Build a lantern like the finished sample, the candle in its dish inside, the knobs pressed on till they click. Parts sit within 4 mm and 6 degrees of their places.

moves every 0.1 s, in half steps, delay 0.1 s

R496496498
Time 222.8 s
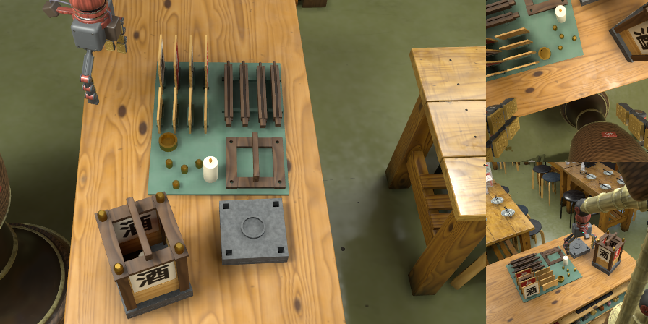C558 R443746457501600500480500402132e353624441

B503503500
B511509500
B520517500
B528524500
R505502505 B531527500
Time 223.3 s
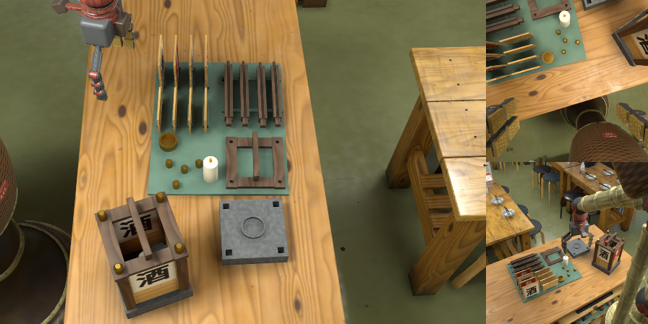C558 R449745460501600500480500402132e359625444

B529525500
B523520500
B514512500
hold
hold
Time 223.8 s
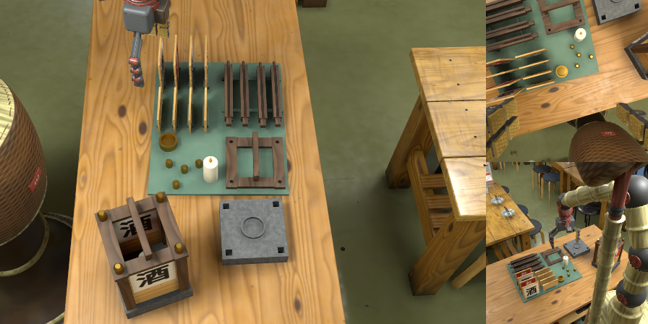C558 R464746469500600499480500402132e373624453

hold
hold
hold
hold
hold
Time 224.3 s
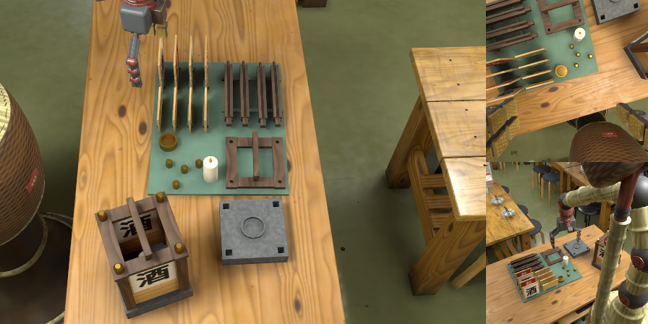C558 R464746469501600500480500402132e374625453

hold
hold
hold
R500480500
R500472500500504500460
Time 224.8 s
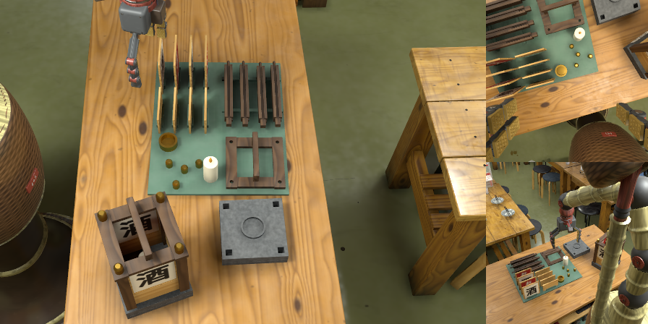C558 R464745469501600500480500402132e373624453

R500502500500516500460
R500544502500528500460
R504570502500534500500
R506578503500536500500
R506578503500536500500
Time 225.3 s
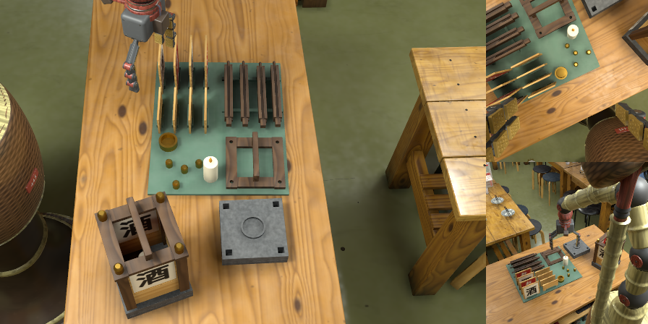C558 R465754469500600499460499409129e378626454

R504576504500534498460
R504574504500534498460
R502574502500534498460
R504576502500534498460
R504576502500534498465
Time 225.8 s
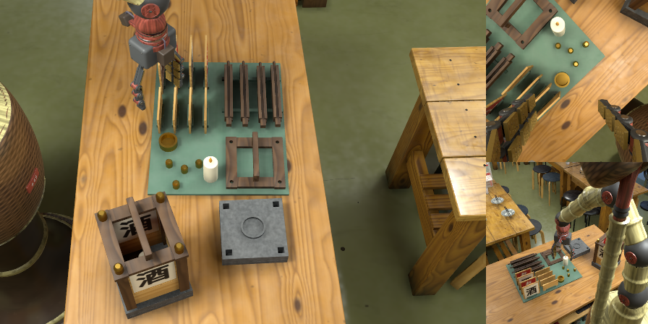C558 R467776471500600499432499427086e392633457

R504576502500536498500
R505574505500536498500
R505574505500534498500
R504576502500534498500
R502582502502530498500
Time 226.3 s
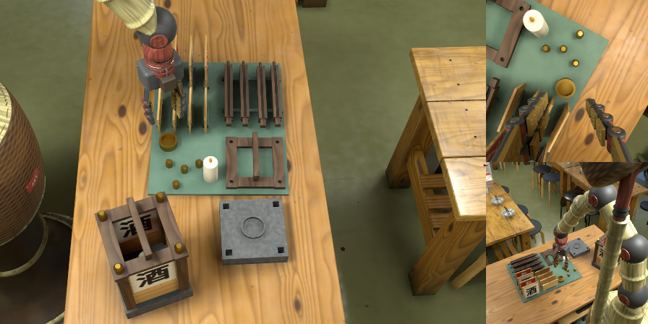C558 R469797472500600499412499453056e406643460

R502584502502526498500
R500570500500516500500
R500546500
R498520500
R496502500500500498500
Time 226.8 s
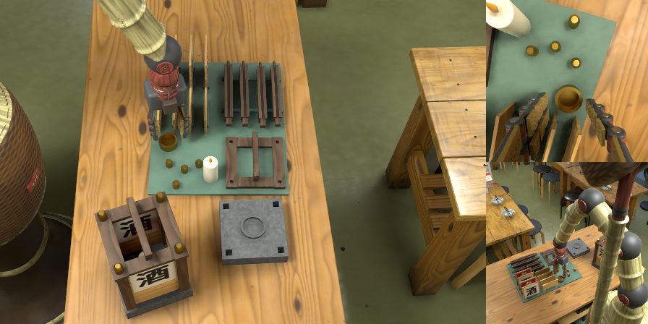C558 R470816473499600500405499468056e420656463

hold
R498496498
R498498498
hold
R498494498
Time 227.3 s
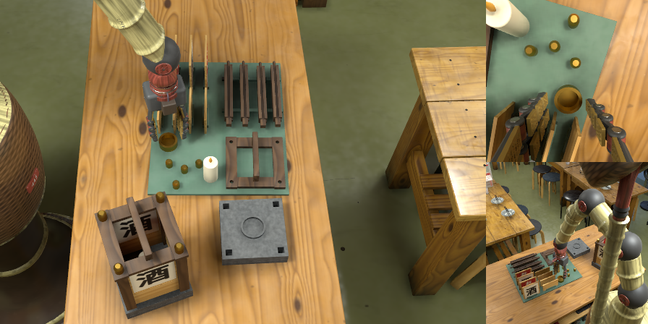C558 R470816473500600500405500468056e419656463

hold
R496494498
hold
hold
hold
R496514500
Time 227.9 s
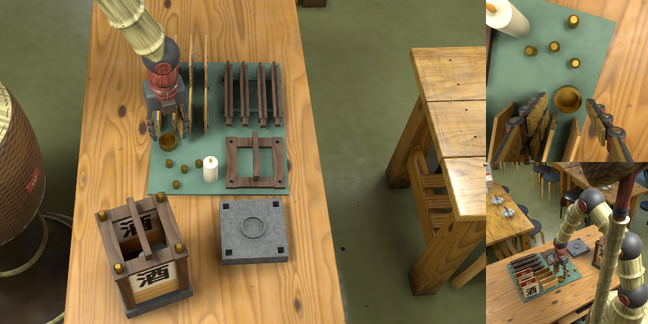C558 R470816473500600500405500468056e419655463

R494530499
R492536499
R496532500
R496518500
hold
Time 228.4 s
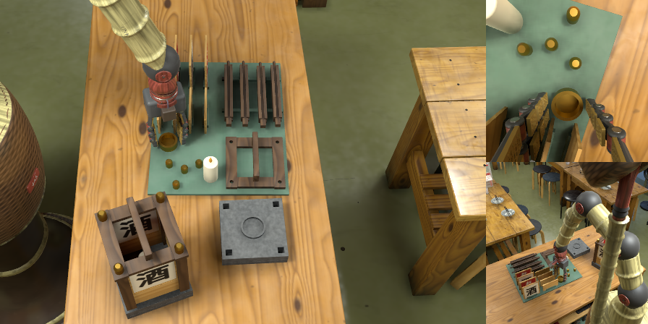C558 R469824473499600500405499468056e424661464

R496496498
R496498498500500498475
hold
hold
hold
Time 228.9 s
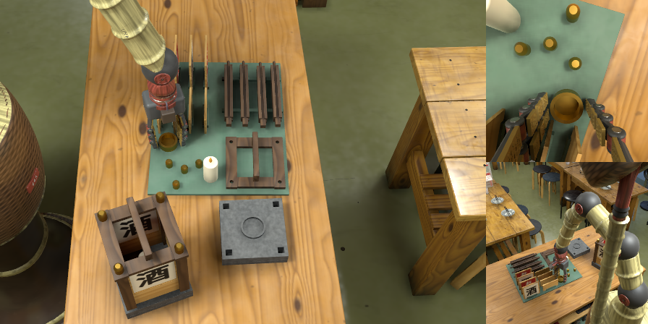C558 R469824473500600500405500468056e423661464

hold
hold
hold
hold
hold
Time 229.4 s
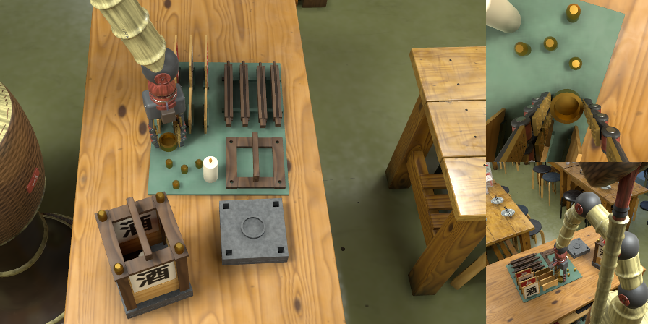C558 R469824473500600500405500468046e423661464

hold
R498492498
R498478498
R500456498
R505428491
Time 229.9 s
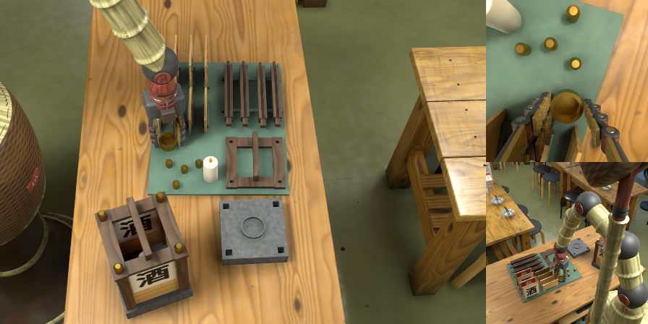C558 R469823473500600500405500468046e423660464

R515410478
R533414458
R549428441
R560446431
R565460425
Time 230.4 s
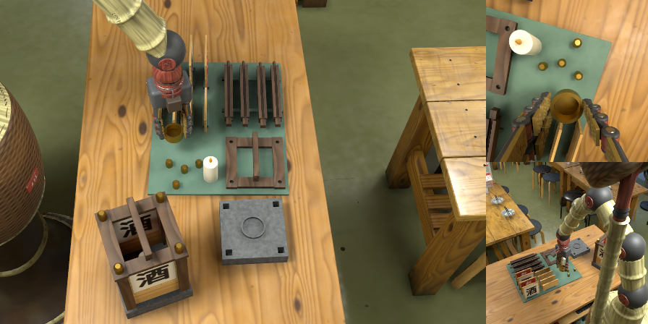C558 R476803465501600500405501468046e415649457

R563472423500500500500
R563480423
R566492421
R566502421
R566514421
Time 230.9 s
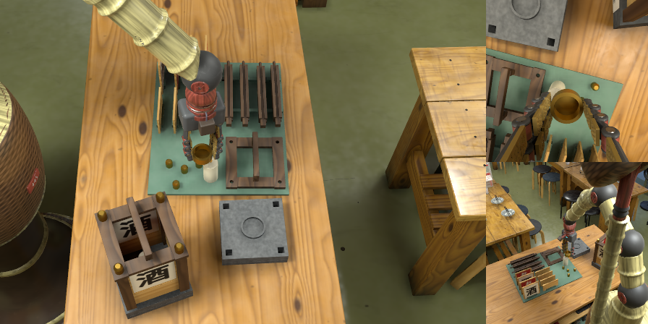C558 R494797444499600501405500468046e421653446

R563524423
R561532425
R561532427
R559534426
R556534430
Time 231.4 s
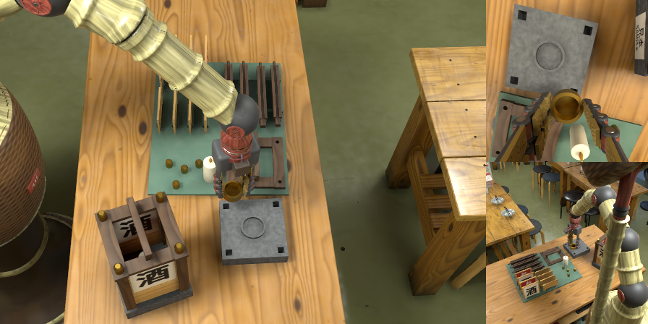C558 R514806422499600501405499468046e436670433

R545526445
R530516463
R512504483
hold
hold
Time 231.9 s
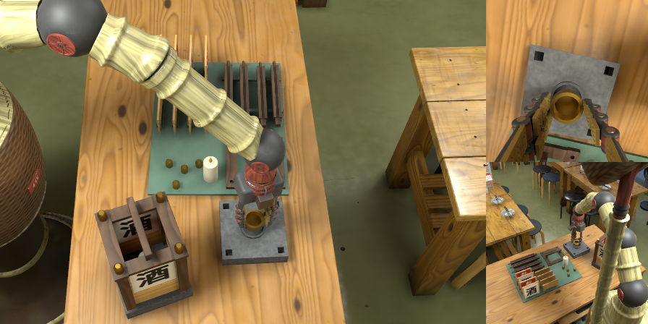C558 R523812411500600500405500468046e441678428

hold
hold
hold
hold
hold
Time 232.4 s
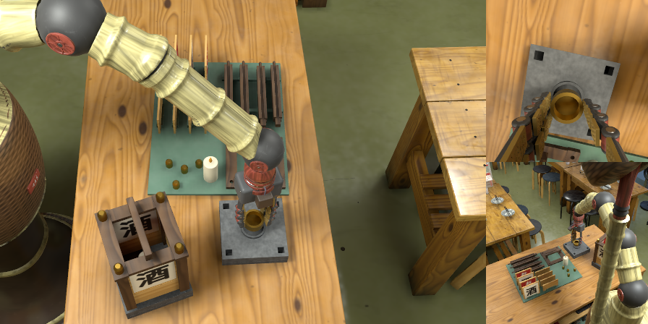C558 R523812411500600500405500468046e441678428

hold
hold
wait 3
R496498496
R497502494
R499510494
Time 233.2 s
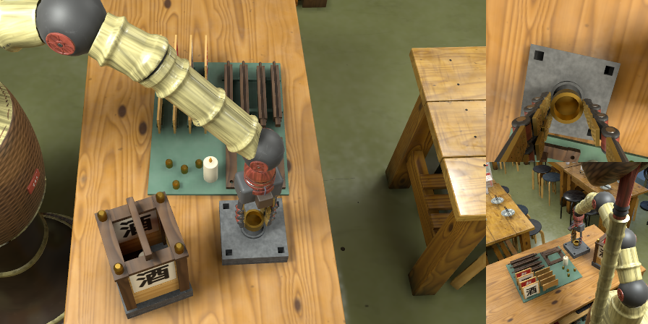C558 R523812411500600500405500468046e441678428

R498516496
R498518498
R498516500
R496508500
hold
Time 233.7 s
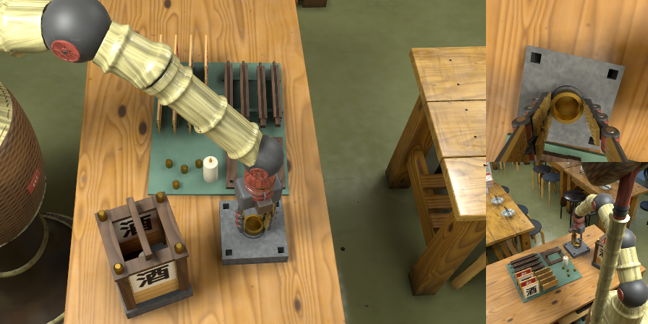C558 R523817410500600500405500468046e442681428

hold
R498498498500500500512
hold
hold
hold
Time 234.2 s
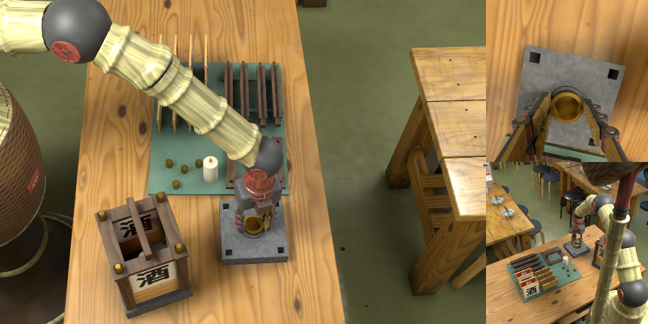C558 R523817410500600500405500468046e442682428

hold
hold
hold
hold
R496486500
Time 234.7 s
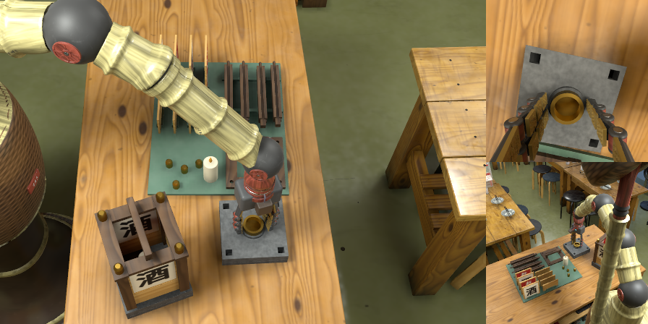C558 R523817410500600500405500468058e442682428

R496468500
R488454517500500500490
R469450545
R452452569
R445456578
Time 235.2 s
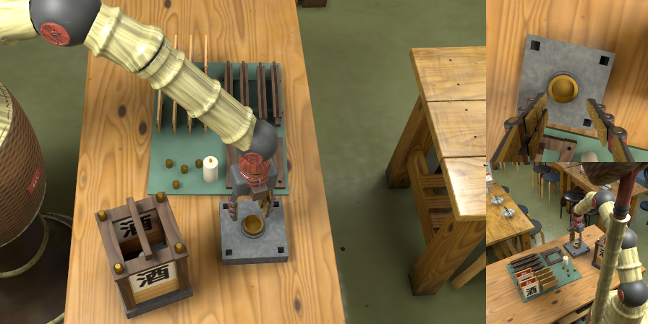C558 R519808417500600500405500468058e439674431

R442464582
R444468580
R444472580
R442476580
R448486570
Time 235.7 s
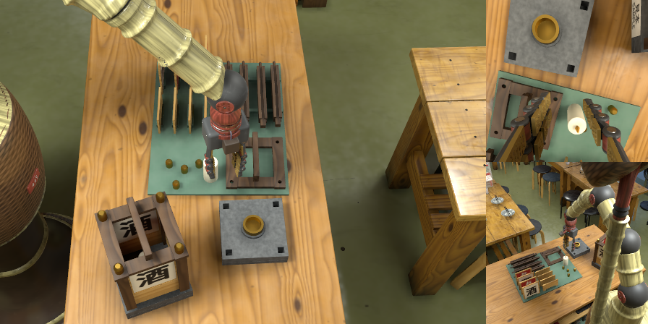C558 R504800439501600499405500468048e428660443

R462496552
R478502530
hold
R498498500
hold
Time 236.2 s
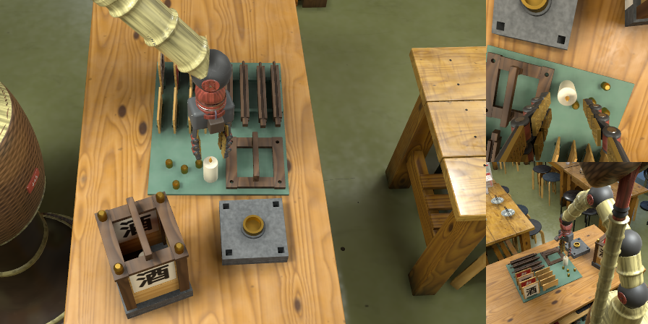C558 R497800449500600500405500468048e424655449

hold
R496512498
R496532498
R498550498
R498556498
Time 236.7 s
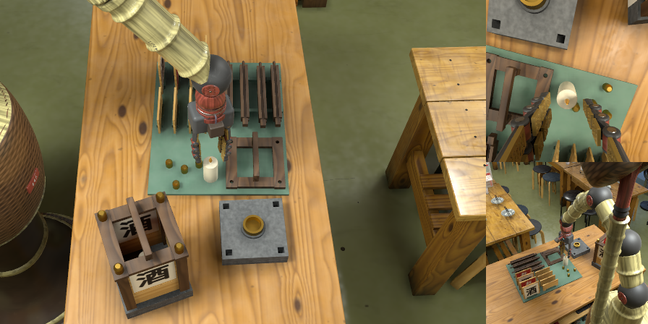C558 R497805449500600500405500468048e425657449

R498550498
R496534498500502498500
R496516498
hold
hold
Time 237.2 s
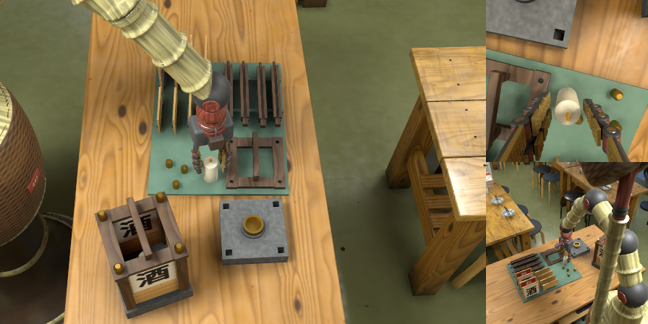C558 R497815449500600500405500469048e431664448

R498496500500500500472
hold
hold
hold
hold
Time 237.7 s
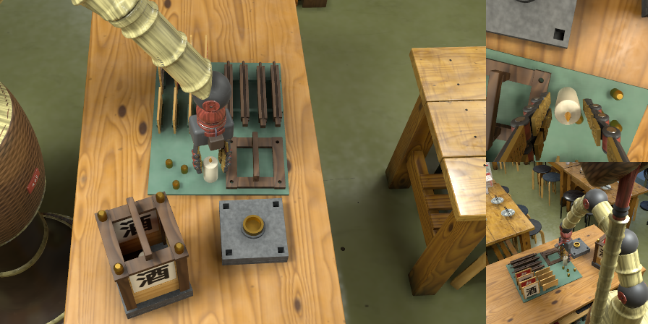C558 R497815449500600500405500469046e431664449

hold
hold
hold
R498496498
hold
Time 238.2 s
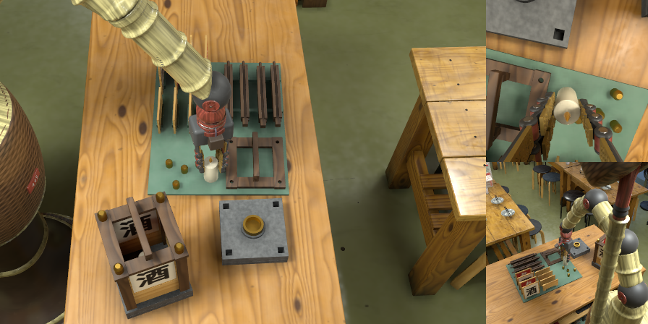C558 R497815449500600500405500469034e431664449

R498494498
R498478498
R501460494
R516448470
R533446443
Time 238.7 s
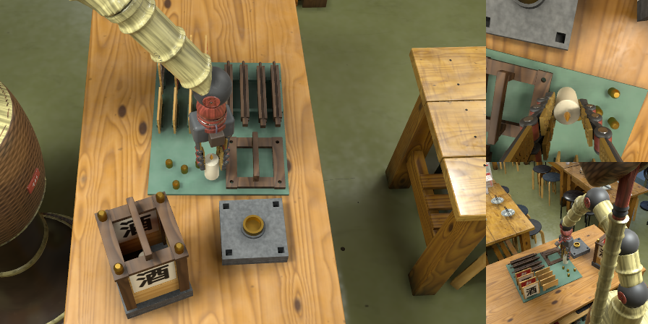C558 R498810448500600500405500469034e429662448

R549452423
R552464417
R554470416
R554472418
R552484417
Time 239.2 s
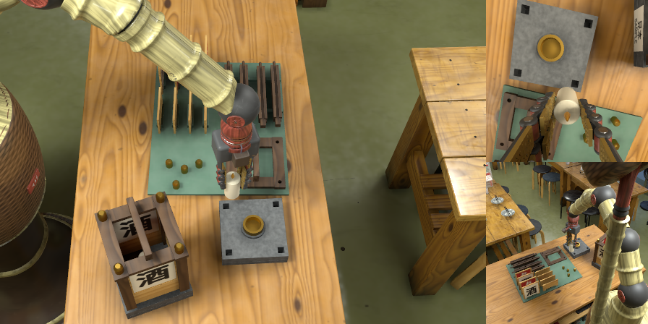C558 R512800427499600500405500469034e431663438

R550500419
R540508434500500498500
R525508457
R509502479
hold
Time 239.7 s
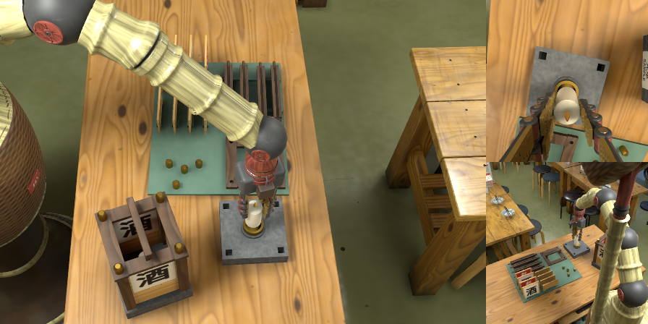C558 R523801410499600501405500469034e437672429

hold
hold
hold
hold
hold
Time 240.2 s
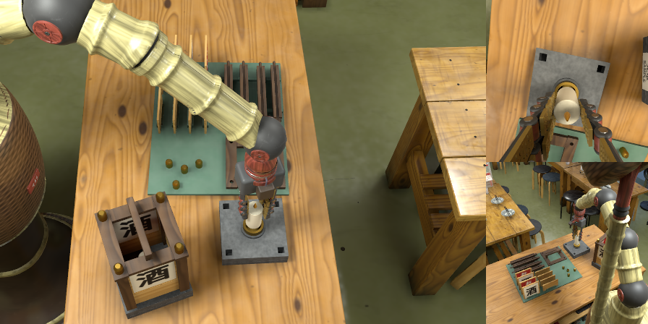C558 R523801410500600500405500469034e437672429

hold
R498496500
R498500498
R498504498
R496506498
R496508498
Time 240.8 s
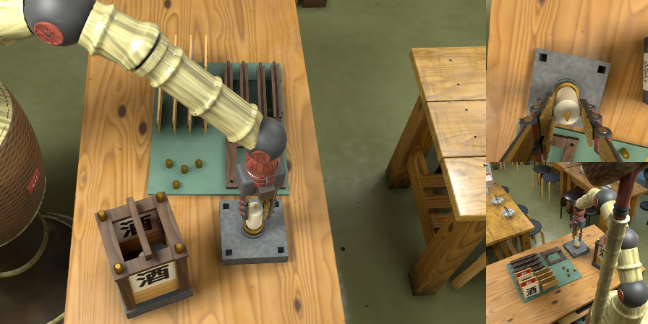C558 R523802410500600500405500469034e438673429

R496508500
R498508500
R498508500
R496508498
R496508498
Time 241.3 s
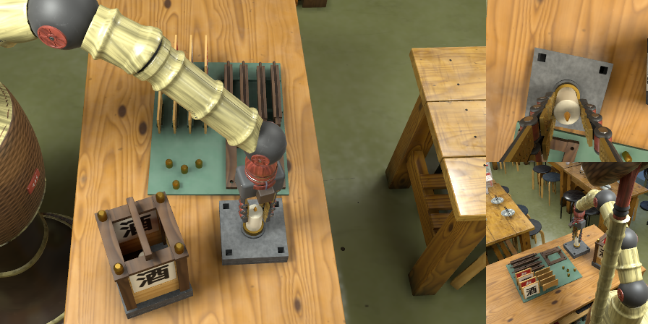C558 R523805410500600500405500469034e439674428

R498508500
R498506500
hold
hold
R496500498500500500514
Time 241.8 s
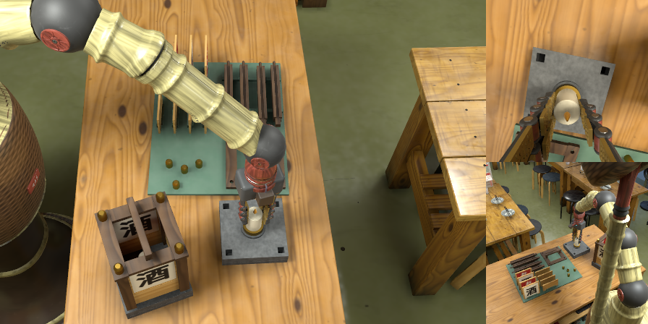C558 R523807410500600500405500469034e439676428

hold
hold
hold
hold
R498496500
hold
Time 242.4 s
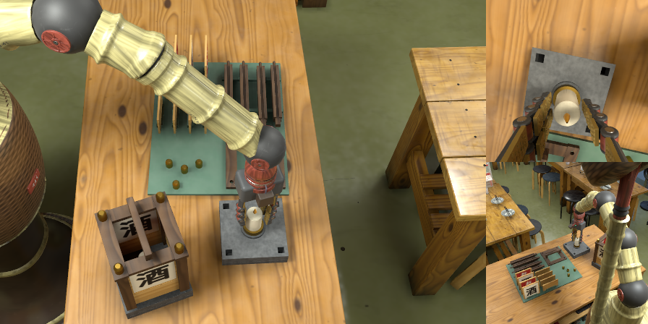C558 R523808410500600500405500469048e439676428

hold
R496490500
R498470498
R500446502
R501420512
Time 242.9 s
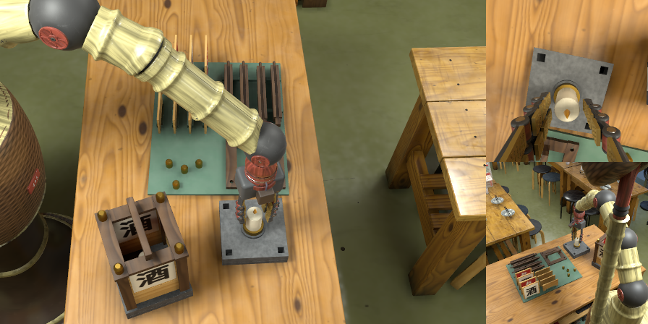C558 R523804410500600500405500469048e439675428

R500418532498502500480
R508448567494506497500
R513490598492508499500
R517516611492508501500
R519522609492510499500
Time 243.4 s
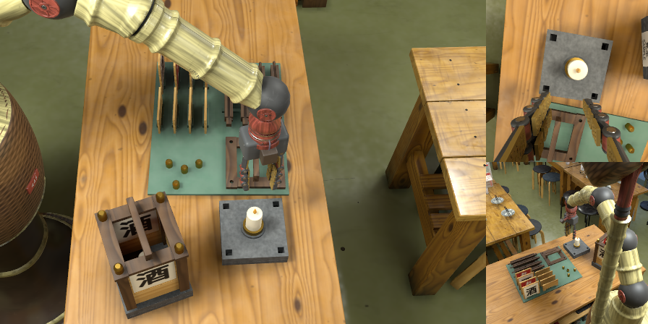C558 R526793430500600495404499474046e436668441

R516522605492510497500
R512518604494508497500
R512518604494508497500
R514520606492508497500
R514522606492510497500
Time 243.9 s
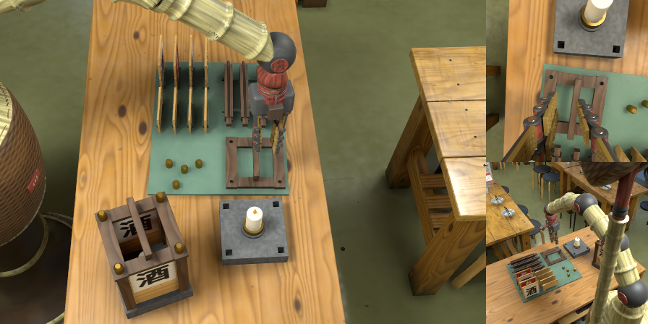C558 R531799456501599488402499481028e440673455

R516522607494510497500
R516522605494508499500
R514520604492508499500
R514520604492508497500
R514520606494508497500
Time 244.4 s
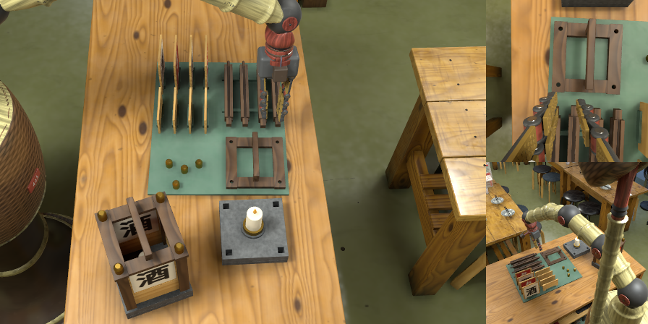C558 R536806489501598479400499491028e445689477

R514522604494508497500
R513520596494508497500
R509514576494506497500
R504508549496504498500
R498500520
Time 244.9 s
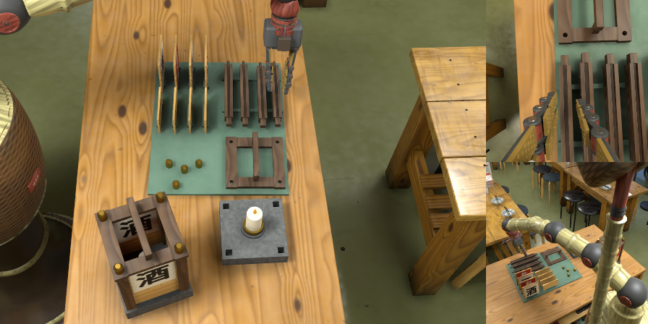C558 R540811511500596474400499497028e447706490

R496496502
hold
hold
hold
hold
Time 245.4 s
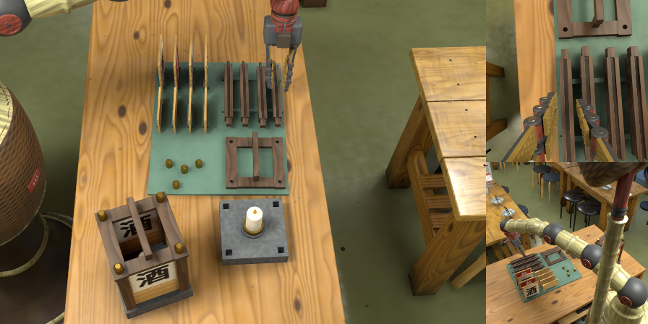C558 R540812513501597474400500498028e448708491

hold
hold
hold
R496498496
R496502496
R496504498
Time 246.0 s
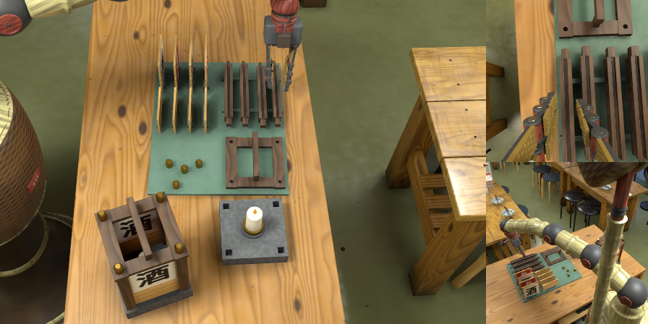C558 R540812513501597474400500498028e448708491

R496506498
R496506496
R496506496
R498506496
R496508496
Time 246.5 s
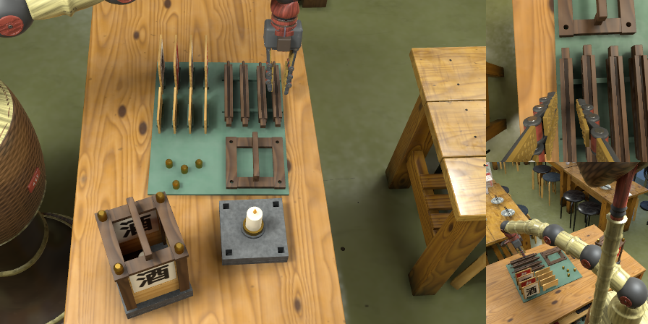C558 R540814512501597474400500498028e448710491

R496508496
R496506498
R496506498
R494506497
R494506497
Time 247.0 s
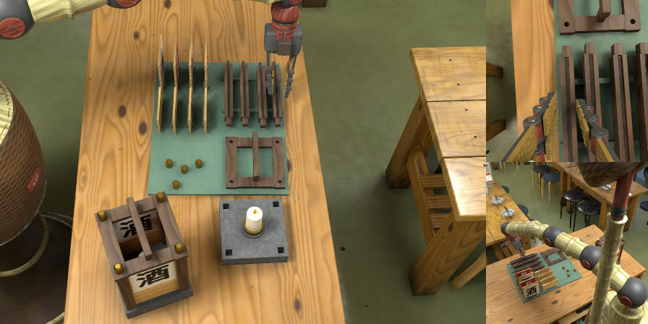C558 R541818512500597474400500498028e449713491

R496506498
R496506498
R496508498
R496506498
R494504497
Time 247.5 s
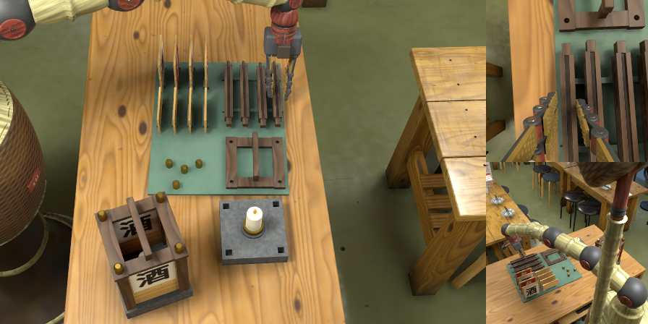C558 R541821512501597474400500498028e449715491

R494500497
hold
hold
R496496498500500500481
hold
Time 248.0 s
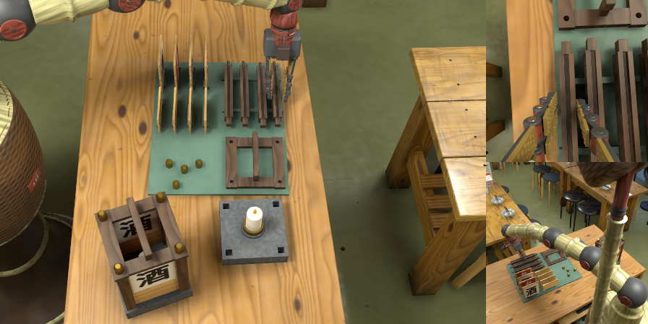C558 R540822512501597474400500498028e449716491

hold
hold
hold
hold
hold
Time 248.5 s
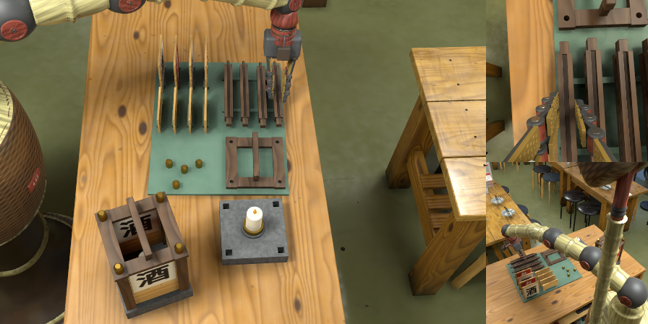C558 R540822512500597474400500498022e449716491

hold
hold
R496482498
R496462498502502498500
R496442483498490502500
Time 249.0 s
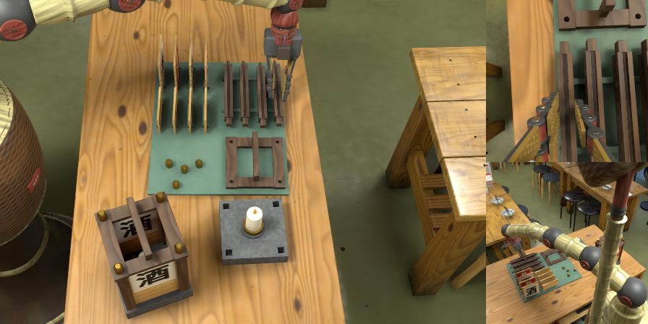C558 R541820512501597474400500498021e449716491

R495430459489472509500
R495442439484460516500
R496464431482454520500
R494484427479450522500
R496486429479450524500
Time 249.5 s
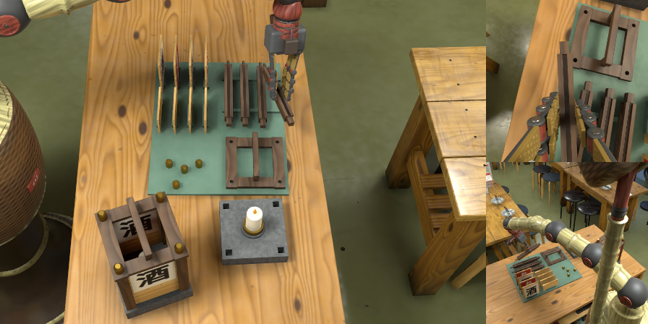C558 R540808499499593463406487468021e448706488

R494484429479452526500
R492484427481452528500
R494484429481452528500
R496484429480454530500
R494486429480454532500
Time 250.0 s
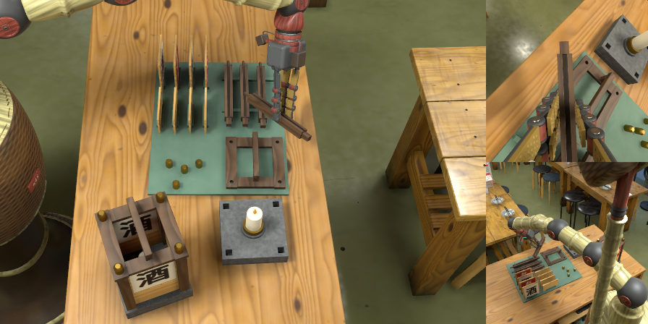C558 R540805480498584446436457436021e449705485

R494486429482456534500
R496484431482456534500
R494486431482458536500
R494484429482460536500
R496484429481460538500
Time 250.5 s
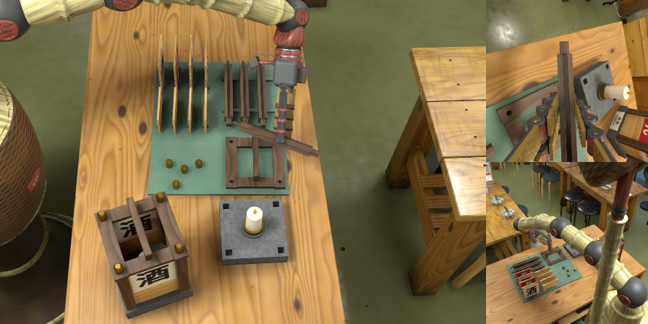C558 R540802461497573432484432428021e450704481

R496484431483460540500
R496484433483462540500
R496484431483464542500
R496484433481466542500
R496486433481466544500
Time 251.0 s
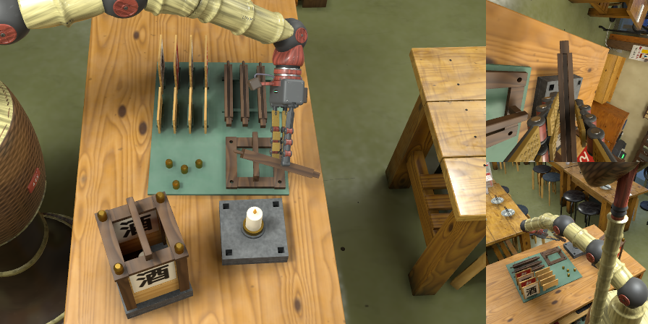C558 R539799443498560420536426443021e452704476

R496484433483468544500
R496484431483470546500
R496484433483470546500
R496486433482470548500
R496484433482472548500
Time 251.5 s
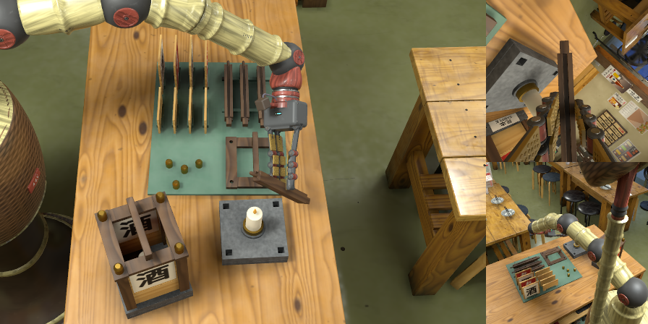C558 R539796425501545411578444472021e453704470

R496484433482474548500
R496484433482476548500
R496486433482476548500
R496490433482478550500
R496500449485482541500
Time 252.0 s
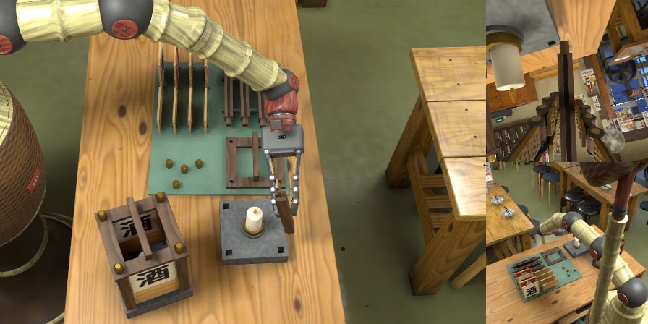C558 R539793407505531405599484500021e454704463

R496518469491490523500
R495522487495496509500
hold
hold
hold
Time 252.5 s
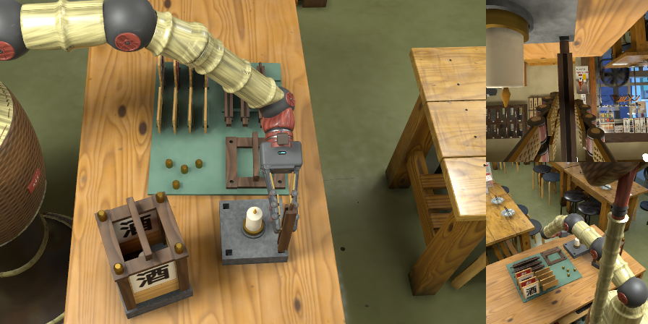C558 R539797401506526404600500507021e455709460

R496496498
hold
hold
R498496498
hold
hold
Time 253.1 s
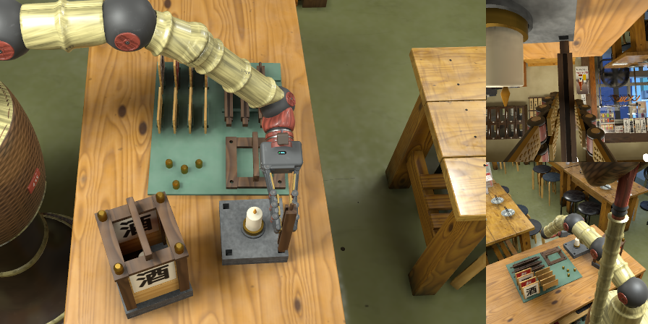C558 R539797401506526404600500507021e455709459

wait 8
R496496500
R496500502
R496504502
R496508500
R496508498
R496508498
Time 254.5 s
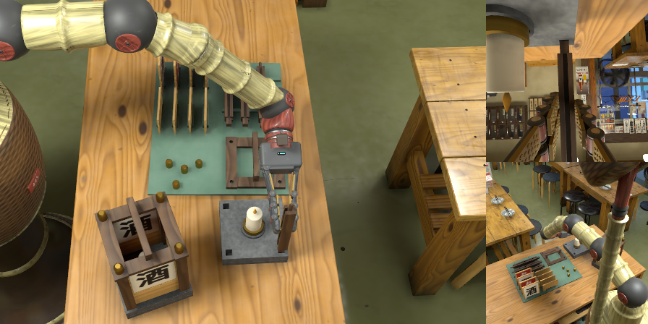C558 R539799401506526404600500506021e456710460

R496508498
R496508498
R496506500
R498506500
R498508498
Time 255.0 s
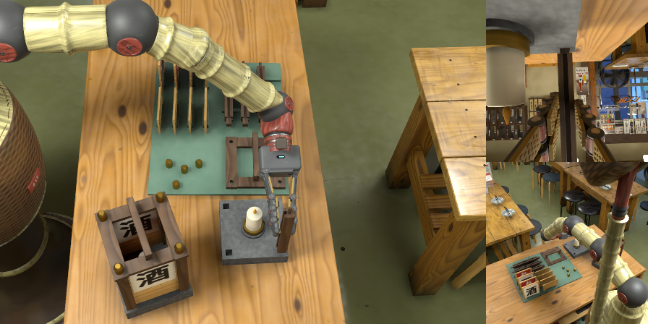C558 R539802401506526404600500507021e456713460

R496508498
R496504498
R496500500
hold
hold
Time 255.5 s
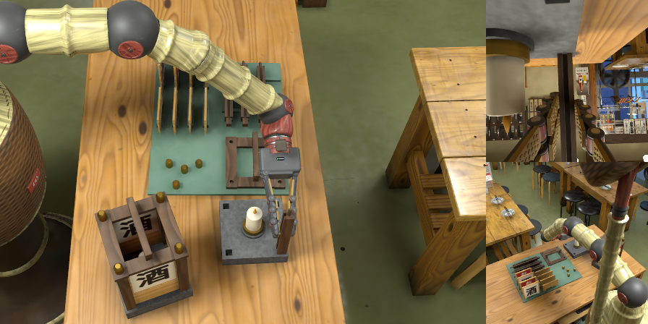C558 R539803401506525403600500507021e456715460

R496498498502500500519
hold
hold
hold
hold
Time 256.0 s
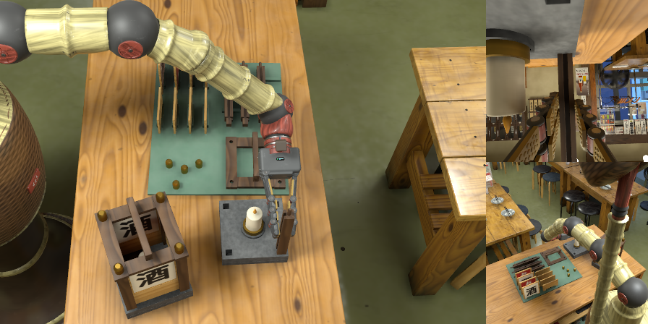C558 R539804401506526404600500507024e456714460

hold
hold
hold
R498486500
R498468500
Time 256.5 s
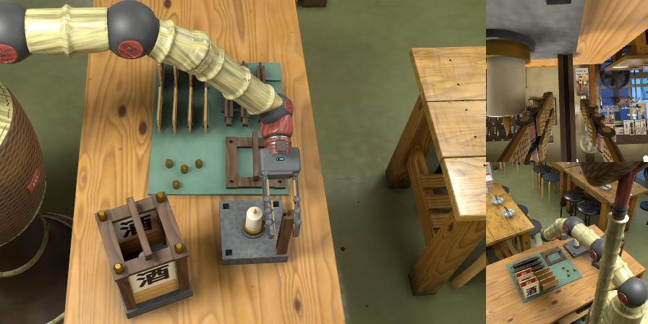C558 R539803401506526404600500507040e456714460

R498438498
R496408498
R496390498
R496386500
R497390506500502496488
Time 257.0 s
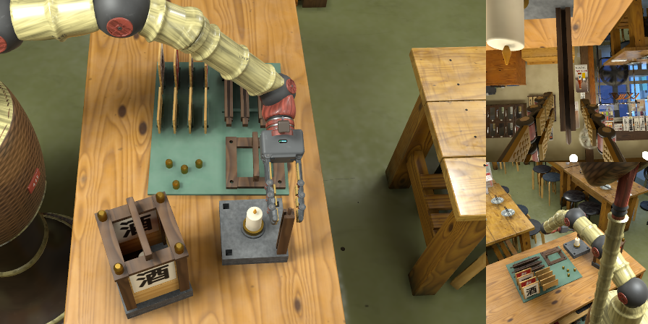C558 R539780401507526404600500507040e452695459

R496398516503504488500
R492430533507510475500
R488478553511516459500
R486516567512520449500
R486528571512520447500
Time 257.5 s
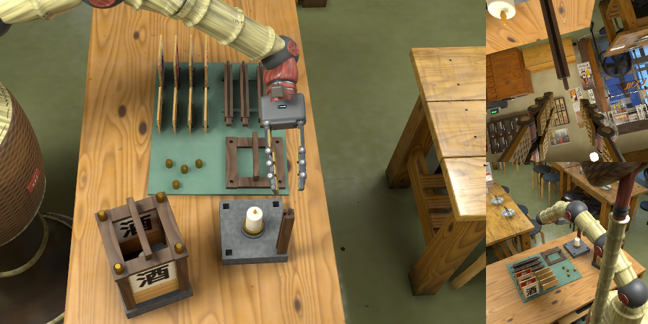C558 R537768413505532405596471496033e447685464

R484526571512522447500
R482524570514522447500
R484524571514522449500
R484524571514524449500
R484526571514526449500
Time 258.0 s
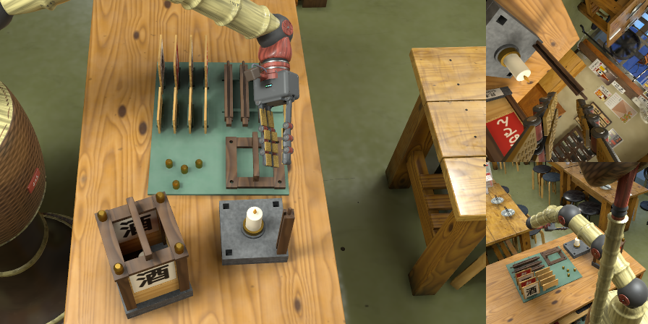C558 R533776433504541409568432472028e446687474

R486526571516526450500
R486526571516526450500
R484526571514528451500
R483526573516528451500
R485526573516530451500
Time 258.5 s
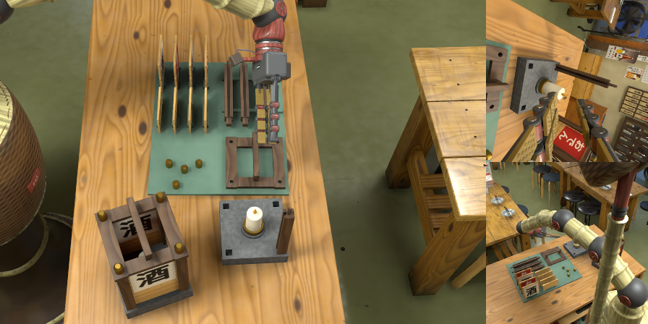C558 R530783451503551414526416452028e444690481

R485524573515532453500
R483528573515532455500
R483528573515532455500
R483528575517534456500
R483526575517536456500
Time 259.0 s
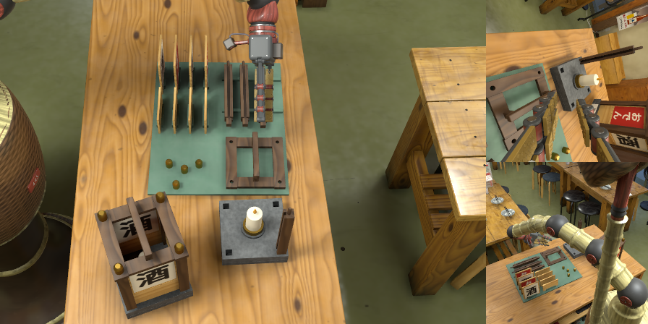C558 R527791471503561421474424440028e442693489

R483526575517536458500
R483526575517538460500
R485526577517540460500
R485528577517540460500
R483528577517540462500
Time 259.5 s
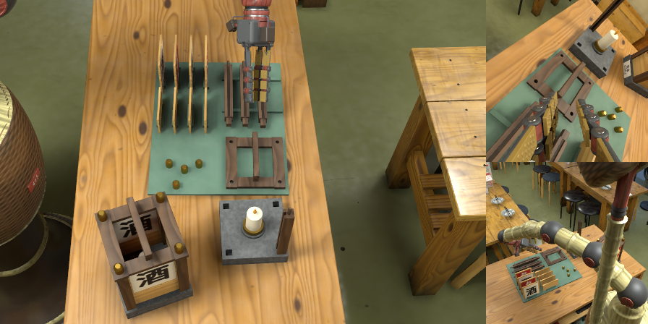C558 R523800493502572430429452449028e440698497

R483526577516542464500
R483528577516544466500
R483528577518544466500
R483528577518544468500
R484522567515540472500
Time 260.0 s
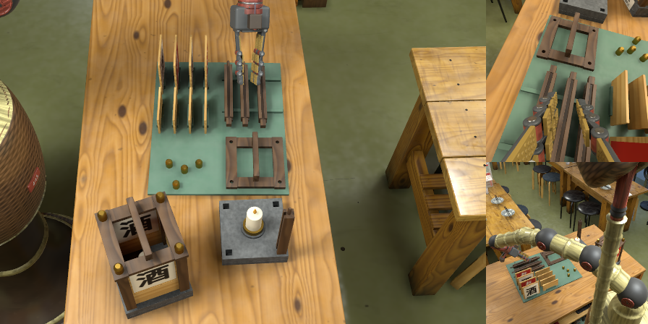C558 R520808515501581441403486479028e438705504

R488516549510530479500
R493508527507518489500
R497500510505506495500
hold
R495496495
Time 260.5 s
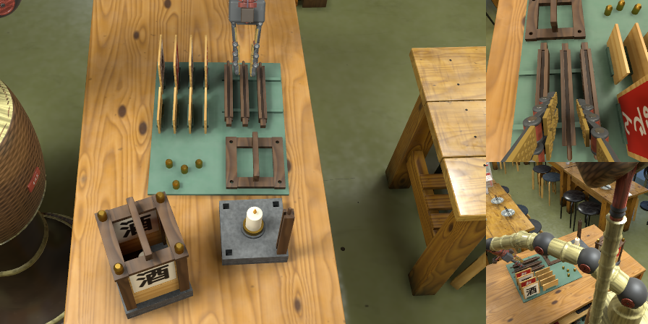C558 R518812524501585447400500498028e437709508

Re513508510
hold
Re513514508
hold
Re511516507
hold
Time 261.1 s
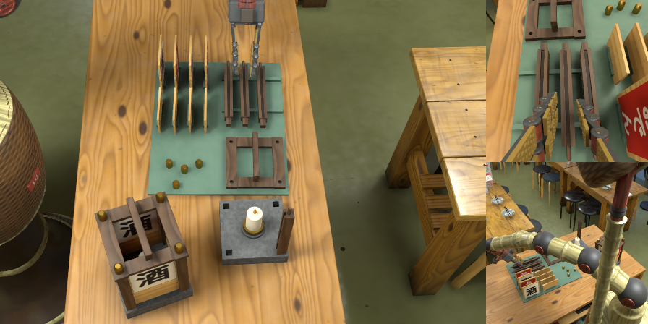C558 R518812524502585447400500497028e437708508

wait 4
R496494496
hold
hold
Re511516509
hold
hold
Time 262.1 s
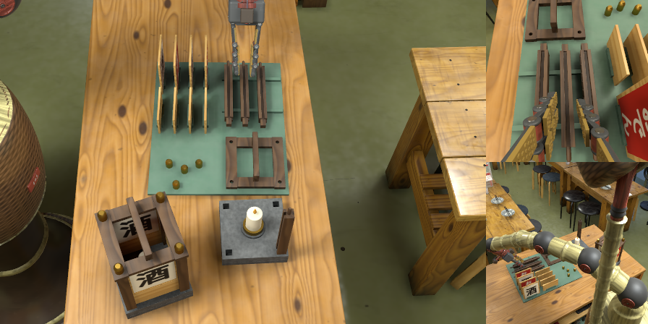C558 R518812524501585447400500497028e437707508

R495500495500500500497
R495500493
R497498494
hold
hold
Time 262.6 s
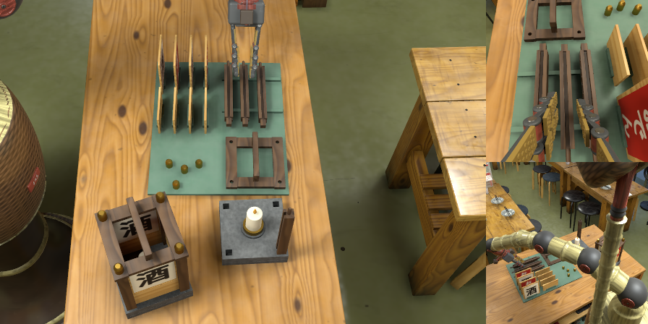C558 R518813523501585447400500497028e437707508

R496496498
hold
R496496498
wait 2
R496506496
R497518492
R497532490
R499538492
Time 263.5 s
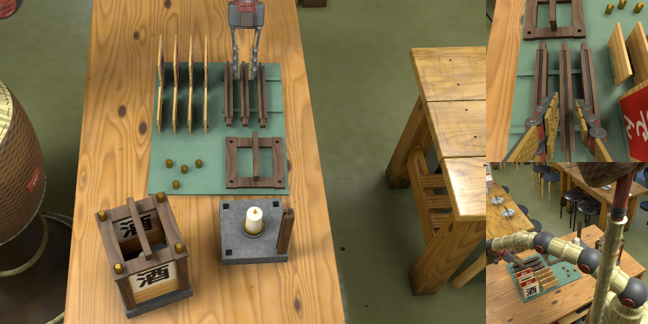C558 R518815523501585447400500497025e438708508

R497536494
R496524496500500498483
R496508498
hold
R496496498
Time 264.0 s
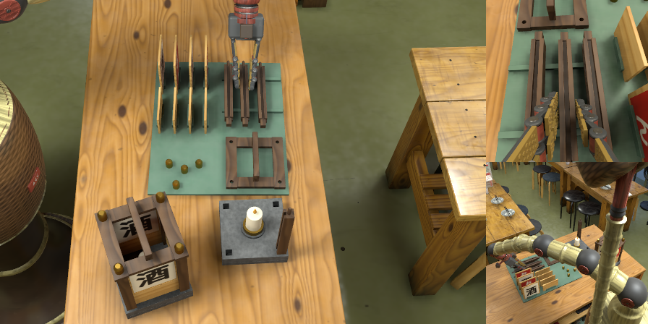C558 R518824522502585447400500498022e439713508

hold
hold
hold
hold
R496492498
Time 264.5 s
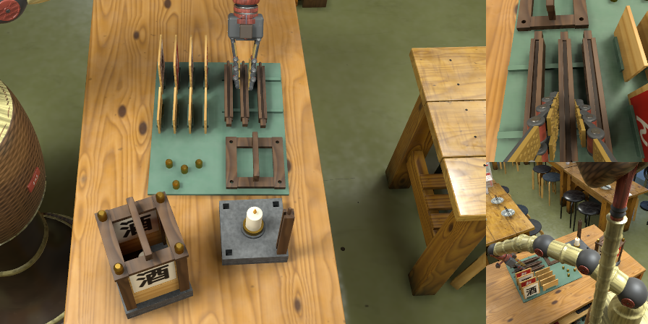C558 R518824522502585447400500498021e439714508

R496474498
R499454494502502500500
R501430474512512499500
R502420448522524499500
R507424426535534496500
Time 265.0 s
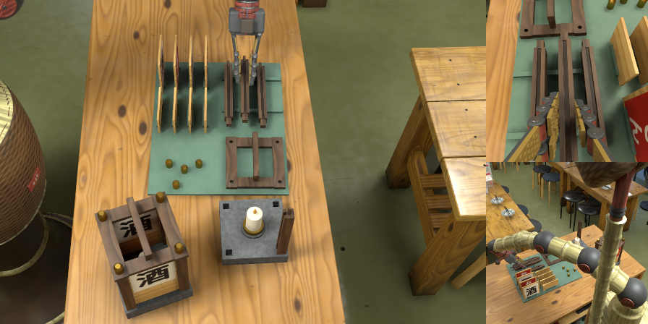C558 R518816520500586450400501501021e438705505

R508440412541538493500
R511448409541540491500
R510450413541542491500
R512450415540542487500
R512452413538542482500
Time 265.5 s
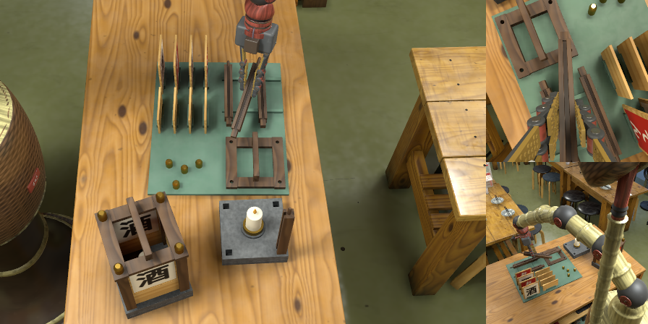C558 R521800498495599485406501535021e438678479

R510450411535540478500
R511450409533540474500
R512450411532540471500
R514454411530540469500
R514456411528540469500
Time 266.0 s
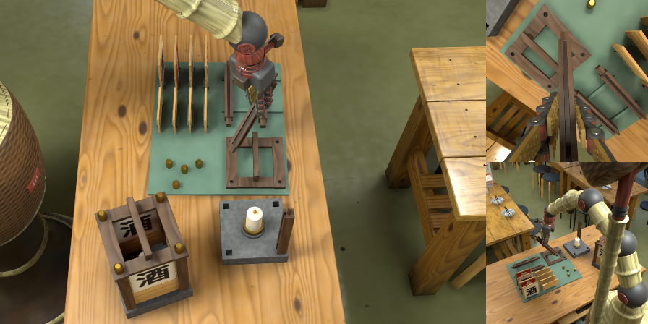C558 R525788474518597516427502568021e427660455

R514460411526540469500
R514466417522538468500e467486456
R511476421518536468500
R511484425516534468500
R510488429514532469500
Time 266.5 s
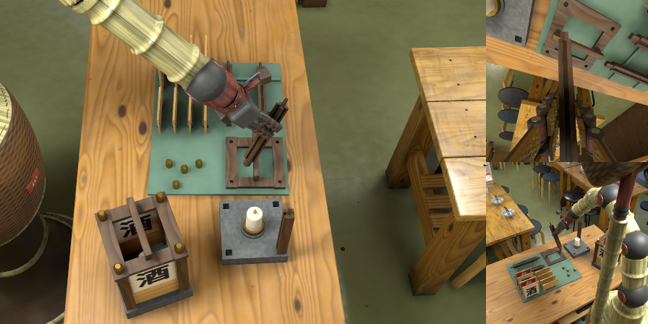C558 R529779451552582524456501590021e414653442

R510492433512530469500
R512502435510530469500
R510512435508530469500
R509518441505528470500e472580499
R505528458503520478500
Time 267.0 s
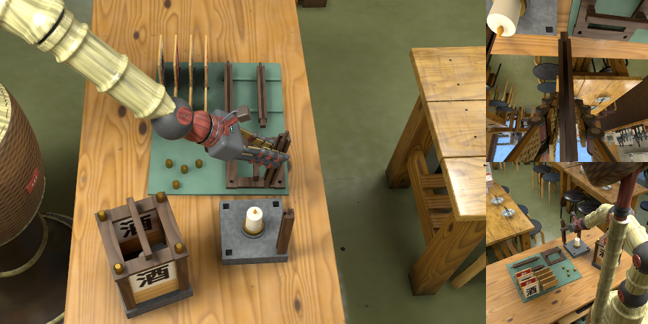C558 R532780432578561513483500599021e398672438

R503534476501512488500e508546497
R501520492e510526499
Re508508501
R498494504500500498500
hold
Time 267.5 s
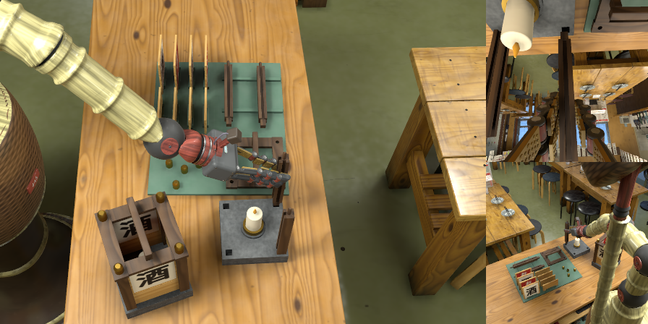C558 R533786425584553506493500600021e397681438

hold
hold
hold
R500496500
R500496502
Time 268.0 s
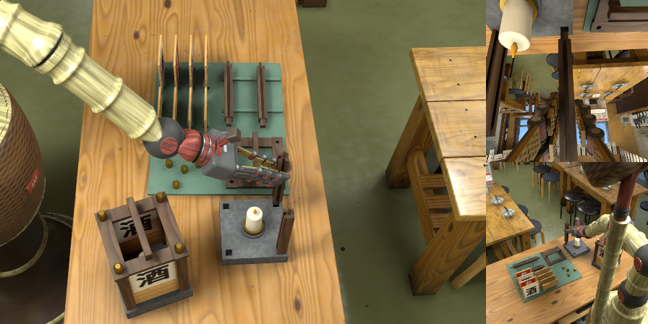C558 R533786426585553506493500600021e397681438

hold
R498496500
hold
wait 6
R494496497
hold
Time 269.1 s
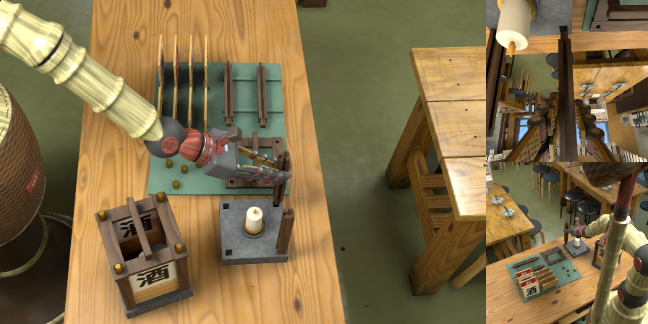C558 R534786426585553506493500600021e397681438

hold
hold
hold
R498500500
R496504498
R496506498
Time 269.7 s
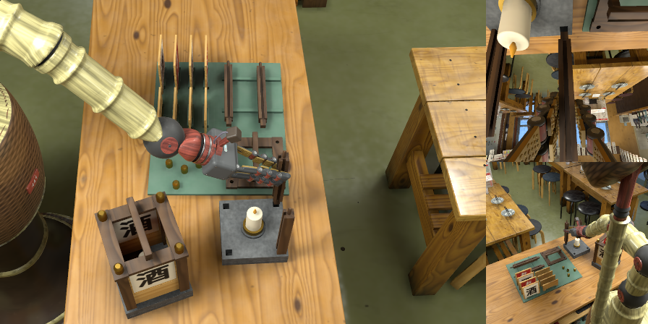C558 R534786426585553506493500600021e397681438

R496506498
R496508500
R496508500
R496508500
R498506498
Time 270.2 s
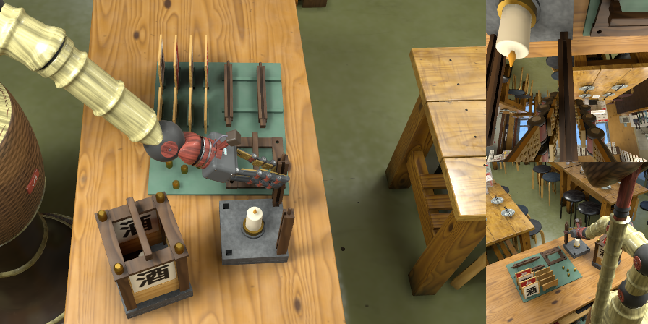C558 R533789426585553506493500600021e397683438

R498508498
R496508498
R496508498
R496506500
R496506500
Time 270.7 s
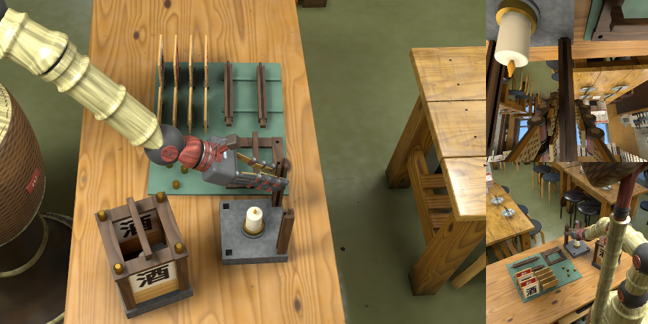C558 R533792426585553506493500600021e398686438

hold
R498498498
hold
hold
R496498500500500500519
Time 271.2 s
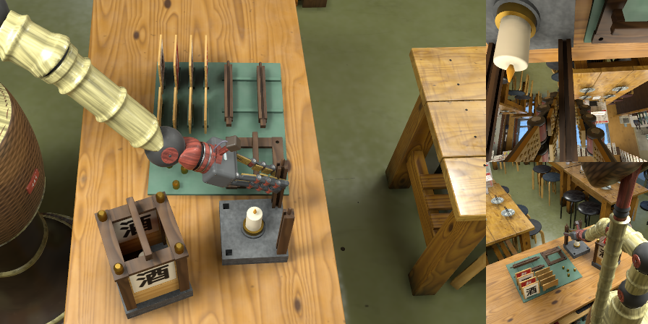C558 R534794426585553506493500600021e399687437

hold
hold
hold
hold
hold
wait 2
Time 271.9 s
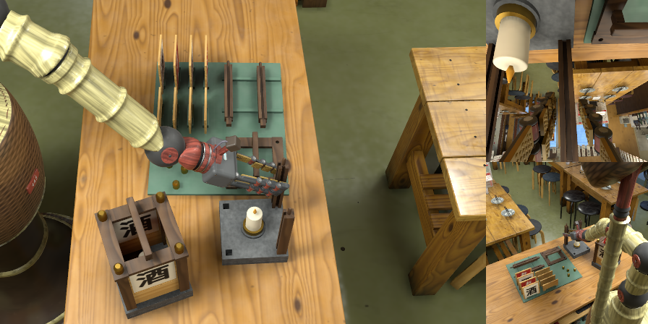C558 R533794426585553506493500600039e399687438

R496492498
R498476498
R498456498
R498424500
R496402500
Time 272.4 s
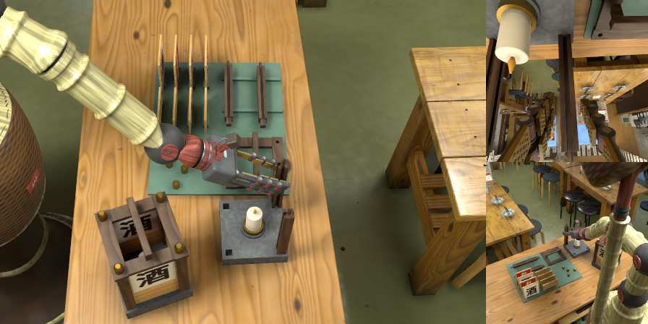C558 R534790426585553506493500600040e397684438

R498388500
R498392502500498502488
R501394512499492506500
R499406528498486514500
R497452546497478522500
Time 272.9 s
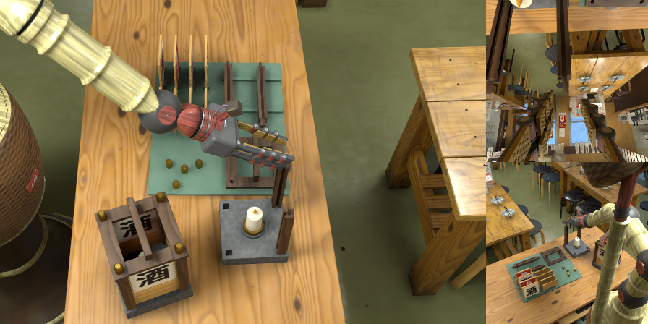C558 R533760428583555508490500599040e394657439

R495500560495470528500
R496530568492466531500
R496540572488464533500
R491550577486462533500
R489556581484460534500
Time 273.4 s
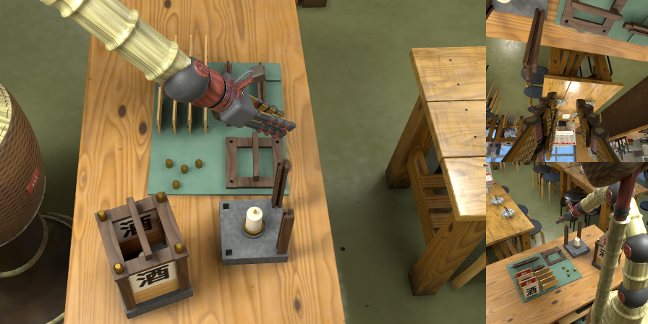C558 R533761443564574522466502594028e408644440

R489558581482458534500
R489558581478458534500
R491558579476458531500
R491556577472458529500
R491556577471460527500
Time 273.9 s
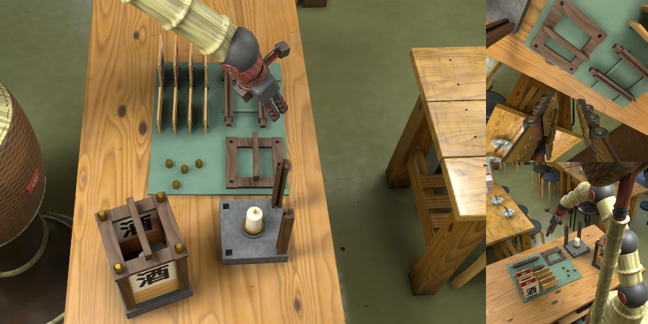C558 R532778466528593524433501574028e426653449

R493554580469460523500
R493554580469458521500
R493554578468458518500
R493554578464460516500
R493554578462460512500
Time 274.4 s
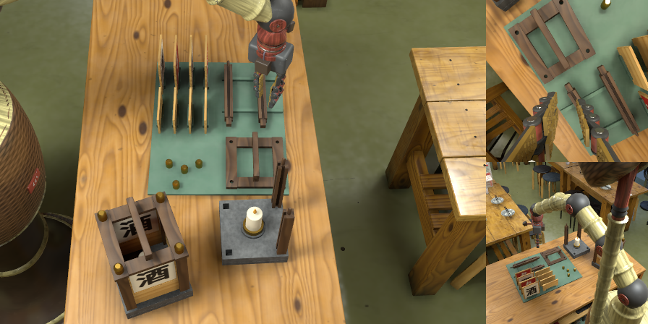C558 R531795490499600497408501539028e442677473

R495556578463458510500
R495554578463458506500
R494550572465462504500
R496536554473472503500
R496522532484482500500
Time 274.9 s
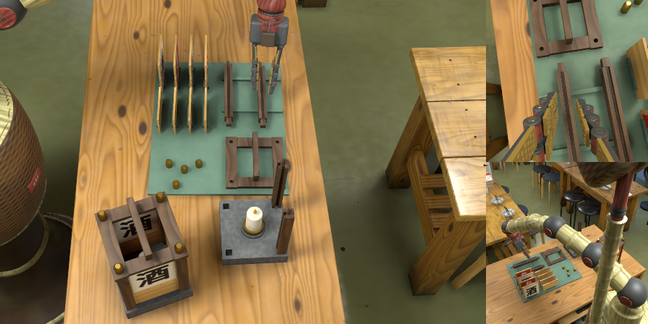C558 R530810511499593462400500503028e444702497

R497508512494490499500
hold
hold
hold
R496506498
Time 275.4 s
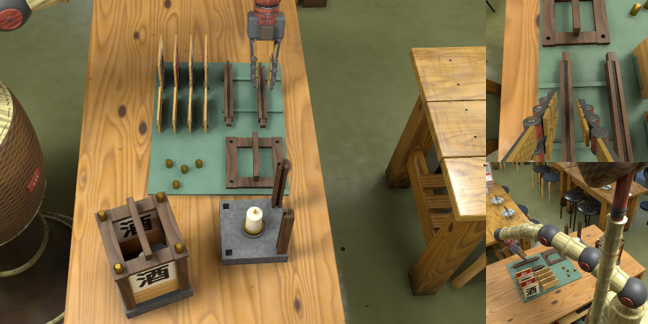C558 R530813514501591458400500497028e444704499

R496518496
R497532494500502500500
R497538494
R496534496
R498522498500500498480
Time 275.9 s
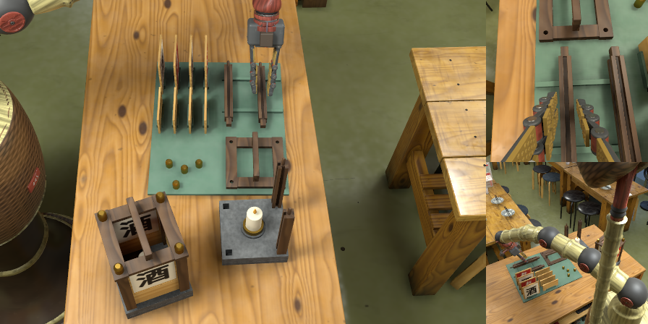C558 R530820513501591458400500498028e445710499

R496510498
hold
R496494498
hold
hold
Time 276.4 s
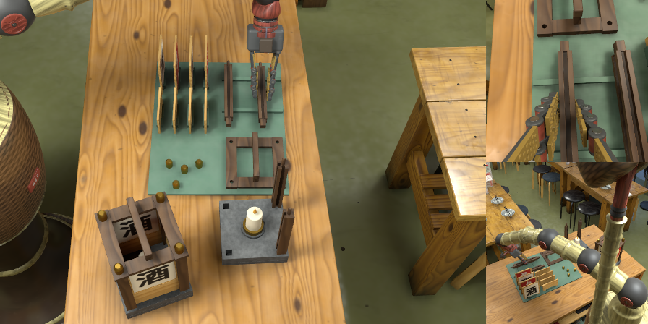C558 R530823513501591458400500498022e445712499

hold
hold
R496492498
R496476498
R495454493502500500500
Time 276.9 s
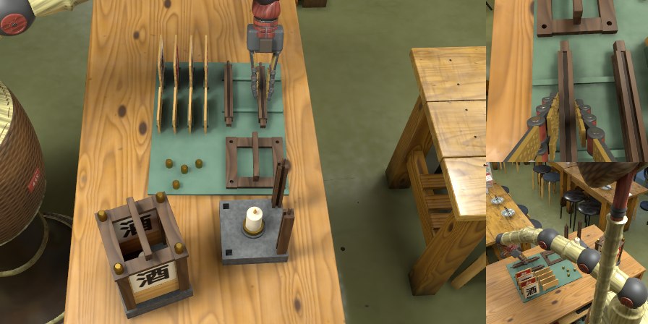C558 R530823513501591458400500498021e445712499

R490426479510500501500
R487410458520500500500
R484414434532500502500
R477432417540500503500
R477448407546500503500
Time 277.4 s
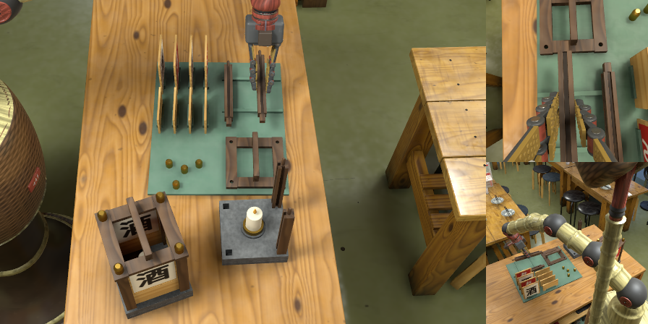C558 R527804503501597474400501497022e440681483

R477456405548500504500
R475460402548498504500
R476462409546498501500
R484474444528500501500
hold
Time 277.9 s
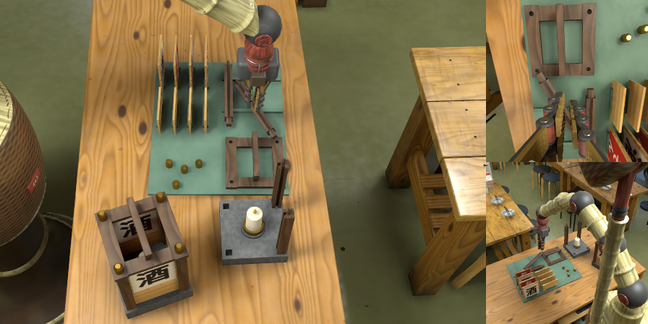C558 R522794478500599515400501496006e435664458

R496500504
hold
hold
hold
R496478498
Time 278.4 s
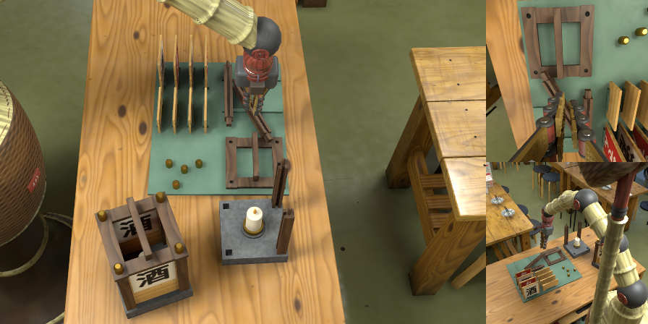C558 R521794478499599516400500496006e435665458

R496468504498498500522
R496480520490490503500
R496506534479484508500
R499526542475482509500
R499534544473480509500
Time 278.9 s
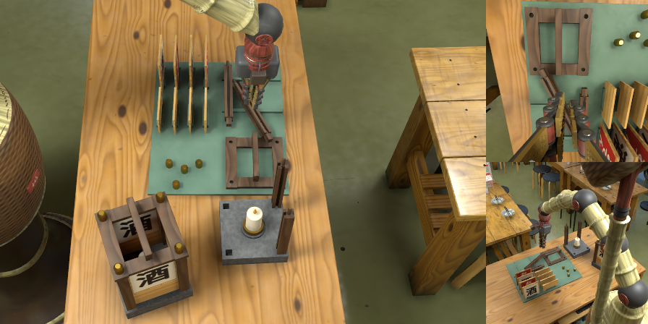C558 R521791482496600508401497490007e436665462

R495534540473480509500
R493528539473480507500
R493528540475478505500
R495530542475478505500
R495532540473478503500
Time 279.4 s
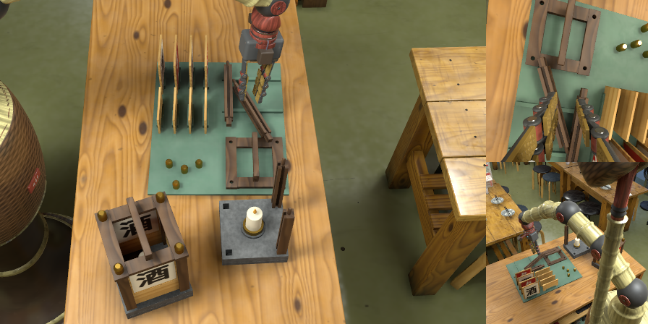C558 R521801495489597480405484472028e442682481

R497532540473478503500
R497530540475478503500
R496528536477480503500
R495522526482484502500
R496512518488488501500
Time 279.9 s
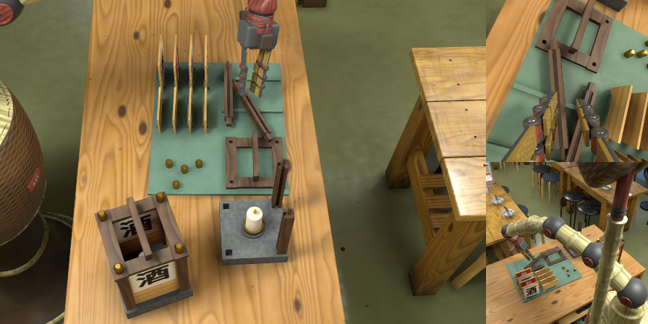C558 R521811506492589456413472460028e443699496

R497502508
hold
hold
hold
hold
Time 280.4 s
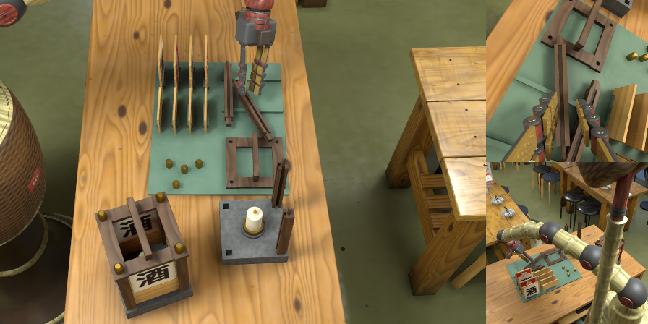C558 R521812507493588452414470458028e443700498

hold
hold
hold
R496506496
R495518493498498500500
R495530491
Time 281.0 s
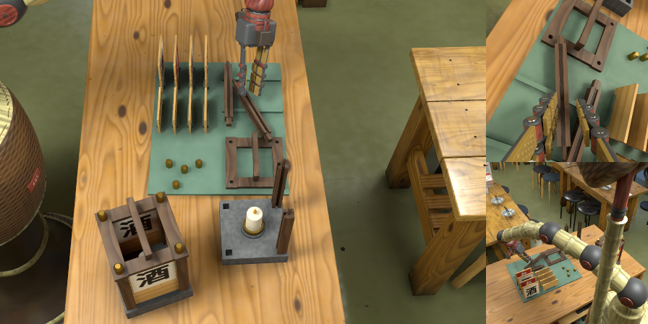C558 R521814507493588452415470457028e443701498

R497536494
R495532495
R495524495500500498480
R496508498500500498500
hold
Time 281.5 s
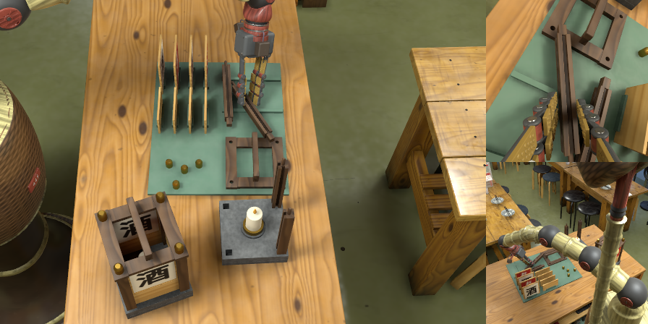C558 R521822506494587451415470457028e444706498

hold
hold
hold
hold
hold
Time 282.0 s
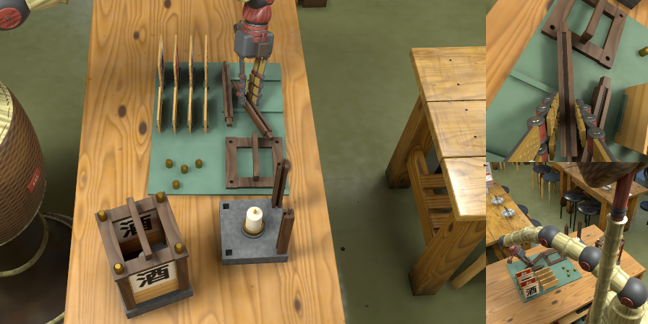C558 R520822507494587451415470457021e444707498

R498494498
R498476498
R496452496
R496424485506492501500
R493408471511482505500
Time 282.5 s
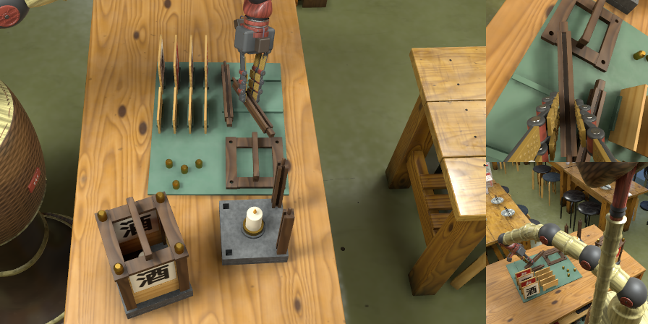C558 R520814505495588453416471455021e442698497

R492418447519470510500
R490442428524458515500
R489458420526452519500
R491458422526452521500
R489462424523452525500
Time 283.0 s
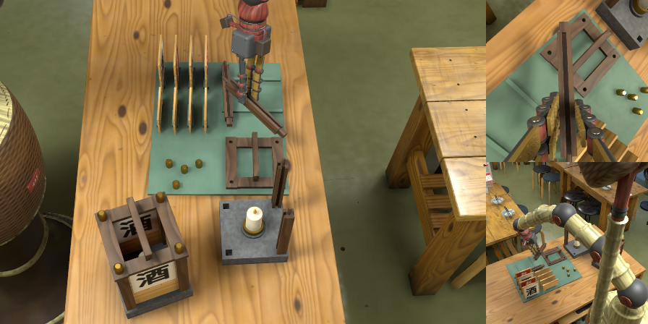C558 R518799488497596471444474421021e437674479

R489460424519450526500
R489460424517450526500
R487458424515450528500
R487460422510450531500
R489460422506450531500
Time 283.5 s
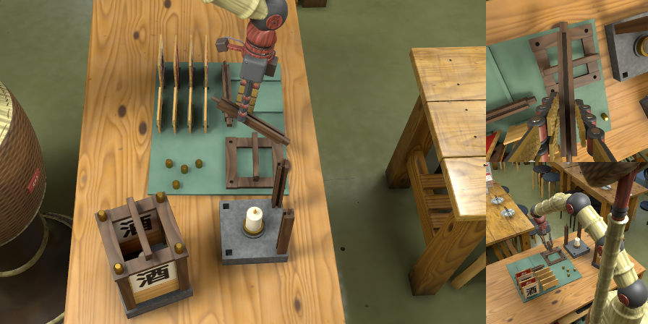C558 R516790469485597482487480403021e437668466

R489462422504450533500
R487462424500450532500
R487462424496450532500
R487460424494450532500
R489460424491450529500
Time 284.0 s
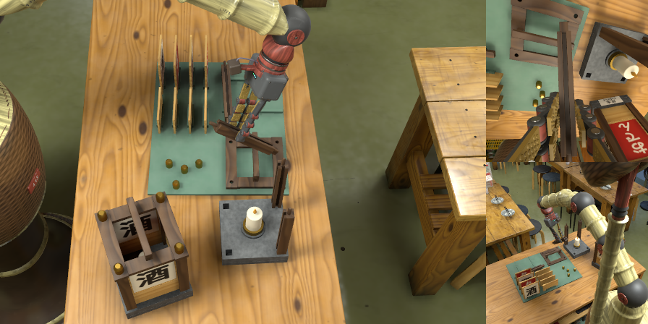C558 R514780449467590472537485408021e441671458

R489462422487448529500
R489460422483448528500
R491460422481448526500
R491460424479448524500
R491462424477448522500
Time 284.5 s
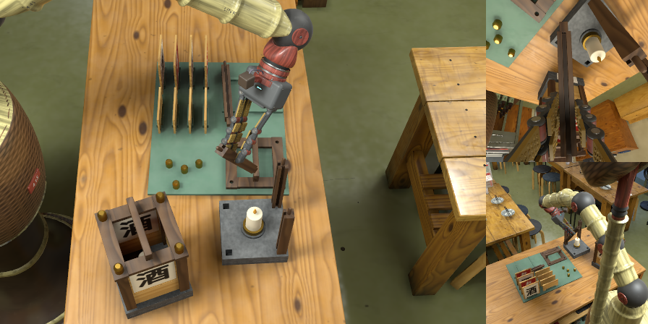C558 R511771428465576445578491438021e441672457

R491466424476448519500
R493476425474448517500
R494508429472450513500
R496542431471450511500
R495570437473452509500
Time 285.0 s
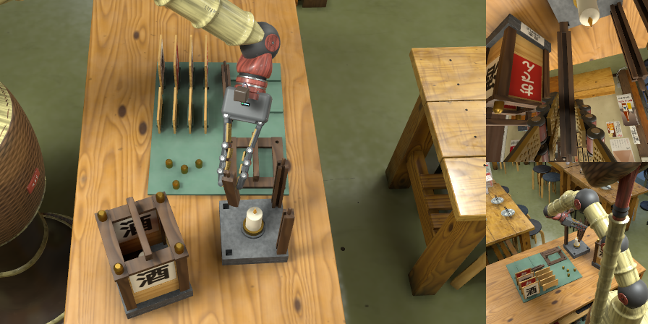C558 R509768408486555418598496481021e436665457

R496582445477458505500
R496574465486472502500
R496554485494486499500
R498526498
R498506502500498500500
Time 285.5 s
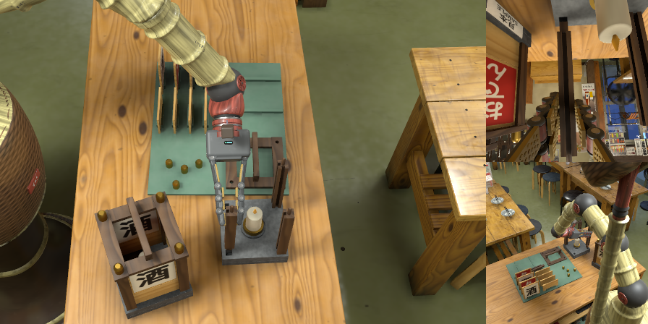C558 R509786398506542410600500507021e440673456

hold
hold
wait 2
R498498498
hold
hold
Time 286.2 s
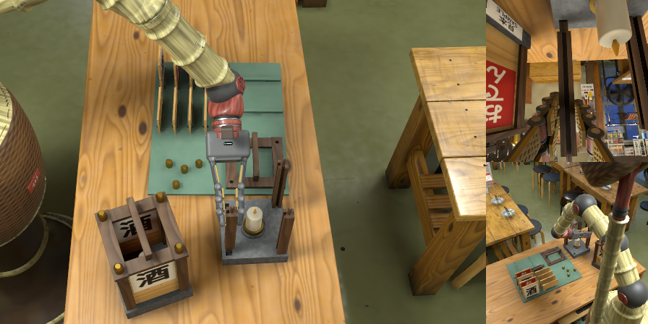C558 R509787398507542410600500507021e440674456

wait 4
R496500498496500500500
R496502500488500499500
R496506502486500498500
R498506502
R496508500
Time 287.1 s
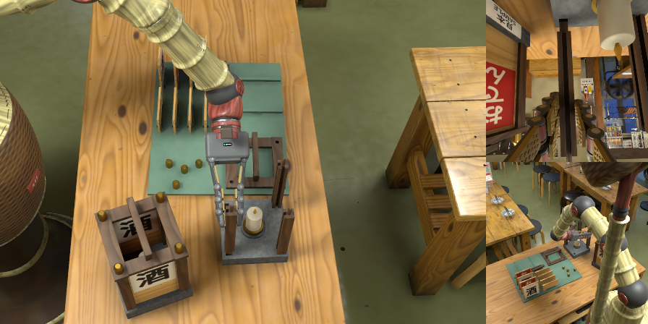C558 R509788399507536407600500507021e442678457

R496508498
R496508498
R498508498
R498508498
R498508500
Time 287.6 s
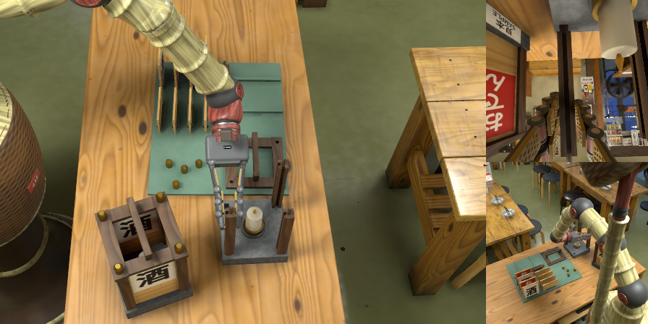C558 R509791399507536407600500507021e443680457

R496508500
R496508498
R498508498
hold
hold
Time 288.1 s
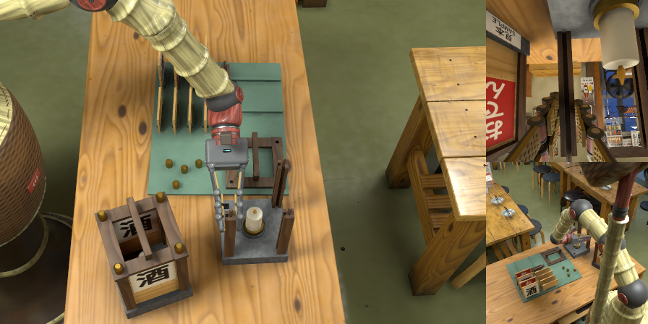C558 R509794399507536407600500507021e444682458

hold
R498498498500500500500
hold
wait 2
R496498498500500498521
hold
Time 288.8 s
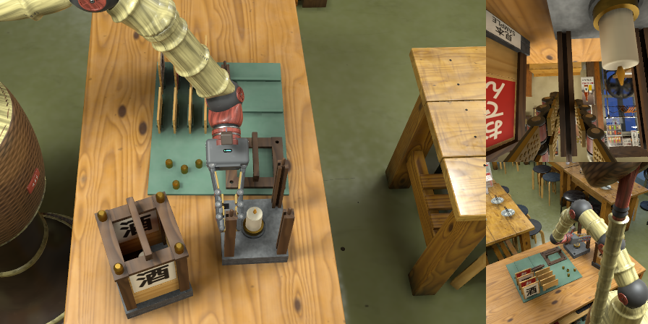C558 R509794399507535407600500507021e445683458

hold
R498498498500500500500
hold
hold
hold
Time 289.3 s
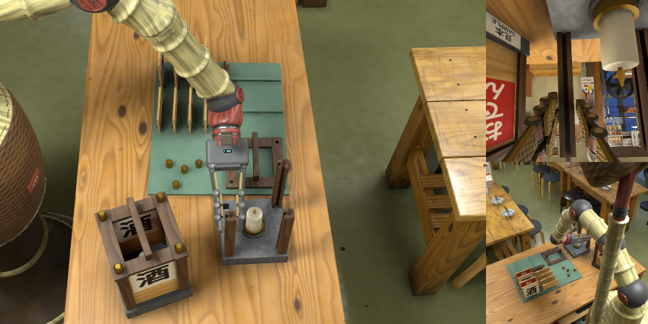C558 R509794399507535407600500507030e445683458

R496494500
R496494500504500500500
R498494498512500499500
R499492494522500501500
R495488489534500502500
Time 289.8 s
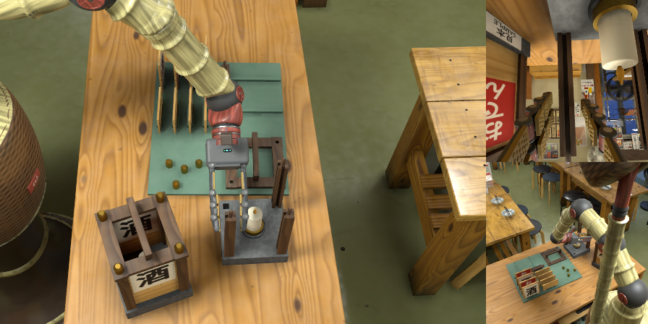C558 R509794399507539408600500507042e444681457

R495484489544500503500
R497480492548500504500
R499482494548500504500
R499482492548500504500
R499482492550500504500
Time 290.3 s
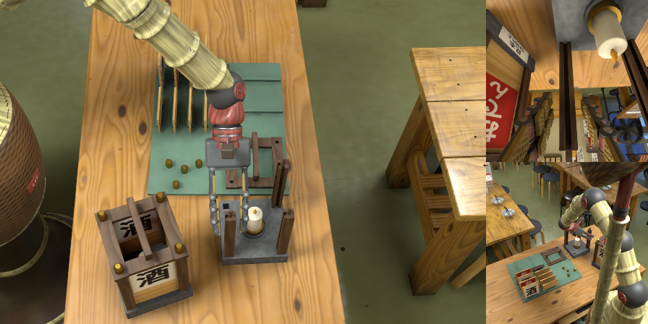C558 R509790397505570429600500507042e434664447

R499480492550500504500
R499480492548500504500
R497480494548502504500
R497480494550500504500
R499480494550500504500
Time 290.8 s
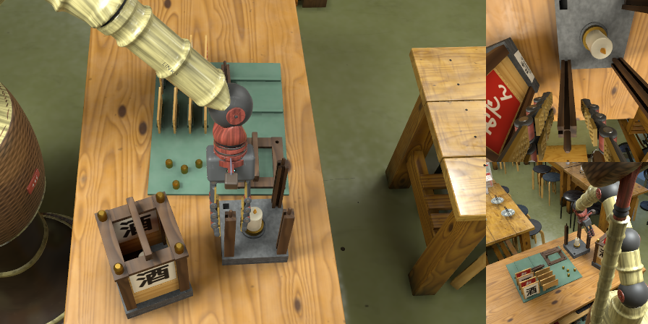C558 R509786395503594466600500507042e426654434

R498482496544500503500
R498486498534500502500
R498490500522500503500
R496494502510500501500
R496498502
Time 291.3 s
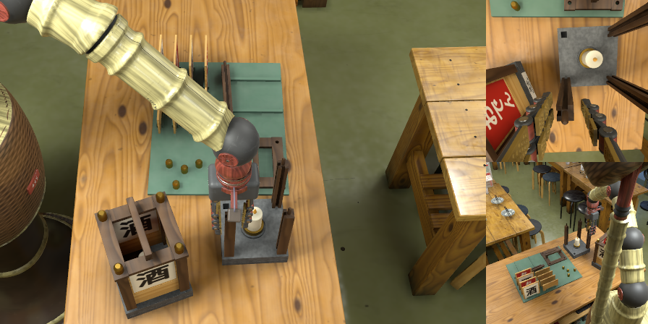C558 R509782394500600500600500507042e425655422

hold
hold
hold
R496498500
R494500501500500500466
hold
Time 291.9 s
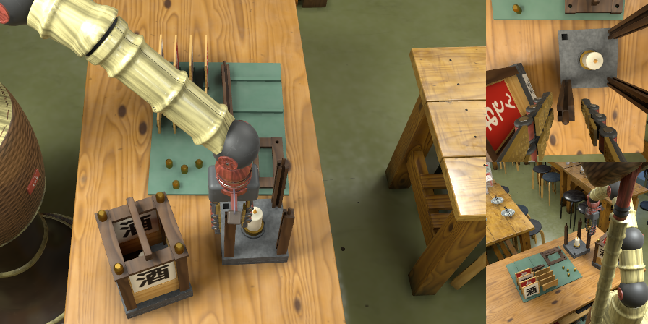C558 R509782394500600500600500507042e425655422

hold
hold
hold
hold
hold
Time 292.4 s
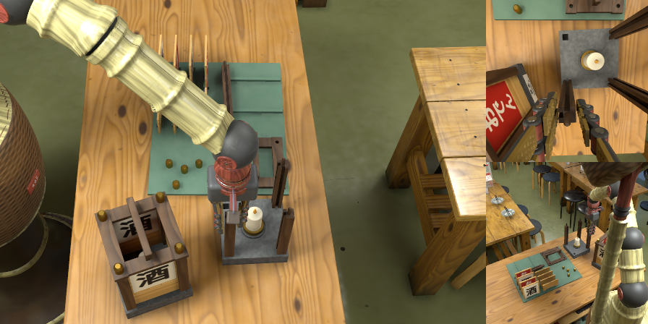C558 R509782394500600500600500507022e425655422

hold
hold
hold
R498494500
R498482500
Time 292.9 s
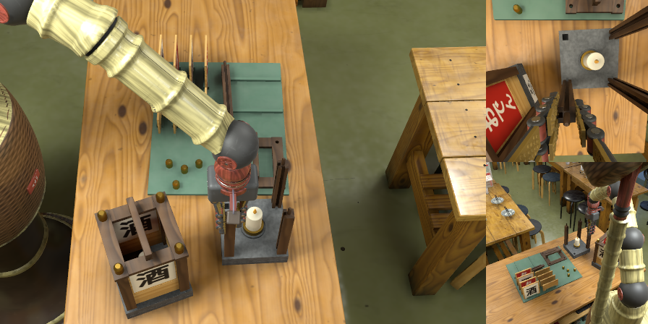C558 R509782394500600500600500507021e425655422

R498468500
R498460502
R496462502500502500500
R498474500500510500500
R498488498500522500500
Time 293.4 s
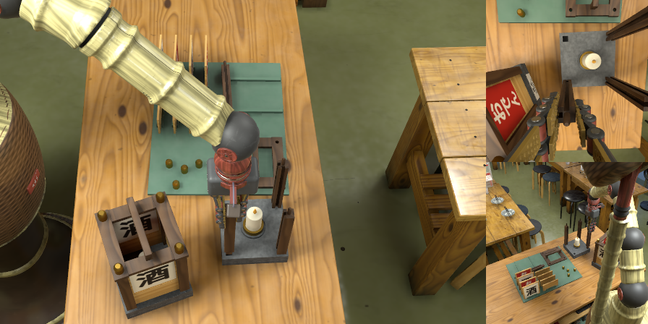C558 R509776394500600500600500507021e422652423

R498498500500538500500
R498498500500552500500
R498496500500560500500
R498496500500562500500
R496496500500562500500
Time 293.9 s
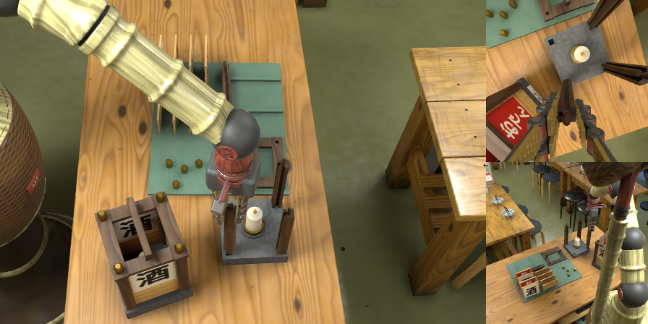C558 R509775394500600500595500468021e422652423

R496496500500562500500
R498496500500560500500
R498496500500560500500
R498498500500562500500
R496498500500562500500
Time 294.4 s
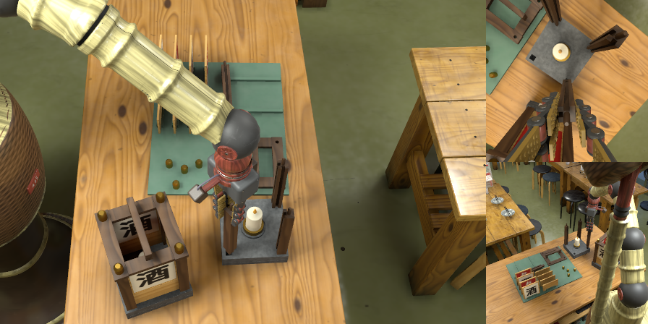C558 R509775394500600500562500422021e422652423

R496496500502560500500
R496496500502558500500
R498496500500546500500
R498496502500530500500
R498496502500514500500
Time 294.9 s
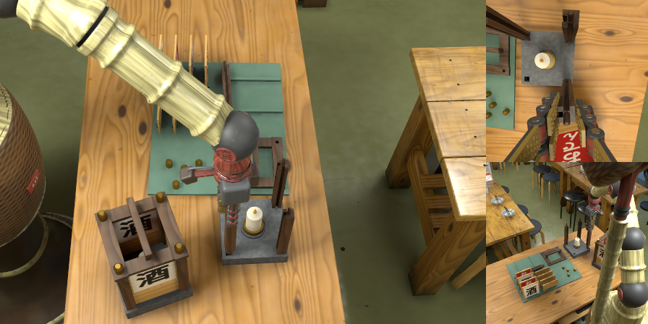C558 R509775394501600501514501401021e422652423

hold
hold
hold
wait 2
R496496502500502498500
hold
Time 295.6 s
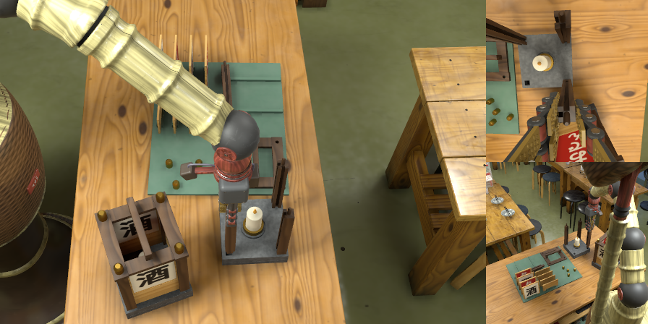C558 R509775394501600501508501400021e422652423

R496494500500500500500
hold
hold
R498498500
hold
hold
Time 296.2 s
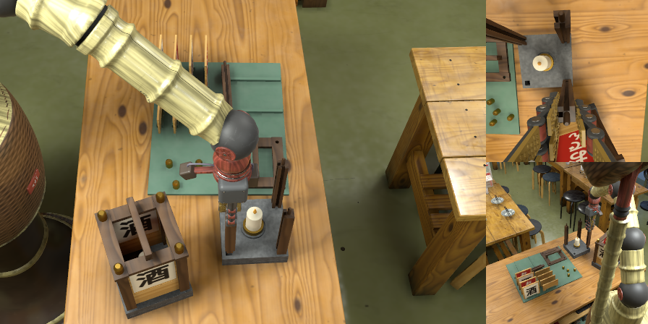C558 R509775394501600501507501400021e422652423

hold
R496498500
R496502500
R496506500
R496508500
R496508500
R498508500
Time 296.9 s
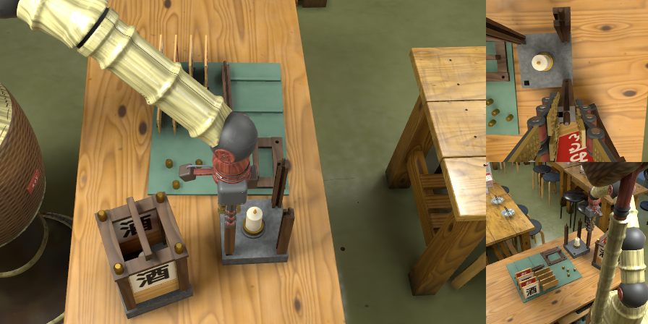C558 R508777394501600501507501400021e422653422

R498508500
R498508500
R496508500
R496508500
R496508500
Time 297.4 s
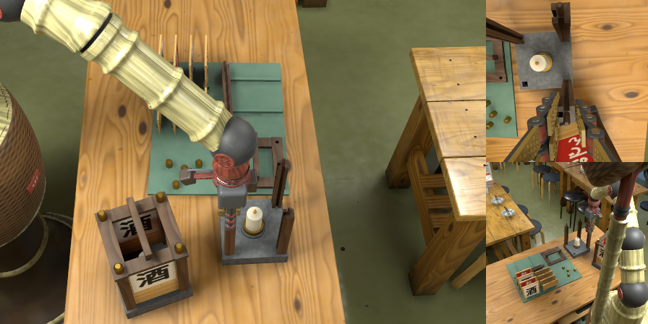C558 R508780394501600501507501400021e423654422

R498508500
R498508500
R498506500
hold
hold
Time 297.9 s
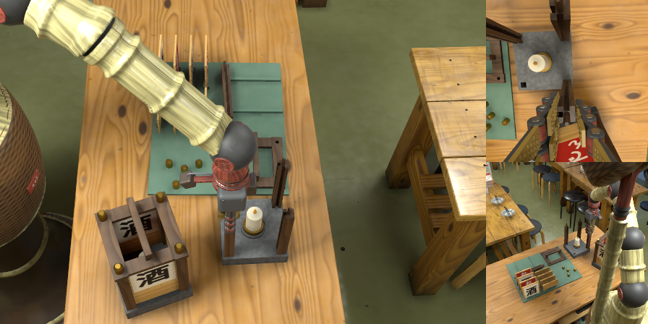C558 R508782394501600501507501400021e424655422

R498496500
hold
hold
hold
R496498500500500500519
hold
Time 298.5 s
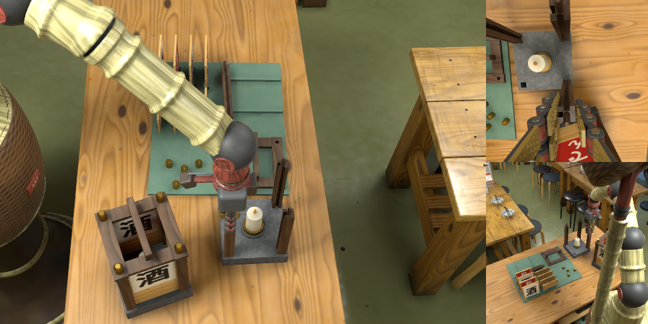C558 R509782394501600501507501400021e424655422

hold
hold
R498496500
hold
hold
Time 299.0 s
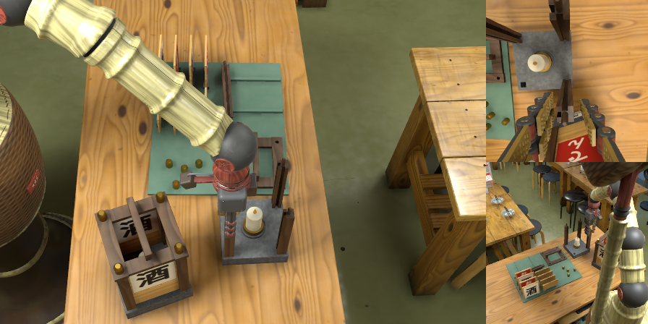C558 R508782394501600501507501400040e424655422

hold
R498490500
R498472502
R496446502
R496416502500500498500
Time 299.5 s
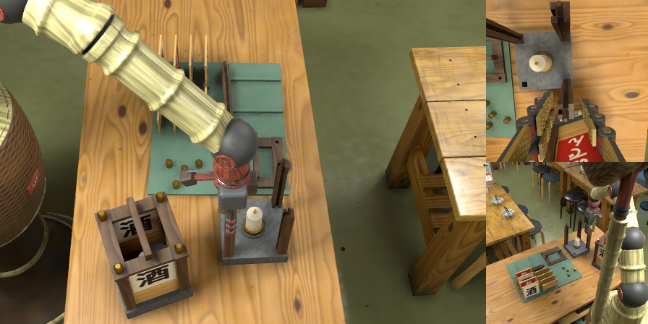C558 R509779394501600501507501400040e423654422

R496400514500504498488
R497408540499514494500
R498442568499522492500
R498486590499530490500
R498518602497534488500
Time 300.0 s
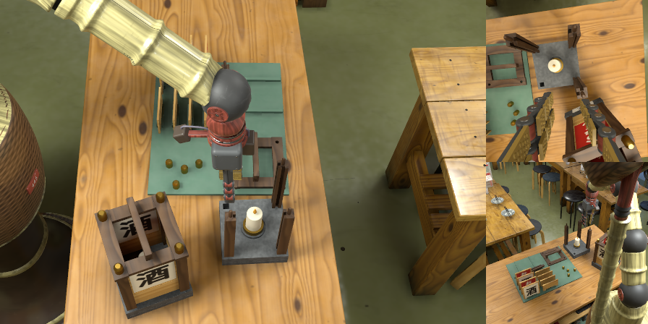C558 R508759404506600500495500400040e414643429

R498530606498534486500
R498528604498534486500
R494528602497534488500
R494528602495536487500
R496530602495536487500
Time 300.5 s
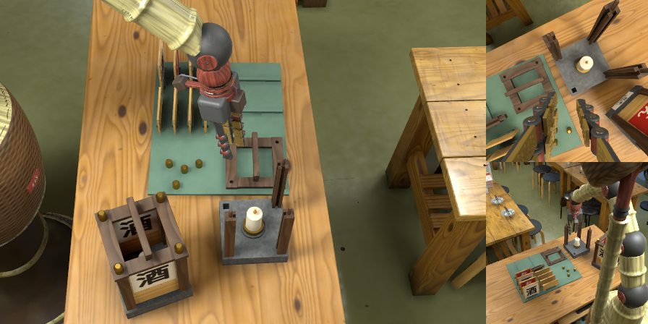C558 R508768436518598491460499408028e409640446

R496528602493534487500
R496528602493534487500
R494528602493536487500
R496528602491536487500
R496528600491536489500
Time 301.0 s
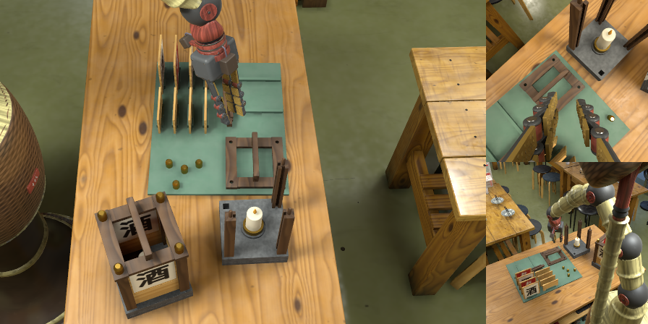C558 R508776462524595478435499424028e411642459

R496528602491536489500
R494530602491536491500
R496528602489534491500
R496528600489534491500
R494528602489536491500
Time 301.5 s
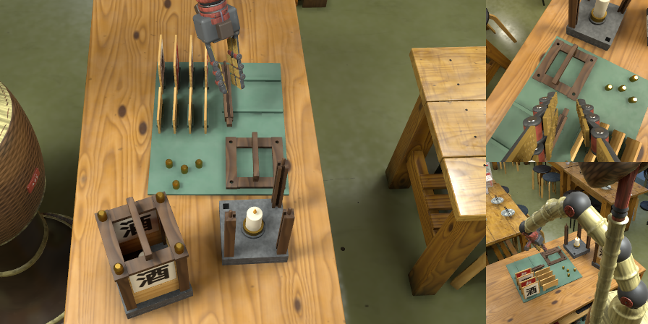C558 R508785490522589461414499449028e418654480

R494528602489534493500
R494528602489534495500
R494532600489534495500
R495538596488532497500
R494552584488528497500
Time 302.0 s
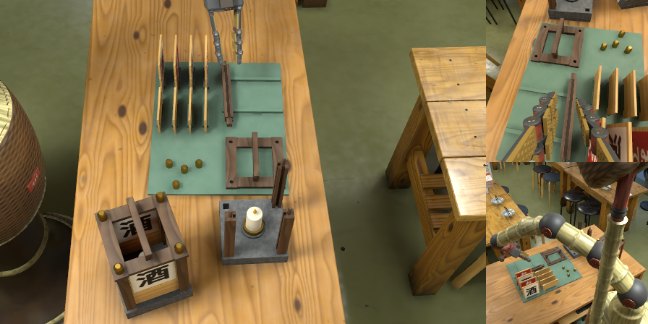C558 R507794519511583445402500480028e426676503

R495574562492522497500
R495584540494514499500
R497568522496510500500
R496542514
R498514504
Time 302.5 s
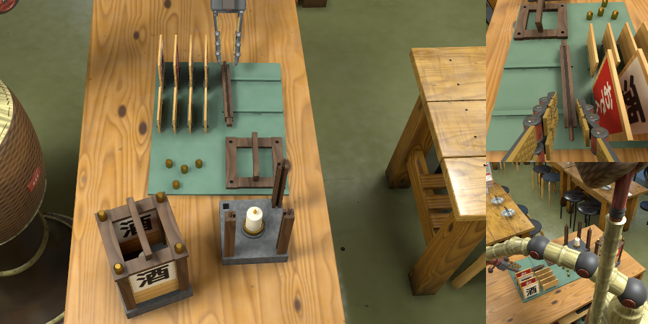C558 R507813533502578438400500497028e432707516

R496500498502500498500
hold
hold
hold
hold
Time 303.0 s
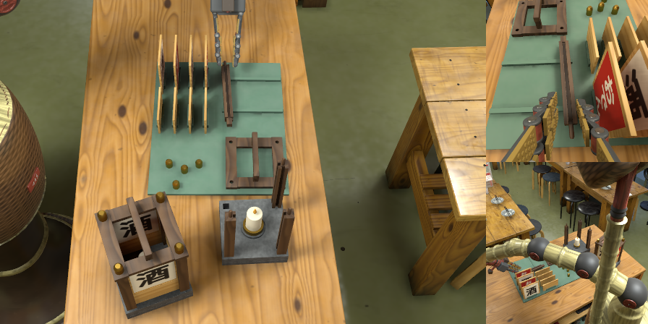C558 R506814533502579439400500497028e432709517

hold
R498494496
hold
hold
hold
R495506495500498500500
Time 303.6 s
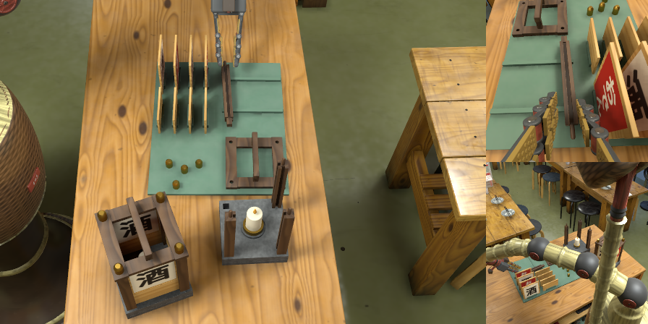C558 R507814533502579439400500497028e432709517

R491516493500494500500
R491528491500494500500
R493532491500496500500
R495532493
R496522496500498500480
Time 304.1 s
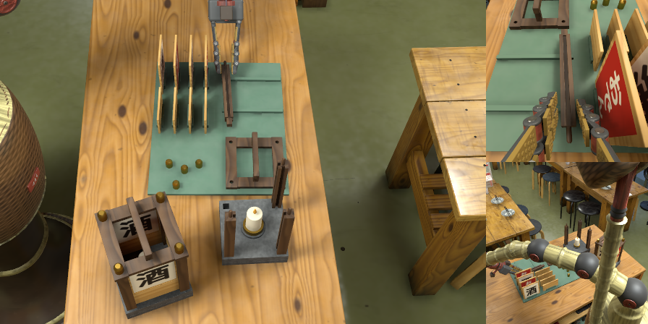C558 R506821532504579439400500493028e432711517

R496510498
hold
hold
hold
hold
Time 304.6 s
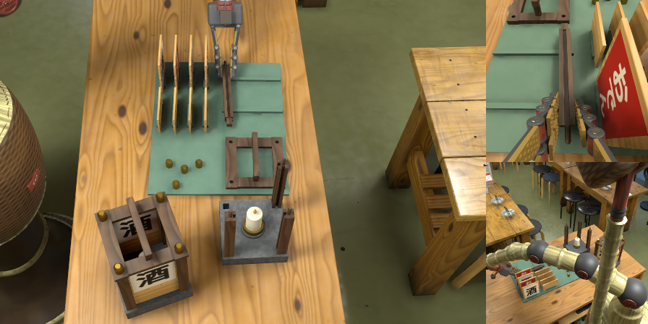C558 R505824532505579439400500492022e432713517

hold
hold
R496492498
R496476498
R496454496
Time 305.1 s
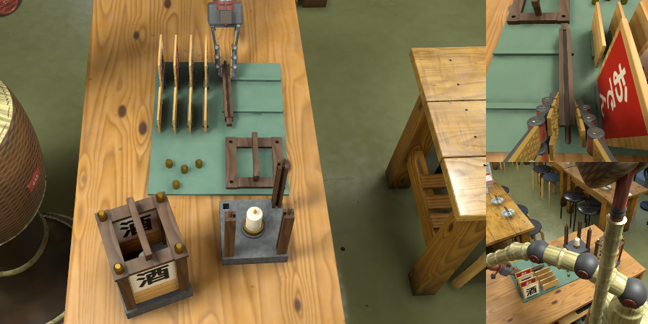C558 R505823532504579439400500492021e432713517

R498424482506500499500
R498406466514500502500
R498398451520502502500
R497406439522502503500
R498422427528502503500
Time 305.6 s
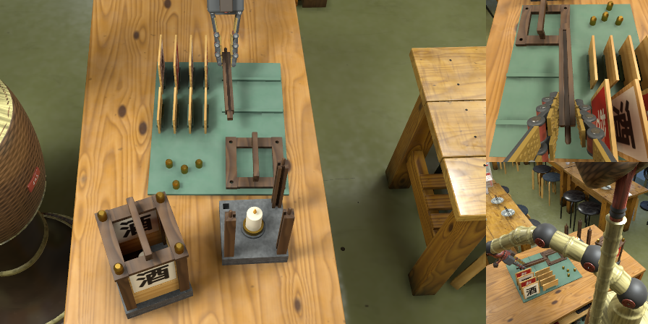C558 R505802524505585448400501492021e430690509

R500438415534500504500
R499454403538500504500
R500462399540502503500
R500466399540502503500
R500466399540500505500
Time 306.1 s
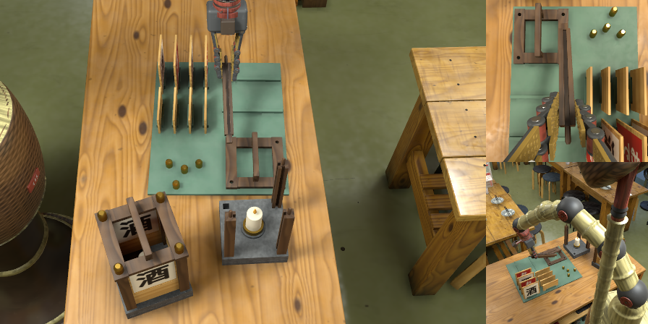C558 R506789499502598480400501493021e425663483

R498468399540500505500
R500468399542500503500
R500468399542500503500
R500466399540500503500
R500466399540500505500
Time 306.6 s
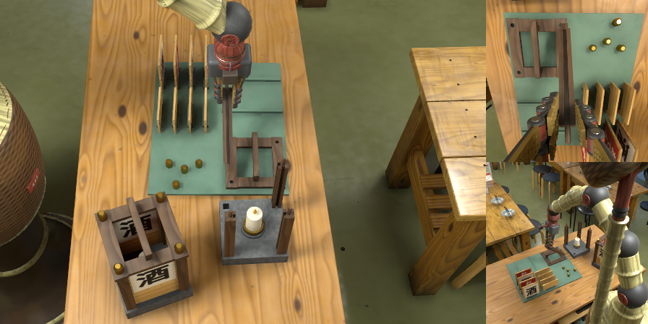C558 R506781472499598518400501493021e421652456

R500466399542500503500
R500468397542500503500
R498470397540500503500
R498476397542498503500
R498482397542498503500
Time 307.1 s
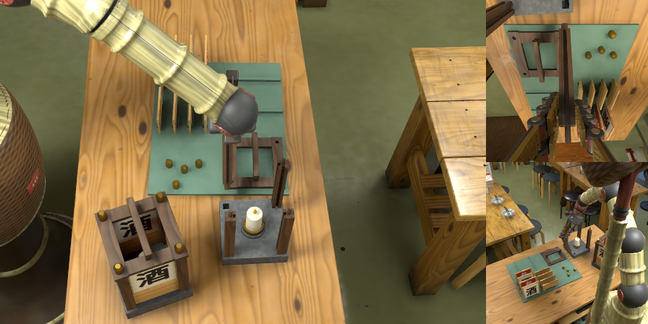C558 R507773444497584554400500493021e423655431

R500488395542500503500
R499494401540500503500
R496512431528500503500
R496526467514500502500
R496520496
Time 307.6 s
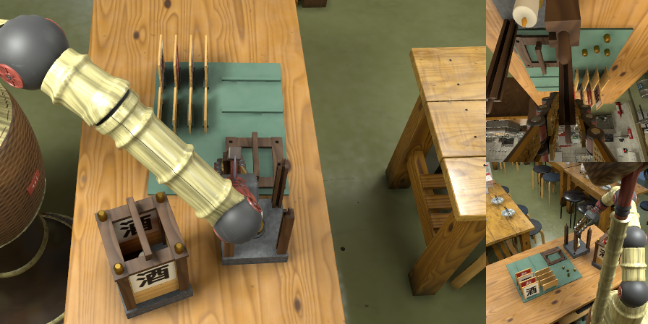C558 R507774420495562578400501493021e430672407

Re519514492
hold
hold
hold
hold
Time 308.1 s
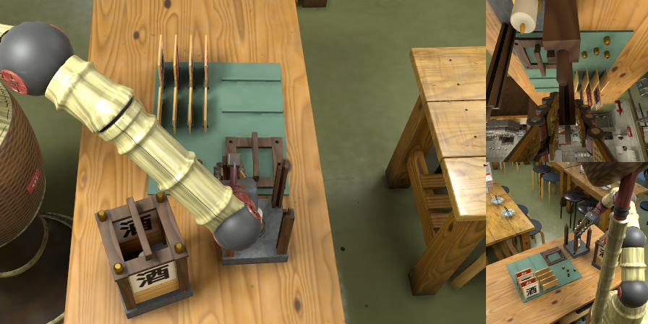C558 R507776420495562578400500493021e432675405

hold
R498496504500500500500
hold
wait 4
R496496504
hold
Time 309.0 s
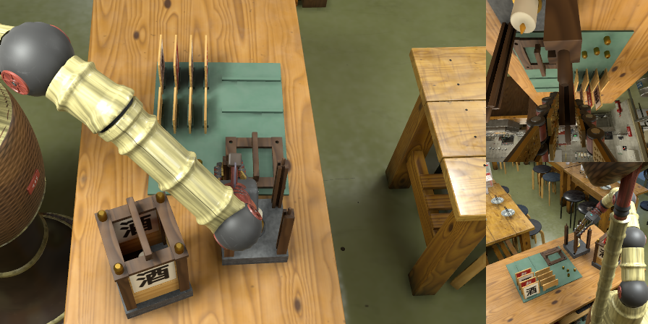C558 R507776420495562578400500493021e432675406

hold
hold
hold
R500500504
R499504506
R499508506
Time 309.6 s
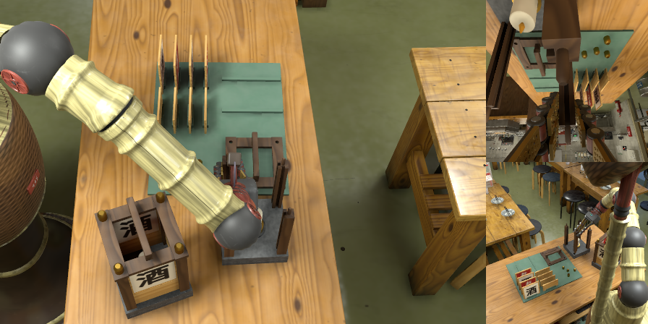C558 R507776421495562578400500493021e432675406

R498508504
R498508502
R498508502
R498508502
R498508502
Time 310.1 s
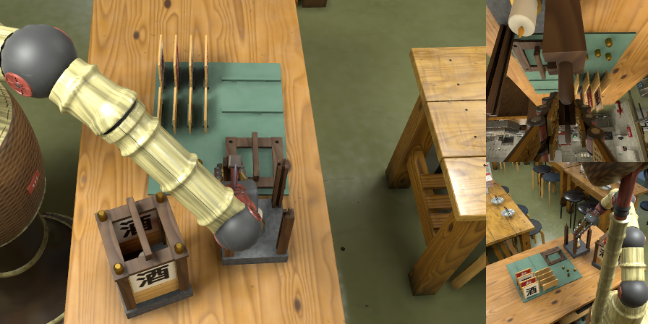C558 R507779421495562578400500493021e433676406

R496508502
R496508502
R498508502
R498508502
R498508502
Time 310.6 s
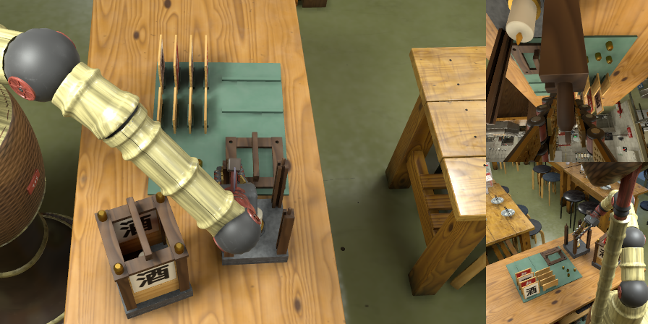C558 R507782421495562578400500493021e434678405

hold
hold
hold
R498498500500500500519
hold
hold
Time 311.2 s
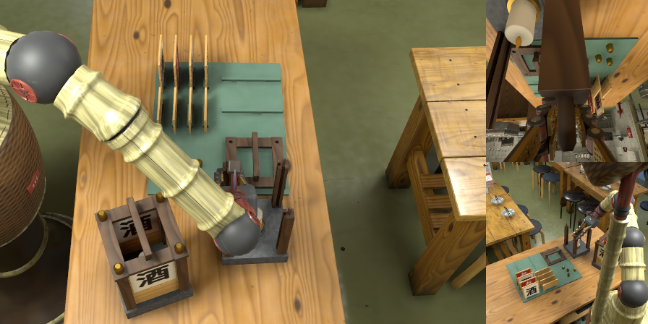C558 R507784421495562578400500493021e434679405

hold
hold
R498496502
hold
hold
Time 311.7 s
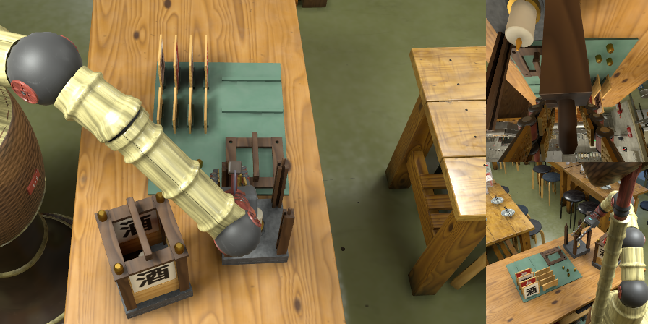C558 R507784421495562578400500493040e434679405

R498488502
R498470502
R498446502
R495418505
R492408519494500499478
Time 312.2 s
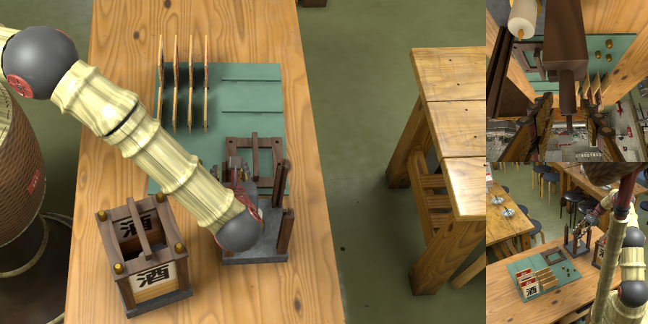C558 R507778421495562578400500493040e432676406

R489418543486500498500
R486454567478500499500
R482506583474500499500
R484542589472502499500
R482556586470502499500
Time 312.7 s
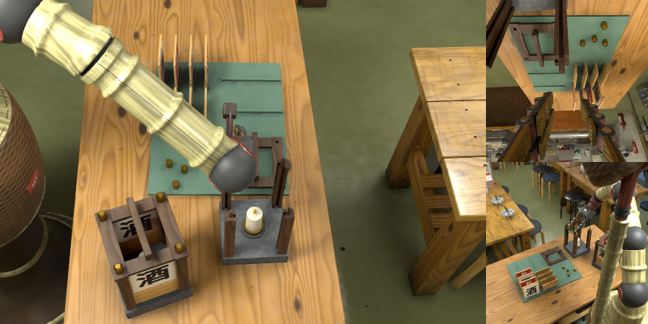C558 R504764434496573569400500494039e424658419

R482552583470502499500
R478552582472502499500
R478550584472502499500
R480550584470500499500
R480552582470500499500
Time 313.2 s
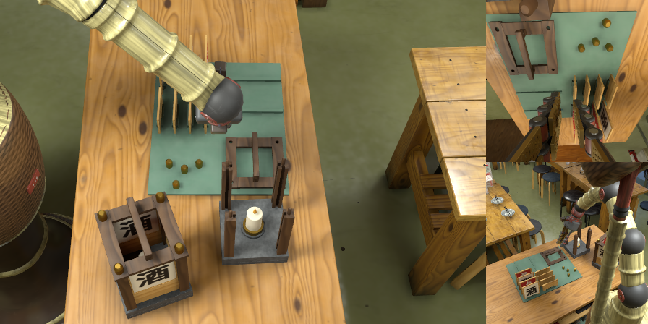C558 R500780458498588547400500496018e421652437

R480552582470502499500
R480550582472502497500
R480550582472502497500
R479552580472502499500
R481550580472502499500
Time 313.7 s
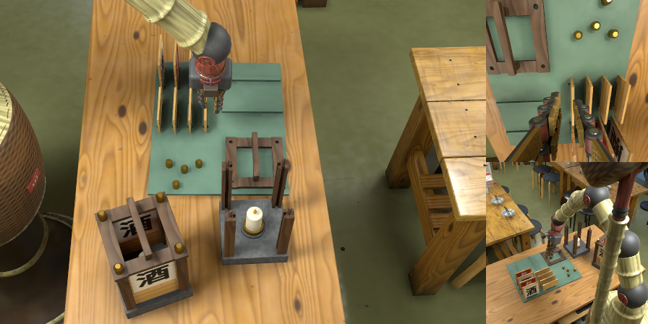C558 R495796483499598518400500497018e423654462

R483544573474502499500
R488532553480500498500
R491518529490500499500
R493504509
hold
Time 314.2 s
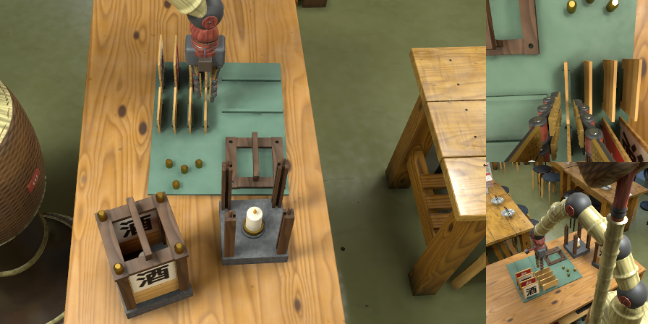C558 R493806498500600500400500497018e424660474

hold
hold
R500514502498500500500
R500532502
R498542500500502500500
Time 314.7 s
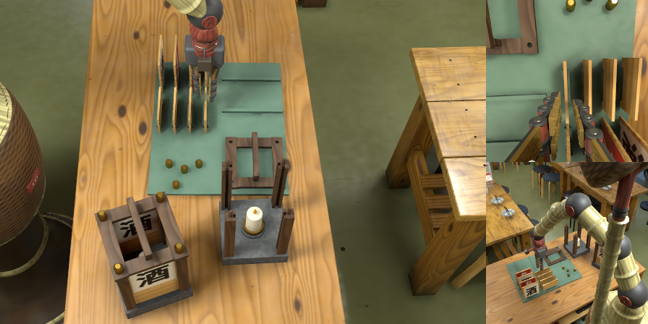C558 R493807499500600500400500498018e425661475

R498536498500502498482
R496518496
R496502498
hold
hold
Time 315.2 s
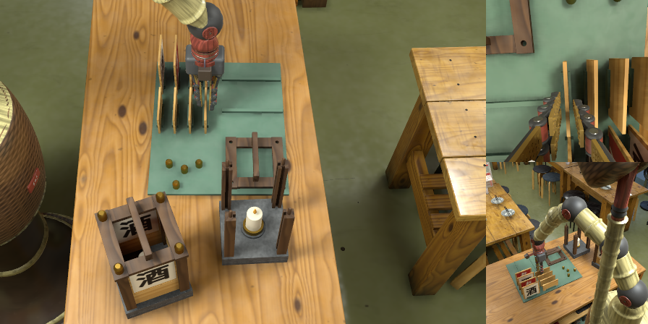C558 R493815499500600500400500498018e428665476

hold
hold
hold
hold
hold
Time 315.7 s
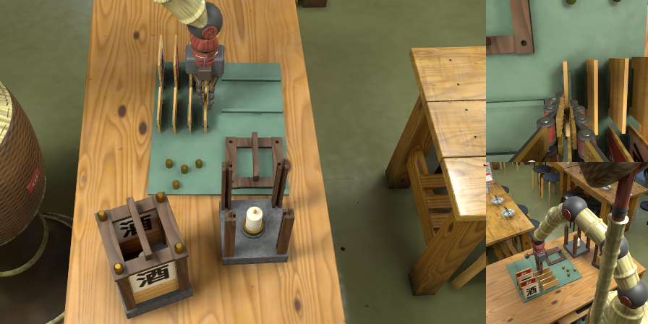C558 R493815499500600500400500498005e428665476

R496494498
R498476498
R501456494500496500500
R507436471500482500500
R517426444502466500500
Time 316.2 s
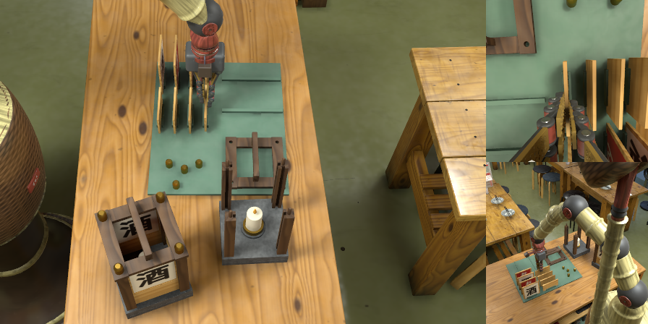C558 R493811498501600499400501497004e426663476

R523424426502454502500
R526430418500450502500
R530432419498448500500
R528432419498448500500
R526432418500448500500
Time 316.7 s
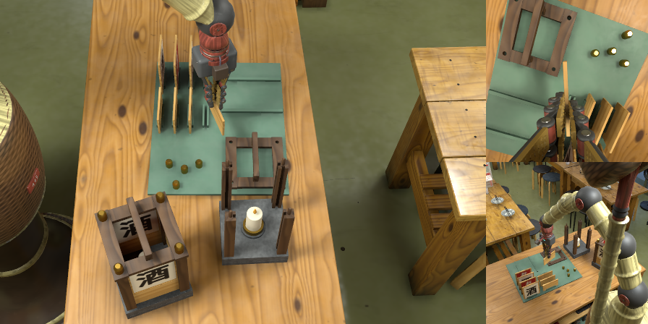C558 R499792479500600500409501458004e422653463

R528432419500448500500
R528432417498448500500
R528432417498448500500
R526432418500448500500
R526432418500448500500
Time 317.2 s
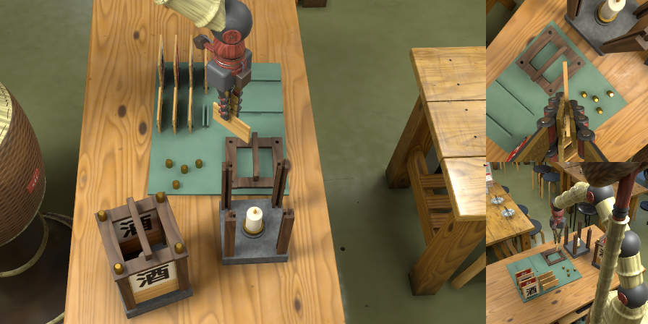C558 R507775457500600500440500420004e419648452

R528430419498448500500
R528434417498448500500
R528440417500448500500
R526452418500448500500
R520476436498458500500
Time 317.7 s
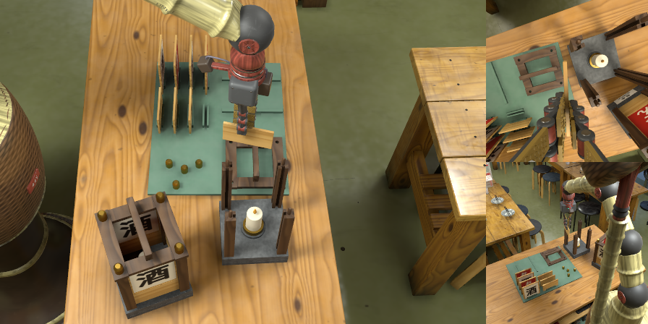C558 R516756433500600500489500401004e419647441

R511502457498472500500
R504508480
R501500494500496498500
hold
hold
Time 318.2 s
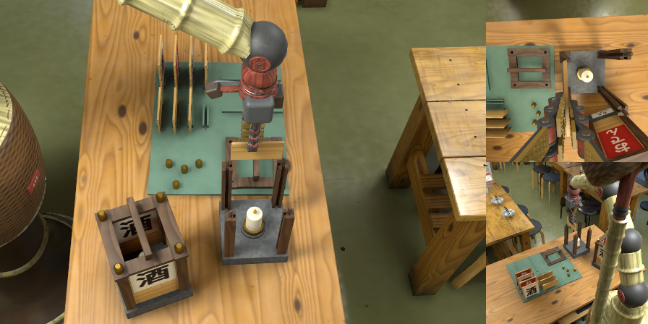C558 R519756425500600500507500400004e421649438

R496498498
hold
R496498496
R496498496
hold
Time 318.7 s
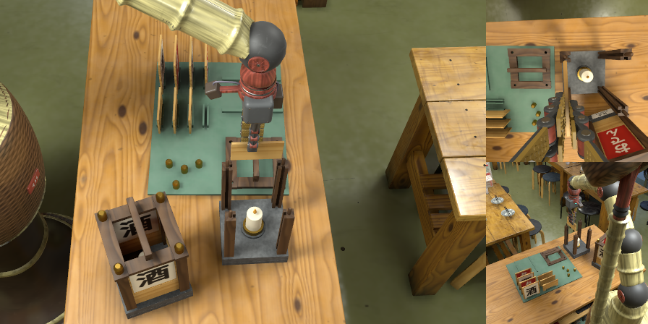C558 R519756425500600500507500400004e421649438

hold
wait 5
R496494498
hold
hold
hold
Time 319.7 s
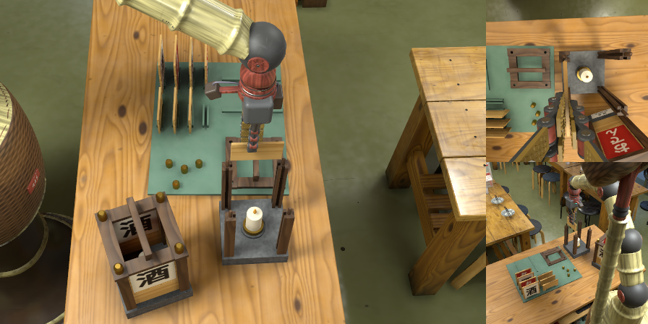C558 R519756425500600500507500400004e421649438

R496500500
R496504502
R496512502
R496516500
R496518498
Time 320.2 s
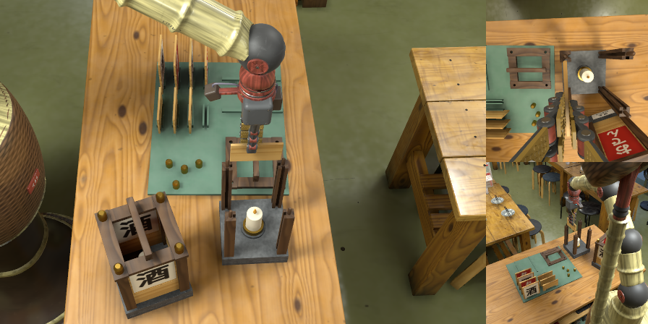C558 R519758425500600500507500400004e421649438

R498518498
R496520498
R496518498
hold
hold
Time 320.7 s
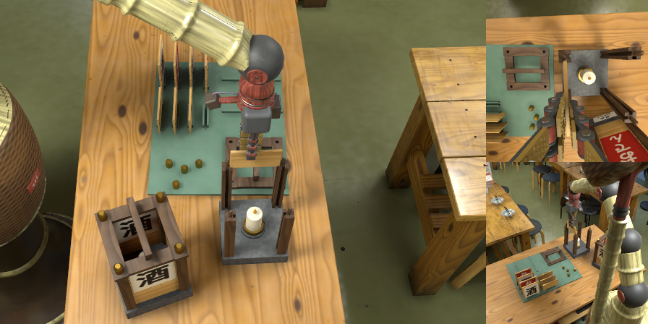C558 R519764425500600500507500400004e423651438

R496496500
hold
hold
hold
R498516498
R498540498
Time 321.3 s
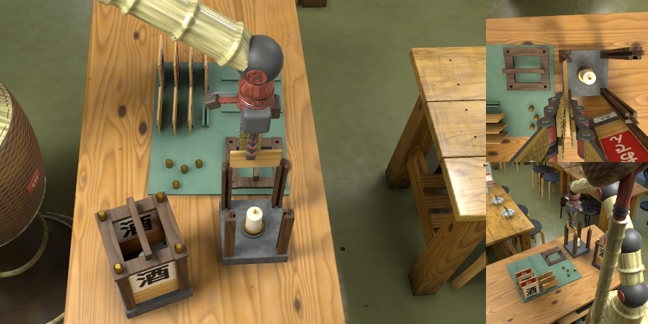C558 R519764425500600500507500400004e423651438

R496564498
R496578498
R494584499498500498500
R496582500
R496582500
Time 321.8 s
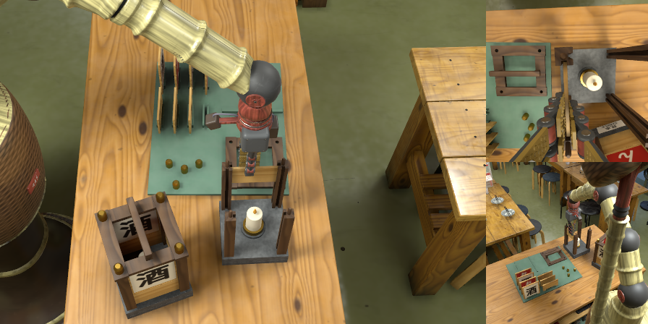C558 R519782425500600499507499400004e429658437

R496582498
R496578498
R496570498
R496546500
R496524500
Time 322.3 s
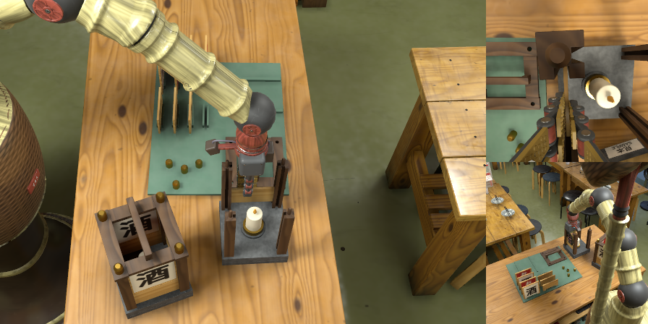C558 R519806425501600499507499400004e437670436

R498506500
Re514506498
hold
R496498498
hold
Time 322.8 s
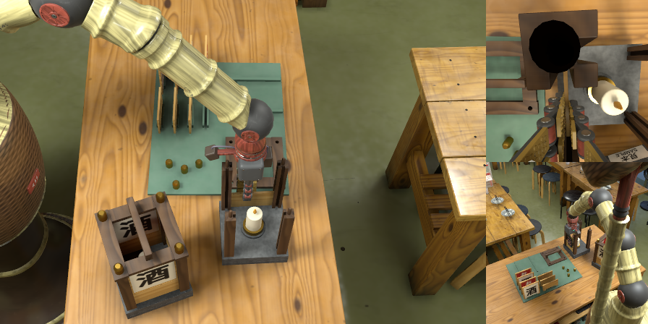C558 R519808425501600499507499400004e438671436

hold
R496496498500500500512
hold
hold
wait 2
R498496500
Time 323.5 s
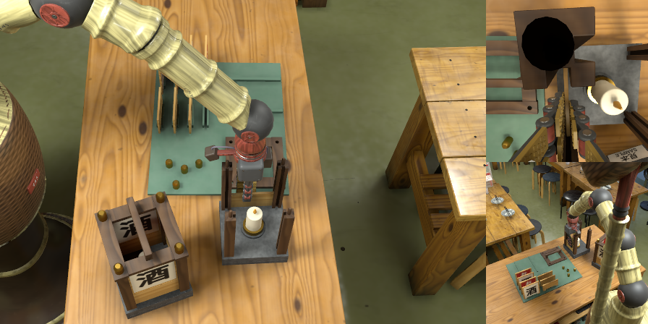C558 R519808425501600499507499400009e438671436

hold
hold
R498494498
R498476498
R496452500
R496422502500502498500
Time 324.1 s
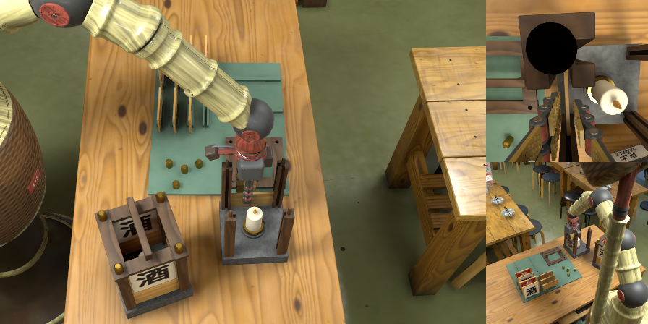C558 R519807425501600499507499400018e437670436

R493398505500504500500
R493386507500506500500
R493386509500508500500
R490390513500510502500
R485396522502516502500
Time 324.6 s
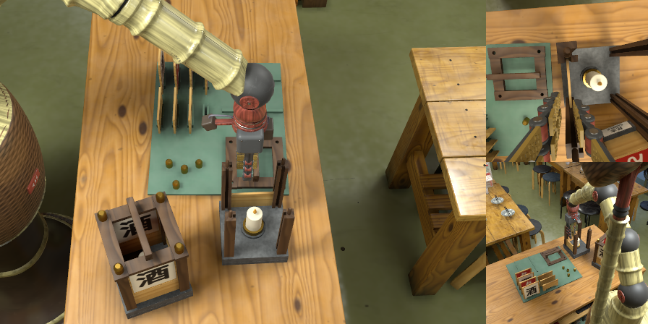C558 R517778427502600499502499400018e425653439

R474430547502530502500
R462470570500546502500
R456512583500554502500
R456540585500554500500
R454556581502554500500
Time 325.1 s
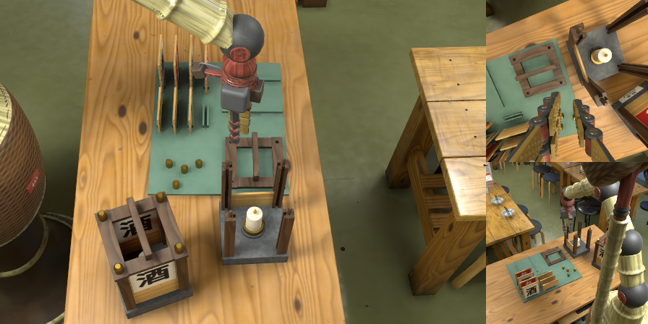C558 R510768442501600499471499404018e418647446

R455554579502554500500
R454552581502554500500
R454554583502554500500
R454554583502554500500
R454554581502556500500
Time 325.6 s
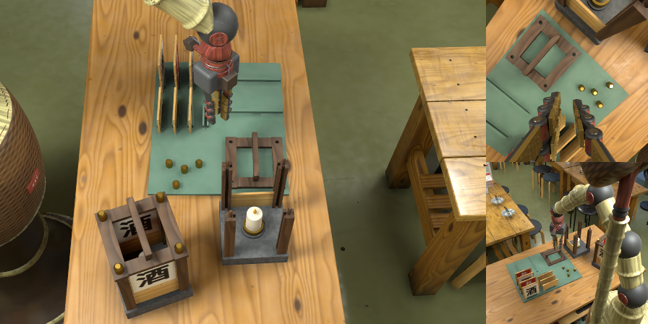C558 R499784464500600499428500431018e417648456

R456552581502556500500
R454554581502554500500
R456552581500554498500
R457550578500552500500
R465540562502542500500
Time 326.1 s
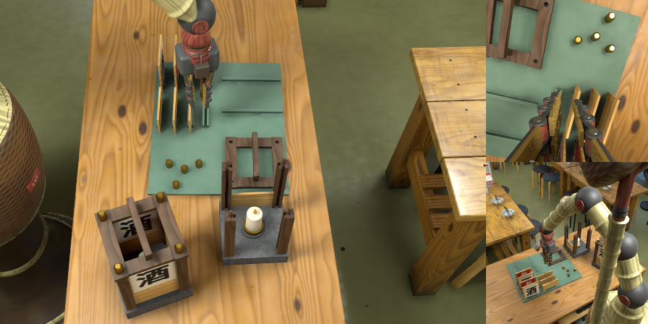C558 R488799487500600499403500475018e419653469

R475526541502528498500
R486510518502514498500
R494500503502506500500
hold
hold
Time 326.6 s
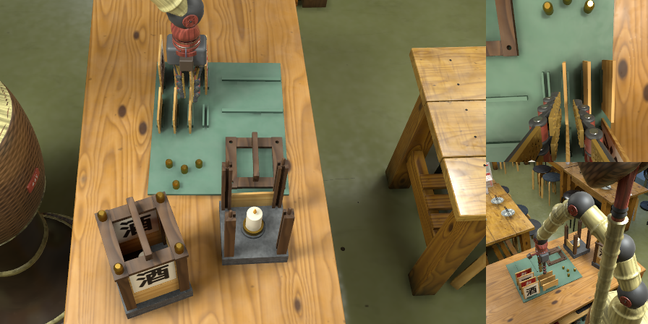C558 R482806498500600500400500498018e419656475

hold
hold
R500514500
R500532502
R500542502
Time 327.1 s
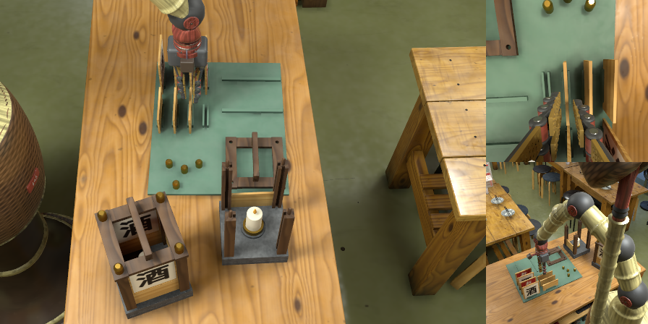C558 R482809498500600500400500498018e420657475

R500534500500500498482
R496520498
hold
hold
Re517504506
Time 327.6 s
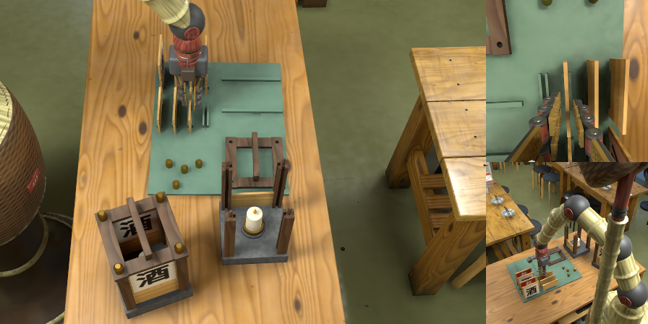C558 R483815498500600500400500498018e424662476

hold
hold
hold
hold
hold
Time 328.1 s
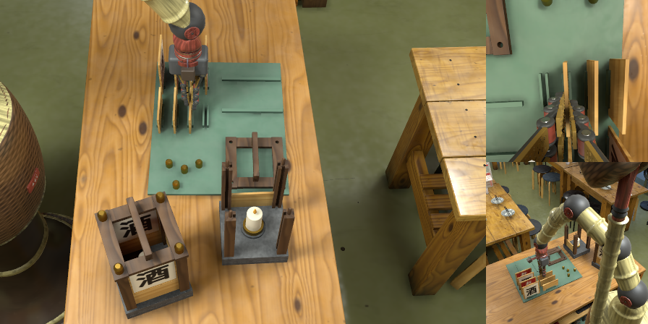C558 R483815498500600500400500498005e424661477

R498494500
R498478498
R499458494500498500500
R507438473500488500500
R516426448500476500500
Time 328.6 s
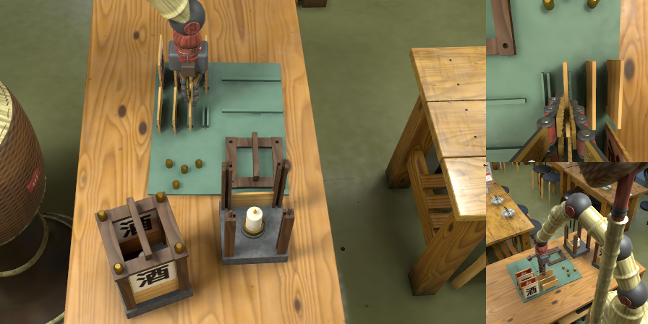C558 R483810497500600500400500496004e422658476

R524424428502470502500
R527430421500466502500
R527432421500464500500
R527432423498464500500
R525432422498464500500
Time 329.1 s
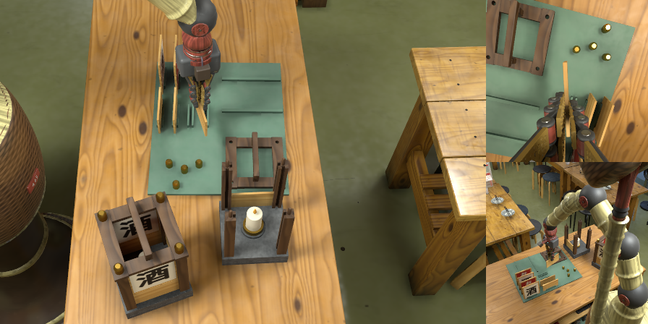C558 R490791478500600501406501467004e417649463

R527432421498464500500
R528432419500464500500
R528432419500466500500
R527432421500466500500
R527432423498464500500
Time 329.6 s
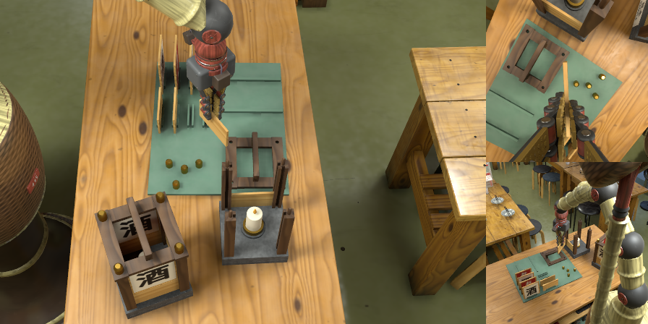C558 R499772454500600501424501435004e412642451

R527432423498464500500
R527432421498464500500
R526434418500464500500
R528438419500464500500
R531458411500462500500
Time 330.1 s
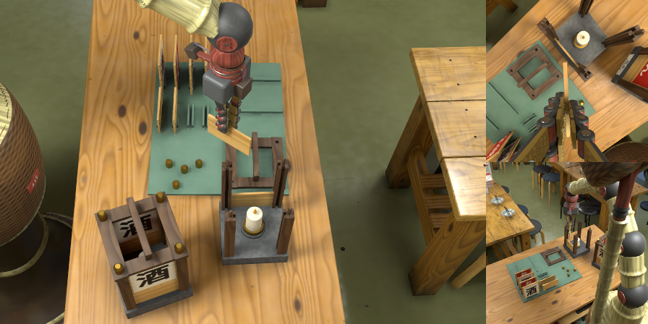C558 R506756435500600500447500415004e411641444

R531480405498458500500
R534498401500456498500
R534504399500454498500
R534510399498454498500
R531512407498458498500
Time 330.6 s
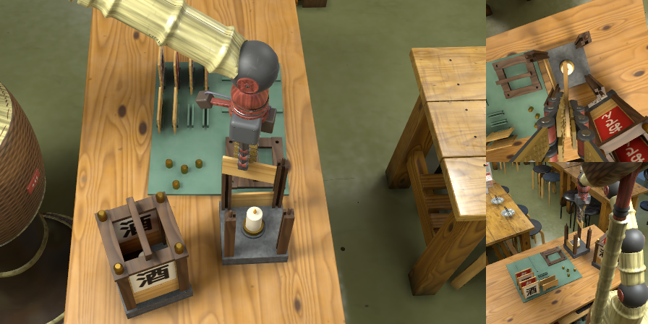C558 R516753409500600501485501401004e418647432

R522510428498468498500
R514508451498478498500
R505502476498488500500
hold
hold
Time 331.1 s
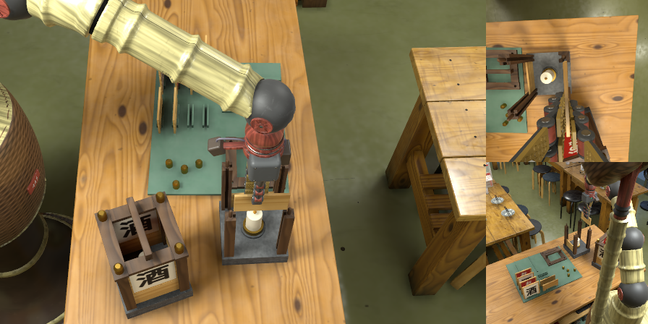C558 R521756394500600500507500400004e424654424

hold
hold
hold
R498498500
hold
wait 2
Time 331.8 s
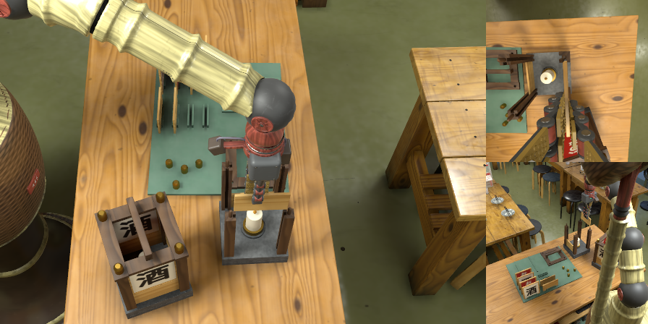C558 R521756395500600500507500400004e425655424

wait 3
R498500502
R498506502
R498512502
R496516500
R496518500
R496520500
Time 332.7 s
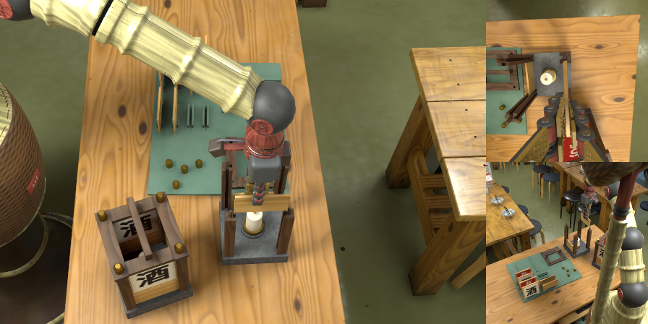C558 R521759395500600500507500400004e426656424

R498518500
R498516500
R496508500
R496502500
hold
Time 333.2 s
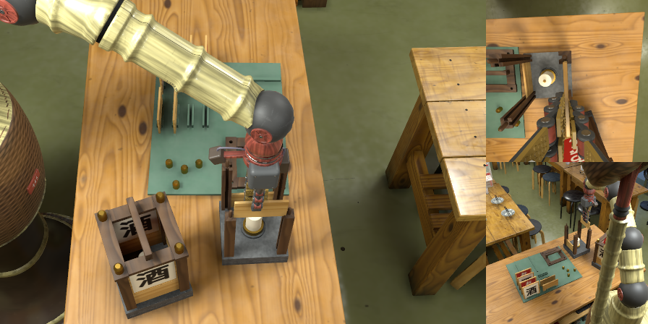C558 R521764395500600500507500400004e427657424

hold
R498516500
R498540500
R496566500
R496578500500500498500
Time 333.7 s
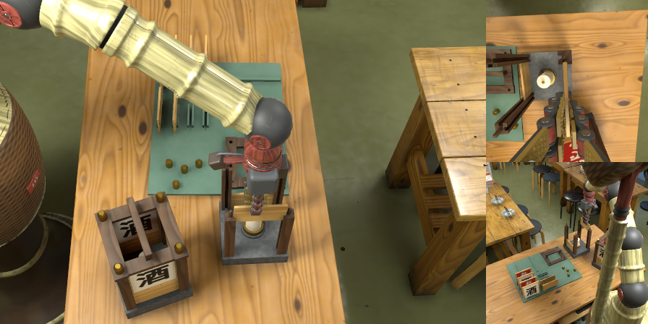C558 R521770395500600500507500400004e428659424

R496584500
R496582500
R496582500500500498500
R496582500
R494580501
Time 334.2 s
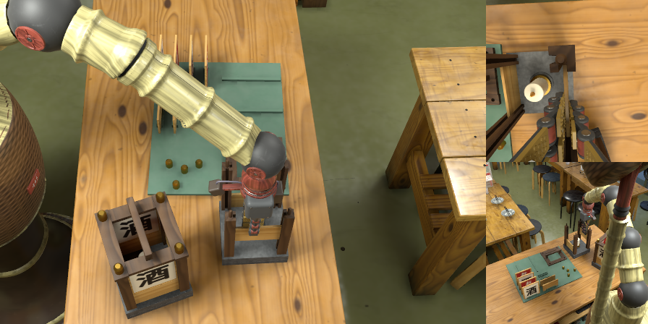C558 R521796395500600500507500400004e435671421

R496570500500498498500
R498546500
R498524500500500498500
R498506500
hold
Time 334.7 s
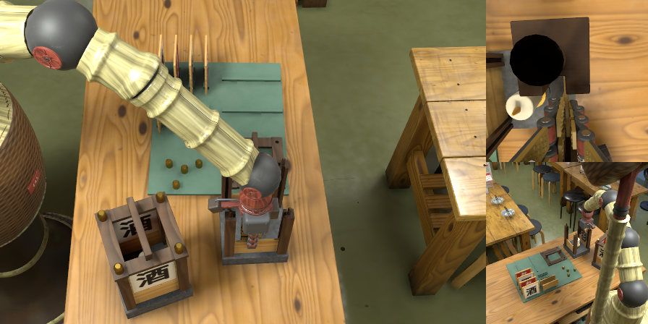C558 R521808395501600500507500400004e438677420

hold
R496498500500500500512
hold
hold
hold
R498496500
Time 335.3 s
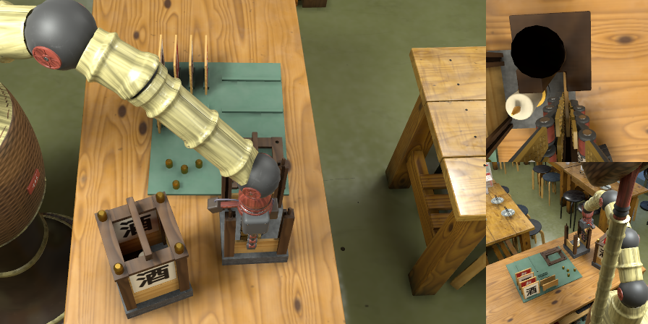C558 R521808395501600500507500400009e438677420

hold
R498486500
R498468500
R498440504500502500500
R493414509500504500500
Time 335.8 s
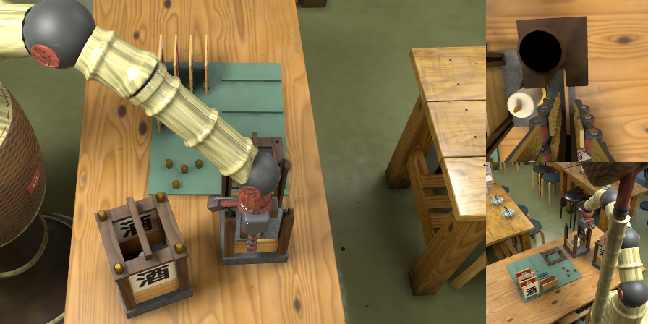C558 R521806395501600500507500400018e437675420

R490396515500506500500
R488392519500508500500
R487394523500510502500
R487398525502512502500
R482408536502518502500
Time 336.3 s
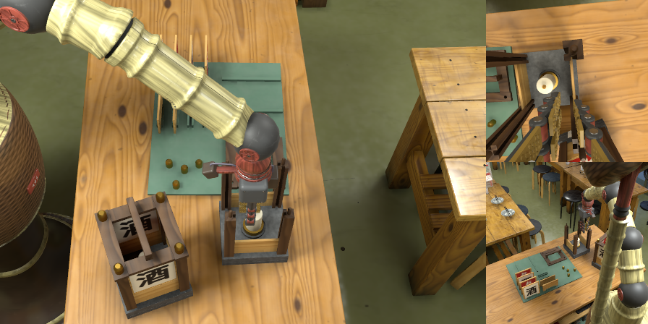C558 R519780399502600500501500400018e428660425

R469424559500528502500
R459446578500536502500
R455468589500540500500
R453490595502542502500
R453502595502544502500
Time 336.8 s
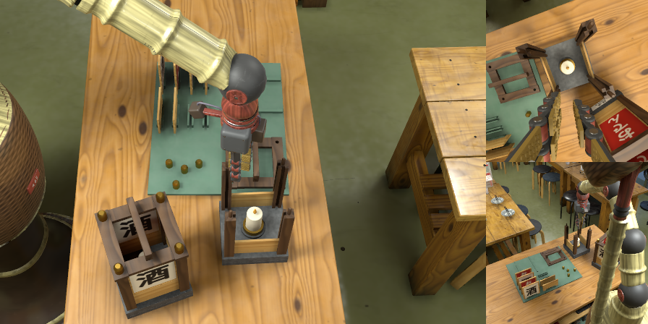C558 R511763416502600499474500403018e417647435

R455514591502544502500
R456524587502542500500
R456534585502540500500
R456544583500538502500
R459550580500538502500
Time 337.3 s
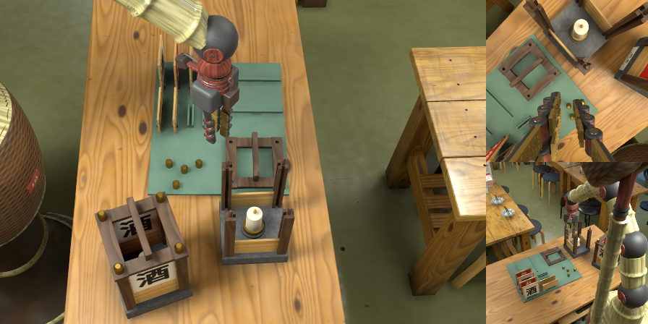C558 R498770444501600499436500423018e410642448

R459552578502538500500
R459550578502536498500
R459550580502536500500
R458550580502538500500
R458552580502538500500
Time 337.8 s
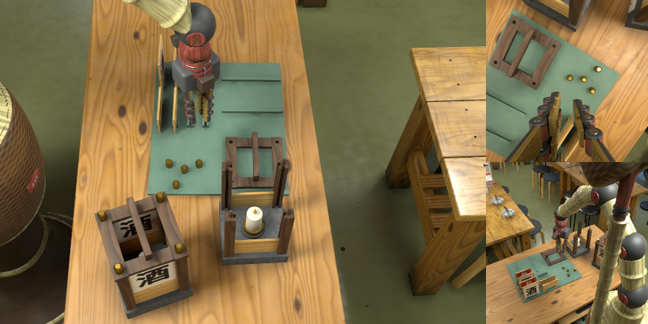C558 R488785466500600499413500450018e411645458

R459552578502536500500
R459552578500536500500
R459550578500538500500
R459550578502538498500
R466544569502532498500
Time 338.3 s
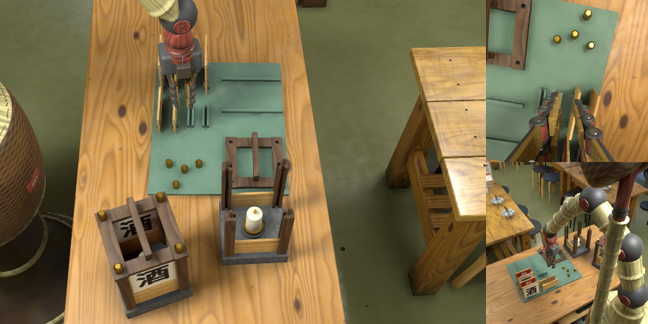C558 R477800488500600499401500483018e413650470

R474532549502524500500
R485516526502514500500
R493504509
hold
hold
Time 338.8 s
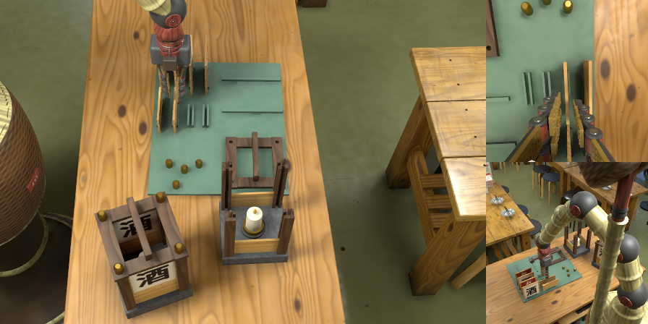C558 R473807498500600499400500498018e414653475

hold
hold
R498494498
hold
hold
hold
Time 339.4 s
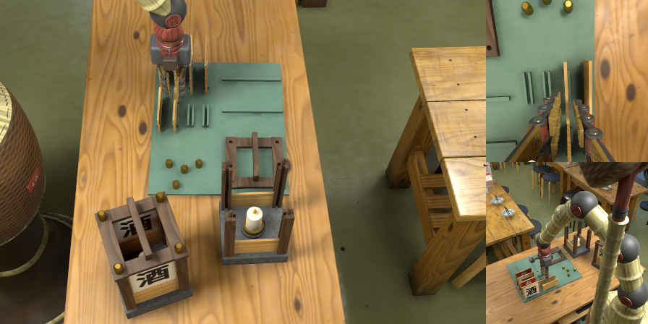C558 R473806498500600500400500498018e414653475

R498516500
R498534502
R498540500
R500534500
R496520498
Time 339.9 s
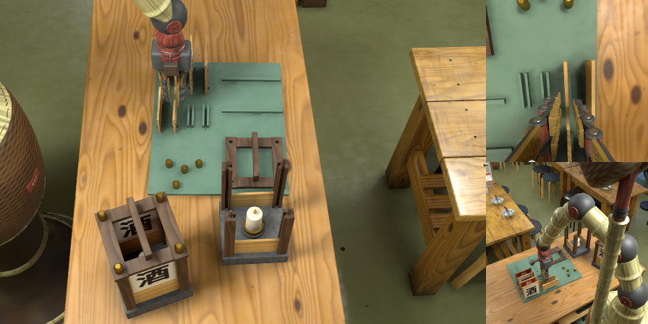C558 R473812498500600500400500498018e417657476

hold
hold
R498494500500500498482
hold
Re521500507
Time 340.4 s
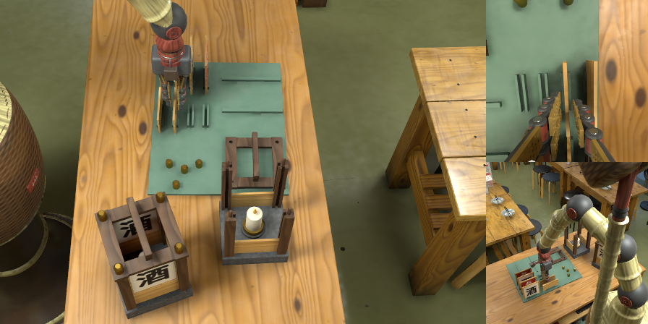C558 R473815498501600500400501498018e418658477

hold
hold
Re516504504
R496496498
hold
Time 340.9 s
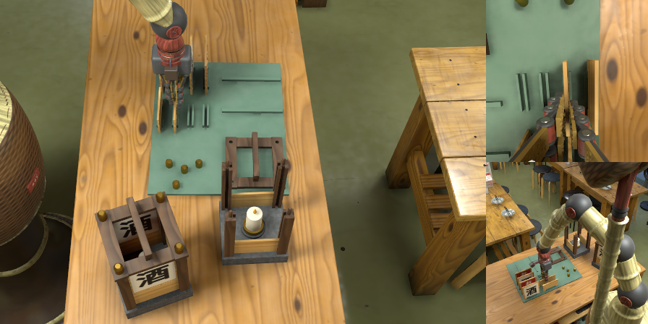C558 R473815498500600500400500498005e420657477

hold
hold
R498492498
R498476498
R501456494
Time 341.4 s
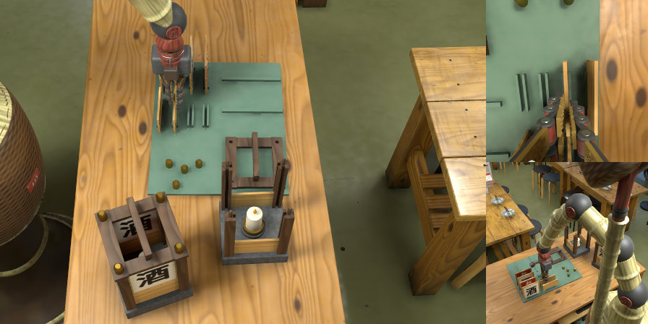C558 R473815498500600500400500498004e419656477

R517438474
R534428452
R546426435
R552430430500498502500
R552432430
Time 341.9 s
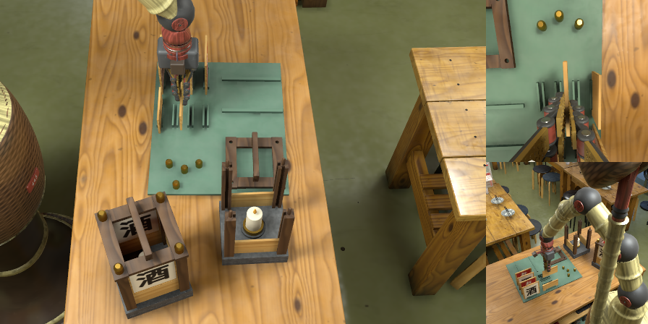C558 R479800489501600500400501498004e415649469

R552434430
R551434429
R551434429498498500500
R551432429
R553432428
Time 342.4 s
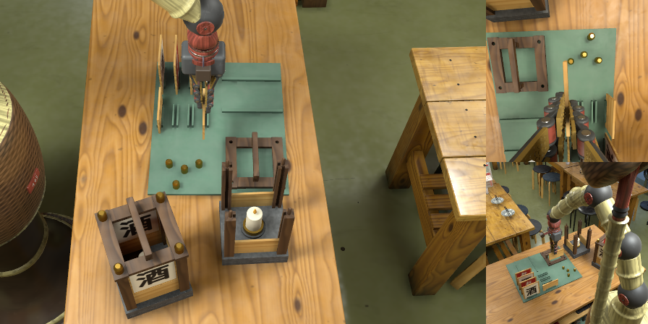C558 R494782470500600500400500496004e414645458

R553434428500498500500
R553434430
R553438428
R555442426
R557450422498498498500
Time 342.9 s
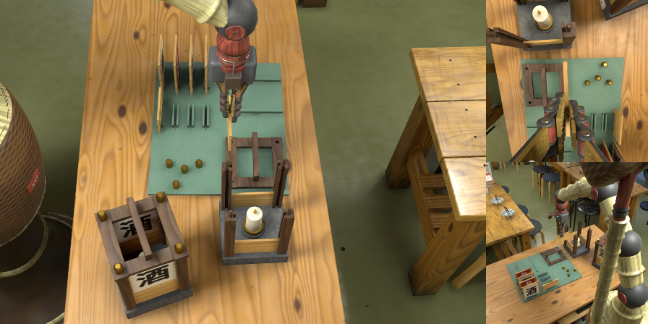C558 R509765451499600500400499495004e417645449

R558458418
R560468416500498498500
R562476415
R562486415
R560494418498498500500
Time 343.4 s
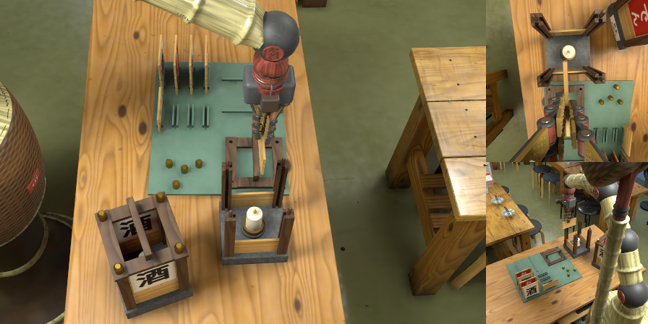C558 R528755427500600501400500494004e429656437

R546502435
R529506455
R510502479
hold
hold
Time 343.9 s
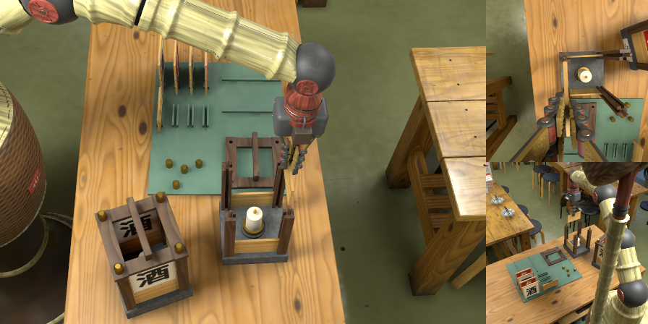C558 R538756414499600500400499493004e436664432

R496498500
hold
hold
R498498498
R496498498
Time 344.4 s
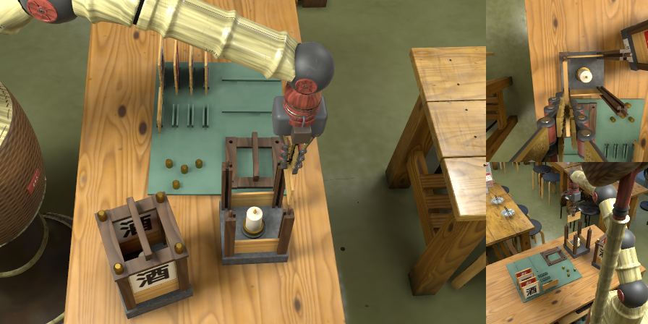C558 R538756414500600500400500493004e436664432

R496498498
hold
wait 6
R494494499
R494492499
hold
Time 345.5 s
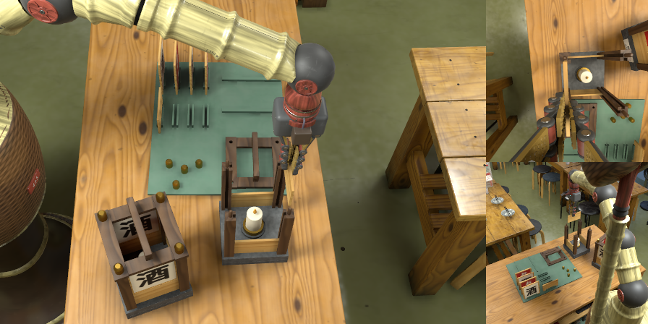C558 R538756414500600500400500493004e436664432

hold
hold
R498500500
R498504502
R498512502
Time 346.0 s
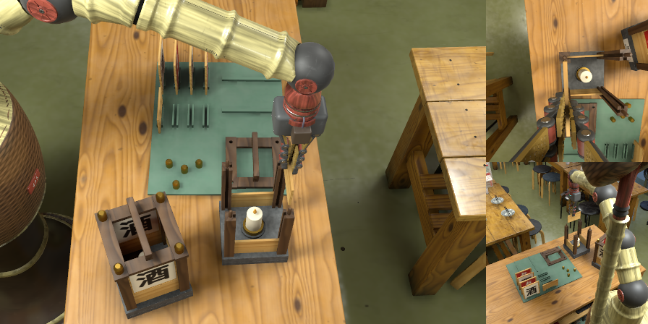C558 R538756414500600500400500493004e436664432

R496516500
R496518498
R496518498
R496518500
R496516500
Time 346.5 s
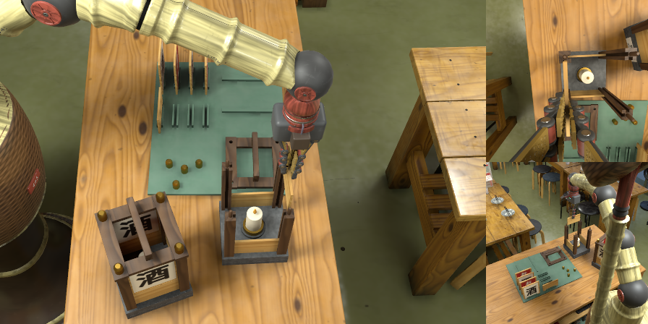C558 R538762414500600500400499493004e437666432

R496508500
hold
R496496498
hold
hold
hold
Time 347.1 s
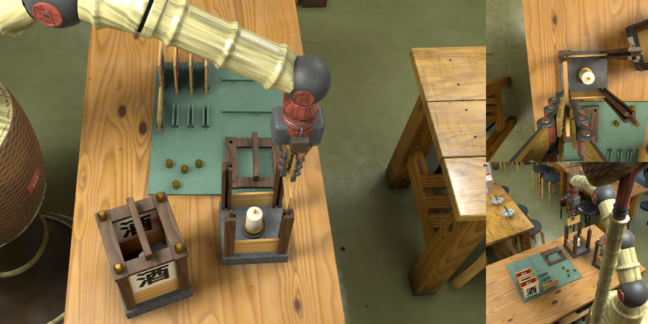C558 R538764414500600500400500493004e437666432

hold
hold
R496516498
R496540498
R496566500
R496578500500500498500
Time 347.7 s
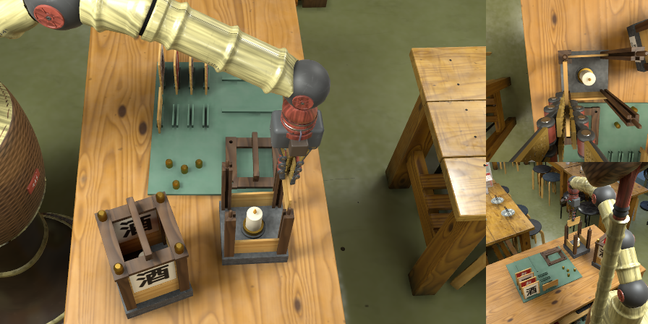C558 R538770414500600500400500493004e439670432

R494586499
R496582498
R496582498500500498500
R496582500
R496578500
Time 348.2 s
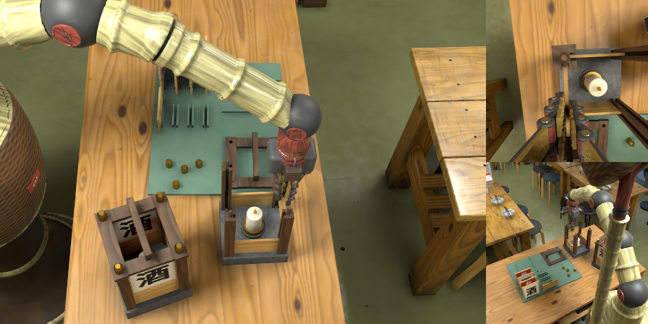C558 R538794414500600500400500493004e444679431

R496570500
R496546498
R494524497500500498500
R496506498
hold
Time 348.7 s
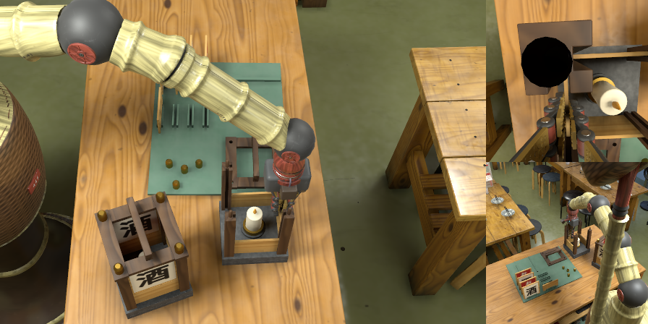C558 R538808414501600500400501493004e446685430

hold
hold
R496498500
hold
R496498500500500500512
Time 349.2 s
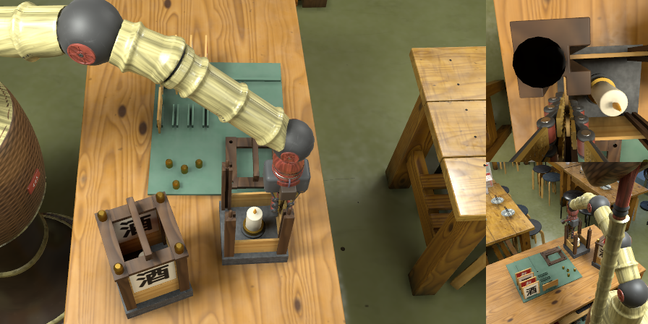C558 R538808414501600500400501493004e446685431

hold
hold
hold
hold
hold
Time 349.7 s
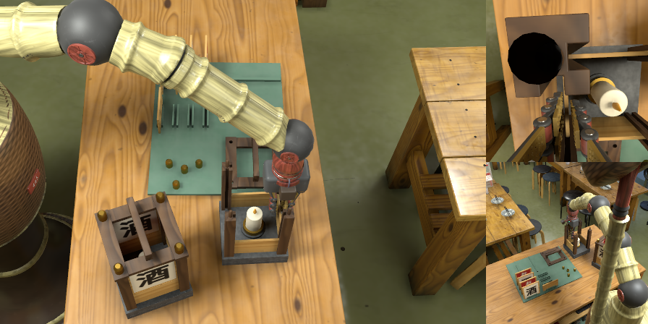C558 R537809414501600500400501493018e447686431

hold
hold
R496484498
R498464498
R498436498
R496408500
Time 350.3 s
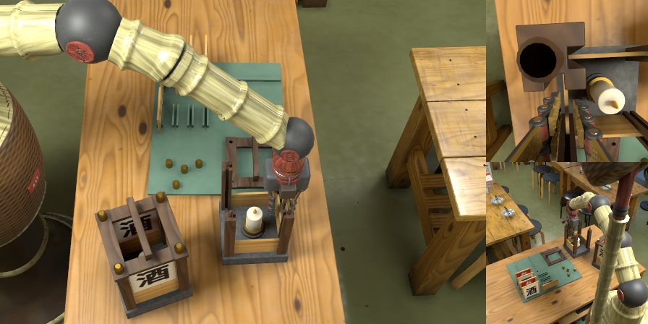C558 R538804414501600500400501493018e445682431

R496390500
R498386500
R496388502
R494388503
R482398516
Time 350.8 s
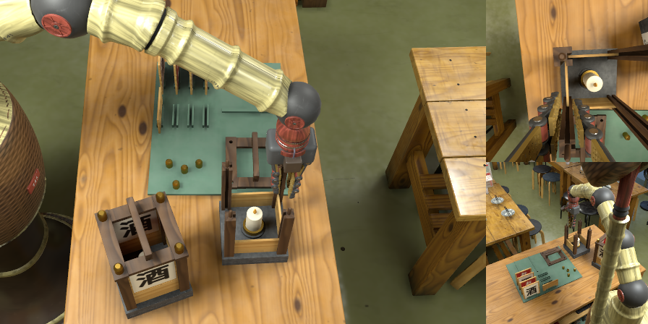C558 R537778415502600499400502493018e439670432

R466416534
R445452554500502500500
R434492567
R429524574
R429540572502502502500
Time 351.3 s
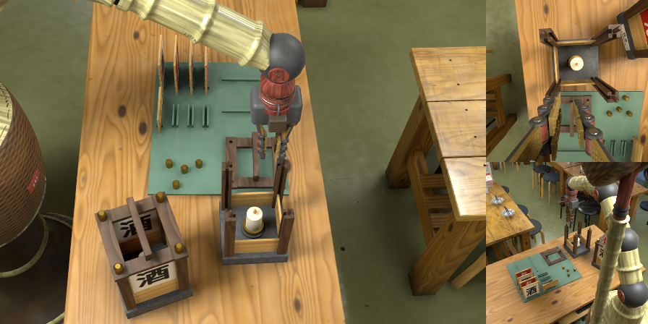C558 R525763428502600499400502494018e425653440

R431544571
R431544571
R429542572
R429540572500502502500
R429540572
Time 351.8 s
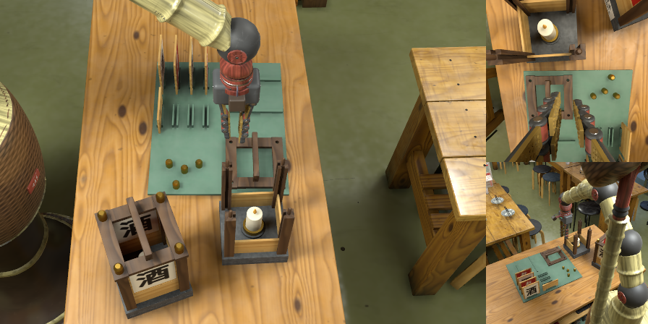C558 R509775446502600500400502495018e419648447

R431542573
R431544571
R431542571502502500500
R429542570
R429542570
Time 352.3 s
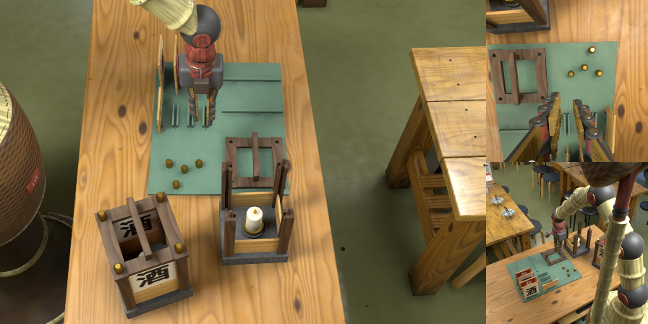C558 R491787466501600499400501496018e413646457

R429542570
R431542571502502502500
R431542571
R433542571
R438536561
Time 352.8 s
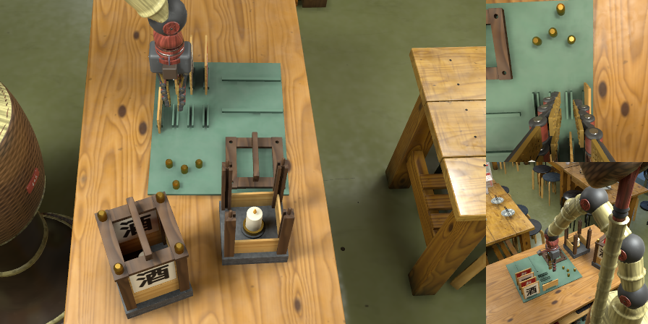C558 R472799486500600499400500497018e410647468

R454526545
R471514525502502500500
R489504509
hold
R498496498
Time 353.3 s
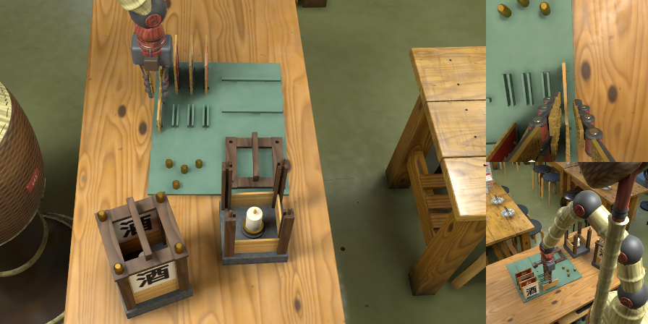C558 R462806497500600500400500498018e409649475

hold
R498506500
R500524502
R500536502
R500538500
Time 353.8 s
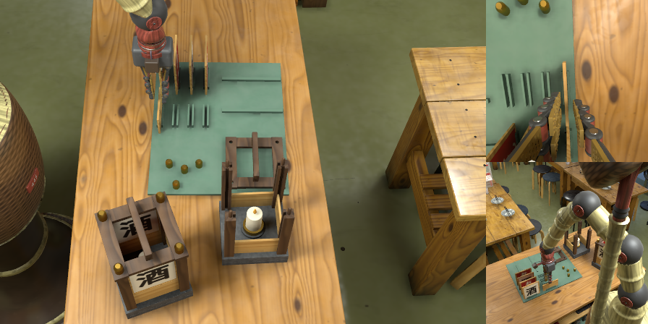C558 R462809498500600500400500498018e411651475

R498528498
R498512498
hold
hold
R496496500500500500482
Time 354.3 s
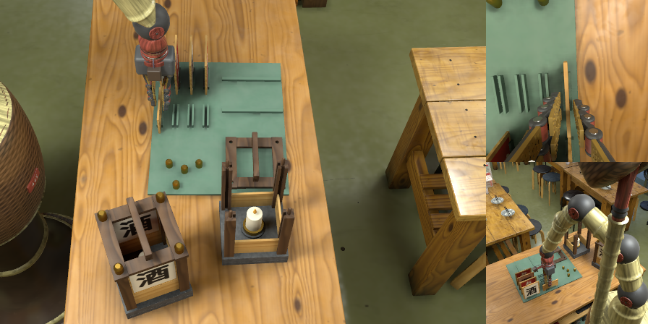C558 R463816498500600500400500498018e414656477

R498496500
hold
R498496498
hold
hold
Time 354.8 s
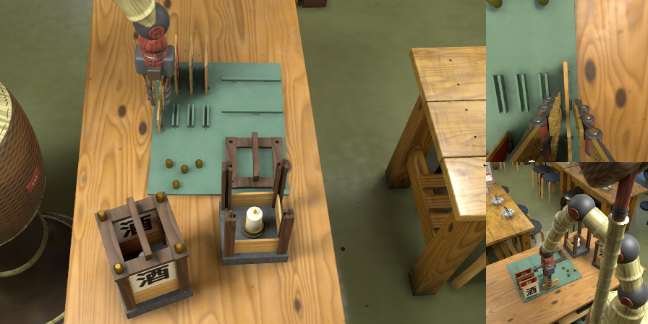C558 R463816498500600500400500498017e414655477

hold
hold
hold
hold
R498484498
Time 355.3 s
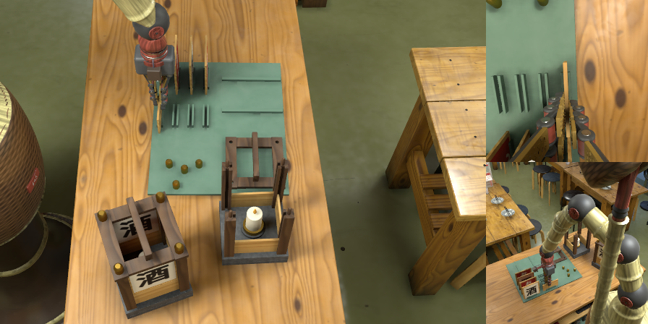C558 R463816498500600500400500498005e414655477

R498464498
R506444483
R519432454500498500500
R532428429
R542430418
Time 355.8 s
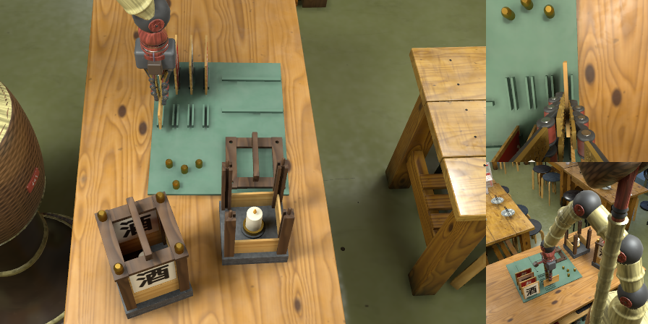C558 R466804492500600501400500497004e409647469

R544434417
R542436416498498500500
R540434416
R540432416498498500500
R542434416
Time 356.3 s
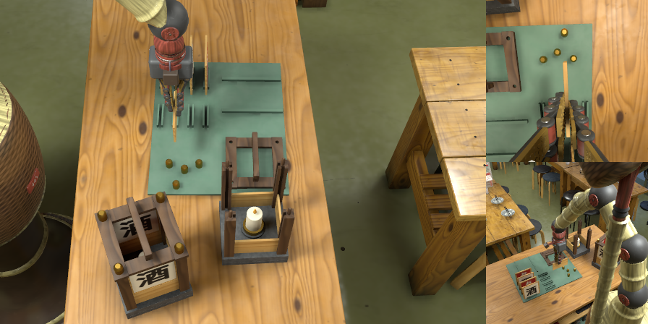C558 R476788471500600501400500497004e406642458

R542436414
R544434415498498500500
R542434416
R542434416
R542436416500498500500
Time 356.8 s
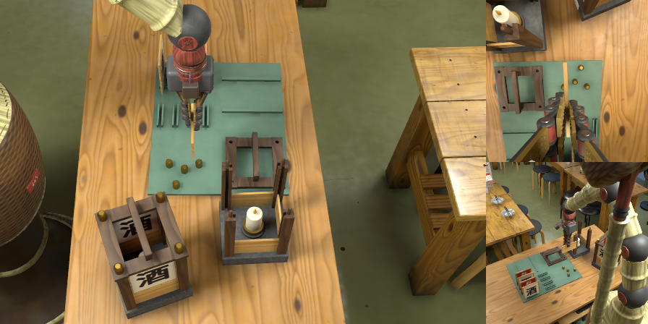C558 R488771449500600500400500495004e404639448

R542434416
R540434416
R542448414498498500500
R545470409
R540496416
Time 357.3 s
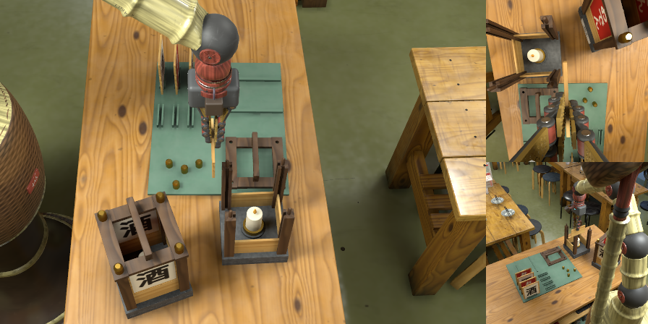C558 R500754426500600500400500494004e407639439

R529512439
R514514465
R503504488
hold
hold
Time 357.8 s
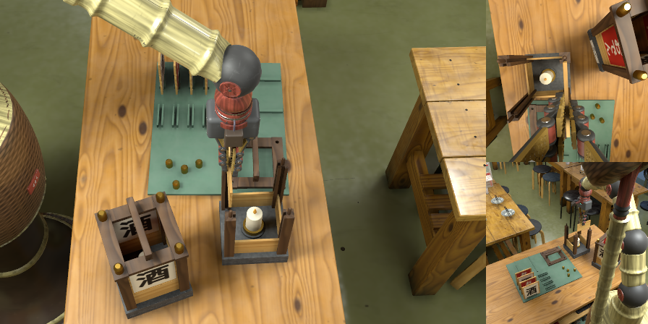C558 R508756412500600500400500494004e413644433

hold
hold
hold
R500498498
hold
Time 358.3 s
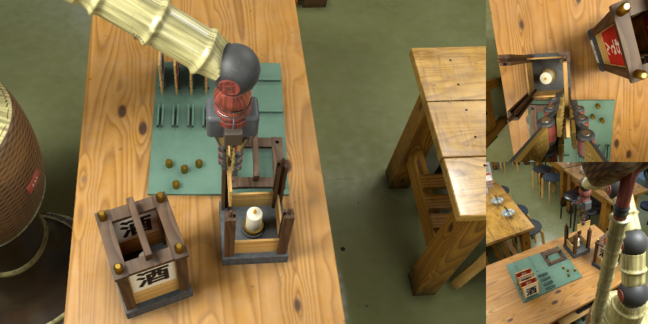C558 R508756412500600500400500494004e413644433

hold
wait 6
R494496499
hold
hold
hold
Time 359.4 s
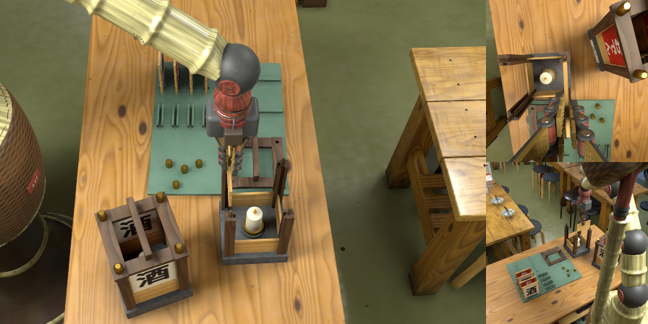C558 R508756412500600500400500494004e413644433

R498500498500498500500
R498506498
R496512498
R496516498
R496520498
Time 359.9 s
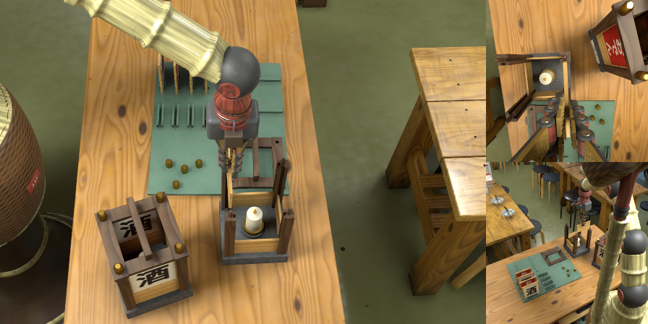C558 R508758412499600500400499493004e414645433

R496520498
R496520498
R498516500
R498508500
hold
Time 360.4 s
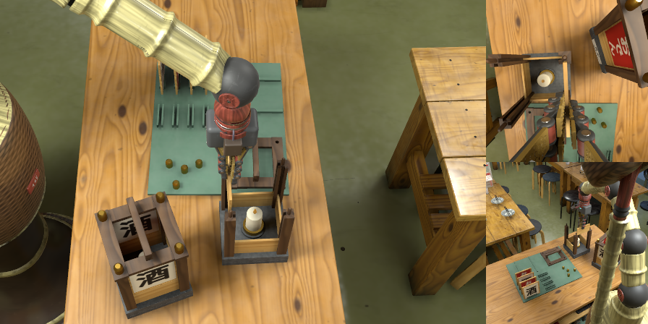C558 R508764412499600500400499493004e416647433

R496496498
hold
R496500498
R498518500
R498540500
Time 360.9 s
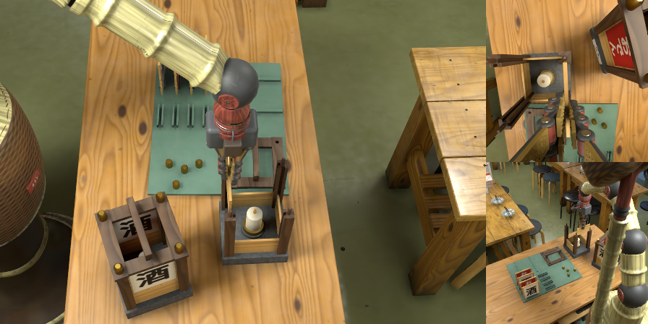C558 R508765412500600500400500493004e416647433

R498562500
R496578498500500498500
R496584498
R496582500
R494584499
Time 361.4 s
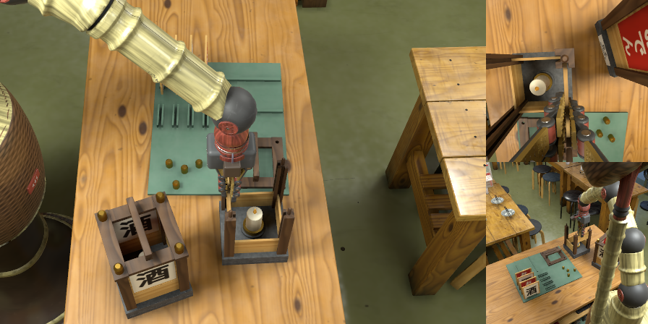C558 R508787412500600500400500493004e424656431

R496582500
R496578500
R498570500
R496550500
R496526498
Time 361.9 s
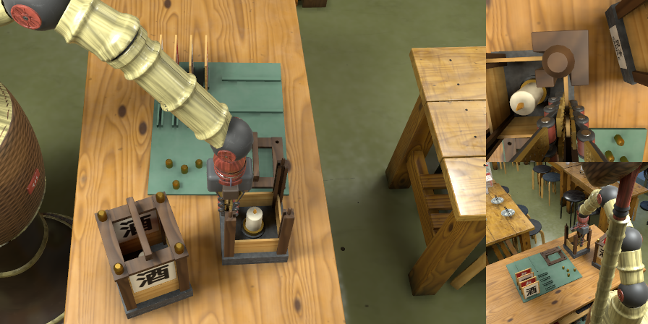C558 R508807412500600500400500493004e431665429

R496504498
hold
hold
R496498500500500500512
hold
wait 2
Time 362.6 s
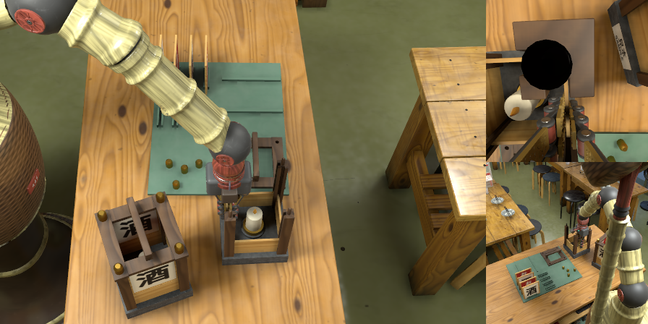C558 R508808412501600500400501493004e432667429

hold
hold
hold
hold
R498494498
R498476498
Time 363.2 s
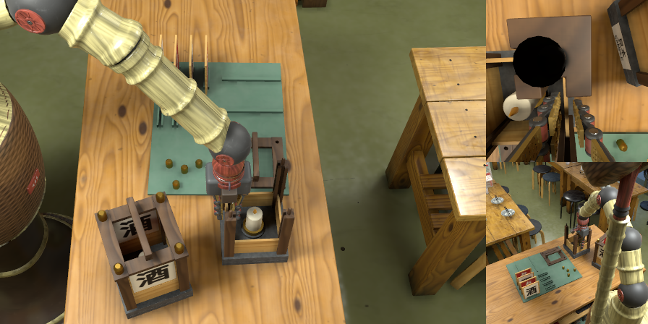C558 R507809412500600500400500493018e432667429

R498452498
R498420500
R498396500
R498384500
R496386500
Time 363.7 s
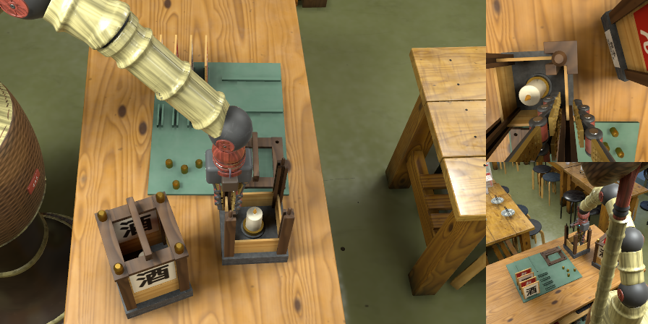C558 R508793412501600500400501493018e426659431

R497388506
R496390516
R492404535
R484428554
R479472578
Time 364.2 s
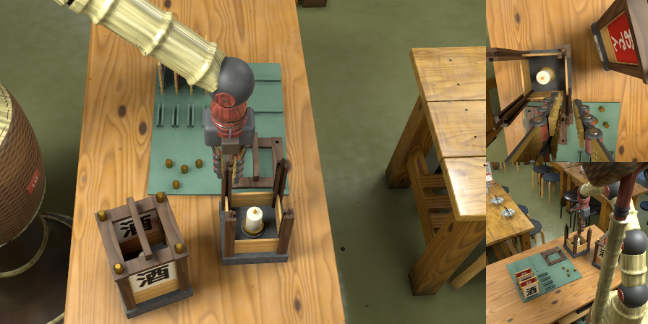C558 R507765416501600500400501493018e415646435

R477508596500502500500
R474530604
R476530602
R474530602
R474528602502502500500
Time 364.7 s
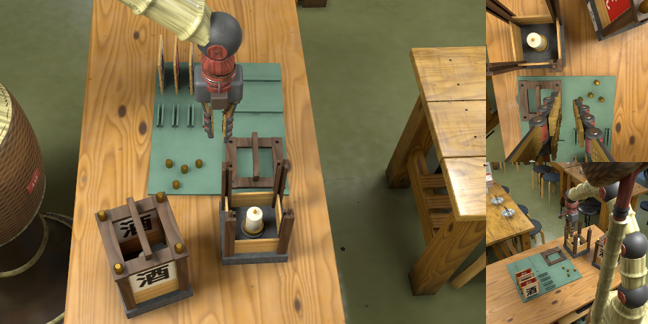C558 R501766441501600499400501494018e410642446

R472528601
R472528599
R474528600502502500500
R474528602
R474530602
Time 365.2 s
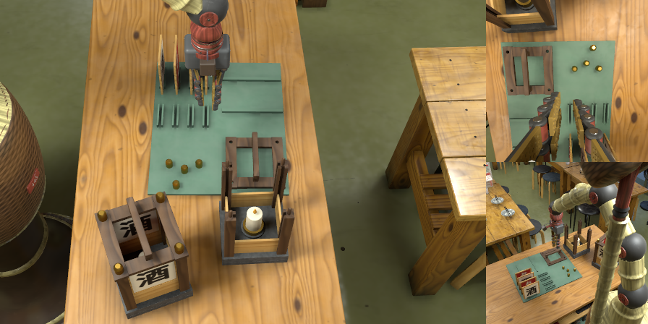C558 R494776472500600499400500495018e410644460

R476528602
R474528600502502500500
R474528600
R474530602
R474528602502502500500
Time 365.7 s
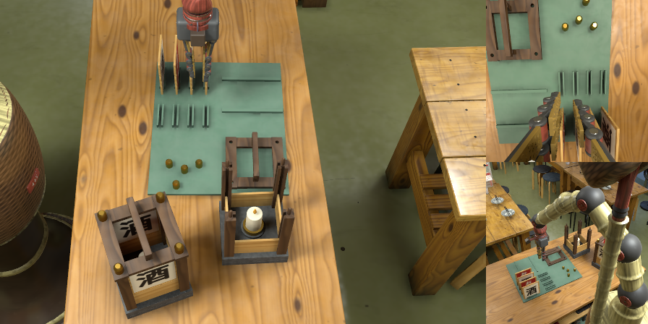C558 R488785501500600499400500496018e412649474

R474528600
R477526596
R481520576
R486512551
R493504523
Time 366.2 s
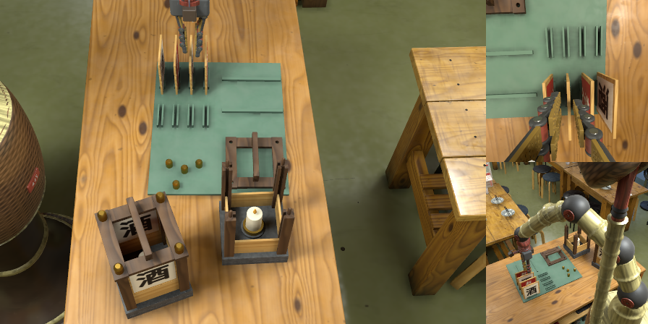C558 R483792524500600499400500497018e413654485

R495498505
hold
hold
R498514500
R498532500500502498500
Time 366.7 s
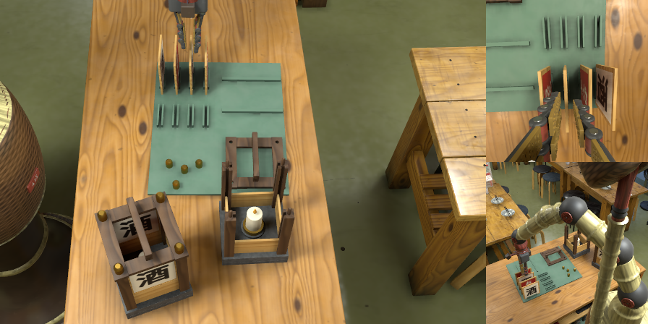C558 R482793527500600500400500497018e413656487

R498540500
R498534500500500500482
R496518498
R496504498
hold
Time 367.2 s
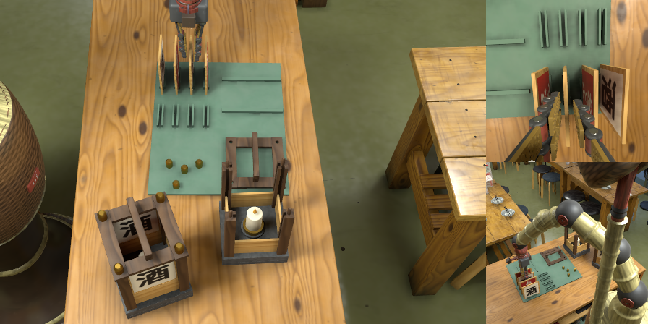C558 R482802528500600500400500498018e416660489

hold
hold
hold
hold
hold
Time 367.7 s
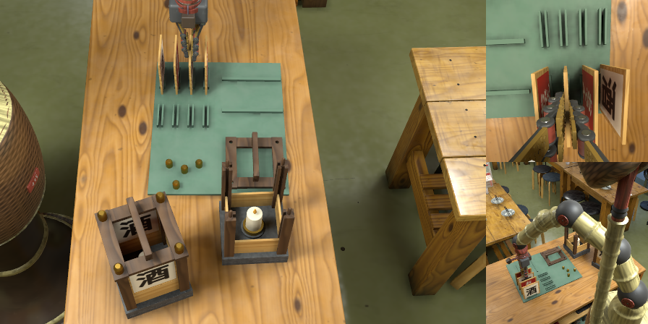C558 R482802528500600500400500498005e416660489

hold
R498492498
R498476498
R498456496
R502428486500496500500
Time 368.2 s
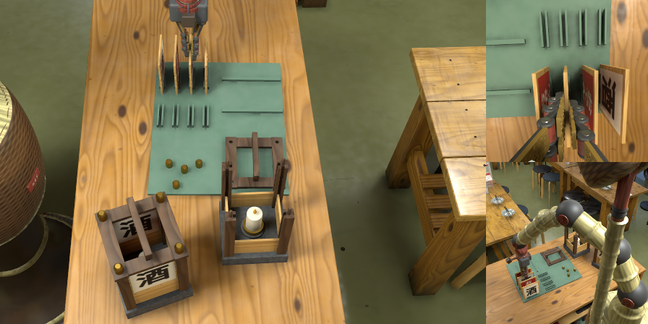C558 R482799528500600500400500498004e414657488

R507404475500490500500
R510394465500484500500
R513398459500482500500
R518408450500478502500
R524418436500470502500
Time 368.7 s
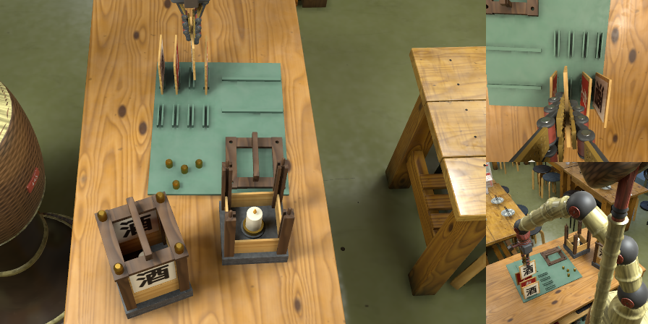C558 R484777521501600500401501487004e407647480

R530438419500464500500
R533454407498460500500
R533464403498456500500
R535466403498456500500
R535466403500456500500
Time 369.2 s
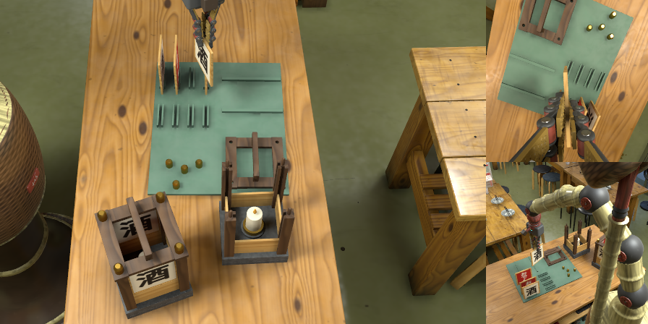C558 R493762499500600500411500455004e406641469

R533466403500456500500
R533466403498456500500
R533466403498456498500
R535466405498456498500
R535466405498456500500
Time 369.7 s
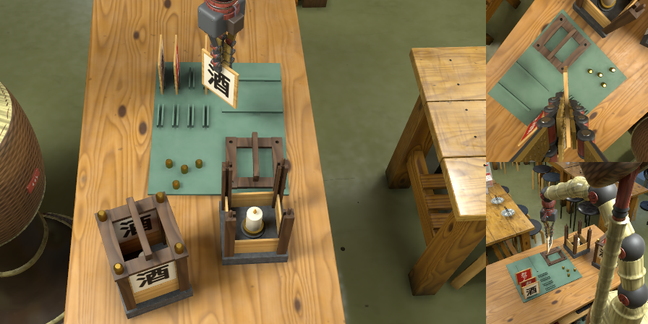C558 R504753471500600500440500420004e409641456

R535466403498456500500
R533468403500456500500
R533466403500456498500
R533468403500458498500
R533472403498456498500
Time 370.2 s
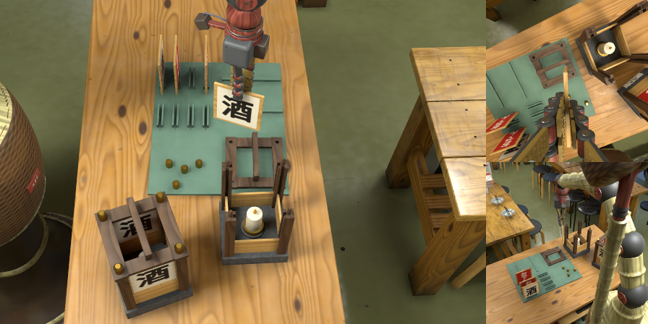C558 R513745447500600500473500404004e413643448

R533480407498458500500
R525492426498466500500
R516502450498476498500
R507502475498488498500
hold
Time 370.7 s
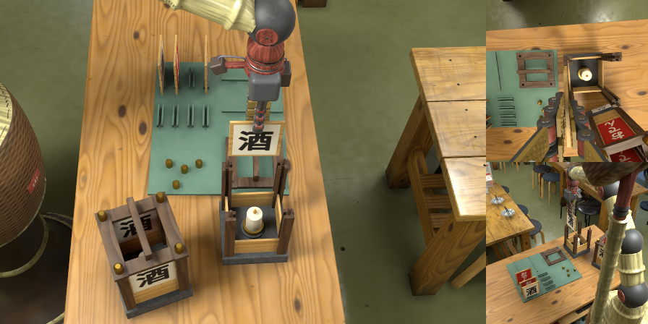C558 R522742425501600500507500400004e419648439

hold
hold
hold
hold
hold
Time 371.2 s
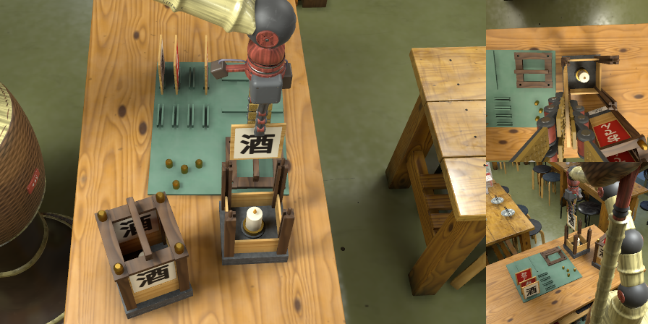C558 R522742425501600499507499400004e419648439

hold
hold
R496500500
R498504500
R498512500
R498516498
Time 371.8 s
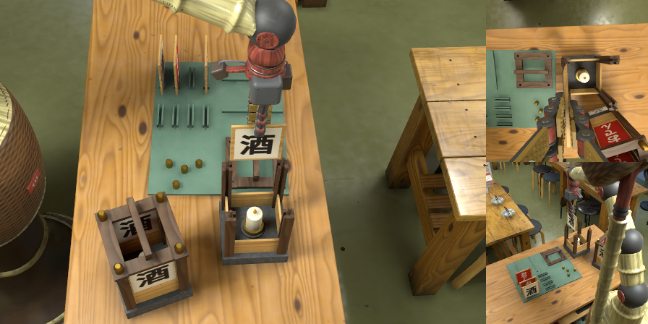C558 R522743425501600499507499400004e420648439

R498520498
R496518498
R496520500
R496516500
R496510498
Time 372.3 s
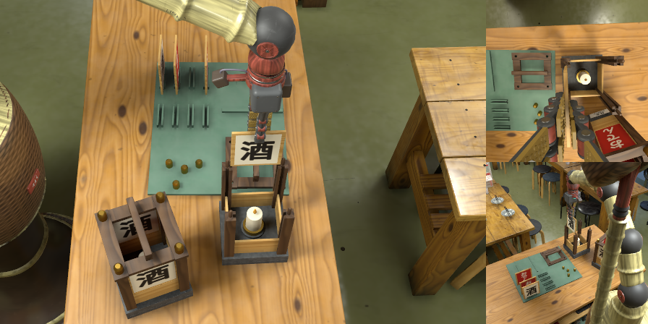C558 R522749425501600499507499400004e421649439

hold
hold
hold
R496512500
R496532500
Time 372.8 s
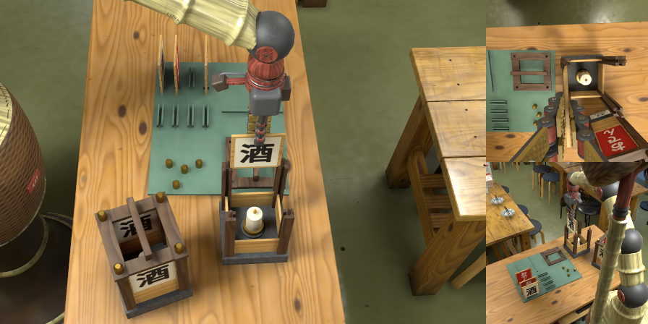C558 R522752425501600499507499400004e422650439

R496554498
R498566498500500498500
R496574498
R494572499
R494564499
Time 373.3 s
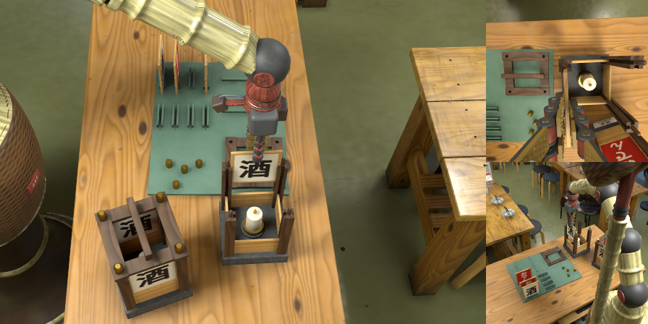C558 R522770425501600499507499400004e426656438

R496556500
R496536498
R496520498
hold
hold
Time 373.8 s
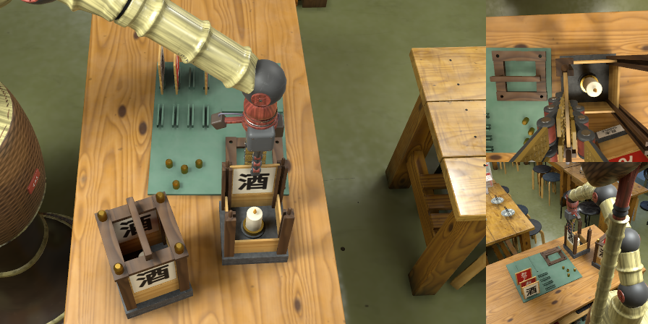C558 R522780425501600499507499400004e429660438

R498498498500500500512
R498498498
hold
hold
hold
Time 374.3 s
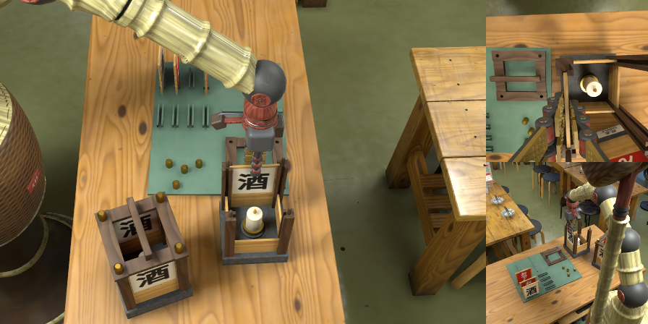C558 R522780425501600499507499400011e429660438

hold
R496492500
R496478500
R496458500500502498500
R491434509500506498500
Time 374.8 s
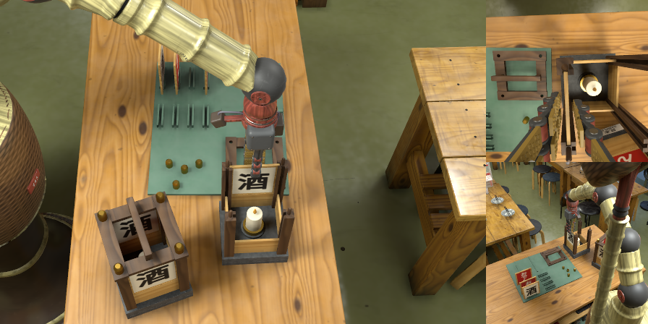C558 R522777425501600499507499400018e428659438

R481428524500512500500
R468456551500522502500
R453498575500534502500
R446520586500540502500
R446520586502540500500
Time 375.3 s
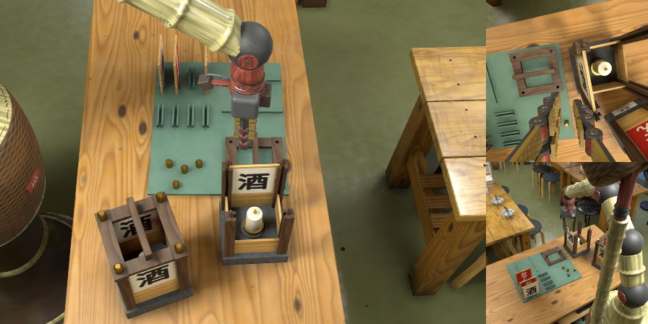C558 R514769438501600499486499401018e421651443

R446520584502540500500
R444520582502540500500
R446520584502540502500
R446520586502540502500
R446520586500540500500
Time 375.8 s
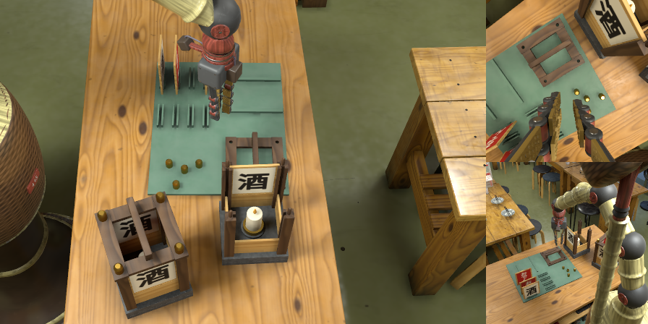C558 R499776465501600499448500415018e413646456

R446520584500540500500
R446518584502540500500
R446520584502540500500
R446520584502540500500
R448520585502540500500
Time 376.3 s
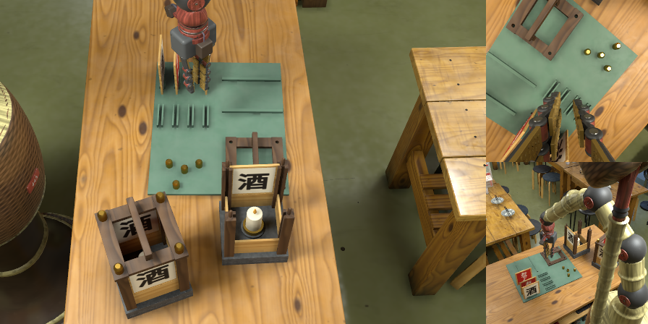C558 R485782488501600499420500440018e407645466

R446522584502540500500
R446520584502540500500
R446518584502542500500
R446520584502542500500
R446520584502540500500
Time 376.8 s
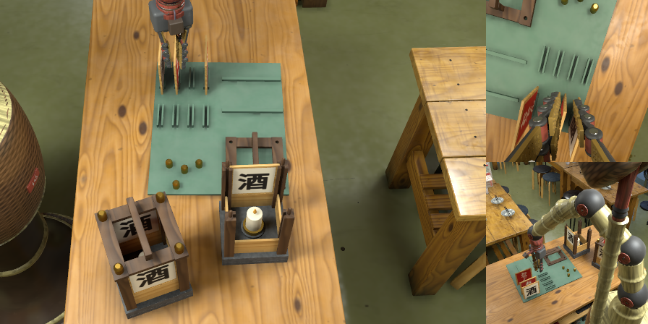C558 R472788510500600499404500471018e404646475

R450520581502538500500
R461514562502530500500
R473508541502520500500
R486500518502510500500
R494498503
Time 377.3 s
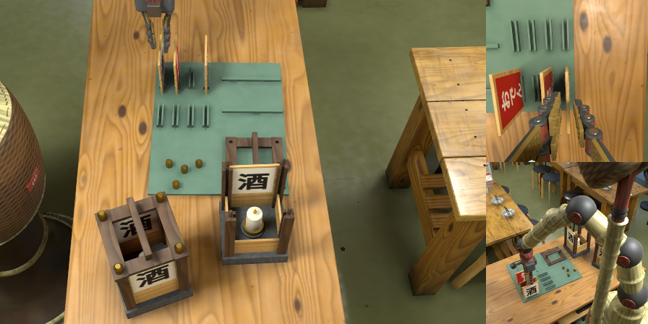C558 R462793527500600499400500498018e401648486

hold
hold
R498514500
R500532502
R498540502
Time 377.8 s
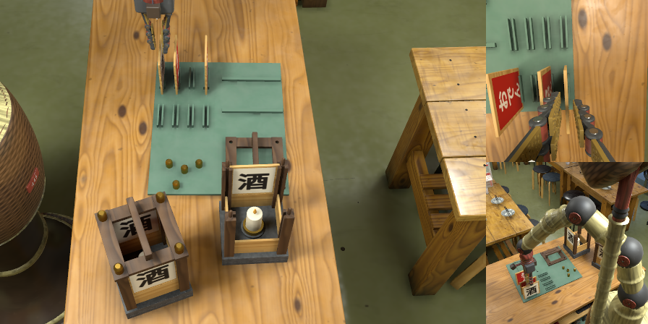C558 R462796527500600500400500498018e403650487

R498534500502500500482
R498520498
hold
hold
hold
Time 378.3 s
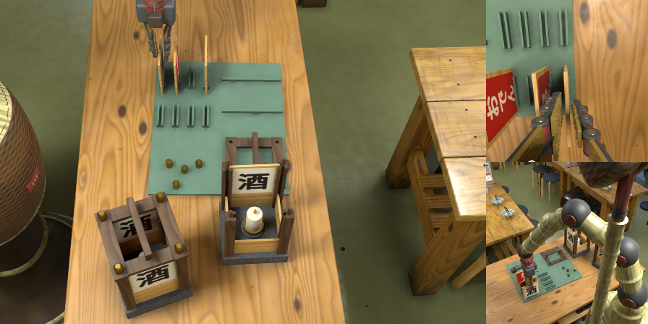C558 R462802528500600501400500498007e405653488

hold
hold
hold
R496492498
R496476498
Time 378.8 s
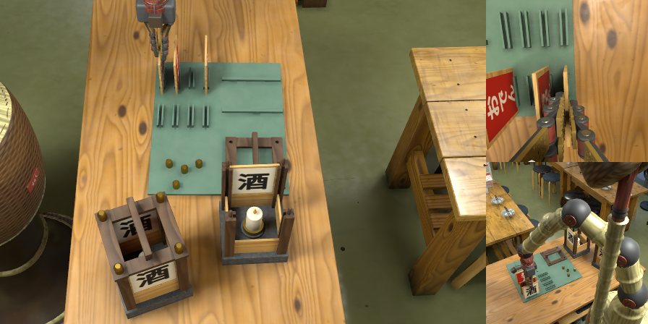C558 R462802528500600500400500498004e405653488

R498454496
R504426486500496500500
R507406475500492500500
R512396465500488500500
R517398460498486500500
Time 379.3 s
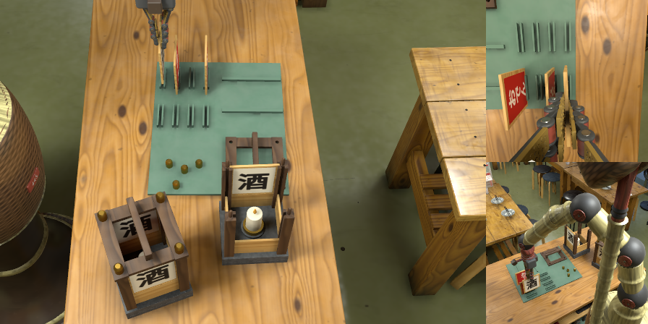C558 R464782523501600501400501492004e397643480

R522408448498482502500
R530420435498478502500
R535436422500474502500
R538452412500470500500
R541462406500468500500
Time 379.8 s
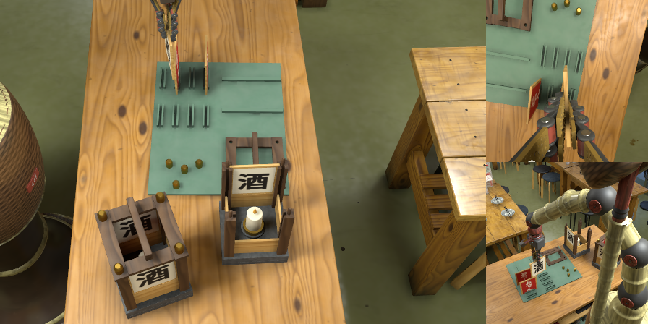C558 R472764507500600501403500474004e393636471

R541466404498466500500
R543466404498466498500
R541468404498466498500
R541468404498466500500
R541468406498468500500
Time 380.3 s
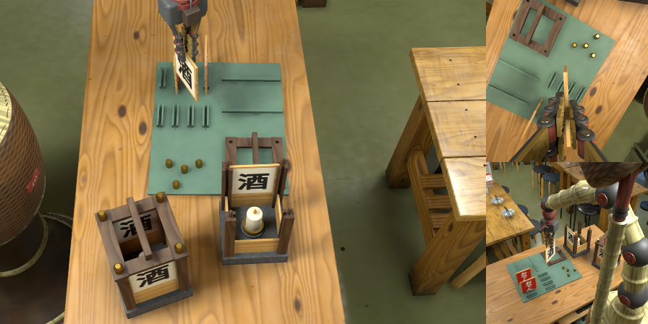C558 R485755479500600501418500442004e395635459

R543468406498468500500
R541470404498466498500
R541468404500466498500
R541466404500468498500
R541468404498468500500
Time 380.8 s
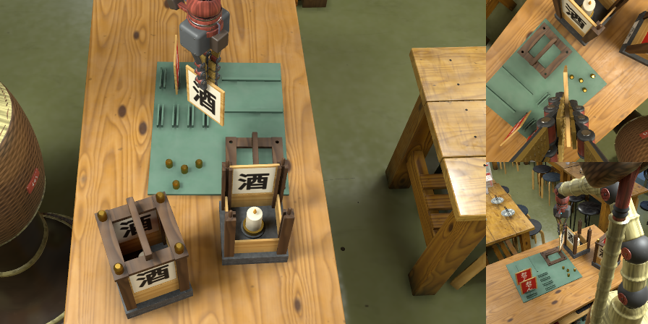C558 R496748456500600501437501422004e399635452

R541470406498466500500
R543470406498466498500
R541474404498466498500
R542480402498466500500
R542488402500466500500
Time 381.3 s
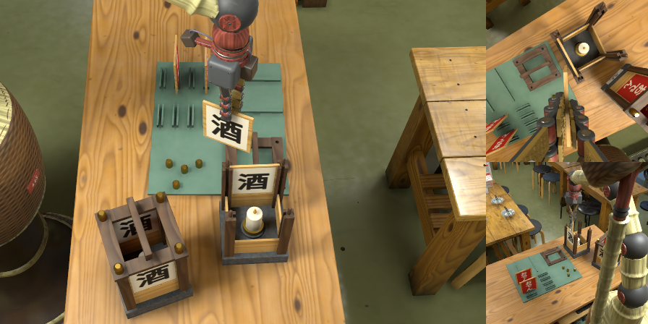C558 R509740428500600500468500405004e409641440

R544496402500466498500
R544500402498466498500
R542504402498466498500
R539504408498468498500
R529506427500474498500
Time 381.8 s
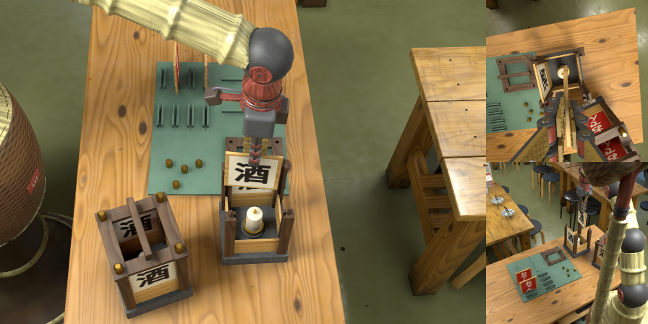C558 R520741404500600500496500400004e419649431

R518506450498482498500
R507502477
hold
hold
R498498502500500500500
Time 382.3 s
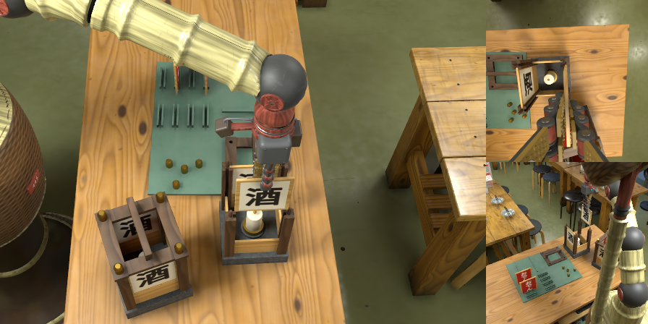C558 R524742395501600499507499400004e424654425

R498500500
hold
hold
hold
hold
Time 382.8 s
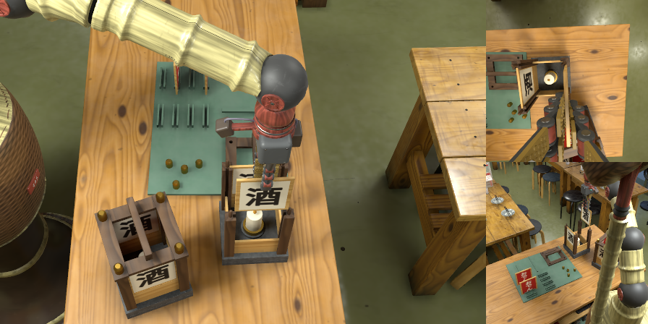C558 R524743395500600500507500400004e424655425

hold
R496500502
R494504501
R494512501
R496516502
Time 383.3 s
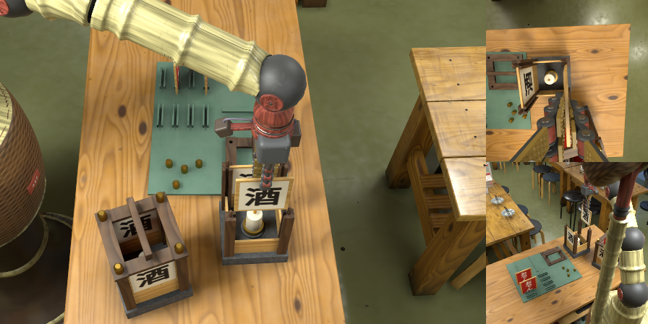C558 R524744395501600500507500400004e424654425

R496520500
R498520500
R498520500
R496516500
R496508500
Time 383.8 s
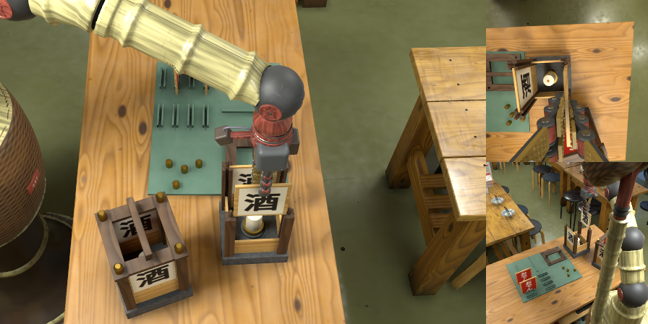C558 R524750395500600500507500400004e425656425

hold
hold
R496514500
R496534500
R496554500
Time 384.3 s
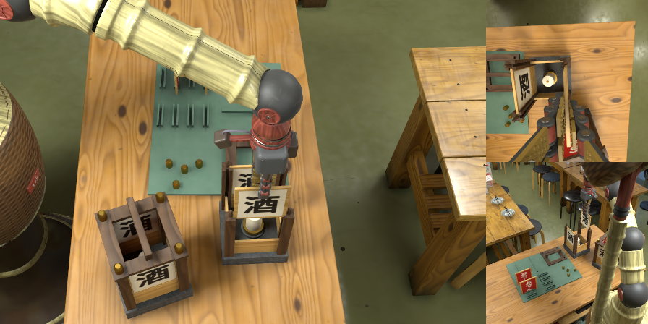C558 R524753395500600500507500400004e425656425

R498566500
R496572500
R496572500
R496566500500498498500
R496556500
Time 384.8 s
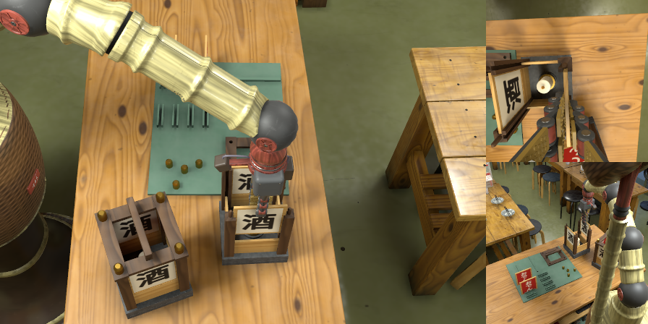C558 R524772395500600500507500400004e429662424

R496536500
R496518500
R496504500
hold
hold
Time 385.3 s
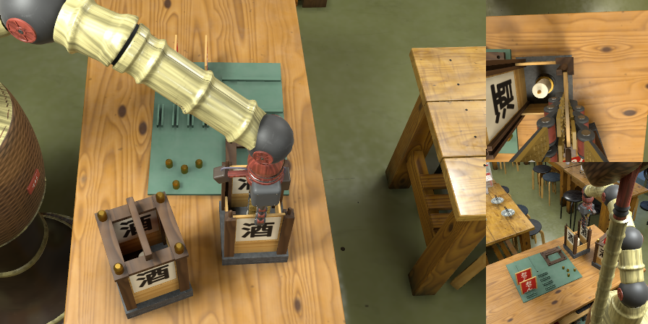C558 R524780395501600500508500400004e431666423

R498498500500500500512
hold
hold
hold
hold
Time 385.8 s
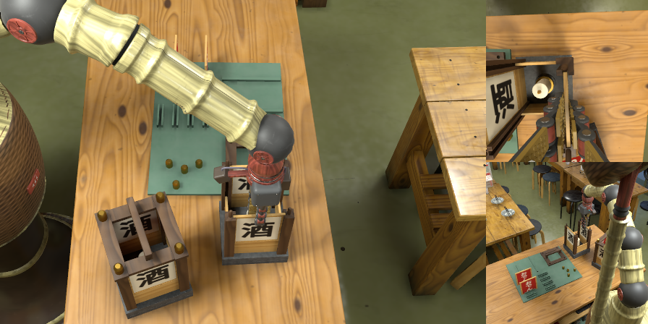C558 R524780395501600500508500400008e431666423

hold
hold
hold
R498486500
R498468500
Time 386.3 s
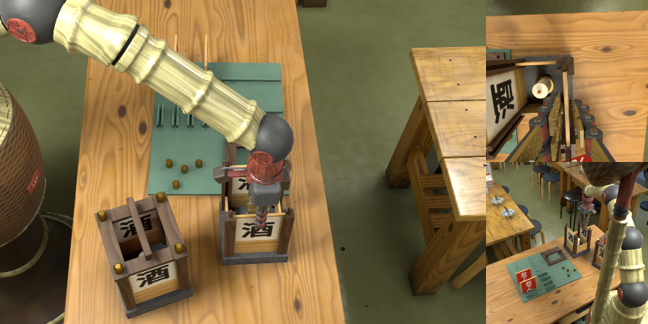C558 R524779395501600500508500400018e431665423

R495442509500504500500
R489418527500510500500
R484420552500518500500
R478450582500528500500
R474482602500536502500
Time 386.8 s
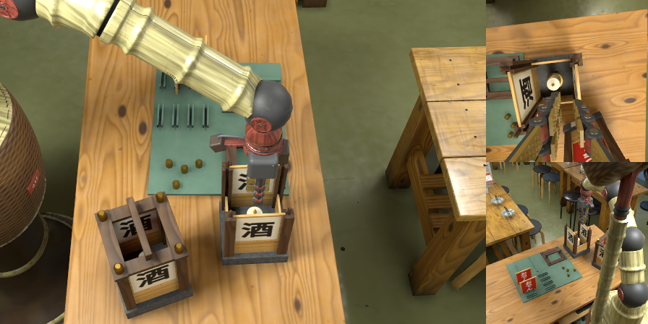C558 R521764403501600500498500400018e426657427

R473496608500538502500
R474500606500538500500
R472504603502538500500
R470508601502536500500
R470516601502536502500
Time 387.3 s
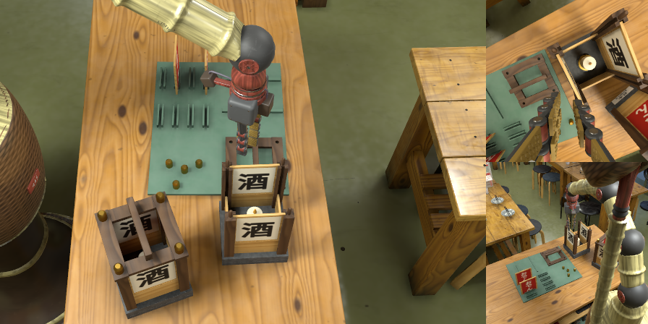C558 R515764432501600499463499407018e419650440

R472522601502536500500
R474526600502536500500
R472528599502536500500
R472528599502536500500
R475526598500536500500
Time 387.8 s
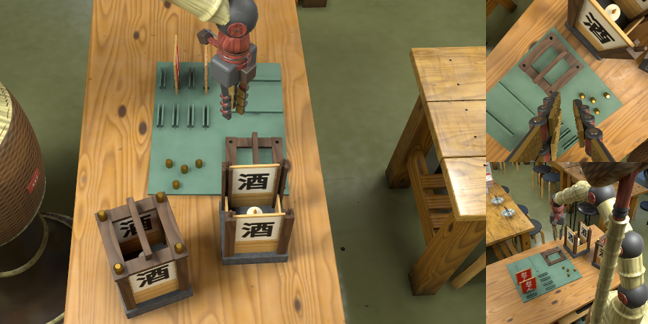C558 R508772460500600499434500425018e417649453

R473528597500536500500
R472530599502536500500
R472528599502536500500
R475526598502536498500
R473528597502536498500
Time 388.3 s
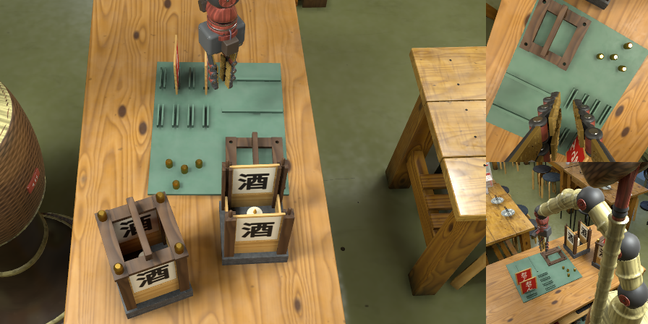C558 R502780488500600499413499451018e417651465

R473528597502536500500
R472528599502536500500
R474528600502536500500
R473530597502536500500
R476524584502530498500
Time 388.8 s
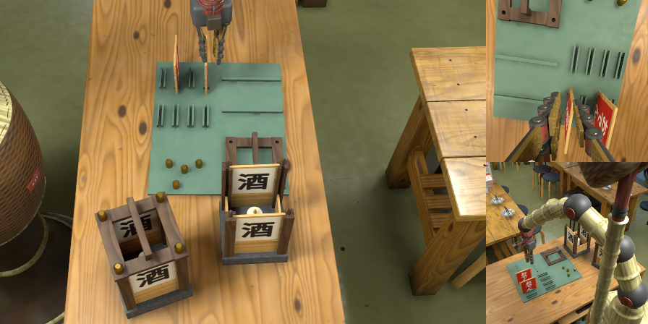C558 R495789516500600499401500483018e418656479

R481516562502522498500
R488506535502514500500
R495500511
hold
R498496498
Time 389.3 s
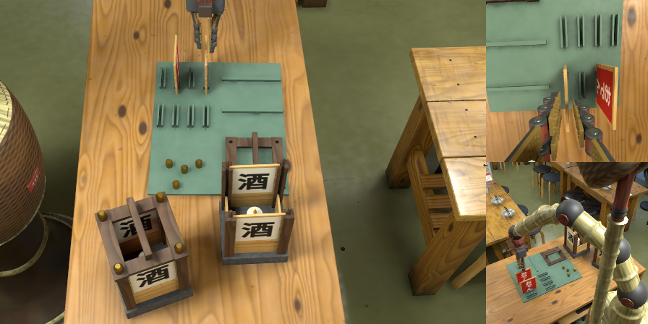C558 R492793528500600500400500498018e418660487

hold
R498506500
R498522500
R498536498500502498500
R498538498
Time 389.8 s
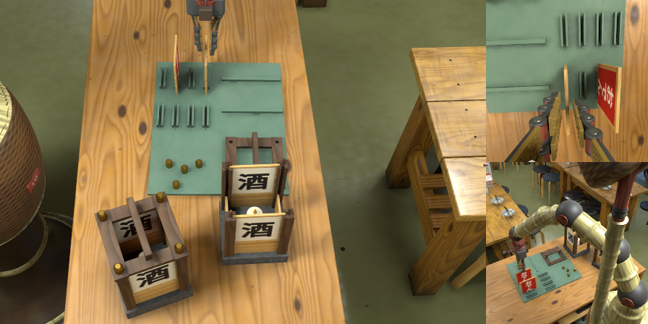C558 R492796528500600500400500498018e419662487

R498528498500500500500
hold
hold
R496494498500500498482
hold
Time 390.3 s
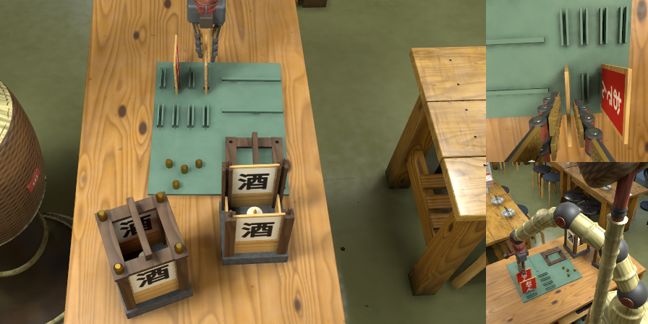C558 R492802528500600500400500498018e421665489

R496496500500500500500
hold
hold
hold
hold
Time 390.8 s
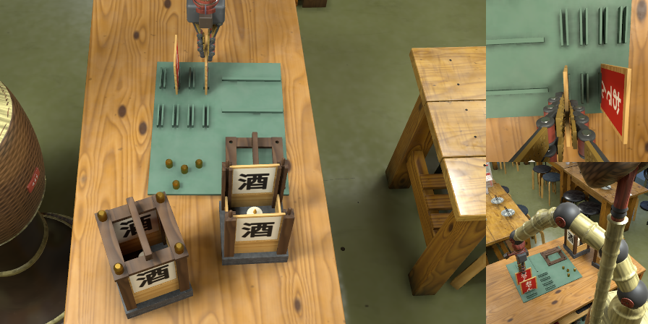C558 R492802528500600500400500498005e421665489

hold
R498494498
R498478498
R499460492
R508442469
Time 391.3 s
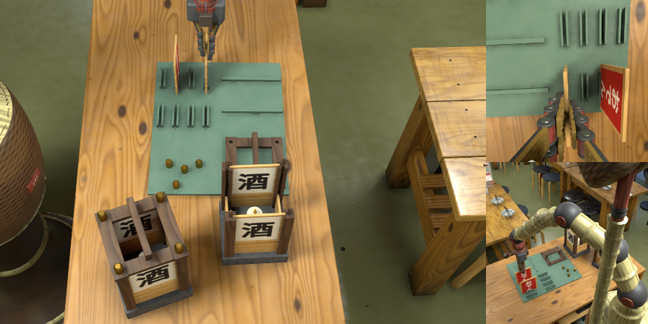C558 R492799528500600500400500498004e420664488

R519436442
R529436423
R532446413500498502500
R532450413
R530450413
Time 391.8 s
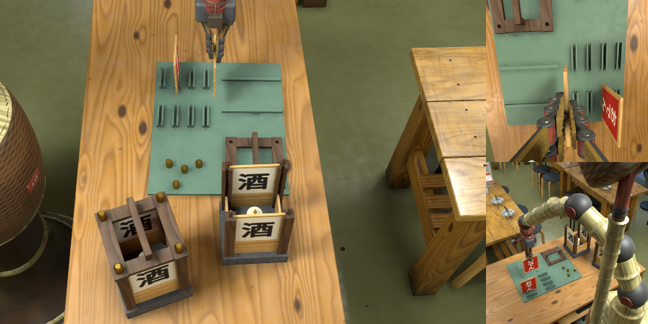C558 R500783508500600501400500497004e418655476

R530446413
R530446413
R530448413498498500500
R532450413
R532448413
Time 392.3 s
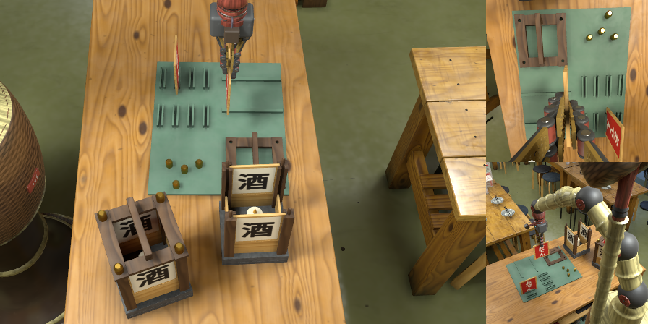C558 R508771487500600500400500496004e418651466

R530448413500498500500
R530448413
R532448413
R530450413
R532448413
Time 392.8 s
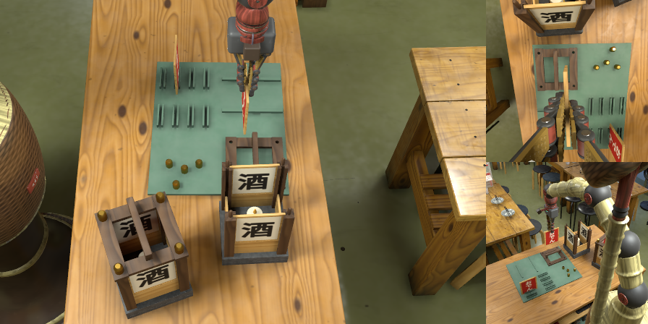C558 R518758463500600501400500495004e420650455

R530448413
R530450413500498500500
R530450413
R532450411498498498500
R533456409498498498500
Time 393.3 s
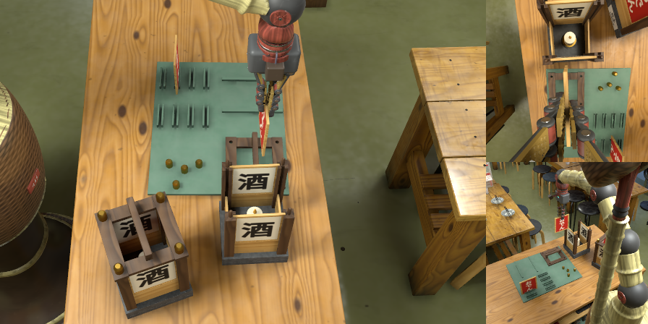C558 R528744437500600500400500494004e425652443

R533466409
R533486407
R533502409
R525512426498498500500
R514514453
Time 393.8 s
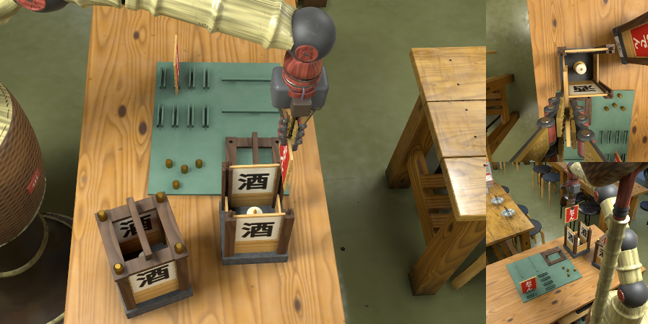C558 R536741415499600500400499494004e432660434

R502506480
hold
R494496499
hold
hold
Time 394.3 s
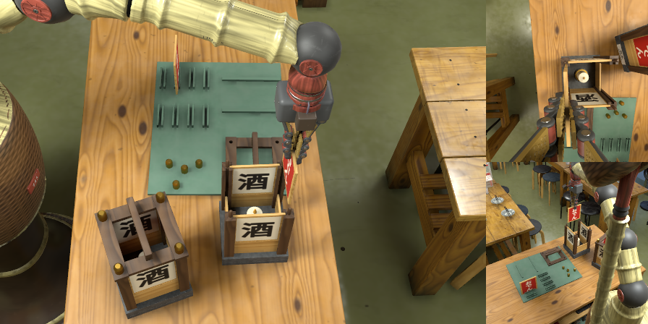C558 R538742411500600499400500493004e434664431

R498498498
hold
R496496500
hold
hold
R498498498
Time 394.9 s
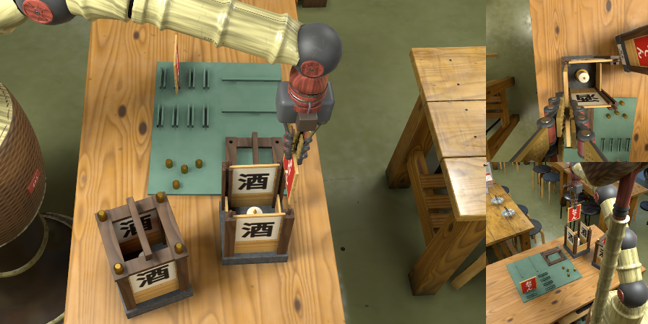C558 R538743411500600499400500493004e434664431

hold
hold
hold
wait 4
R494496499
hold
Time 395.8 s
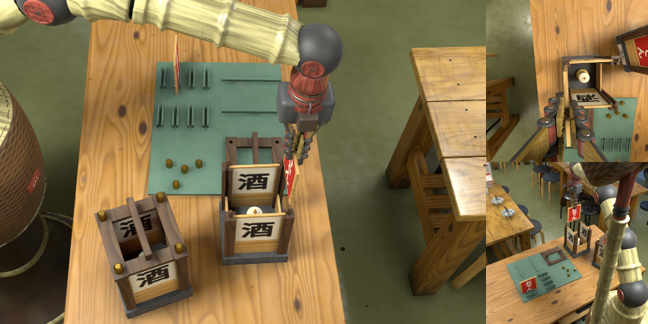C558 R538743411500600499400500493004e435664431

hold
R494496497
hold
hold
R496500500
R496506500
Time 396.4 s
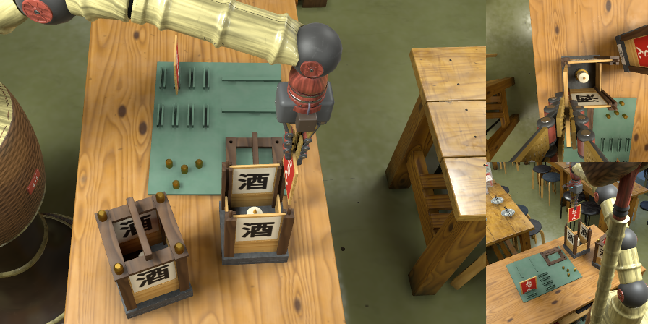C558 R538743411500600499400500493004e434664431

R496516500
R496524498
R496528498
R496526498
R496514500
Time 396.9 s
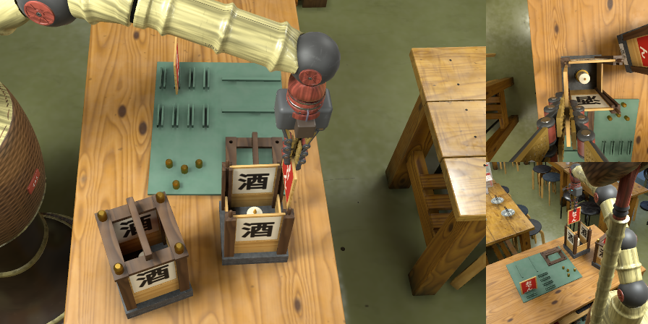C558 R538748411500600499400500493004e435665431

R496502500
hold
hold
R496514498
R496532498
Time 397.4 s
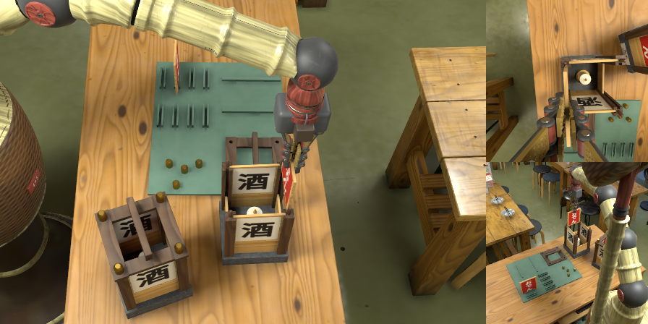C558 R538751411500600499400500493004e435665431

R494554497
R496566500500500498500
R494574499
R494572499500500498500
R494566497
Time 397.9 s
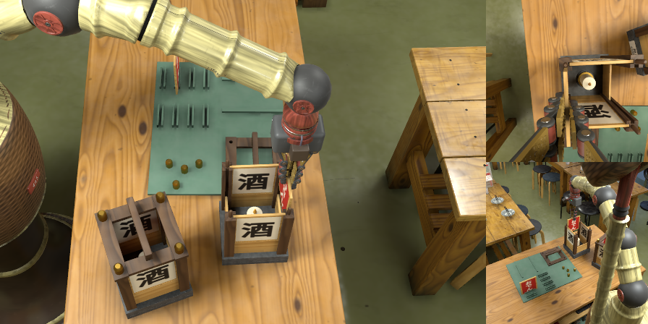C558 R538768411500600500400500493004e437669431

R494556499500500498500
R496536500
R496518500
R496504498
hold
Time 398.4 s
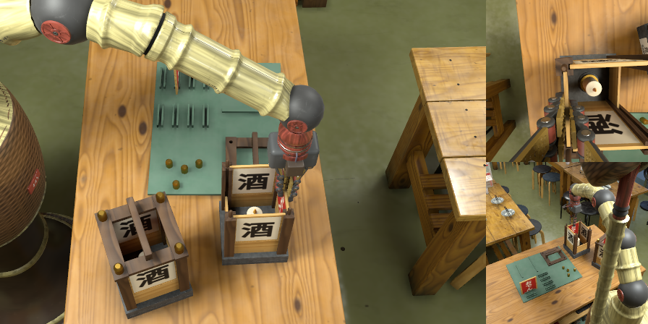C558 R538780411501600499400501493004e439673430

hold
hold
R498498498500500500512
hold
hold
hold
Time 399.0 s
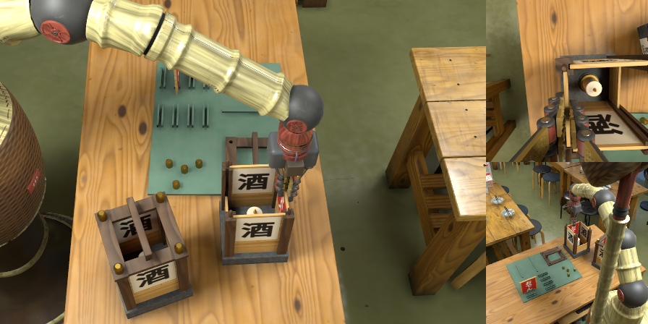C558 R538780411501600499400501493004e439674430

hold
hold
hold
hold
R496486500
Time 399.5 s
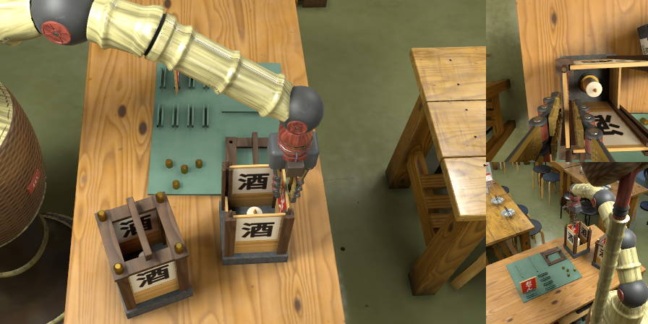C558 R538780411501600499400501493018e439674430

R496468500
R491442507
R483418522
R471420545
R458446568500502500500
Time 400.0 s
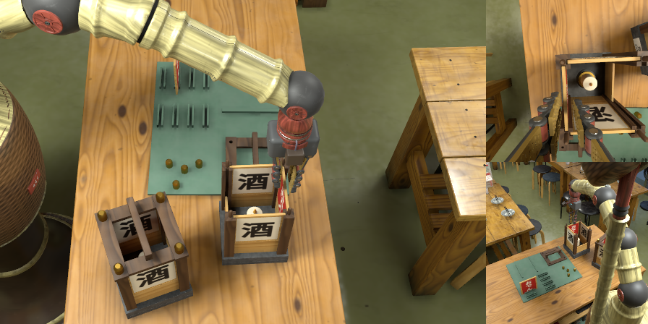C558 R536769413501600499400501493018e436667432

R448480583
R447500589
R447512590502502502500
R447520589
R446524586
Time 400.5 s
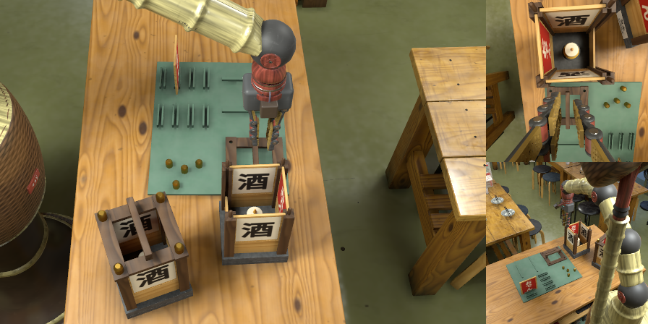C558 R523765438501600499400501494018e423654445

R445524588
R445522588
R445524588502502502500
R445524588
R448526587
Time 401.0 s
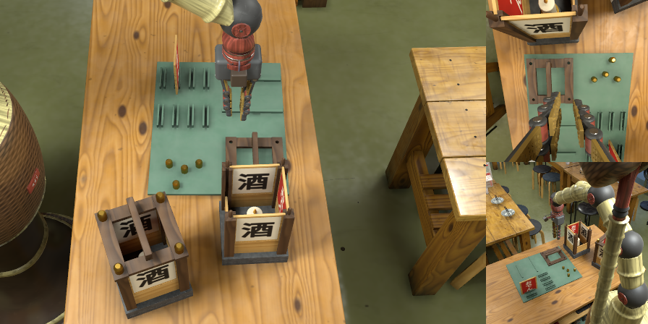C558 R509772463501600500400501495018e417650456

R448524587
R446524586500502500500
R445524588
R447524589
R448524587
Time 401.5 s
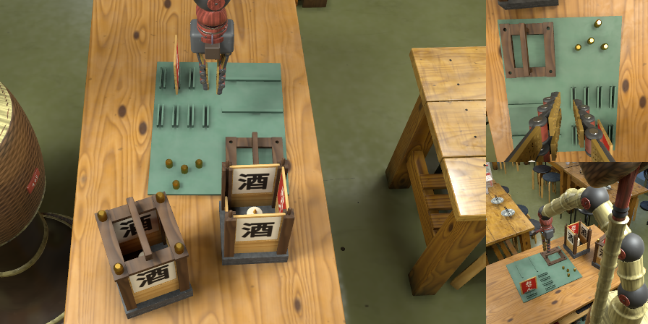C558 R496779485501600499400501496018e412648465

R448524587502502500500
R446524586
R448524587
R448524587
R448526587502502500500
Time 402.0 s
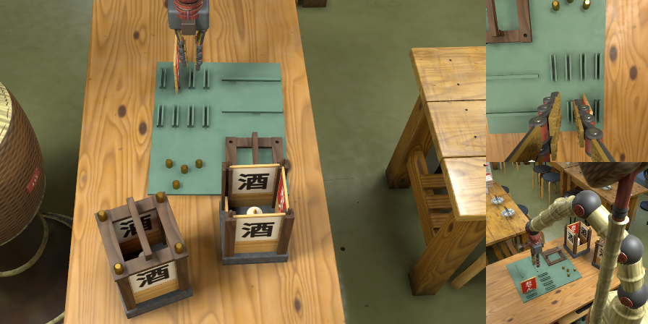C558 R481788512501600499400501497018e408650479

R453522575
R465514554
R480504532
R491500511
hold
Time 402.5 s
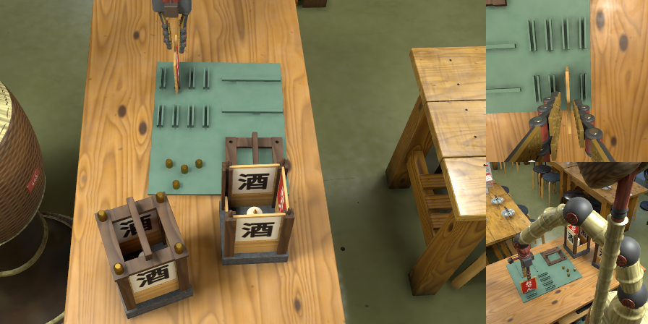C558 R472793527501600499400501498018e406652486

hold
hold
hold
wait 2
R498494498
Re517500510
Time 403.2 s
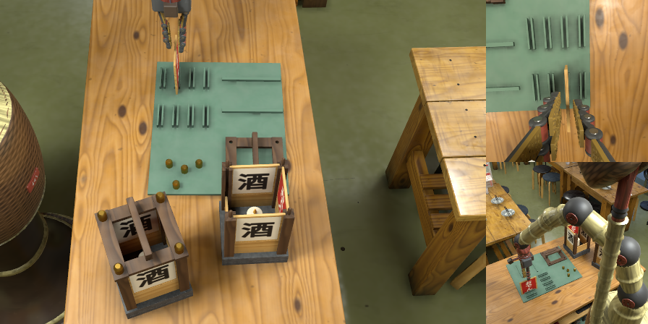C558 R472793527501600500400501498018e406652486

hold
hold
R496514500
R496532502
R496542500
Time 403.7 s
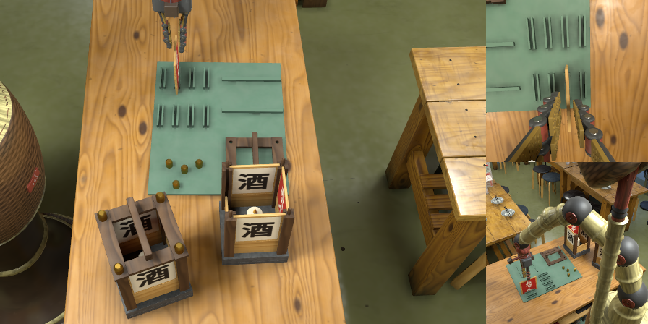C558 R472794527501600500400501498018e407652486

R498536500
R498518498
R498502498
hold
R496496498500500500482
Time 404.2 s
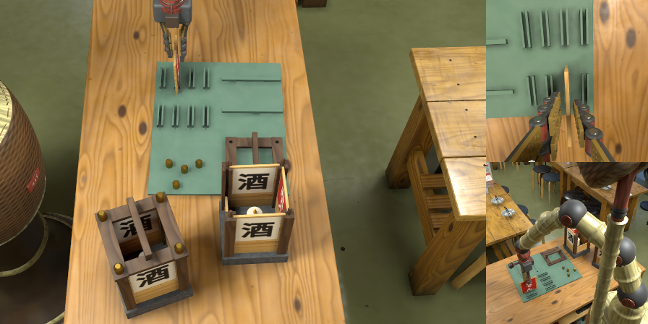C558 R472802528500600500400500498018e410656488

hold
hold
R498496500
hold
hold
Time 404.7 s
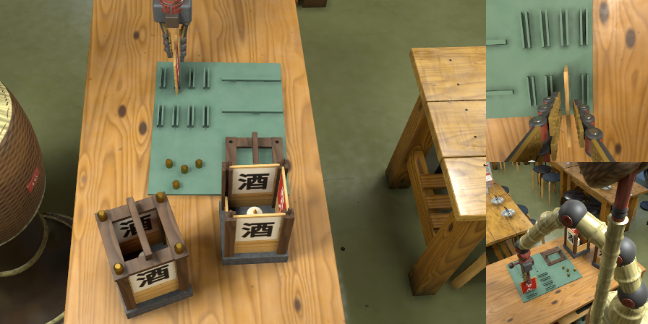C558 R472802528500600500400500498017e410657488

hold
hold
hold
hold
R498492498
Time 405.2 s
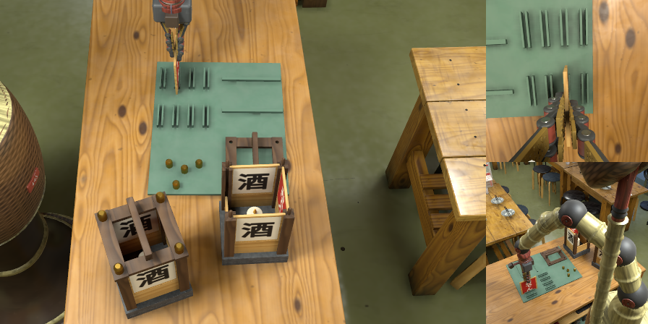C558 R472802528500600500400500498004e410657488

R498476498
R499454492
R508438465
R518430432
R523434410
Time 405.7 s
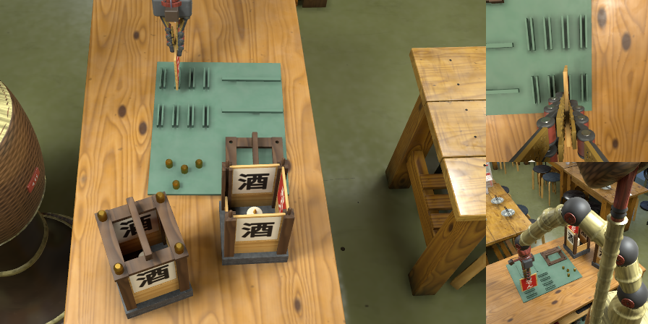C558 R474792523501600500400501498004e406650482

R525440406500498502500
R525444406
R527442406
R527440406
R525440404498498500500
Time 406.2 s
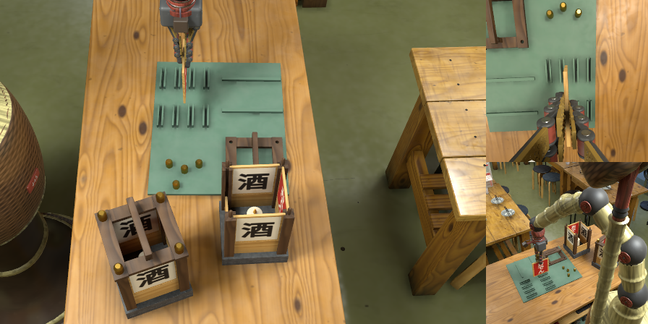C558 R481778500500600501400500497004e403643470

R525442404
R525442404
R527442405
R527442405498498500500
R527440405
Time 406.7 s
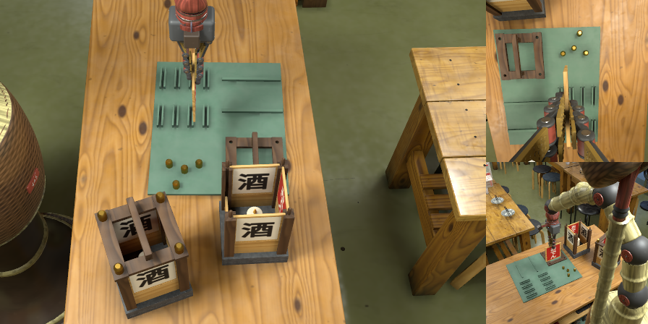C558 R489761472500600501400500496004e400637456

R525442404
R525442404500498500500
R527442405
R527444405
R527450403
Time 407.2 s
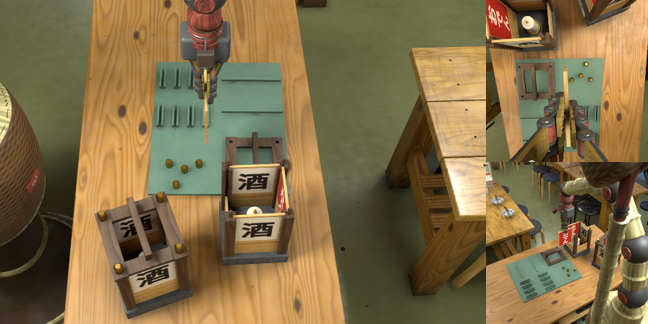C558 R496748449500600501400500495004e399636448

R528464399498498500500
R528474395
R529490393
R528502397
R521512420498498500500
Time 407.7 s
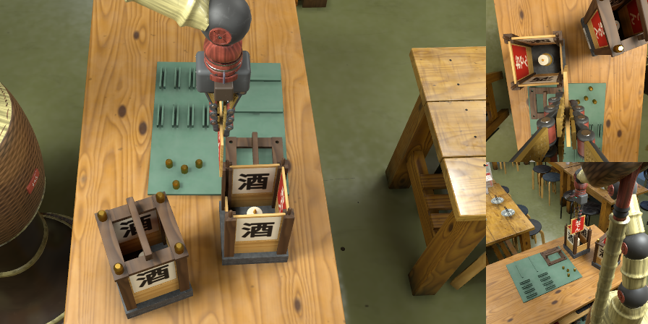C558 R504740422500600501400500494004e405639438

R512514447
R503506474
hold
hold
hold
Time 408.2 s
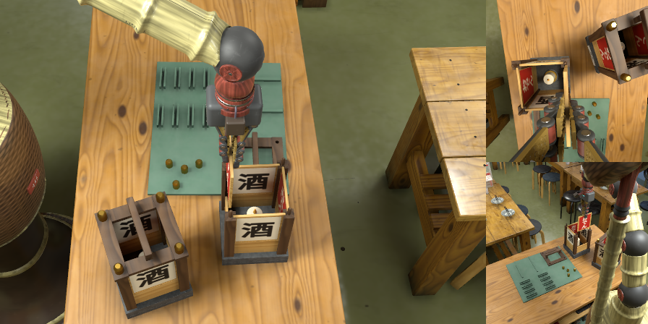C558 R508742409499600500400499493004e410642433

R498500500
hold
R498500498
R498500500
hold
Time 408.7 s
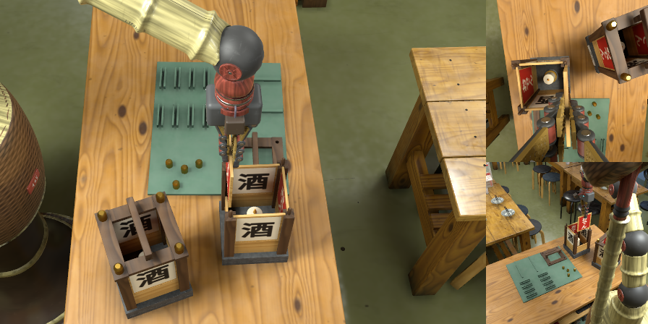C558 R508743409499600500400499493004e410643433

hold
hold
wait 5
R496494498
hold
R496494500
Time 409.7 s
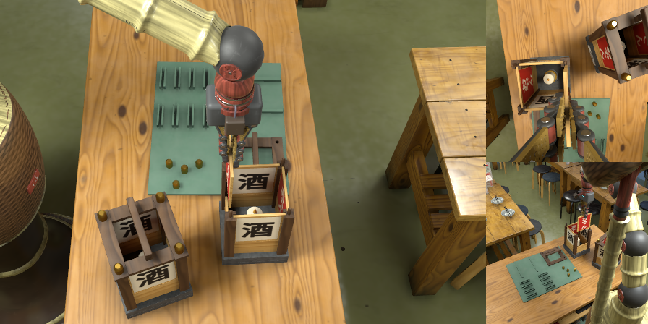C558 R508743409500600500400499493004e410642433

R496496500
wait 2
R498500500
R498504500
R498512500
R498518500
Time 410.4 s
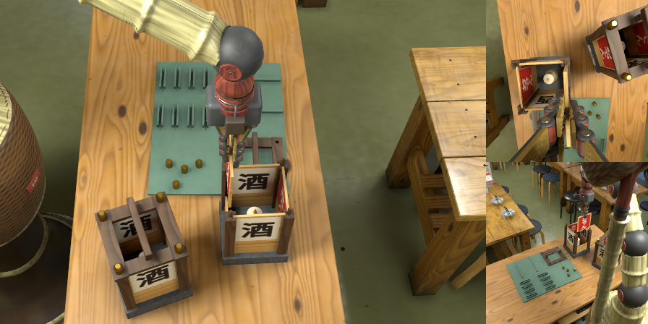C558 R508743409499600500400499493004e410643433

R498520500
R496518498
R496518498
R496516498
R496508500
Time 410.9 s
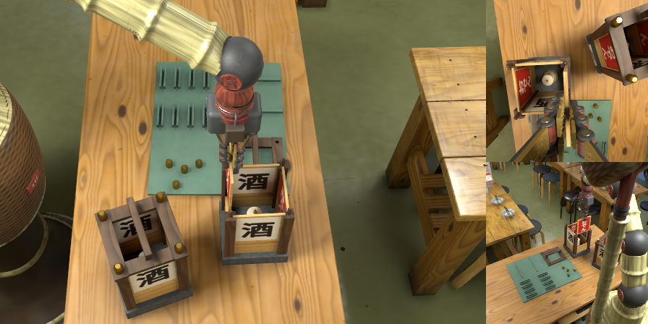C558 R508749409499600500400499493004e412644432

hold
R498496500
hold
hold
hold
R496512498
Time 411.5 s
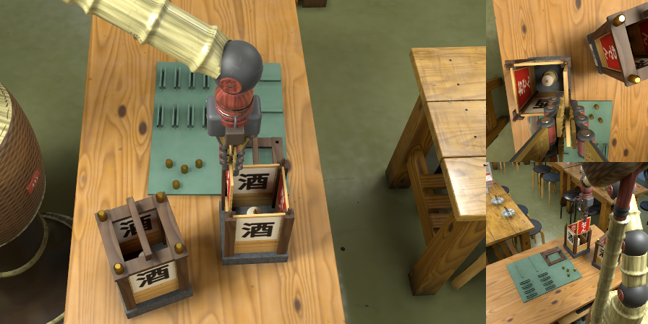C558 R508751409499600500400499493004e412645432

R496532498
R496554500
R496568500500500498500
R496574500
R494572499498500498500
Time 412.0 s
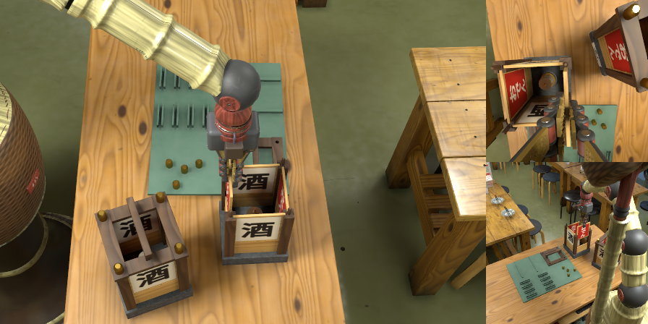C558 R508766409500600500400500493004e417649431

R496564500
R496556500
R496538500
R496520500
hold
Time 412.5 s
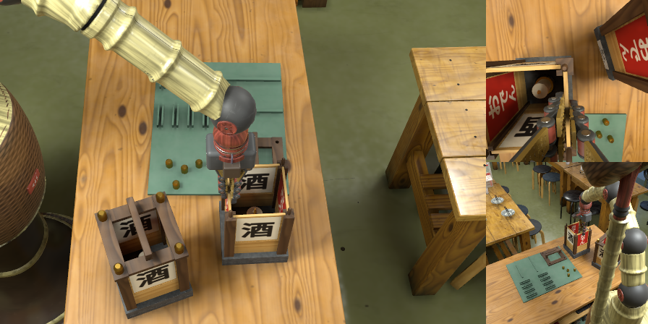C558 R508779409500600499400500493004e420654431

hold
hold
hold
R498500500500500500512
hold
hold
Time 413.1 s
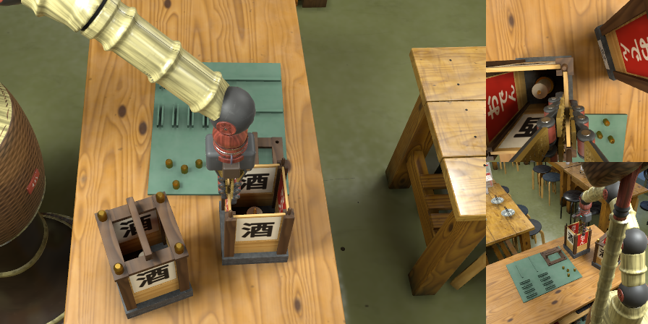C558 R508780409501600499400501493004e421654431

hold
R498496498
hold
R496484498
R496468500
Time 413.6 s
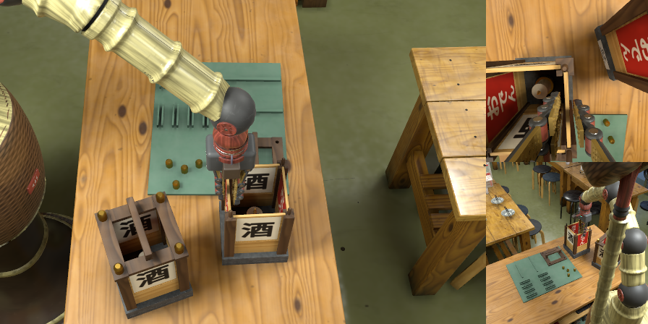C558 R508779409501600499400501493018e420654431

R501444510500500500512
R509422529
R518424554
R525446577500502500500
R530480590
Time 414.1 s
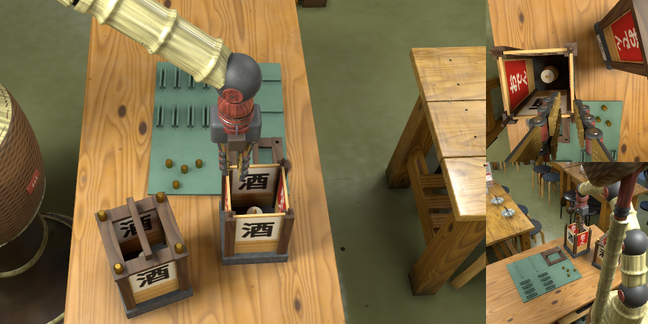C558 R511763420501600499400501494023e417649437

R532508590502502500500
R527540580502502500500
R519568563502502500500
R514586550502502500500
R515590548
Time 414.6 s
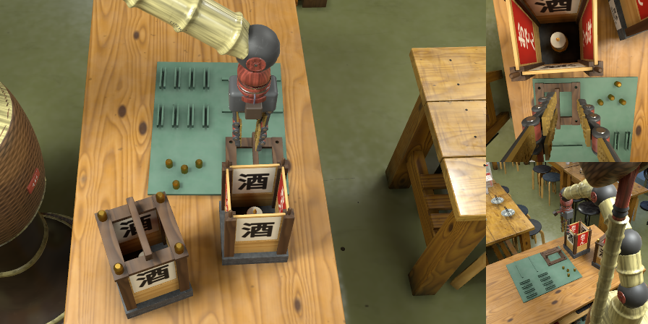C558 R518774439500600499400500495030e424654444

R514590550500502498500
R514588550
R514588550
R515588548502502498500
R513578542
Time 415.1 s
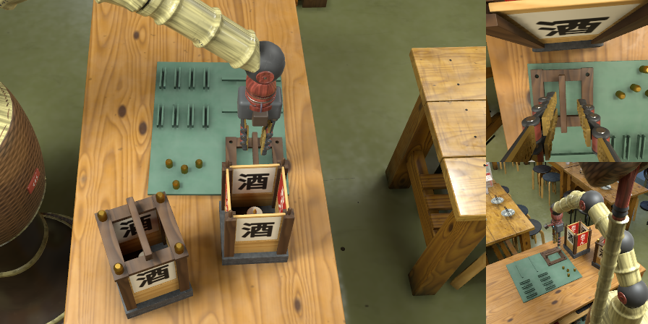C558 R523799453500600499400500497030e435668450

R509556529
R504530517
R497510506
R496498500
hold
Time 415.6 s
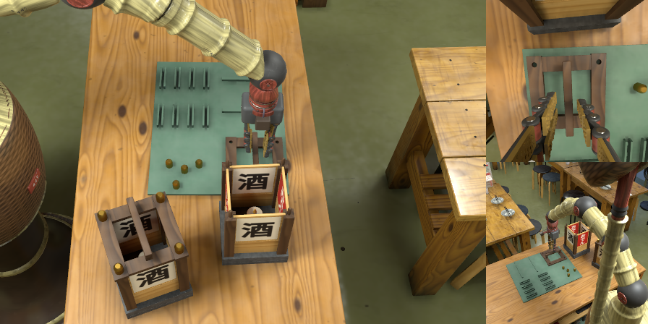C558 R525810460500600500400500497030e441678454

hold
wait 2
R498496498
R498496498
hold
hold
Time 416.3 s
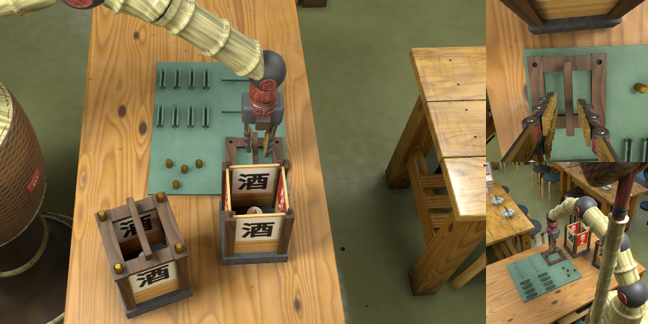C558 R526810459500600500400500497030e441678454

R496512498
R494528497
R492536497
R494532497
R496518500
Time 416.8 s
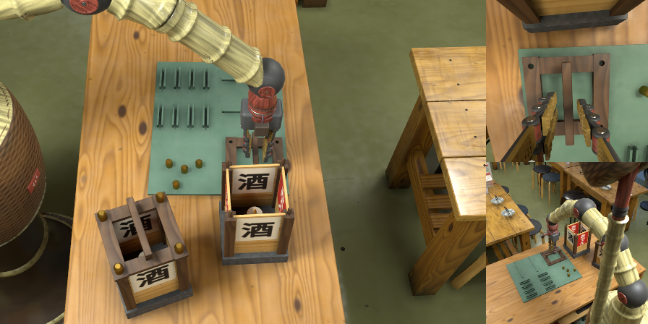C558 R525818459500600500400500497030e443682454

hold
hold
R496496498500500500470
hold
hold
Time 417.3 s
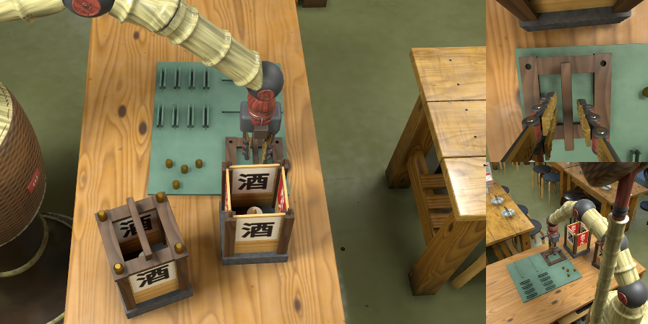C558 R525818459500600500400500497030e443682454

hold
hold
hold
hold
hold
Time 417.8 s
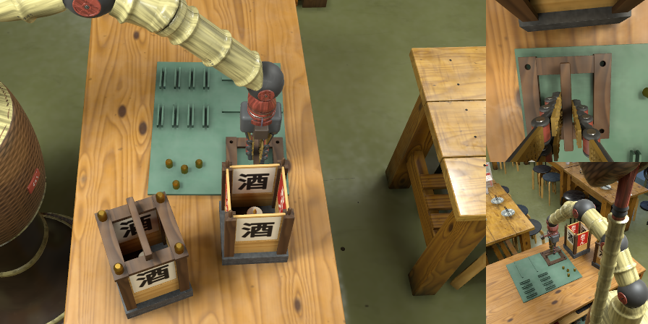C558 R525818459500600500400500497014e443683454

hold
hold
R496492500
R496474498
R498452496
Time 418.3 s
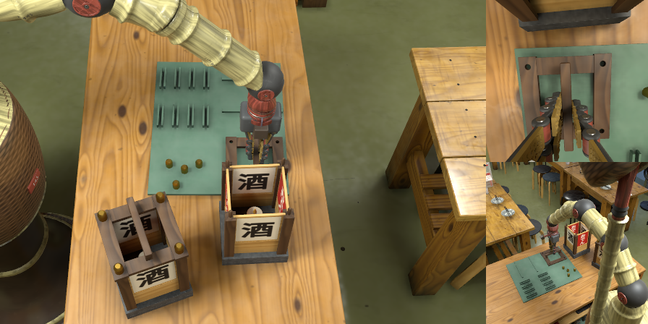C558 R525818459500600500400500497013e443682454

R499420492
R496398485
R496386481
R496386479
R498386480
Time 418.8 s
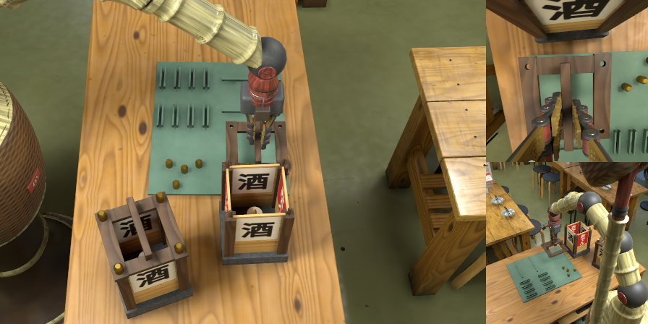C558 R525795456501600500400501497013e436670452

R498386480
R496388479
R496386479
R496386479500498502500
R497392473
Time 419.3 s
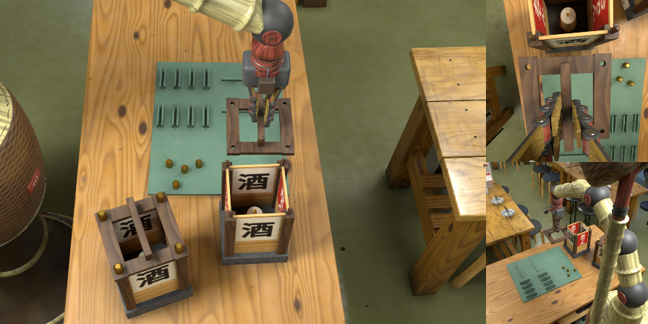C558 R525765451500600500400500497013e427657450

R496426447
R496464417500498500500
R494496395
R495512389500498500500
R493520390500496502500
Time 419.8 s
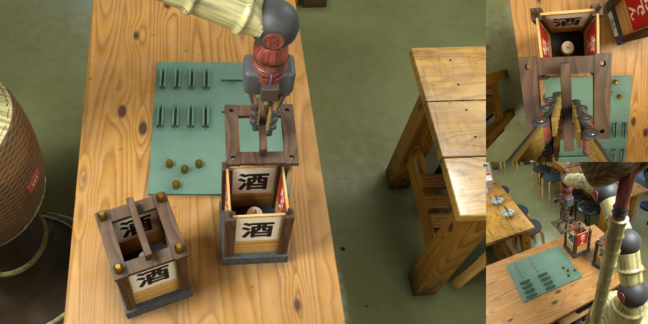C558 R524754429499600501400500495013e424653440

R492518398
R491514420498498500500
R492508445
R495500471
hold
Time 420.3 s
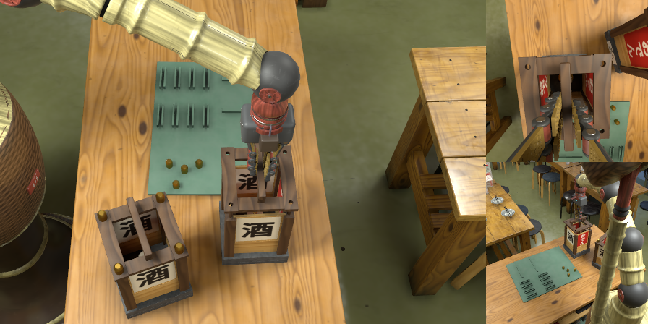C558 R523758410499600500400499493013e425656431

hold
R498498502
hold
hold
R496498498
R498502498
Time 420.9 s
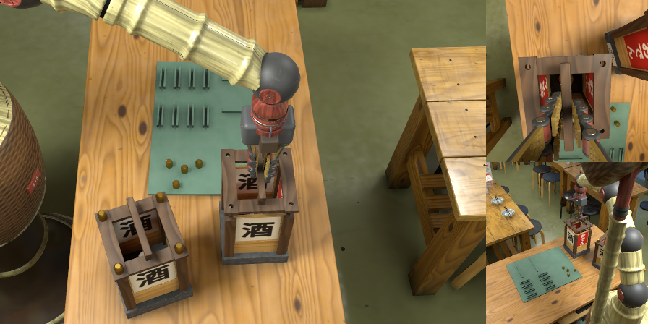C558 R523758410499600500400499493013e425656431

R498504498
R498506498
R496508500
R496508500
R496506500
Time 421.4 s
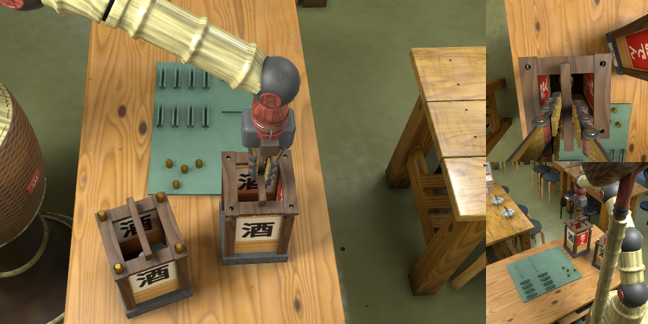C558 R523761410499600500400499493013e426657431

R496506498
R496508498
R498508498
R498508500
R496508500
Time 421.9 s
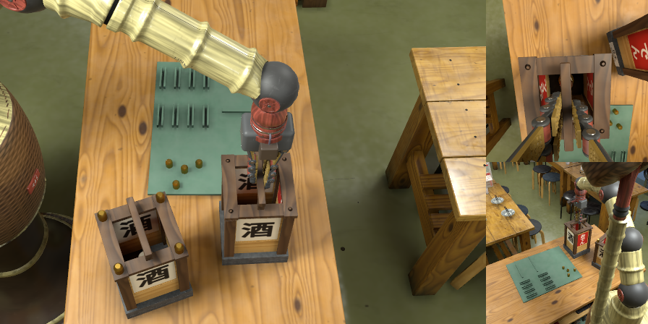C558 R523764410499600500400499493013e427658431

R496508500
R496506498
hold
hold
hold
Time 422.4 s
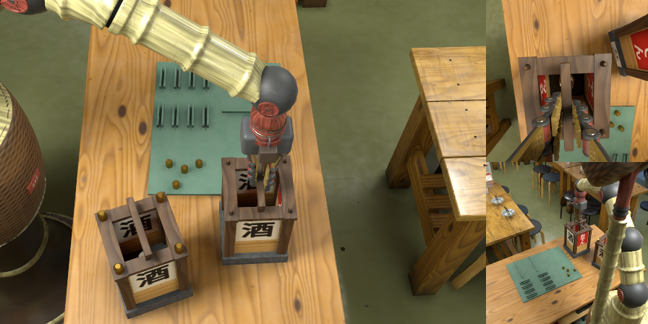C558 R523766410499600500400499493013e427658431

hold
R498500500500500500517
hold
hold
R496500498500500502500
hold
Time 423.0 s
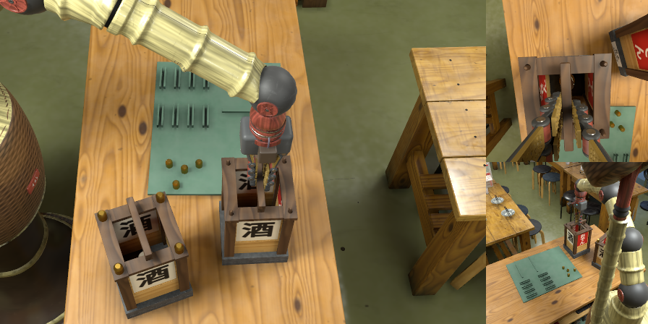C558 R523766410500600500400500493013e427658431

hold
hold
R496494500
R496484500
R496464500
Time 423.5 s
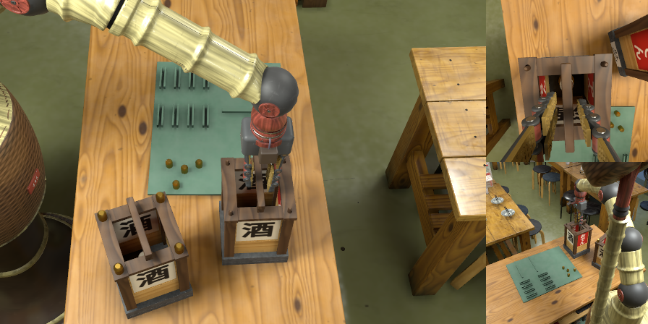C558 R523766410499600500400499493030e428659431

R487446507
R468438518
R444454534
R422484549
R409514556
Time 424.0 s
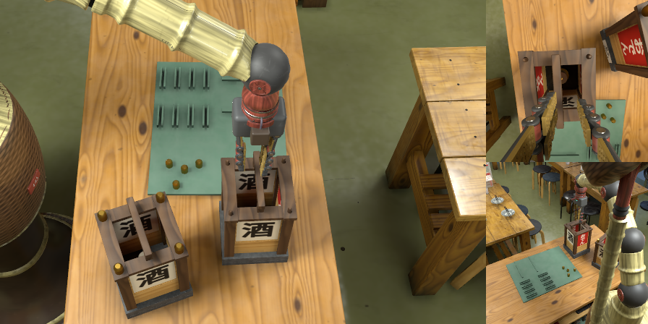C558 R517755414499600500400499493030e420650434

R409530556
R415538555502500500500
R420548551
R429564542
R444582532500500500500
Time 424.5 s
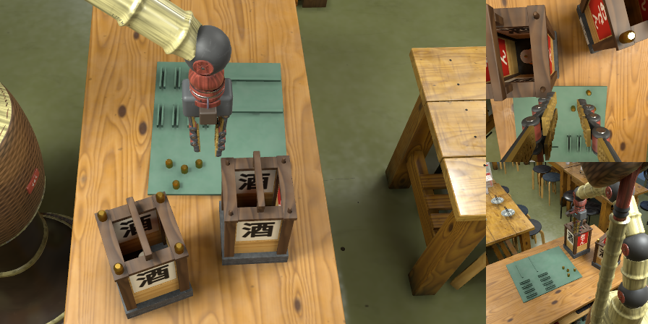C558 R492766431500600500400500493030e404641442

R461596524
R468602518
R470602517
R470600517
R470600517
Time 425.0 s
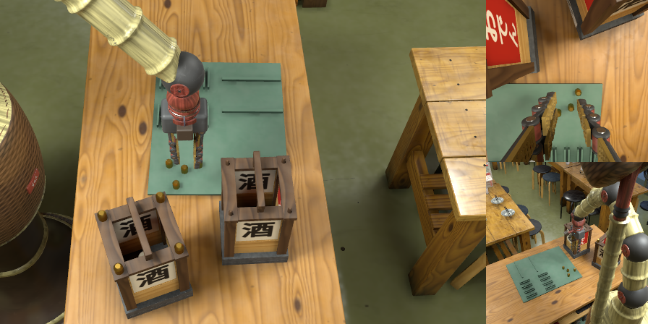C558 R484791436499600500400499493030e410647443

R468602516
R472588513
R479564510
R487536505
R492512501
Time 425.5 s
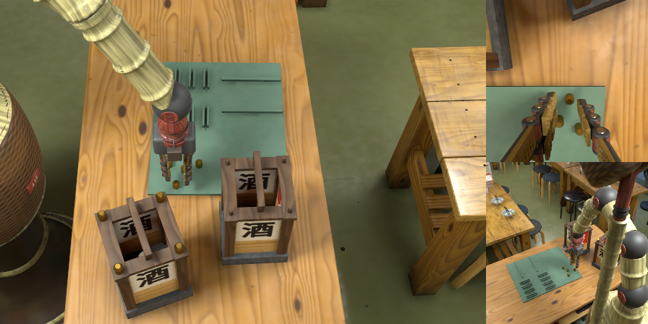C558 R477817441500600500400500493030e420659444

hold
hold
hold
R500514500
R498530502
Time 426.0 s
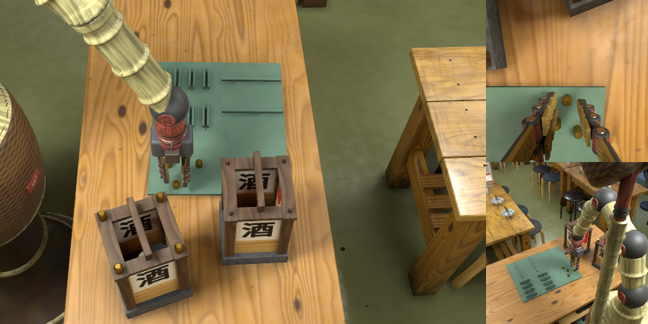C558 R476817441500600500400500493030e420660444

R496536502
R498530500
R496518500
hold
hold
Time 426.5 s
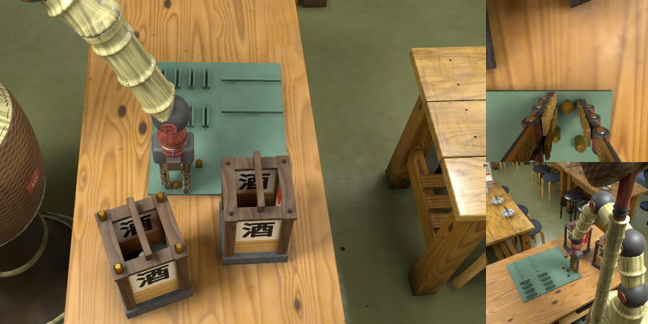C558 R476826442500600500400500493030e425665444

R496496498500500498470
R498496498
hold
hold
hold
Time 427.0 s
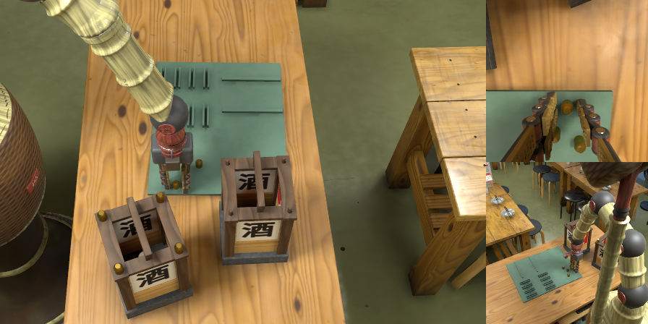C558 R476826442501600500400501493024e424665444

hold
hold
hold
hold
hold
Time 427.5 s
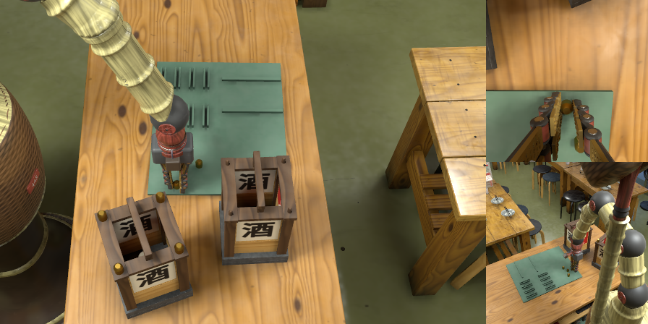C558 R476826442501600500400501493016e424665444

R498494500
R498476498
R500454496
R511424491
R522404486
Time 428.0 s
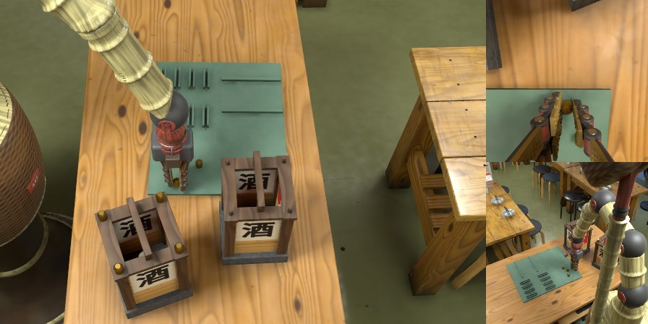C558 R477821441501600500400501493015e422662444

R530394481
R533394478
R535394478
R535394478
R533394480
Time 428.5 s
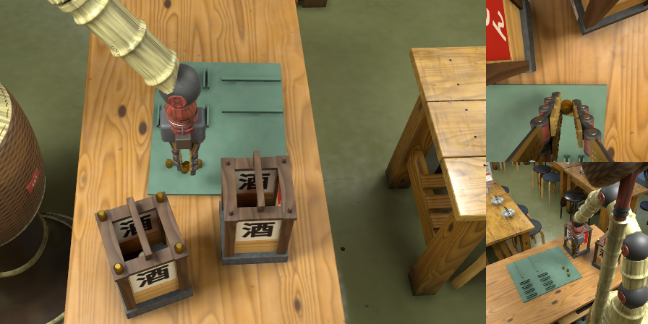C558 R485794437501600500400501493015e412649443

R533394480
R537396476
R543402473
R556430466
R565462459
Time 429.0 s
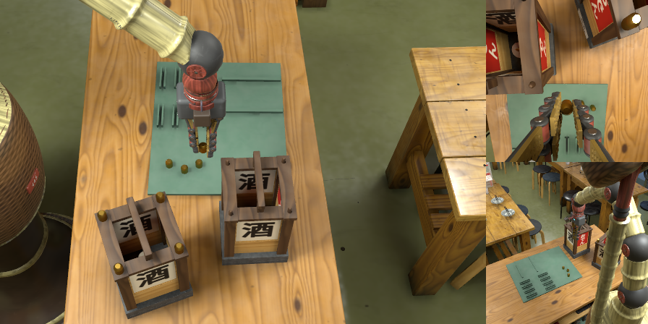C558 R495767431501600500400501493015e406642441

R554500466
R535520478500500500500
R511516491
hold
hold
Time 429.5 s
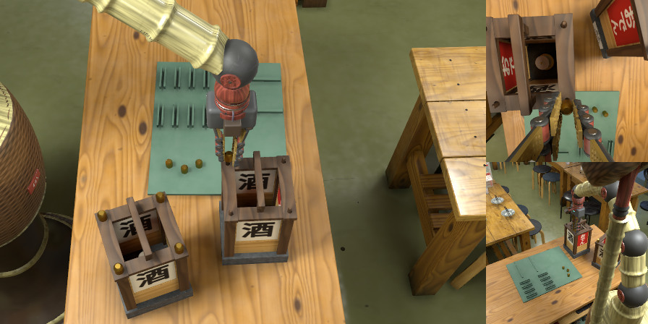C558 R508766424499600500400499493015e415647438

hold
R498502498
R498508498
R496512498
R494516497
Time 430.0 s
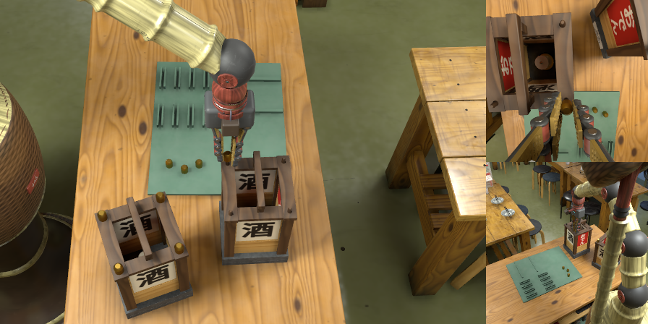C558 R507766424500600500400500493015e415647438

R494518499
R496518500
hold
hold
hold
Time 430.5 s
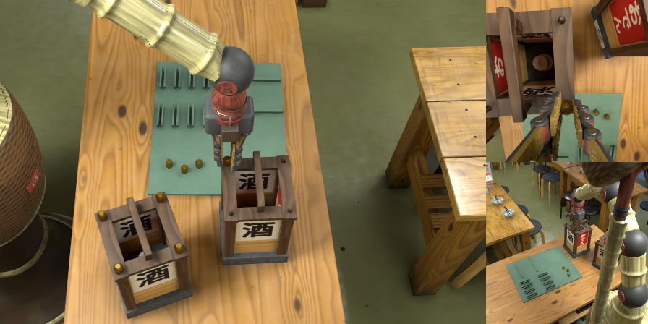C558 R507771424500600500400500493015e416649438

R496500498502500500514
hold
R496500500500500500500
R496500500
hold
hold
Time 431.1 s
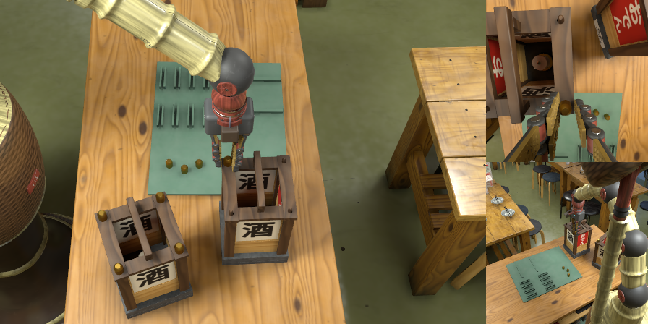C558 R507771424500600500400500493025e416649438

R498494498
R498478498
R496458504500502500500
R480444530500510500500
R463450560500518500500
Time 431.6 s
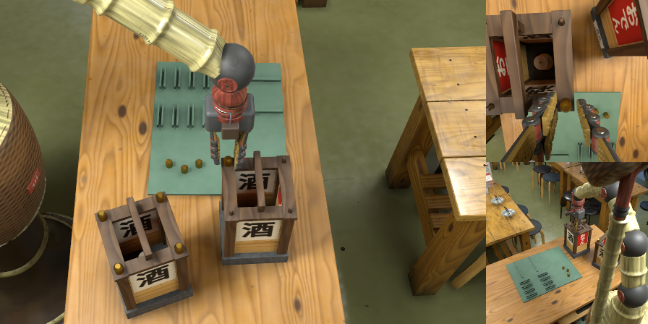C558 R507767425500600500400500494030e414647438

R459492572500522500500
R462540566500520500500
R472580549502516502500
R480596536502514500500
R478604532502512500500
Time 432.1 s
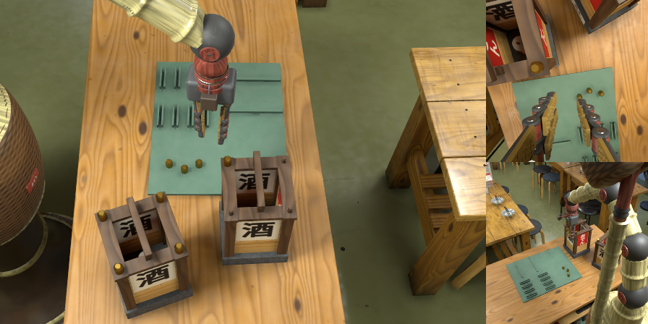C558 R498770441500600500401500511030e410644445

R478600534500510498500
R476598533500510498500
R476600535500510500500
R480600534500510500500
R482596532500510498500
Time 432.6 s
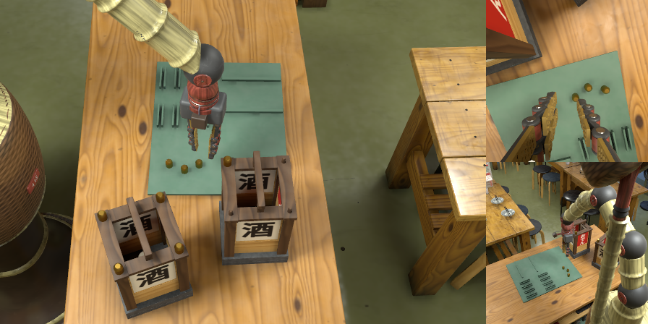C558 R493799451500600500402500521030e419655449

R483576524500510498500
R486550516
R491522507502502498500
hold
hold
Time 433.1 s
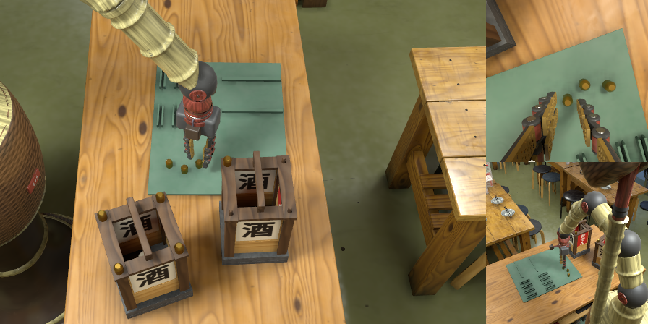C558 R490818457500600500404500527030e426664453

hold
R498514500
R500528502
R498536500
R498530498
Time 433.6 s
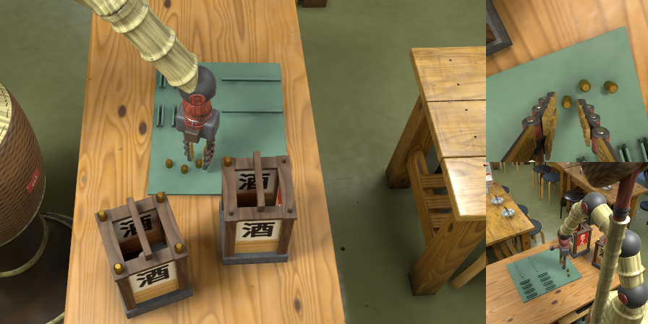C558 R490821457500600500404500527030e428667453

R496518498
hold
hold
R496496500500500500470
hold
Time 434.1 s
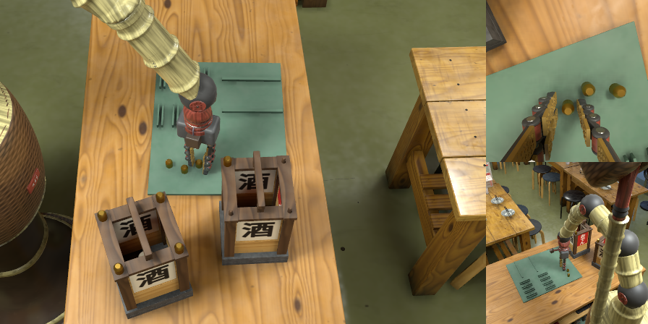C558 R490826457500600500404500527030e430670453

Re516498504
hold
hold
hold
hold
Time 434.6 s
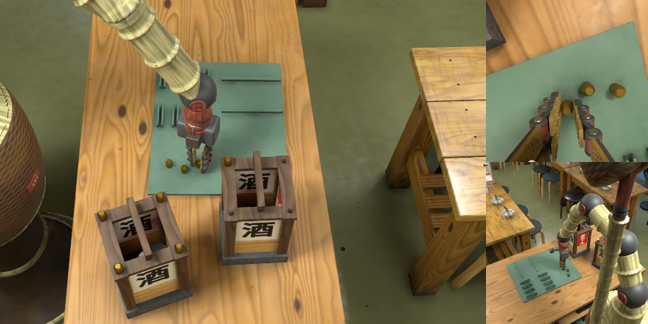C558 R490826457500600500404500527016e431669453

hold
hold
hold
R498492498
R498478498
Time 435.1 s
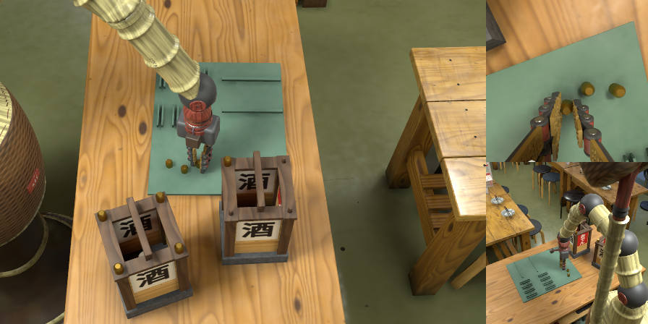C558 R490826457500600500404500527015e431669453

R498458496
R502430486
R505408474
R508398465
R508400463
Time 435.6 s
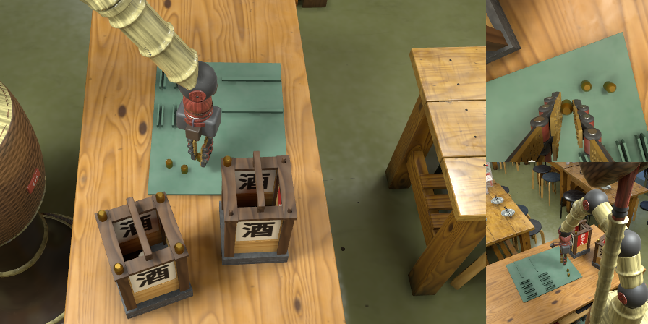C558 R491812454501600500404500527015e425661451

R511400461
R513400461
R511400461
R511400461
R511400461
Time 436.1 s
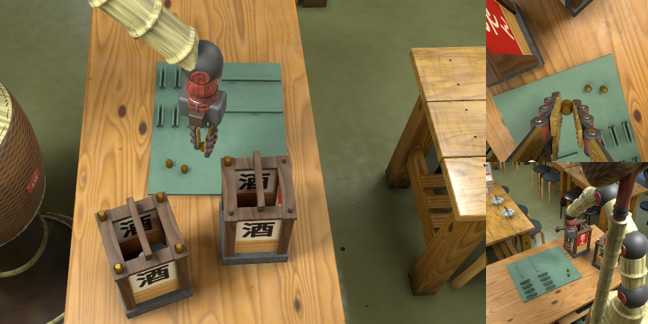C558 R494786444500600500404500527015e414648446

R509402457
R512408449
R515420439
R523452424
R527488408
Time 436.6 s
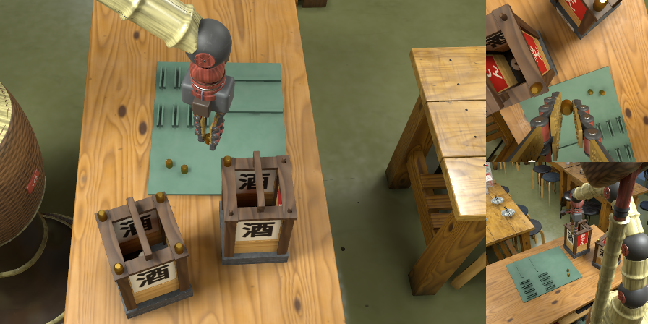C558 R497761432500600500404500528015e406641442

R528512401
R528516399
R526514400
R523512406
R517510427
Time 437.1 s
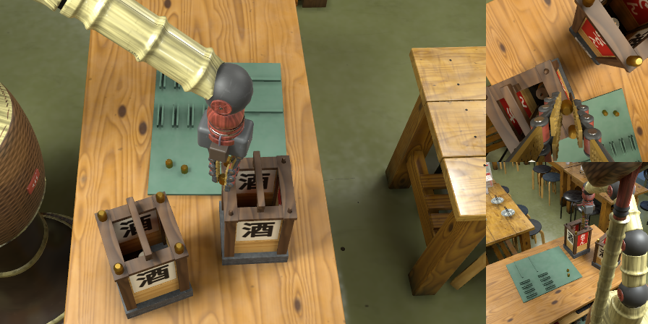C558 R506763406499600501404499527015e414647430

R510508451
R505502478498500498500
hold
R498494502
hold
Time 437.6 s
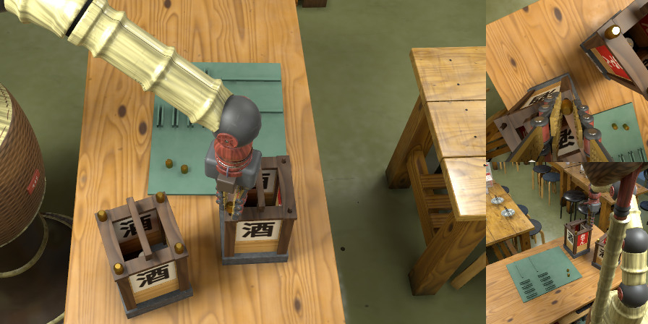C558 R509765394500600500404500528015e417651425

hold
hold
R500500500
R500504502
R500512502
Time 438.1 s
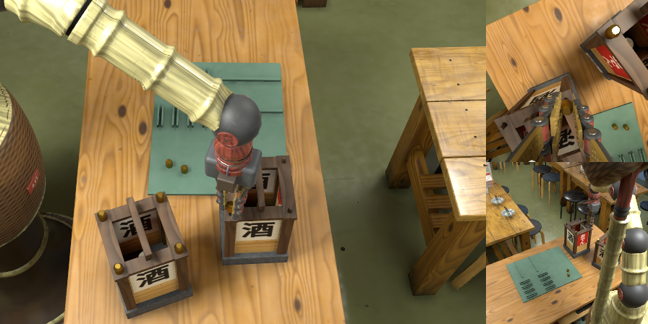C558 R509765394500600500404500528015e418651424

R498520500
R496524500
R496520500
R498510500
hold
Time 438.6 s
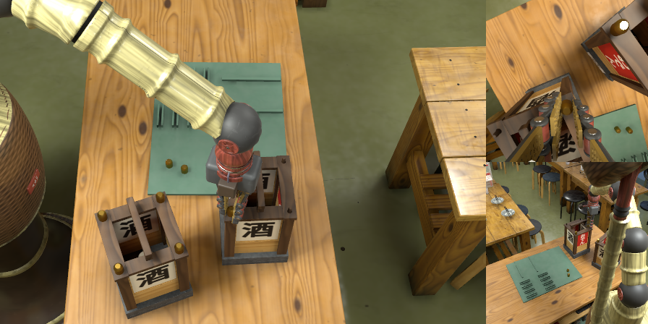C558 R509771394500600500404500528015e420654424

hold
hold
R496502500500500500514
hold
hold
hold
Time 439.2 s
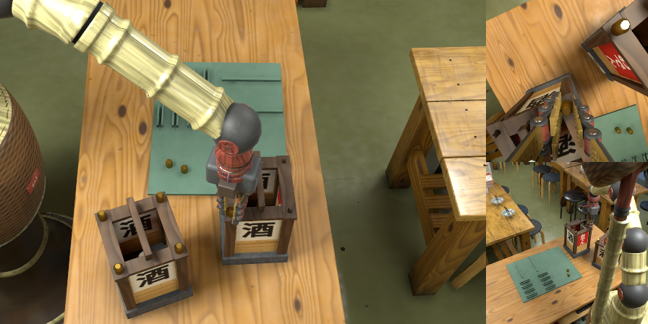C558 R509771394500600500404500528018e420654424

hold
hold
R498490500
R498472500
R493452511500498500500
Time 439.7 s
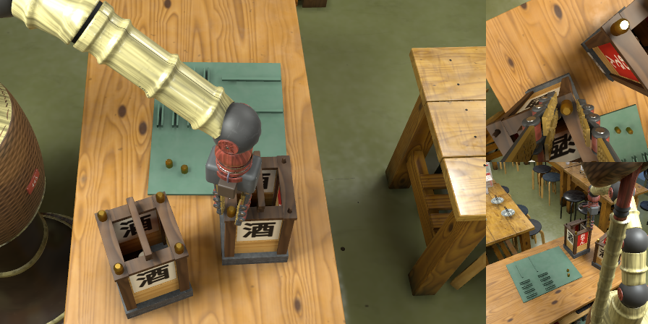C558 R509770394500600500404500528029e420654424

R480438530500492500500
R467448557500486500500
R458472580500480500500
R455492593500476500500
R455498595502474500500
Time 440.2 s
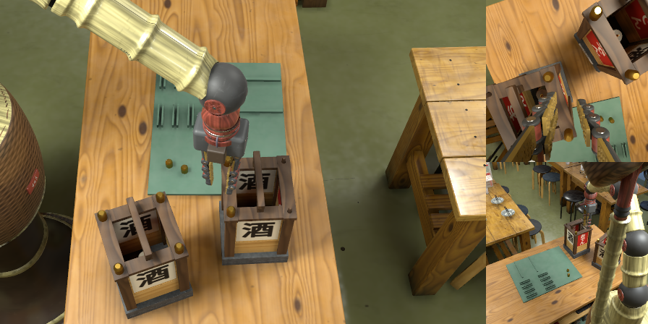C558 R502760408500600500401501516029e411645431

R453500593502476500500
R451504589502476502500
R457524578502480502500
R467558561502484500500
R475586543502488500500
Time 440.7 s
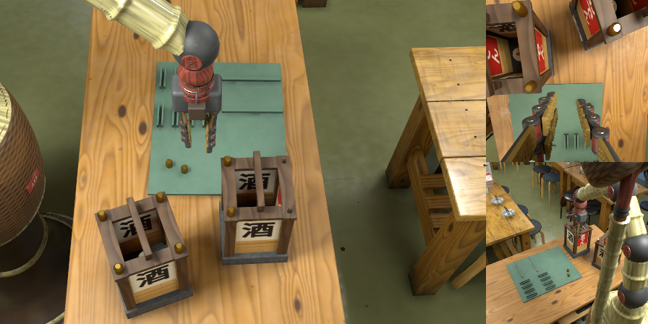C558 R491764432500600500400500494029e402639441

R480594536502490500500
R482594534500490500500
R478592536500490500500
R478590536502492498500
R478592534502492498500
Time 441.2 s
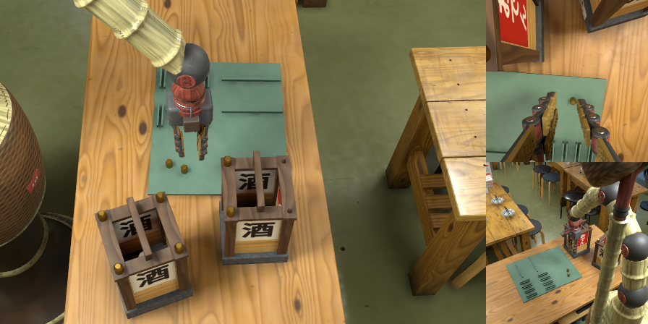C558 R486790442499600500401499485029e410646445

R480592532500490498500
R480592532500490498500
R482578530500492498500
R486556520
R493530511500496498500
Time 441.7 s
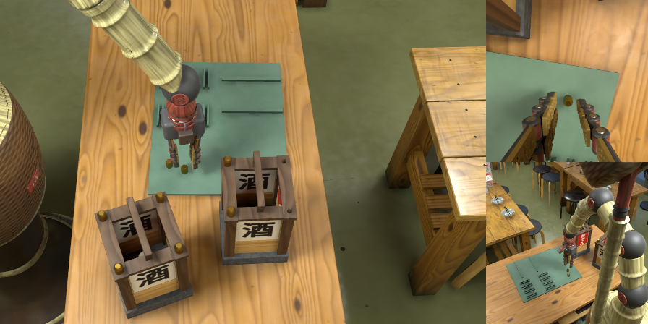C558 R482815451500600500403500477029e421658450

R494510503502498500500
hold
hold
hold
R498512500
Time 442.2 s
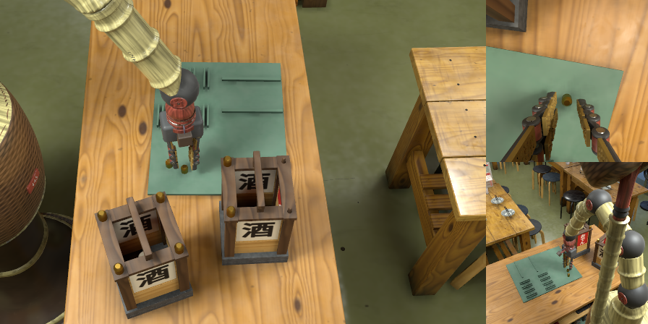C558 R481817452500600500403500476030e423661450

R498530502
R498536502
R498532500
R498516498
R496504498
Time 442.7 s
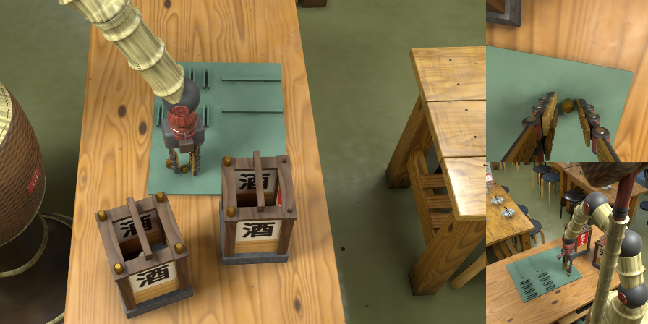C558 R481826453500600500403500476029e427666451

hold
R494496499500500500470
hold
hold
hold
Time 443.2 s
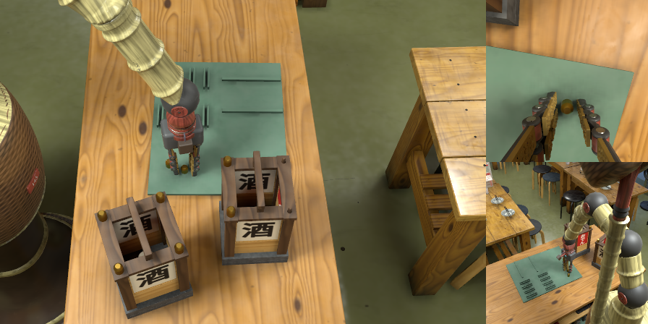C558 R481826453500600500403500476029e427666451

hold
hold
hold
hold
hold
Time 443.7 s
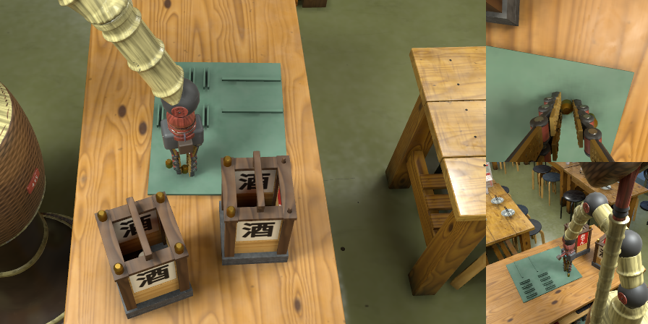C558 R481826453500600500403500476016e427666451

hold
R498494498
R498476498
R500452496
R512424485
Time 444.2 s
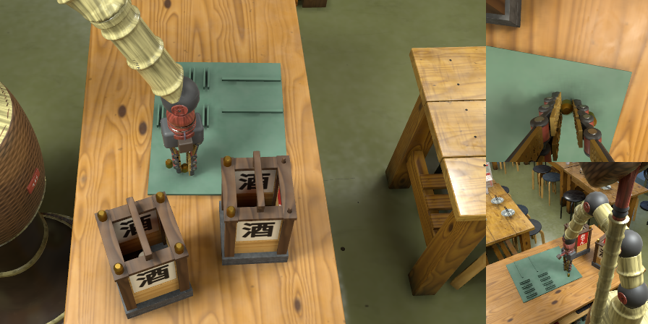C558 R481823453500600500403500476015e426665451

R523404475
R530394469500500500500
R530396467
R532396467
R534396468
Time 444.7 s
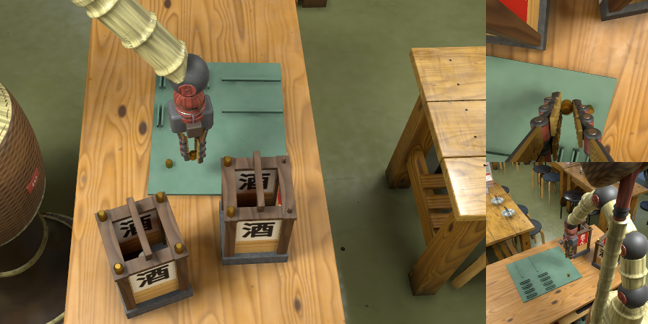C558 R489795445501600500403501476015e415650447

R532396467
R532396465
R530396465
R532398465
R539406460
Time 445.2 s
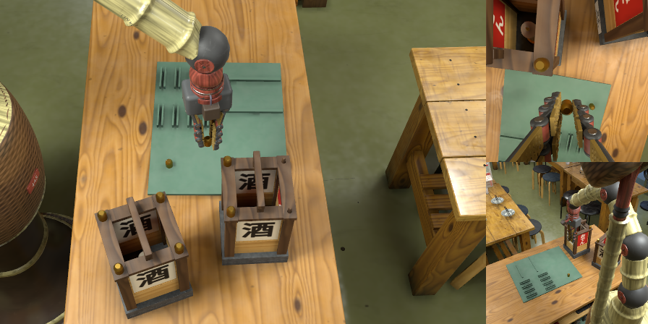C558 R497770437500600500403500476015e409644444

R546420451
R560452436
R573480426
R578494420
R578494420
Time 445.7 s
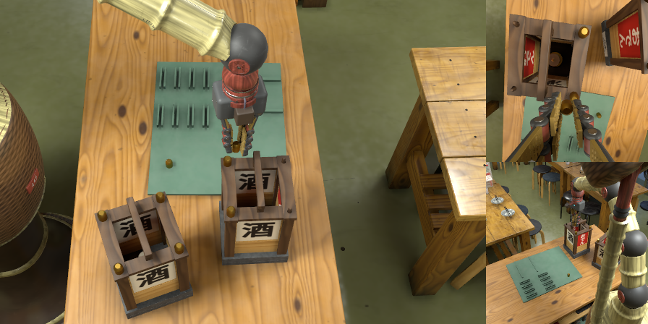C558 R515756419499600500403499476015e419649436

R576492422
R573496424
R569518429
R560542438
R542550455
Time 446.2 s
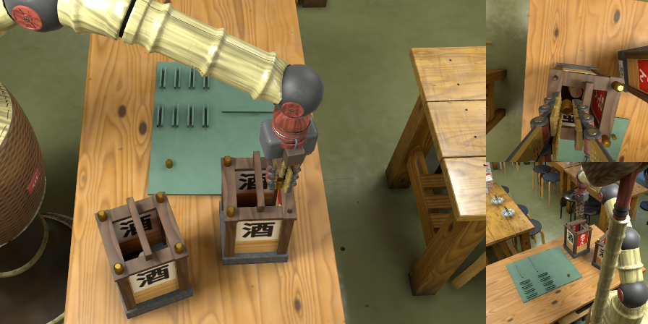C558 R534758401499600500403499476015e432664427

R525540473
R507518489
hold
hold
hold
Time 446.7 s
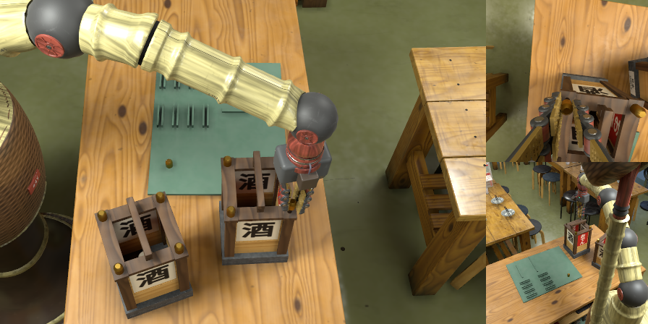C558 R539765396500600500403500476015e439673423

R500502500
hold
R496498500
R494498499
R494504499
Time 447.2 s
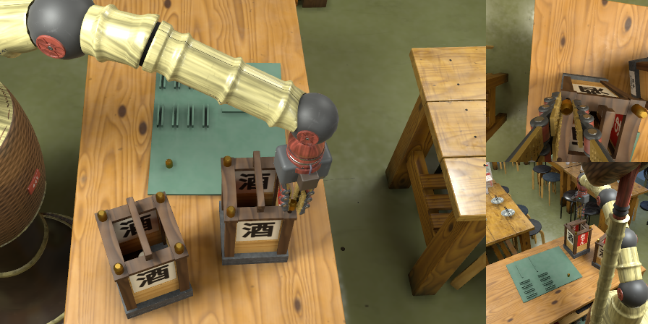C558 R539766396500600500403500476015e439674423

R494516499
R496522500
R498524500
R498516500
R496506500
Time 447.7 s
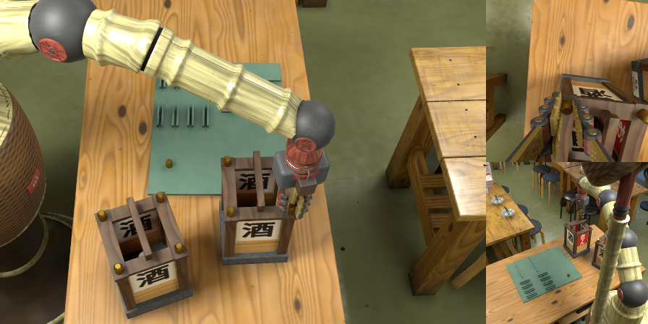C558 R539771396500600500403500476016e440676423

hold
hold
hold
R496500500
R496498500500500500514
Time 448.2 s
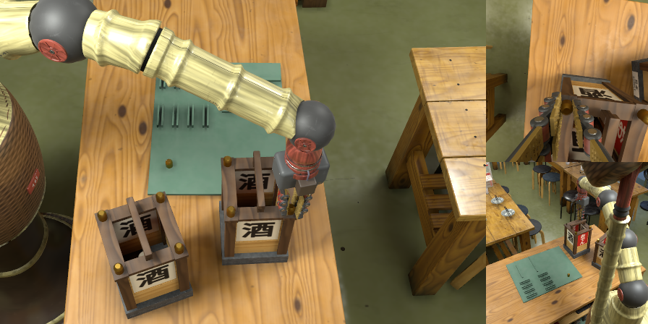C558 R539771396500600500403500476015e440676423

R496496500
hold
hold
hold
hold
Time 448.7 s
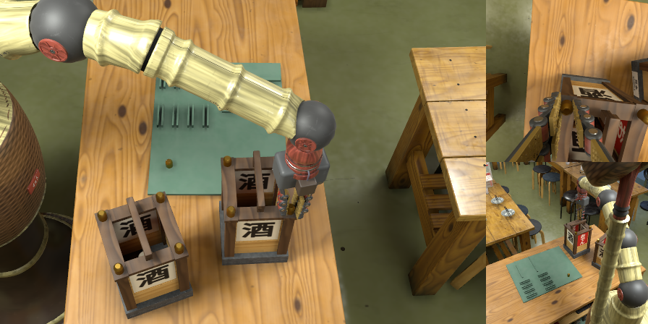C558 R539771396500600500403500476020e440676423

hold
hold
R496494500
R496478500
R494458501
R480436514
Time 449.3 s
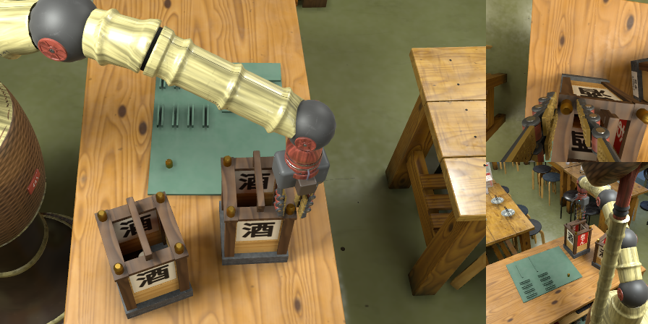C558 R539769396500600500403500476030e439675423

R462428530
R442444550
R424474564
R419494569
R422496567
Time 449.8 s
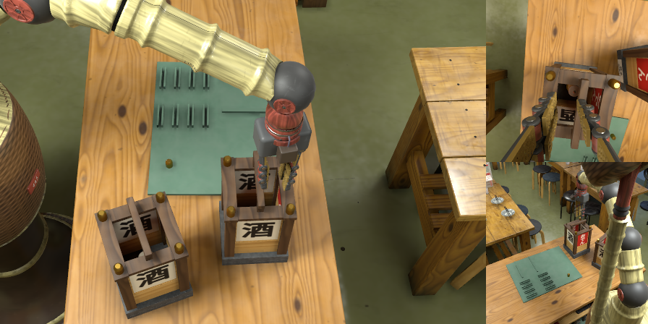C558 R527756406500600500403500476030e428658429

R422498565
R420498567
R418504567
R420512565
R426530562
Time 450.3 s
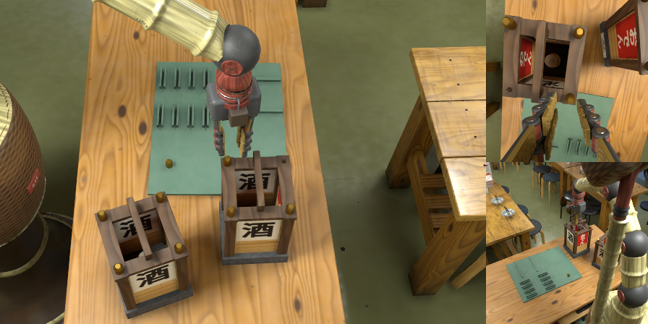C558 R506757425501600499403500476030e411644439

R433548555
R444566546
R453580537
R458586533
R458588531
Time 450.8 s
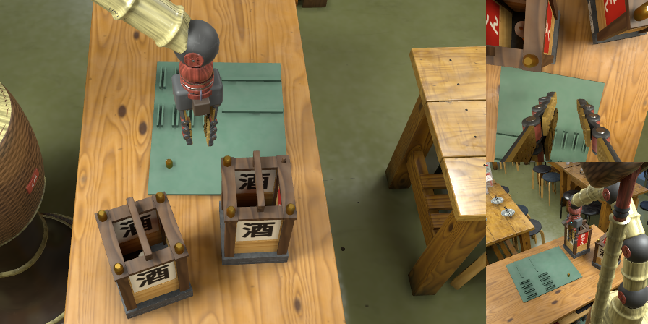C558 R489775440500600500403500476030e406643445

R458586533
R458586533
R458584531
R458586531
R460586532
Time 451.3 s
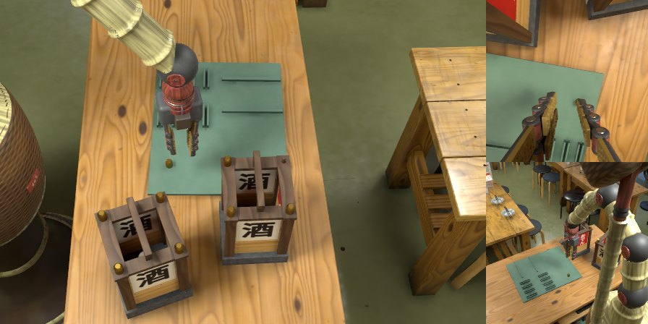C558 R480797449500600500403500476030e411649449

R460582532
R469562525
R478540516
R487516505
R494502499
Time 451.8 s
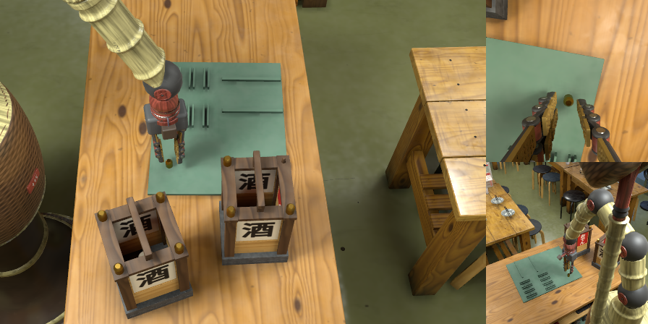C558 R472817456500600500403500476030e418658453

R498496498
hold
R498500500
R498514500
R498528502
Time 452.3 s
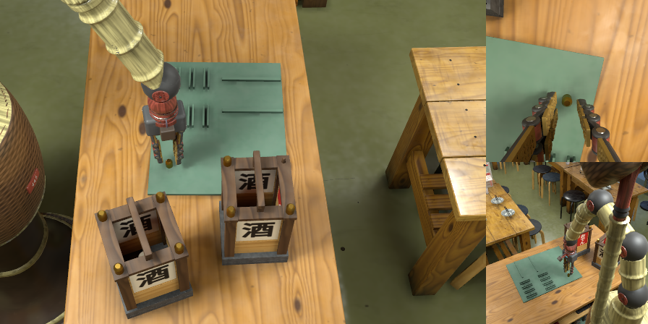C558 R471818456500600500403500476030e418658453

R498534502
R500530500
R498518498
hold
hold
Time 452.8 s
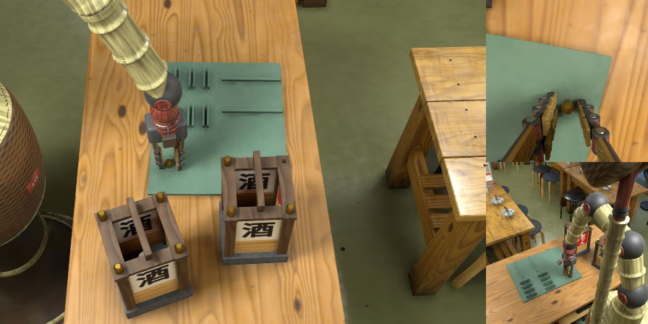C558 R471826457500600500403500476030e423664453

R496496500500500500470
hold
hold
hold
hold
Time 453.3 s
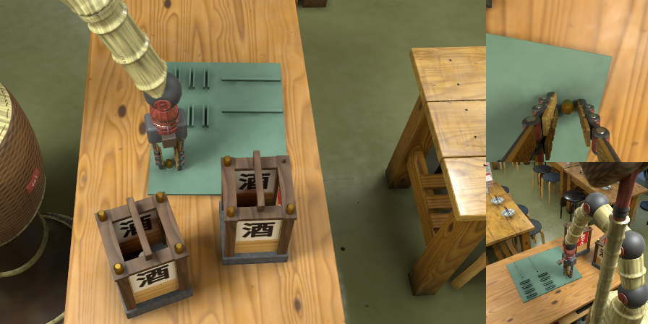C558 R471826457500600500403500476028e423664453

hold
hold
hold
hold
hold
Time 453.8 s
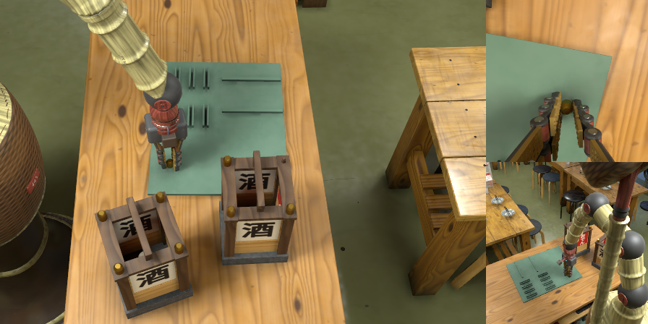C558 R471826457500600500403500476016e423664453

R498494498
R498478498
R502456496
R521432488
R539418478500500500500
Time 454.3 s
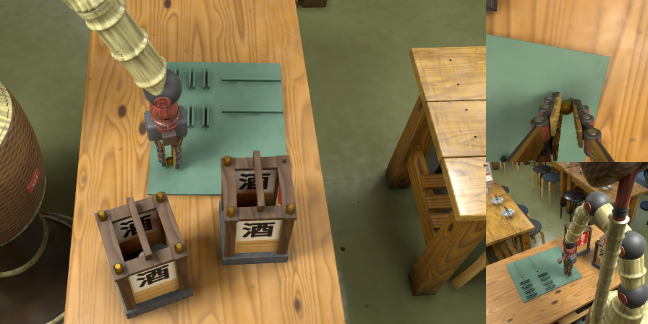C558 R472822457500600500403500476015e420661453

R556414472
R560416469
R562416469
R560416471
R560416471
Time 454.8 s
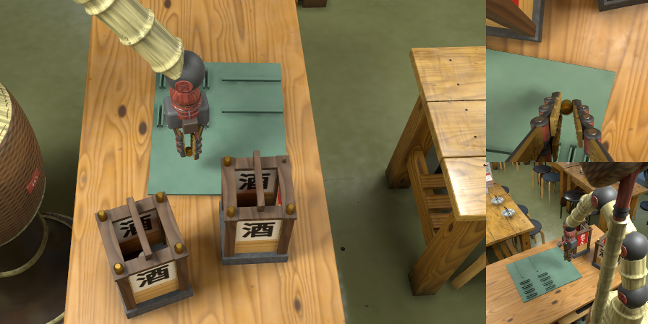C558 R486800450500600500403500476015e416652449

R560416469
R560416469
R560416471
R558416470
R558416470
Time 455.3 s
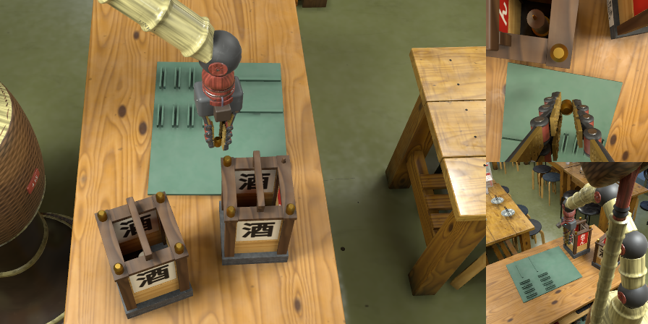C558 R503778442500600500403500476015e416649445

R562418469
R566422467
R573436462
R579458459
R575504462
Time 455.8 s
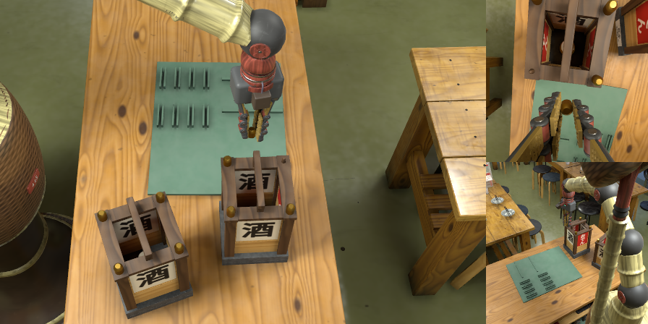C558 R523756432500600500403500476015e426655441

R566542467
R543554477
R524542487
R505520495
hold
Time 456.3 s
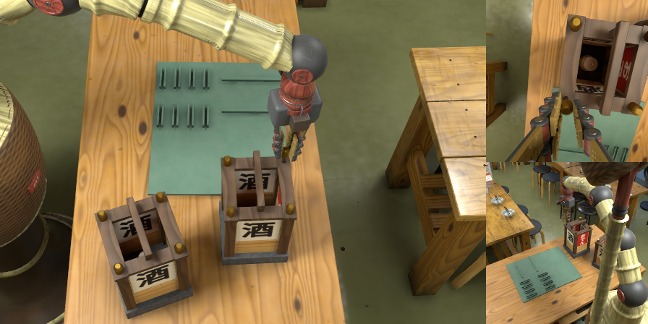C558 R537765426499600500403499476015e436666438

R496496500
hold
hold
R496502500
R494502499
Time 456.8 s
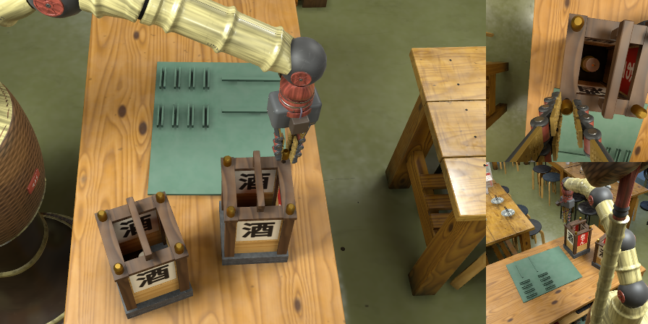C558 R537766426500600500403500476015e436667438

R494508499
R496514500
R496520500
R496518498
R496510498
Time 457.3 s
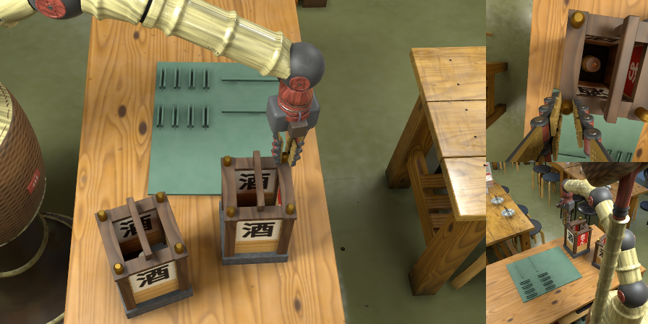C558 R537770426500600500403500476015e437668438

hold
hold
R496496498
hold
hold
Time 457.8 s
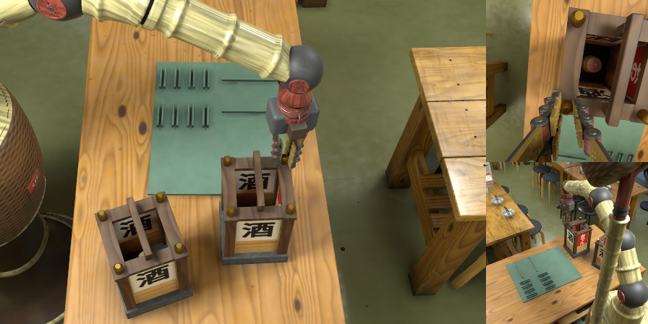C558 R537771426500600500403500476015e437668438

hold
R496496500500500500514
hold
hold
hold
hold
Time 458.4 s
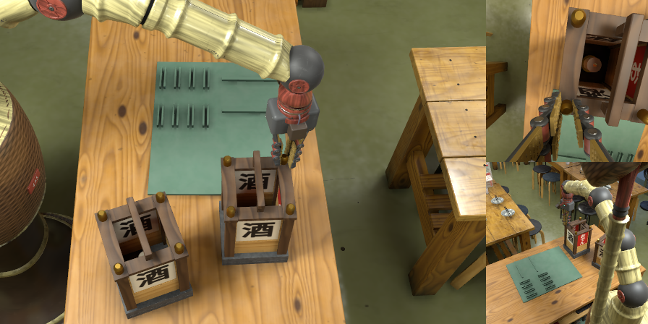C558 R537771426500600500403500476017e437668438

hold
hold
hold
R496490498
R496476498
R496452500
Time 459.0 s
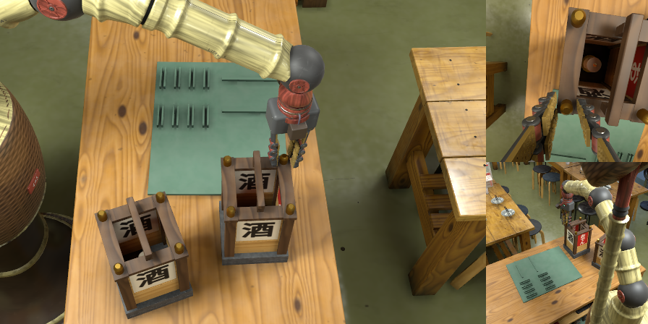C558 R537770426500600500403500476029e437668438

R494420501
R481404510
R457414525
R433438541500500500530
R418460551
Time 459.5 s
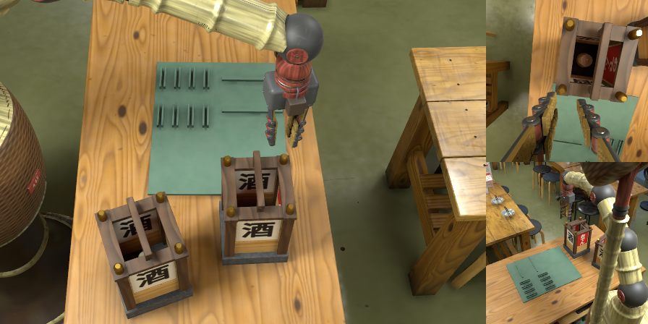C558 R533752429500600500403500476030e429658440

R411474556
R411480558
R420482549
R439486537
R461490522
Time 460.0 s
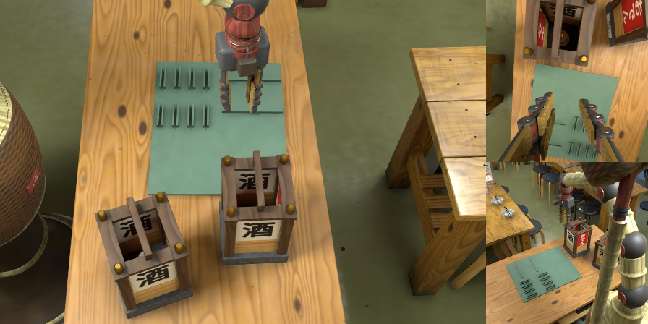C558 R509745445501600499403501476045e407640447

R483496508
R494498499
R498498498
hold
hold
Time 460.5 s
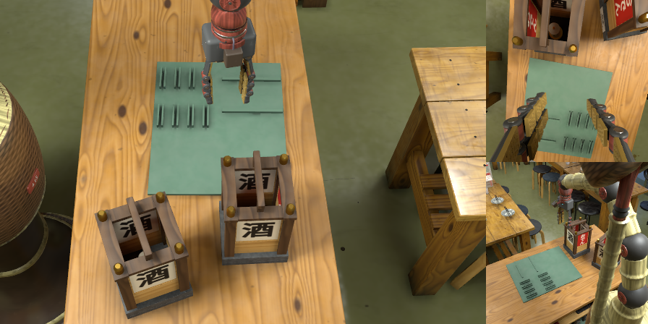C558 R506744447500600500403500476060e406640448

R494496499
R494496499
R494496499
hold
R496496498
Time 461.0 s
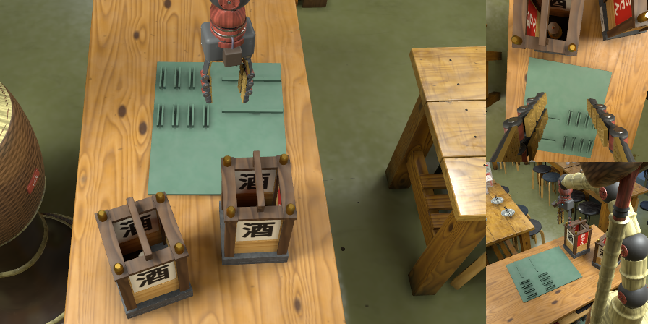C558 R505744448500600500403500476060e406639448

hold
R496496498500500500540
R498496498500500500540
R498496498500500500540
R496496498500500500540
R496496498500500500540
R496496498500500500540
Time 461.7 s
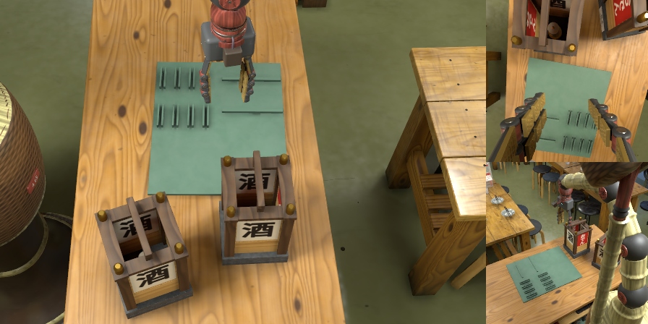C558 R505744447500600500403500476067e406639448

R496498500500500500540
R498498500500500498540
R498496498500500498539
R496496498
hold
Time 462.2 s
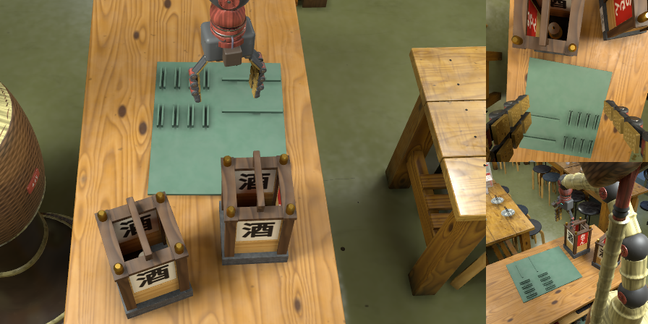C558 R505744447500600500403500476110e405639448

hold
hold
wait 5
R498496498
hold
hold
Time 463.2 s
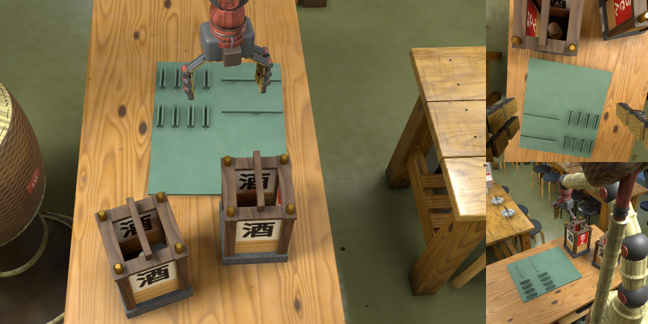C558 R505744447500600500403500476132e406639448

R496498498
hold
hold
hold
hold
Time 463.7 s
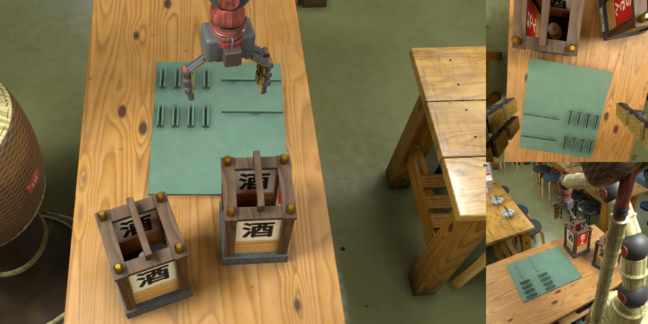C558 R505744447500600500403500476132e406639448

hold
hold
hold
hold
hold
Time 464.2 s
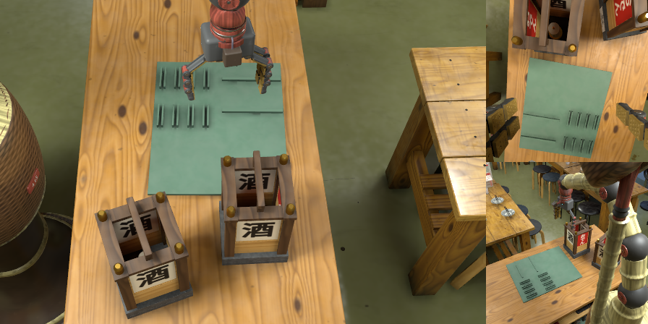C558 R505744447500600500403500476132e406639448

done
